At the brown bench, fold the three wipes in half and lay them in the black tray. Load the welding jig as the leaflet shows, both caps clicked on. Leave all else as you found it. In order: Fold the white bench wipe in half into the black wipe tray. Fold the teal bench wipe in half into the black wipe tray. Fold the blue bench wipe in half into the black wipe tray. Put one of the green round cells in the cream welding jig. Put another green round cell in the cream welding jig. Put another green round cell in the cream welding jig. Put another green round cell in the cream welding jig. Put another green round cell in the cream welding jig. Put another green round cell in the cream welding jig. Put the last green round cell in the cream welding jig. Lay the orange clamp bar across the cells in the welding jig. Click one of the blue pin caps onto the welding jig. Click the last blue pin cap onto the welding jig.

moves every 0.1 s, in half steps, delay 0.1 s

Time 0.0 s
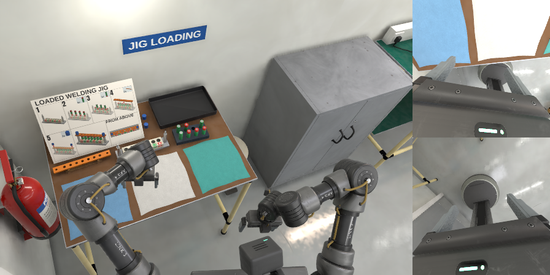C554 R582788353500600500600500506110e643708370 L472795395500600500600500506110e441715342

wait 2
R500502500e497498505 L500502500e497496503
Re495492510 Le496492506
Re490488516 Le492488509
Re489486518 Le492484509
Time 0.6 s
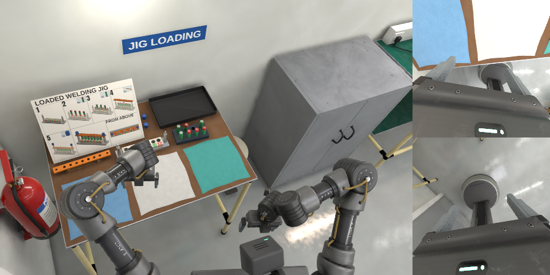C554 R582788353500600500600500506110e642708370 L472795395500600500600500506110e441714343

Re488486521 Le490482509
Re486484521 Le491480511
Re484484522 Le491480511
Re485484520 Le493480511
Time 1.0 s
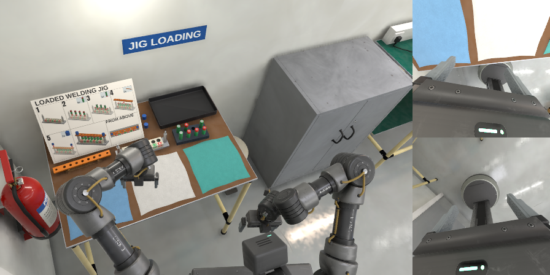C554 R582788353500600500600500506110e640705374 L472795395500600500600500506110e439711345

Re487488517 Le494482508
R500498500e490490514 L500498500e496486508
Re493492511 Le496490506
hold
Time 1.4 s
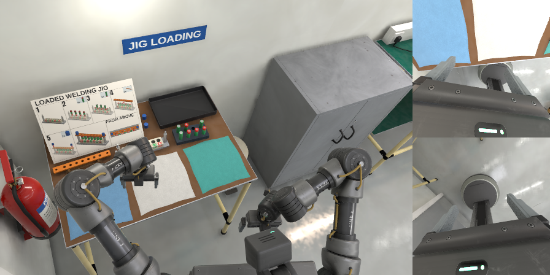C554 R582788353500600500600500506110e637702378 L472795395500600500600500506110e438707347

hold
hold
hold
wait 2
L503500497 B501500502
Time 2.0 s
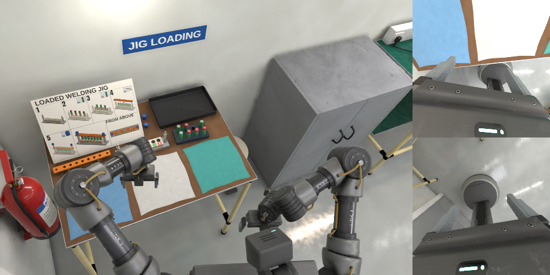C554 R582788353500600500600500506110e637702378 L472795395500600500600500506110e438707347

L504500494 B503500503
R496500501500498500500 L504500492 B505500505
L506500492500502500500 B506500507
R494500502 L508500491 B507500509
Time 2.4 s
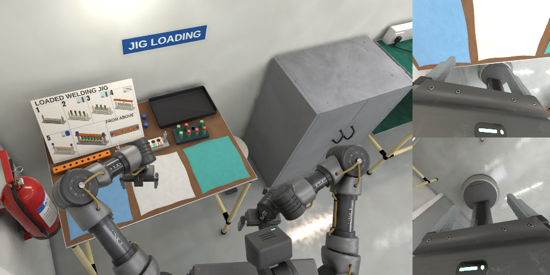C554 R581788355500600500600500508110e636702380 L471795395500600500600500507110e437707347

R496500499500498500500 L511500488500502500500 B509500510
R496498499 L515498487500504500500 B510500512
R496500501 L518500490 B511500513
R496500501 L522500489500504500500 B512500514
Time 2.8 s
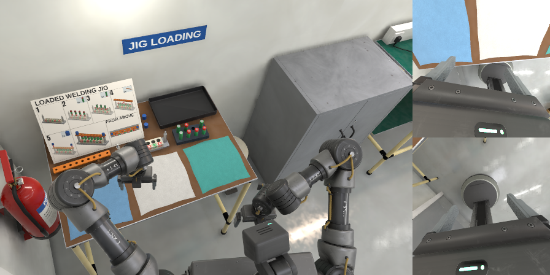C554 R577788359500600500599500512110e632702385 L470795393500600500600500508110e435706346

R498500501500498500500 L523500488500506500500 B514500515
R496500501 L525500487500506500500 B515500516
L527500487500506500500 B515500517
R496500501 L529500486500506500500 B516500518
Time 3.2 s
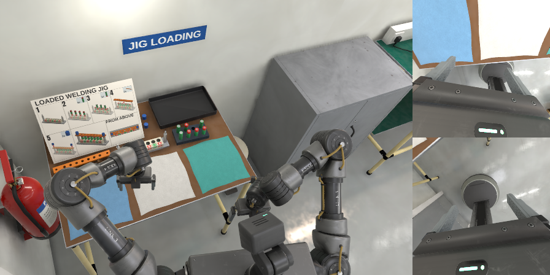C554 R573788365500600500599500517110e626702394 L469795393500600500600500509110e432706347

L531498486500508500500 B517500519
R498500501500498500500 L534500487499508498500 B517500520
R498500501 L534500489499508498500e516488510 B517500520
L535500486500508500500e516488510 B517500520
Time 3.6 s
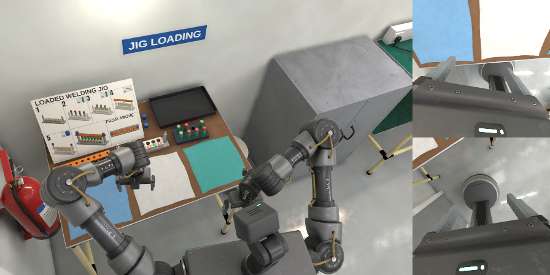C554 R567788373500600500597500523110e618702404 L468795392500600500600500509110e430705348

L536498488500508500500e516488511 B518500520
L538500488500508500500 B517500520
L537500490499508498500 B517500520
L536500488500508500500 B517500520
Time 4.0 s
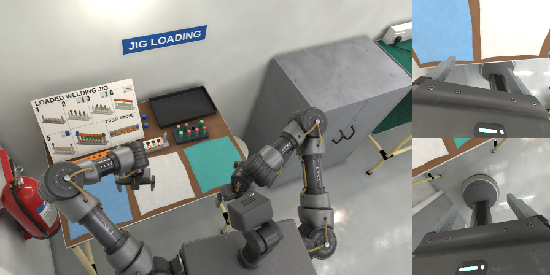C554 R560788380500600500596500529110e610702414 L469795391500600500600500509110e428703350

L535498491500508500500 B517500519
L535500493500508500500 B516500518
R502500499 L534500493500506500500 B515500517
L534500493500508500500 B515500516
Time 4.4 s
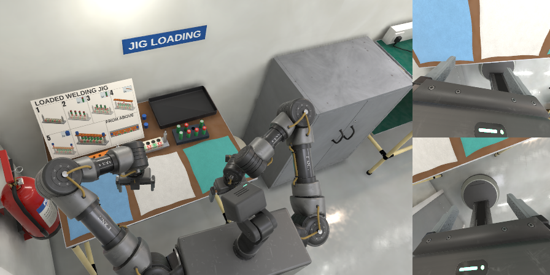C554 R554788386500600500594500534110e602702423 L469795392500600500600500510110e427702352

R504500499500502500500 L532498494500508500500 B514500516
L528500495499508498500 B512500514
L526500496499506498500 B511500513
R504498499 L526498496500506500500 B511500511
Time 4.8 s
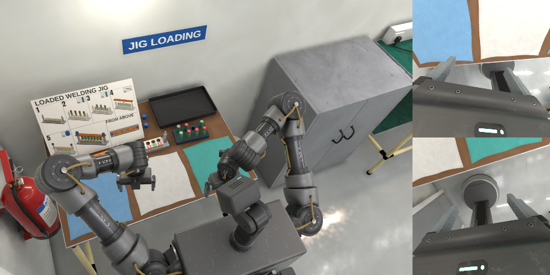C554 R549788391500600500593500537110e595702430 L469795392500600500600500509110e426701354

R504498501500502500500 L523498499 B509500510
R504500501 L521500499500504500500 B508500508
R506500500 L517500501500504500500 B506500507
L515500501500504500500 B505500505
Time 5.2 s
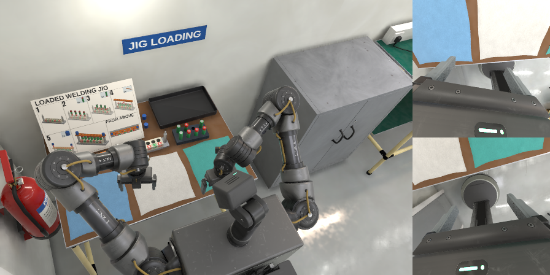C554 R547788394500600500592500539110e591702435 L470795393500600500600500509110e426700356

R504500501500502500500 L511500503500504500500 B503500503
R506500500 L509500503
R506500500500502500500 L508500504500502500500
R506498498 L505500503500502500500
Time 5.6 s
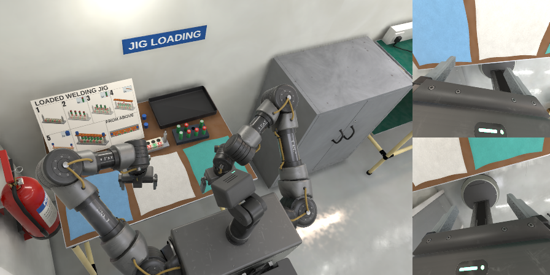C554 R546788396500600500592500539110e590702437 L471795394500600500600500507110e426700358

R504498499 L503498503
hold
hold
L500500500
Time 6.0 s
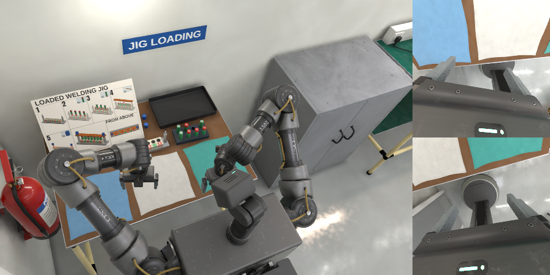C554 R547788395500600500592500538110e590702437 L472795394500600500600500506110e427700359

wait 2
R499502503500514500495e502488493 L500502500500512500495
R496506506500528500490e503480489 L501504502500522500490
R489510512500538500500 L499508504500530500500
R484514516500538500495 L498510507500530500495
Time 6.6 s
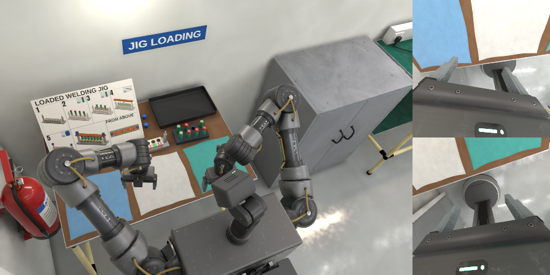C554 R547788396500600500595500531100e591700436 L472795394500600500600500500100e427700359

R480518521500538500500 L497514511500530500500
R475522527500538500495 L498518513500530500495
R471526533500538500500 L498520513500530500500
R467530534500538500495e482524508 L498522513500530500495
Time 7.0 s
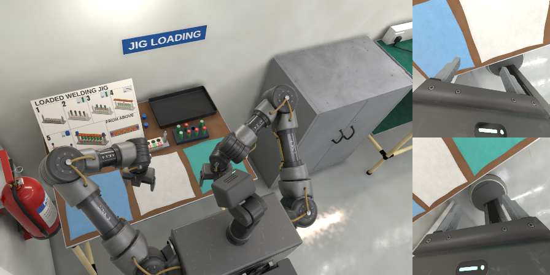C554 R543791400500600500600500505090e589703437 L471798396500600500598500479090e427702361

R464534537503538501500 L497524516500530500500
R462534538503538501495 L497526516500530500495
R461536542500538500500 L497526518500530500500
R459536543500538500495 L497528518500528500495
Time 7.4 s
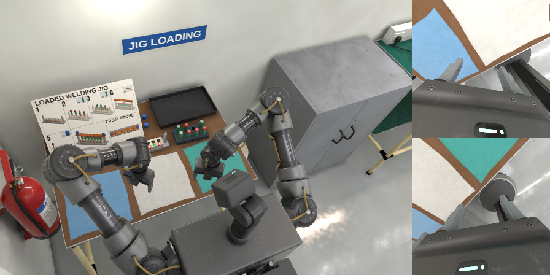C554 R536798407500600500598500479080e585708439 L471803399500600500592500460080e427706364

R459538543500538500500e475516500 L497530518500528500500e506514517
R459538543501538502495e473508494 L497528518502530499495
R459536543503538501500 L497526518503530501500
R461534540503536501495 L497526516500530500495
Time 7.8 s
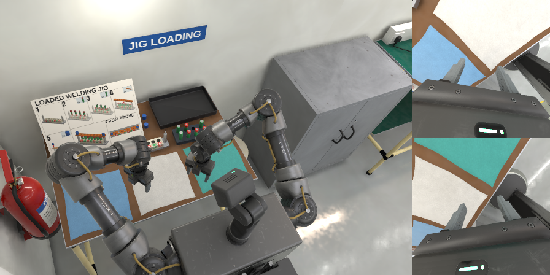C554 R528805415501600499589499455070e580712439 L470808403500600500582500443070e428709368

R464534539500538500500 L497524518500530500500
R466532537500538500495 L497524516500530500495
R469530533501538502500 L496522514501530502500
R471526528503536501495 L497520511500530500495
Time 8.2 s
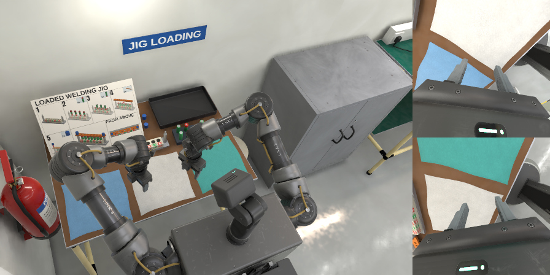C554 R521812423501600499575499434060e575718440 L470813406500600500568500427060e429712371

R476520525503538501500 L499516511500530500500
R479516520500538500495 L501512508502528499495
R485512513500538500500 L500508506502528499500
R492508507500534500500 L499506504500528500500
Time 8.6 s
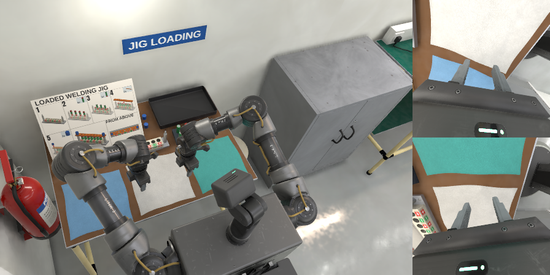C554 R516816428500600500556500417050e571723440 L469816408500600500553500415050e430715373

R495504504501524502500 L499502503500518500500
R499500503 L500500500500508500500
R501500502500502500500
hold
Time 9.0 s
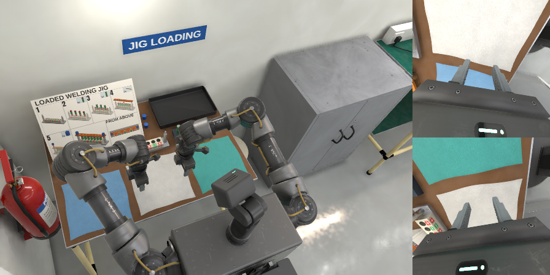C554 R515817429500600500541500409050e571726441 L469817409500600500541500409050e430715373

hold
R500504500 L498504501
R500508500 L499510503
R501518502500502500500 L497518503500502500500
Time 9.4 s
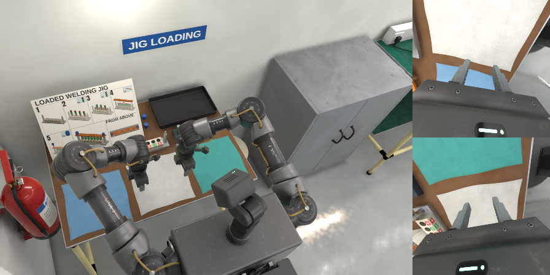C554 R515817429500600500541500409050e570726440 L469817409500600500541500409050e430715373

R501524504 L496524506e505510509
R502530506500502500500 L494530506e506514511
R500532506 L494532508500502500500e504518511
R500534506500502500500 L494534508e499526511
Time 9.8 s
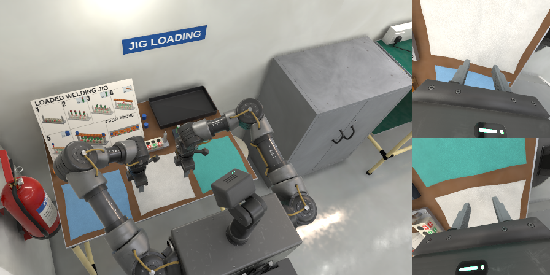C554 R515822430500600500540500408050e570729441 L468822410500600500540500408050e430718375

R500534506 L494534508500502500500e497528511
R500532506 L494532506e494530508
R502528506500502500500 L494528506501502502500e492532507
R503522503 L496520506e490530503
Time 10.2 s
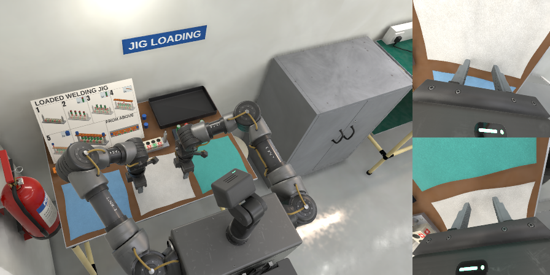C554 R515828431500600500539500408050e569733442 L467828411500600500539499408050e430723377

R501512502 L497512503500502500500e492524501
R500506500501502502500 L498506501
hold
R500500500 L500500500
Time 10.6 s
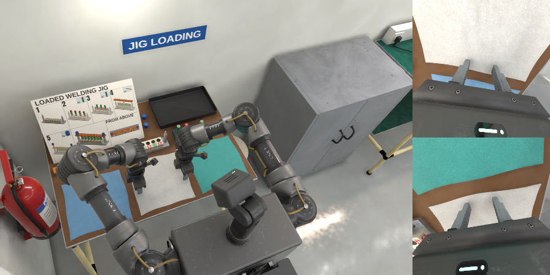C554 R515831432500600500538499408050e569736442 L466831412500600500538500407050e428728377

hold
hold
R500502500 L500502500
R500504500 L500504500
R500508500 L502508499
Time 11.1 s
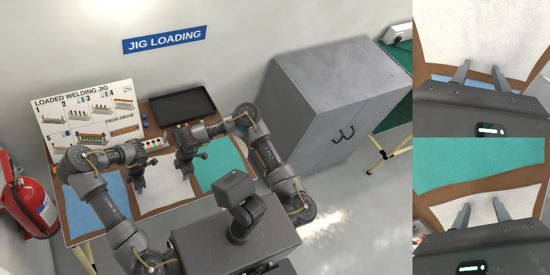C554 R515832432500600500538500407050e569736442 L466832412500600500538500407050e428728377

R500508500 L502508499
R500508500 L500508500
R500506500 L500506500
hold
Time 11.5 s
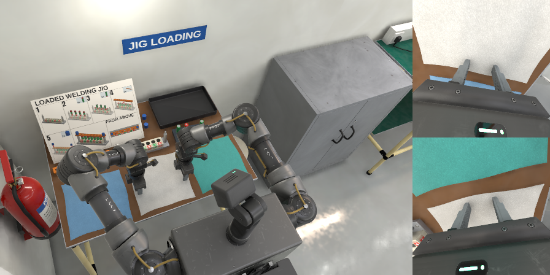C554 R515833432500600500538500407050e569737442 L466833412500600500538500407050e428729378

hold
R500504500500500500490 L500504500500500500490
R500504500500500500490 L500504500500500500490
R500504500500500500490 L500504500500500500490
hold
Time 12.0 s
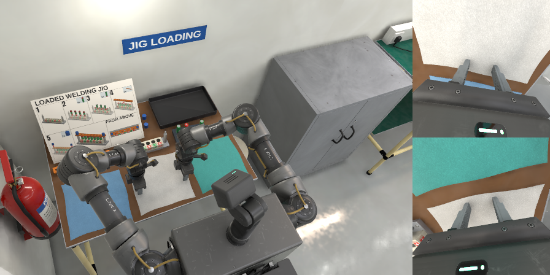C554 R515833432500600500538500407044e569737442 L466833412500600500538500407044e428729378

R500504500500500500503 L500504500500500500503
hold
R500504500500500500493 L500504500500500500492
hold
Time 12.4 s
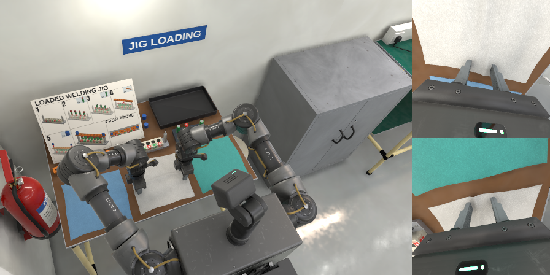C554 R515833431500600500538500407043e569737442 L466833412500600500538500407043e428729378

hold
R501504502500500500504
R501504502500500500493 L500504500500500500494
hold
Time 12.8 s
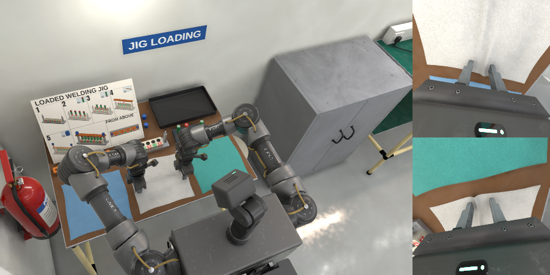C554 R515833431500600500538500407037e569737442 L466833412500600500538500407031e428729378

hold
hold
R501504502500500500493 L498504501500500500492
hold
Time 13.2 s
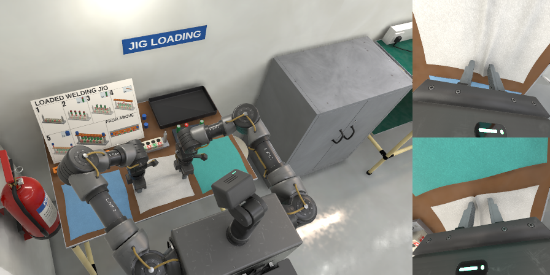C554 R515833431500600500538500407024e569737442 L466833412500600500538500407025e429729378

hold
hold
R500504500499500498493 L499504503500500500494
hold
L500504500
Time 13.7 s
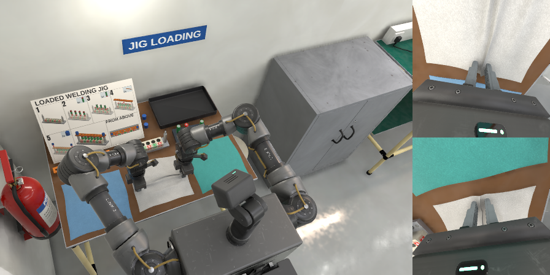C554 R515833432500600500538500407017e569737442 L466833412500600500538500408018e429729378

R502504499
R502504499500500500493 L500504500502500499493
hold
hold
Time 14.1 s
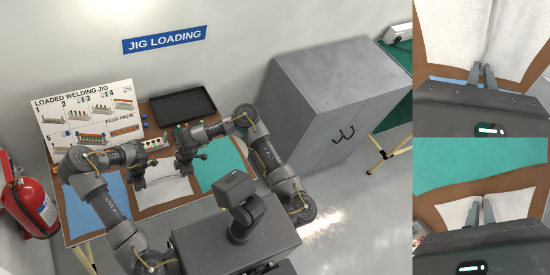C554 R515833432500600500538500407011e569737442 L466833412500600500538500408011e428729378

hold
R500504500500500500496 L498504501500500500496
hold
L499504503500500500503
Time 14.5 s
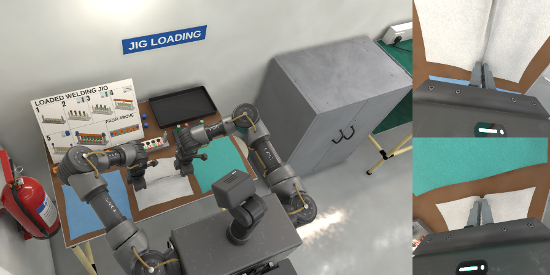C554 R515833432500600501538501407006e569737442 L466833412500600500538500408005e428729378

hold
L499504503500502500495
hold
hold
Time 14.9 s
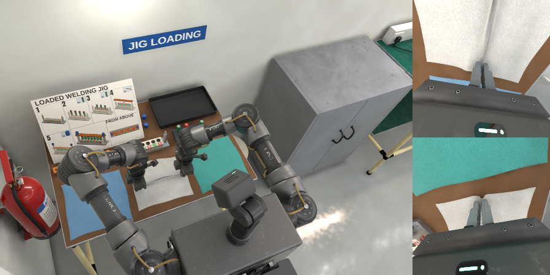C554 R515833432500600501538501407006e569737442 L466833412500600500538500407003e428729378

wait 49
R500502500 L498500501
R500496500 L498496501
R500490500 L500488500
R502482499499500498495 L500480500
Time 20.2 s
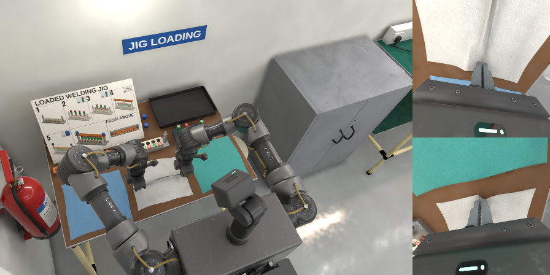C554 R515833432500600500538500407004e569737442 L466833412500600500537500407003e428729378

R502474499 L502474499
R502470499 L500472500
R500470500 L500470500
R500470500 L500470500
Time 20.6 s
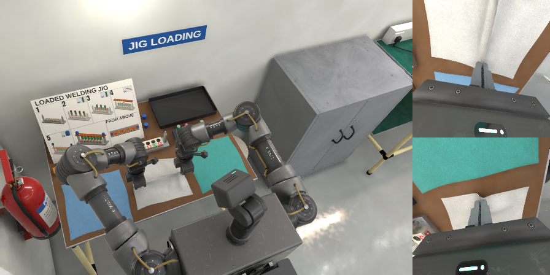C554 R515828432501600500538500407003e569734442 L466828412500600500537501407003e428726377

R500468500 L500468500
R500464500 L500466500
R500460500 L500460500
R500458500 L502456499
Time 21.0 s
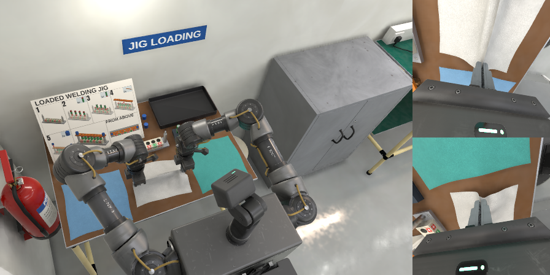C554 R515821432501600500538500407003e570729441 L466821412500600500537500407003e428722375

R500452500 L501452497e504462486
R500448500 L500448500e505460484
R500446500e510456491 L500446500e505462484
R502448499e510450484 L500446500e503466482
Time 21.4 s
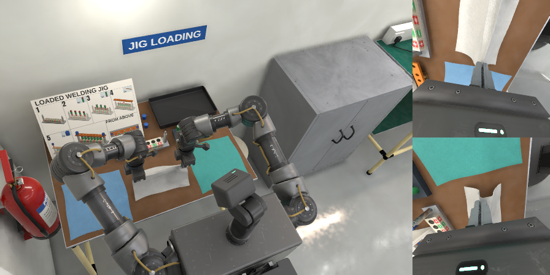C554 R515812432501600500538500407003e571723440 L466812412500600501537501407003e428715372

R500448500e508442480 L500448500e505466482
R500450500e508450480 L499450498e505468484
R500452500e508460485 L500452500e505470484
R500456500 L500456500e503472484
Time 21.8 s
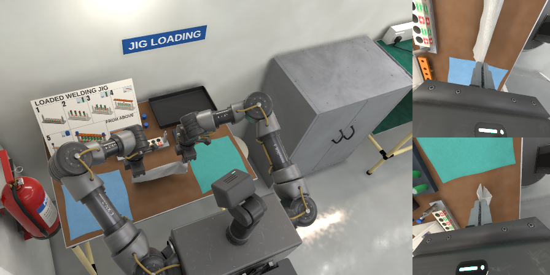C554 R515802432501600500538500407003e573713437 L466802412500600501537501407003e429709369

R500462500 L500464500
R500468500 L500468500
R500478500 L500478500
R500486500 L500486500
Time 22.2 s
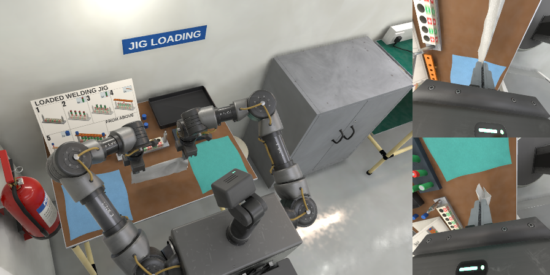C554 R515795432501600500538500407003e574708435 L466795412500600500537501407003e430704366

R500492500 L500494500
hold
hold
hold
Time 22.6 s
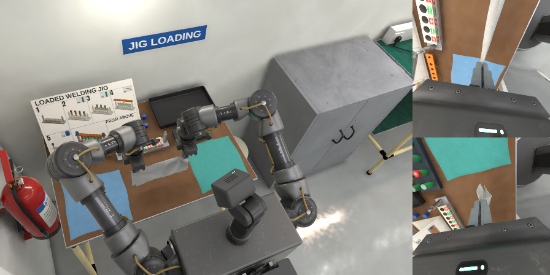C554 R515793432501600500538500407003e574707434 L466793412500600500537500407003e430703365

hold
hold
hold
hold
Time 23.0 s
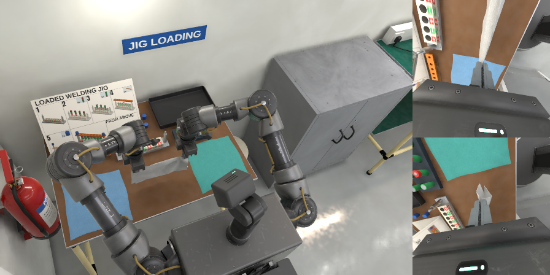C554 R515793432501600500538500407003e574707434 L466794412500600500537500407003e430703365

hold
hold
hold
hold
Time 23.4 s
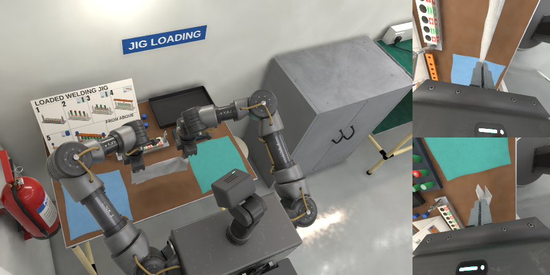C554 R515793432501600500538500407003e574707434 L466794412500600500537500407003e430703365

hold
hold
hold
hold
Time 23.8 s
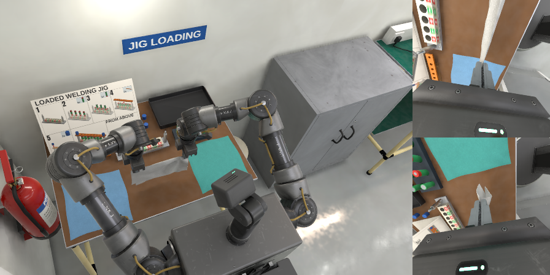C554 R515793432501600500538500407003e574707434 L466794412500600500537500407003e430703365

hold
hold
hold
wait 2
R503498503501498502500 L505498503500498500500
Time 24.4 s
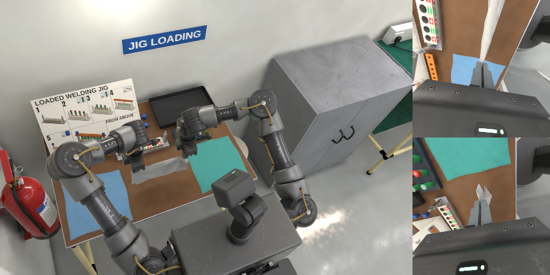C554 R515793432501600500538500407003e574707434 L466794412500600500537500407003e430703365

R509496508503496503500 L511494507503496501500
R516492516503494503500 L519490513504494501500
R525488524503494501500 L525486517505494503500
R529482530503496501500 L533484523
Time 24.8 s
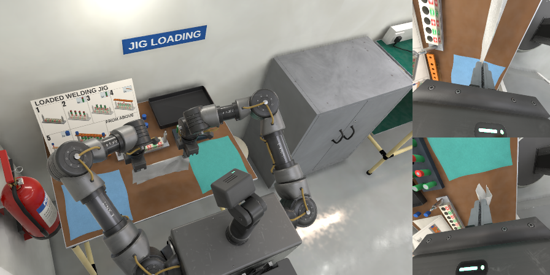C554 R516793433499600501540502408003e577706435 L468793413499600502540502408003e431702366

R535480537504496501500 L538480527503496501500
R541478541505496503500 L546478531504496501500
R544476544505494503500 L549476534505494503500
R547472546 L552474536e555480526
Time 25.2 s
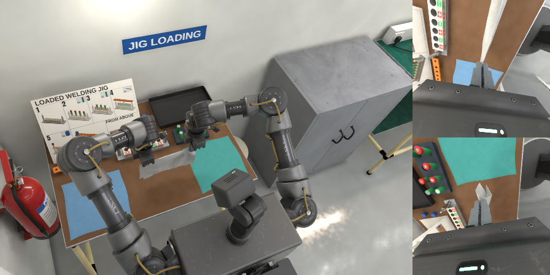C554 R523789440498600504542504410003e584704436 L475789418498600504542504409003e438700370

R550472549504496501500 L557472538505496503500e561478524
R550472551504496501500 L557472538504496501500
R550472551504494501500 L557472538504494501500
R548472550504494501500 L552472538504494501500
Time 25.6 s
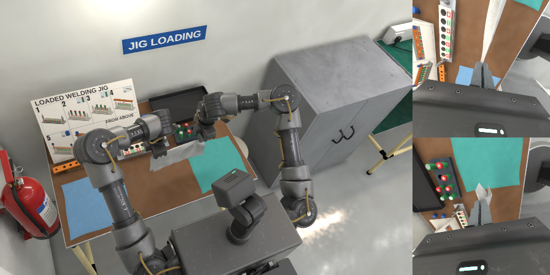C554 R532784449497600506545507411003e594701437 L485784425497600507545507411003e449697375

R547476546504496501500 L549474534505494503500
R542476543505496503500 L549476532
R538476540503496503500 L544478530503496503500
R534480533503496503500 L538480525505496503500
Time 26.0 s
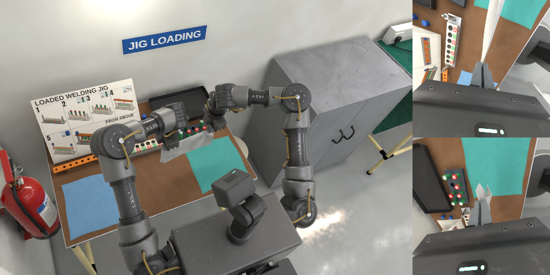C554 R541779458495599509548510413003e603699437 L495779432495600509548510413003e459695379

R528484527504494501500 L530484522505494503500
R519488519504494501500 L522488516504494501500
R511492513504496501500 L512492511504496501500
R504496507503498501500 L506496504
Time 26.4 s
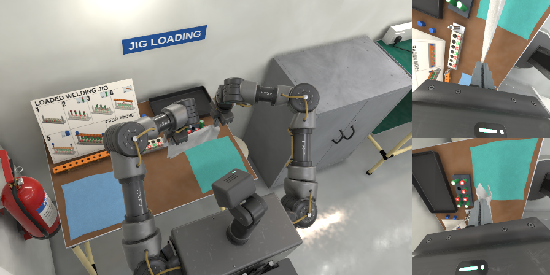C554 R546776464494599511551513415003e609698436 L502776437493599511551513415003e467694381

hold
R500500500
L500500500
hold
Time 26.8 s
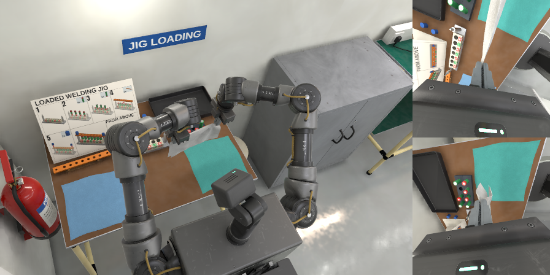C554 R547775465493599512552514415003e610698436 L502775438493599512551514415003e468694382

hold
hold
hold
B502500499
B511500496
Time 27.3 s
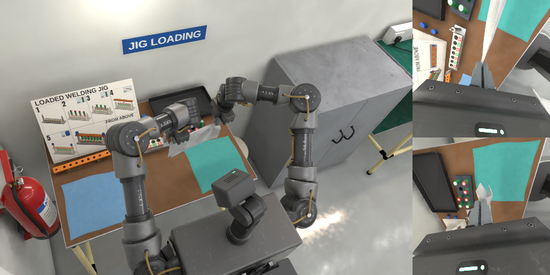C554 R547775465493599512552514415003e610698436 L502775438493599512551514415003e468694382

B525500492
L497504505498498501500 B540500487
B550499483
B558499479
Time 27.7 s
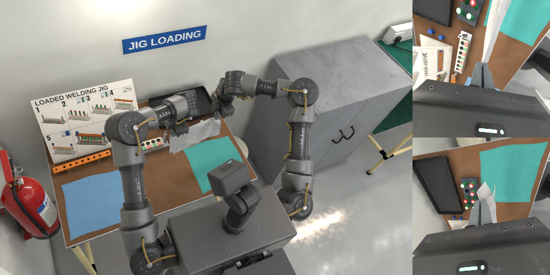C554 R547775476493599513549514414003e609698444 L501775449493599513549514414003e466694392

L503500503 B563499479
R504498499 B562499480
B557499480
L499500498 B549499483
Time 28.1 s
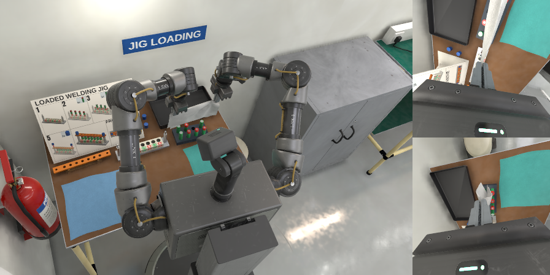C554 R548776501494599512544514411003e607698464 L501775477494599512544514411003e462694421

R499498496 B539499487
B524500492
hold
hold
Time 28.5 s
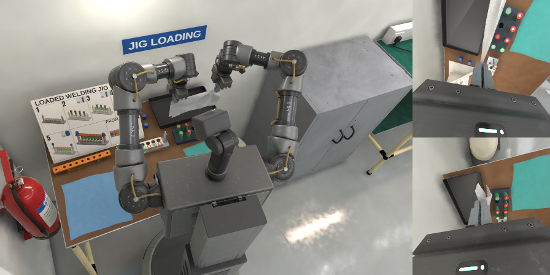C554 R548776515495599512541513410003e607698477 L501776493494599512541513410003e461694440

L499494492
hold
hold
hold
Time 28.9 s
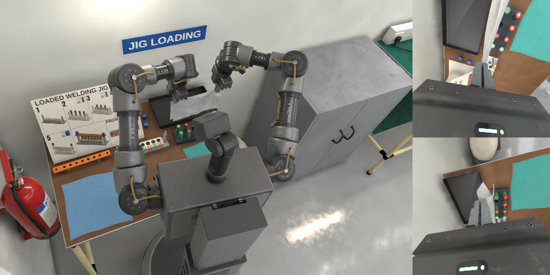C554 R548775513495599513541514410003e607698477 L501775491494599513541514410003e460694440

hold
hold
hold
hold
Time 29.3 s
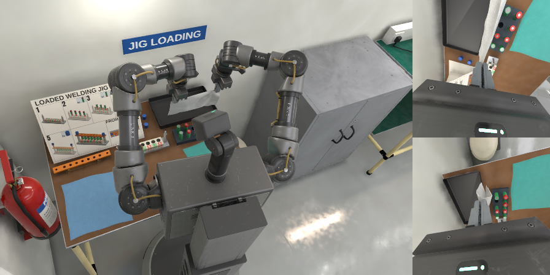C554 R548775513495599513541514410003e607698477 L501775491494599513541514410003e460694440

hold
hold
hold
hold
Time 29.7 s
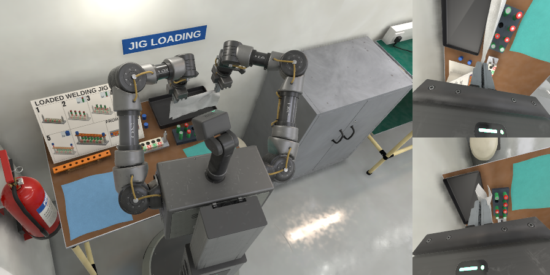C554 R548776513495599513541514410003e607698477 L501775492494599513541514410003e460694440

hold
hold
hold
hold
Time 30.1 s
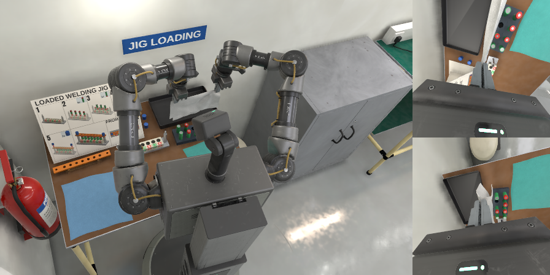C554 R548776513495599513541514410003e607698477 L501775492494599513541514410003e460694440

hold
hold
hold
hold
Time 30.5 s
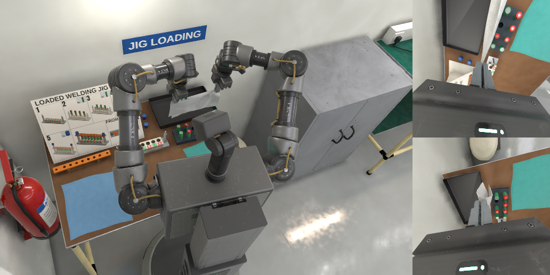C554 R548775513495599513541514410003e607698477 L501775492494599513541514410003e460694440

hold
hold
hold
hold
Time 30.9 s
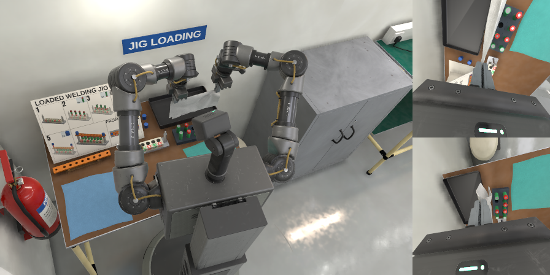C554 R548775513495599513541514410003e607698477 L501775492494599513541514410003e460694440

hold
hold
hold
hold
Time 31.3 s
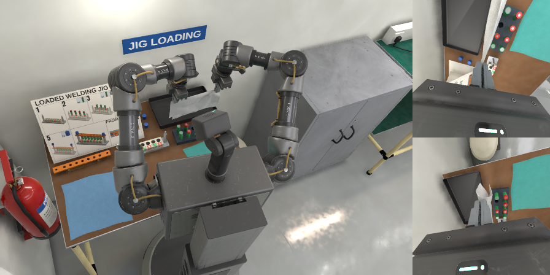C554 R548775513495599513541514410003e607698477 L501775492494599513541514410003e460694440

hold
hold
hold
hold
R500504500 L500504500
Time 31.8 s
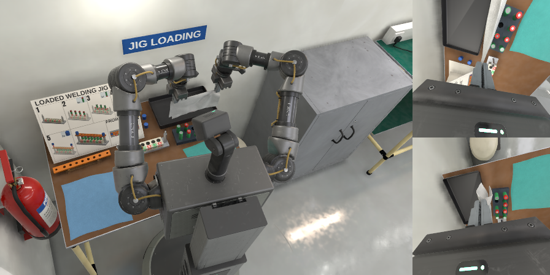C554 R548775513495599513541514410003e607698477 L501775492494599513541514410003e460694440

R500510500e499498498 L500510500
R500520500e498502501 L500520500
R498528501 L500528500
R500536500 L498536501
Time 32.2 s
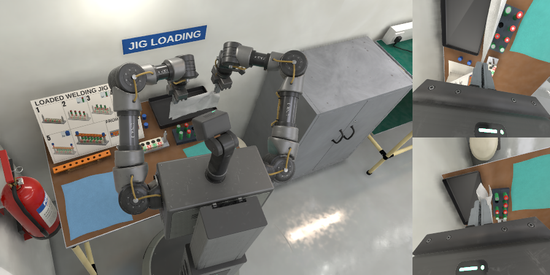C554 R548777513495599513541514410003e607698477 L501777492494599513541514410003e460695441

R500542500 L498542501
R500546500 L498548501
R498550501 L498550501
R498550501 L498552501
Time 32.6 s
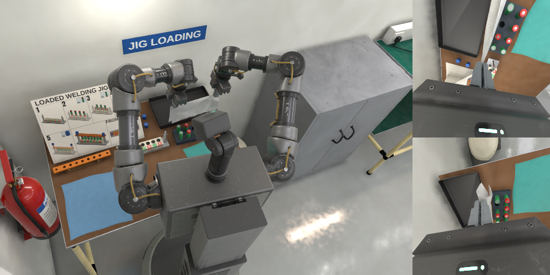C554 R548785513495599513541514410003e607702480 L501785492494599513541514410003e459700444

R498550501 L498550501
R498548501 L498548501
R498544501 L499544503
R498538501 L499538503
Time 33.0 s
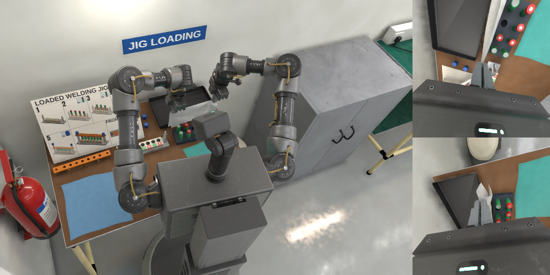C554 R548795514495599513541514410003e607708483 L500795492494599513541514410003e458706447

R499532503 L497532503e501516508
R496524508503500501500 L494524508503502501500e502510506
R494518515505500503500 L492520515504502501500e504508505
R489514525505500503500 L489516525505500503500e504512507
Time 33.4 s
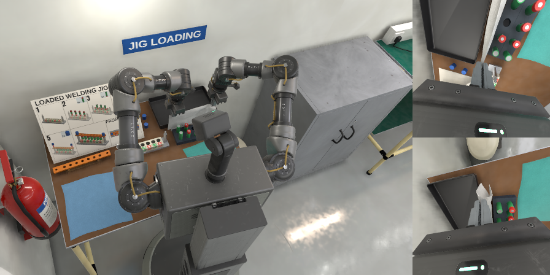C554 R548802514494599513541514410003e606712485 L500801493494599513541514410003e458710449

R485514532505500503500 L485514532505500503500e504514507
R483516537505500503500 L485514537505500503500e504514507
R483516539505502503500 L483514537505500503500
R483516537505500503500 L485518537505500503500
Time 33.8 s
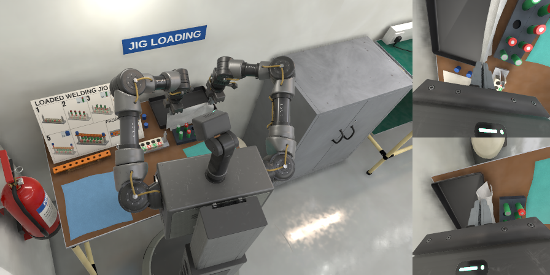C554 R545805520493598516541518410003e603715487 L497805498493598516540517410003e459712450

R484520535505500503500 L484522535507500502500
R484524535507500502500 L484526535
R485528537507500502500 L483526537505500503500
R485530537505500503500 L483528537505500503500
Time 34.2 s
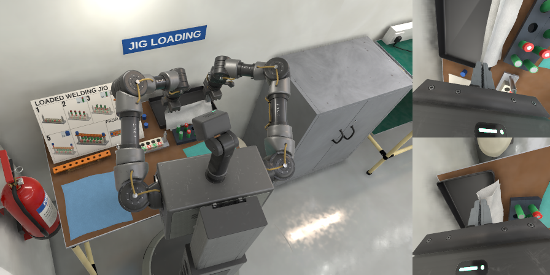C554 R542808527491598519540521411003e599718488 L494809505491598519540521411003e459716452

R485530537505500503500 L483528537507500502500
R485530537505500503500 L484530535507500502500
R483530537507500502500 L485532537505500503500
R483532537507500502500 L483534537505500503500
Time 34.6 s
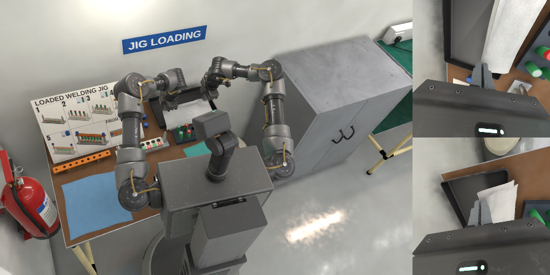C554 R539814534490597522540524412003e595724490 L491814513490597522540524412003e461722454

R485532537505500503500 L483532537505500503500
R485530532505500503500 L483530533505500503500
R487526530505500503500 L487526530505500503500
R487522525505500503500 L490522527505500503500
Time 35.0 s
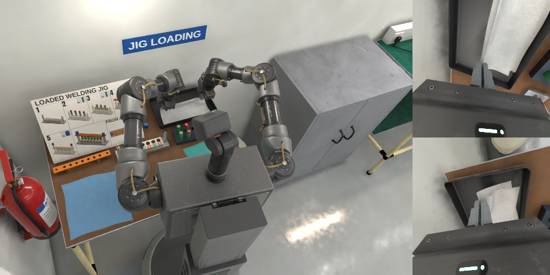C554 R536821541489596525540528412003e590730491 L488821520489596525539527412003e463728456

R489520525505500503500 L489520525505500503500
R490520522 L490518522504500501500
R492518521504500501500 L490518520504500501500
R490516520 L490516520
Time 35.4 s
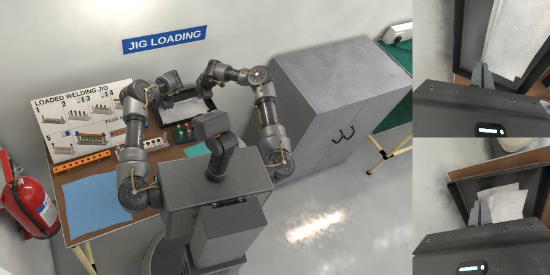C554 R533825546487595528539531413003e587734492 L486825525488595528539530413003e464733457

R491514518504500501500 L491516518503500501500
R493512517 L494514515503500501500
R496512512503500503500 L496510512505500503500
R495508510503500503500 L495506510e499516503
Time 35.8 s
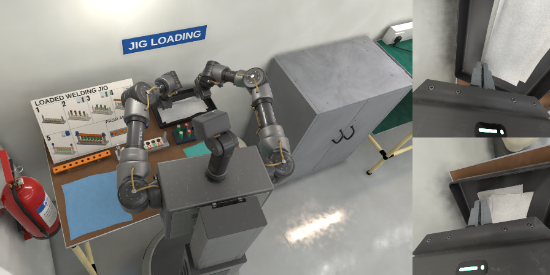C554 R532828550487595530539532414003e584737492 L484828528487595529539532414003e466737458

R498504507 L496504508503500501500e496514501
Le496512501
R498500501502500499500
hold
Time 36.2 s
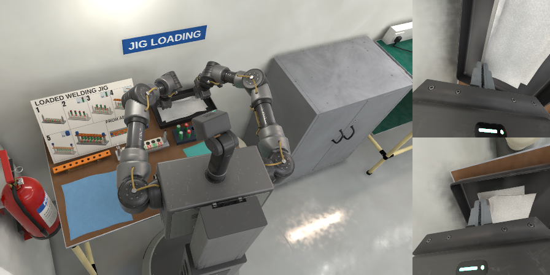C554 R531829551486594531539534414003e584739492 L483829530486594531539534414003e466739459

hold
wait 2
R500500500500500500510 L500500500500500500510
R500498500500500500506 L500498500500500500506
hold
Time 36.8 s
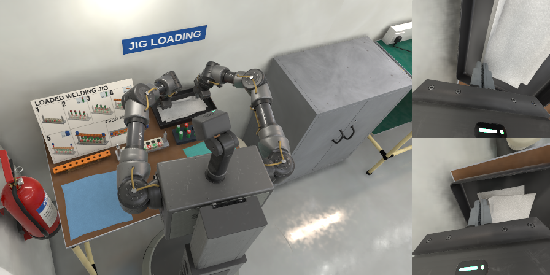C554 R531829551486594532539535414003e584739492 L483829530486594531539534414003e465739459

hold
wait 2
R500498500500500500508 L500500500500500500508
L500498500
R500496500500500500514 L500496500500500500514
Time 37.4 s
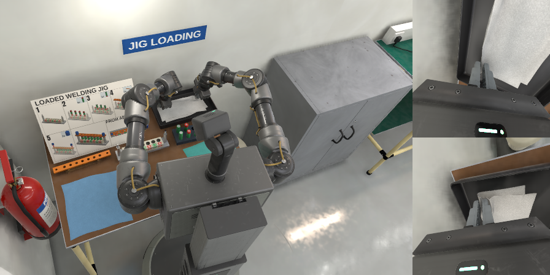C554 R531829551486594532539534414008e584739492 L483829530486594531539534414008e466739459

R500496500 L500494500
R499494503 L498494501
R497494505 L497496503
R496494508 L496496508
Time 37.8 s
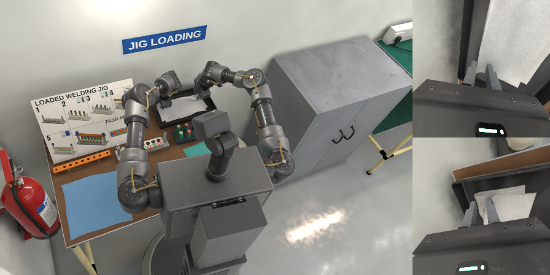C554 R531828552486594532539534414022e584738492 L483828530486594531539534414022e465739458

R497496509 L495496510
R497496509500500500503 L495494510500500500503
R497494509 L497494509
R497490503500500500504 L499490504500500500504
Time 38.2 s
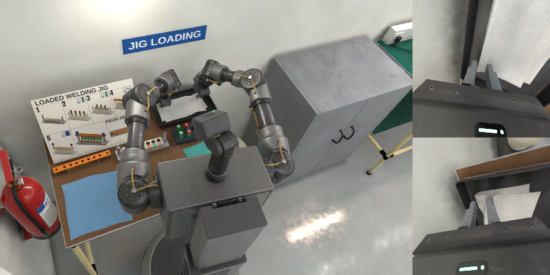C554 R530827553486594531539534414022e582739492 L482827532486594531539534414022e466739459

R499484498497500499500 L501486497
R503476491 L502476493497500499500
R504468488497500499500 L504468488
R507462483497500499504 L507460483497500499504
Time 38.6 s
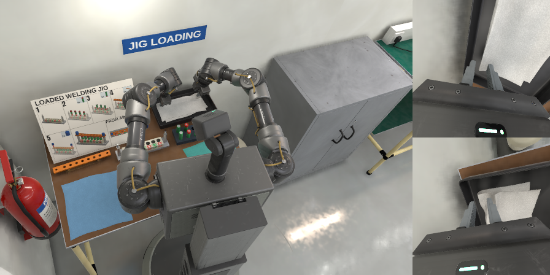C554 R530825553487594530539533414026e581737491 L482825532486594530539533414026e467738458

R509456482496500499500 L508456480497500499500
R510452480496500499500 L508452480496500499500
R510452478 L510452478496500499500
R508456479497500497504 L510454480497500499504
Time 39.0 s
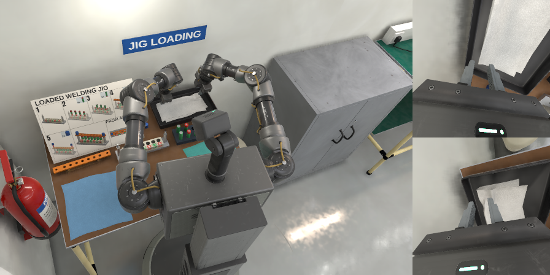C554 R532817550487595528539531413030e584730491 L484817529487595529539531413030e465731457

R509460482 L508458480497500497500
R506466485495500497500 L505468484
R504476488 L503478489496500499500
R502486493 L504488494496500499500
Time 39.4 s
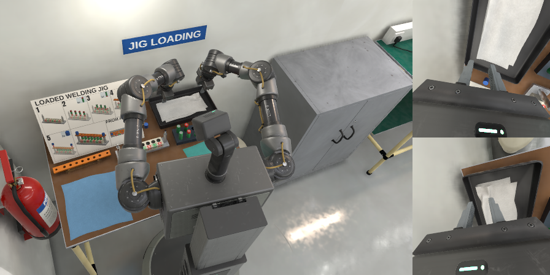C554 R533809547488596527540529413034e587724490 L485809525488596527539529413034e463725455

hold
R500500500498500501503
R500500500
hold
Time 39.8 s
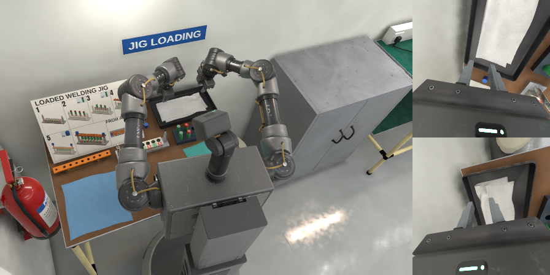C554 R534807546489596526540528413036e587723489 L486807524489596525539527412034e464724455

hold
hold
B496500500
B484500500
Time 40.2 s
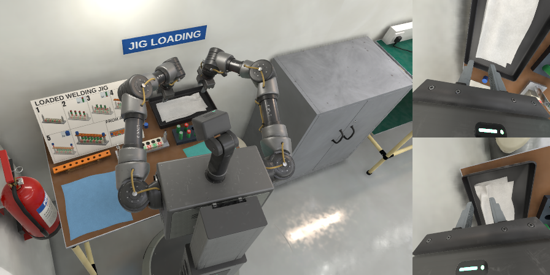C554 R534807546488596525540528412037e587723489 L486807524489596525539527412034e464724455

B468500501
R503494491502500499500 L503492491 B454500503
B446499504
B447499504
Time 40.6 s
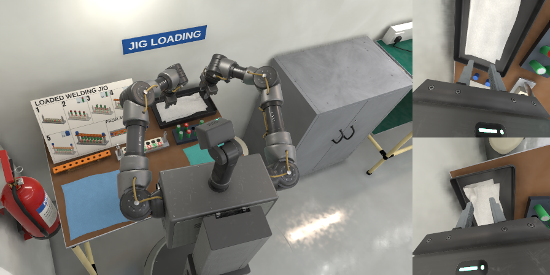C554 R538808534489596525539527412037e591723478 L490808512489596524539527412034e467724444

R499494492 B453499502
B467500499
B483500499
hold
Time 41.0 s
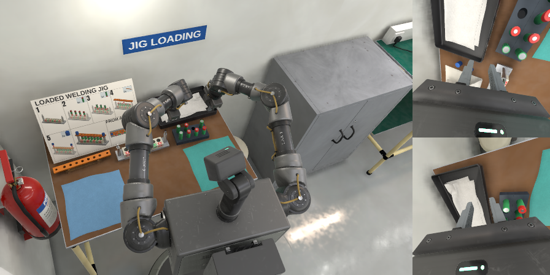C554 R542806514489596526540528413037e594723460 L494806493489596526540528413034e471724426

hold
hold
hold
hold
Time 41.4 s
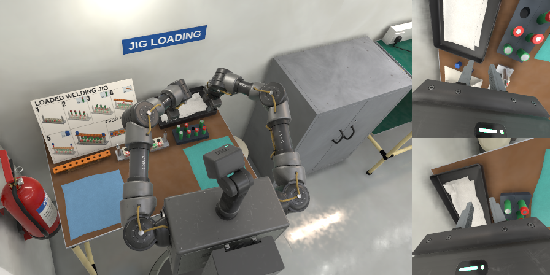C554 R541807515489596525540528413037e594723459 L493807493489596525540527412034e472724425

hold
hold
hold
hold
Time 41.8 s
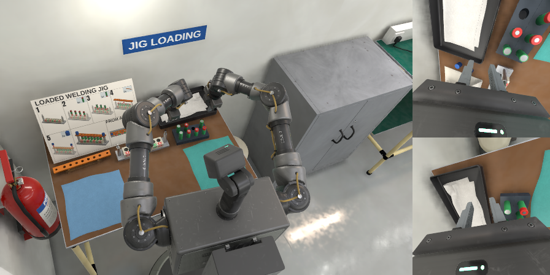C554 R542807515489596525540528413037e595723459 L494807494489596525540527412034e472724425

R506498492497500499500 L506498492497500499504
R511496484495500497503 L511496484495500497506
R521494468493500498500 L521494468493500498500
R530490456493500498503 L528490457495500497507
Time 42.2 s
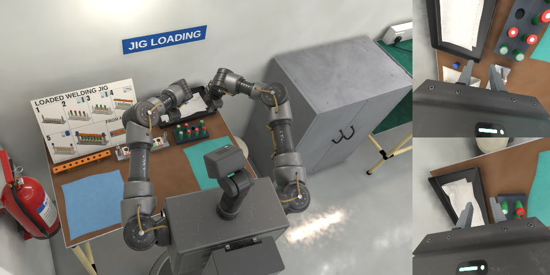C554 R543807513490597523540525412040e595722459 L495807492490597523540525412040e472724425

R538488443493500498500 L538488443495500497500
R543488438492500496500 L543488438492500496500
R543490433492500496500 L543490433492500496500
R544490435492500496504 L543492433492500496504e498478492
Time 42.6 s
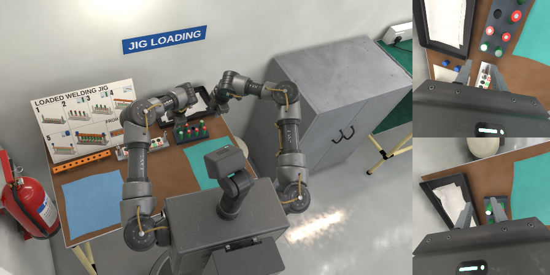C554 R550805502491598519540521411042e605719458 L502805481491598519540521411042e470721423

R545492437492500496500 L542492436493500498500e507468489
R541494440493500498500 L541494440493500498500e511470490
R540500443493500498500 L539500445492500496500e509484495
R537506446492500496503 L537508446492500496500
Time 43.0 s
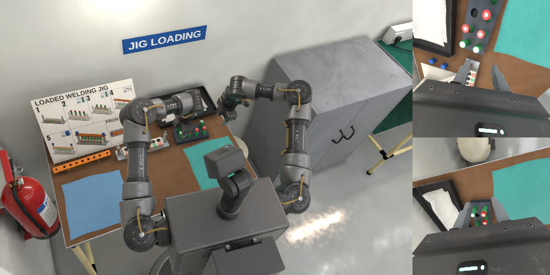C554 R559803490493599515541517410046e615715456 L511803469493599515541517410046e470715422

R533514447492500496500 L535514446492500496500
R534520444492500496500 L536520444492500496503
R538526443493500498500 L538526443492500496500
R540528443493500498500 L540530443493500498505
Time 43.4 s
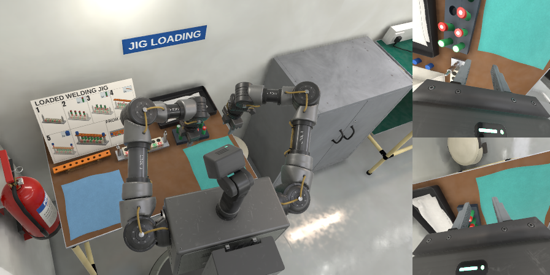C554 R565806480495599511541512410049e622715455 L518806458495599511541512410047e471716422

R539530445493500498500 L539530445493502498500
R535532446492500496503 L537532446493502498500
R532532450492500496500e520510498 L534532451492500496500
R529532453492500496504 L532530456494500496500
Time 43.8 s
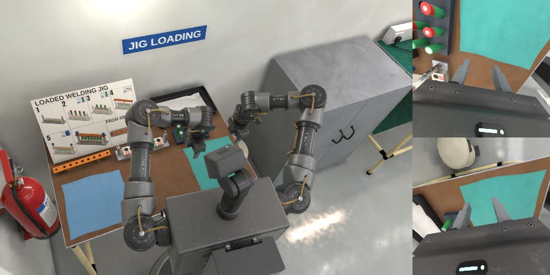C554 R573812470497600507541507409049e630718455 L525812448497600507541507409051e473720424

R527528460 L527528462494500496500e515516506
R523524467495500497500 L523524467493500498503
R515516476492500496500 L515518476493500498500
R510510484492500496500 L511512484493500498500
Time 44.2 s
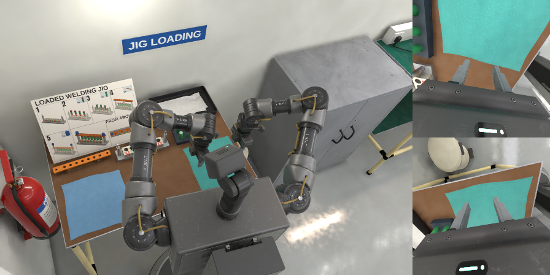C554 R578817462499600503541503409053e633720454 L530817441499600502541503409054e476723425

R504506492
L501500496
hold
hold
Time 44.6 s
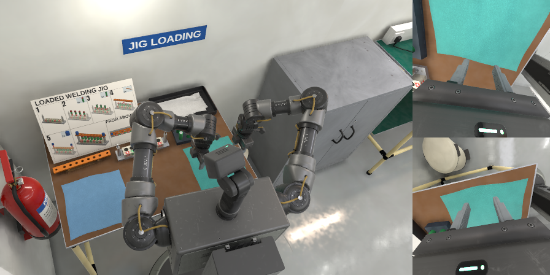C554 R579819461500600500541500409053e633721455 L531818439499600500541500409054e477725425

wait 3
L500500500
hold
hold
R500502500 L500504500
R499506498500502500500 L500508500
R501514497 L500514500
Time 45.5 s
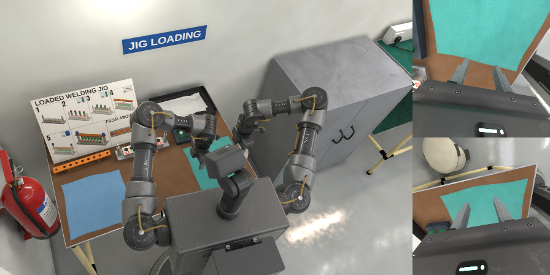C554 R579819461500600500541500409053e633721455 L531819439499600500541500409054e477725425

R501518497 L500518500499502498500
R503524497 L500524500
R502526499 L497528499
R501530497500502500500 L497530499
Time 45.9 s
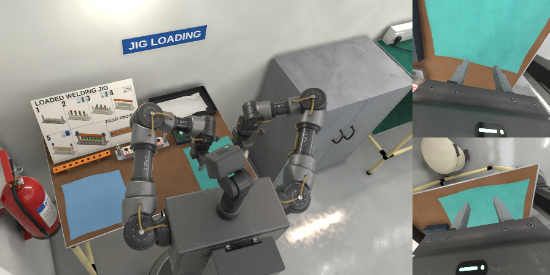C554 R579822460500600500541500409053e633724456 L531822439500600500540500408054e477728426

R501530497 L497530499
R501530497 L500530500500502500500
R503528497 L500528500
R502524499500502500500 L500524500
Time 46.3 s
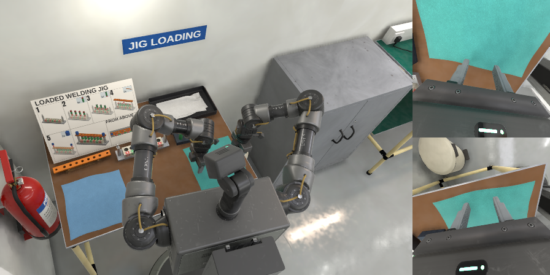C554 R579828460500600500540500408053e632728457 L531828439500600500540500408054e477732427

R502522499 L500520500
R500518500 L500516500
R500514500 L500516500
R500510500 L500512500
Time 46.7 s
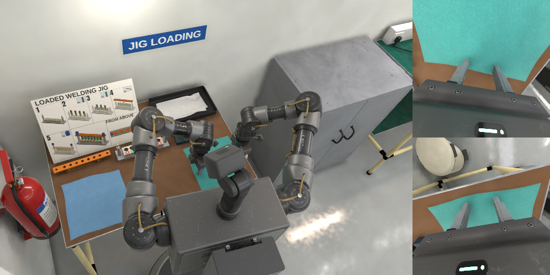C554 R580832460500600500539500408053e632732458 L531832439500600500539500408054e477736428

R499506498 L500508500
R500506500
hold
hold
R500506500500500500497 L500506500500500500494
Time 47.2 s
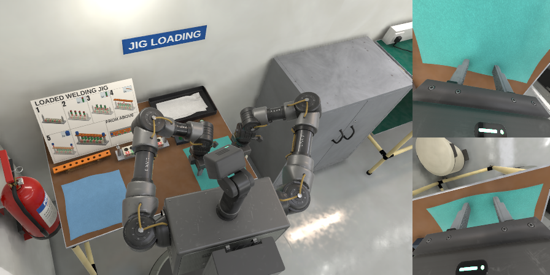C554 R580833460500600500539500408053e632732458 L531833439500600500539500408054e477736428

hold
hold
hold
hold
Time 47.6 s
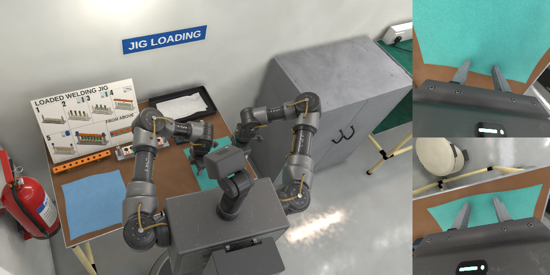C554 R580833460501600500539500408051e631732458 L531833439500600500539500408049e478737428

hold
R500506500500500500493 L500506500500500500496
hold
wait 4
R498506501499500503497 L498506501500500500494
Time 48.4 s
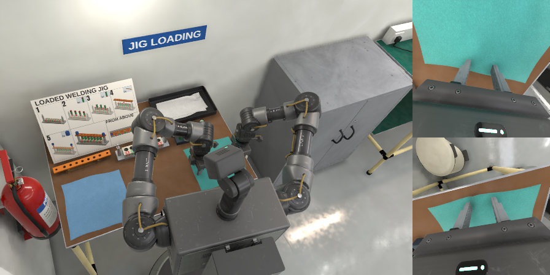C554 R580833460501600500539500408045e631732458 L531833439500600500539500408046e478737428

R498506501499500503497
hold
R500506500500500500500
hold
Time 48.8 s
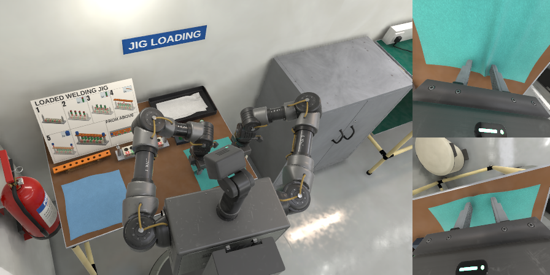C554 R580833460500600500539500408043e632732458 L531833439500600500539500408041e478737428

hold
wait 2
R501506502500500500490 L499506503500500500493
R501506502500500500490
R501506502500500500490
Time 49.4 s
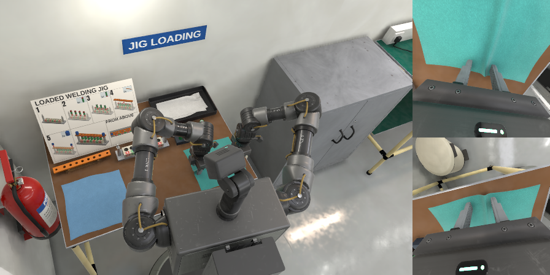C554 R580833460500600500539500408043e632732458 L531833439500600500539500408041e477737428

hold
R500506500500500500495 L500506500500500500493
hold
hold
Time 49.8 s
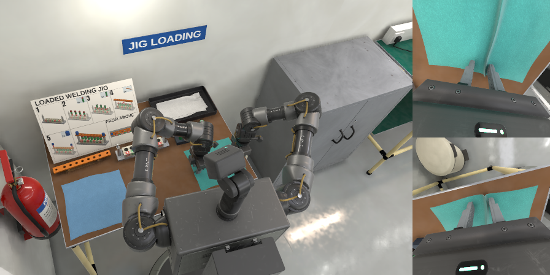C554 R580833460500600500539500408034e632732458 L531833439500600500539500408029e477737428

hold
hold
hold
R499506503499500503492 L498506501500500500493
hold
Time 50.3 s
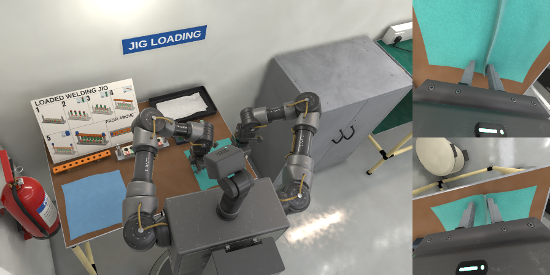C554 R580833460501600500539500408030e631732458 L531833439500600500539500408029e478737428

hold
hold
R500506500500502500494 L499506503500500500493
hold
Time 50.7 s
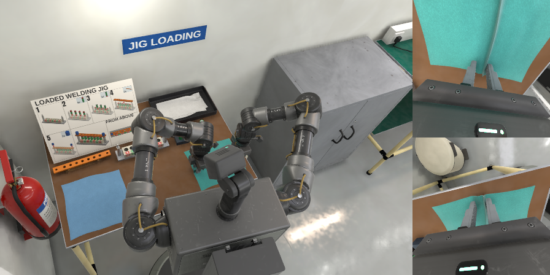C554 R580833460500600500539500408023e632733458 L531833439500600500539500408023e477737428

L500506500
hold
R500506500500500500493 L500506500500500500493
hold
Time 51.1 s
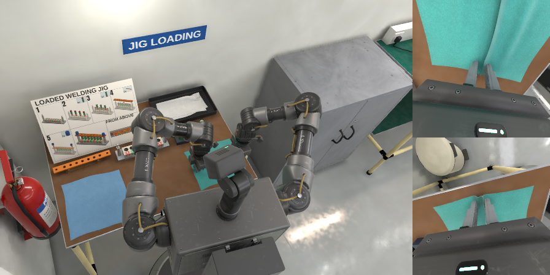C554 R580833460500600500539500408013e632733458 L531833439500600501539501408013e477736428

L499508498498500501494
hold
R501506502498500501494 L499506498498502501504
hold
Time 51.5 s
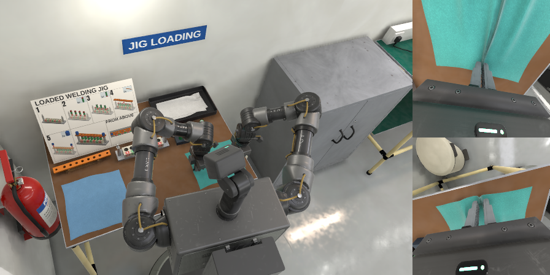C554 R579833460500600501539501408006e632732458 L531833439500600501539501408004e478736428

R503506501500500500504
hold
hold
hold
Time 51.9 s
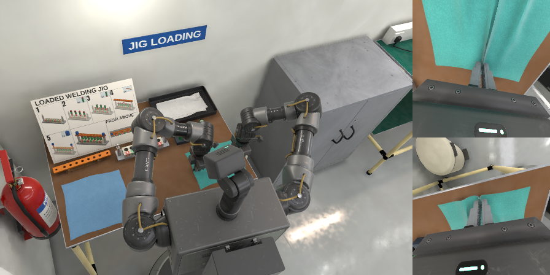C554 R579833460500600501539501408006e632733458 L531833439500600501539500408006e478736428

R501500502 L501500502500500500500
hold
hold
hold
R500502500
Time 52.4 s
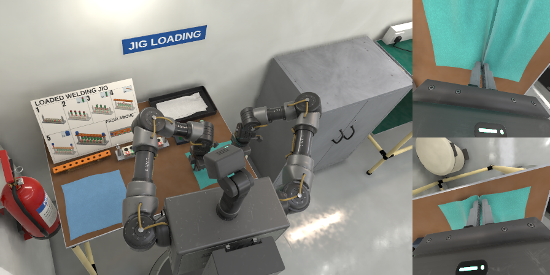C554 R579833460500600500539500408007e632732458 L531833440500600500539500408006e478736428

R500502500500500500495 L500502500500500500495
hold
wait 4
R500498500 L500498500
R500494500 L500494500
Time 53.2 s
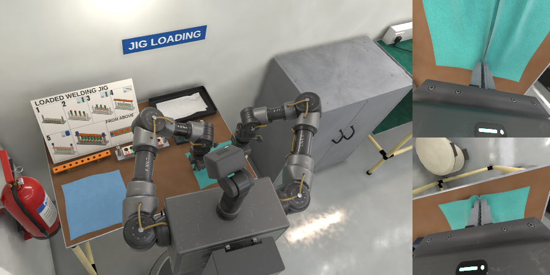C554 R579833460500600500539500408003e632732458 L531833440500600501539500408004e478736428

R500488500 L500488500
R500482500 L499482498
R502478499 L499476498
R502474499 L497472499
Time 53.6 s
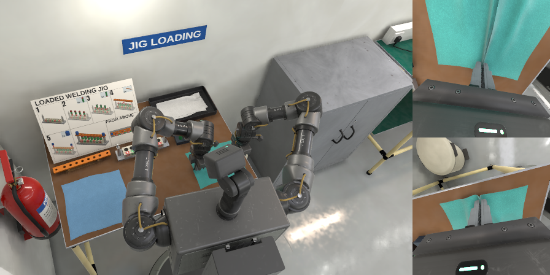C554 R579831460500600500539500408003e632731458 L531831440500600501539501408004e477735428

R500472500 L498472501
R500470500 L498470501
R498470501 L499470498
R498466501 L500466500
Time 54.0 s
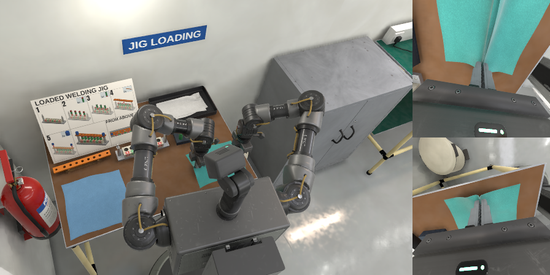C554 R580826460500600500539501408003e633728456 L531826440500600501539500408004e477731427

R498462501 L498462501
R498456501500498500500 L498458501500498500500
R498452501 L496452499
R496448501 L496448499
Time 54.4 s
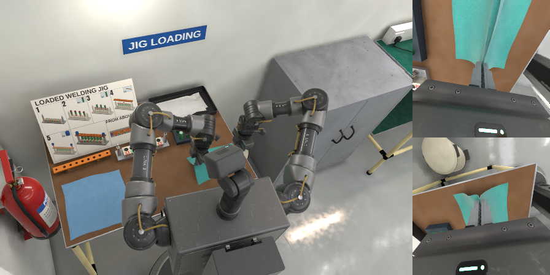C554 R579819460499600500539501408003e634723455 L531819440500600501539501408004e476726426

R497448503e499460485 L497446499e496456487
R497446503 L498446501498498501500e500446481
R497446503 L496446501e503438476
R496448501 L496450501e499448479
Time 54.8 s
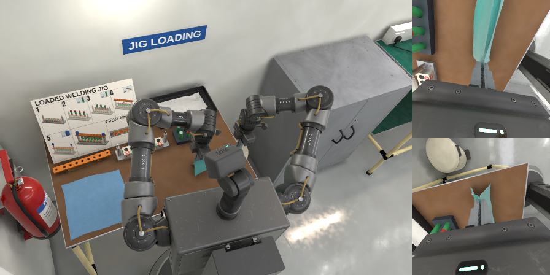C554 R578808461499600500540501408003e635716452 L530808440500600501540501408004e475718423

R494452502499498498500 L496452501e496458482
R495458504 L496456501
R497462503 L496462501
R499468503 L498468501500498500500
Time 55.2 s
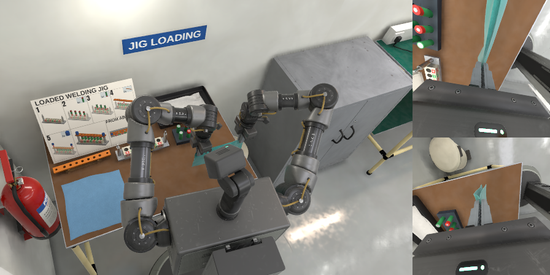C554 R578799461500600500541500409003e635710449 L530799440500600500540500408004e475709419

R500476500 L499478498
R498486501500498500500 L497484499
R498494501
L498498501
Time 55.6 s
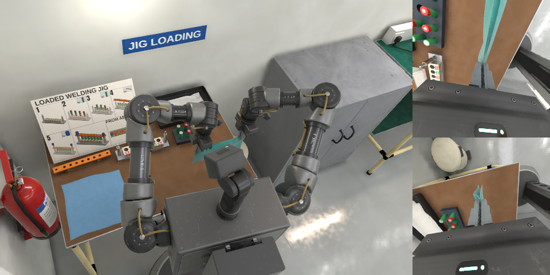C554 R577794461500600500541500409003e635707448 L529794440500600500541500409004e474706418

hold
hold
hold
hold
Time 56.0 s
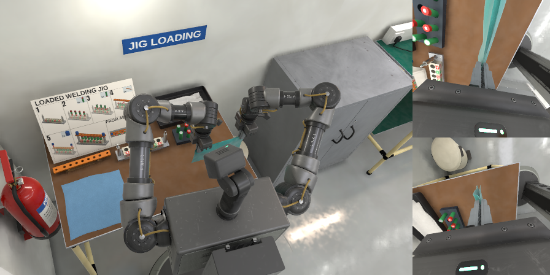C554 R577794461500600500541500409003e635707448 L529794440500600500541500409004e474706418

hold
hold
hold
hold
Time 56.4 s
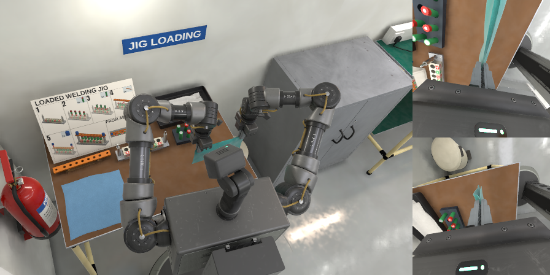C554 R577794461500600500541500409003e635707448 L529794440500600500541500409004e474706418

hold
R500498500
hold
hold
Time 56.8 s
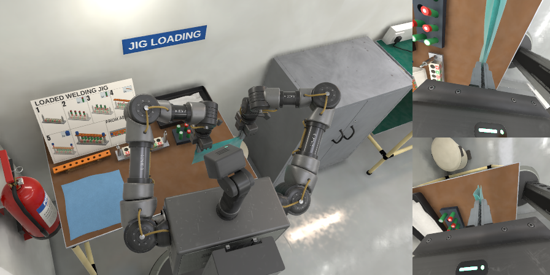C554 R577794461500600500541500409003e635707448 L529794440500600500541500409004e474706418

hold
hold
hold
hold
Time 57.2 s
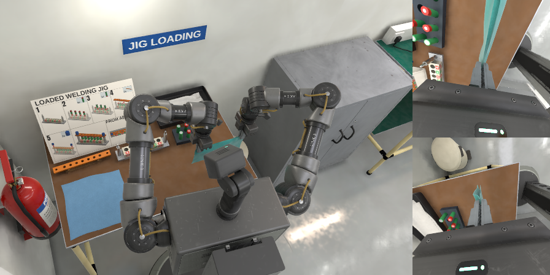C554 R577794462500600500541500409003e635707448 L529794440500600500541500409004e474706418

hold
hold
hold
hold
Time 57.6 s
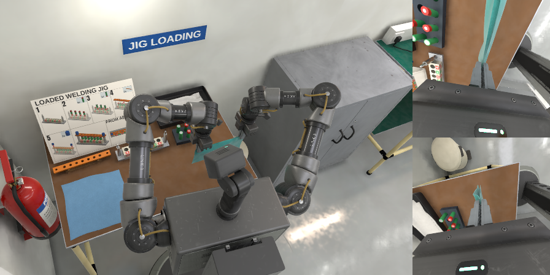C554 R577794462500600500541500409003e635707448 L529794440500600500541500409004e474706418

hold
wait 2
R496498506503500501500 L495498504
R491494511505500503500 L489494512503500501500
R482490521505500503500 L480488521505500503500
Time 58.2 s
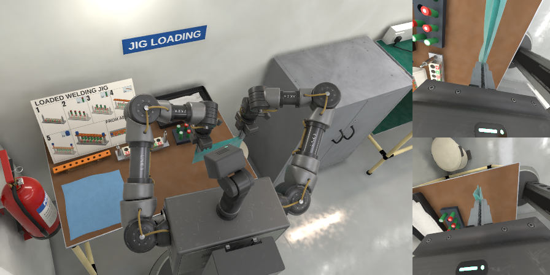C554 R577794462500600500541501409003e635707448 L529794440500600500541500409004e474706418

R473486528505500503500 L471484528507500502500
R465482535505500503500 L463482535505500503500
R459478541507500502500 L459480541505500503500
R456476546 L456476546506500504500
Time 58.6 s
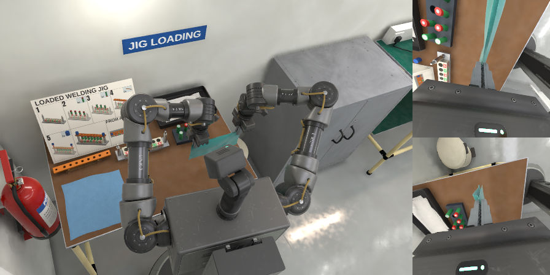C554 R572791467498600504541504409003e631706448 L524791445499600504541504409004e471704417

R455476549507500502500 L454474547508500504500
R456476546507500502500 L454476547
R457476543507500502500 L457478543505500503500e490484489
R461478540507500502500 L461480540505500503500
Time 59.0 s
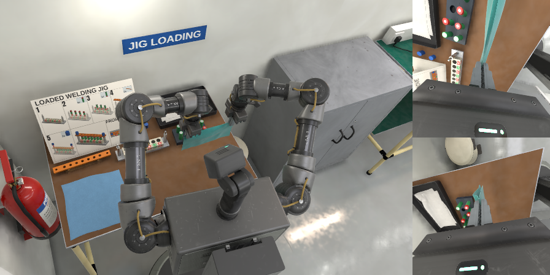C554 R564787476496600507541508409003e623704450 L516786454497600507541508409004e468702415

R468482536505500503500 L467480534508500504500
R477486526506500504500 L477486526508498504500
R485492518505500503500 L485490518
R492496509505500503500 L492496509503500501500
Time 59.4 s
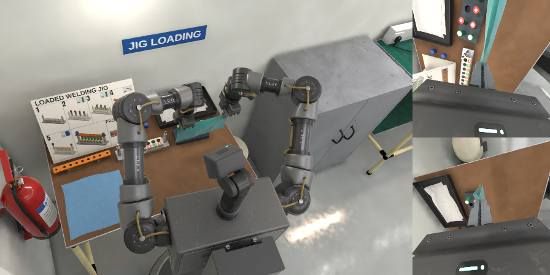C554 R557783483495599510541512410003e616703450 L509783461495599511541512409004e467700413

hold
L497500499
hold
hold
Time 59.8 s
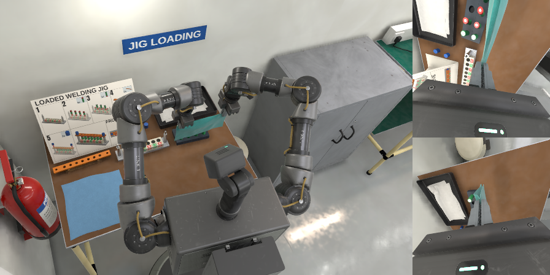C554 R556783484494599512541514410003e616703450 L508783462495599512541513410004e467700413

hold
hold
hold
B503500500
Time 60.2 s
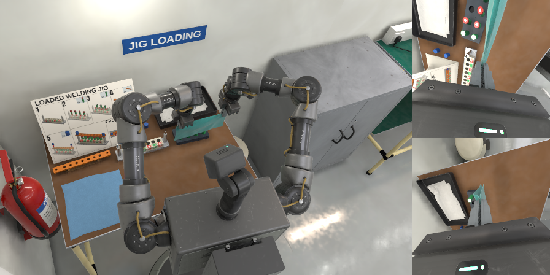C554 R556783484494599512541514410003e616703450 L508782462495599512541513410004e467700413

B513500500
B528500500
L498504507500500500500 B543500500
R497506511 B552500500
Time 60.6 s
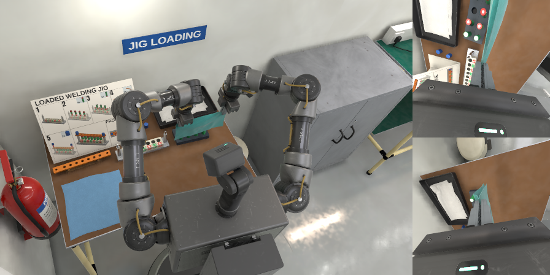C554 R555782487493599513541515410003e615703455 L507782466495599513540514410004e465700418

B554500501
B549500501
B537500500
B520500500
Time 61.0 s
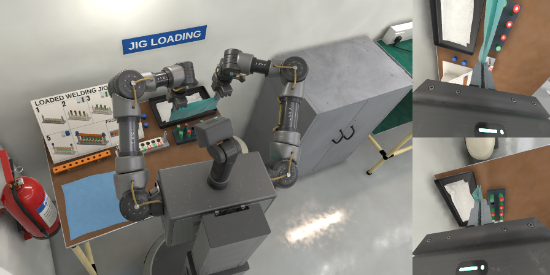C554 R549783510494599512541513410003e609703476 L501783489495599512541513410004e460700439

hold
hold
hold
hold
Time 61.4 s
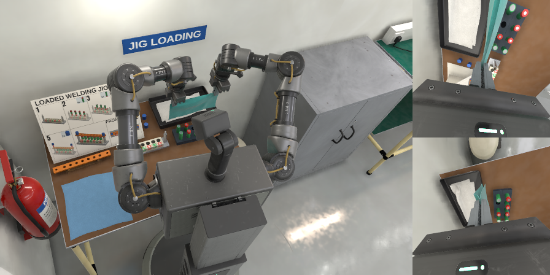C554 R548782514494599512541514410003e607703481 L500782493495599512541513410004e458700444

hold
hold
hold
hold
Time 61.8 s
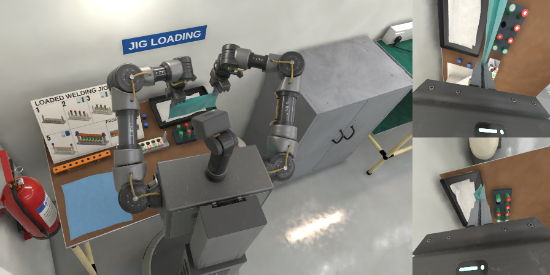C554 R547783515494599512541514410003e607703481 L500783493495599512541513410004e458700443

hold
hold
hold
hold
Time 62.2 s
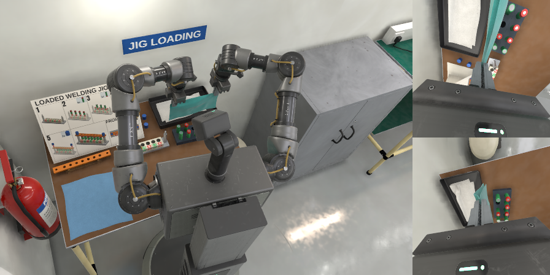C554 R548782514494599512541514410003e607703481 L500783493495599512541513410004e458700443

hold
hold
hold
hold
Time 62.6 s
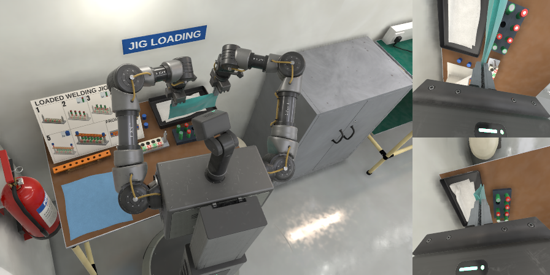C554 R548782514494599513541514410003e607703481 L500782493495599512541513410004e458700443

hold
hold
hold
hold
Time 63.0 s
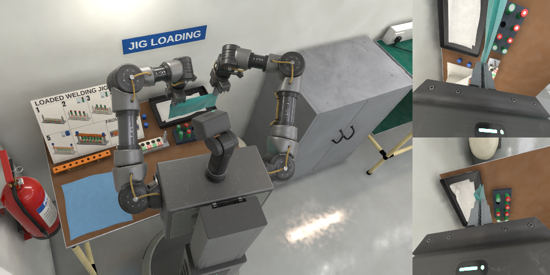C554 R548782514494599512541514410003e607703481 L500783493495599512541513410004e458700443

hold
hold
hold
hold
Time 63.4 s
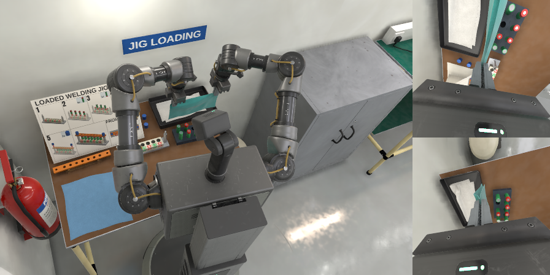C554 R548782514494599512541514410003e607703481 L500783493495599512541513410004e458700443

hold
hold
hold
hold
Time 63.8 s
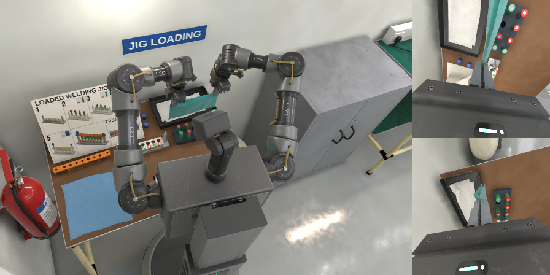C554 R548782514494599512541514410003e607703481 L500783493495599512541513410004e458700443

hold
hold
hold
hold
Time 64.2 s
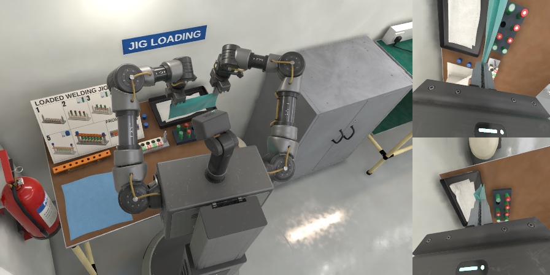C554 R548782514494599512541514410003e607703481 L500783493495599512541513410004e458700443

R500504500 L500504500
R500510500 L500510500
R501520497 L499520498
R502528499 L501528497
R502536499 L501536497
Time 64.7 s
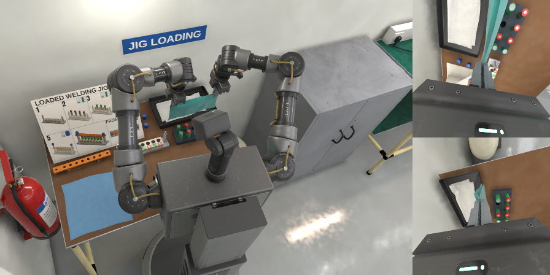C554 R548784514494599512541514410003e607704481 L500784493495599512541513410004e458701444

R502542499 L501542497
R501546497 L501546497
R501546497 L501546497
R501546497 L501546497
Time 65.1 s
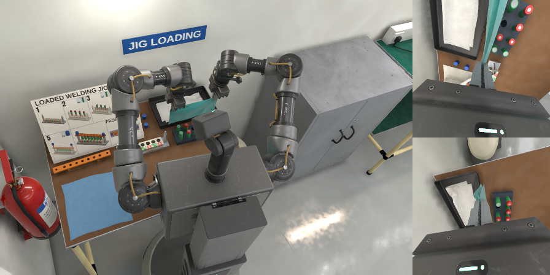C554 R548792514494599512541514410003e608708483 L500792492495599512541513410004e457705447

R501544497 L501542497
R501538497 L499536498
R500530500502500499500 L500532500503500501500
R498522507 L496524506
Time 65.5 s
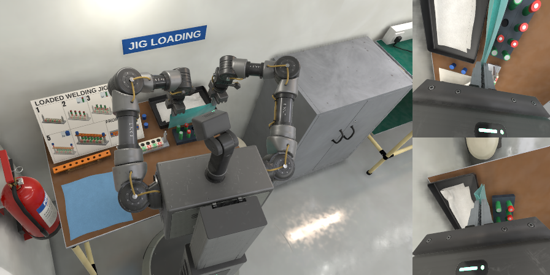C554 R548801513494599512541514410003e608713486 L500800492495599512541513410004e457711449

R492516515504500501500 L494518513505500503500
R487514525505500503500 L487514525
R484514535505500503500 L484512535505500503500e508506504
R484512541505500503500 L481512540505500503500
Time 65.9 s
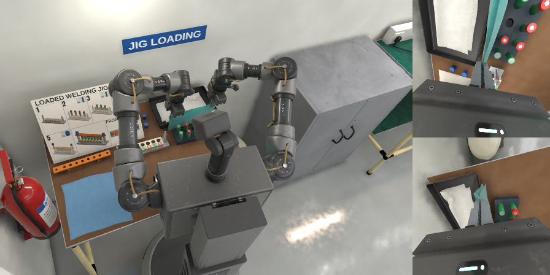C554 R547804516493599514541516410003e606716487 L499805494494599515540516410004e457714451

R482514542507500502500 L481512540507500502500
R483516539 L481516538507500502500
R485520537505500503500 L483518537505500503500
R485520537505500503500 L485522537505500503500
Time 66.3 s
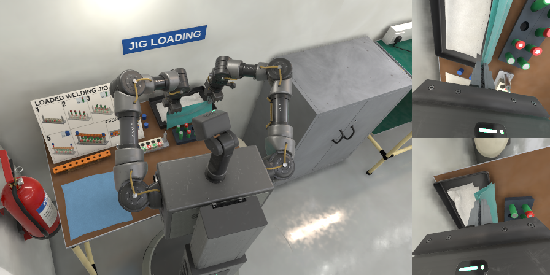C554 R543807524492598517541519411003e602719489 L496807502492598518540519411004e458716452

R485524537507500502500 L485524537505500503500
R485524537507502502500 L485524537505500503500
R482524535507500502500 L482526535505500503500
R484526535505500503500 L482526535507500502500
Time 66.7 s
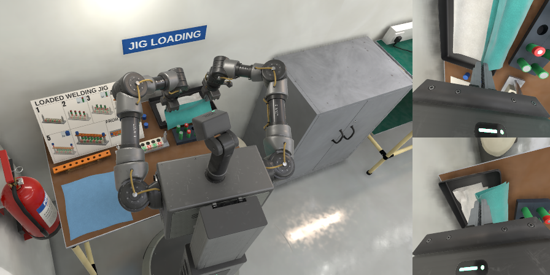C554 R540812531491597521540523411003e598723490 L493812509491597520540522411004e459720454

R485528537505500503500 L482528535507500502500
R485530537505500503500 L483528537505500503500
R483528537507500502500 L483528537505500503500
R484526535 L484528535505500503500
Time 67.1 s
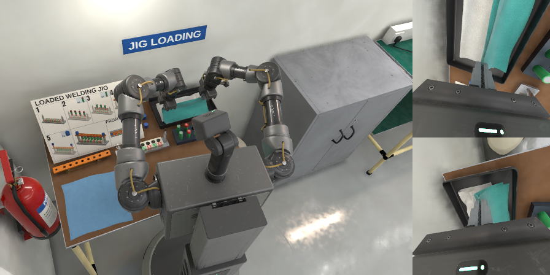C554 R537817538489597523540526412003e594728491 L489817516490597524540526412004e461726455

R487524532505500503500 L485524530505500503500
R489522525505500503500 L489522525505500503500e516514505
R492520521 L490518522505500503500e512514504
R492518521504500501500 L492518520
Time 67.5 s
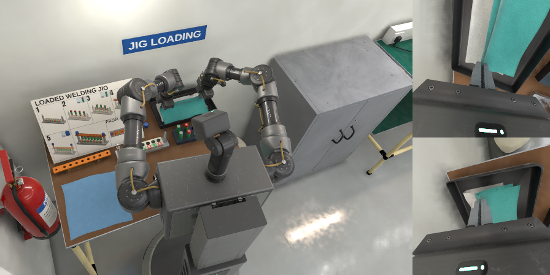C554 R534822544488596526539529413003e590733492 L486822522488596527539529413004e463731457

R490518520504500501500 L490516520504500501500
R490516520504500501500 L489516518
R493514517 L491514518503500503500
R494512515503500501500 L494514515503500503500e506524504
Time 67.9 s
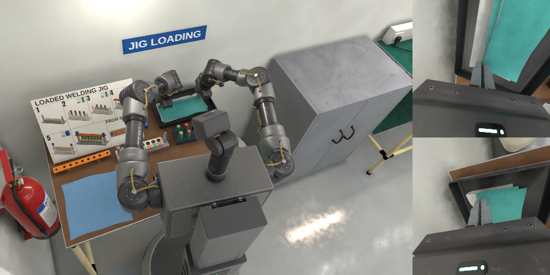C554 R532826548487595529539531414003e586737492 L485826526488595529539531413004e464734458

R496510512504500501500 L496512512e501524504
R497508509505500503500 L494508508504498501500
R498504507 L496504506
R499502503 L499500503503500501500
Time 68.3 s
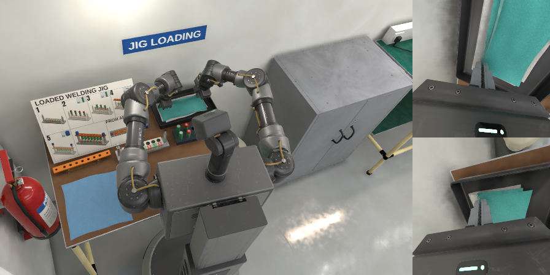C554 R531828550486594531539533414003e585739493 L484828529487594530539533414004e465738458

hold
L500500500
hold
hold
R500500500502500499510 L500500500500500500510
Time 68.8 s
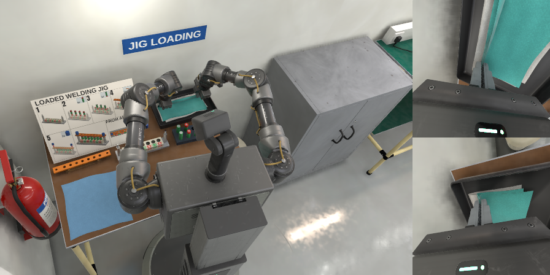C554 R531828551486594531539534414003e585739493 L483828529486594531539534414004e465738458

R502498499502500499505 L500498500500500500505
hold
R500498500
hold
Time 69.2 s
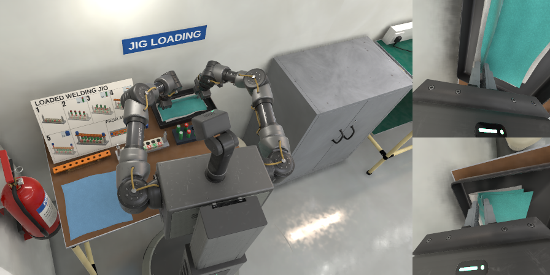C554 R531828551486594532539535415007e585739493 L483828529486594531539534414007e465738458

hold
R500500500500500500508 L500498500500500500508
R500498500
R500496500500500500512 L500496500500500500515
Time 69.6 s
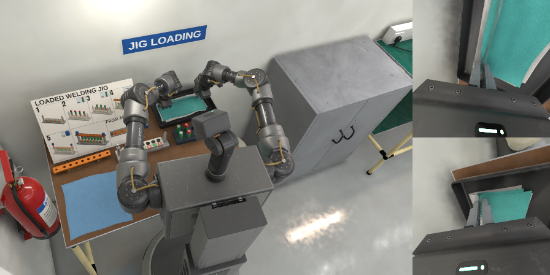C554 R531828551486594532539535415010e585739493 L483828529486594531539534414007e465738458

R500494500 L500496500
R499494503 L499494503
R497494505 L497494505
R496496508 L496494508
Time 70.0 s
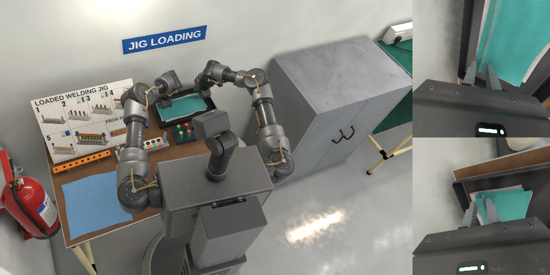C554 R531827551486594532539535415022e585739493 L483827530486594531539534414022e465738458

R495496510 L494496508
R495494510 L494496508
R496494508 L496494508500500500503
R497490505498500501504 L499490504500500500504
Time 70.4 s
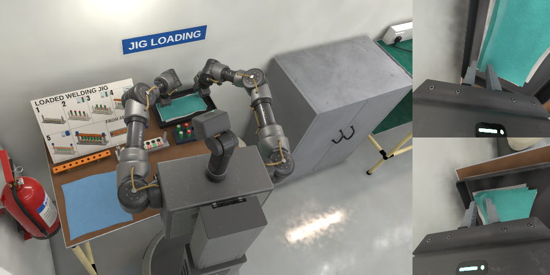C554 R530826553486594532539534415022e583739492 L482826531486594531539534414022e466738458

R499484498497500499500 L500482500
R502472493497500499507 L502474493497500499503
R502462487497500499500 L504464486495500497500
R505454484496502499500 L505456482
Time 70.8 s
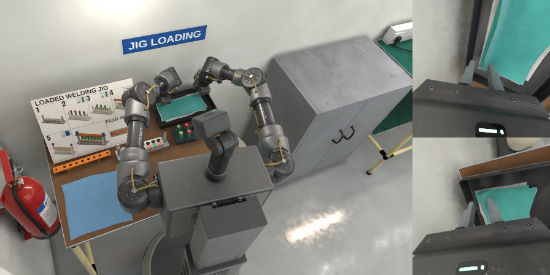C554 R530824553487594530539533414029e582737492 L482823532486594531539534414029e466736458

R506450479495500497500 L506448481497500499500
R509446476495500497504 L507448477496500499505
R508448474 L508448474495500497500
R510454472496500499503 L509454470495500497500
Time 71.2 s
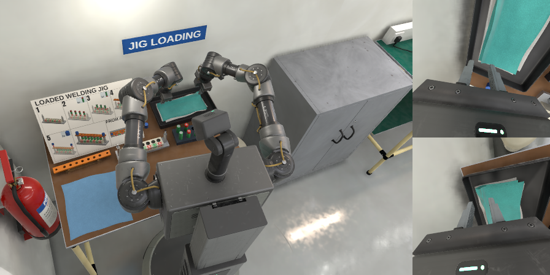C554 R531814549488595528539531413033e585730491 L483814528487595528539531413034e464729457

R508460472495500497500 L508458472
R508466466495502497500 L508466468495502497504
R508474460493504498500 L506474462493504498500
R508478449492506496504 L505478452491506497500e479468486
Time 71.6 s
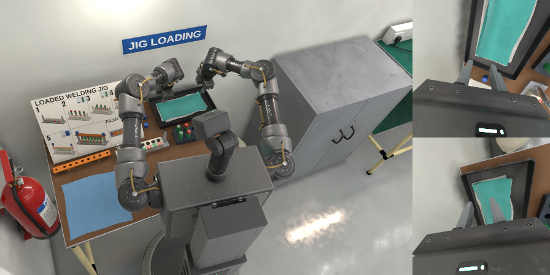C554 R533806544489596525539528412036e588723490 L485806522489596526539528412038e461722454

R509480436491506497500e514470491 L506482441491506497500
R506480422491506497500 L502480430491506497504
R506480410491508497500 L498482418491506497500
R504482402491508497504 L497482413491506497500
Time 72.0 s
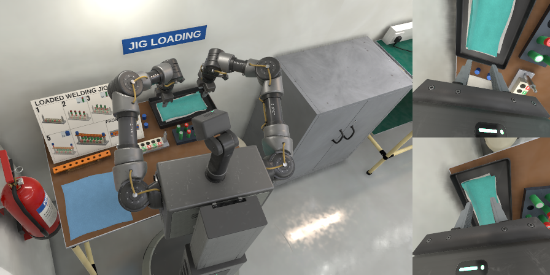C554 R535802532491597521536522409040e592718488 L486802511492597521536522409042e455716451

R504484398491506497500 L497484408491508497500
R503486394491506497500 L497484406491508497504
R502486392491506497500e509474489 L495486403489508497500e455474471
R502486392489508497504e501468485 L495486403489506497500
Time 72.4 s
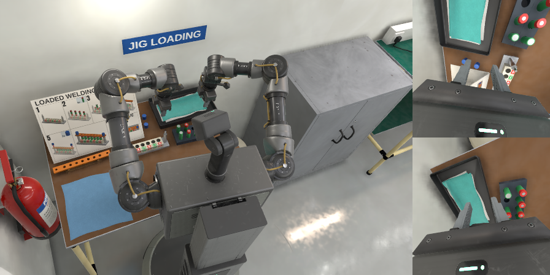C554 R535799513494599516532517407044e596713487 L486799494495599516532517407046e444711446

R501486394489508497500 L495486407489506497500
R500488399489506497500 L495488413491506497504
R501492407491506497500 L495492420491508497500
R500494418491506497504 L495494428489508497500
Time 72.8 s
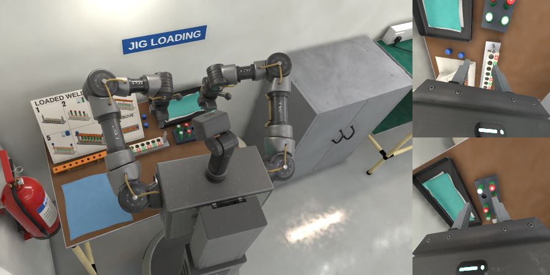C554 R536796492496599510528511405048e597708484 L485796476497599510528511405050e436707441

R500494430490506495500 L496494438489506497500
R501494445489506497500 L497496453489506497504
R501496460489508497500 L499496465491506497500
R501498477491506499500 L499498479492506496500
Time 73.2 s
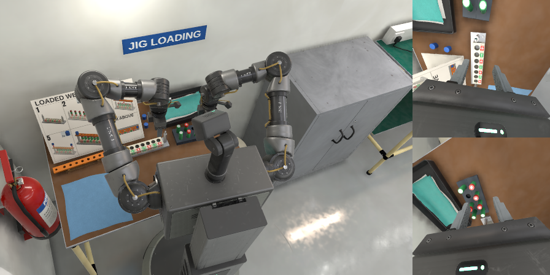C554 R536795478499600504524504403052e595706483 L484795464499600504524504403054e431706438

hold
hold
hold
hold
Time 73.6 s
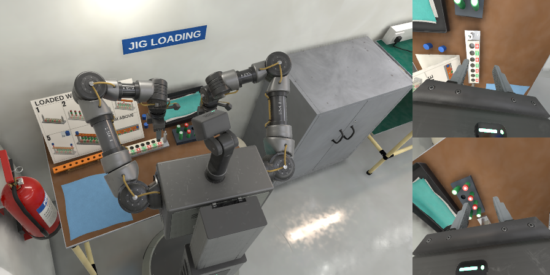C554 R536794475500600500522500402052e595706483 L484795461501600501521500402054e429707437

B499500503
B497500511
R499500498 B493500524
B488500537
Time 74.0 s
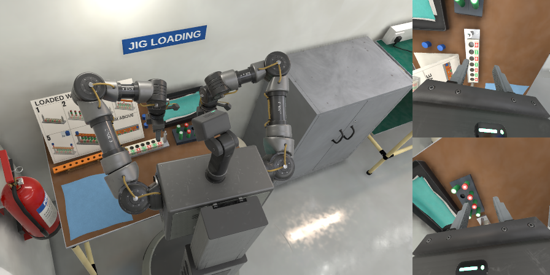C554 R535795475500600500523500403052e594707483 L482795460500600500523500403054e429707435

R496498495 B484499549
L498498494 B481499559
B478499568
R498500501 B476498573
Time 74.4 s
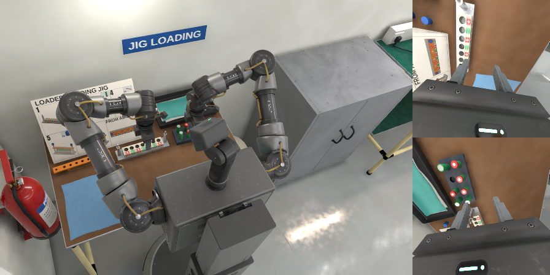C554 R521795466500600500537500407052e579707484 L471795443501600501537500407054e422707415

L499500498 B474498579
B474498579
B473498581
B475498579
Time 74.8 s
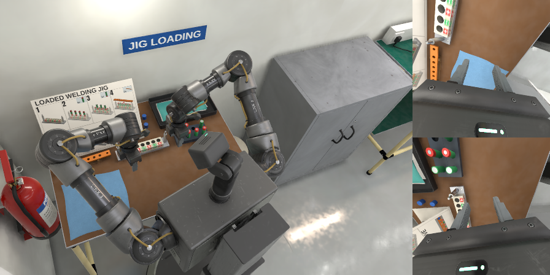C554 R502795449500600500557500418052e556707480 L459795416500600501557500418054e418707378

R502500499 B476498574
B478498566
B480499559
B484499549
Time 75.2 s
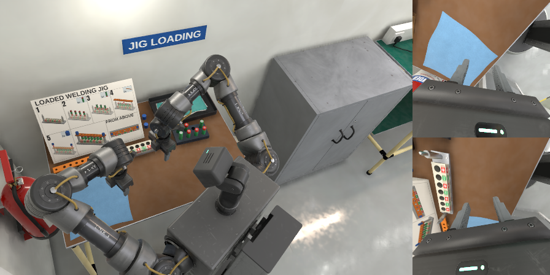C554 R489795431500600500573500432052e534707471 L454795389500600501573500432054e422707342

L501500504 B488499538
R501500504 L501500504498500501500 B492500526
B496500513
L501500504
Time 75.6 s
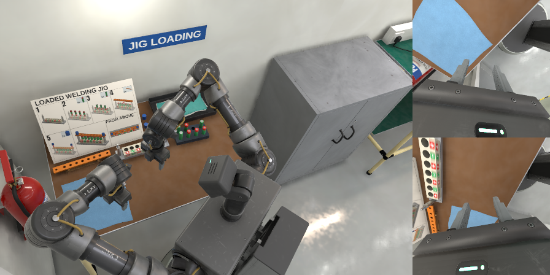C554 R484794421500600500580500439052e524707465 L453795376500600501579500439054e427707324

hold
R501500502 L499500503
hold
hold
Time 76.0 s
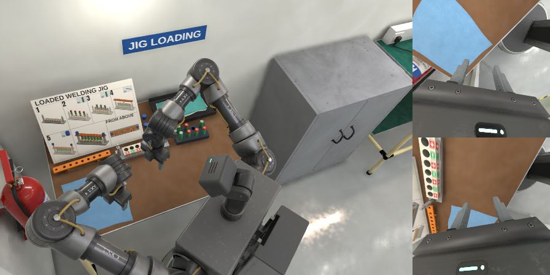C554 R484795421500600500580500440052e524707465 L453795376500600500580500439054e428706323

hold
hold
R497502499500506500500 L494502502500506500500
R492506494500512500500e494492489 L488506502500512500500
R484512490500516500500e487488479 L475512502500516500500
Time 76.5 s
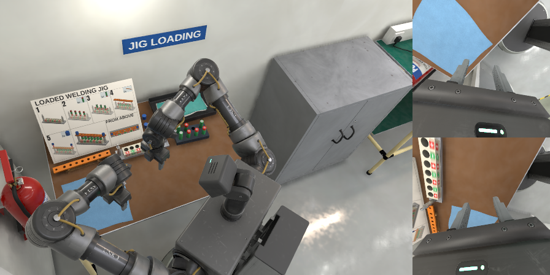C554 R484795421500600500578500438052e523707465 L453795376500600500578500438054e428707323

R475516487500516500500e480494477 L465518503500516500500
R469522483500516500500 L451522505500516500500
R462528481500516500500 L444526510500516500500
R457532478500516500500 L436530510500516500500
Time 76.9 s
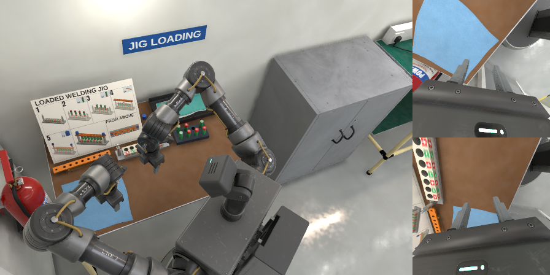C554 R479798418500600500571500430052e520706461 L445798377500600500571500430054e426709322

R454534475500516500500 L432534510500516500500
R451536474500516500500 L425536510501516502500
R451538472500516500500 L423536510501516502500
R449538473501516502500 L422538511501516502500
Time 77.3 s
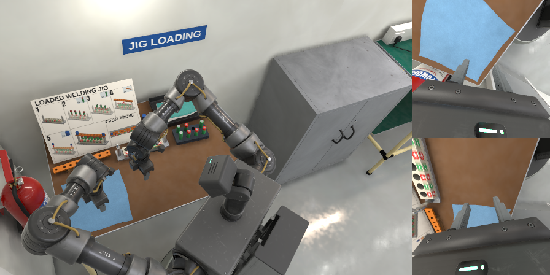C554 R470805414501600500563500422052e511712455 L432805379500600500563500422054e423715322

R449538473499516503500 L422538513501516502500e495522510
R449536473499516503500 L424536512501516502500
R451534474500516500500 L426534512501516502500
R456534475500516500500 L432532510500516500500
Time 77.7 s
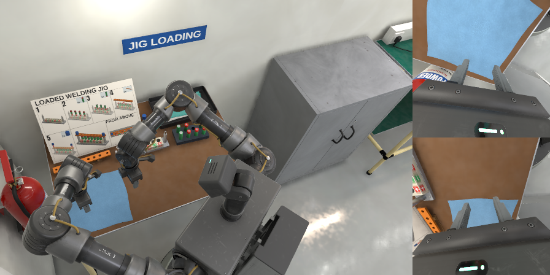C554 R460812408500600500554500416052e503719448 L417812382500600500554500416054e422719324

R459530478500516500500 L440530509500516500500
R465526482501516502500 L448524509501516502500
R472520486501516502500 L456520508501516502500
R482514489501516502500 L470514506501516502500
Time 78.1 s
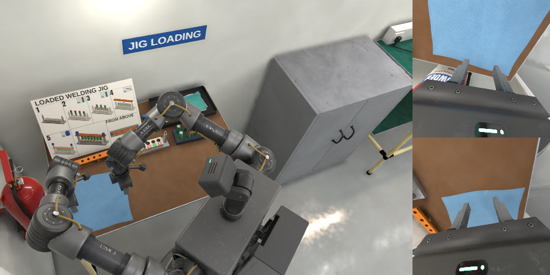C554 R452818404500600500545500411052e497725441 L405818383500600500544500410054e422724328

R487508492500516500500 L480510502500514500500
L492504501500510500500
hold
hold
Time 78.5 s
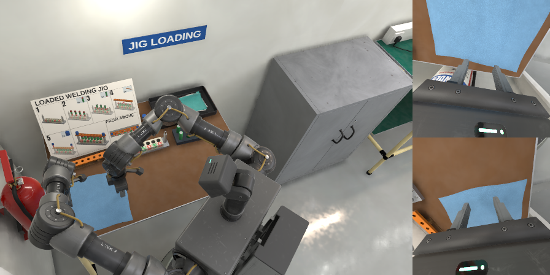C554 R450820403500600500537500407052e495727438 L402820384500600500537500407054e422726330

hold
hold
R500504500 L500502500
R500508500 L500506500
R502512499500502500500 L500512500
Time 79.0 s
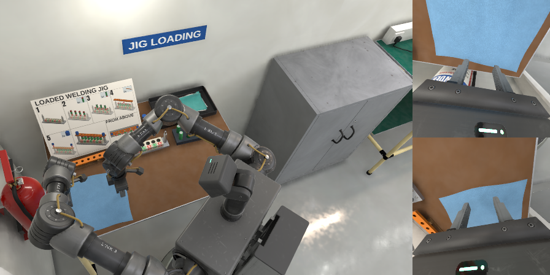C554 R450820403500600500537500407052e495727438 L402820384500600500537500407054e422726330

R502516499 L498516501
R502520499 L498522501
R500524500 L500526500
R500526500 L500528500
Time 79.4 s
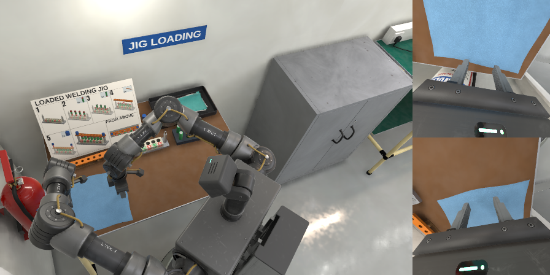C554 R451823403500600500536500407052e495729438 L402823384500600500537500407054e422728330

R501528497 L500526500
R501528497 L498526501501502502500
R502526499 L500526500
R502524499 L500524500
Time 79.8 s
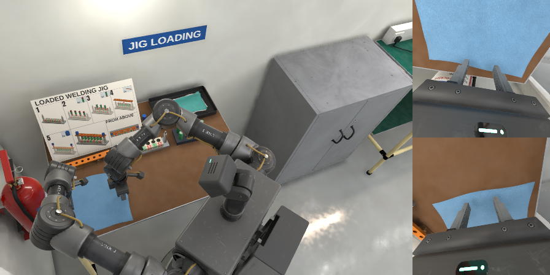C554 R450828402500600500536500407052e494733438 L401828384500600500536500407054e421732331

R500520500500502500500 L500520500
R500516500 L501516502
R500514500 L500514500e495522497
R500510500 L500510500e496520499
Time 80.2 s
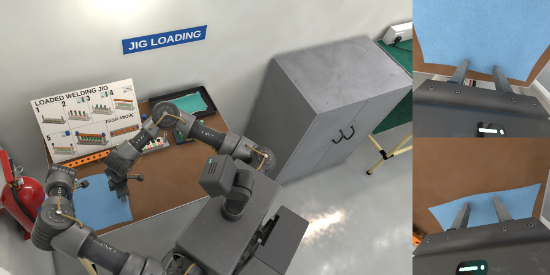C554 R451832403500600500536500407052e493736438 L401832384499600500536500407054e421735331

R500508500 L500508500e497512497
Le501502502
hold
L500504500499500498500
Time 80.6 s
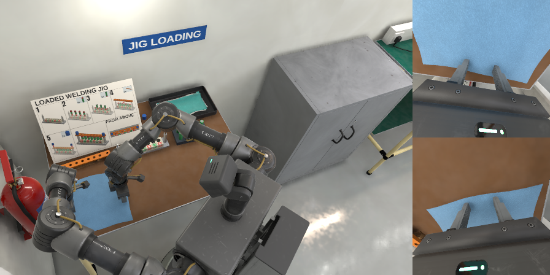C554 R451833402500600500535500406052e493737438 L401833384499600500536500407054e420737331

hold
hold
hold
R500506500500500500497 L500504500500500500494
hold
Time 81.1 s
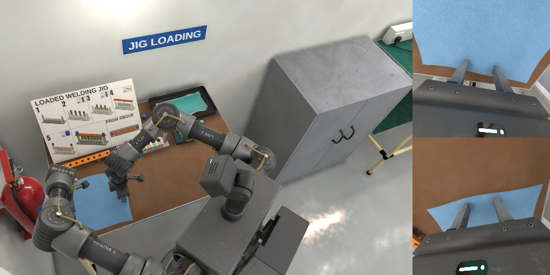C554 R451833402500600500535500407052e493737438 L401833384500600500536500407054e420737331

hold
hold
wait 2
R500506500500500500494 L500504500500500500496
hold
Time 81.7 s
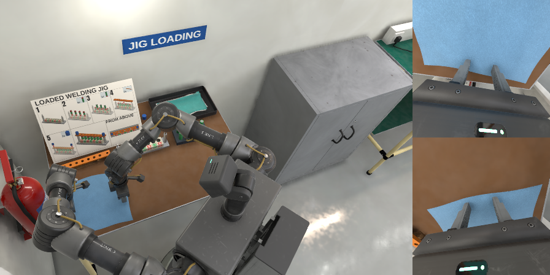C554 R451833402500600500536500407050e493737438 L402833384499600500536500407049e420737331

hold
hold
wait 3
R501506502500500500496 L500504500499500498496
hold
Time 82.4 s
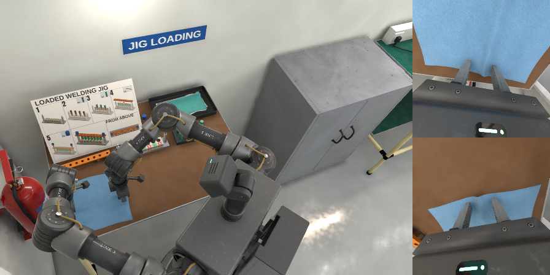C554 R451833402500600500536500407045e493737438 L402833384499600500536500407045e420737331

hold
hold
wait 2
R498506501500500500490 L500504500500500500490
R498506501500500500490 L500504500500500500490
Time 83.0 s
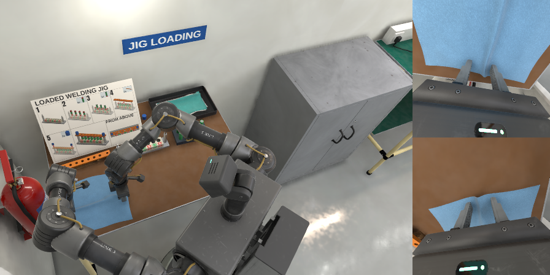C554 R451833402500600500536500407042e493737438 L402833384500600500536500407042e420737331

R500506500500500500490 L498504501500500500503
hold
R501506502500500500493 L500504500500500500494
hold
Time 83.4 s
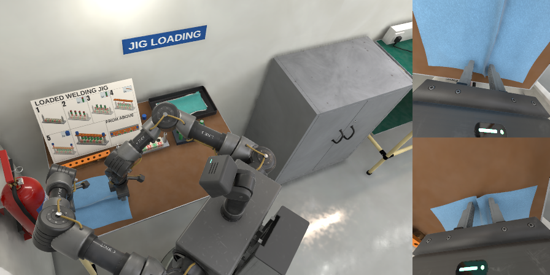C554 R451833402500600500536500407033e493737438 L402833384500600500536500407032e420737331

hold
hold
R499506503500500500490 L498504501499500498492
R499506503500500500490
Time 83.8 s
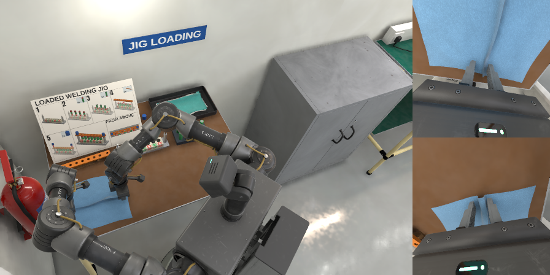C554 R451833402500600500536500407027e493737438 L402833384499600500536500407027e420737331

R500506500500500500503
R500506500 L499506498500500500500
R500506500500500500494 L499506498500500500492
R501506502500500500490
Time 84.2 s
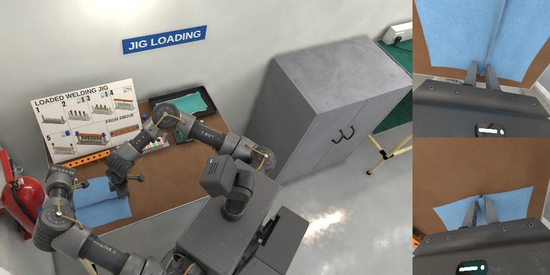C554 R451833402500600500536500407020e493737438 L402833384500600500536500407020e420737331

hold
hold
R500506500500500500496 L499506498498500501495
hold
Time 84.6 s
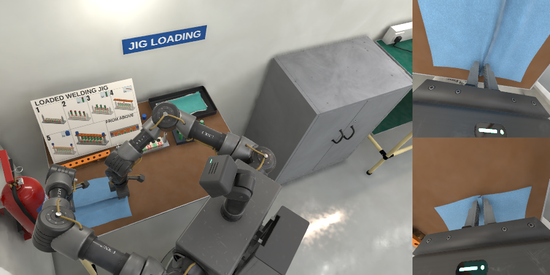C554 R451833402500600500536500407012e493737438 L402833384500600500536501407013e420737331

R500506500500500500495
R499506503500500500495 L499506498499500498495
R499506503500500500495
R499506503500500500495
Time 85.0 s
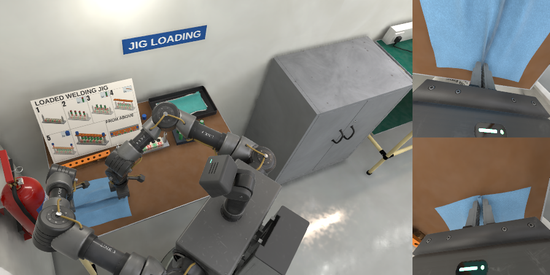C554 R451833402500600500535500406009e493737438 L402833384500600500536500407004e420737331

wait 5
R500502500 L499502498
R500498500 L499498498
R501490502 L499490498
R500482500 L499480498
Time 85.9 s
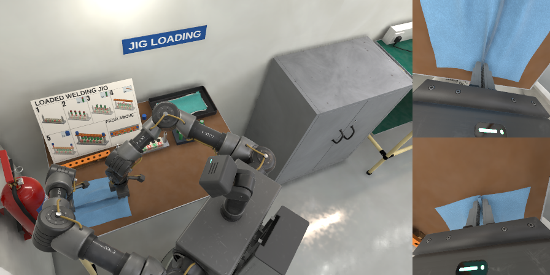C554 R451833402500600500535500406008e493737438 L402833384500600500536500407004e420737331

R500476500 L500472500
R500472500 L500468500
R501468502e506470500 L500468500
R501466502 L500468500
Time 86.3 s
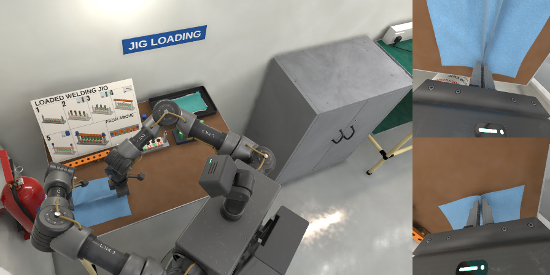C554 R451829402499600500536500407007e494734439 L401829384500600500536500407004e420734330

R503466501499498498500 L503466501500498500500
R503464501 L503462501
R503458503500496500500 L504458501500496500500
R504452505 L504454501
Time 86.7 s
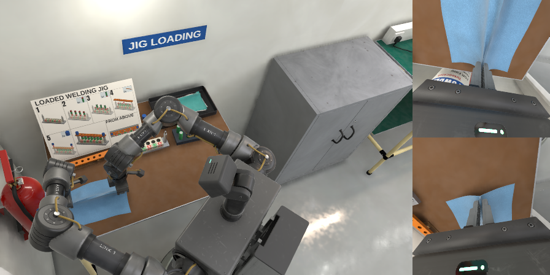C554 R451822403500600499536499407007e495728439 L402822384500600500536500407004e421730329

R504448507500496500500 L506448500500496500500
R505444509 L508444499
R505444509499496498500 L509442501500496500500
R506442511 L509442501
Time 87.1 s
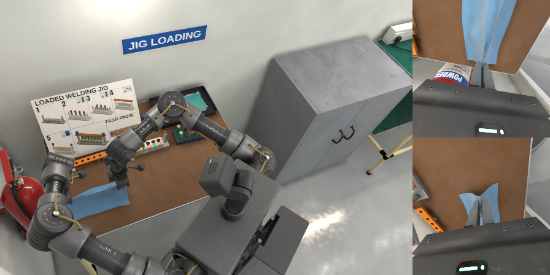C554 R451812404500600500538500408007e498722440 L403812384500600500539500408004e422724328

R508444510500496500500 L509444503498496501500e517458501
R508444510 L509444503
R507446508502496499500 L509448503500496500500
R505452509e518456492 L509452501e513466496
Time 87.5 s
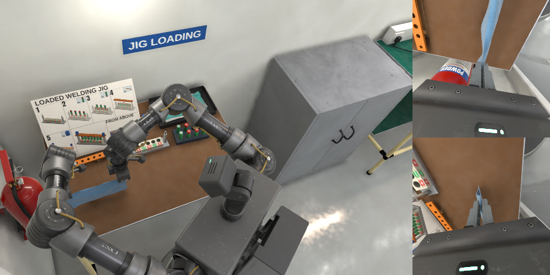C554 R453801406500600499541500409007e501714441 L404801384500600500540500409004e425716328

R502460508500496500500e518456490 L506460498500496500500e516464497
R502466508500496500500e519462494 L506466498e517468501
R504476505e513476496 L507474502500496500500e511478501
R504486505500498500500 L505484503
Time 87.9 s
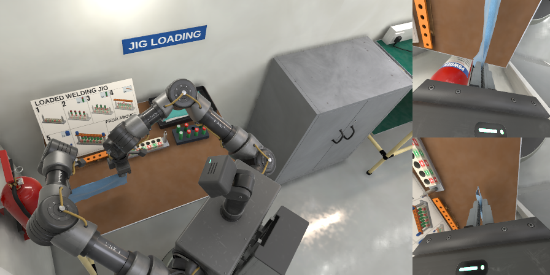C554 R453793407500600500543500410007e505706440 L406793384500600500543500410004e428710327

R501492502
hold
hold
hold
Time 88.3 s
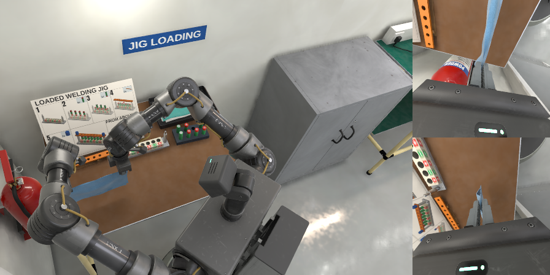C554 R453791408500600500544500410007e506704439 L406791385500600500544500410004e428708327

L500498500
hold
hold
hold
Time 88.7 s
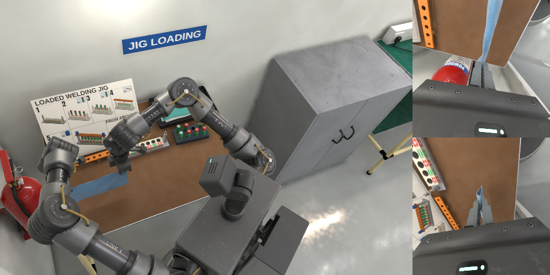C554 R453791408500600500544500410007e506704439 L406791385500600500544500410004e428708327

hold
hold
hold
hold
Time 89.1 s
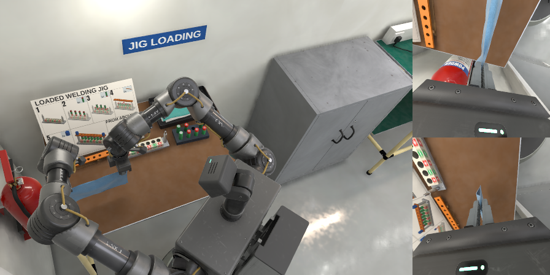C554 R453791408500600500544500410007e506704439 L406791385500600500544500410004e428708327

hold
hold
hold
hold
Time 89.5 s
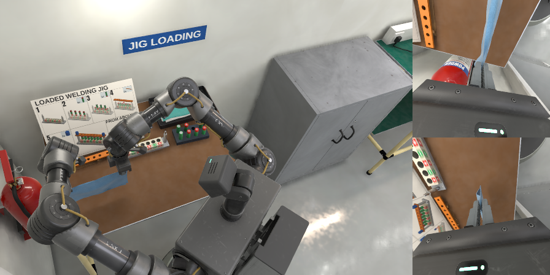C554 R453791408500600500544500410007e506704439 L406791385500600500544500410004e428708327

hold
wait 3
R503498503500498500500 L503498501500498500500
R505496509500496500500 L507496502500496500500
R506490517501492502500 L512490504501492502500
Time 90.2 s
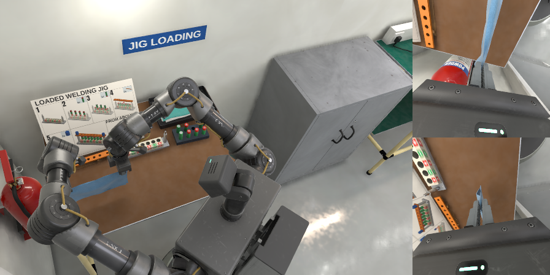C554 R454791408500600500544500410007e506704439 L406791385500600500544500410004e428708327

R508486525503490501500 L517486507501490502500
R513480532503486501500 L525480511503486503500
R514478537503484501500 L530478513503484503500e511480503
R514474544503482503500 L532474515503480503500e517470501
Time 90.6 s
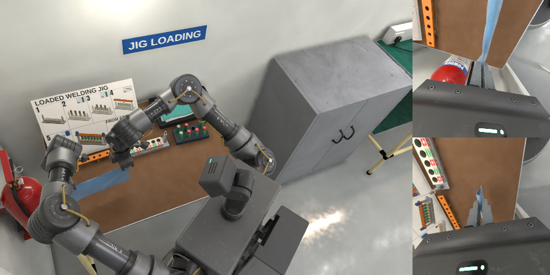C554 R455789412499600501550501413007e508702442 L409789386499600501550501413004e429707327

R516474549503480503500 L537472517503480501500e518472505
R517470553503478503500 L542468518503478503500
R518468555503476503500 L544468519503476503500
R516466556503476503500 L547466520503474503500e526470508
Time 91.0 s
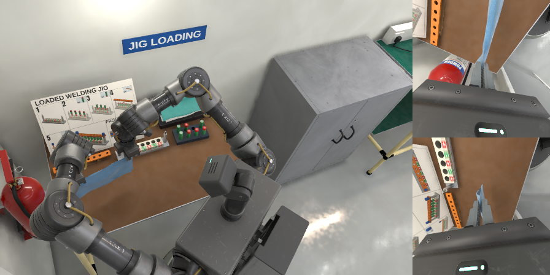C554 R458783422497600502561504421007e515698447 L416783389496600503561504421004e432702327

R516466556505474503500 L548466524503474503500e532464513
R516466556505474503500 L550466524503474503500e532468513
R516466556503474503500 L552466523503474503500e526476515
R514478554503474503500 L552478523503476503500e526480517
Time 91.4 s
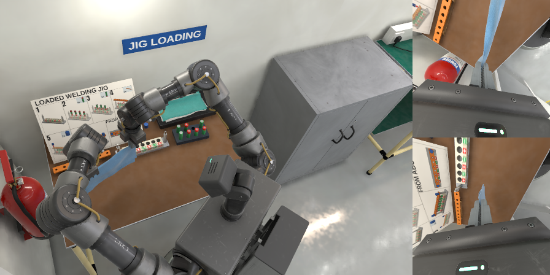C554 R461777432494600504574507433003e523693452 L425777394493600504574508433004e437696329

R513490553504476505500 L548490524503476503500e528480520
R512500549504476505500 L546500525503476503500e524488522
R511500547503478503500 L544500525505478503500e520492521
R509500539503480501500 L543500522503480501500
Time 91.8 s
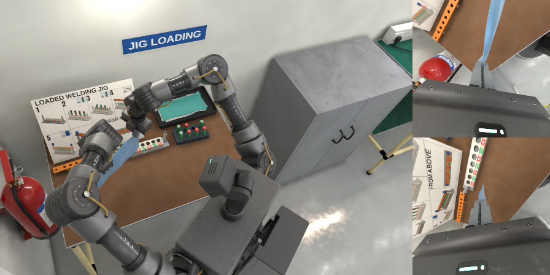C554 R463774443490599505584511446003e530691457 L435774398490599505584511446004e443692333

R507498535503482503500 L538500519503482501500
R506498530503486503500 L530500515503484501500
R506500523503488501500 L525500513503488501500
R503500516503490501500 L520500510503492501500
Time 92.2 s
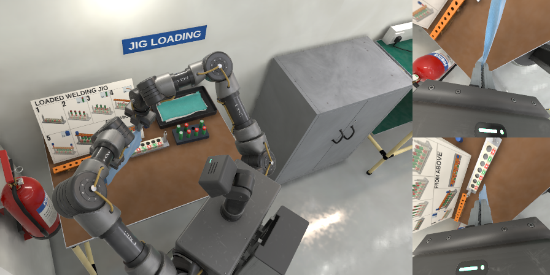C554 R465774450488599505589513457003e534691460 L442774402488599505589513457004e445692337

R503500510 L513500506500494500500
hold
R501500502
hold
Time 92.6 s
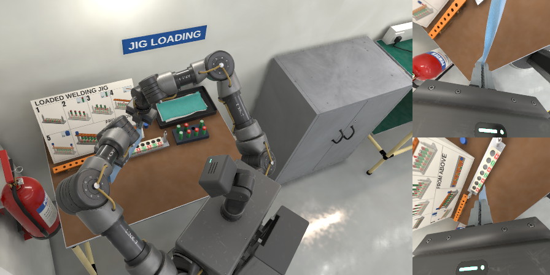C554 R466774452487599505591514461003e535691461 L445774404487599505591514461004e447692339

hold
hold
hold
L500500500501500502500
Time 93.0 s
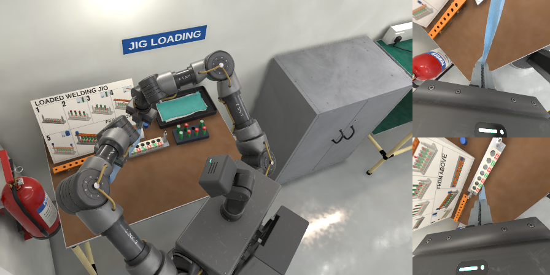C554 R466774452487599505591514461003e535691461 L445774404488599505591513461004e447692339

hold
B500500499
B502500492
B506500481
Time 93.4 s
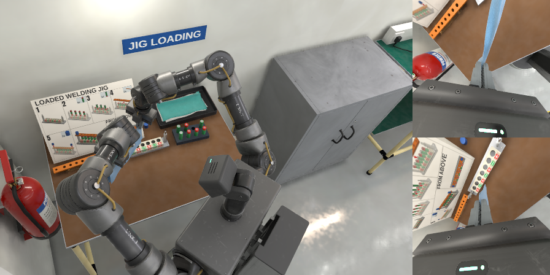C554 R466774452487599505591514461003e535691461 L445774404487599505591514461004e447692339

R501500502 L501500502 B510500468
R502502506 B513499456
L502500506 B517499445
B520499437
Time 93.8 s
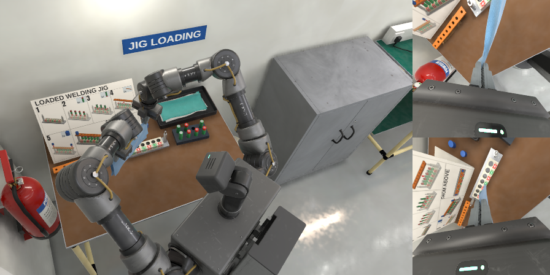C554 R472774461488599507588514454003e542691465 L448774415487599507588514454004e444692350

R503500501 B521499431
B522498424
R502498499 L502500499 B525498419
B526498419
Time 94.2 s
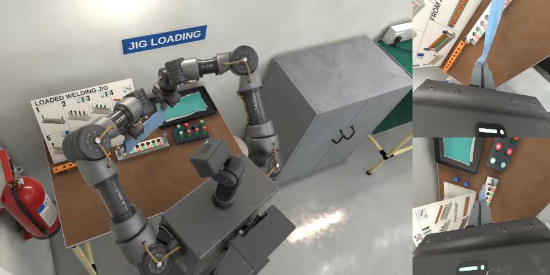C554 R492774481489599509577514437003e561691471 L458774441489599509577514438004e442692378

B525498419
B524498421
B523498425
B521498432
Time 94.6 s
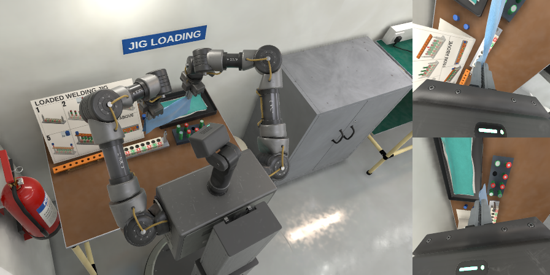C554 R519774500492599511560514421003e584691474 L477774468491599511561514422004e447692411

B519499439
B516499449
B512499461
R497498497 L496498495 B509499471
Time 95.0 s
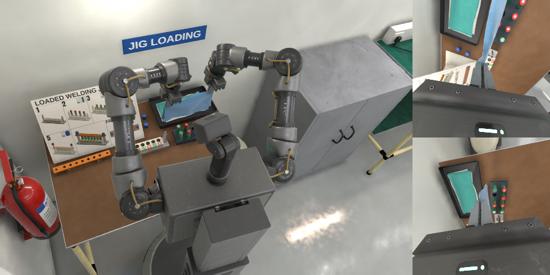C554 R542774510493599512545514412003e601691472 L495774485493599512546514412004e455692434

B505500484
R495498497 L495498497
hold
hold
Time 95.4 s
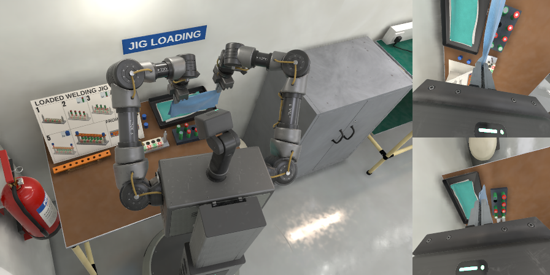C554 R550774512494599513540514410003e606691471 L502774490494599513541514410004e459692441

R500500500
hold
hold
hold
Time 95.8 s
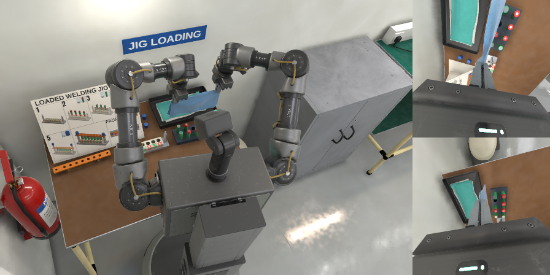C554 R549774511494599513540514410003e606691471 L501774490494599513541514410004e458692441

L499500498
hold
hold
hold
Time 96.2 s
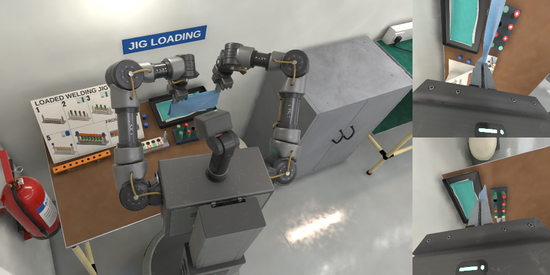C554 R549774511494599513540514410003e606691471 L501774490494599513541514410004e458692441

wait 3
R500506500 L500506500
R500512500 L500512500
R500524500 L500524500
R500532500 L501532502
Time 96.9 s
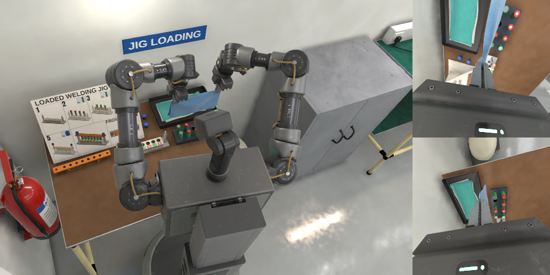C554 R549775511494599513540514410003e606692471 L501775490494599513541514410004e458693442

R501544502 L501544502
R501550502 L501550502
R501556502 L500556500
R500556500 L498558501
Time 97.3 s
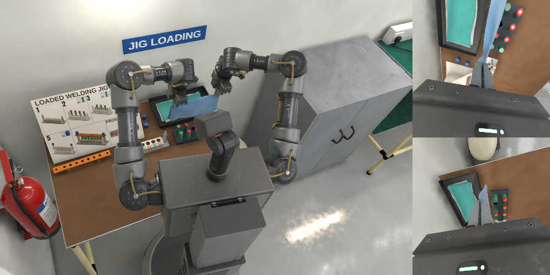C554 R549783512494599513540514410003e606696474 L501783490494599513541514410004e457697445

R499558503 L499558503
R499556503 L499558503
R499554503 L501554502e501530516
R501550502 L499550503e502526514
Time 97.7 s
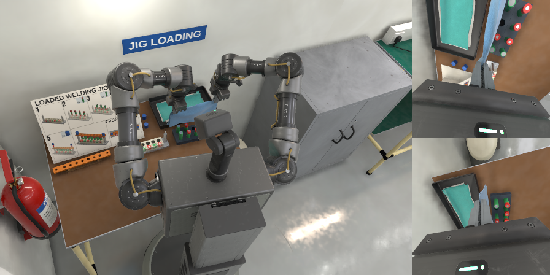C554 R549794512494599513540514410003e606702479 L501794490494599513541514410004e457704449

R501542502 L499540503
R499534503 L499534503
R495522510503500501500 L495524510
R491516518 L492516520503500501500
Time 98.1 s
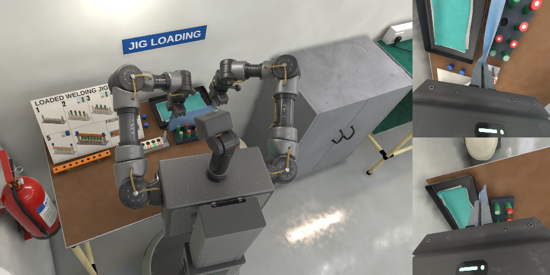C554 R549803513494599513540514410003e605708481 L501803491494599513541514410004e457709452

R487512530505500503500 L487512530505500503500
R483510537505500503500 L485510537507500502500
R481510540505500503500 L481510540
R482512542505500503500 L480512542505500503500
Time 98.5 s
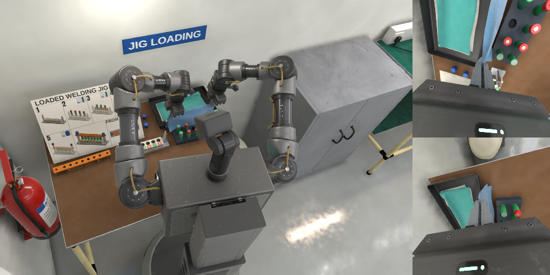C554 R547806518493599515540517410003e602711483 L499806496493599515541517410004e457712453

R483514539507500502500 L481514540505500503500
R483518537507500502500 L483516537505500503500
R484520535505500503500e485532513 L484518535505500503500
R484522535505500503500e487532513 L484522535507500502500
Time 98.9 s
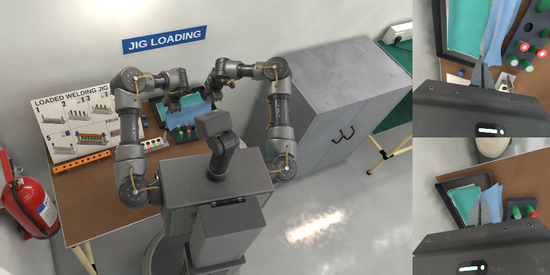C554 R543808525492598519540520411003e598714485 L495808504492598518540520411004e458715455

R486524534505500503500e485530511 L484524535507500502500
R484524535505500503500e480526509 L484524535505500503500
R484524535505500503500e480528509 L484524535505502503500
R485524537505500503500 L484526535505500503500
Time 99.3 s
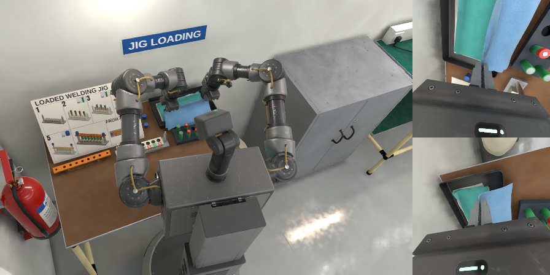C554 R540813532490597521540523411003e595720487 L492813511490597521540523411004e459719456

R485526537507500502500 L482526535505500503500
R484526535507500502500 L484528535505500503500
R485526532 L485526532507500502500
R487522530505500503500 L488524529507500502500
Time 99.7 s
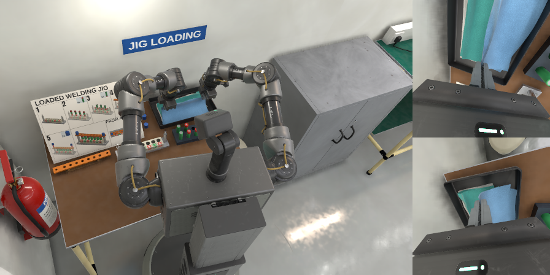C554 R537818539489596525539527412003e591726488 L489818517489596524540527412004e460724458

R489520525505500503500 L489520525
R492518520505500503500 L490518522503500503500e514512504
R492518520 L491518518503500503500
R492518520504500501500 L493516517
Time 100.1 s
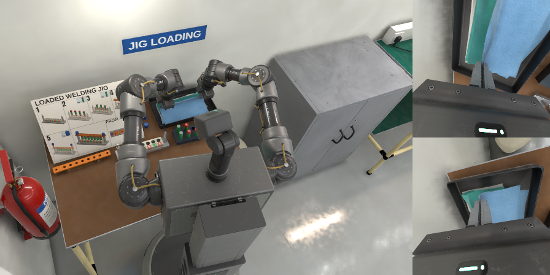C554 R535822544488595527539530413003e587730489 L486822523488596527539530413004e462728459

R491518518 L491516518504500501500
R492516515504500501500 L491514518e497524505
R494512515503500503500 L494514515504500501500e495524504
R496510512503500503500 L495512510e495522504
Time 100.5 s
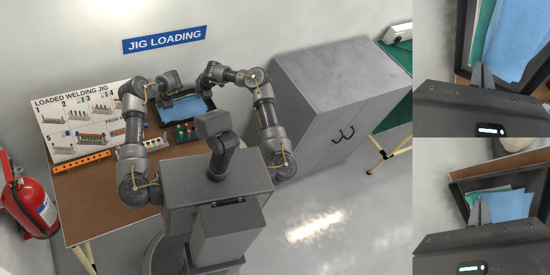C554 R533826547487595529539532414003e584734489 L485826526487595529539532414004e463732460

R497508509503500501500e501518504 L496508508503500503500e501514502
R497504505504500501500e504520505 L497504505
R499502503e503512503 L499502503503500501500
hold
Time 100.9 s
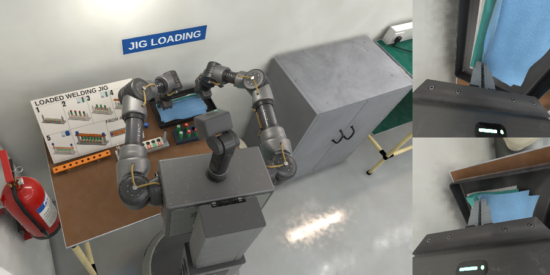C554 R532827549486594531539534414003e585737490 L484828528486594530539534414004e463735461

hold
hold
hold
R500500500500500500506 L500500500500500500510
L500498500500500500505
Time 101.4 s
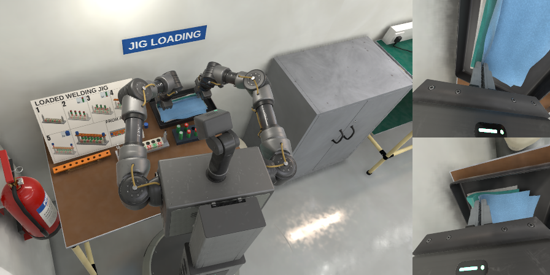C554 R532827550486594532539535414003e585738490 L484828528486594531539534414004e462735461

R500498500
hold
R500498500500500500507 L500498500500500500508
R500498500
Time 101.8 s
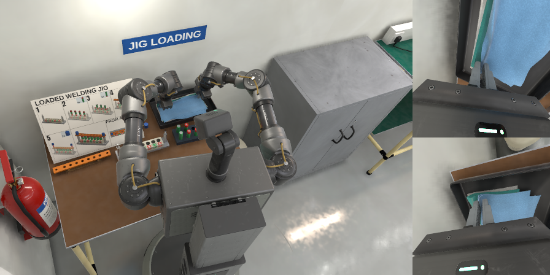C554 R532827550486594532539535414008e585737490 L484827528486594531539534414007e462735461

R500496500500500500507 L501496502500500500515
R500494500 L501496502
R499494503 L499494503
R499496504 L497494503
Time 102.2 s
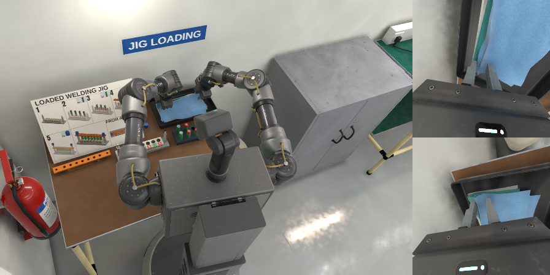C554 R532827550486594532539535414022e585737490 L484827528486594531539534414023e463735461

R496496508 L496496508
R494496508 L495496510
R495494510500500500503 L497496509
R496494508 L496494508
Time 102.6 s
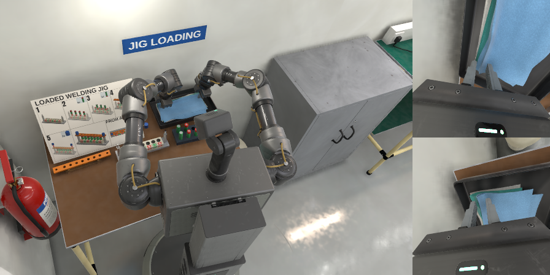C554 R531826551486594532539535414022e583737490 L483826530486594531539534414023e463735461

R499490504498500501503 L499488503500500500503
R502482499497500499500 L501482497497500499500
R504470492495500497500 L504470492497500497505
R506458487 L506460487495500497500
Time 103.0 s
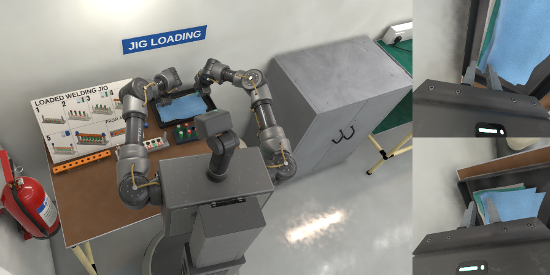C554 R531824552486594530539533414026e582737489 L483824530486594531539534414026e463734461

R510450484495500497504 L507450483496500499500
R512446479 L511444477496500499500
R513444477495500497500 L513444475495500497503
R515448474495500497500 L512448473495500497500
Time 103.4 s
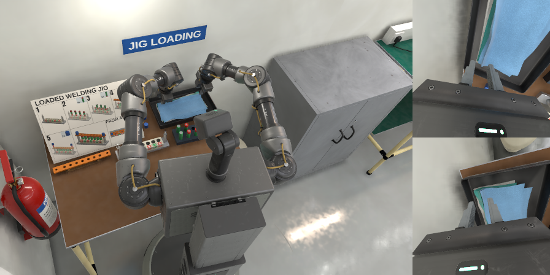C554 R533815549488595528539530413030e584730488 L485815527487595528539531413028e462727459

R515456474495500497503 L512458473495500497500
R517468474495500497500 L512470473495500497500e501468491
R520482472495502497500 L515480474495500497500e502476493
R524492471493504498500 L517492474493500498500
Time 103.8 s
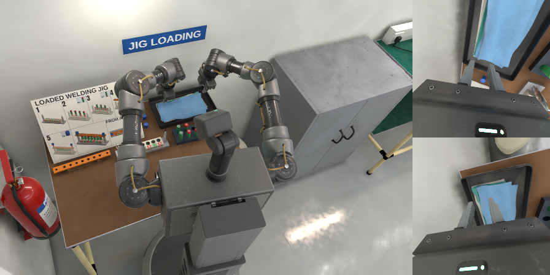C554 R536806544489596525540527412033e588722487 L487807522489596525540527412031e461720457

R532498469493506498500 L518498471493500498500
R541500465493506498500 L520502470495500497500
R554504459494506500500 L523502467495500497500
R563504456494506500500 L526502464495500497500
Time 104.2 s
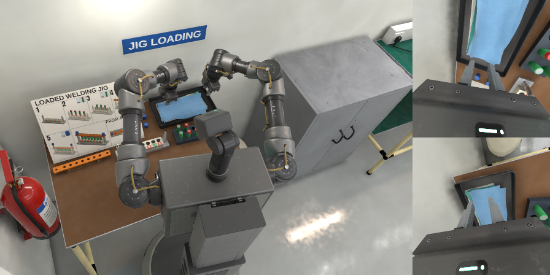C554 R542806538491597521537523410033e595720487 L490806517490597521540523411031e461718456

R573504453493506498500 L529500461493500498500
R577502452493506498500 L529500461493500498500
R582504448493506498500 L531502460493500498500
R588504448493506498500 L531502458495500497500
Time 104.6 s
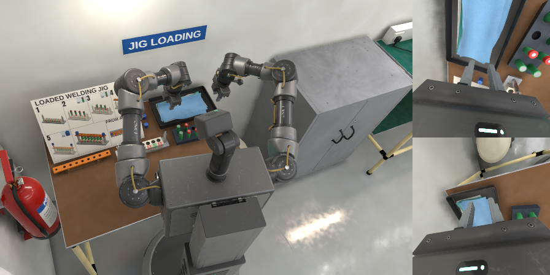C554 R555806530492598518534519408033e609718486 L496806510492598518540519411031e461718456

R594504446493506498500 L534502457494500496500
R598504447493506498500 L534500457494500496500
R598506445493506498500 L535502459493500498500
R596504447493506498500 L535502459493500498500e515494499
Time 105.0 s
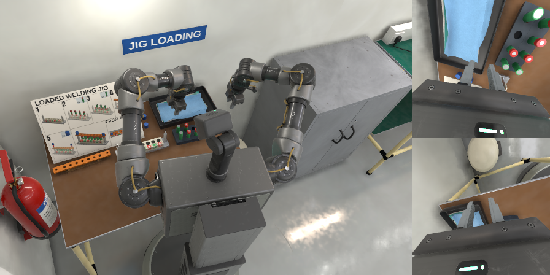C554 R573807519494599514530516406033e627717481 L502806502494599514541515410031e461717456

R596506447493506498500 L535502459e515494499
R599504449495506497500 L533502460495500497500e510494499
R595504450495506497500 L532502462495500497500
R589504452493506498500e571508454 L531502465492500496500
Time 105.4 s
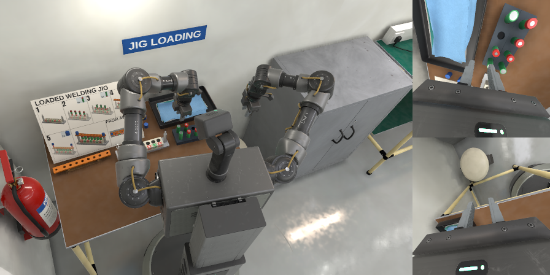C554 R592808509496599511526512404033e645719474 L509807494495599511541512410031e463716456

R584506455492506496500e567506453 L529502467
R579504459492504496500 L527502468495500497500
R574504461493506498500 L524502471495500497500
R566504464493506498500 L523500474492500496500
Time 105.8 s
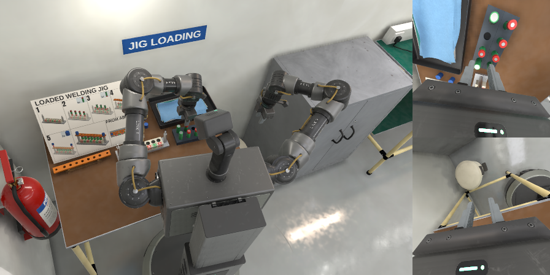C554 R608809501497600507523508403033e659720465 L515807488497600507541508409031e465717456

R558502471493506498500 L520500477
R547502476495506497500 L517500480493500498500
R536502482495506497500 L512502486495500497500
R525502486493506498500 L508500491495500497500
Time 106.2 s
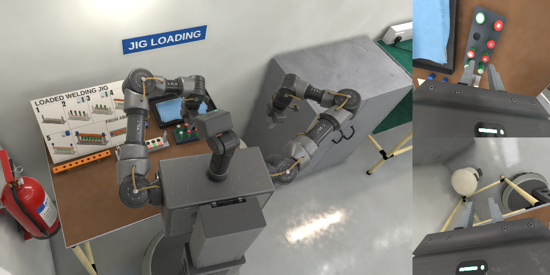C554 R620810495498600503519504402033e667724457 L519807483498600503541504409031e467717456

R514500491493504498500 L504500494495500497500
hold
hold
hold
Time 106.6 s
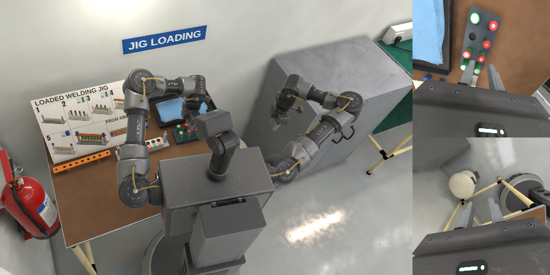C554 R624810493499600500516500401033e669725456 L520807482500600500542500409031e467718457

hold
L500506500
L500514500
L499524498
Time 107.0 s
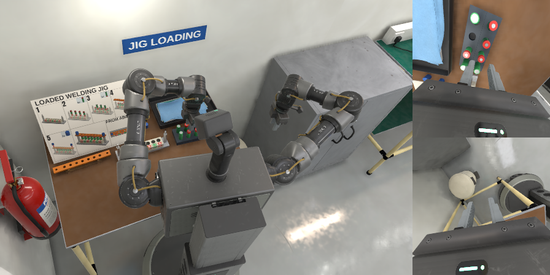C554 R624810493500600500516500401033e669724456 L520808482500600500541500409031e467718457

L499532498
L500538500
L500542500
L498542501
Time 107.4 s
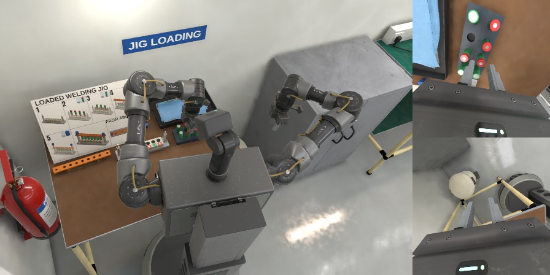C554 R624810493500600500516500401033e669724456 L520814482500600500541500409031e467722458

L499538498
L500528500
L500520500
L500510500
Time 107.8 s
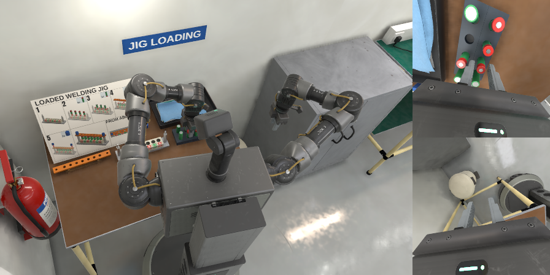C554 R624810493500600500516500401033e669724456 L520821482500600500541500409031e468728460

hold
hold
L500500500500500500470
hold
hold
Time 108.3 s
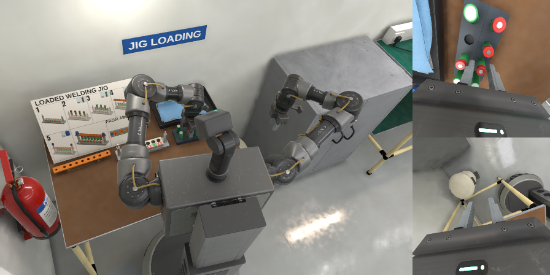C554 R624810493500600500516500401033e669724456 L520822482500600500541500409025e468729460

hold
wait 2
L499494498
L499486498
L500476500
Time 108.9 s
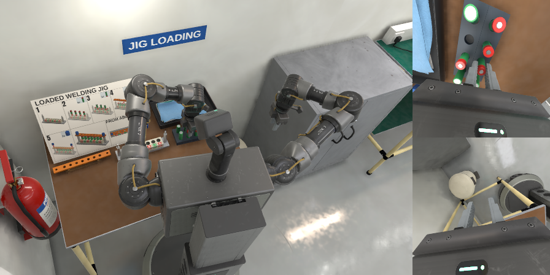C554 R624810493500600500516500401033e669724456 L520821481500600500541500409017e468728460

L500468500e498472492
L500462500e501468491
L498462501
L496460499
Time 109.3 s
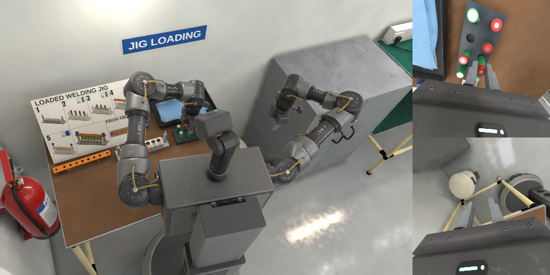C554 R624810493500600500516500401033e669724456 L520815481500600500542500409017e467724459

L491458497
L483454493
L476452491
L472452490
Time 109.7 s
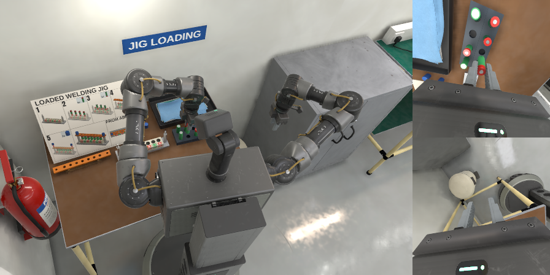C554 R624810493500600500516500401033e669724456 L518807481500600500541500409017e465719457

L465456488e470456478
L463462489e470450474
L460468488e468456475
L457476485e460472480
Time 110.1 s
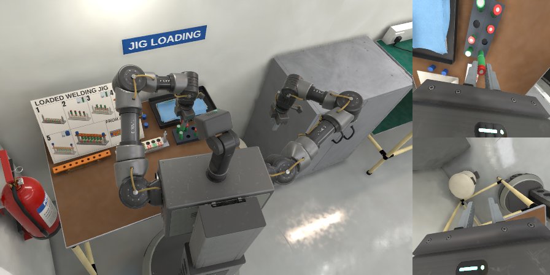C554 R624810493500600500516500401033e669724456 L511799479500600500541500409017e459710453

L451484485e452484482
L440488484e443488479
L433490482
L430490479
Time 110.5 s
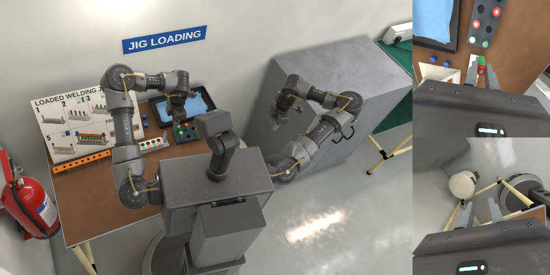C554 R624810493500600500516500401033e669725456 L501796476500600500541500409017e450706449

L434492479
L441494481
L453496486
L467506488
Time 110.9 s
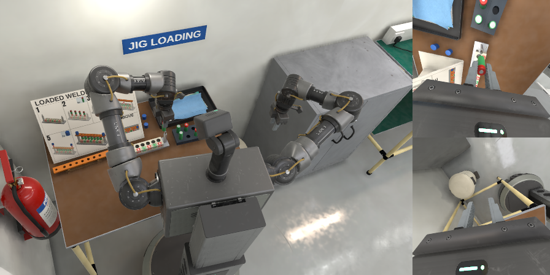C554 R624810493500600500516500401033e669725456 L489794472500600500542500409017e438705444

L476518491
L485532492
L488538496
L492538496e497520509
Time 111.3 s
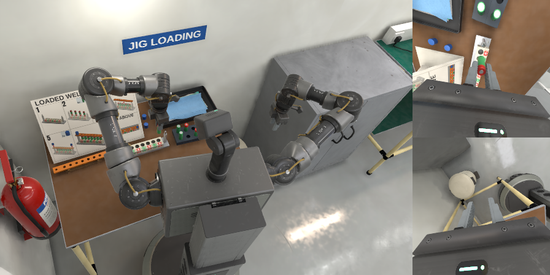C554 R624810493500600500516500401033e669725456 L485798470500600500541500409017e433707443

L497536499e497518509
L500536500e502520512
L502538499
L500536500
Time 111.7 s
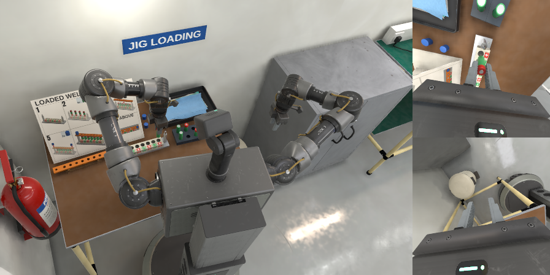C554 R624810493500600500516500401033e669724456 L484806470500600500542500409017e433712445

L499532498
L500522500
L500514500
hold
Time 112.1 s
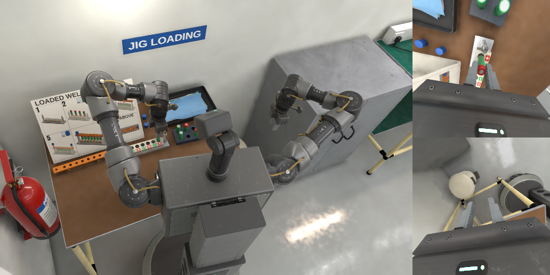C554 R624810493500600500516500401033e669724456 L484811470500600500542500409017e433716447

hold
L500500500
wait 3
L501500502
L501504502
L501506502
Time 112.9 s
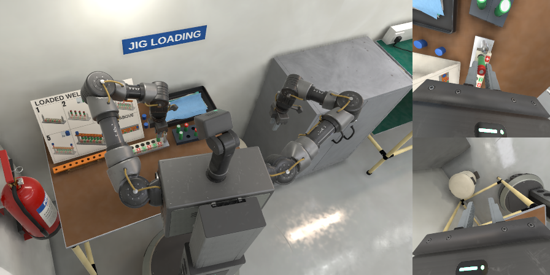C554 R624810493500600500516500401033e669724456 L484812470500600500541500409017e433717447

L500508500
L500510500
L499510498
hold
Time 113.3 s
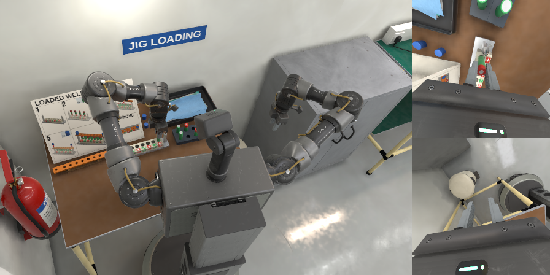C554 R624810493500600500516500401033e669724456 L484813471500600500541500409017e433718448

L500502500
L500502500
hold
hold
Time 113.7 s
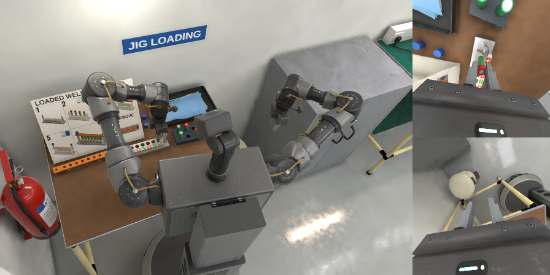C554 R624810493500600500516500401033e669724456 L484814470500600500541500409017e433719448

hold
L500502500
L500506500
L500512500
L500514500
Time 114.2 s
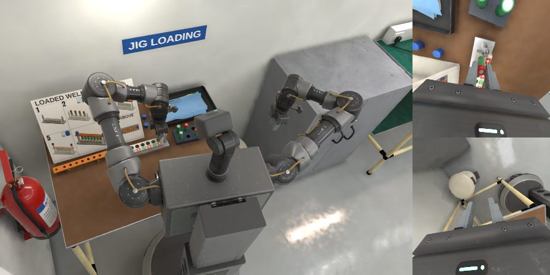C554 R624810493500600500516500401033e669724456 L484815470500600500541500409017e433719448

L500516500
L499516498
L499514498
L500510500
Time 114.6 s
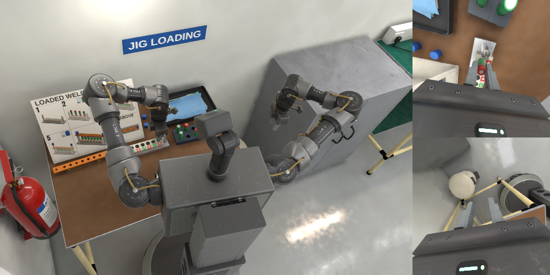C554 R624810493500600500516500401033e669724456 L484819470500600500541500409017e433722449

L500506500
hold
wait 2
L500498500500500500513
hold
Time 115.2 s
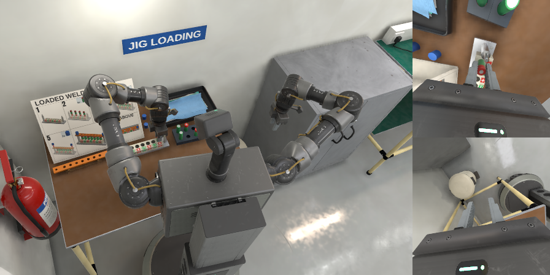C554 R624810493500600500516500401033e669724456 L484820470500600500541500409017e434723450

hold
hold
hold
hold
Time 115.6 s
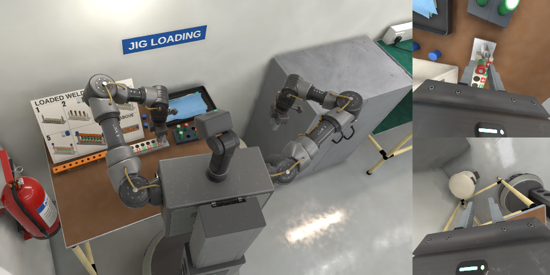C554 R624810493500600500516500401033e669724456 L484820470500600500541500409030e434723450

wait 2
L500494500
L500486500
L500474500
L499466498
L499462498e500468487
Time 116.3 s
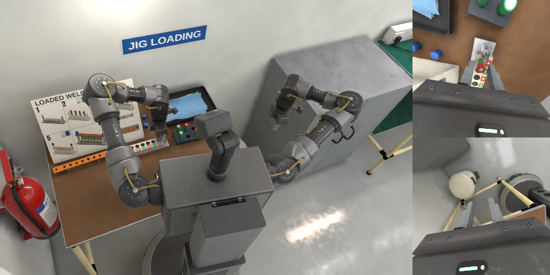C554 R624810493500600500516500401033e669724456 L484817471500600500541500409030e433721449

L500462500e502466487
L503460501
L508460504
L515464506
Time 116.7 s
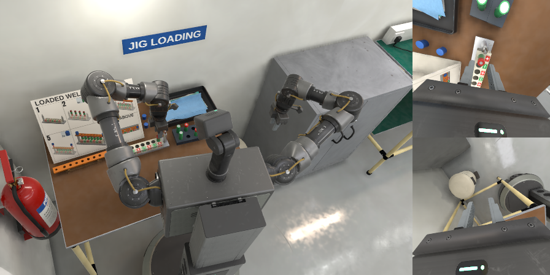C554 R624810493500600500516500401033e669725456 L484810471500600500541500409030e434715447

L522472510
L531484511
L540494514
L554500518
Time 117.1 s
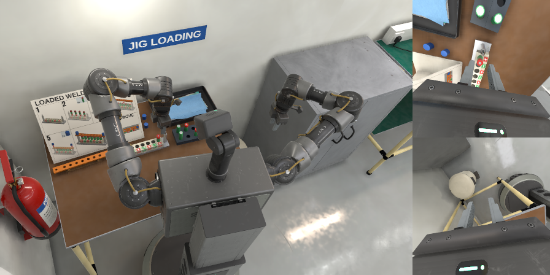C554 R624810493500600500516500401033e669724456 L488804472500600500541500409030e437711447

L566502521
L579502522
L585502523e581502522
L588500524e586500518
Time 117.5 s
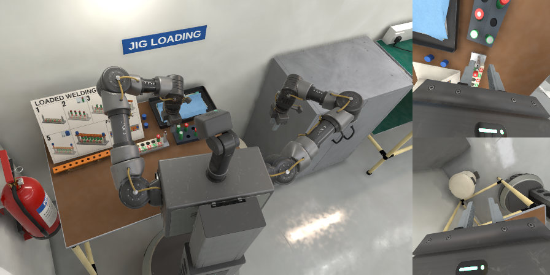C554 R624810493500600500516500401033e669724456 L500804476500600500542500409030e448713451

L588500524
L581500524
L574502520
L561502518
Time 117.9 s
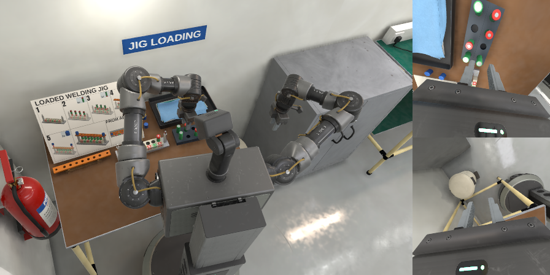C554 R624810493500600500516500401033e669725456 L517804481499600499541500409030e465713455

L547504514
L533512512
L522522510
L515532508
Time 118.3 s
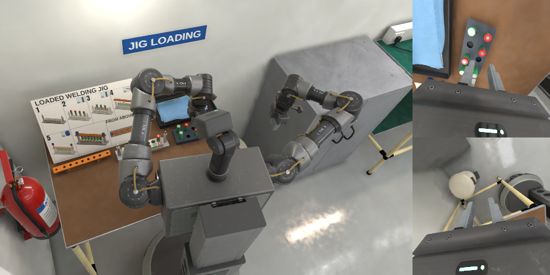C554 R624810493500600500516500401033e669725456 L527805484499600500542500409030e475716456

L510538505
L505538503
L502536499
L500534500
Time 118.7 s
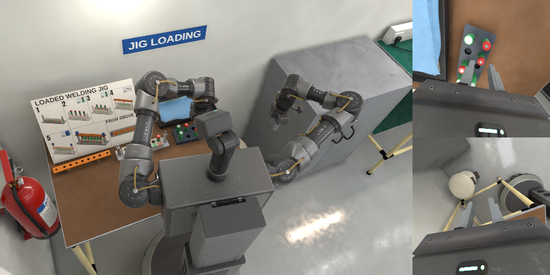C554 R624810493500600500516500401033e669725456 L529812485500600500541500409030e478721458

L500534500e504518505
L498530501
L498526501
L501520497
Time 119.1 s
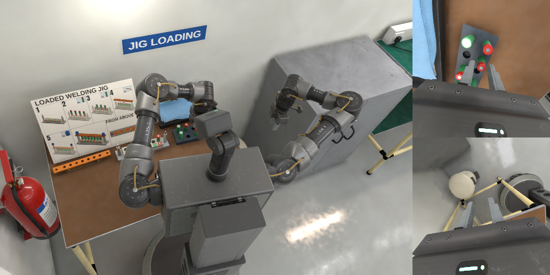C554 R624810493500600500516500401033e669725456 L529819485500600500542500409030e479724459

L500514500
L500508500
hold
hold
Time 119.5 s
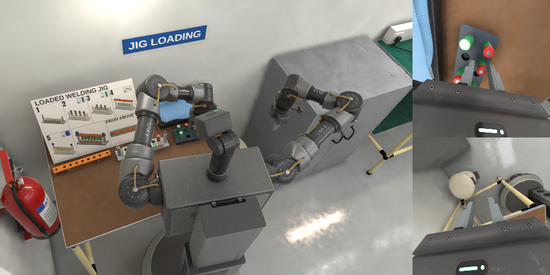C554 R624810493500600500516500401033e669725456 L529822485500600500542500409030e479727459

hold
L500498500500500500470
hold
hold
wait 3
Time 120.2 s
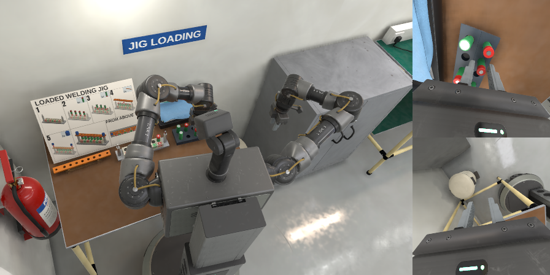C554 R624810493500600500516500401033e669725456 L529822485500600500541500409024e479727459

hold
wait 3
L499494498
L499486498
L498472501
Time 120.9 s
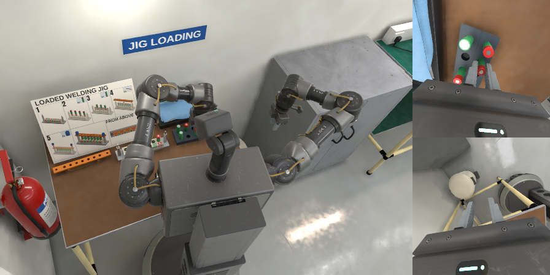C554 R624810493500600500516500401033e669725456 L529821485500600500541500409017e479727459

L498460501
L497446499
L492436496
L477428495
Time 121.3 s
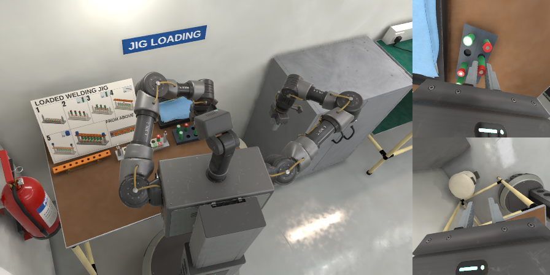C554 R624810493500600500516500401033e669725456 L529813485500600500541500409017e478722458

L463426489e460442480
L442438483e441448480
L426452480e426458480
L415468477e415472479
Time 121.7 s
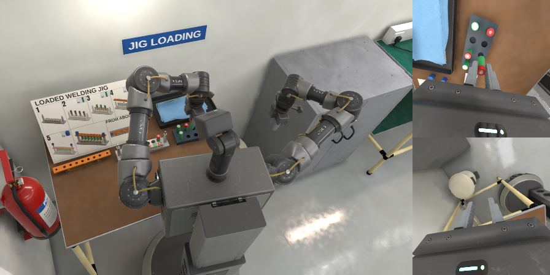C554 R624810493500600500516500401033e669724456 L521800483500600500542500409017e471712454

L413474478e415476477
L412482474e414482476
L411484472e413484472
L410490471e414488469
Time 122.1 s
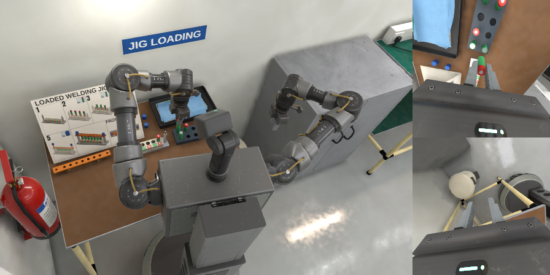C554 R624810493500600500516500401033e669724456 L504795478500600500541500409017e454707450

L412494470
L412498468
L415504465
L419514464
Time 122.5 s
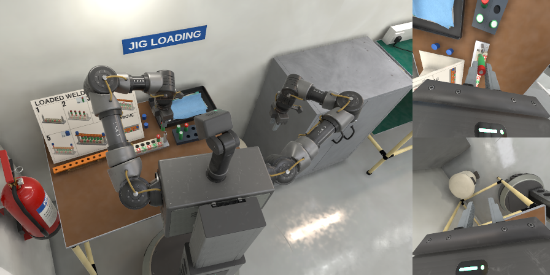C554 R624810493500600500516500401033e669724456 L487794472500600500541500409017e438706444

L426526467
L443540474
L461548483e468526494
L480552490
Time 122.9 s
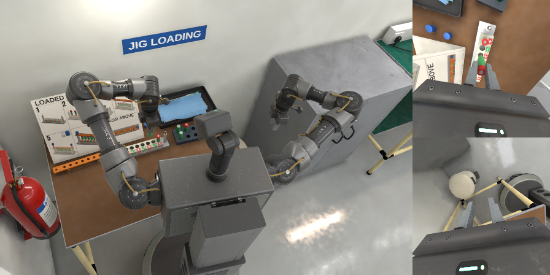C554 R623810493500600500516500401033e669724456 L474800466500600500542500409017e424709438

L492548496
L499542498
L500534500
L498522501
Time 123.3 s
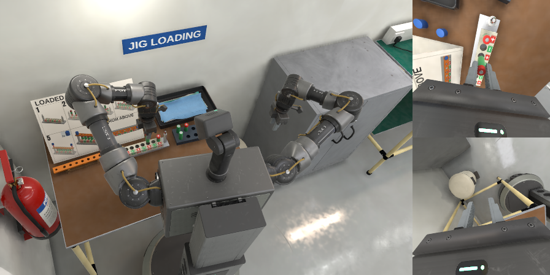C554 R624810493500600500516500401033e669724456 L472809465500600500541500409017e422715440

L498514501
L499506498
hold
hold
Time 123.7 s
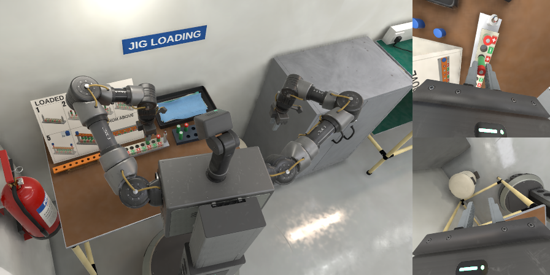C554 R624810493500600500516500401033e669724456 L472812465500600500541500409017e422717441

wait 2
L503500501
hold
L503504501
L503506501
L500508500
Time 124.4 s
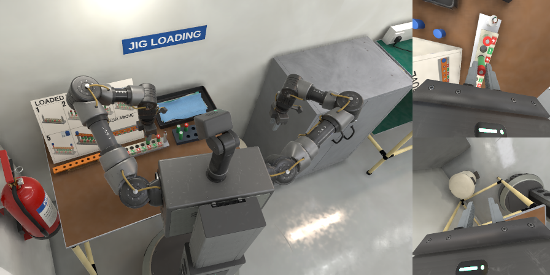C554 R624810493500600500516500401033e669724456 L472812465500600500541500409017e422718441

L500510500
L500510500
hold
L500502500
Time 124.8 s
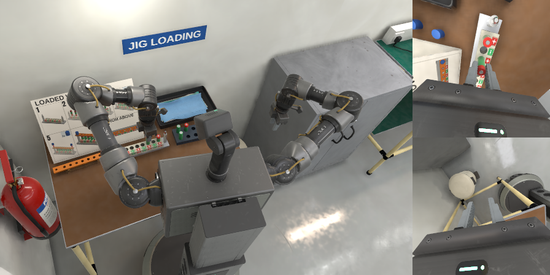C554 R624810493500600500516500401033e669724456 L473814465500600500542500409017e422719442

hold
hold
L500504500
L500506500
L500512500
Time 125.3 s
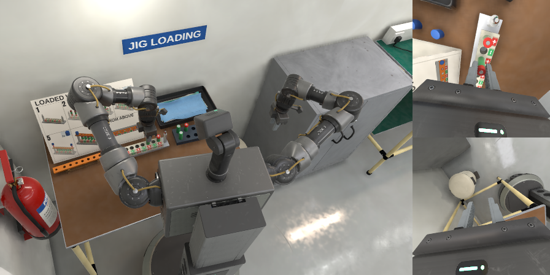C554 R624810493500600500516500401033e669724456 L473815465500600500542500409017e422720442

L500516500
L500518500
L500516500
L500514500
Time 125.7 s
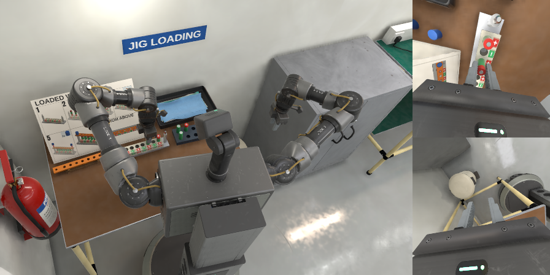C554 R624810493500600500516500401033e669724456 L473818466500600500542500409017e422722443

L500510500
L500506500
hold
hold
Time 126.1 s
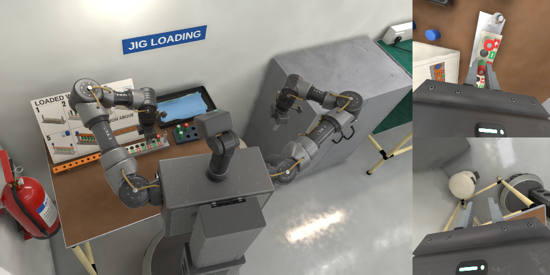C554 R624810493500600500516500401033e669724456 L472820466500600500542500409017e422723444

hold
L502500499500502500513
hold
hold
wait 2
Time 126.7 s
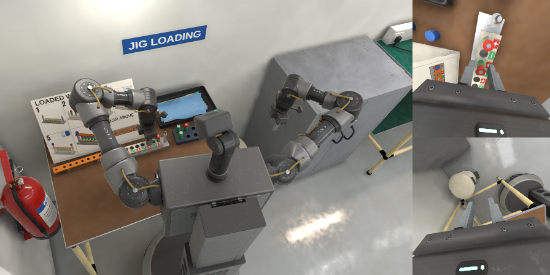C554 R624810493500600500516500401033e669724456 L473820466500600500541500409030e423723444

hold
L497492499
L499484498
L500470500
L502460499e500466487
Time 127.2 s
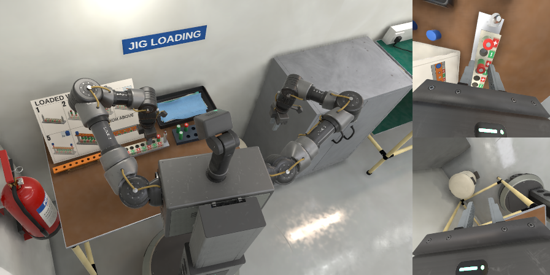C554 R624810493500600500516500401033e669724456 L473818465500600500541500409030e422723443

L508446504e506456485
L517440507e516454491
L542450518e538464506
L566466527
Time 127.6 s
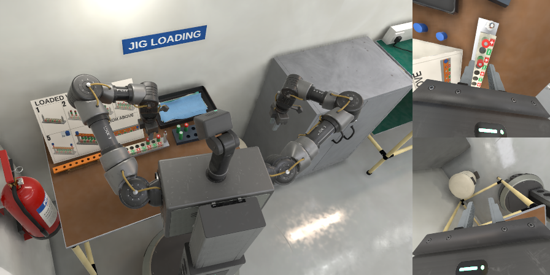C554 R624810493500600500516500401033e669725456 L475808466500600500541500409030e424715441

L584484531
R501500502 L592492531
L592500529
L592500529
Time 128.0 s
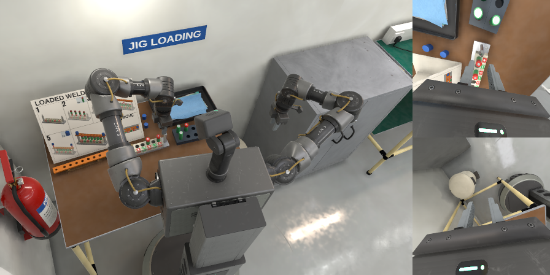C554 R624810493500600500516500401033e669725456 L491804472499600500541500409030e437712447

L592502529e587502528
L593502528e590500523
L593504526502500499500
L593504526
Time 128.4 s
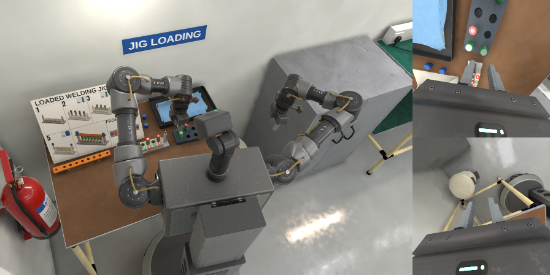C554 R624810493500600500516500401033e669724456 L509805478500600499541500409030e454713453

L589506528
L590508529
L588512530
L583518528
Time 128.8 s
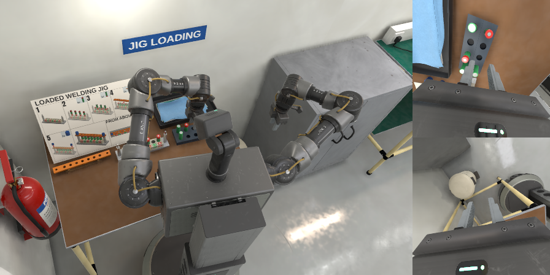C554 R624810493500600500516500401033e669724456 L526806484500600500541500409030e472716456

L565530525
L546542519
L525548511e533530504
L510548505
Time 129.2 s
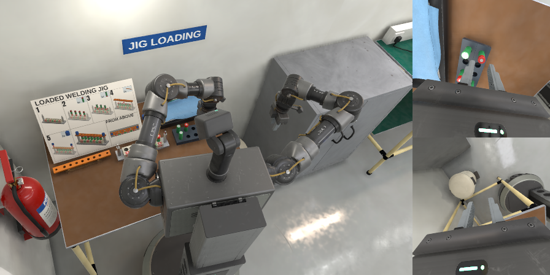C554 R624810493500600500516500401033e669724456 L538813488500600500541500409030e487722457

L501542502
L500536500
L497524499
L497516499
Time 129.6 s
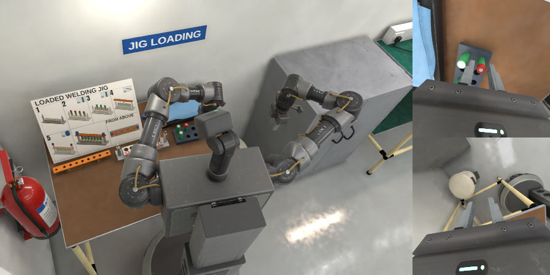C554 R624810493500600500516500401033e669724456 L539820488500600500541500409030e490727458

hold
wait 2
L500500500500500500470
hold
hold
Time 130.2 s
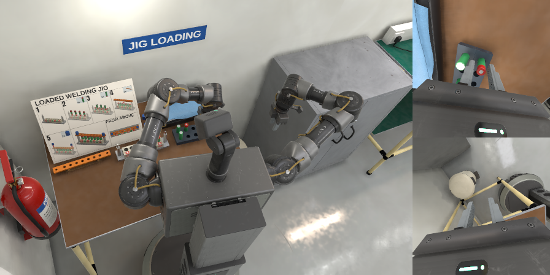C554 R624810493500600500516500401033e669724456 L539822488500600500541500409030e489729458

hold
hold
hold
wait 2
L500492500
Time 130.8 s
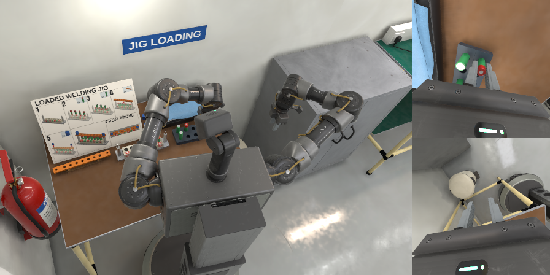C554 R624810493500600500516500401033e669724456 L539822488500600500541500409017e489729458

L500484500
L500470500
L499460498
L496444499
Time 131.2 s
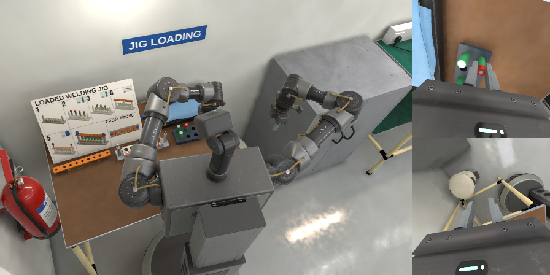C554 R624810493500600500516500401033e669724456 L539818488500600500541500409017e489727458

L491436497
L475426494
L458426488
L436440483e432446486
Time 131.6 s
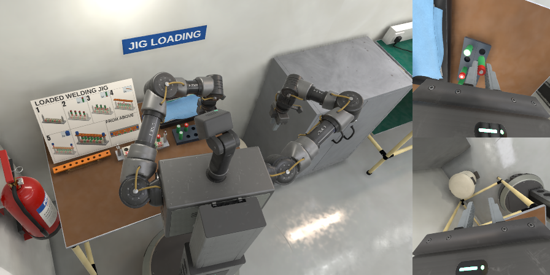C554 R624810493500600500516500401033e669724456 L536806487500600501541501409017e486719456

L419458478
L410472475
L410478475
L410482475
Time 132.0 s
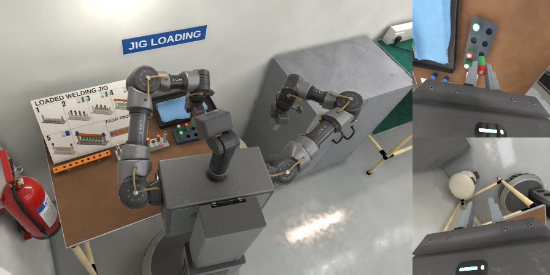C554 R624810493500600500516500401033e669724456 L521797483500600501541501409017e471711454

L409486473
L408490469
L408492469e410486471
L408492469e415486467
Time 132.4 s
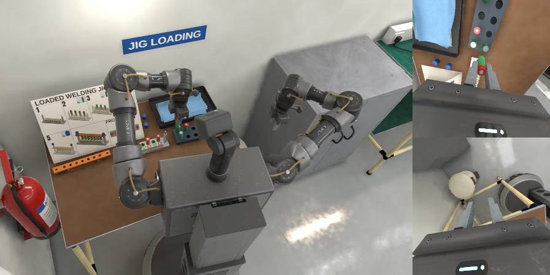C554 R624810493500600500516500401033e669724456 L503795478500600501541501409017e453708450

L407494467e417490464
L410498464e416496462
L412502462
L414506461
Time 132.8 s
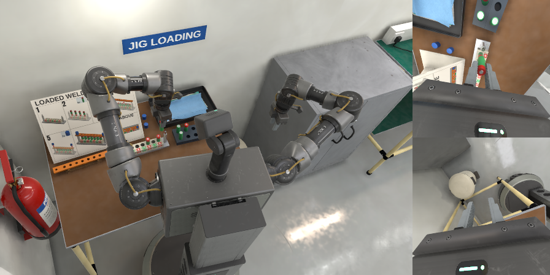C554 R624810493500600500516500401033e669724456 L486794471500600500541500409017e436706443

L414510461
L417518464
L421524465
L436534471e448522469
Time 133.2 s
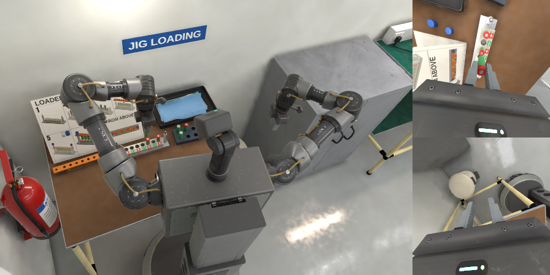C554 R624810493500600500516500401033e669724456 L469797464500600500541500409017e420708435

L451542478e460524480
L471548488
L487548494
L497542497
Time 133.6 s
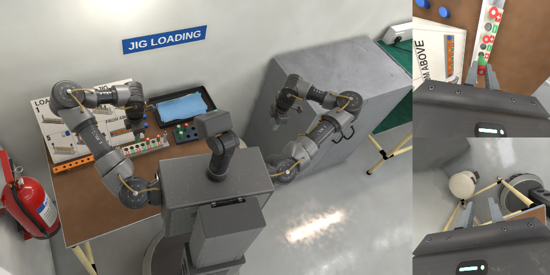C554 R623810493500600500516500401033e669724456 L461805460500600500541500409017e412713431

L499534498
L500522500
L500514500
L500506500
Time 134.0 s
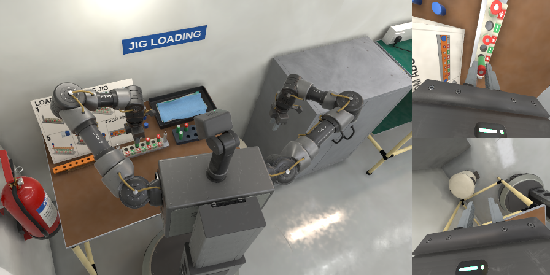C554 R624810493500600500516500401033e669724456 L460811460500600500541500409017e411718433

hold
hold
L500500500
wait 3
L502500499
L502502499
L500506500
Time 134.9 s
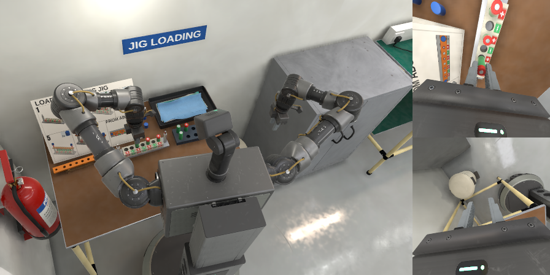C554 R624810493500600500516500401033e669724456 L460812460500600500541500409017e411719433

L500510500
L500510500
L500510500
hold
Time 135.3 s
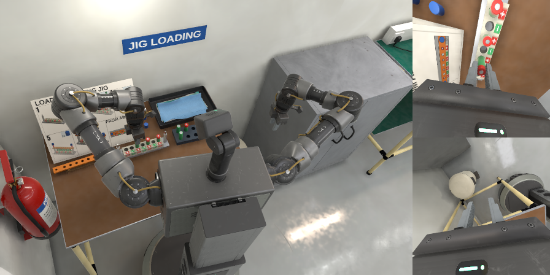C554 R624810493500600500516500401033e669724456 L461814460500600500541500409017e411720434

L500504500
hold
hold
hold
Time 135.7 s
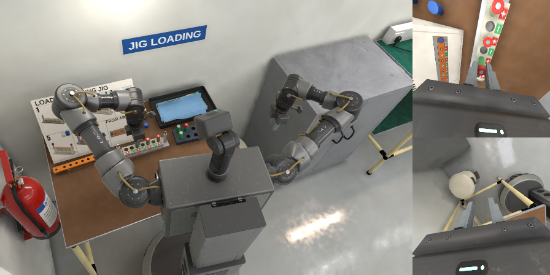C554 R624810493500600500516500401033e669724456 L460815460500600500541500409017e411721434

L499502498
L499506498
L500512500
L500516500
L500518500
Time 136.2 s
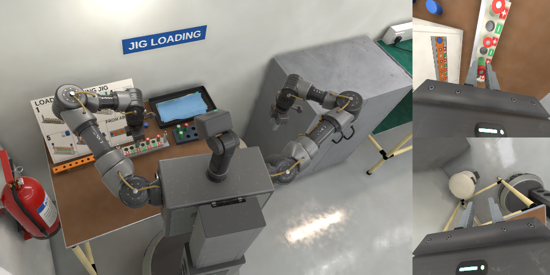C554 R624810493500600500516500401033e669724456 L460816460500600500541500409017e411722434

L500516500
L500512500
L500510500
hold
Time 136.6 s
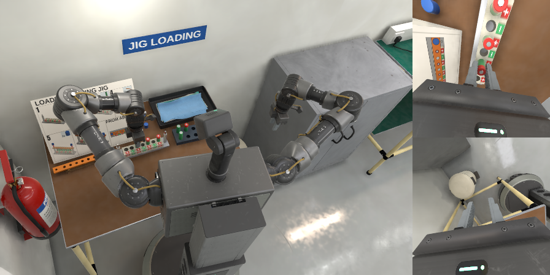C554 R624810493500600500516500401033e669724456 L460819460500600500541500409017e411724435

hold
hold
L500500500500500500513
hold
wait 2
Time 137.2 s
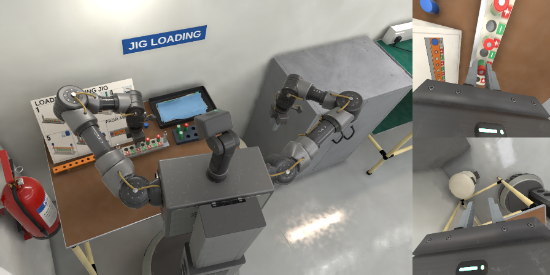C554 R624810493500600500516500401033e669724456 L460820460500600500541500409018e411725436

hold
hold
L500492500
L500482500
L499470498
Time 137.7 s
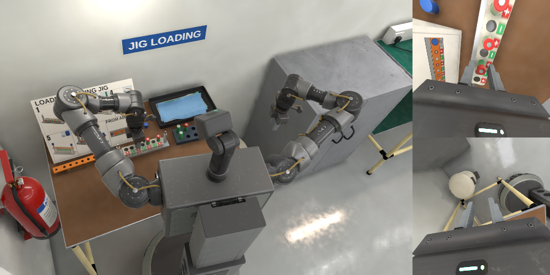C554 R624810493500600500516500401033e669724456 L460819460500600500541500409030e411725435

L500458500e502466487
L508446504e509456489
L521440508e519450494
L547450520
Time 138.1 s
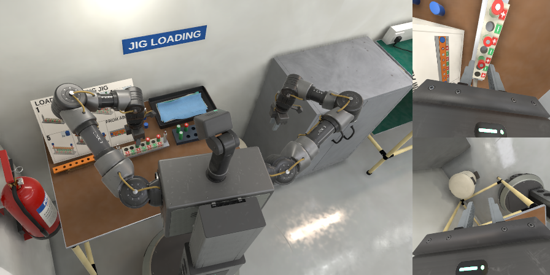C554 R623810493500600500516500401033e669724456 L461812460500600500541500409030e411719433

L569468532
L585486541
L590496544
L591500546
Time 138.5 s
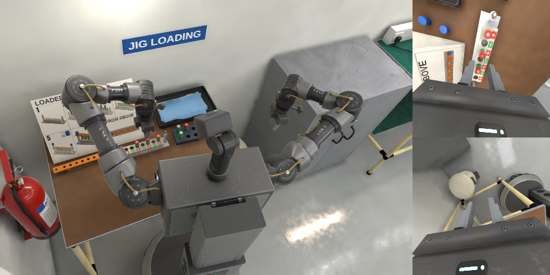C554 R624810493500600500516500401033e669724456 L472805466500600500541500409030e422713439

L591498546
L588500545e589500540
L589500547e590500536
L586502550e590504531
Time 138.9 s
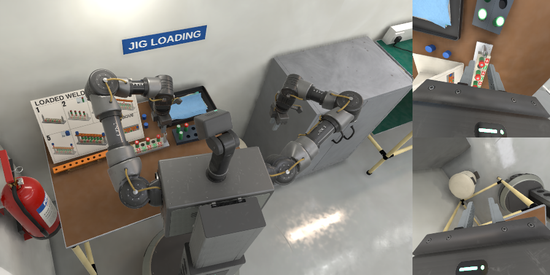C554 R624810493500600500516500401033e669724456 L490805475500600500541500409030e439714449

L583506555e592512531
L579514554e588516526
L573520550
L561532539
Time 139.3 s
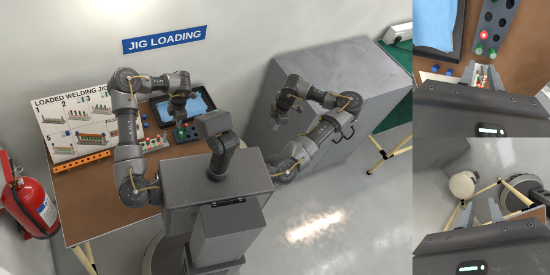C554 R624810493500600500516500401033e669724456 L506806485500600500541500409030e457715455

L547542527
L528552514
L513552506
L503546501
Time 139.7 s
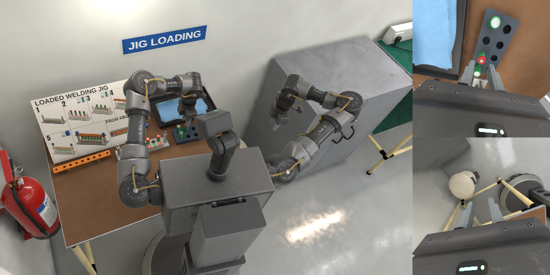C554 R624810493500600500516500401033e669724456 L516813491500600500541500409030e468722458

L500536500
L500524500
L500516500
hold
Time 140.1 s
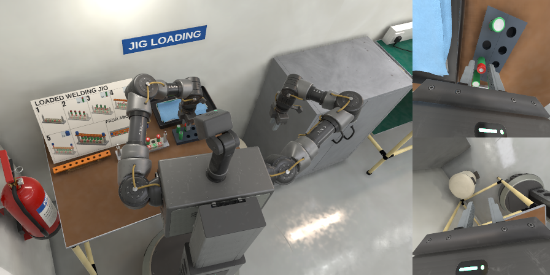C554 R624810493500600500516500401033e669724456 L516821491500600500541500409030e469727460

hold
hold
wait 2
L498500501500500500470
hold
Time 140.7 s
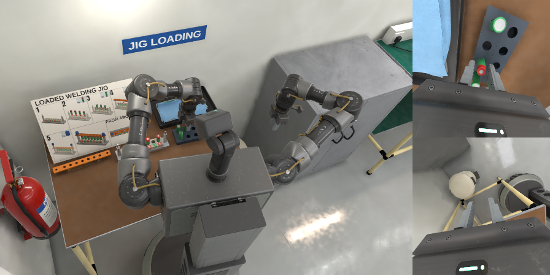C554 R624810493500600500516500401033e669724456 L517822491500600500541500409030e469728460

hold
L499500498
hold
hold
hold
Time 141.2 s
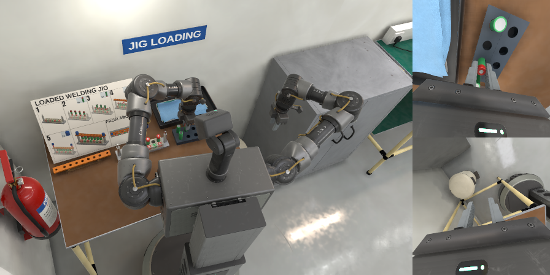C554 R624810493500600500516500401033e669724456 L516822491500600500541500409017e469728460

L500492500
L500484500
L500470500
L499458498
L497442497
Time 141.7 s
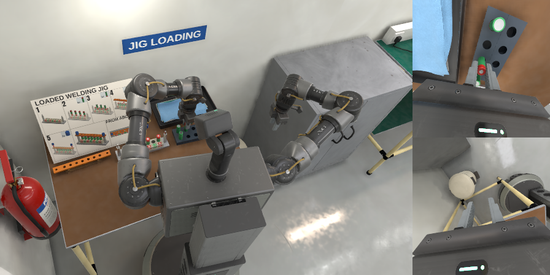C554 R624810493500600500516500401033e669724456 L516819491500600500541500409017e469726459

L491432492e488448483
L478424484e474440477
L463422472
L450434457
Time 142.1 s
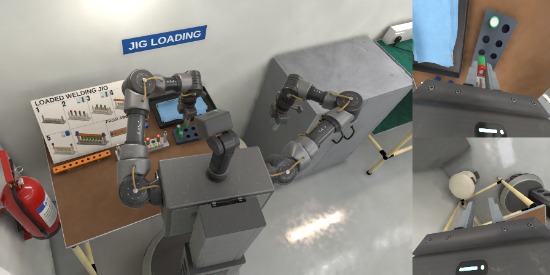C554 R624810493500600500516500401033e669724456 L515807490500600500541501409017e466717456

L438448445
L428464441e419458464
L421476444e421454457
L413486453e418466455
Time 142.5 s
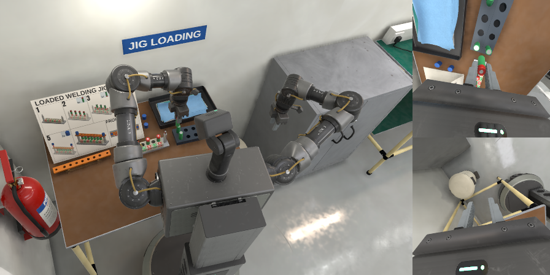C554 R624810493500600500516500401033e669724456 L504796481500600501541501409017e452709450

L408492458e415484459
L405498462e410496458
L405502462e414498457
L407504459e415502452
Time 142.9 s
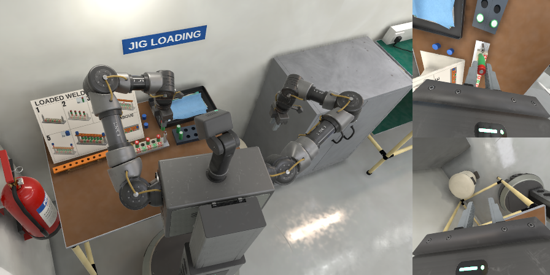C554 R624810493500600500516500401033e669724456 L487794472500600501541501409017e436704442

L409504460e421504450
L410508458e422510448
L410512458e423514445
L414516461e428518446
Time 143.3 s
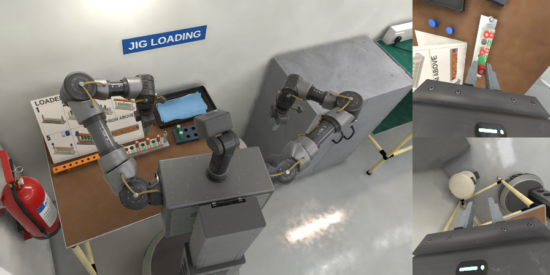C554 R624810493500600500516500401033e669724456 L469795464500600500541500409017e420705432

L417520464e434520448
L431530468e444526457
L446540476e457530472
L468546485
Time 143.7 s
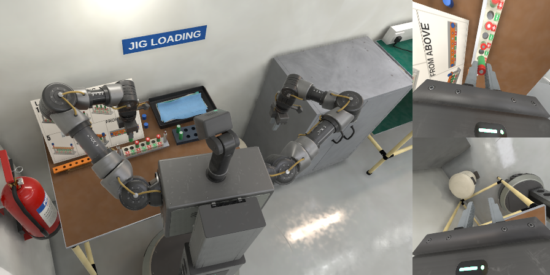C554 R623810493500600500516500401033e669724456 L453799457500600500541500409017e406709422

L484546495
L495544497
L500536500
L500524500
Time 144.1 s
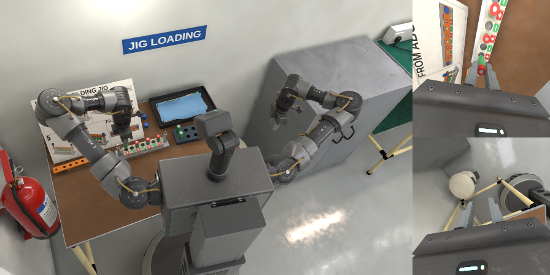C554 R624810493500600500516500401033e669724456 L448808455500600500541500409017e403715422

L500514500
L500506500
hold
hold
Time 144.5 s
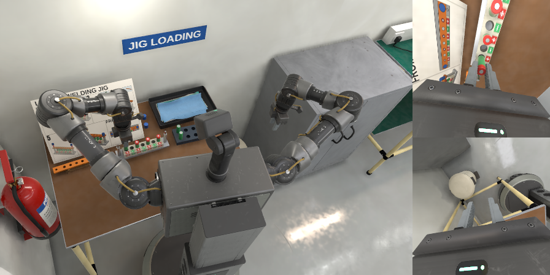C554 R624810493500600500516500401033e669724456 L448812455500600500541500409017e402718423

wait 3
L500500500
L500504500
L500506500
L499510498
L499510498
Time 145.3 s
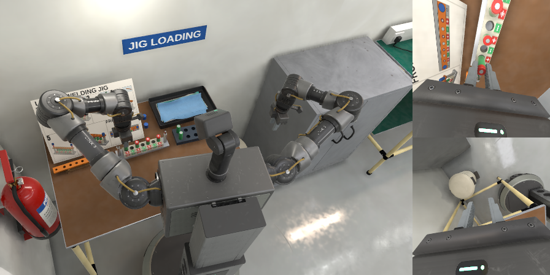C554 R624810493500600500516500401033e669724456 L448812455500600500541500409017e402718423

L501510497
L500506500
hold
L500500500
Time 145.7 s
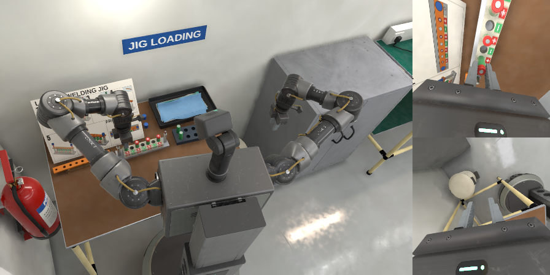C554 R624810493500600500516500401033e669724456 L448814455500600500541500409017e402720424

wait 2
L500502500
L500506500
L500512500
L500516500
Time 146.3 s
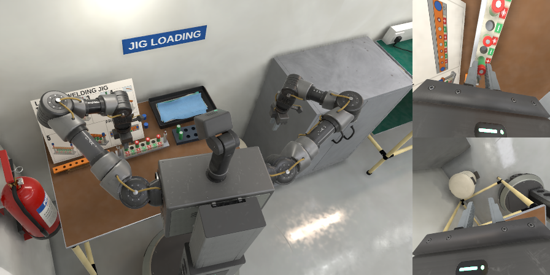C554 R624810493500600500516500401033e669724456 L448815455500600500541500409017e402720424

L500518500
L500518500
L500514500
L499510498
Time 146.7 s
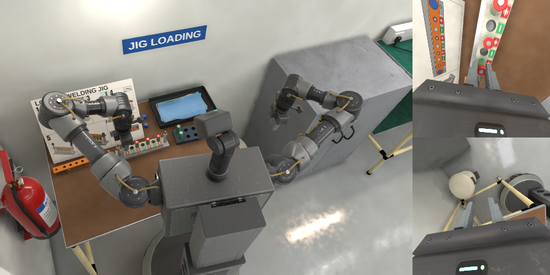C554 R624810493500600500516500401033e669724456 L448819455500600500541500409017e402722425

hold
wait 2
L500500500500500500513
hold
hold
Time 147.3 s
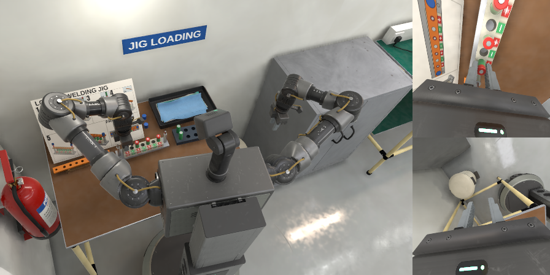C554 R624810493500600500516500401033e669724456 L448820455500600500541500409017e402723426

hold
hold
hold
L500492500
L500484500
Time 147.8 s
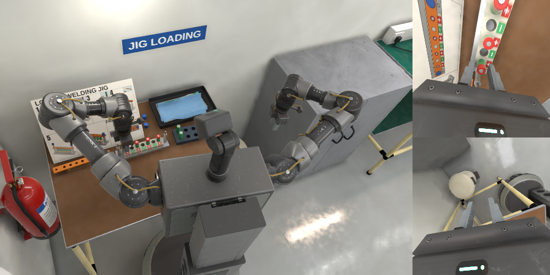C554 R624810493500600500516500401033e669724456 L448820455500600500541500409030e402724426

L500472500
L502462499e504468488
L508448504
L517440507
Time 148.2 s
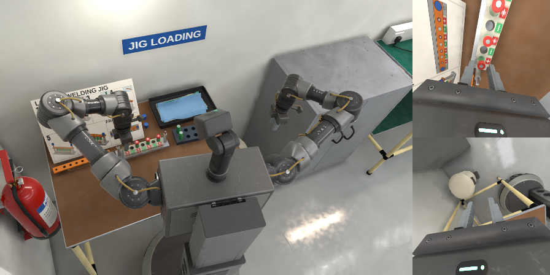C554 R623810493500600500516500401033e669724456 L448814455500600500541500409030e402720424

L542450518
L564466529
L580484537
L587492541e572484560
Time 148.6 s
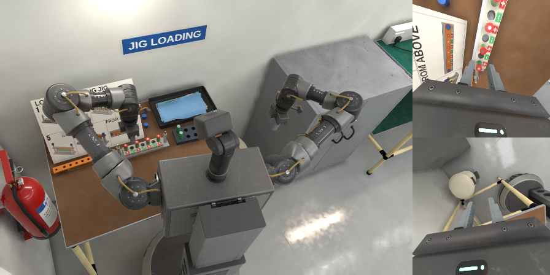C554 R623810493500600500516500401033e669724456 L457805459500600500541500409030e408713427

L589498540e576488559
L586500539e577494555
L586500539e578500552
L585498541e576500547
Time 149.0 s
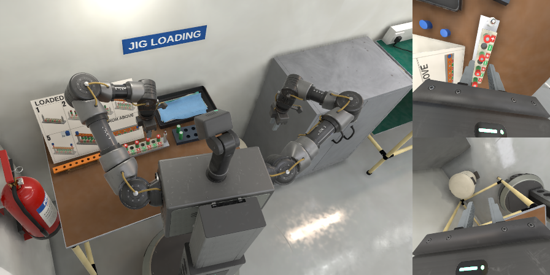C554 R624810493500600500516500401033e669724456 L474805467499600500541500409030e423711438

L586498543e579502543
L587500541e581504541
L587500541e583504536
L587500541e585506533
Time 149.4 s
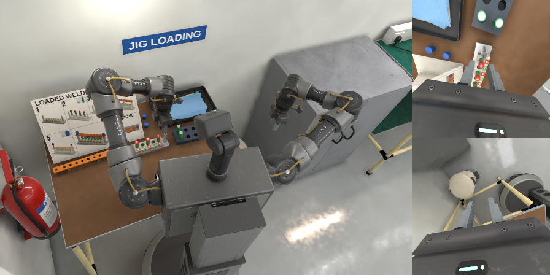C554 R624810493500600500516500401033e669725456 L491804475500600500541500409030e438711447

L583502542e585508529
L586502543e586510524
L584504544e589512521
L584504544e590514517
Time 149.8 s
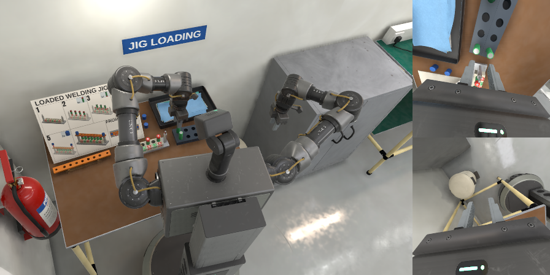C554 R624810493500600500516500401033e669724456 L507805483500600500541500409030e456713453

L584506544e595516513
L584508544
L581512543
L576516540
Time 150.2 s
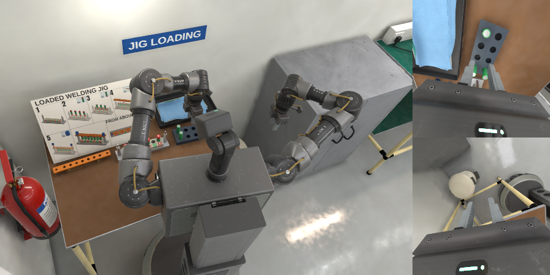C554 R624810493500600500516500401033e669725456 L524806492500600500541500409030e474716456

L561530531
L545542521
L525550511
L510550505
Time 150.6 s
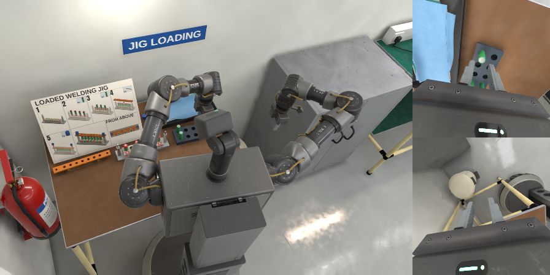C554 R624810493500600500516500401033e669724456 L535812497499600500541500409030e490723457

L500544500
L497534499
L497522499
L500514500
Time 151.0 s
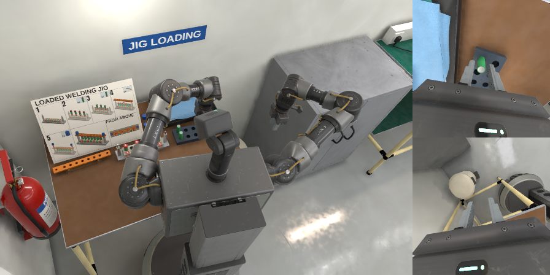C554 R624810493500600500516500401033e669724456 L535820498500600500541500409030e491729458

L500508500
hold
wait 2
L500498500500500500470
hold
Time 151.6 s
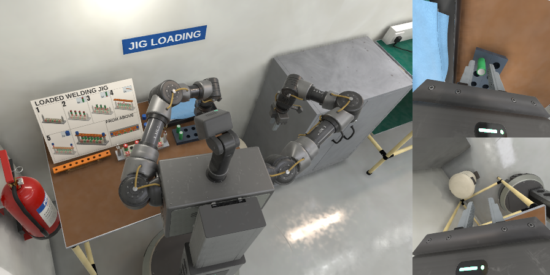C554 R624810493500600500516500401033e669725456 L535822498500600500541500409030e491731459

hold
hold
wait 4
L500494500
L500484500
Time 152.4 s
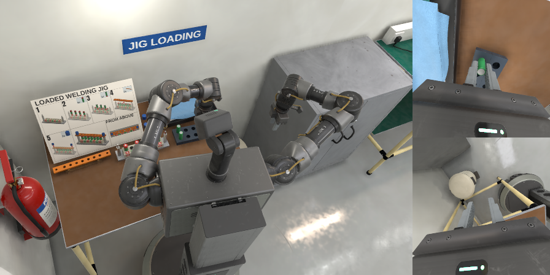C554 R624810493500600500516500401033e669725456 L535822498500600500541500409017e492730458

L500470500
L499458498
L495444497e494456489
L490434495e489448487
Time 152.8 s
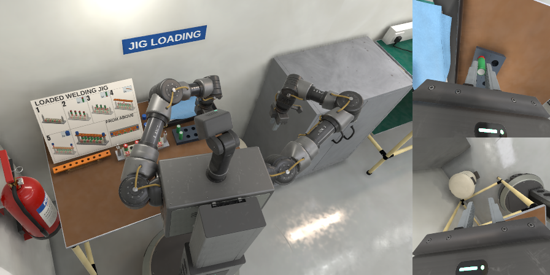C554 R624810493500600500516500401033e669725456 L536817498500600500541500409017e491727458

L479426486e470442487
L463428476e449442487
L441440467
L424458460
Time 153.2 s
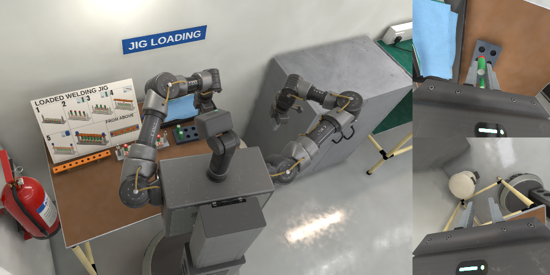C554 R624810493500600500516500401033e669724456 L532803496500600501541501409017e486717455

L414474457
L412482457
L414486455
L413486453e404478477
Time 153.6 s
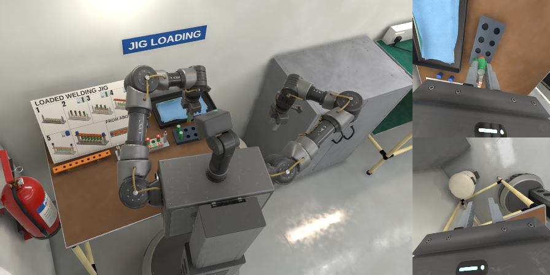C554 R624810493500600500516500401033e669724456 L517797488500600501541501409017e467710453

L413488453e407478472
L411488453e410482469
L414490455e411488466
L414492455e414490463
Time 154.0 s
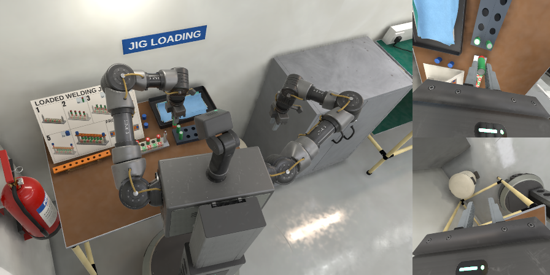C554 R624810493500600500516500401033e669724456 L500795479500600501541501409017e449706448

L419500459e420496463
L425508464
L441526473
L458540480
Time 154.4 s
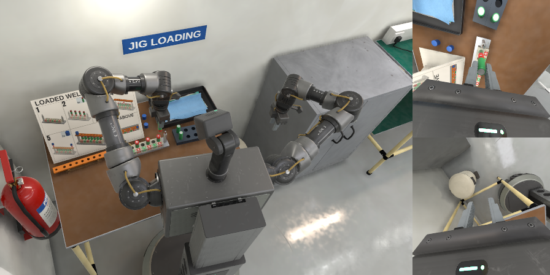C554 R624810493500600500516500401033e669725456 L484794471500600500541500409017e433705441

L478552490
L491552497
L497548499
L500540500
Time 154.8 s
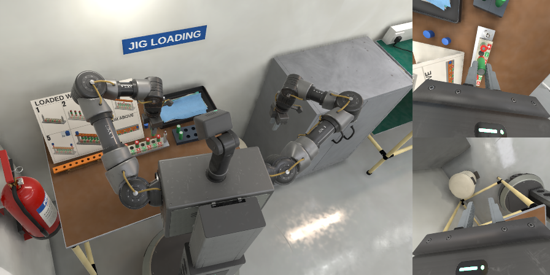C554 R624810493500600500516500401033e669725456 L478803468500600500541500409017e427712442

L500532500
L500526500
L500518500
L502512499
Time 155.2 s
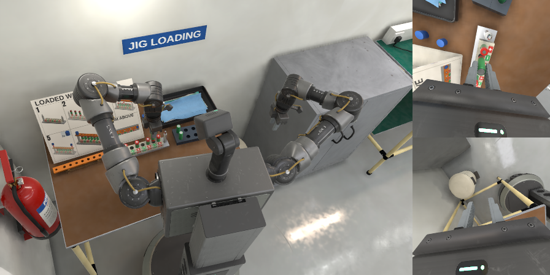C554 R624810493500600500516500401033e669725456 L478810468500600500541500409017e427717444

hold
hold
hold
hold
hold
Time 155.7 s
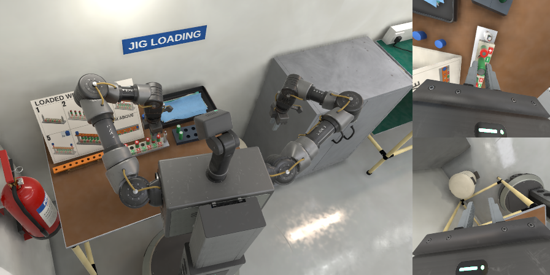C554 R624810493500600500516500401033e669725456 L478812468500600500541500409017e427718445

hold
L498500501
L498504501
L500506500
L499508498e503500501
L499510498e503500501
L500510500
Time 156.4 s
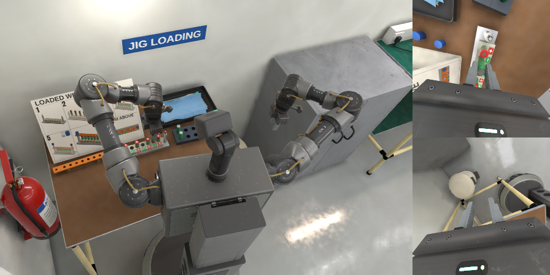C554 R624810493500600500516500401033e669725456 L478813468500600500541500409017e427718445

L500508500
hold
hold
hold
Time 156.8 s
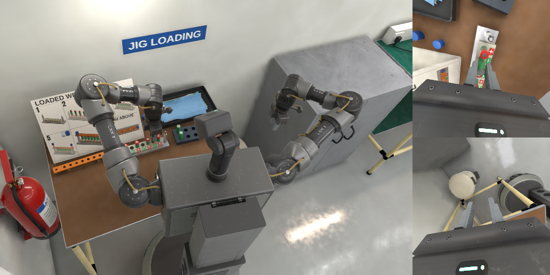C554 R624810493500600500516500401033e669725456 L478814468500600500541500409017e428719445

L500502500
L500506500
L500512500
L500516500
L500518500
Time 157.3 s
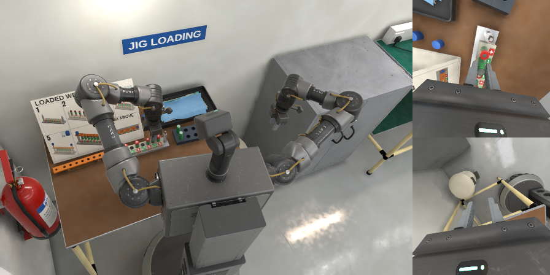C554 R624810493500600500516500401033e669725456 L478816468500600500541500409017e428720445

L500518500
L500514500
L499510498
hold
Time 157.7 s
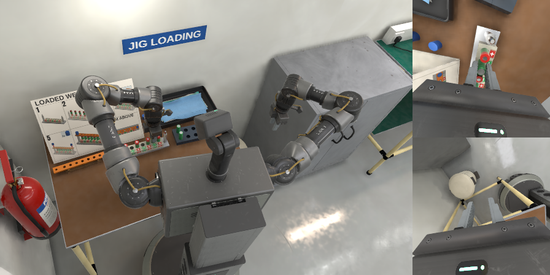C554 R624810493500600500516500401033e669725456 L478819468500600500541500409017e428722447

hold
hold
L500500500500500500513
hold
hold
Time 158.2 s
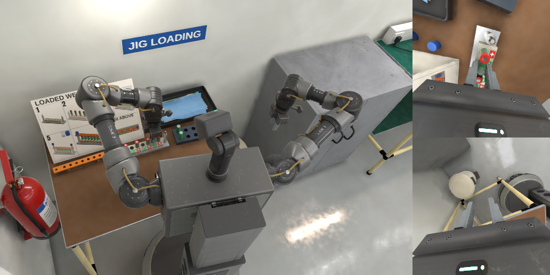C554 R624810493500600500516500401033e669725456 L478820468500600500541500409017e428723447

hold
hold
hold
L500492500
L500482500
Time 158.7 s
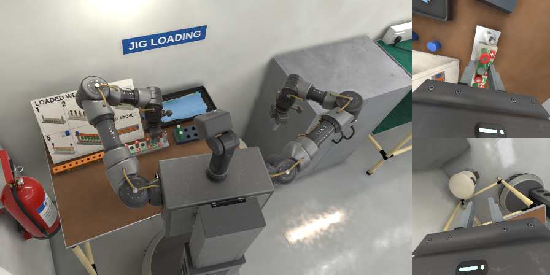C554 R624810493500600500516500401033e669725456 L478820468500600500541500409030e428723447

L500470500
L502458499
L509444503
L520440508
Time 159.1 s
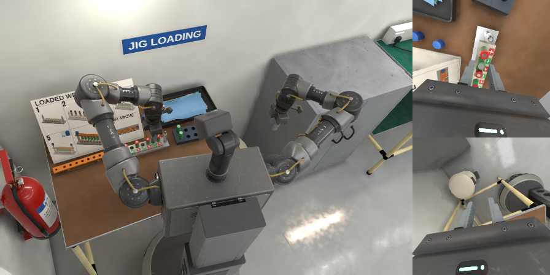C554 R624810493500600500516500401033e669725456 L478813468500600500541500409030e428719445

L545450523e544462507
L569468536e569476524
L584486550e585490535
L584498557e588504536
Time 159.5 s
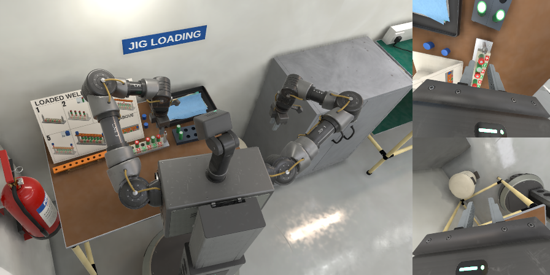C554 R623810493500600500516500401033e669725456 L488805473500600500541500409030e435712446

L577510561e585514535
L564520561e578524531
L554534548e564532527
L542548532e552538525
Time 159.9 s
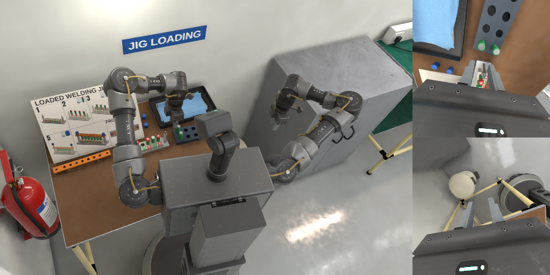C554 R624810493500600500516500401033e669724456 L502807485500600500541500409030e452715453

L526554517e530538520
L511552507e513536515
L503544501e503530510
L500536500
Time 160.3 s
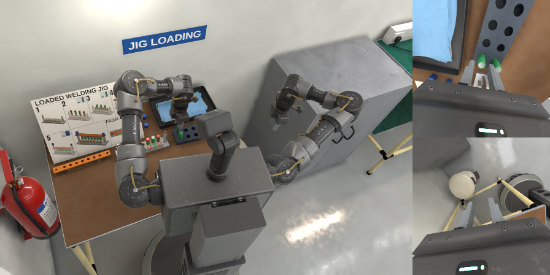C554 R624810493500600500516500401033e669724456 L507817488500600500541500409030e459722457

L500524500
L500516500
L500508500
hold
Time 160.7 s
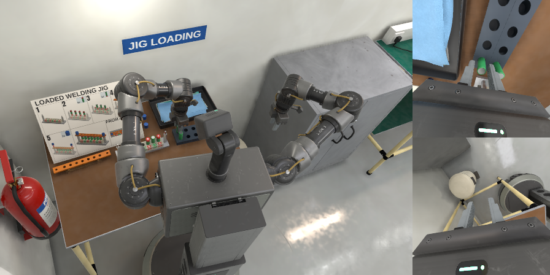C554 R624810493500600500516500401033e669725456 L507821488500600500541500409030e459726458

hold
hold
L499500498500500500470
hold
hold
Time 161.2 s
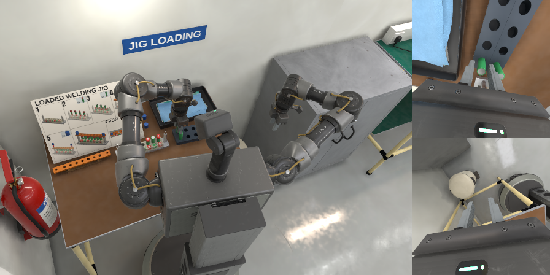C554 R624810493500600500516500401033e669725456 L507822488500600500541500409022e459726458

hold
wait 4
L500492500
L500484500
L500470500
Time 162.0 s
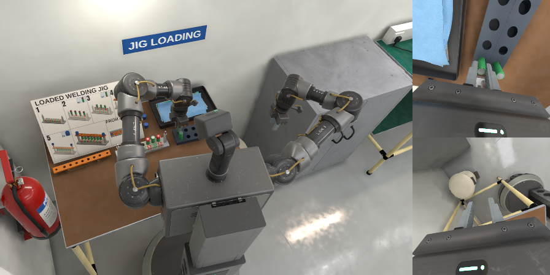C554 R624810493500600500516500401033e669725456 L507821488500600500541500409017e459726458

L500462500
L497448499
L492436494
L486424488
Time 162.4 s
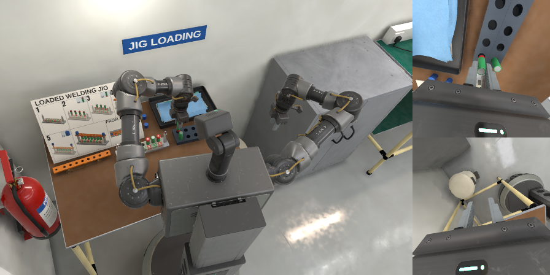C554 R624810493500600500516500401033e669725456 L507813488500600500541500409017e459721457

L476420478e472440471
L465426465e457442466
L457436453e446450463
L445456447e433466463
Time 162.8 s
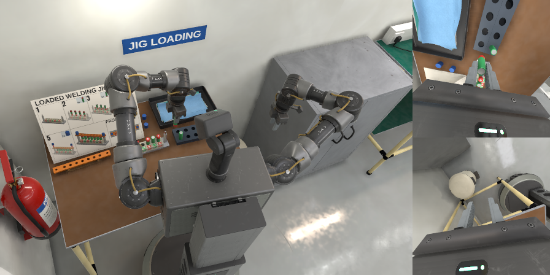C554 R624810493500600500516500401033e669724456 L502798483500600501541501409017e453711452

L432474447e425478464
L421488452e418488462
L416496456e420494461
L415500460
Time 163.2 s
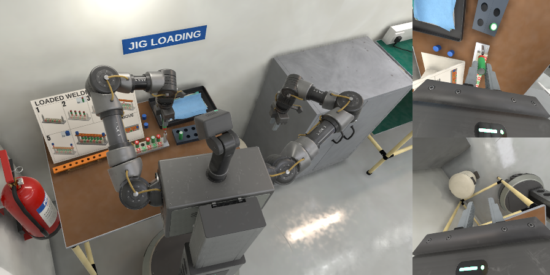C554 R624810493500600500516500401033e669725456 L488793473500600501541501409017e439706444

L415504460
L423508464
L429514469
L446528476
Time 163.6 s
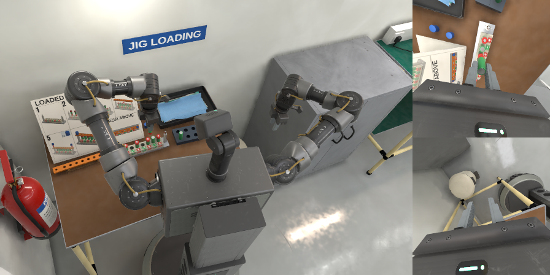C554 R624810493500600500516500401033e669724456 L473794466500600500541500409017e424706436

L463542483
L482550491e485528505
L493550498e493526511
L500544500
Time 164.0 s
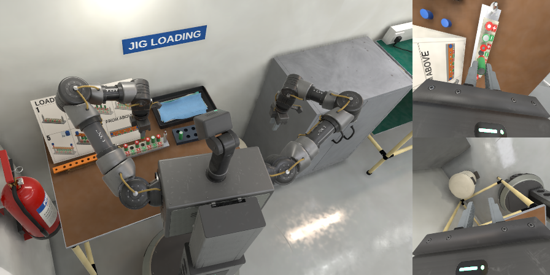C554 R623810493500600500516500401033e669724456 L466803463500600500541500409017e416711434

L500538500
L500530500
L500524500
L500516500
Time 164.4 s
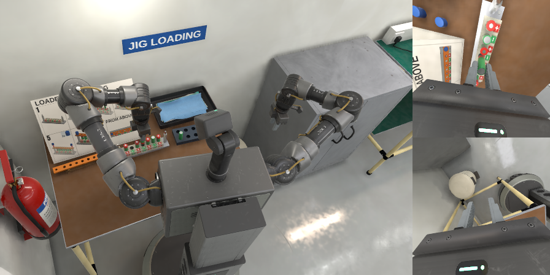C554 R624810493500600500516500401033e669724456 L466810463500600500541500409017e416716436

L500510500
L500504500
hold
hold
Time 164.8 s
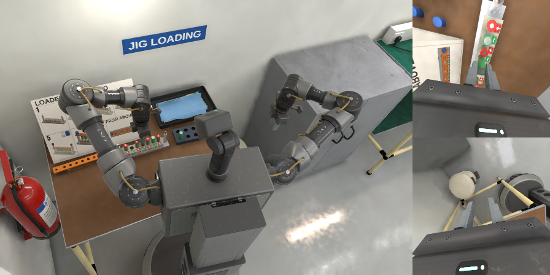C554 R624810493500600500516500401033e669724456 L466812463500600500541500409017e416718437

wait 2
L499500498
L499502498
L497504499
L500506500
L500508500
L500510500
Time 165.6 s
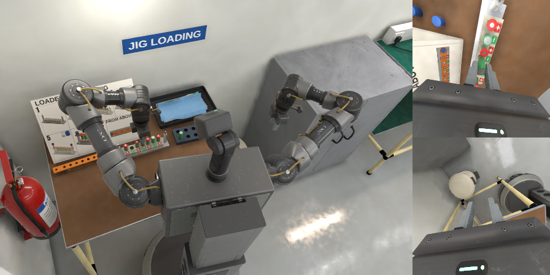C554 R624810493500600500516500401033e669724456 L466813463500600500541500409017e416719437

L500510500
L500506500
hold
hold
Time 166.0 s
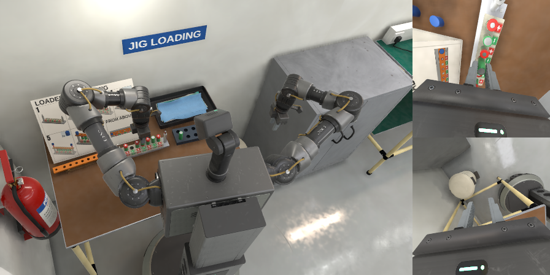C554 R624810493500600500516500401033e669724456 L466814463500600500541500409017e416720438

L500504500
L500508500
L500512500
L499516498
L499518498
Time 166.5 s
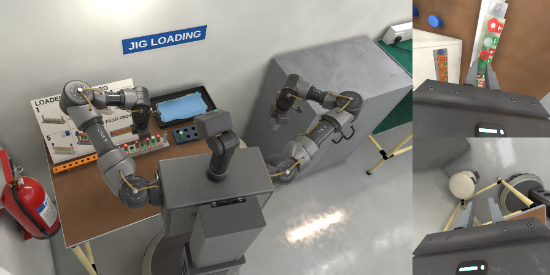C554 R624810493500600500516500401033e669724456 L466816463500600500541500409017e416721438

L500518500
L500514500
L500510500
hold
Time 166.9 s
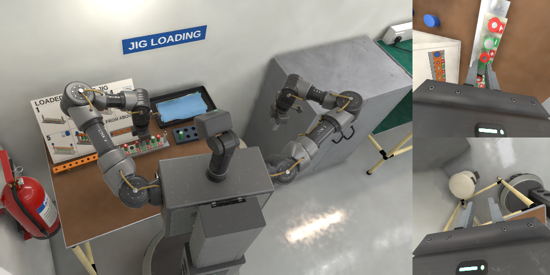C554 R624810493500600500516500401033e669724456 L466819463500600500541500409017e416724439

hold
hold
L500500500500500500513
hold
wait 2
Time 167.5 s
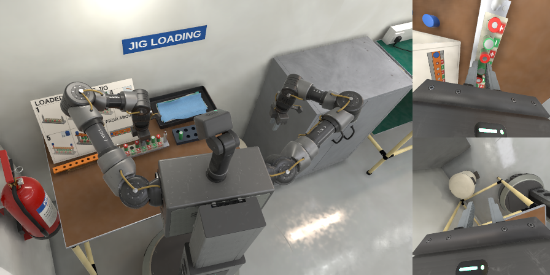C554 R624810493500600500516500401033e669724456 L466820463500600500541500409024e416724440

hold
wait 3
L499494498
L499486498
L500472500
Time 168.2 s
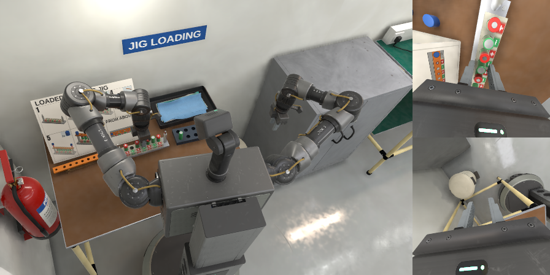C554 R624810493500600500516500401033e669724456 L466819463500600500541500409030e416724440

L500462500
L505450503e506460487
L515444506e513454489
L537448517
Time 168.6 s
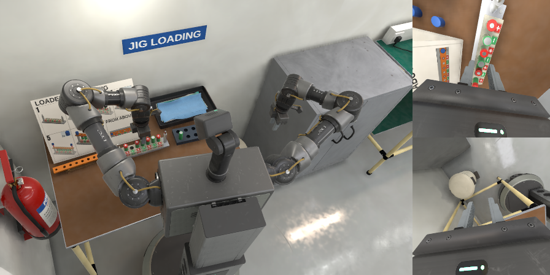C554 R623810493500600500516500401033e669724456 L466811463500600500541500409030e416719438

L559462525
L576480532
L583490534
L585498533
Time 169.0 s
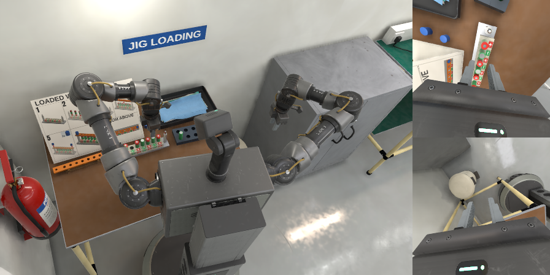C554 R624810493500600500516500401033e669725456 L478805468500600500541500409030e425713441

L587498533e580498539
L586502531e579500535
L587504526e582502532
L585516521e577512529
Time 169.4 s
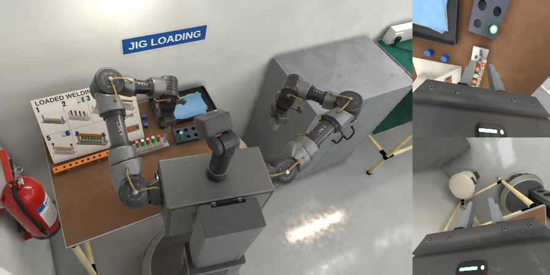C554 R624810493500600500516500401033e669724456 L495805474499600500541500409030e441713449

L577526517
L559538514
L542546512
L520550508
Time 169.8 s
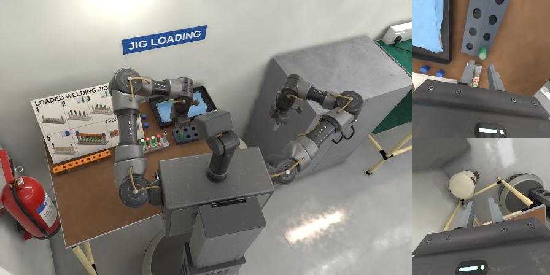C554 R624810493500600500516500401033e669725456 L508810478499600500541500409030e455717455

L508548504
L500542500
L500534500
L499524498
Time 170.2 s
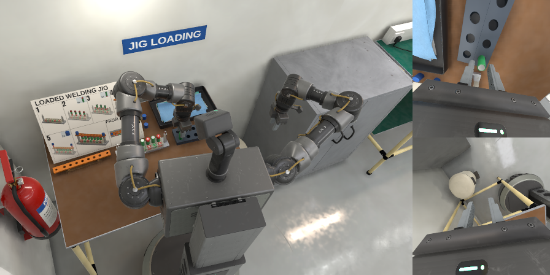C554 R624810493500600500516500401033e669725456 L510819478500600500541500409030e458724458

L500514500
hold
hold
hold
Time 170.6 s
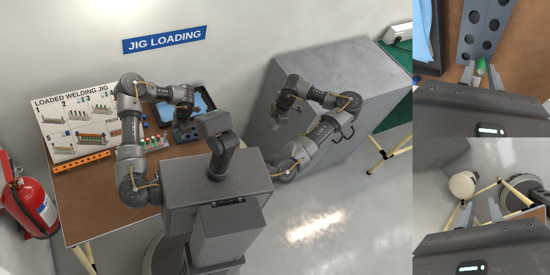C554 R624810493500600500516500401033e669725456 L510822478500600500541500409030e458726458

L500500500500500500470
hold
hold
hold
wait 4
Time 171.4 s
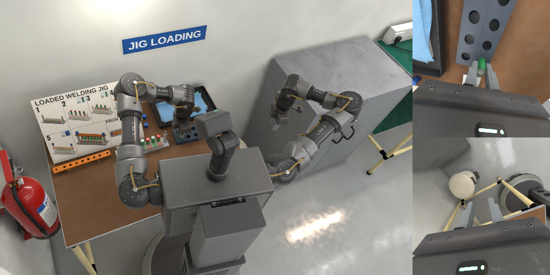C554 R624810493500600500516500401033e669725456 L510822478500600500541500409017e458726458

L497494499
L497484499
L500470500
L500460500
L497446499e493456485
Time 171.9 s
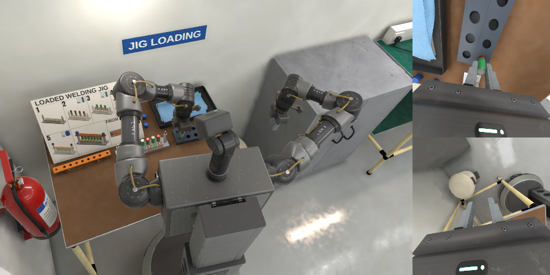C554 R624810493500600500516500401033e669725456 L510818478500600500541500409017e458724458

L491434497e489448480
L480422496e479442475
L468418492e465444469
L451424491e453448465
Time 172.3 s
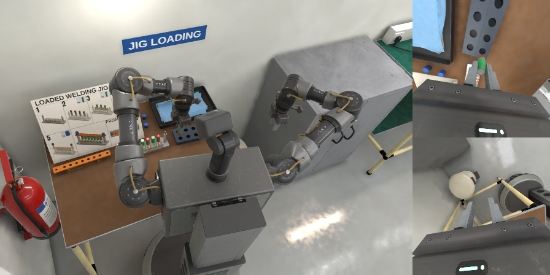C554 R624810493500600500516500401033e669724456 L508805478500600500541500409017e456715454

L436438490e441456462
L421458484
L414478476
L412492468
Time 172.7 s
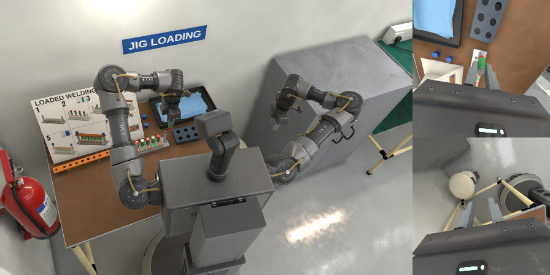C554 R624810493500600500516500401033e669725456 L495794475500600500541500409017e445707447

L410498464e419494457
L412500462e424480447
L414500461e431478443
L413502459e429490443
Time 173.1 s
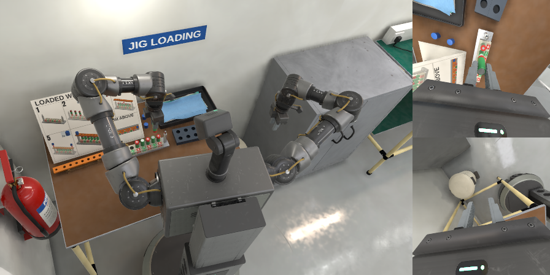C554 R623810493500600500516500401033e669725456 L478794468500600500541500409017e429705439

L414504461e428504446
L417508464e431510449
L426512467e441512454
L443524473
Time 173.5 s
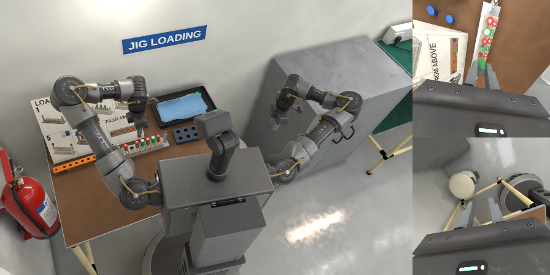C554 R623810493500600500516500401033e669725456 L461795461500600500541500409017e415705428

L460538481
L478548490
L491550497
L498546501
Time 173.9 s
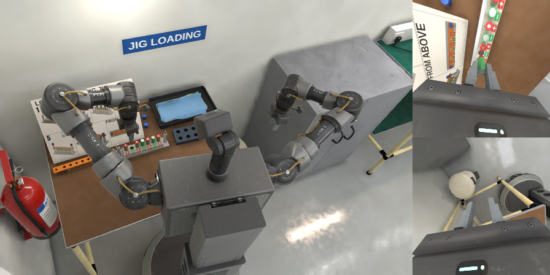C554 R624810493500600500516500401033e669724456 L454802458500600500541500409017e408710424

L502540499
L502532499
L502524499
L500518500
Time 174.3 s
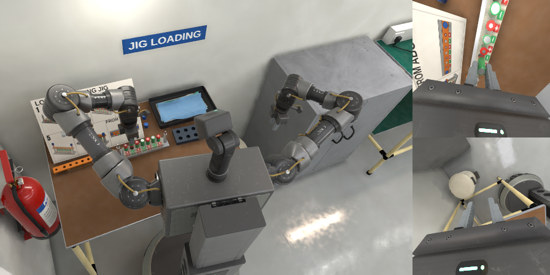C554 R624810493500600500516500401033e669724456 L454810457500600500541500409017e407715427

L500510500
hold
L499502498
hold
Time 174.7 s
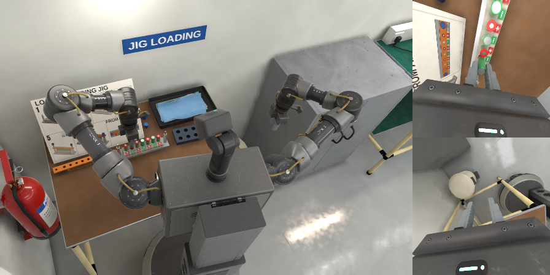C554 R624810493500600500516500401033e669724456 L454812458500600500541500409017e407717428

L500500500
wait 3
L498500501
L498504501
L500506500
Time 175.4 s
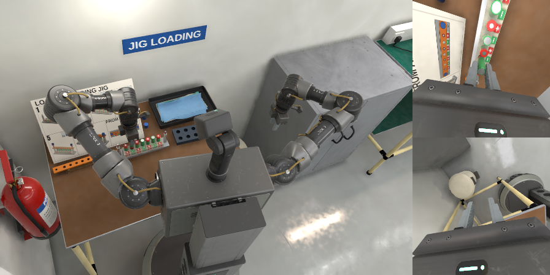C554 R624810493500600500516500401033e669724456 L454812458500600500541500409017e407717428

L500508500
L500510500
L500510500
L500508500
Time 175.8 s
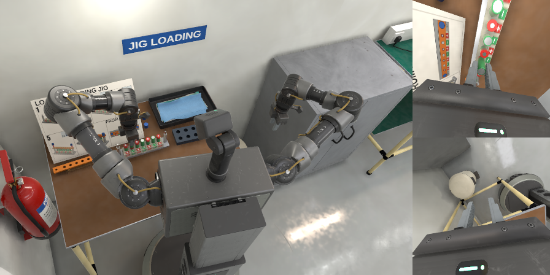C554 R624810493500600500516500401033e669724456 L454813458500600500541500409017e407718429

hold
hold
hold
L500502500
L500506500e503498501
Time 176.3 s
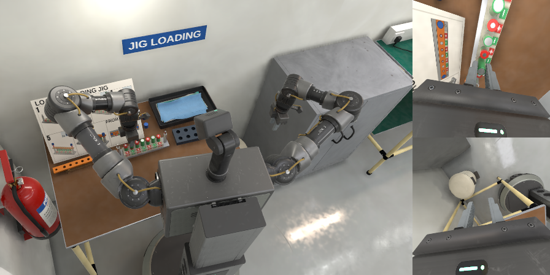C554 R624810493500600500516500401033e669724456 L454814458500600500541500409017e407719429

L500512500
L500516500
L500518500
L500518500
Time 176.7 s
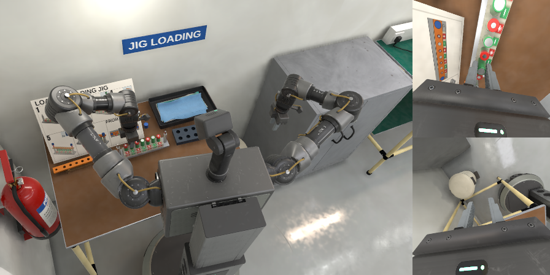C554 R624810493500600500516500401033e669724456 L454817458500600500541500409017e408720430

L500514500
L500510500
hold
hold
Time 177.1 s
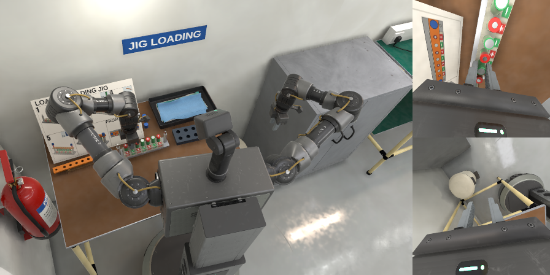C554 R624810493500600500516500401033e669724456 L454819458500600500541500409017e407722431

hold
L500500500500500500513
hold
hold
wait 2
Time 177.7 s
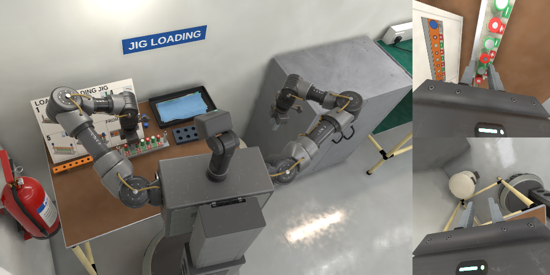C554 R624810493500600500516500401033e669724456 L454820458500600500541500409030e407722431

hold
L500492500
L500484500
L500470500
L499458498
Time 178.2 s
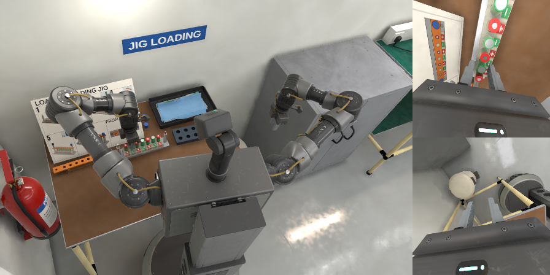C554 R624810493500600500516500401033e669724456 L454818458500600500541500409030e407721430

L492444496
L482440491
L454450481500498500500e469470445
L430470472500498500504e452486430
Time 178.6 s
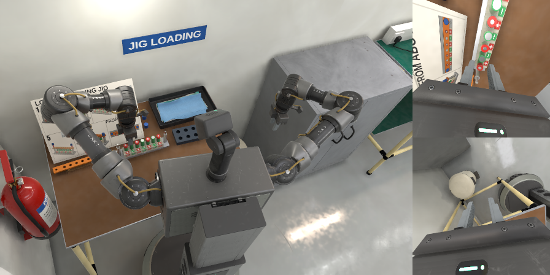C554 R624810493500600500516500401033e669724456 L452807457500600500541500409030e406715426

L409486467e442502420
L405494466500498500505e442514420
L403500467e446520419
L405504468500498500505
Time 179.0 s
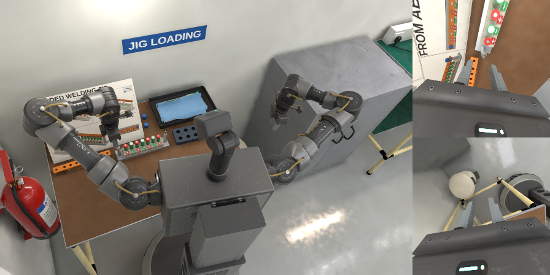C554 R623810493500600500516500401033e669724456 L435804450500600500542500409039e396714411

L405508468
L407514467
L409520467499498503500
L414526469
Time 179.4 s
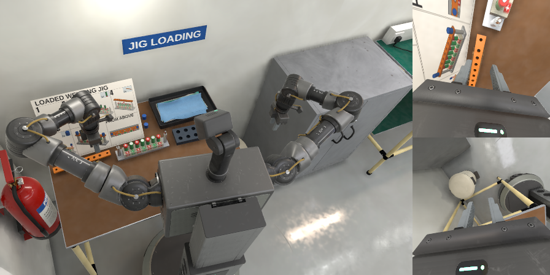C554 R624810493500600500516500401033e669725456 L417806444501600500543500410044e387721395

L424528474e477530451
L437532476500498500500e484524459
L455538483e489522472
L468542487e490528482
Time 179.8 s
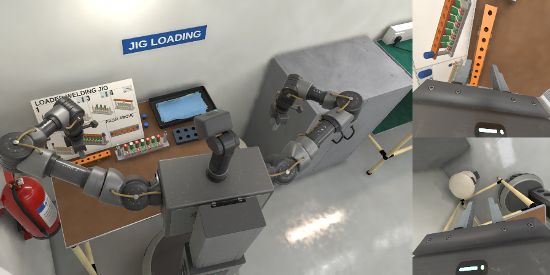C554 R623810493500600500516500401033e669724456 L403812439501600500544500410044e382727385

L481538494
L489532497
L493524498
L496516499
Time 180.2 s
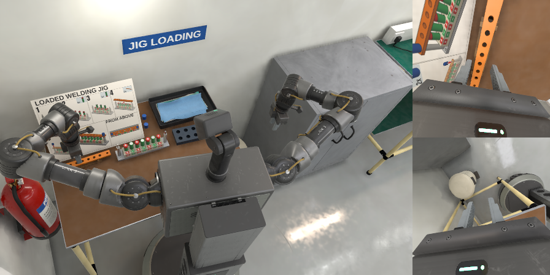C554 R623810493500600500516500401033e669724456 L399819438500600500544500410044e381732383

L497508499
hold
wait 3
L500504500
L500510500
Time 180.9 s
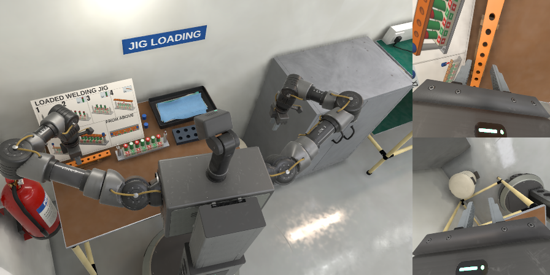C554 R624810493500600500516500401033e669724456 L399821438500600500544500410044e380733383

L500518500
L500522500
L502528499
L500530500
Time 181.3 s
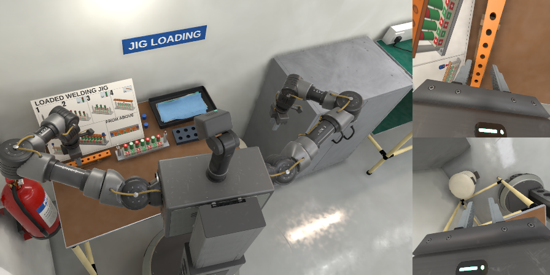C554 R624810493500600500516500401033e669724456 L399824438500600500544500410044e380734384

L500530500
L500526500e496522501
L500520500e499516504
L499514498e497512499
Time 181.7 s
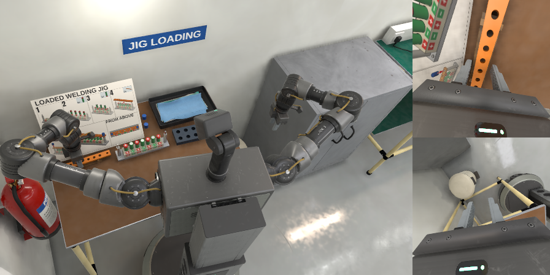C554 R624810493500600500516500401033e669724456 L399829438500600500544500410044e380737385

hold
hold
hold
hold
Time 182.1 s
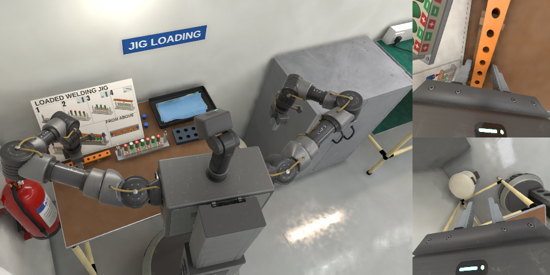C554 R624810493500600500516500401033e669724456 L399831438500600500544500410044e380738385

L500500500500500500460
L500500500500500500460
L500500500500500500460
L500500500500500500469
hold
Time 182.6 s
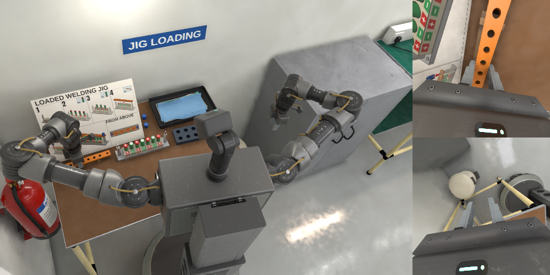C554 R624810493500600500516500401033e669724456 L399831438500600500544500410028e380738385

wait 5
L500494500
L500488500
L500478500
L500470500
L502458499
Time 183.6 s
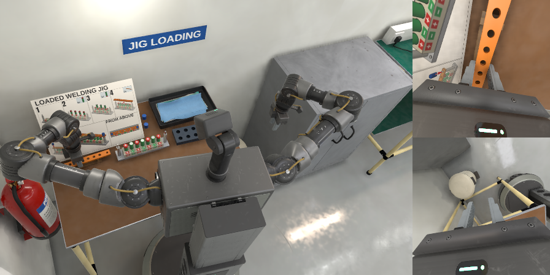C554 R623810493500600500516500401033e669724456 L399829438500600500544500410028e380738385

L502448499
L504438499
L506432500
L517428501e508464499
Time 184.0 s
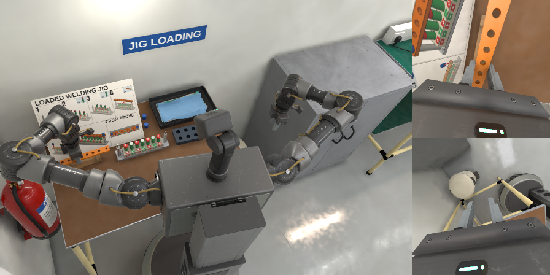C554 R623810493500600500516500401033e669724456 L399820437500600500544500410028e380735382

L531432505e514450510
L552444510e518444523
L569462517498502501500e519450538
L579480522e524458553
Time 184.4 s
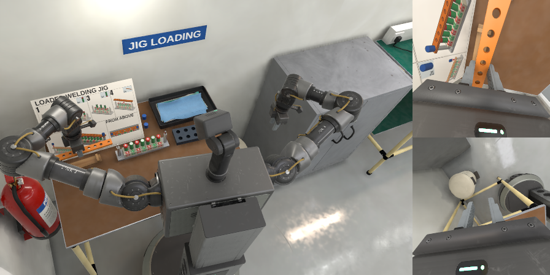C554 R623810493500600500516500401033e669724456 L405807438500600500544500410028e382726384

L578490527500502500500
L580496531
L580498531499502498500
L580500531
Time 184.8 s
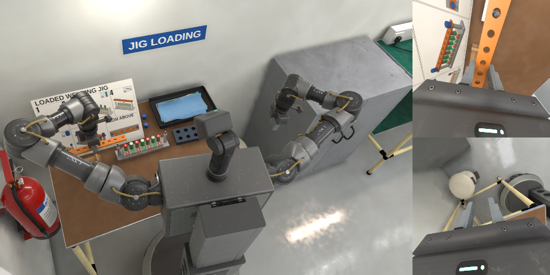C554 R624810493500600500516500401033e669725456 L420804443499600500543500410028e387719395

L580500531499504498500
L580500533e544478570
L580500533502502499500e548478569
L578500531502502499500e551478565
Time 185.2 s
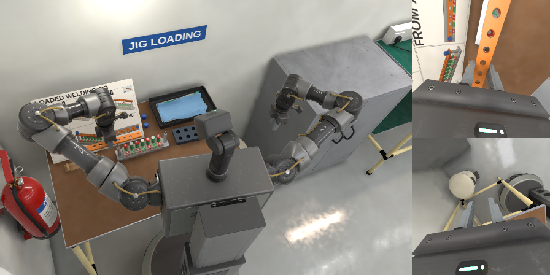C554 R623810493500600500516500401033e669724456 L435804450500600499541500409028e394715409

L578500531e550486563
L573498531
L568500528
L559502525
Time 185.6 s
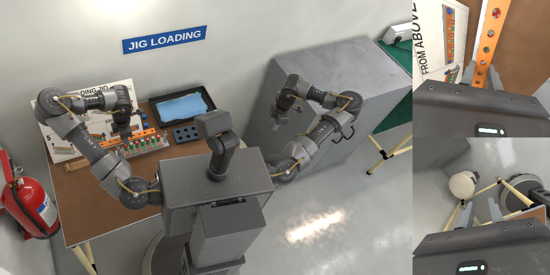C554 R624810493500600500516500401033e669724456 L450804456499600500541500409028e404712422

L551504521
L544508517
L535510516500502500500
L520516510
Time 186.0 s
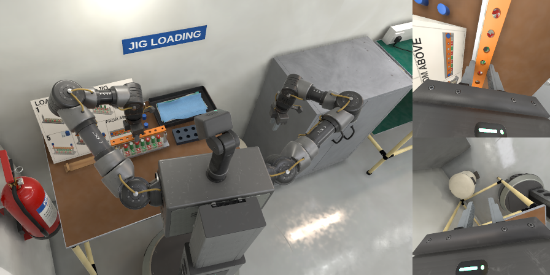C554 R624810493500600500516500401033e669724456 L461805460500600500541500409028e412712430

L508518504
L500516500
L499512498
hold
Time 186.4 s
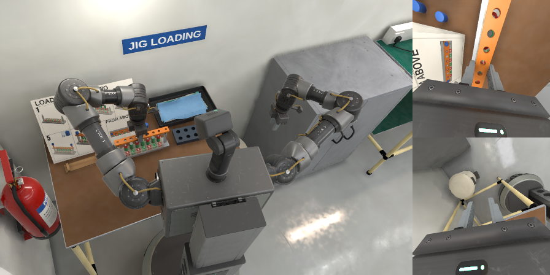C554 R624810493500600500516500401033e669724456 L463808462500600500540500408028e415714434

hold
hold
hold
hold
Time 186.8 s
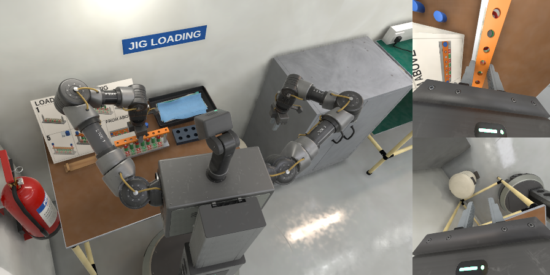C554 R624810493500600500516500401033e669724456 L463809461500600500540500408028e415715434

L498500501
hold
L497504499
L497506499
L499510498
L500510500
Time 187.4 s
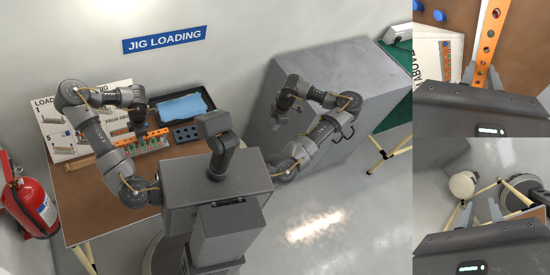C554 R624810493500600500516500401033e669724456 L463810461500600500540500408028e414715434

L500510500
L500506500
L500504500
hold
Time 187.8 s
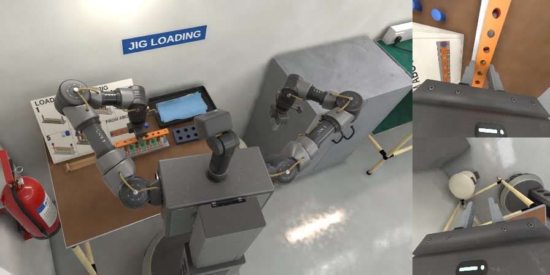C554 R624810493500600500516500401033e669724456 L463812461500600500540500408028e414717435

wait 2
L500500500
L500504500e503498501
L500508500e503498501
L500510500
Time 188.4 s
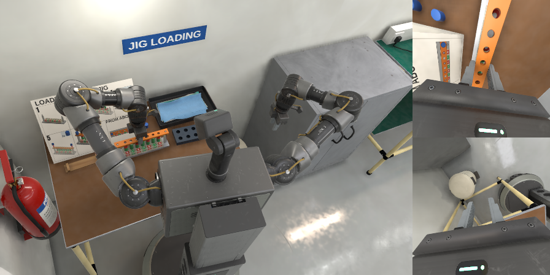C554 R624810493500600500516500401033e669724456 L463813461500600500540500408028e414717435

L500510500
L500510500
L500508500
L500506500
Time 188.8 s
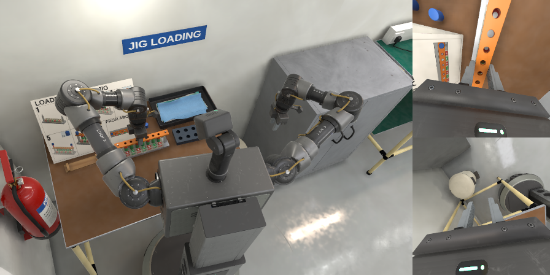C554 R624810493500600500516500401033e669725456 L463815461500600500540500408028e415718436

hold
hold
hold
L499500498500500500516
hold
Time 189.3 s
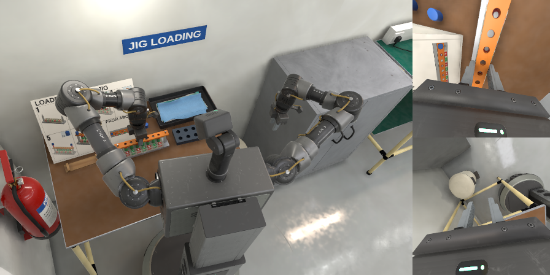C554 R624810493500600500516500401033e669725456 L463815461500600500540500408028e415718436

hold
L500500500
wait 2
L500492500
L500484500
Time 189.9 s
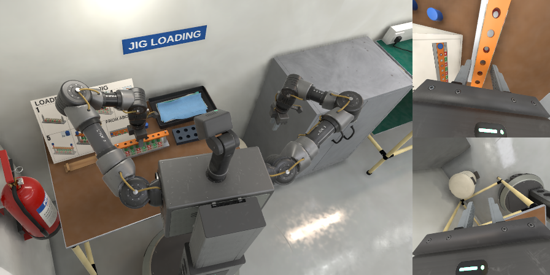C554 R624810493500600500516500401033e669725456 L463815461500600500540500408044e415718436

L500472500
L500462500
L507450508499502503500
L514446518498504507500
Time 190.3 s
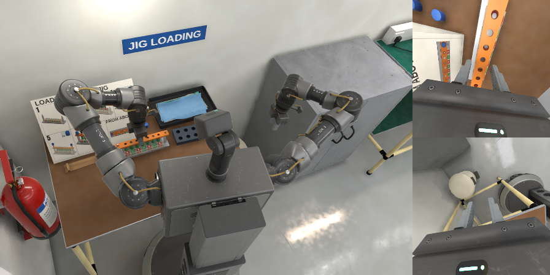C554 R624810493500600500516500401033e669725456 L463811461500600500540500408044e415715434

L528460533496508514500
L536480545495512523497
L541494554494516525500e617478561
L539498555494516527500e627476553
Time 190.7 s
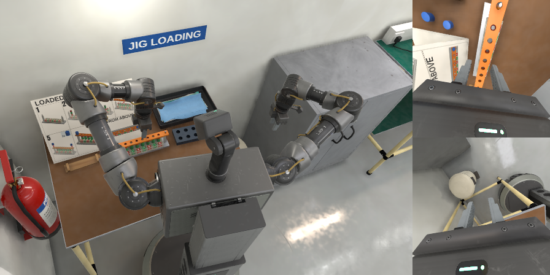C554 R623810493500600500516500401033e669725456 L467803467491600498535501406041e426709439

L533498556494516527500e628480544
L528498558494516527495e629488535
L513502565494516525500e619500530
L499508568494516527500
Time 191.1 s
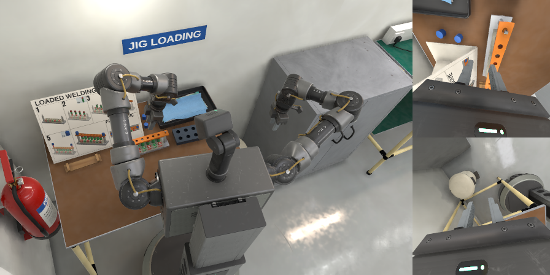C554 R624810493500600500516500401033e669724456 L474803478474596495525502403036e450705448

L486518566496516527500
L480528561496516527500
L478536554495516525500
L478546543495514523500
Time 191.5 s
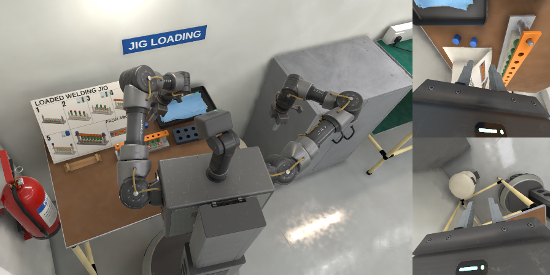C554 R624810493500600500516500401033e669724456 L472805491457590495514501401036e469710454

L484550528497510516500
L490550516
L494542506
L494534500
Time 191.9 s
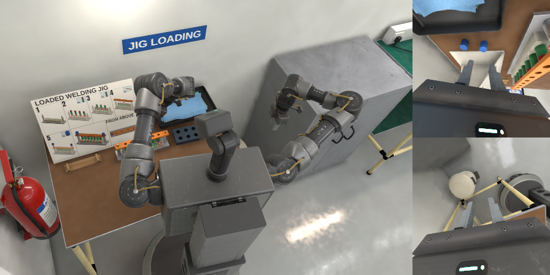C554 R624810493500600500516500401033e669724456 L470814497447585496507499400036e478721458

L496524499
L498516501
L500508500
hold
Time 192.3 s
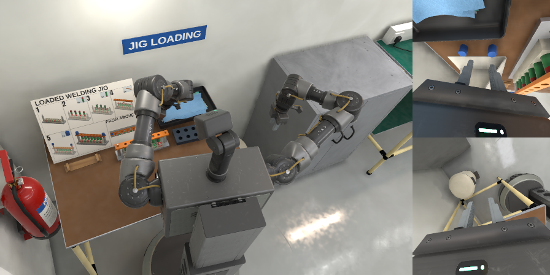C554 R624810493500600500516500401033e669724456 L469820497447585496507500400036e478725459

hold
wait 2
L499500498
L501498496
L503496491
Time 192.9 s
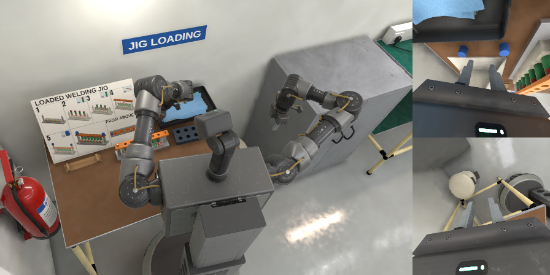C554 R624810493500600500516500401033e669724456 L469820497447585496507500400036e478725459

L504494488
L508496485501496496500
L509498482503494491500
L510498480505488482500e454478494
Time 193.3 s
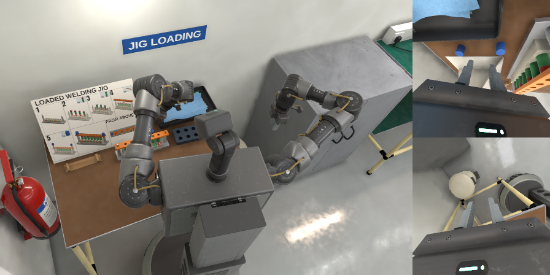C554 R624810493500600500516500401033e669724456 L470819495448585496508500400036e477723459

L512500479506484473500e434474490
L512502479508480468500
L510504480508480468500
L508504480508480468500
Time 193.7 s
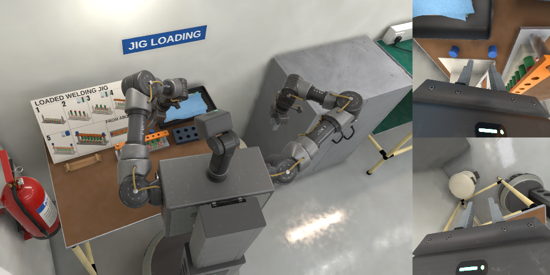C554 R624810493500600500516500401033e669725456 L472819491462592495518502402036e465719457

L508506480508480466500
L506508481506480468500
L506510485507482470500
L505512490506484475500
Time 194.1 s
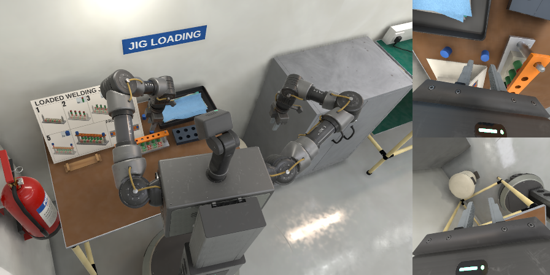C554 R624810493500600500516500401033e669725456 L474820488483598497531503405036e448719454

L504512494505488477500
L504510499503492484500
L502506499501494491500
L502504499501496496500
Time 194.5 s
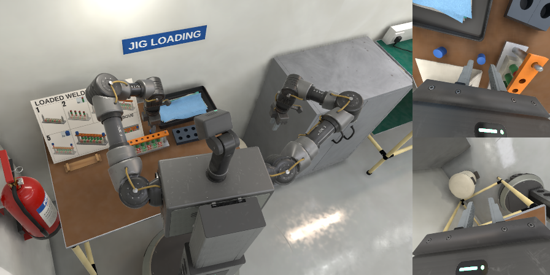C554 R624810493500600500516500401033e669725456 L475823486498600500540501408036e436722451

hold
hold
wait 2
L498504501
L498508501
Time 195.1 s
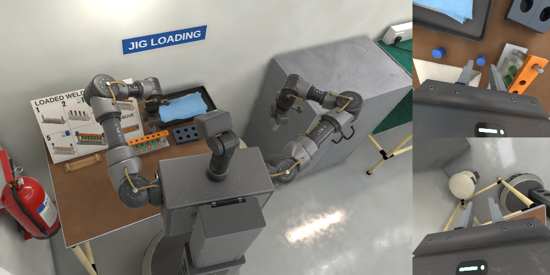C554 R624810493500600500516500401033e669725456 L475823486500600500541500409036e435723450

L500518500
L500522500
L500526500
L498526501
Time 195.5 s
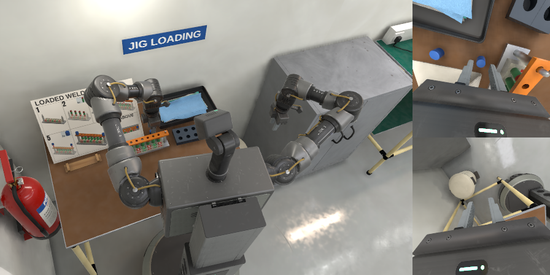C554 R624810493500600500516500401033e669725456 L475826486500600500541500409036e435725451

L500522500
L500514500e503504503
L500506500
hold
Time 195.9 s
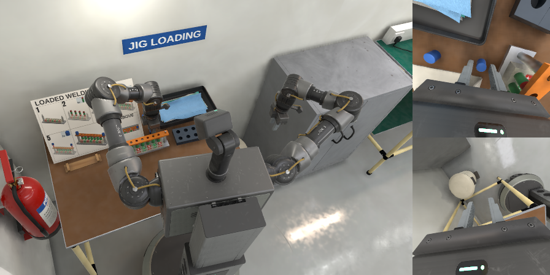C554 R624810493500600500516500401033e669724456 L475830486500600500541500409036e435728452

hold
hold
L500500500500500500464
hold
hold
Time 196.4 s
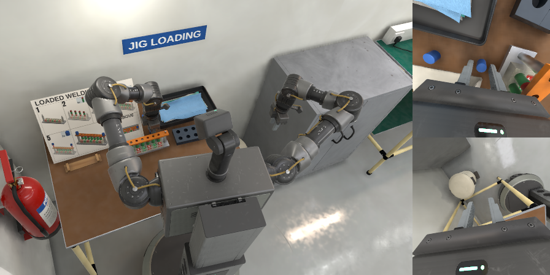C554 R624810493500600500516500401033e669724456 L475831487500600500541500409032e435728452

hold
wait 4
L499494498
L499486498
L500472500
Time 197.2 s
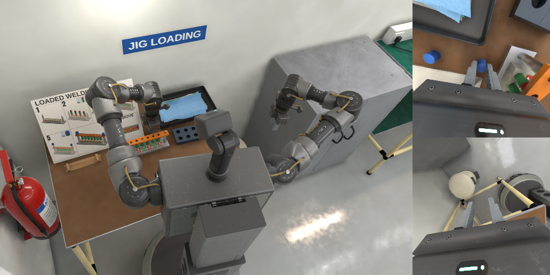C554 R624810493500600500516500401033e669724456 L475830486500600500541500409021e435728452

L500460500
L499446498
L503436495
L504428488
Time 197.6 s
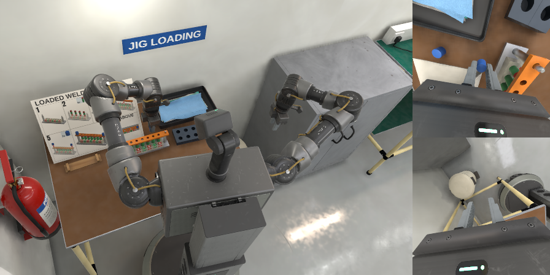C554 R624810493500600500516500401033e669724456 L475822486500600500541500409021e434723450

L503428478e496444474
L503432465
L500440454
L491454442
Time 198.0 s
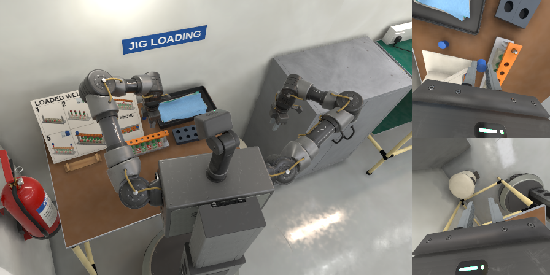C554 R624810493500600500516500401033e669724456 L476808481500600501541501409021e433713446

L479466435
L462482437
L448492443
L439496449
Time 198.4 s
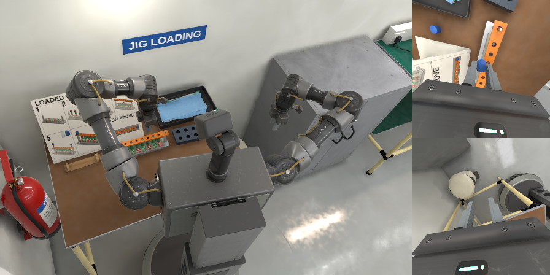C554 R624810493500600500516500401033e669724456 L471802470500600501541501409021e426707438

L436498452e441494448
L433498455
L431498457
L436498464
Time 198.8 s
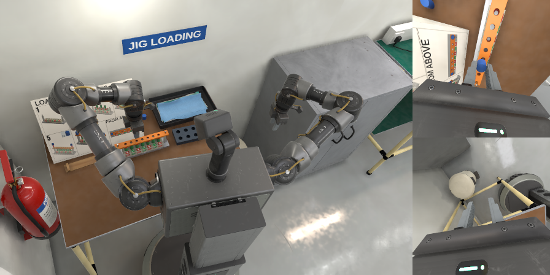C554 R624810493500600500516500401033e669725456 L458802460500600500541500409021e414707428

L441502469
L447502473
L452502476
L458500480e472504465
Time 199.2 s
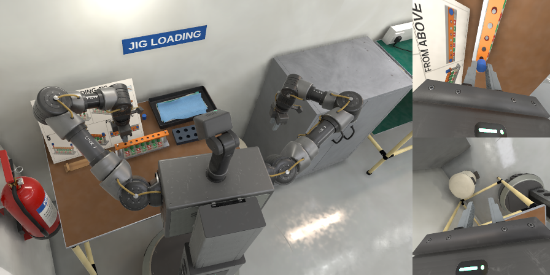C554 R623810493500600500516500401033e669725456 L447802454500600500541500409021e404709419

L465504482e478502471
L477508489
L487514494
L496512499
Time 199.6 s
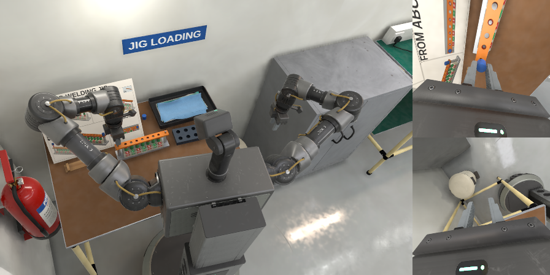C554 R623810493500600500516500401033e669724456 L441803451500600500541500409021e399710413

L498510501
L500506500
hold
hold
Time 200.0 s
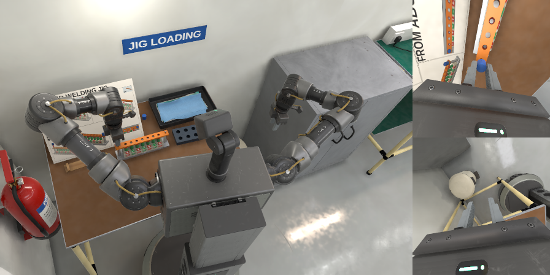C554 R624810493500600500516500401033e669724456 L441805452500600500541500409021e399711413

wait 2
L500502500
hold
L500506500
L500508500
L500510500
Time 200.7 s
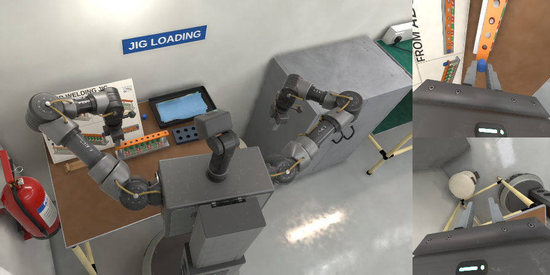C554 R624810493500600500516500401033e669724456 L441805451500600500541500409021e399712414

L500510500
L500508500
L499506498
hold
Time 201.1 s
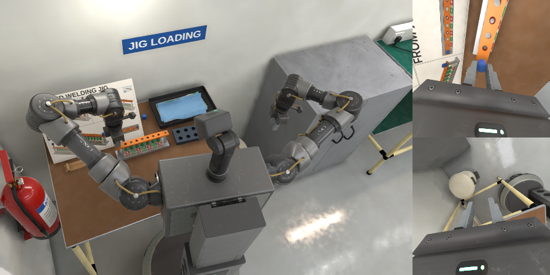C554 R624810493500600500516500401033e669724456 L441807452500600500541500409021e399713414

hold
L500500500
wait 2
L500502500
L500504500
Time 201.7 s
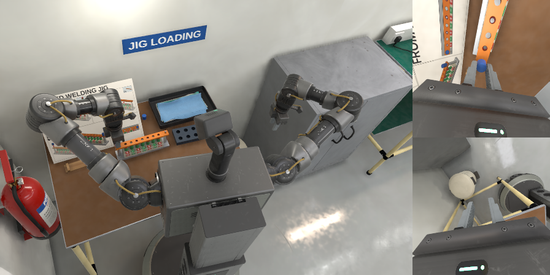C554 R624810493500600500516500401033e669724456 L440808451500600500541500409021e399713414

L500506500
L500508500
L500508500
L500506500
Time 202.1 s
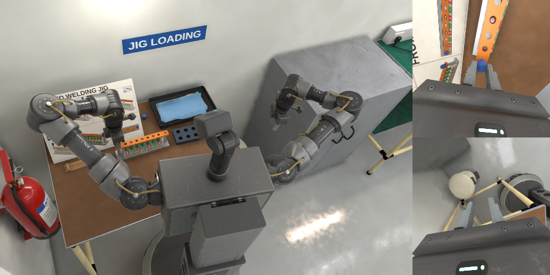C554 R624810493500600500516500401033e669724456 L440809451500600500541500409021e398714415

hold
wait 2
L500508500
L500510500
L500512500
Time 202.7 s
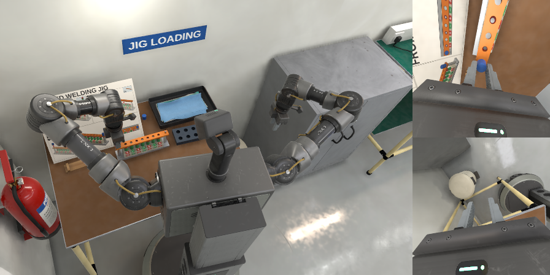C554 R624810493500600500516500401033e669724456 L440809451499600500541501409021e399714415

L502512499
hold
hold
hold
hold
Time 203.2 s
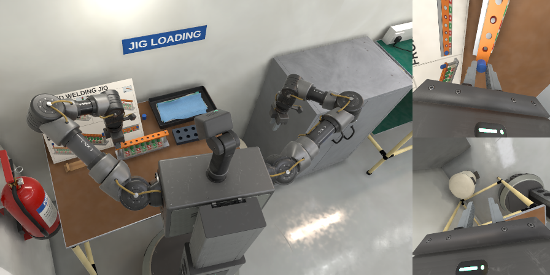C554 R624810493500600500516500401033e669724456 L440809451499600500542501409021e399714415

hold
L500508500
L500506500
L500502500
L500498500
L500496500
hold
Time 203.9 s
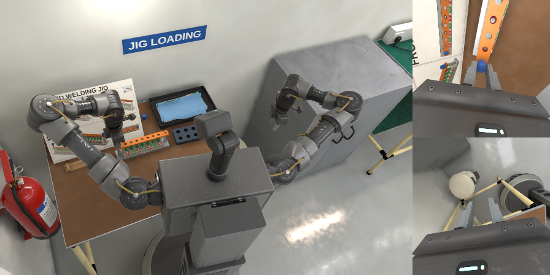C554 R624810493500600500516500401033e669724456 L440809451500600500541500409021e398714415

L500494500
hold
hold
hold
hold
L500494500500500500515
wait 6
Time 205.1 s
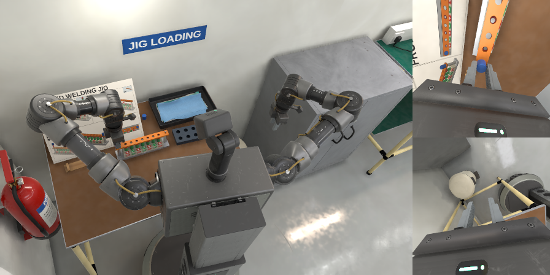C554 R623810493500600500516500401033e669724456 L440809452500600500541500409022e398714415

hold
hold
hold
R492498501 L501498497
R480498504 L501492497
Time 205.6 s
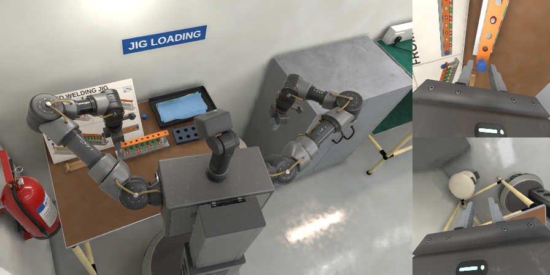C554 R623810493500600500516500401033e669724456 L440809452500600500541500409036e398714415

R463498508 L500484500
R447496511 L498478501
R428494513e448472540 L500470500
R415494515501500502500 L499464498
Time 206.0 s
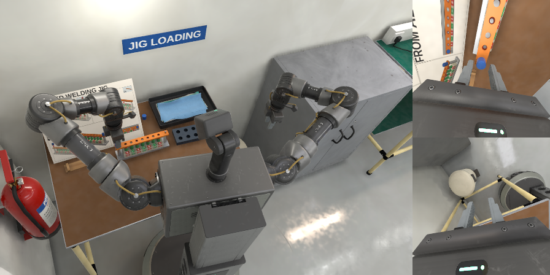C554 R616809495500600500516500401033e664723460 L440805451500600500541500409036e399713414

R401494518500502506500 L501460491
R393494520500502513500 L503460482e501472477
R387494520499502515500 L505464471e499472473
R388494518499502515500 L505468465
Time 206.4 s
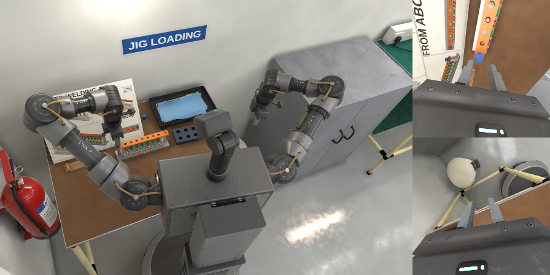C554 R596808498495600499515500401033e652719469 L441798449500600500541500409036e399708410

R388496518499504515500 L501476460
R385496517499504517500 L498480456
R385496517499502517500 L496484455
R385496517499502515500e432502531 L491484454
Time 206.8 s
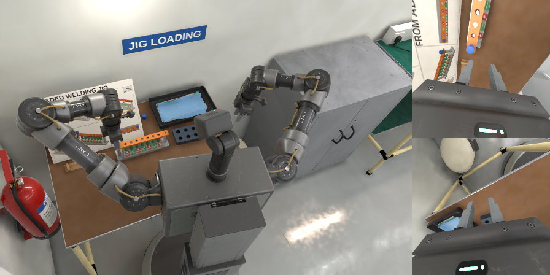C554 R574807501485599498513500401033e640719477 L441793441500600500541500409036e397705404

R389498515499502515500 L489488453
R387498516499502515500 L488492456e485496454
R387498516499502517500 L488496462500502500500e504468454
R387498516499502517500 L489496468e522440453
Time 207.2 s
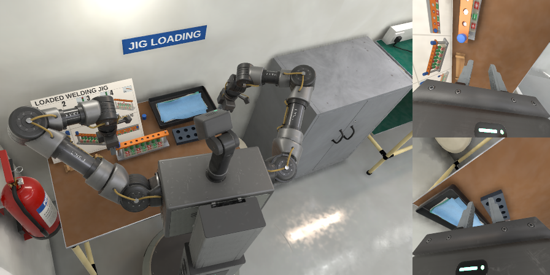C554 R552807504476597497512500401033e626720483 L439791433500600500541500409036e394705395

R389500513499502515500 L493496477e536428461
R388500512499502515500 L495496485e537438473
R386500512499504515500 Le527462485
R384500513499504517500 L495500497
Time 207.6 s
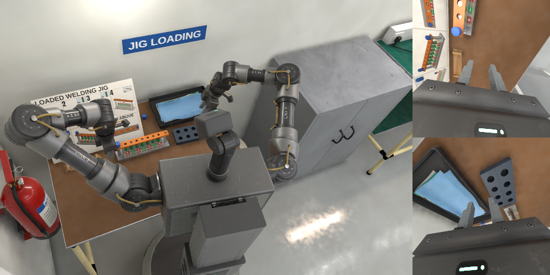C554 R531807507466594496511500401033e612723487 L438791429499600500541501409036e399693388

R388502512499502515500
R388502512499502515500 L500500500
R388504512499502515500
R388504512501504515500
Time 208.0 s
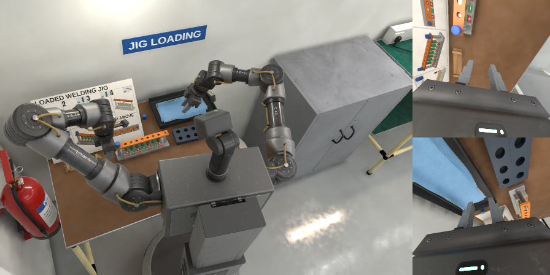C554 R508807509457590496509499400033e597728489 L437791429500600500541500409036e400692387

R389506509500502513500
R389506507501502510500
R397512507
R407514505
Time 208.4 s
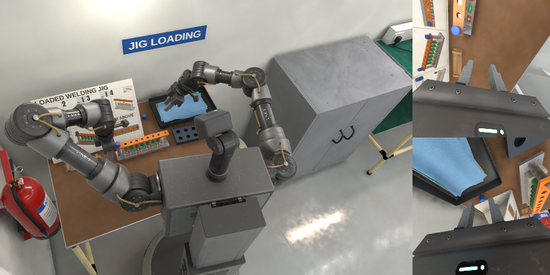C554 R487809510450587496508499400033e580734489 L437791429500600500541500409036e401692387

R419522503
R429524502
R444530502
R456530502
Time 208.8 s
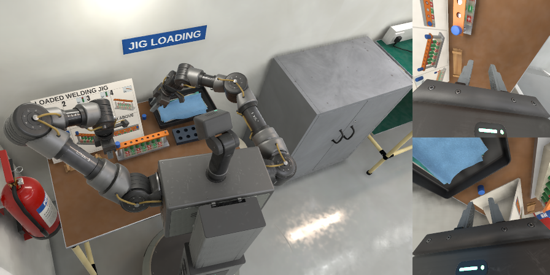C554 R471813511450587496508499400033e562739484 L437791429500600500541500409036e401692387

R471530501
R481528500
R490522501
R494514502
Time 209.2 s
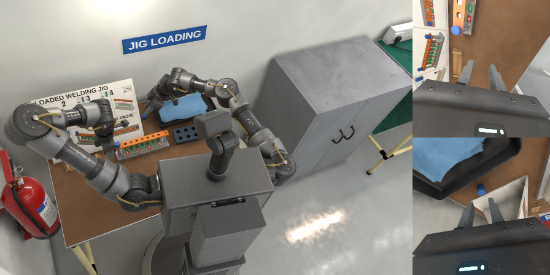C554 R466819511450587496507500400033e554744480 L437791429500600500541500409036e401692387

R498508501
hold
hold
hold
hold
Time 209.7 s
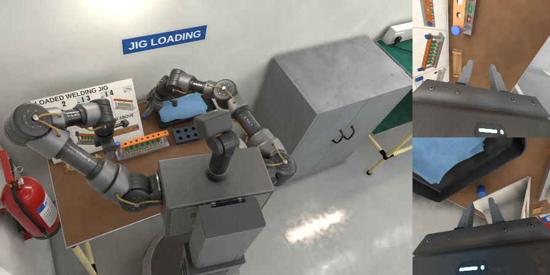C554 R465820511450586496507500400033e553745480 L437791429500600500541500409036e400692387

hold
R500502500
R497506499
R495512497
R493518498
R492522496
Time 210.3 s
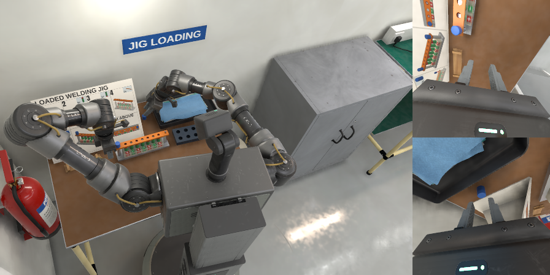C554 R464822511450586496507500400033e552746479 L437791429500600500541500409036e400692387

R492526496
R492528496
R493528498
R496522499
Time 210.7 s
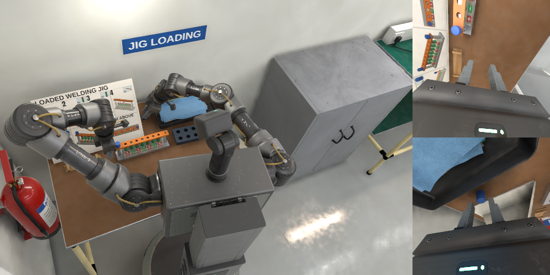C554 R463827510450587496507500400033e550750478 L437791429500600500541500409036e400692387

R497518499
R499514498
hold
R500504500
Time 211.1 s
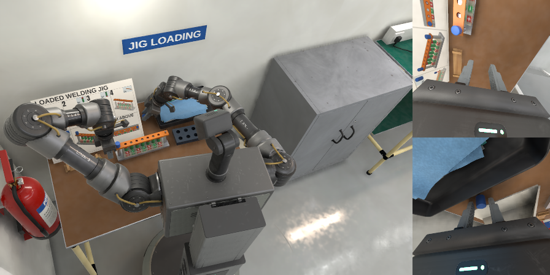C554 R462830510450586496507500400033e548753477 L437791429500600500541500409036e400692387

hold
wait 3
R500500500500500500468
hold
hold
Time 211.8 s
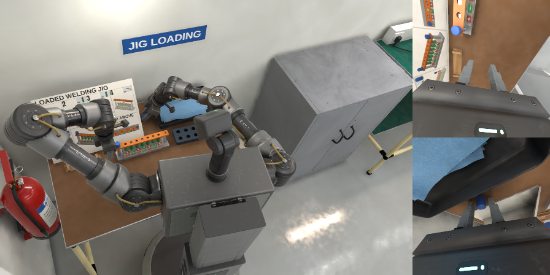C554 R462831510450586496507500400033e548753477 L437791429500600500541500409036e400692387

hold
hold
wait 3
R502494499
R502488499
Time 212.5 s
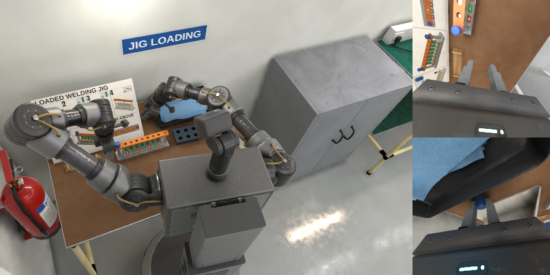C554 R462831510450586496507500400021e548753477 L437791429500600500541500409036e400692387

R503478501
R504470501
R509460501
R515454499
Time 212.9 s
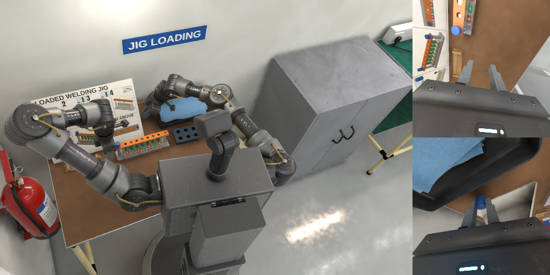C554 R463826510450587497507500400021e549750478 L437791429500600500541500409036e400692387

R524446496
R535444491
R545442483
R550446473
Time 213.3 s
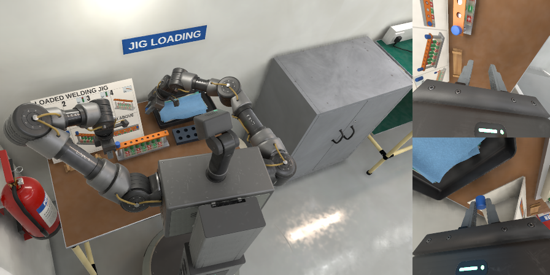C554 R468816509450586497507500400021e556743481 L437791429500600500541500409036e400692387

R553452464
R553458457
R553466451
R553472445
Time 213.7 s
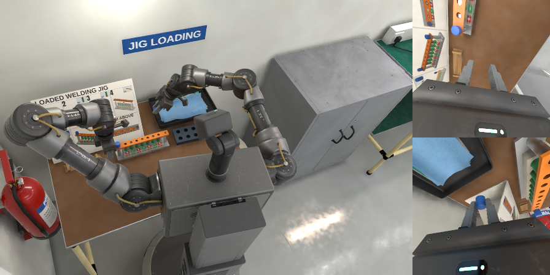C554 R478807502450586497507501400021e570735486 L437791429500600500541500409036e400692387

R551478439
R547484438
R540492436
R531498439
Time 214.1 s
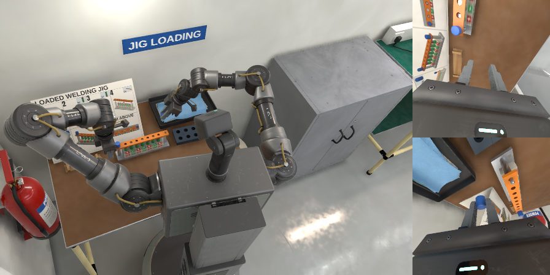C554 R488803491450586497507501400021e582731488 L437791429500600500541500409036e400692387

R526500445e519488500
R524502450
R520502458
R517502463
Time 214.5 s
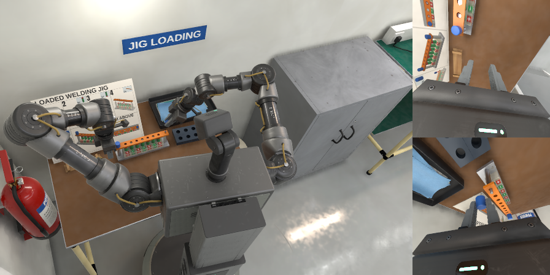C554 R493803480450586497507500400021e587729489 L437791429500600500541500409036e400692387

R512504473
R508506479
R503508484
R501506491
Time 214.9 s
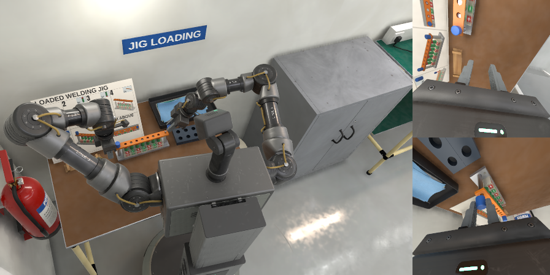C554 R495804475450586496507500400021e589729489 L437791429500600500541500409036e400692387

R501504496
hold
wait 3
R498500501
R496500499
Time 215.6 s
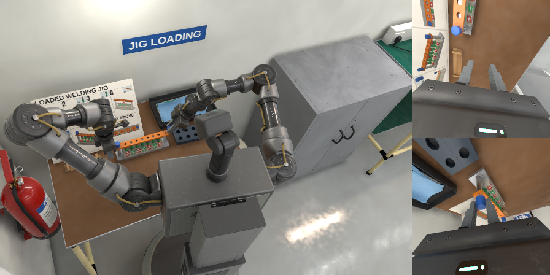C554 R495805474450586496507500400021e589730489 L437791429500600500541500409036e400692387

R489500499
R487500498
R485500499
R485500501
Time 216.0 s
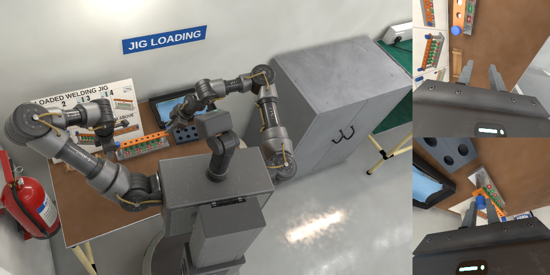C554 R493805474450587496508500400021e587730489 L437791429500600500541500409036e400692387

R489500499
R491500499
R496500499
hold
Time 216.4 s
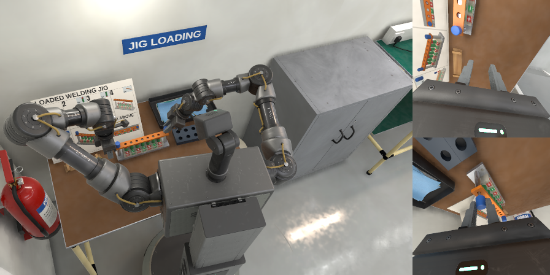C554 R491805474450587496507500400021e585730489 L437791429500600500541500409036e400692387

hold
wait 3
R503502501
R503504501
R500506500
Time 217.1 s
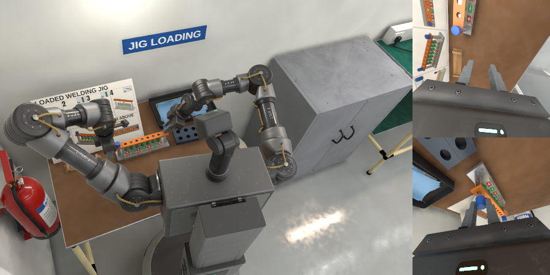C554 R491805474450587496507500400021e584730489 L437791429500600500541500409036e400692387

R500508500
R500510500
R500510500
R500510500
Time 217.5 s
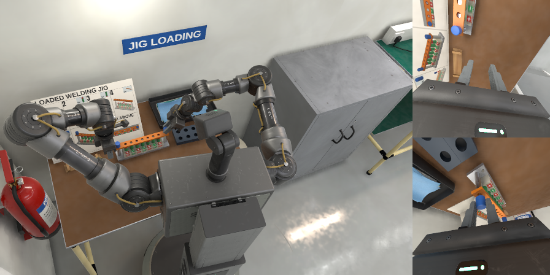C554 R491807474450586496507500400021e584731489 L437791429500600500541500409036e400692387

hold
R500504500
hold
hold
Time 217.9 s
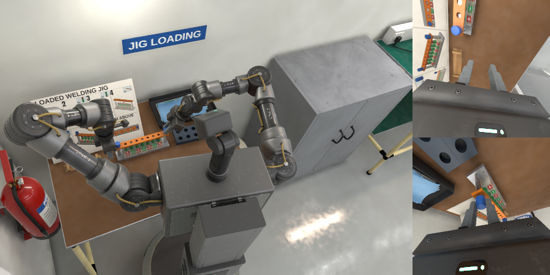C554 R491808474450586496507500400021e584732489 L437791429500600500541500409036e400692387

R502500499
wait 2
R500502500
R500504500
R500506500
R500506500
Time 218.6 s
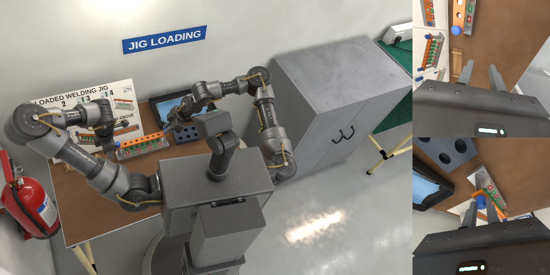C554 R491809474450586496507500400021e584733489 L437791429500600500541500409036e400692387

R500506500
R502506499
R500508500
R500510500
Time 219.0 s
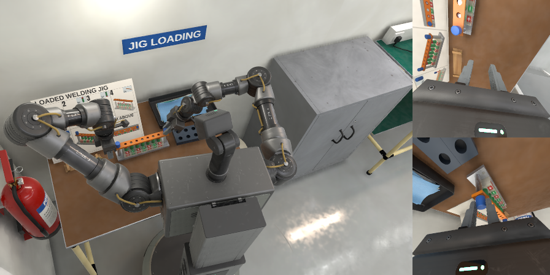C554 R491809474449586497507500400021e584733489 L437791428500600500541500409036e400691387

R500512500
hold
hold
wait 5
R500506500
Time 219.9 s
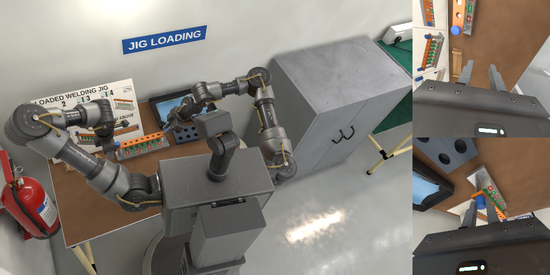C554 R491809474449586497507500400021e584734489 L437791428500600500541500409036e400692387

R502504499
R502500499
R502498499
R502496499
hold
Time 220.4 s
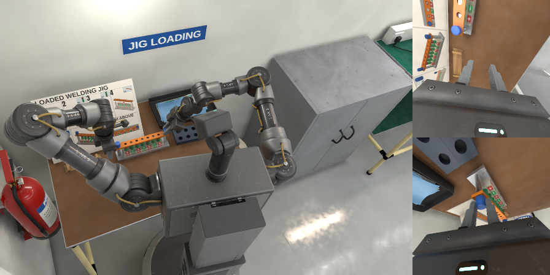C554 R491809474450586496507500400021e584733489 L437791429500600500541500409036e400692387

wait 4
R502496499500500500523
hold
hold
R502500499
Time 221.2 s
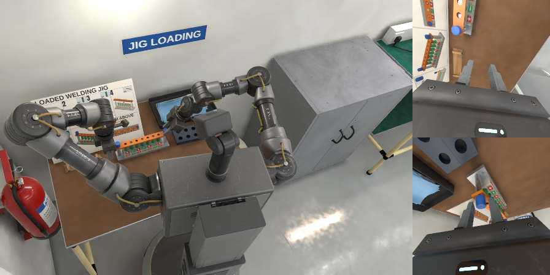C554 R491809474450586496508500400039e584733489 L437791429500600500541500409036e400691387

hold
hold
R504494501
R508484499
R515472501
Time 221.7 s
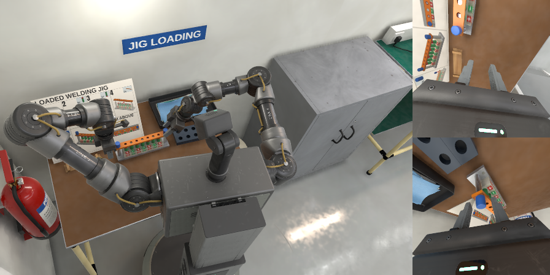C554 R491809474450587496507500400044e584733489 L437791429500600500541500409036e400692387

R521464501
R535456503
R551454507
R571452510499500498500
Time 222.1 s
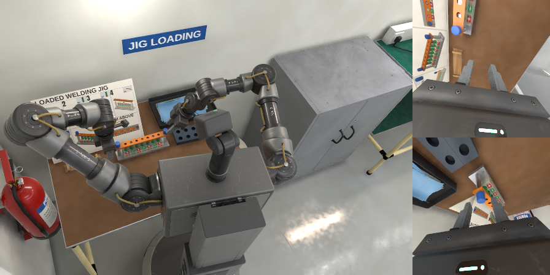C554 R495802474450587496507500400044e589728489 L437791429500600500541500409036e400692387

R587458514500500494503e578458489
R600472516501498489500e582460486
R611488516501496485507
R614500515501496483500
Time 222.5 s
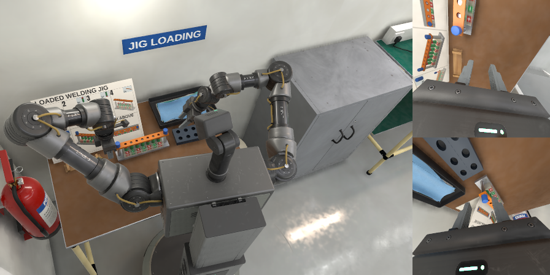C554 R511794477453588497508500400047e604721487 L437791429500600500541500409036e400692387

R617504516502498480503
R616504514502498480500
R616506514502498480504
R616506514502496480500e573486474
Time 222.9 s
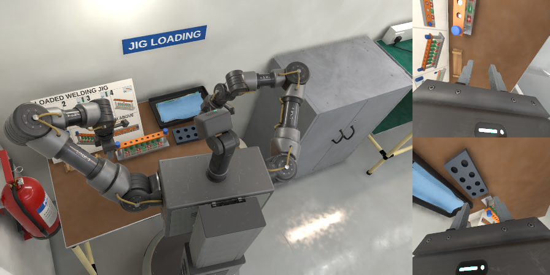C554 R533794480463593497509501400054e619718484 L437791429500600500541500409036e400692387

R616506513500496481504e570486471
R616506513500496481500e568490469
R618508514502498480503e565492468
R616508514503498482500
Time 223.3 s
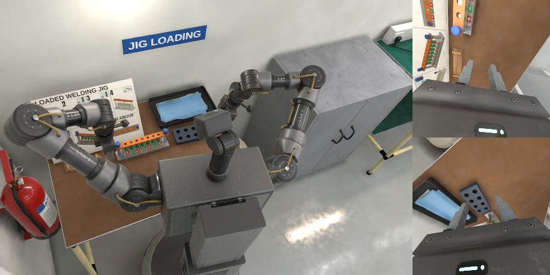C554 R555795483474597497512500401062e634716478 L437791429500600500541500409036e400692387

R617508516503496482504
R617508516502496480500
R618508518502498480500e548486461
R613512518502498480500e544484462
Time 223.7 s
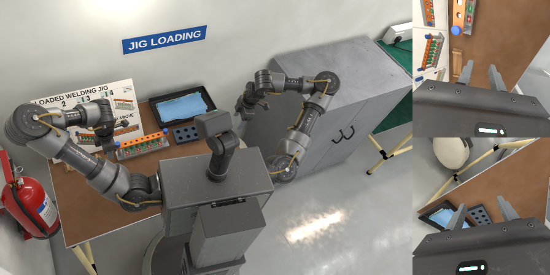C554 R578797486486599499514501401069e646716472 L437791429500600500541500409036e400692387

R609514517503498482500e543494465
R600518516501498485500e539506472
R587518516501498489500e533500472
R574516514499498492500e530502475
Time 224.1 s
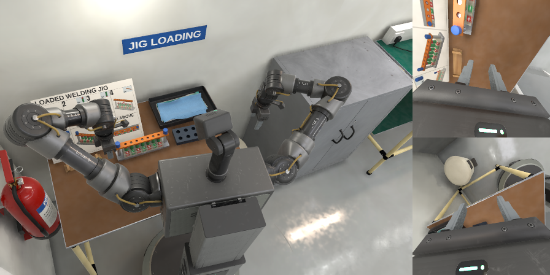C554 R599799489497600500515500401069e655715465 L437791428500600500541500409036e400692387

R563514511e530510477
R549512509501500497500e529516480
R539510508e524514484
R527508506
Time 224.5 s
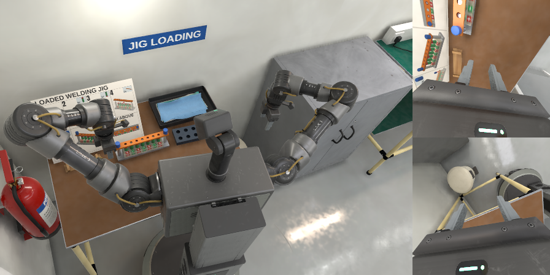C554 R612802491500600499516499401069e661717460 L437791429500600500541500409036e400692387

R518504505
R509502501
hold
R500500500
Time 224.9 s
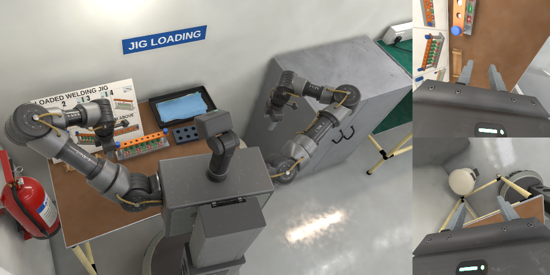C554 R616804492500600500516500401069e664719459 L437791429500600500541500409036e400692387

hold
hold
hold
hold
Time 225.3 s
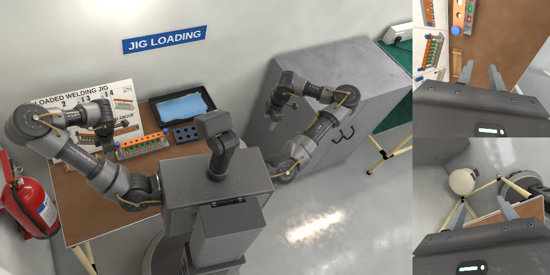C554 R616804492500600500516500401069e664719459 L437791429500600500541500409036e400692387

hold
hold
hold
hold
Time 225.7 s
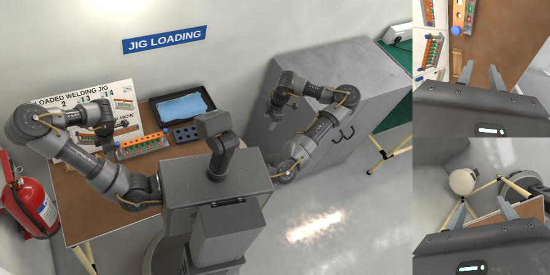C554 R616804492500600500516500401069e664719459 L437791429500600500541500409036e400692387

done
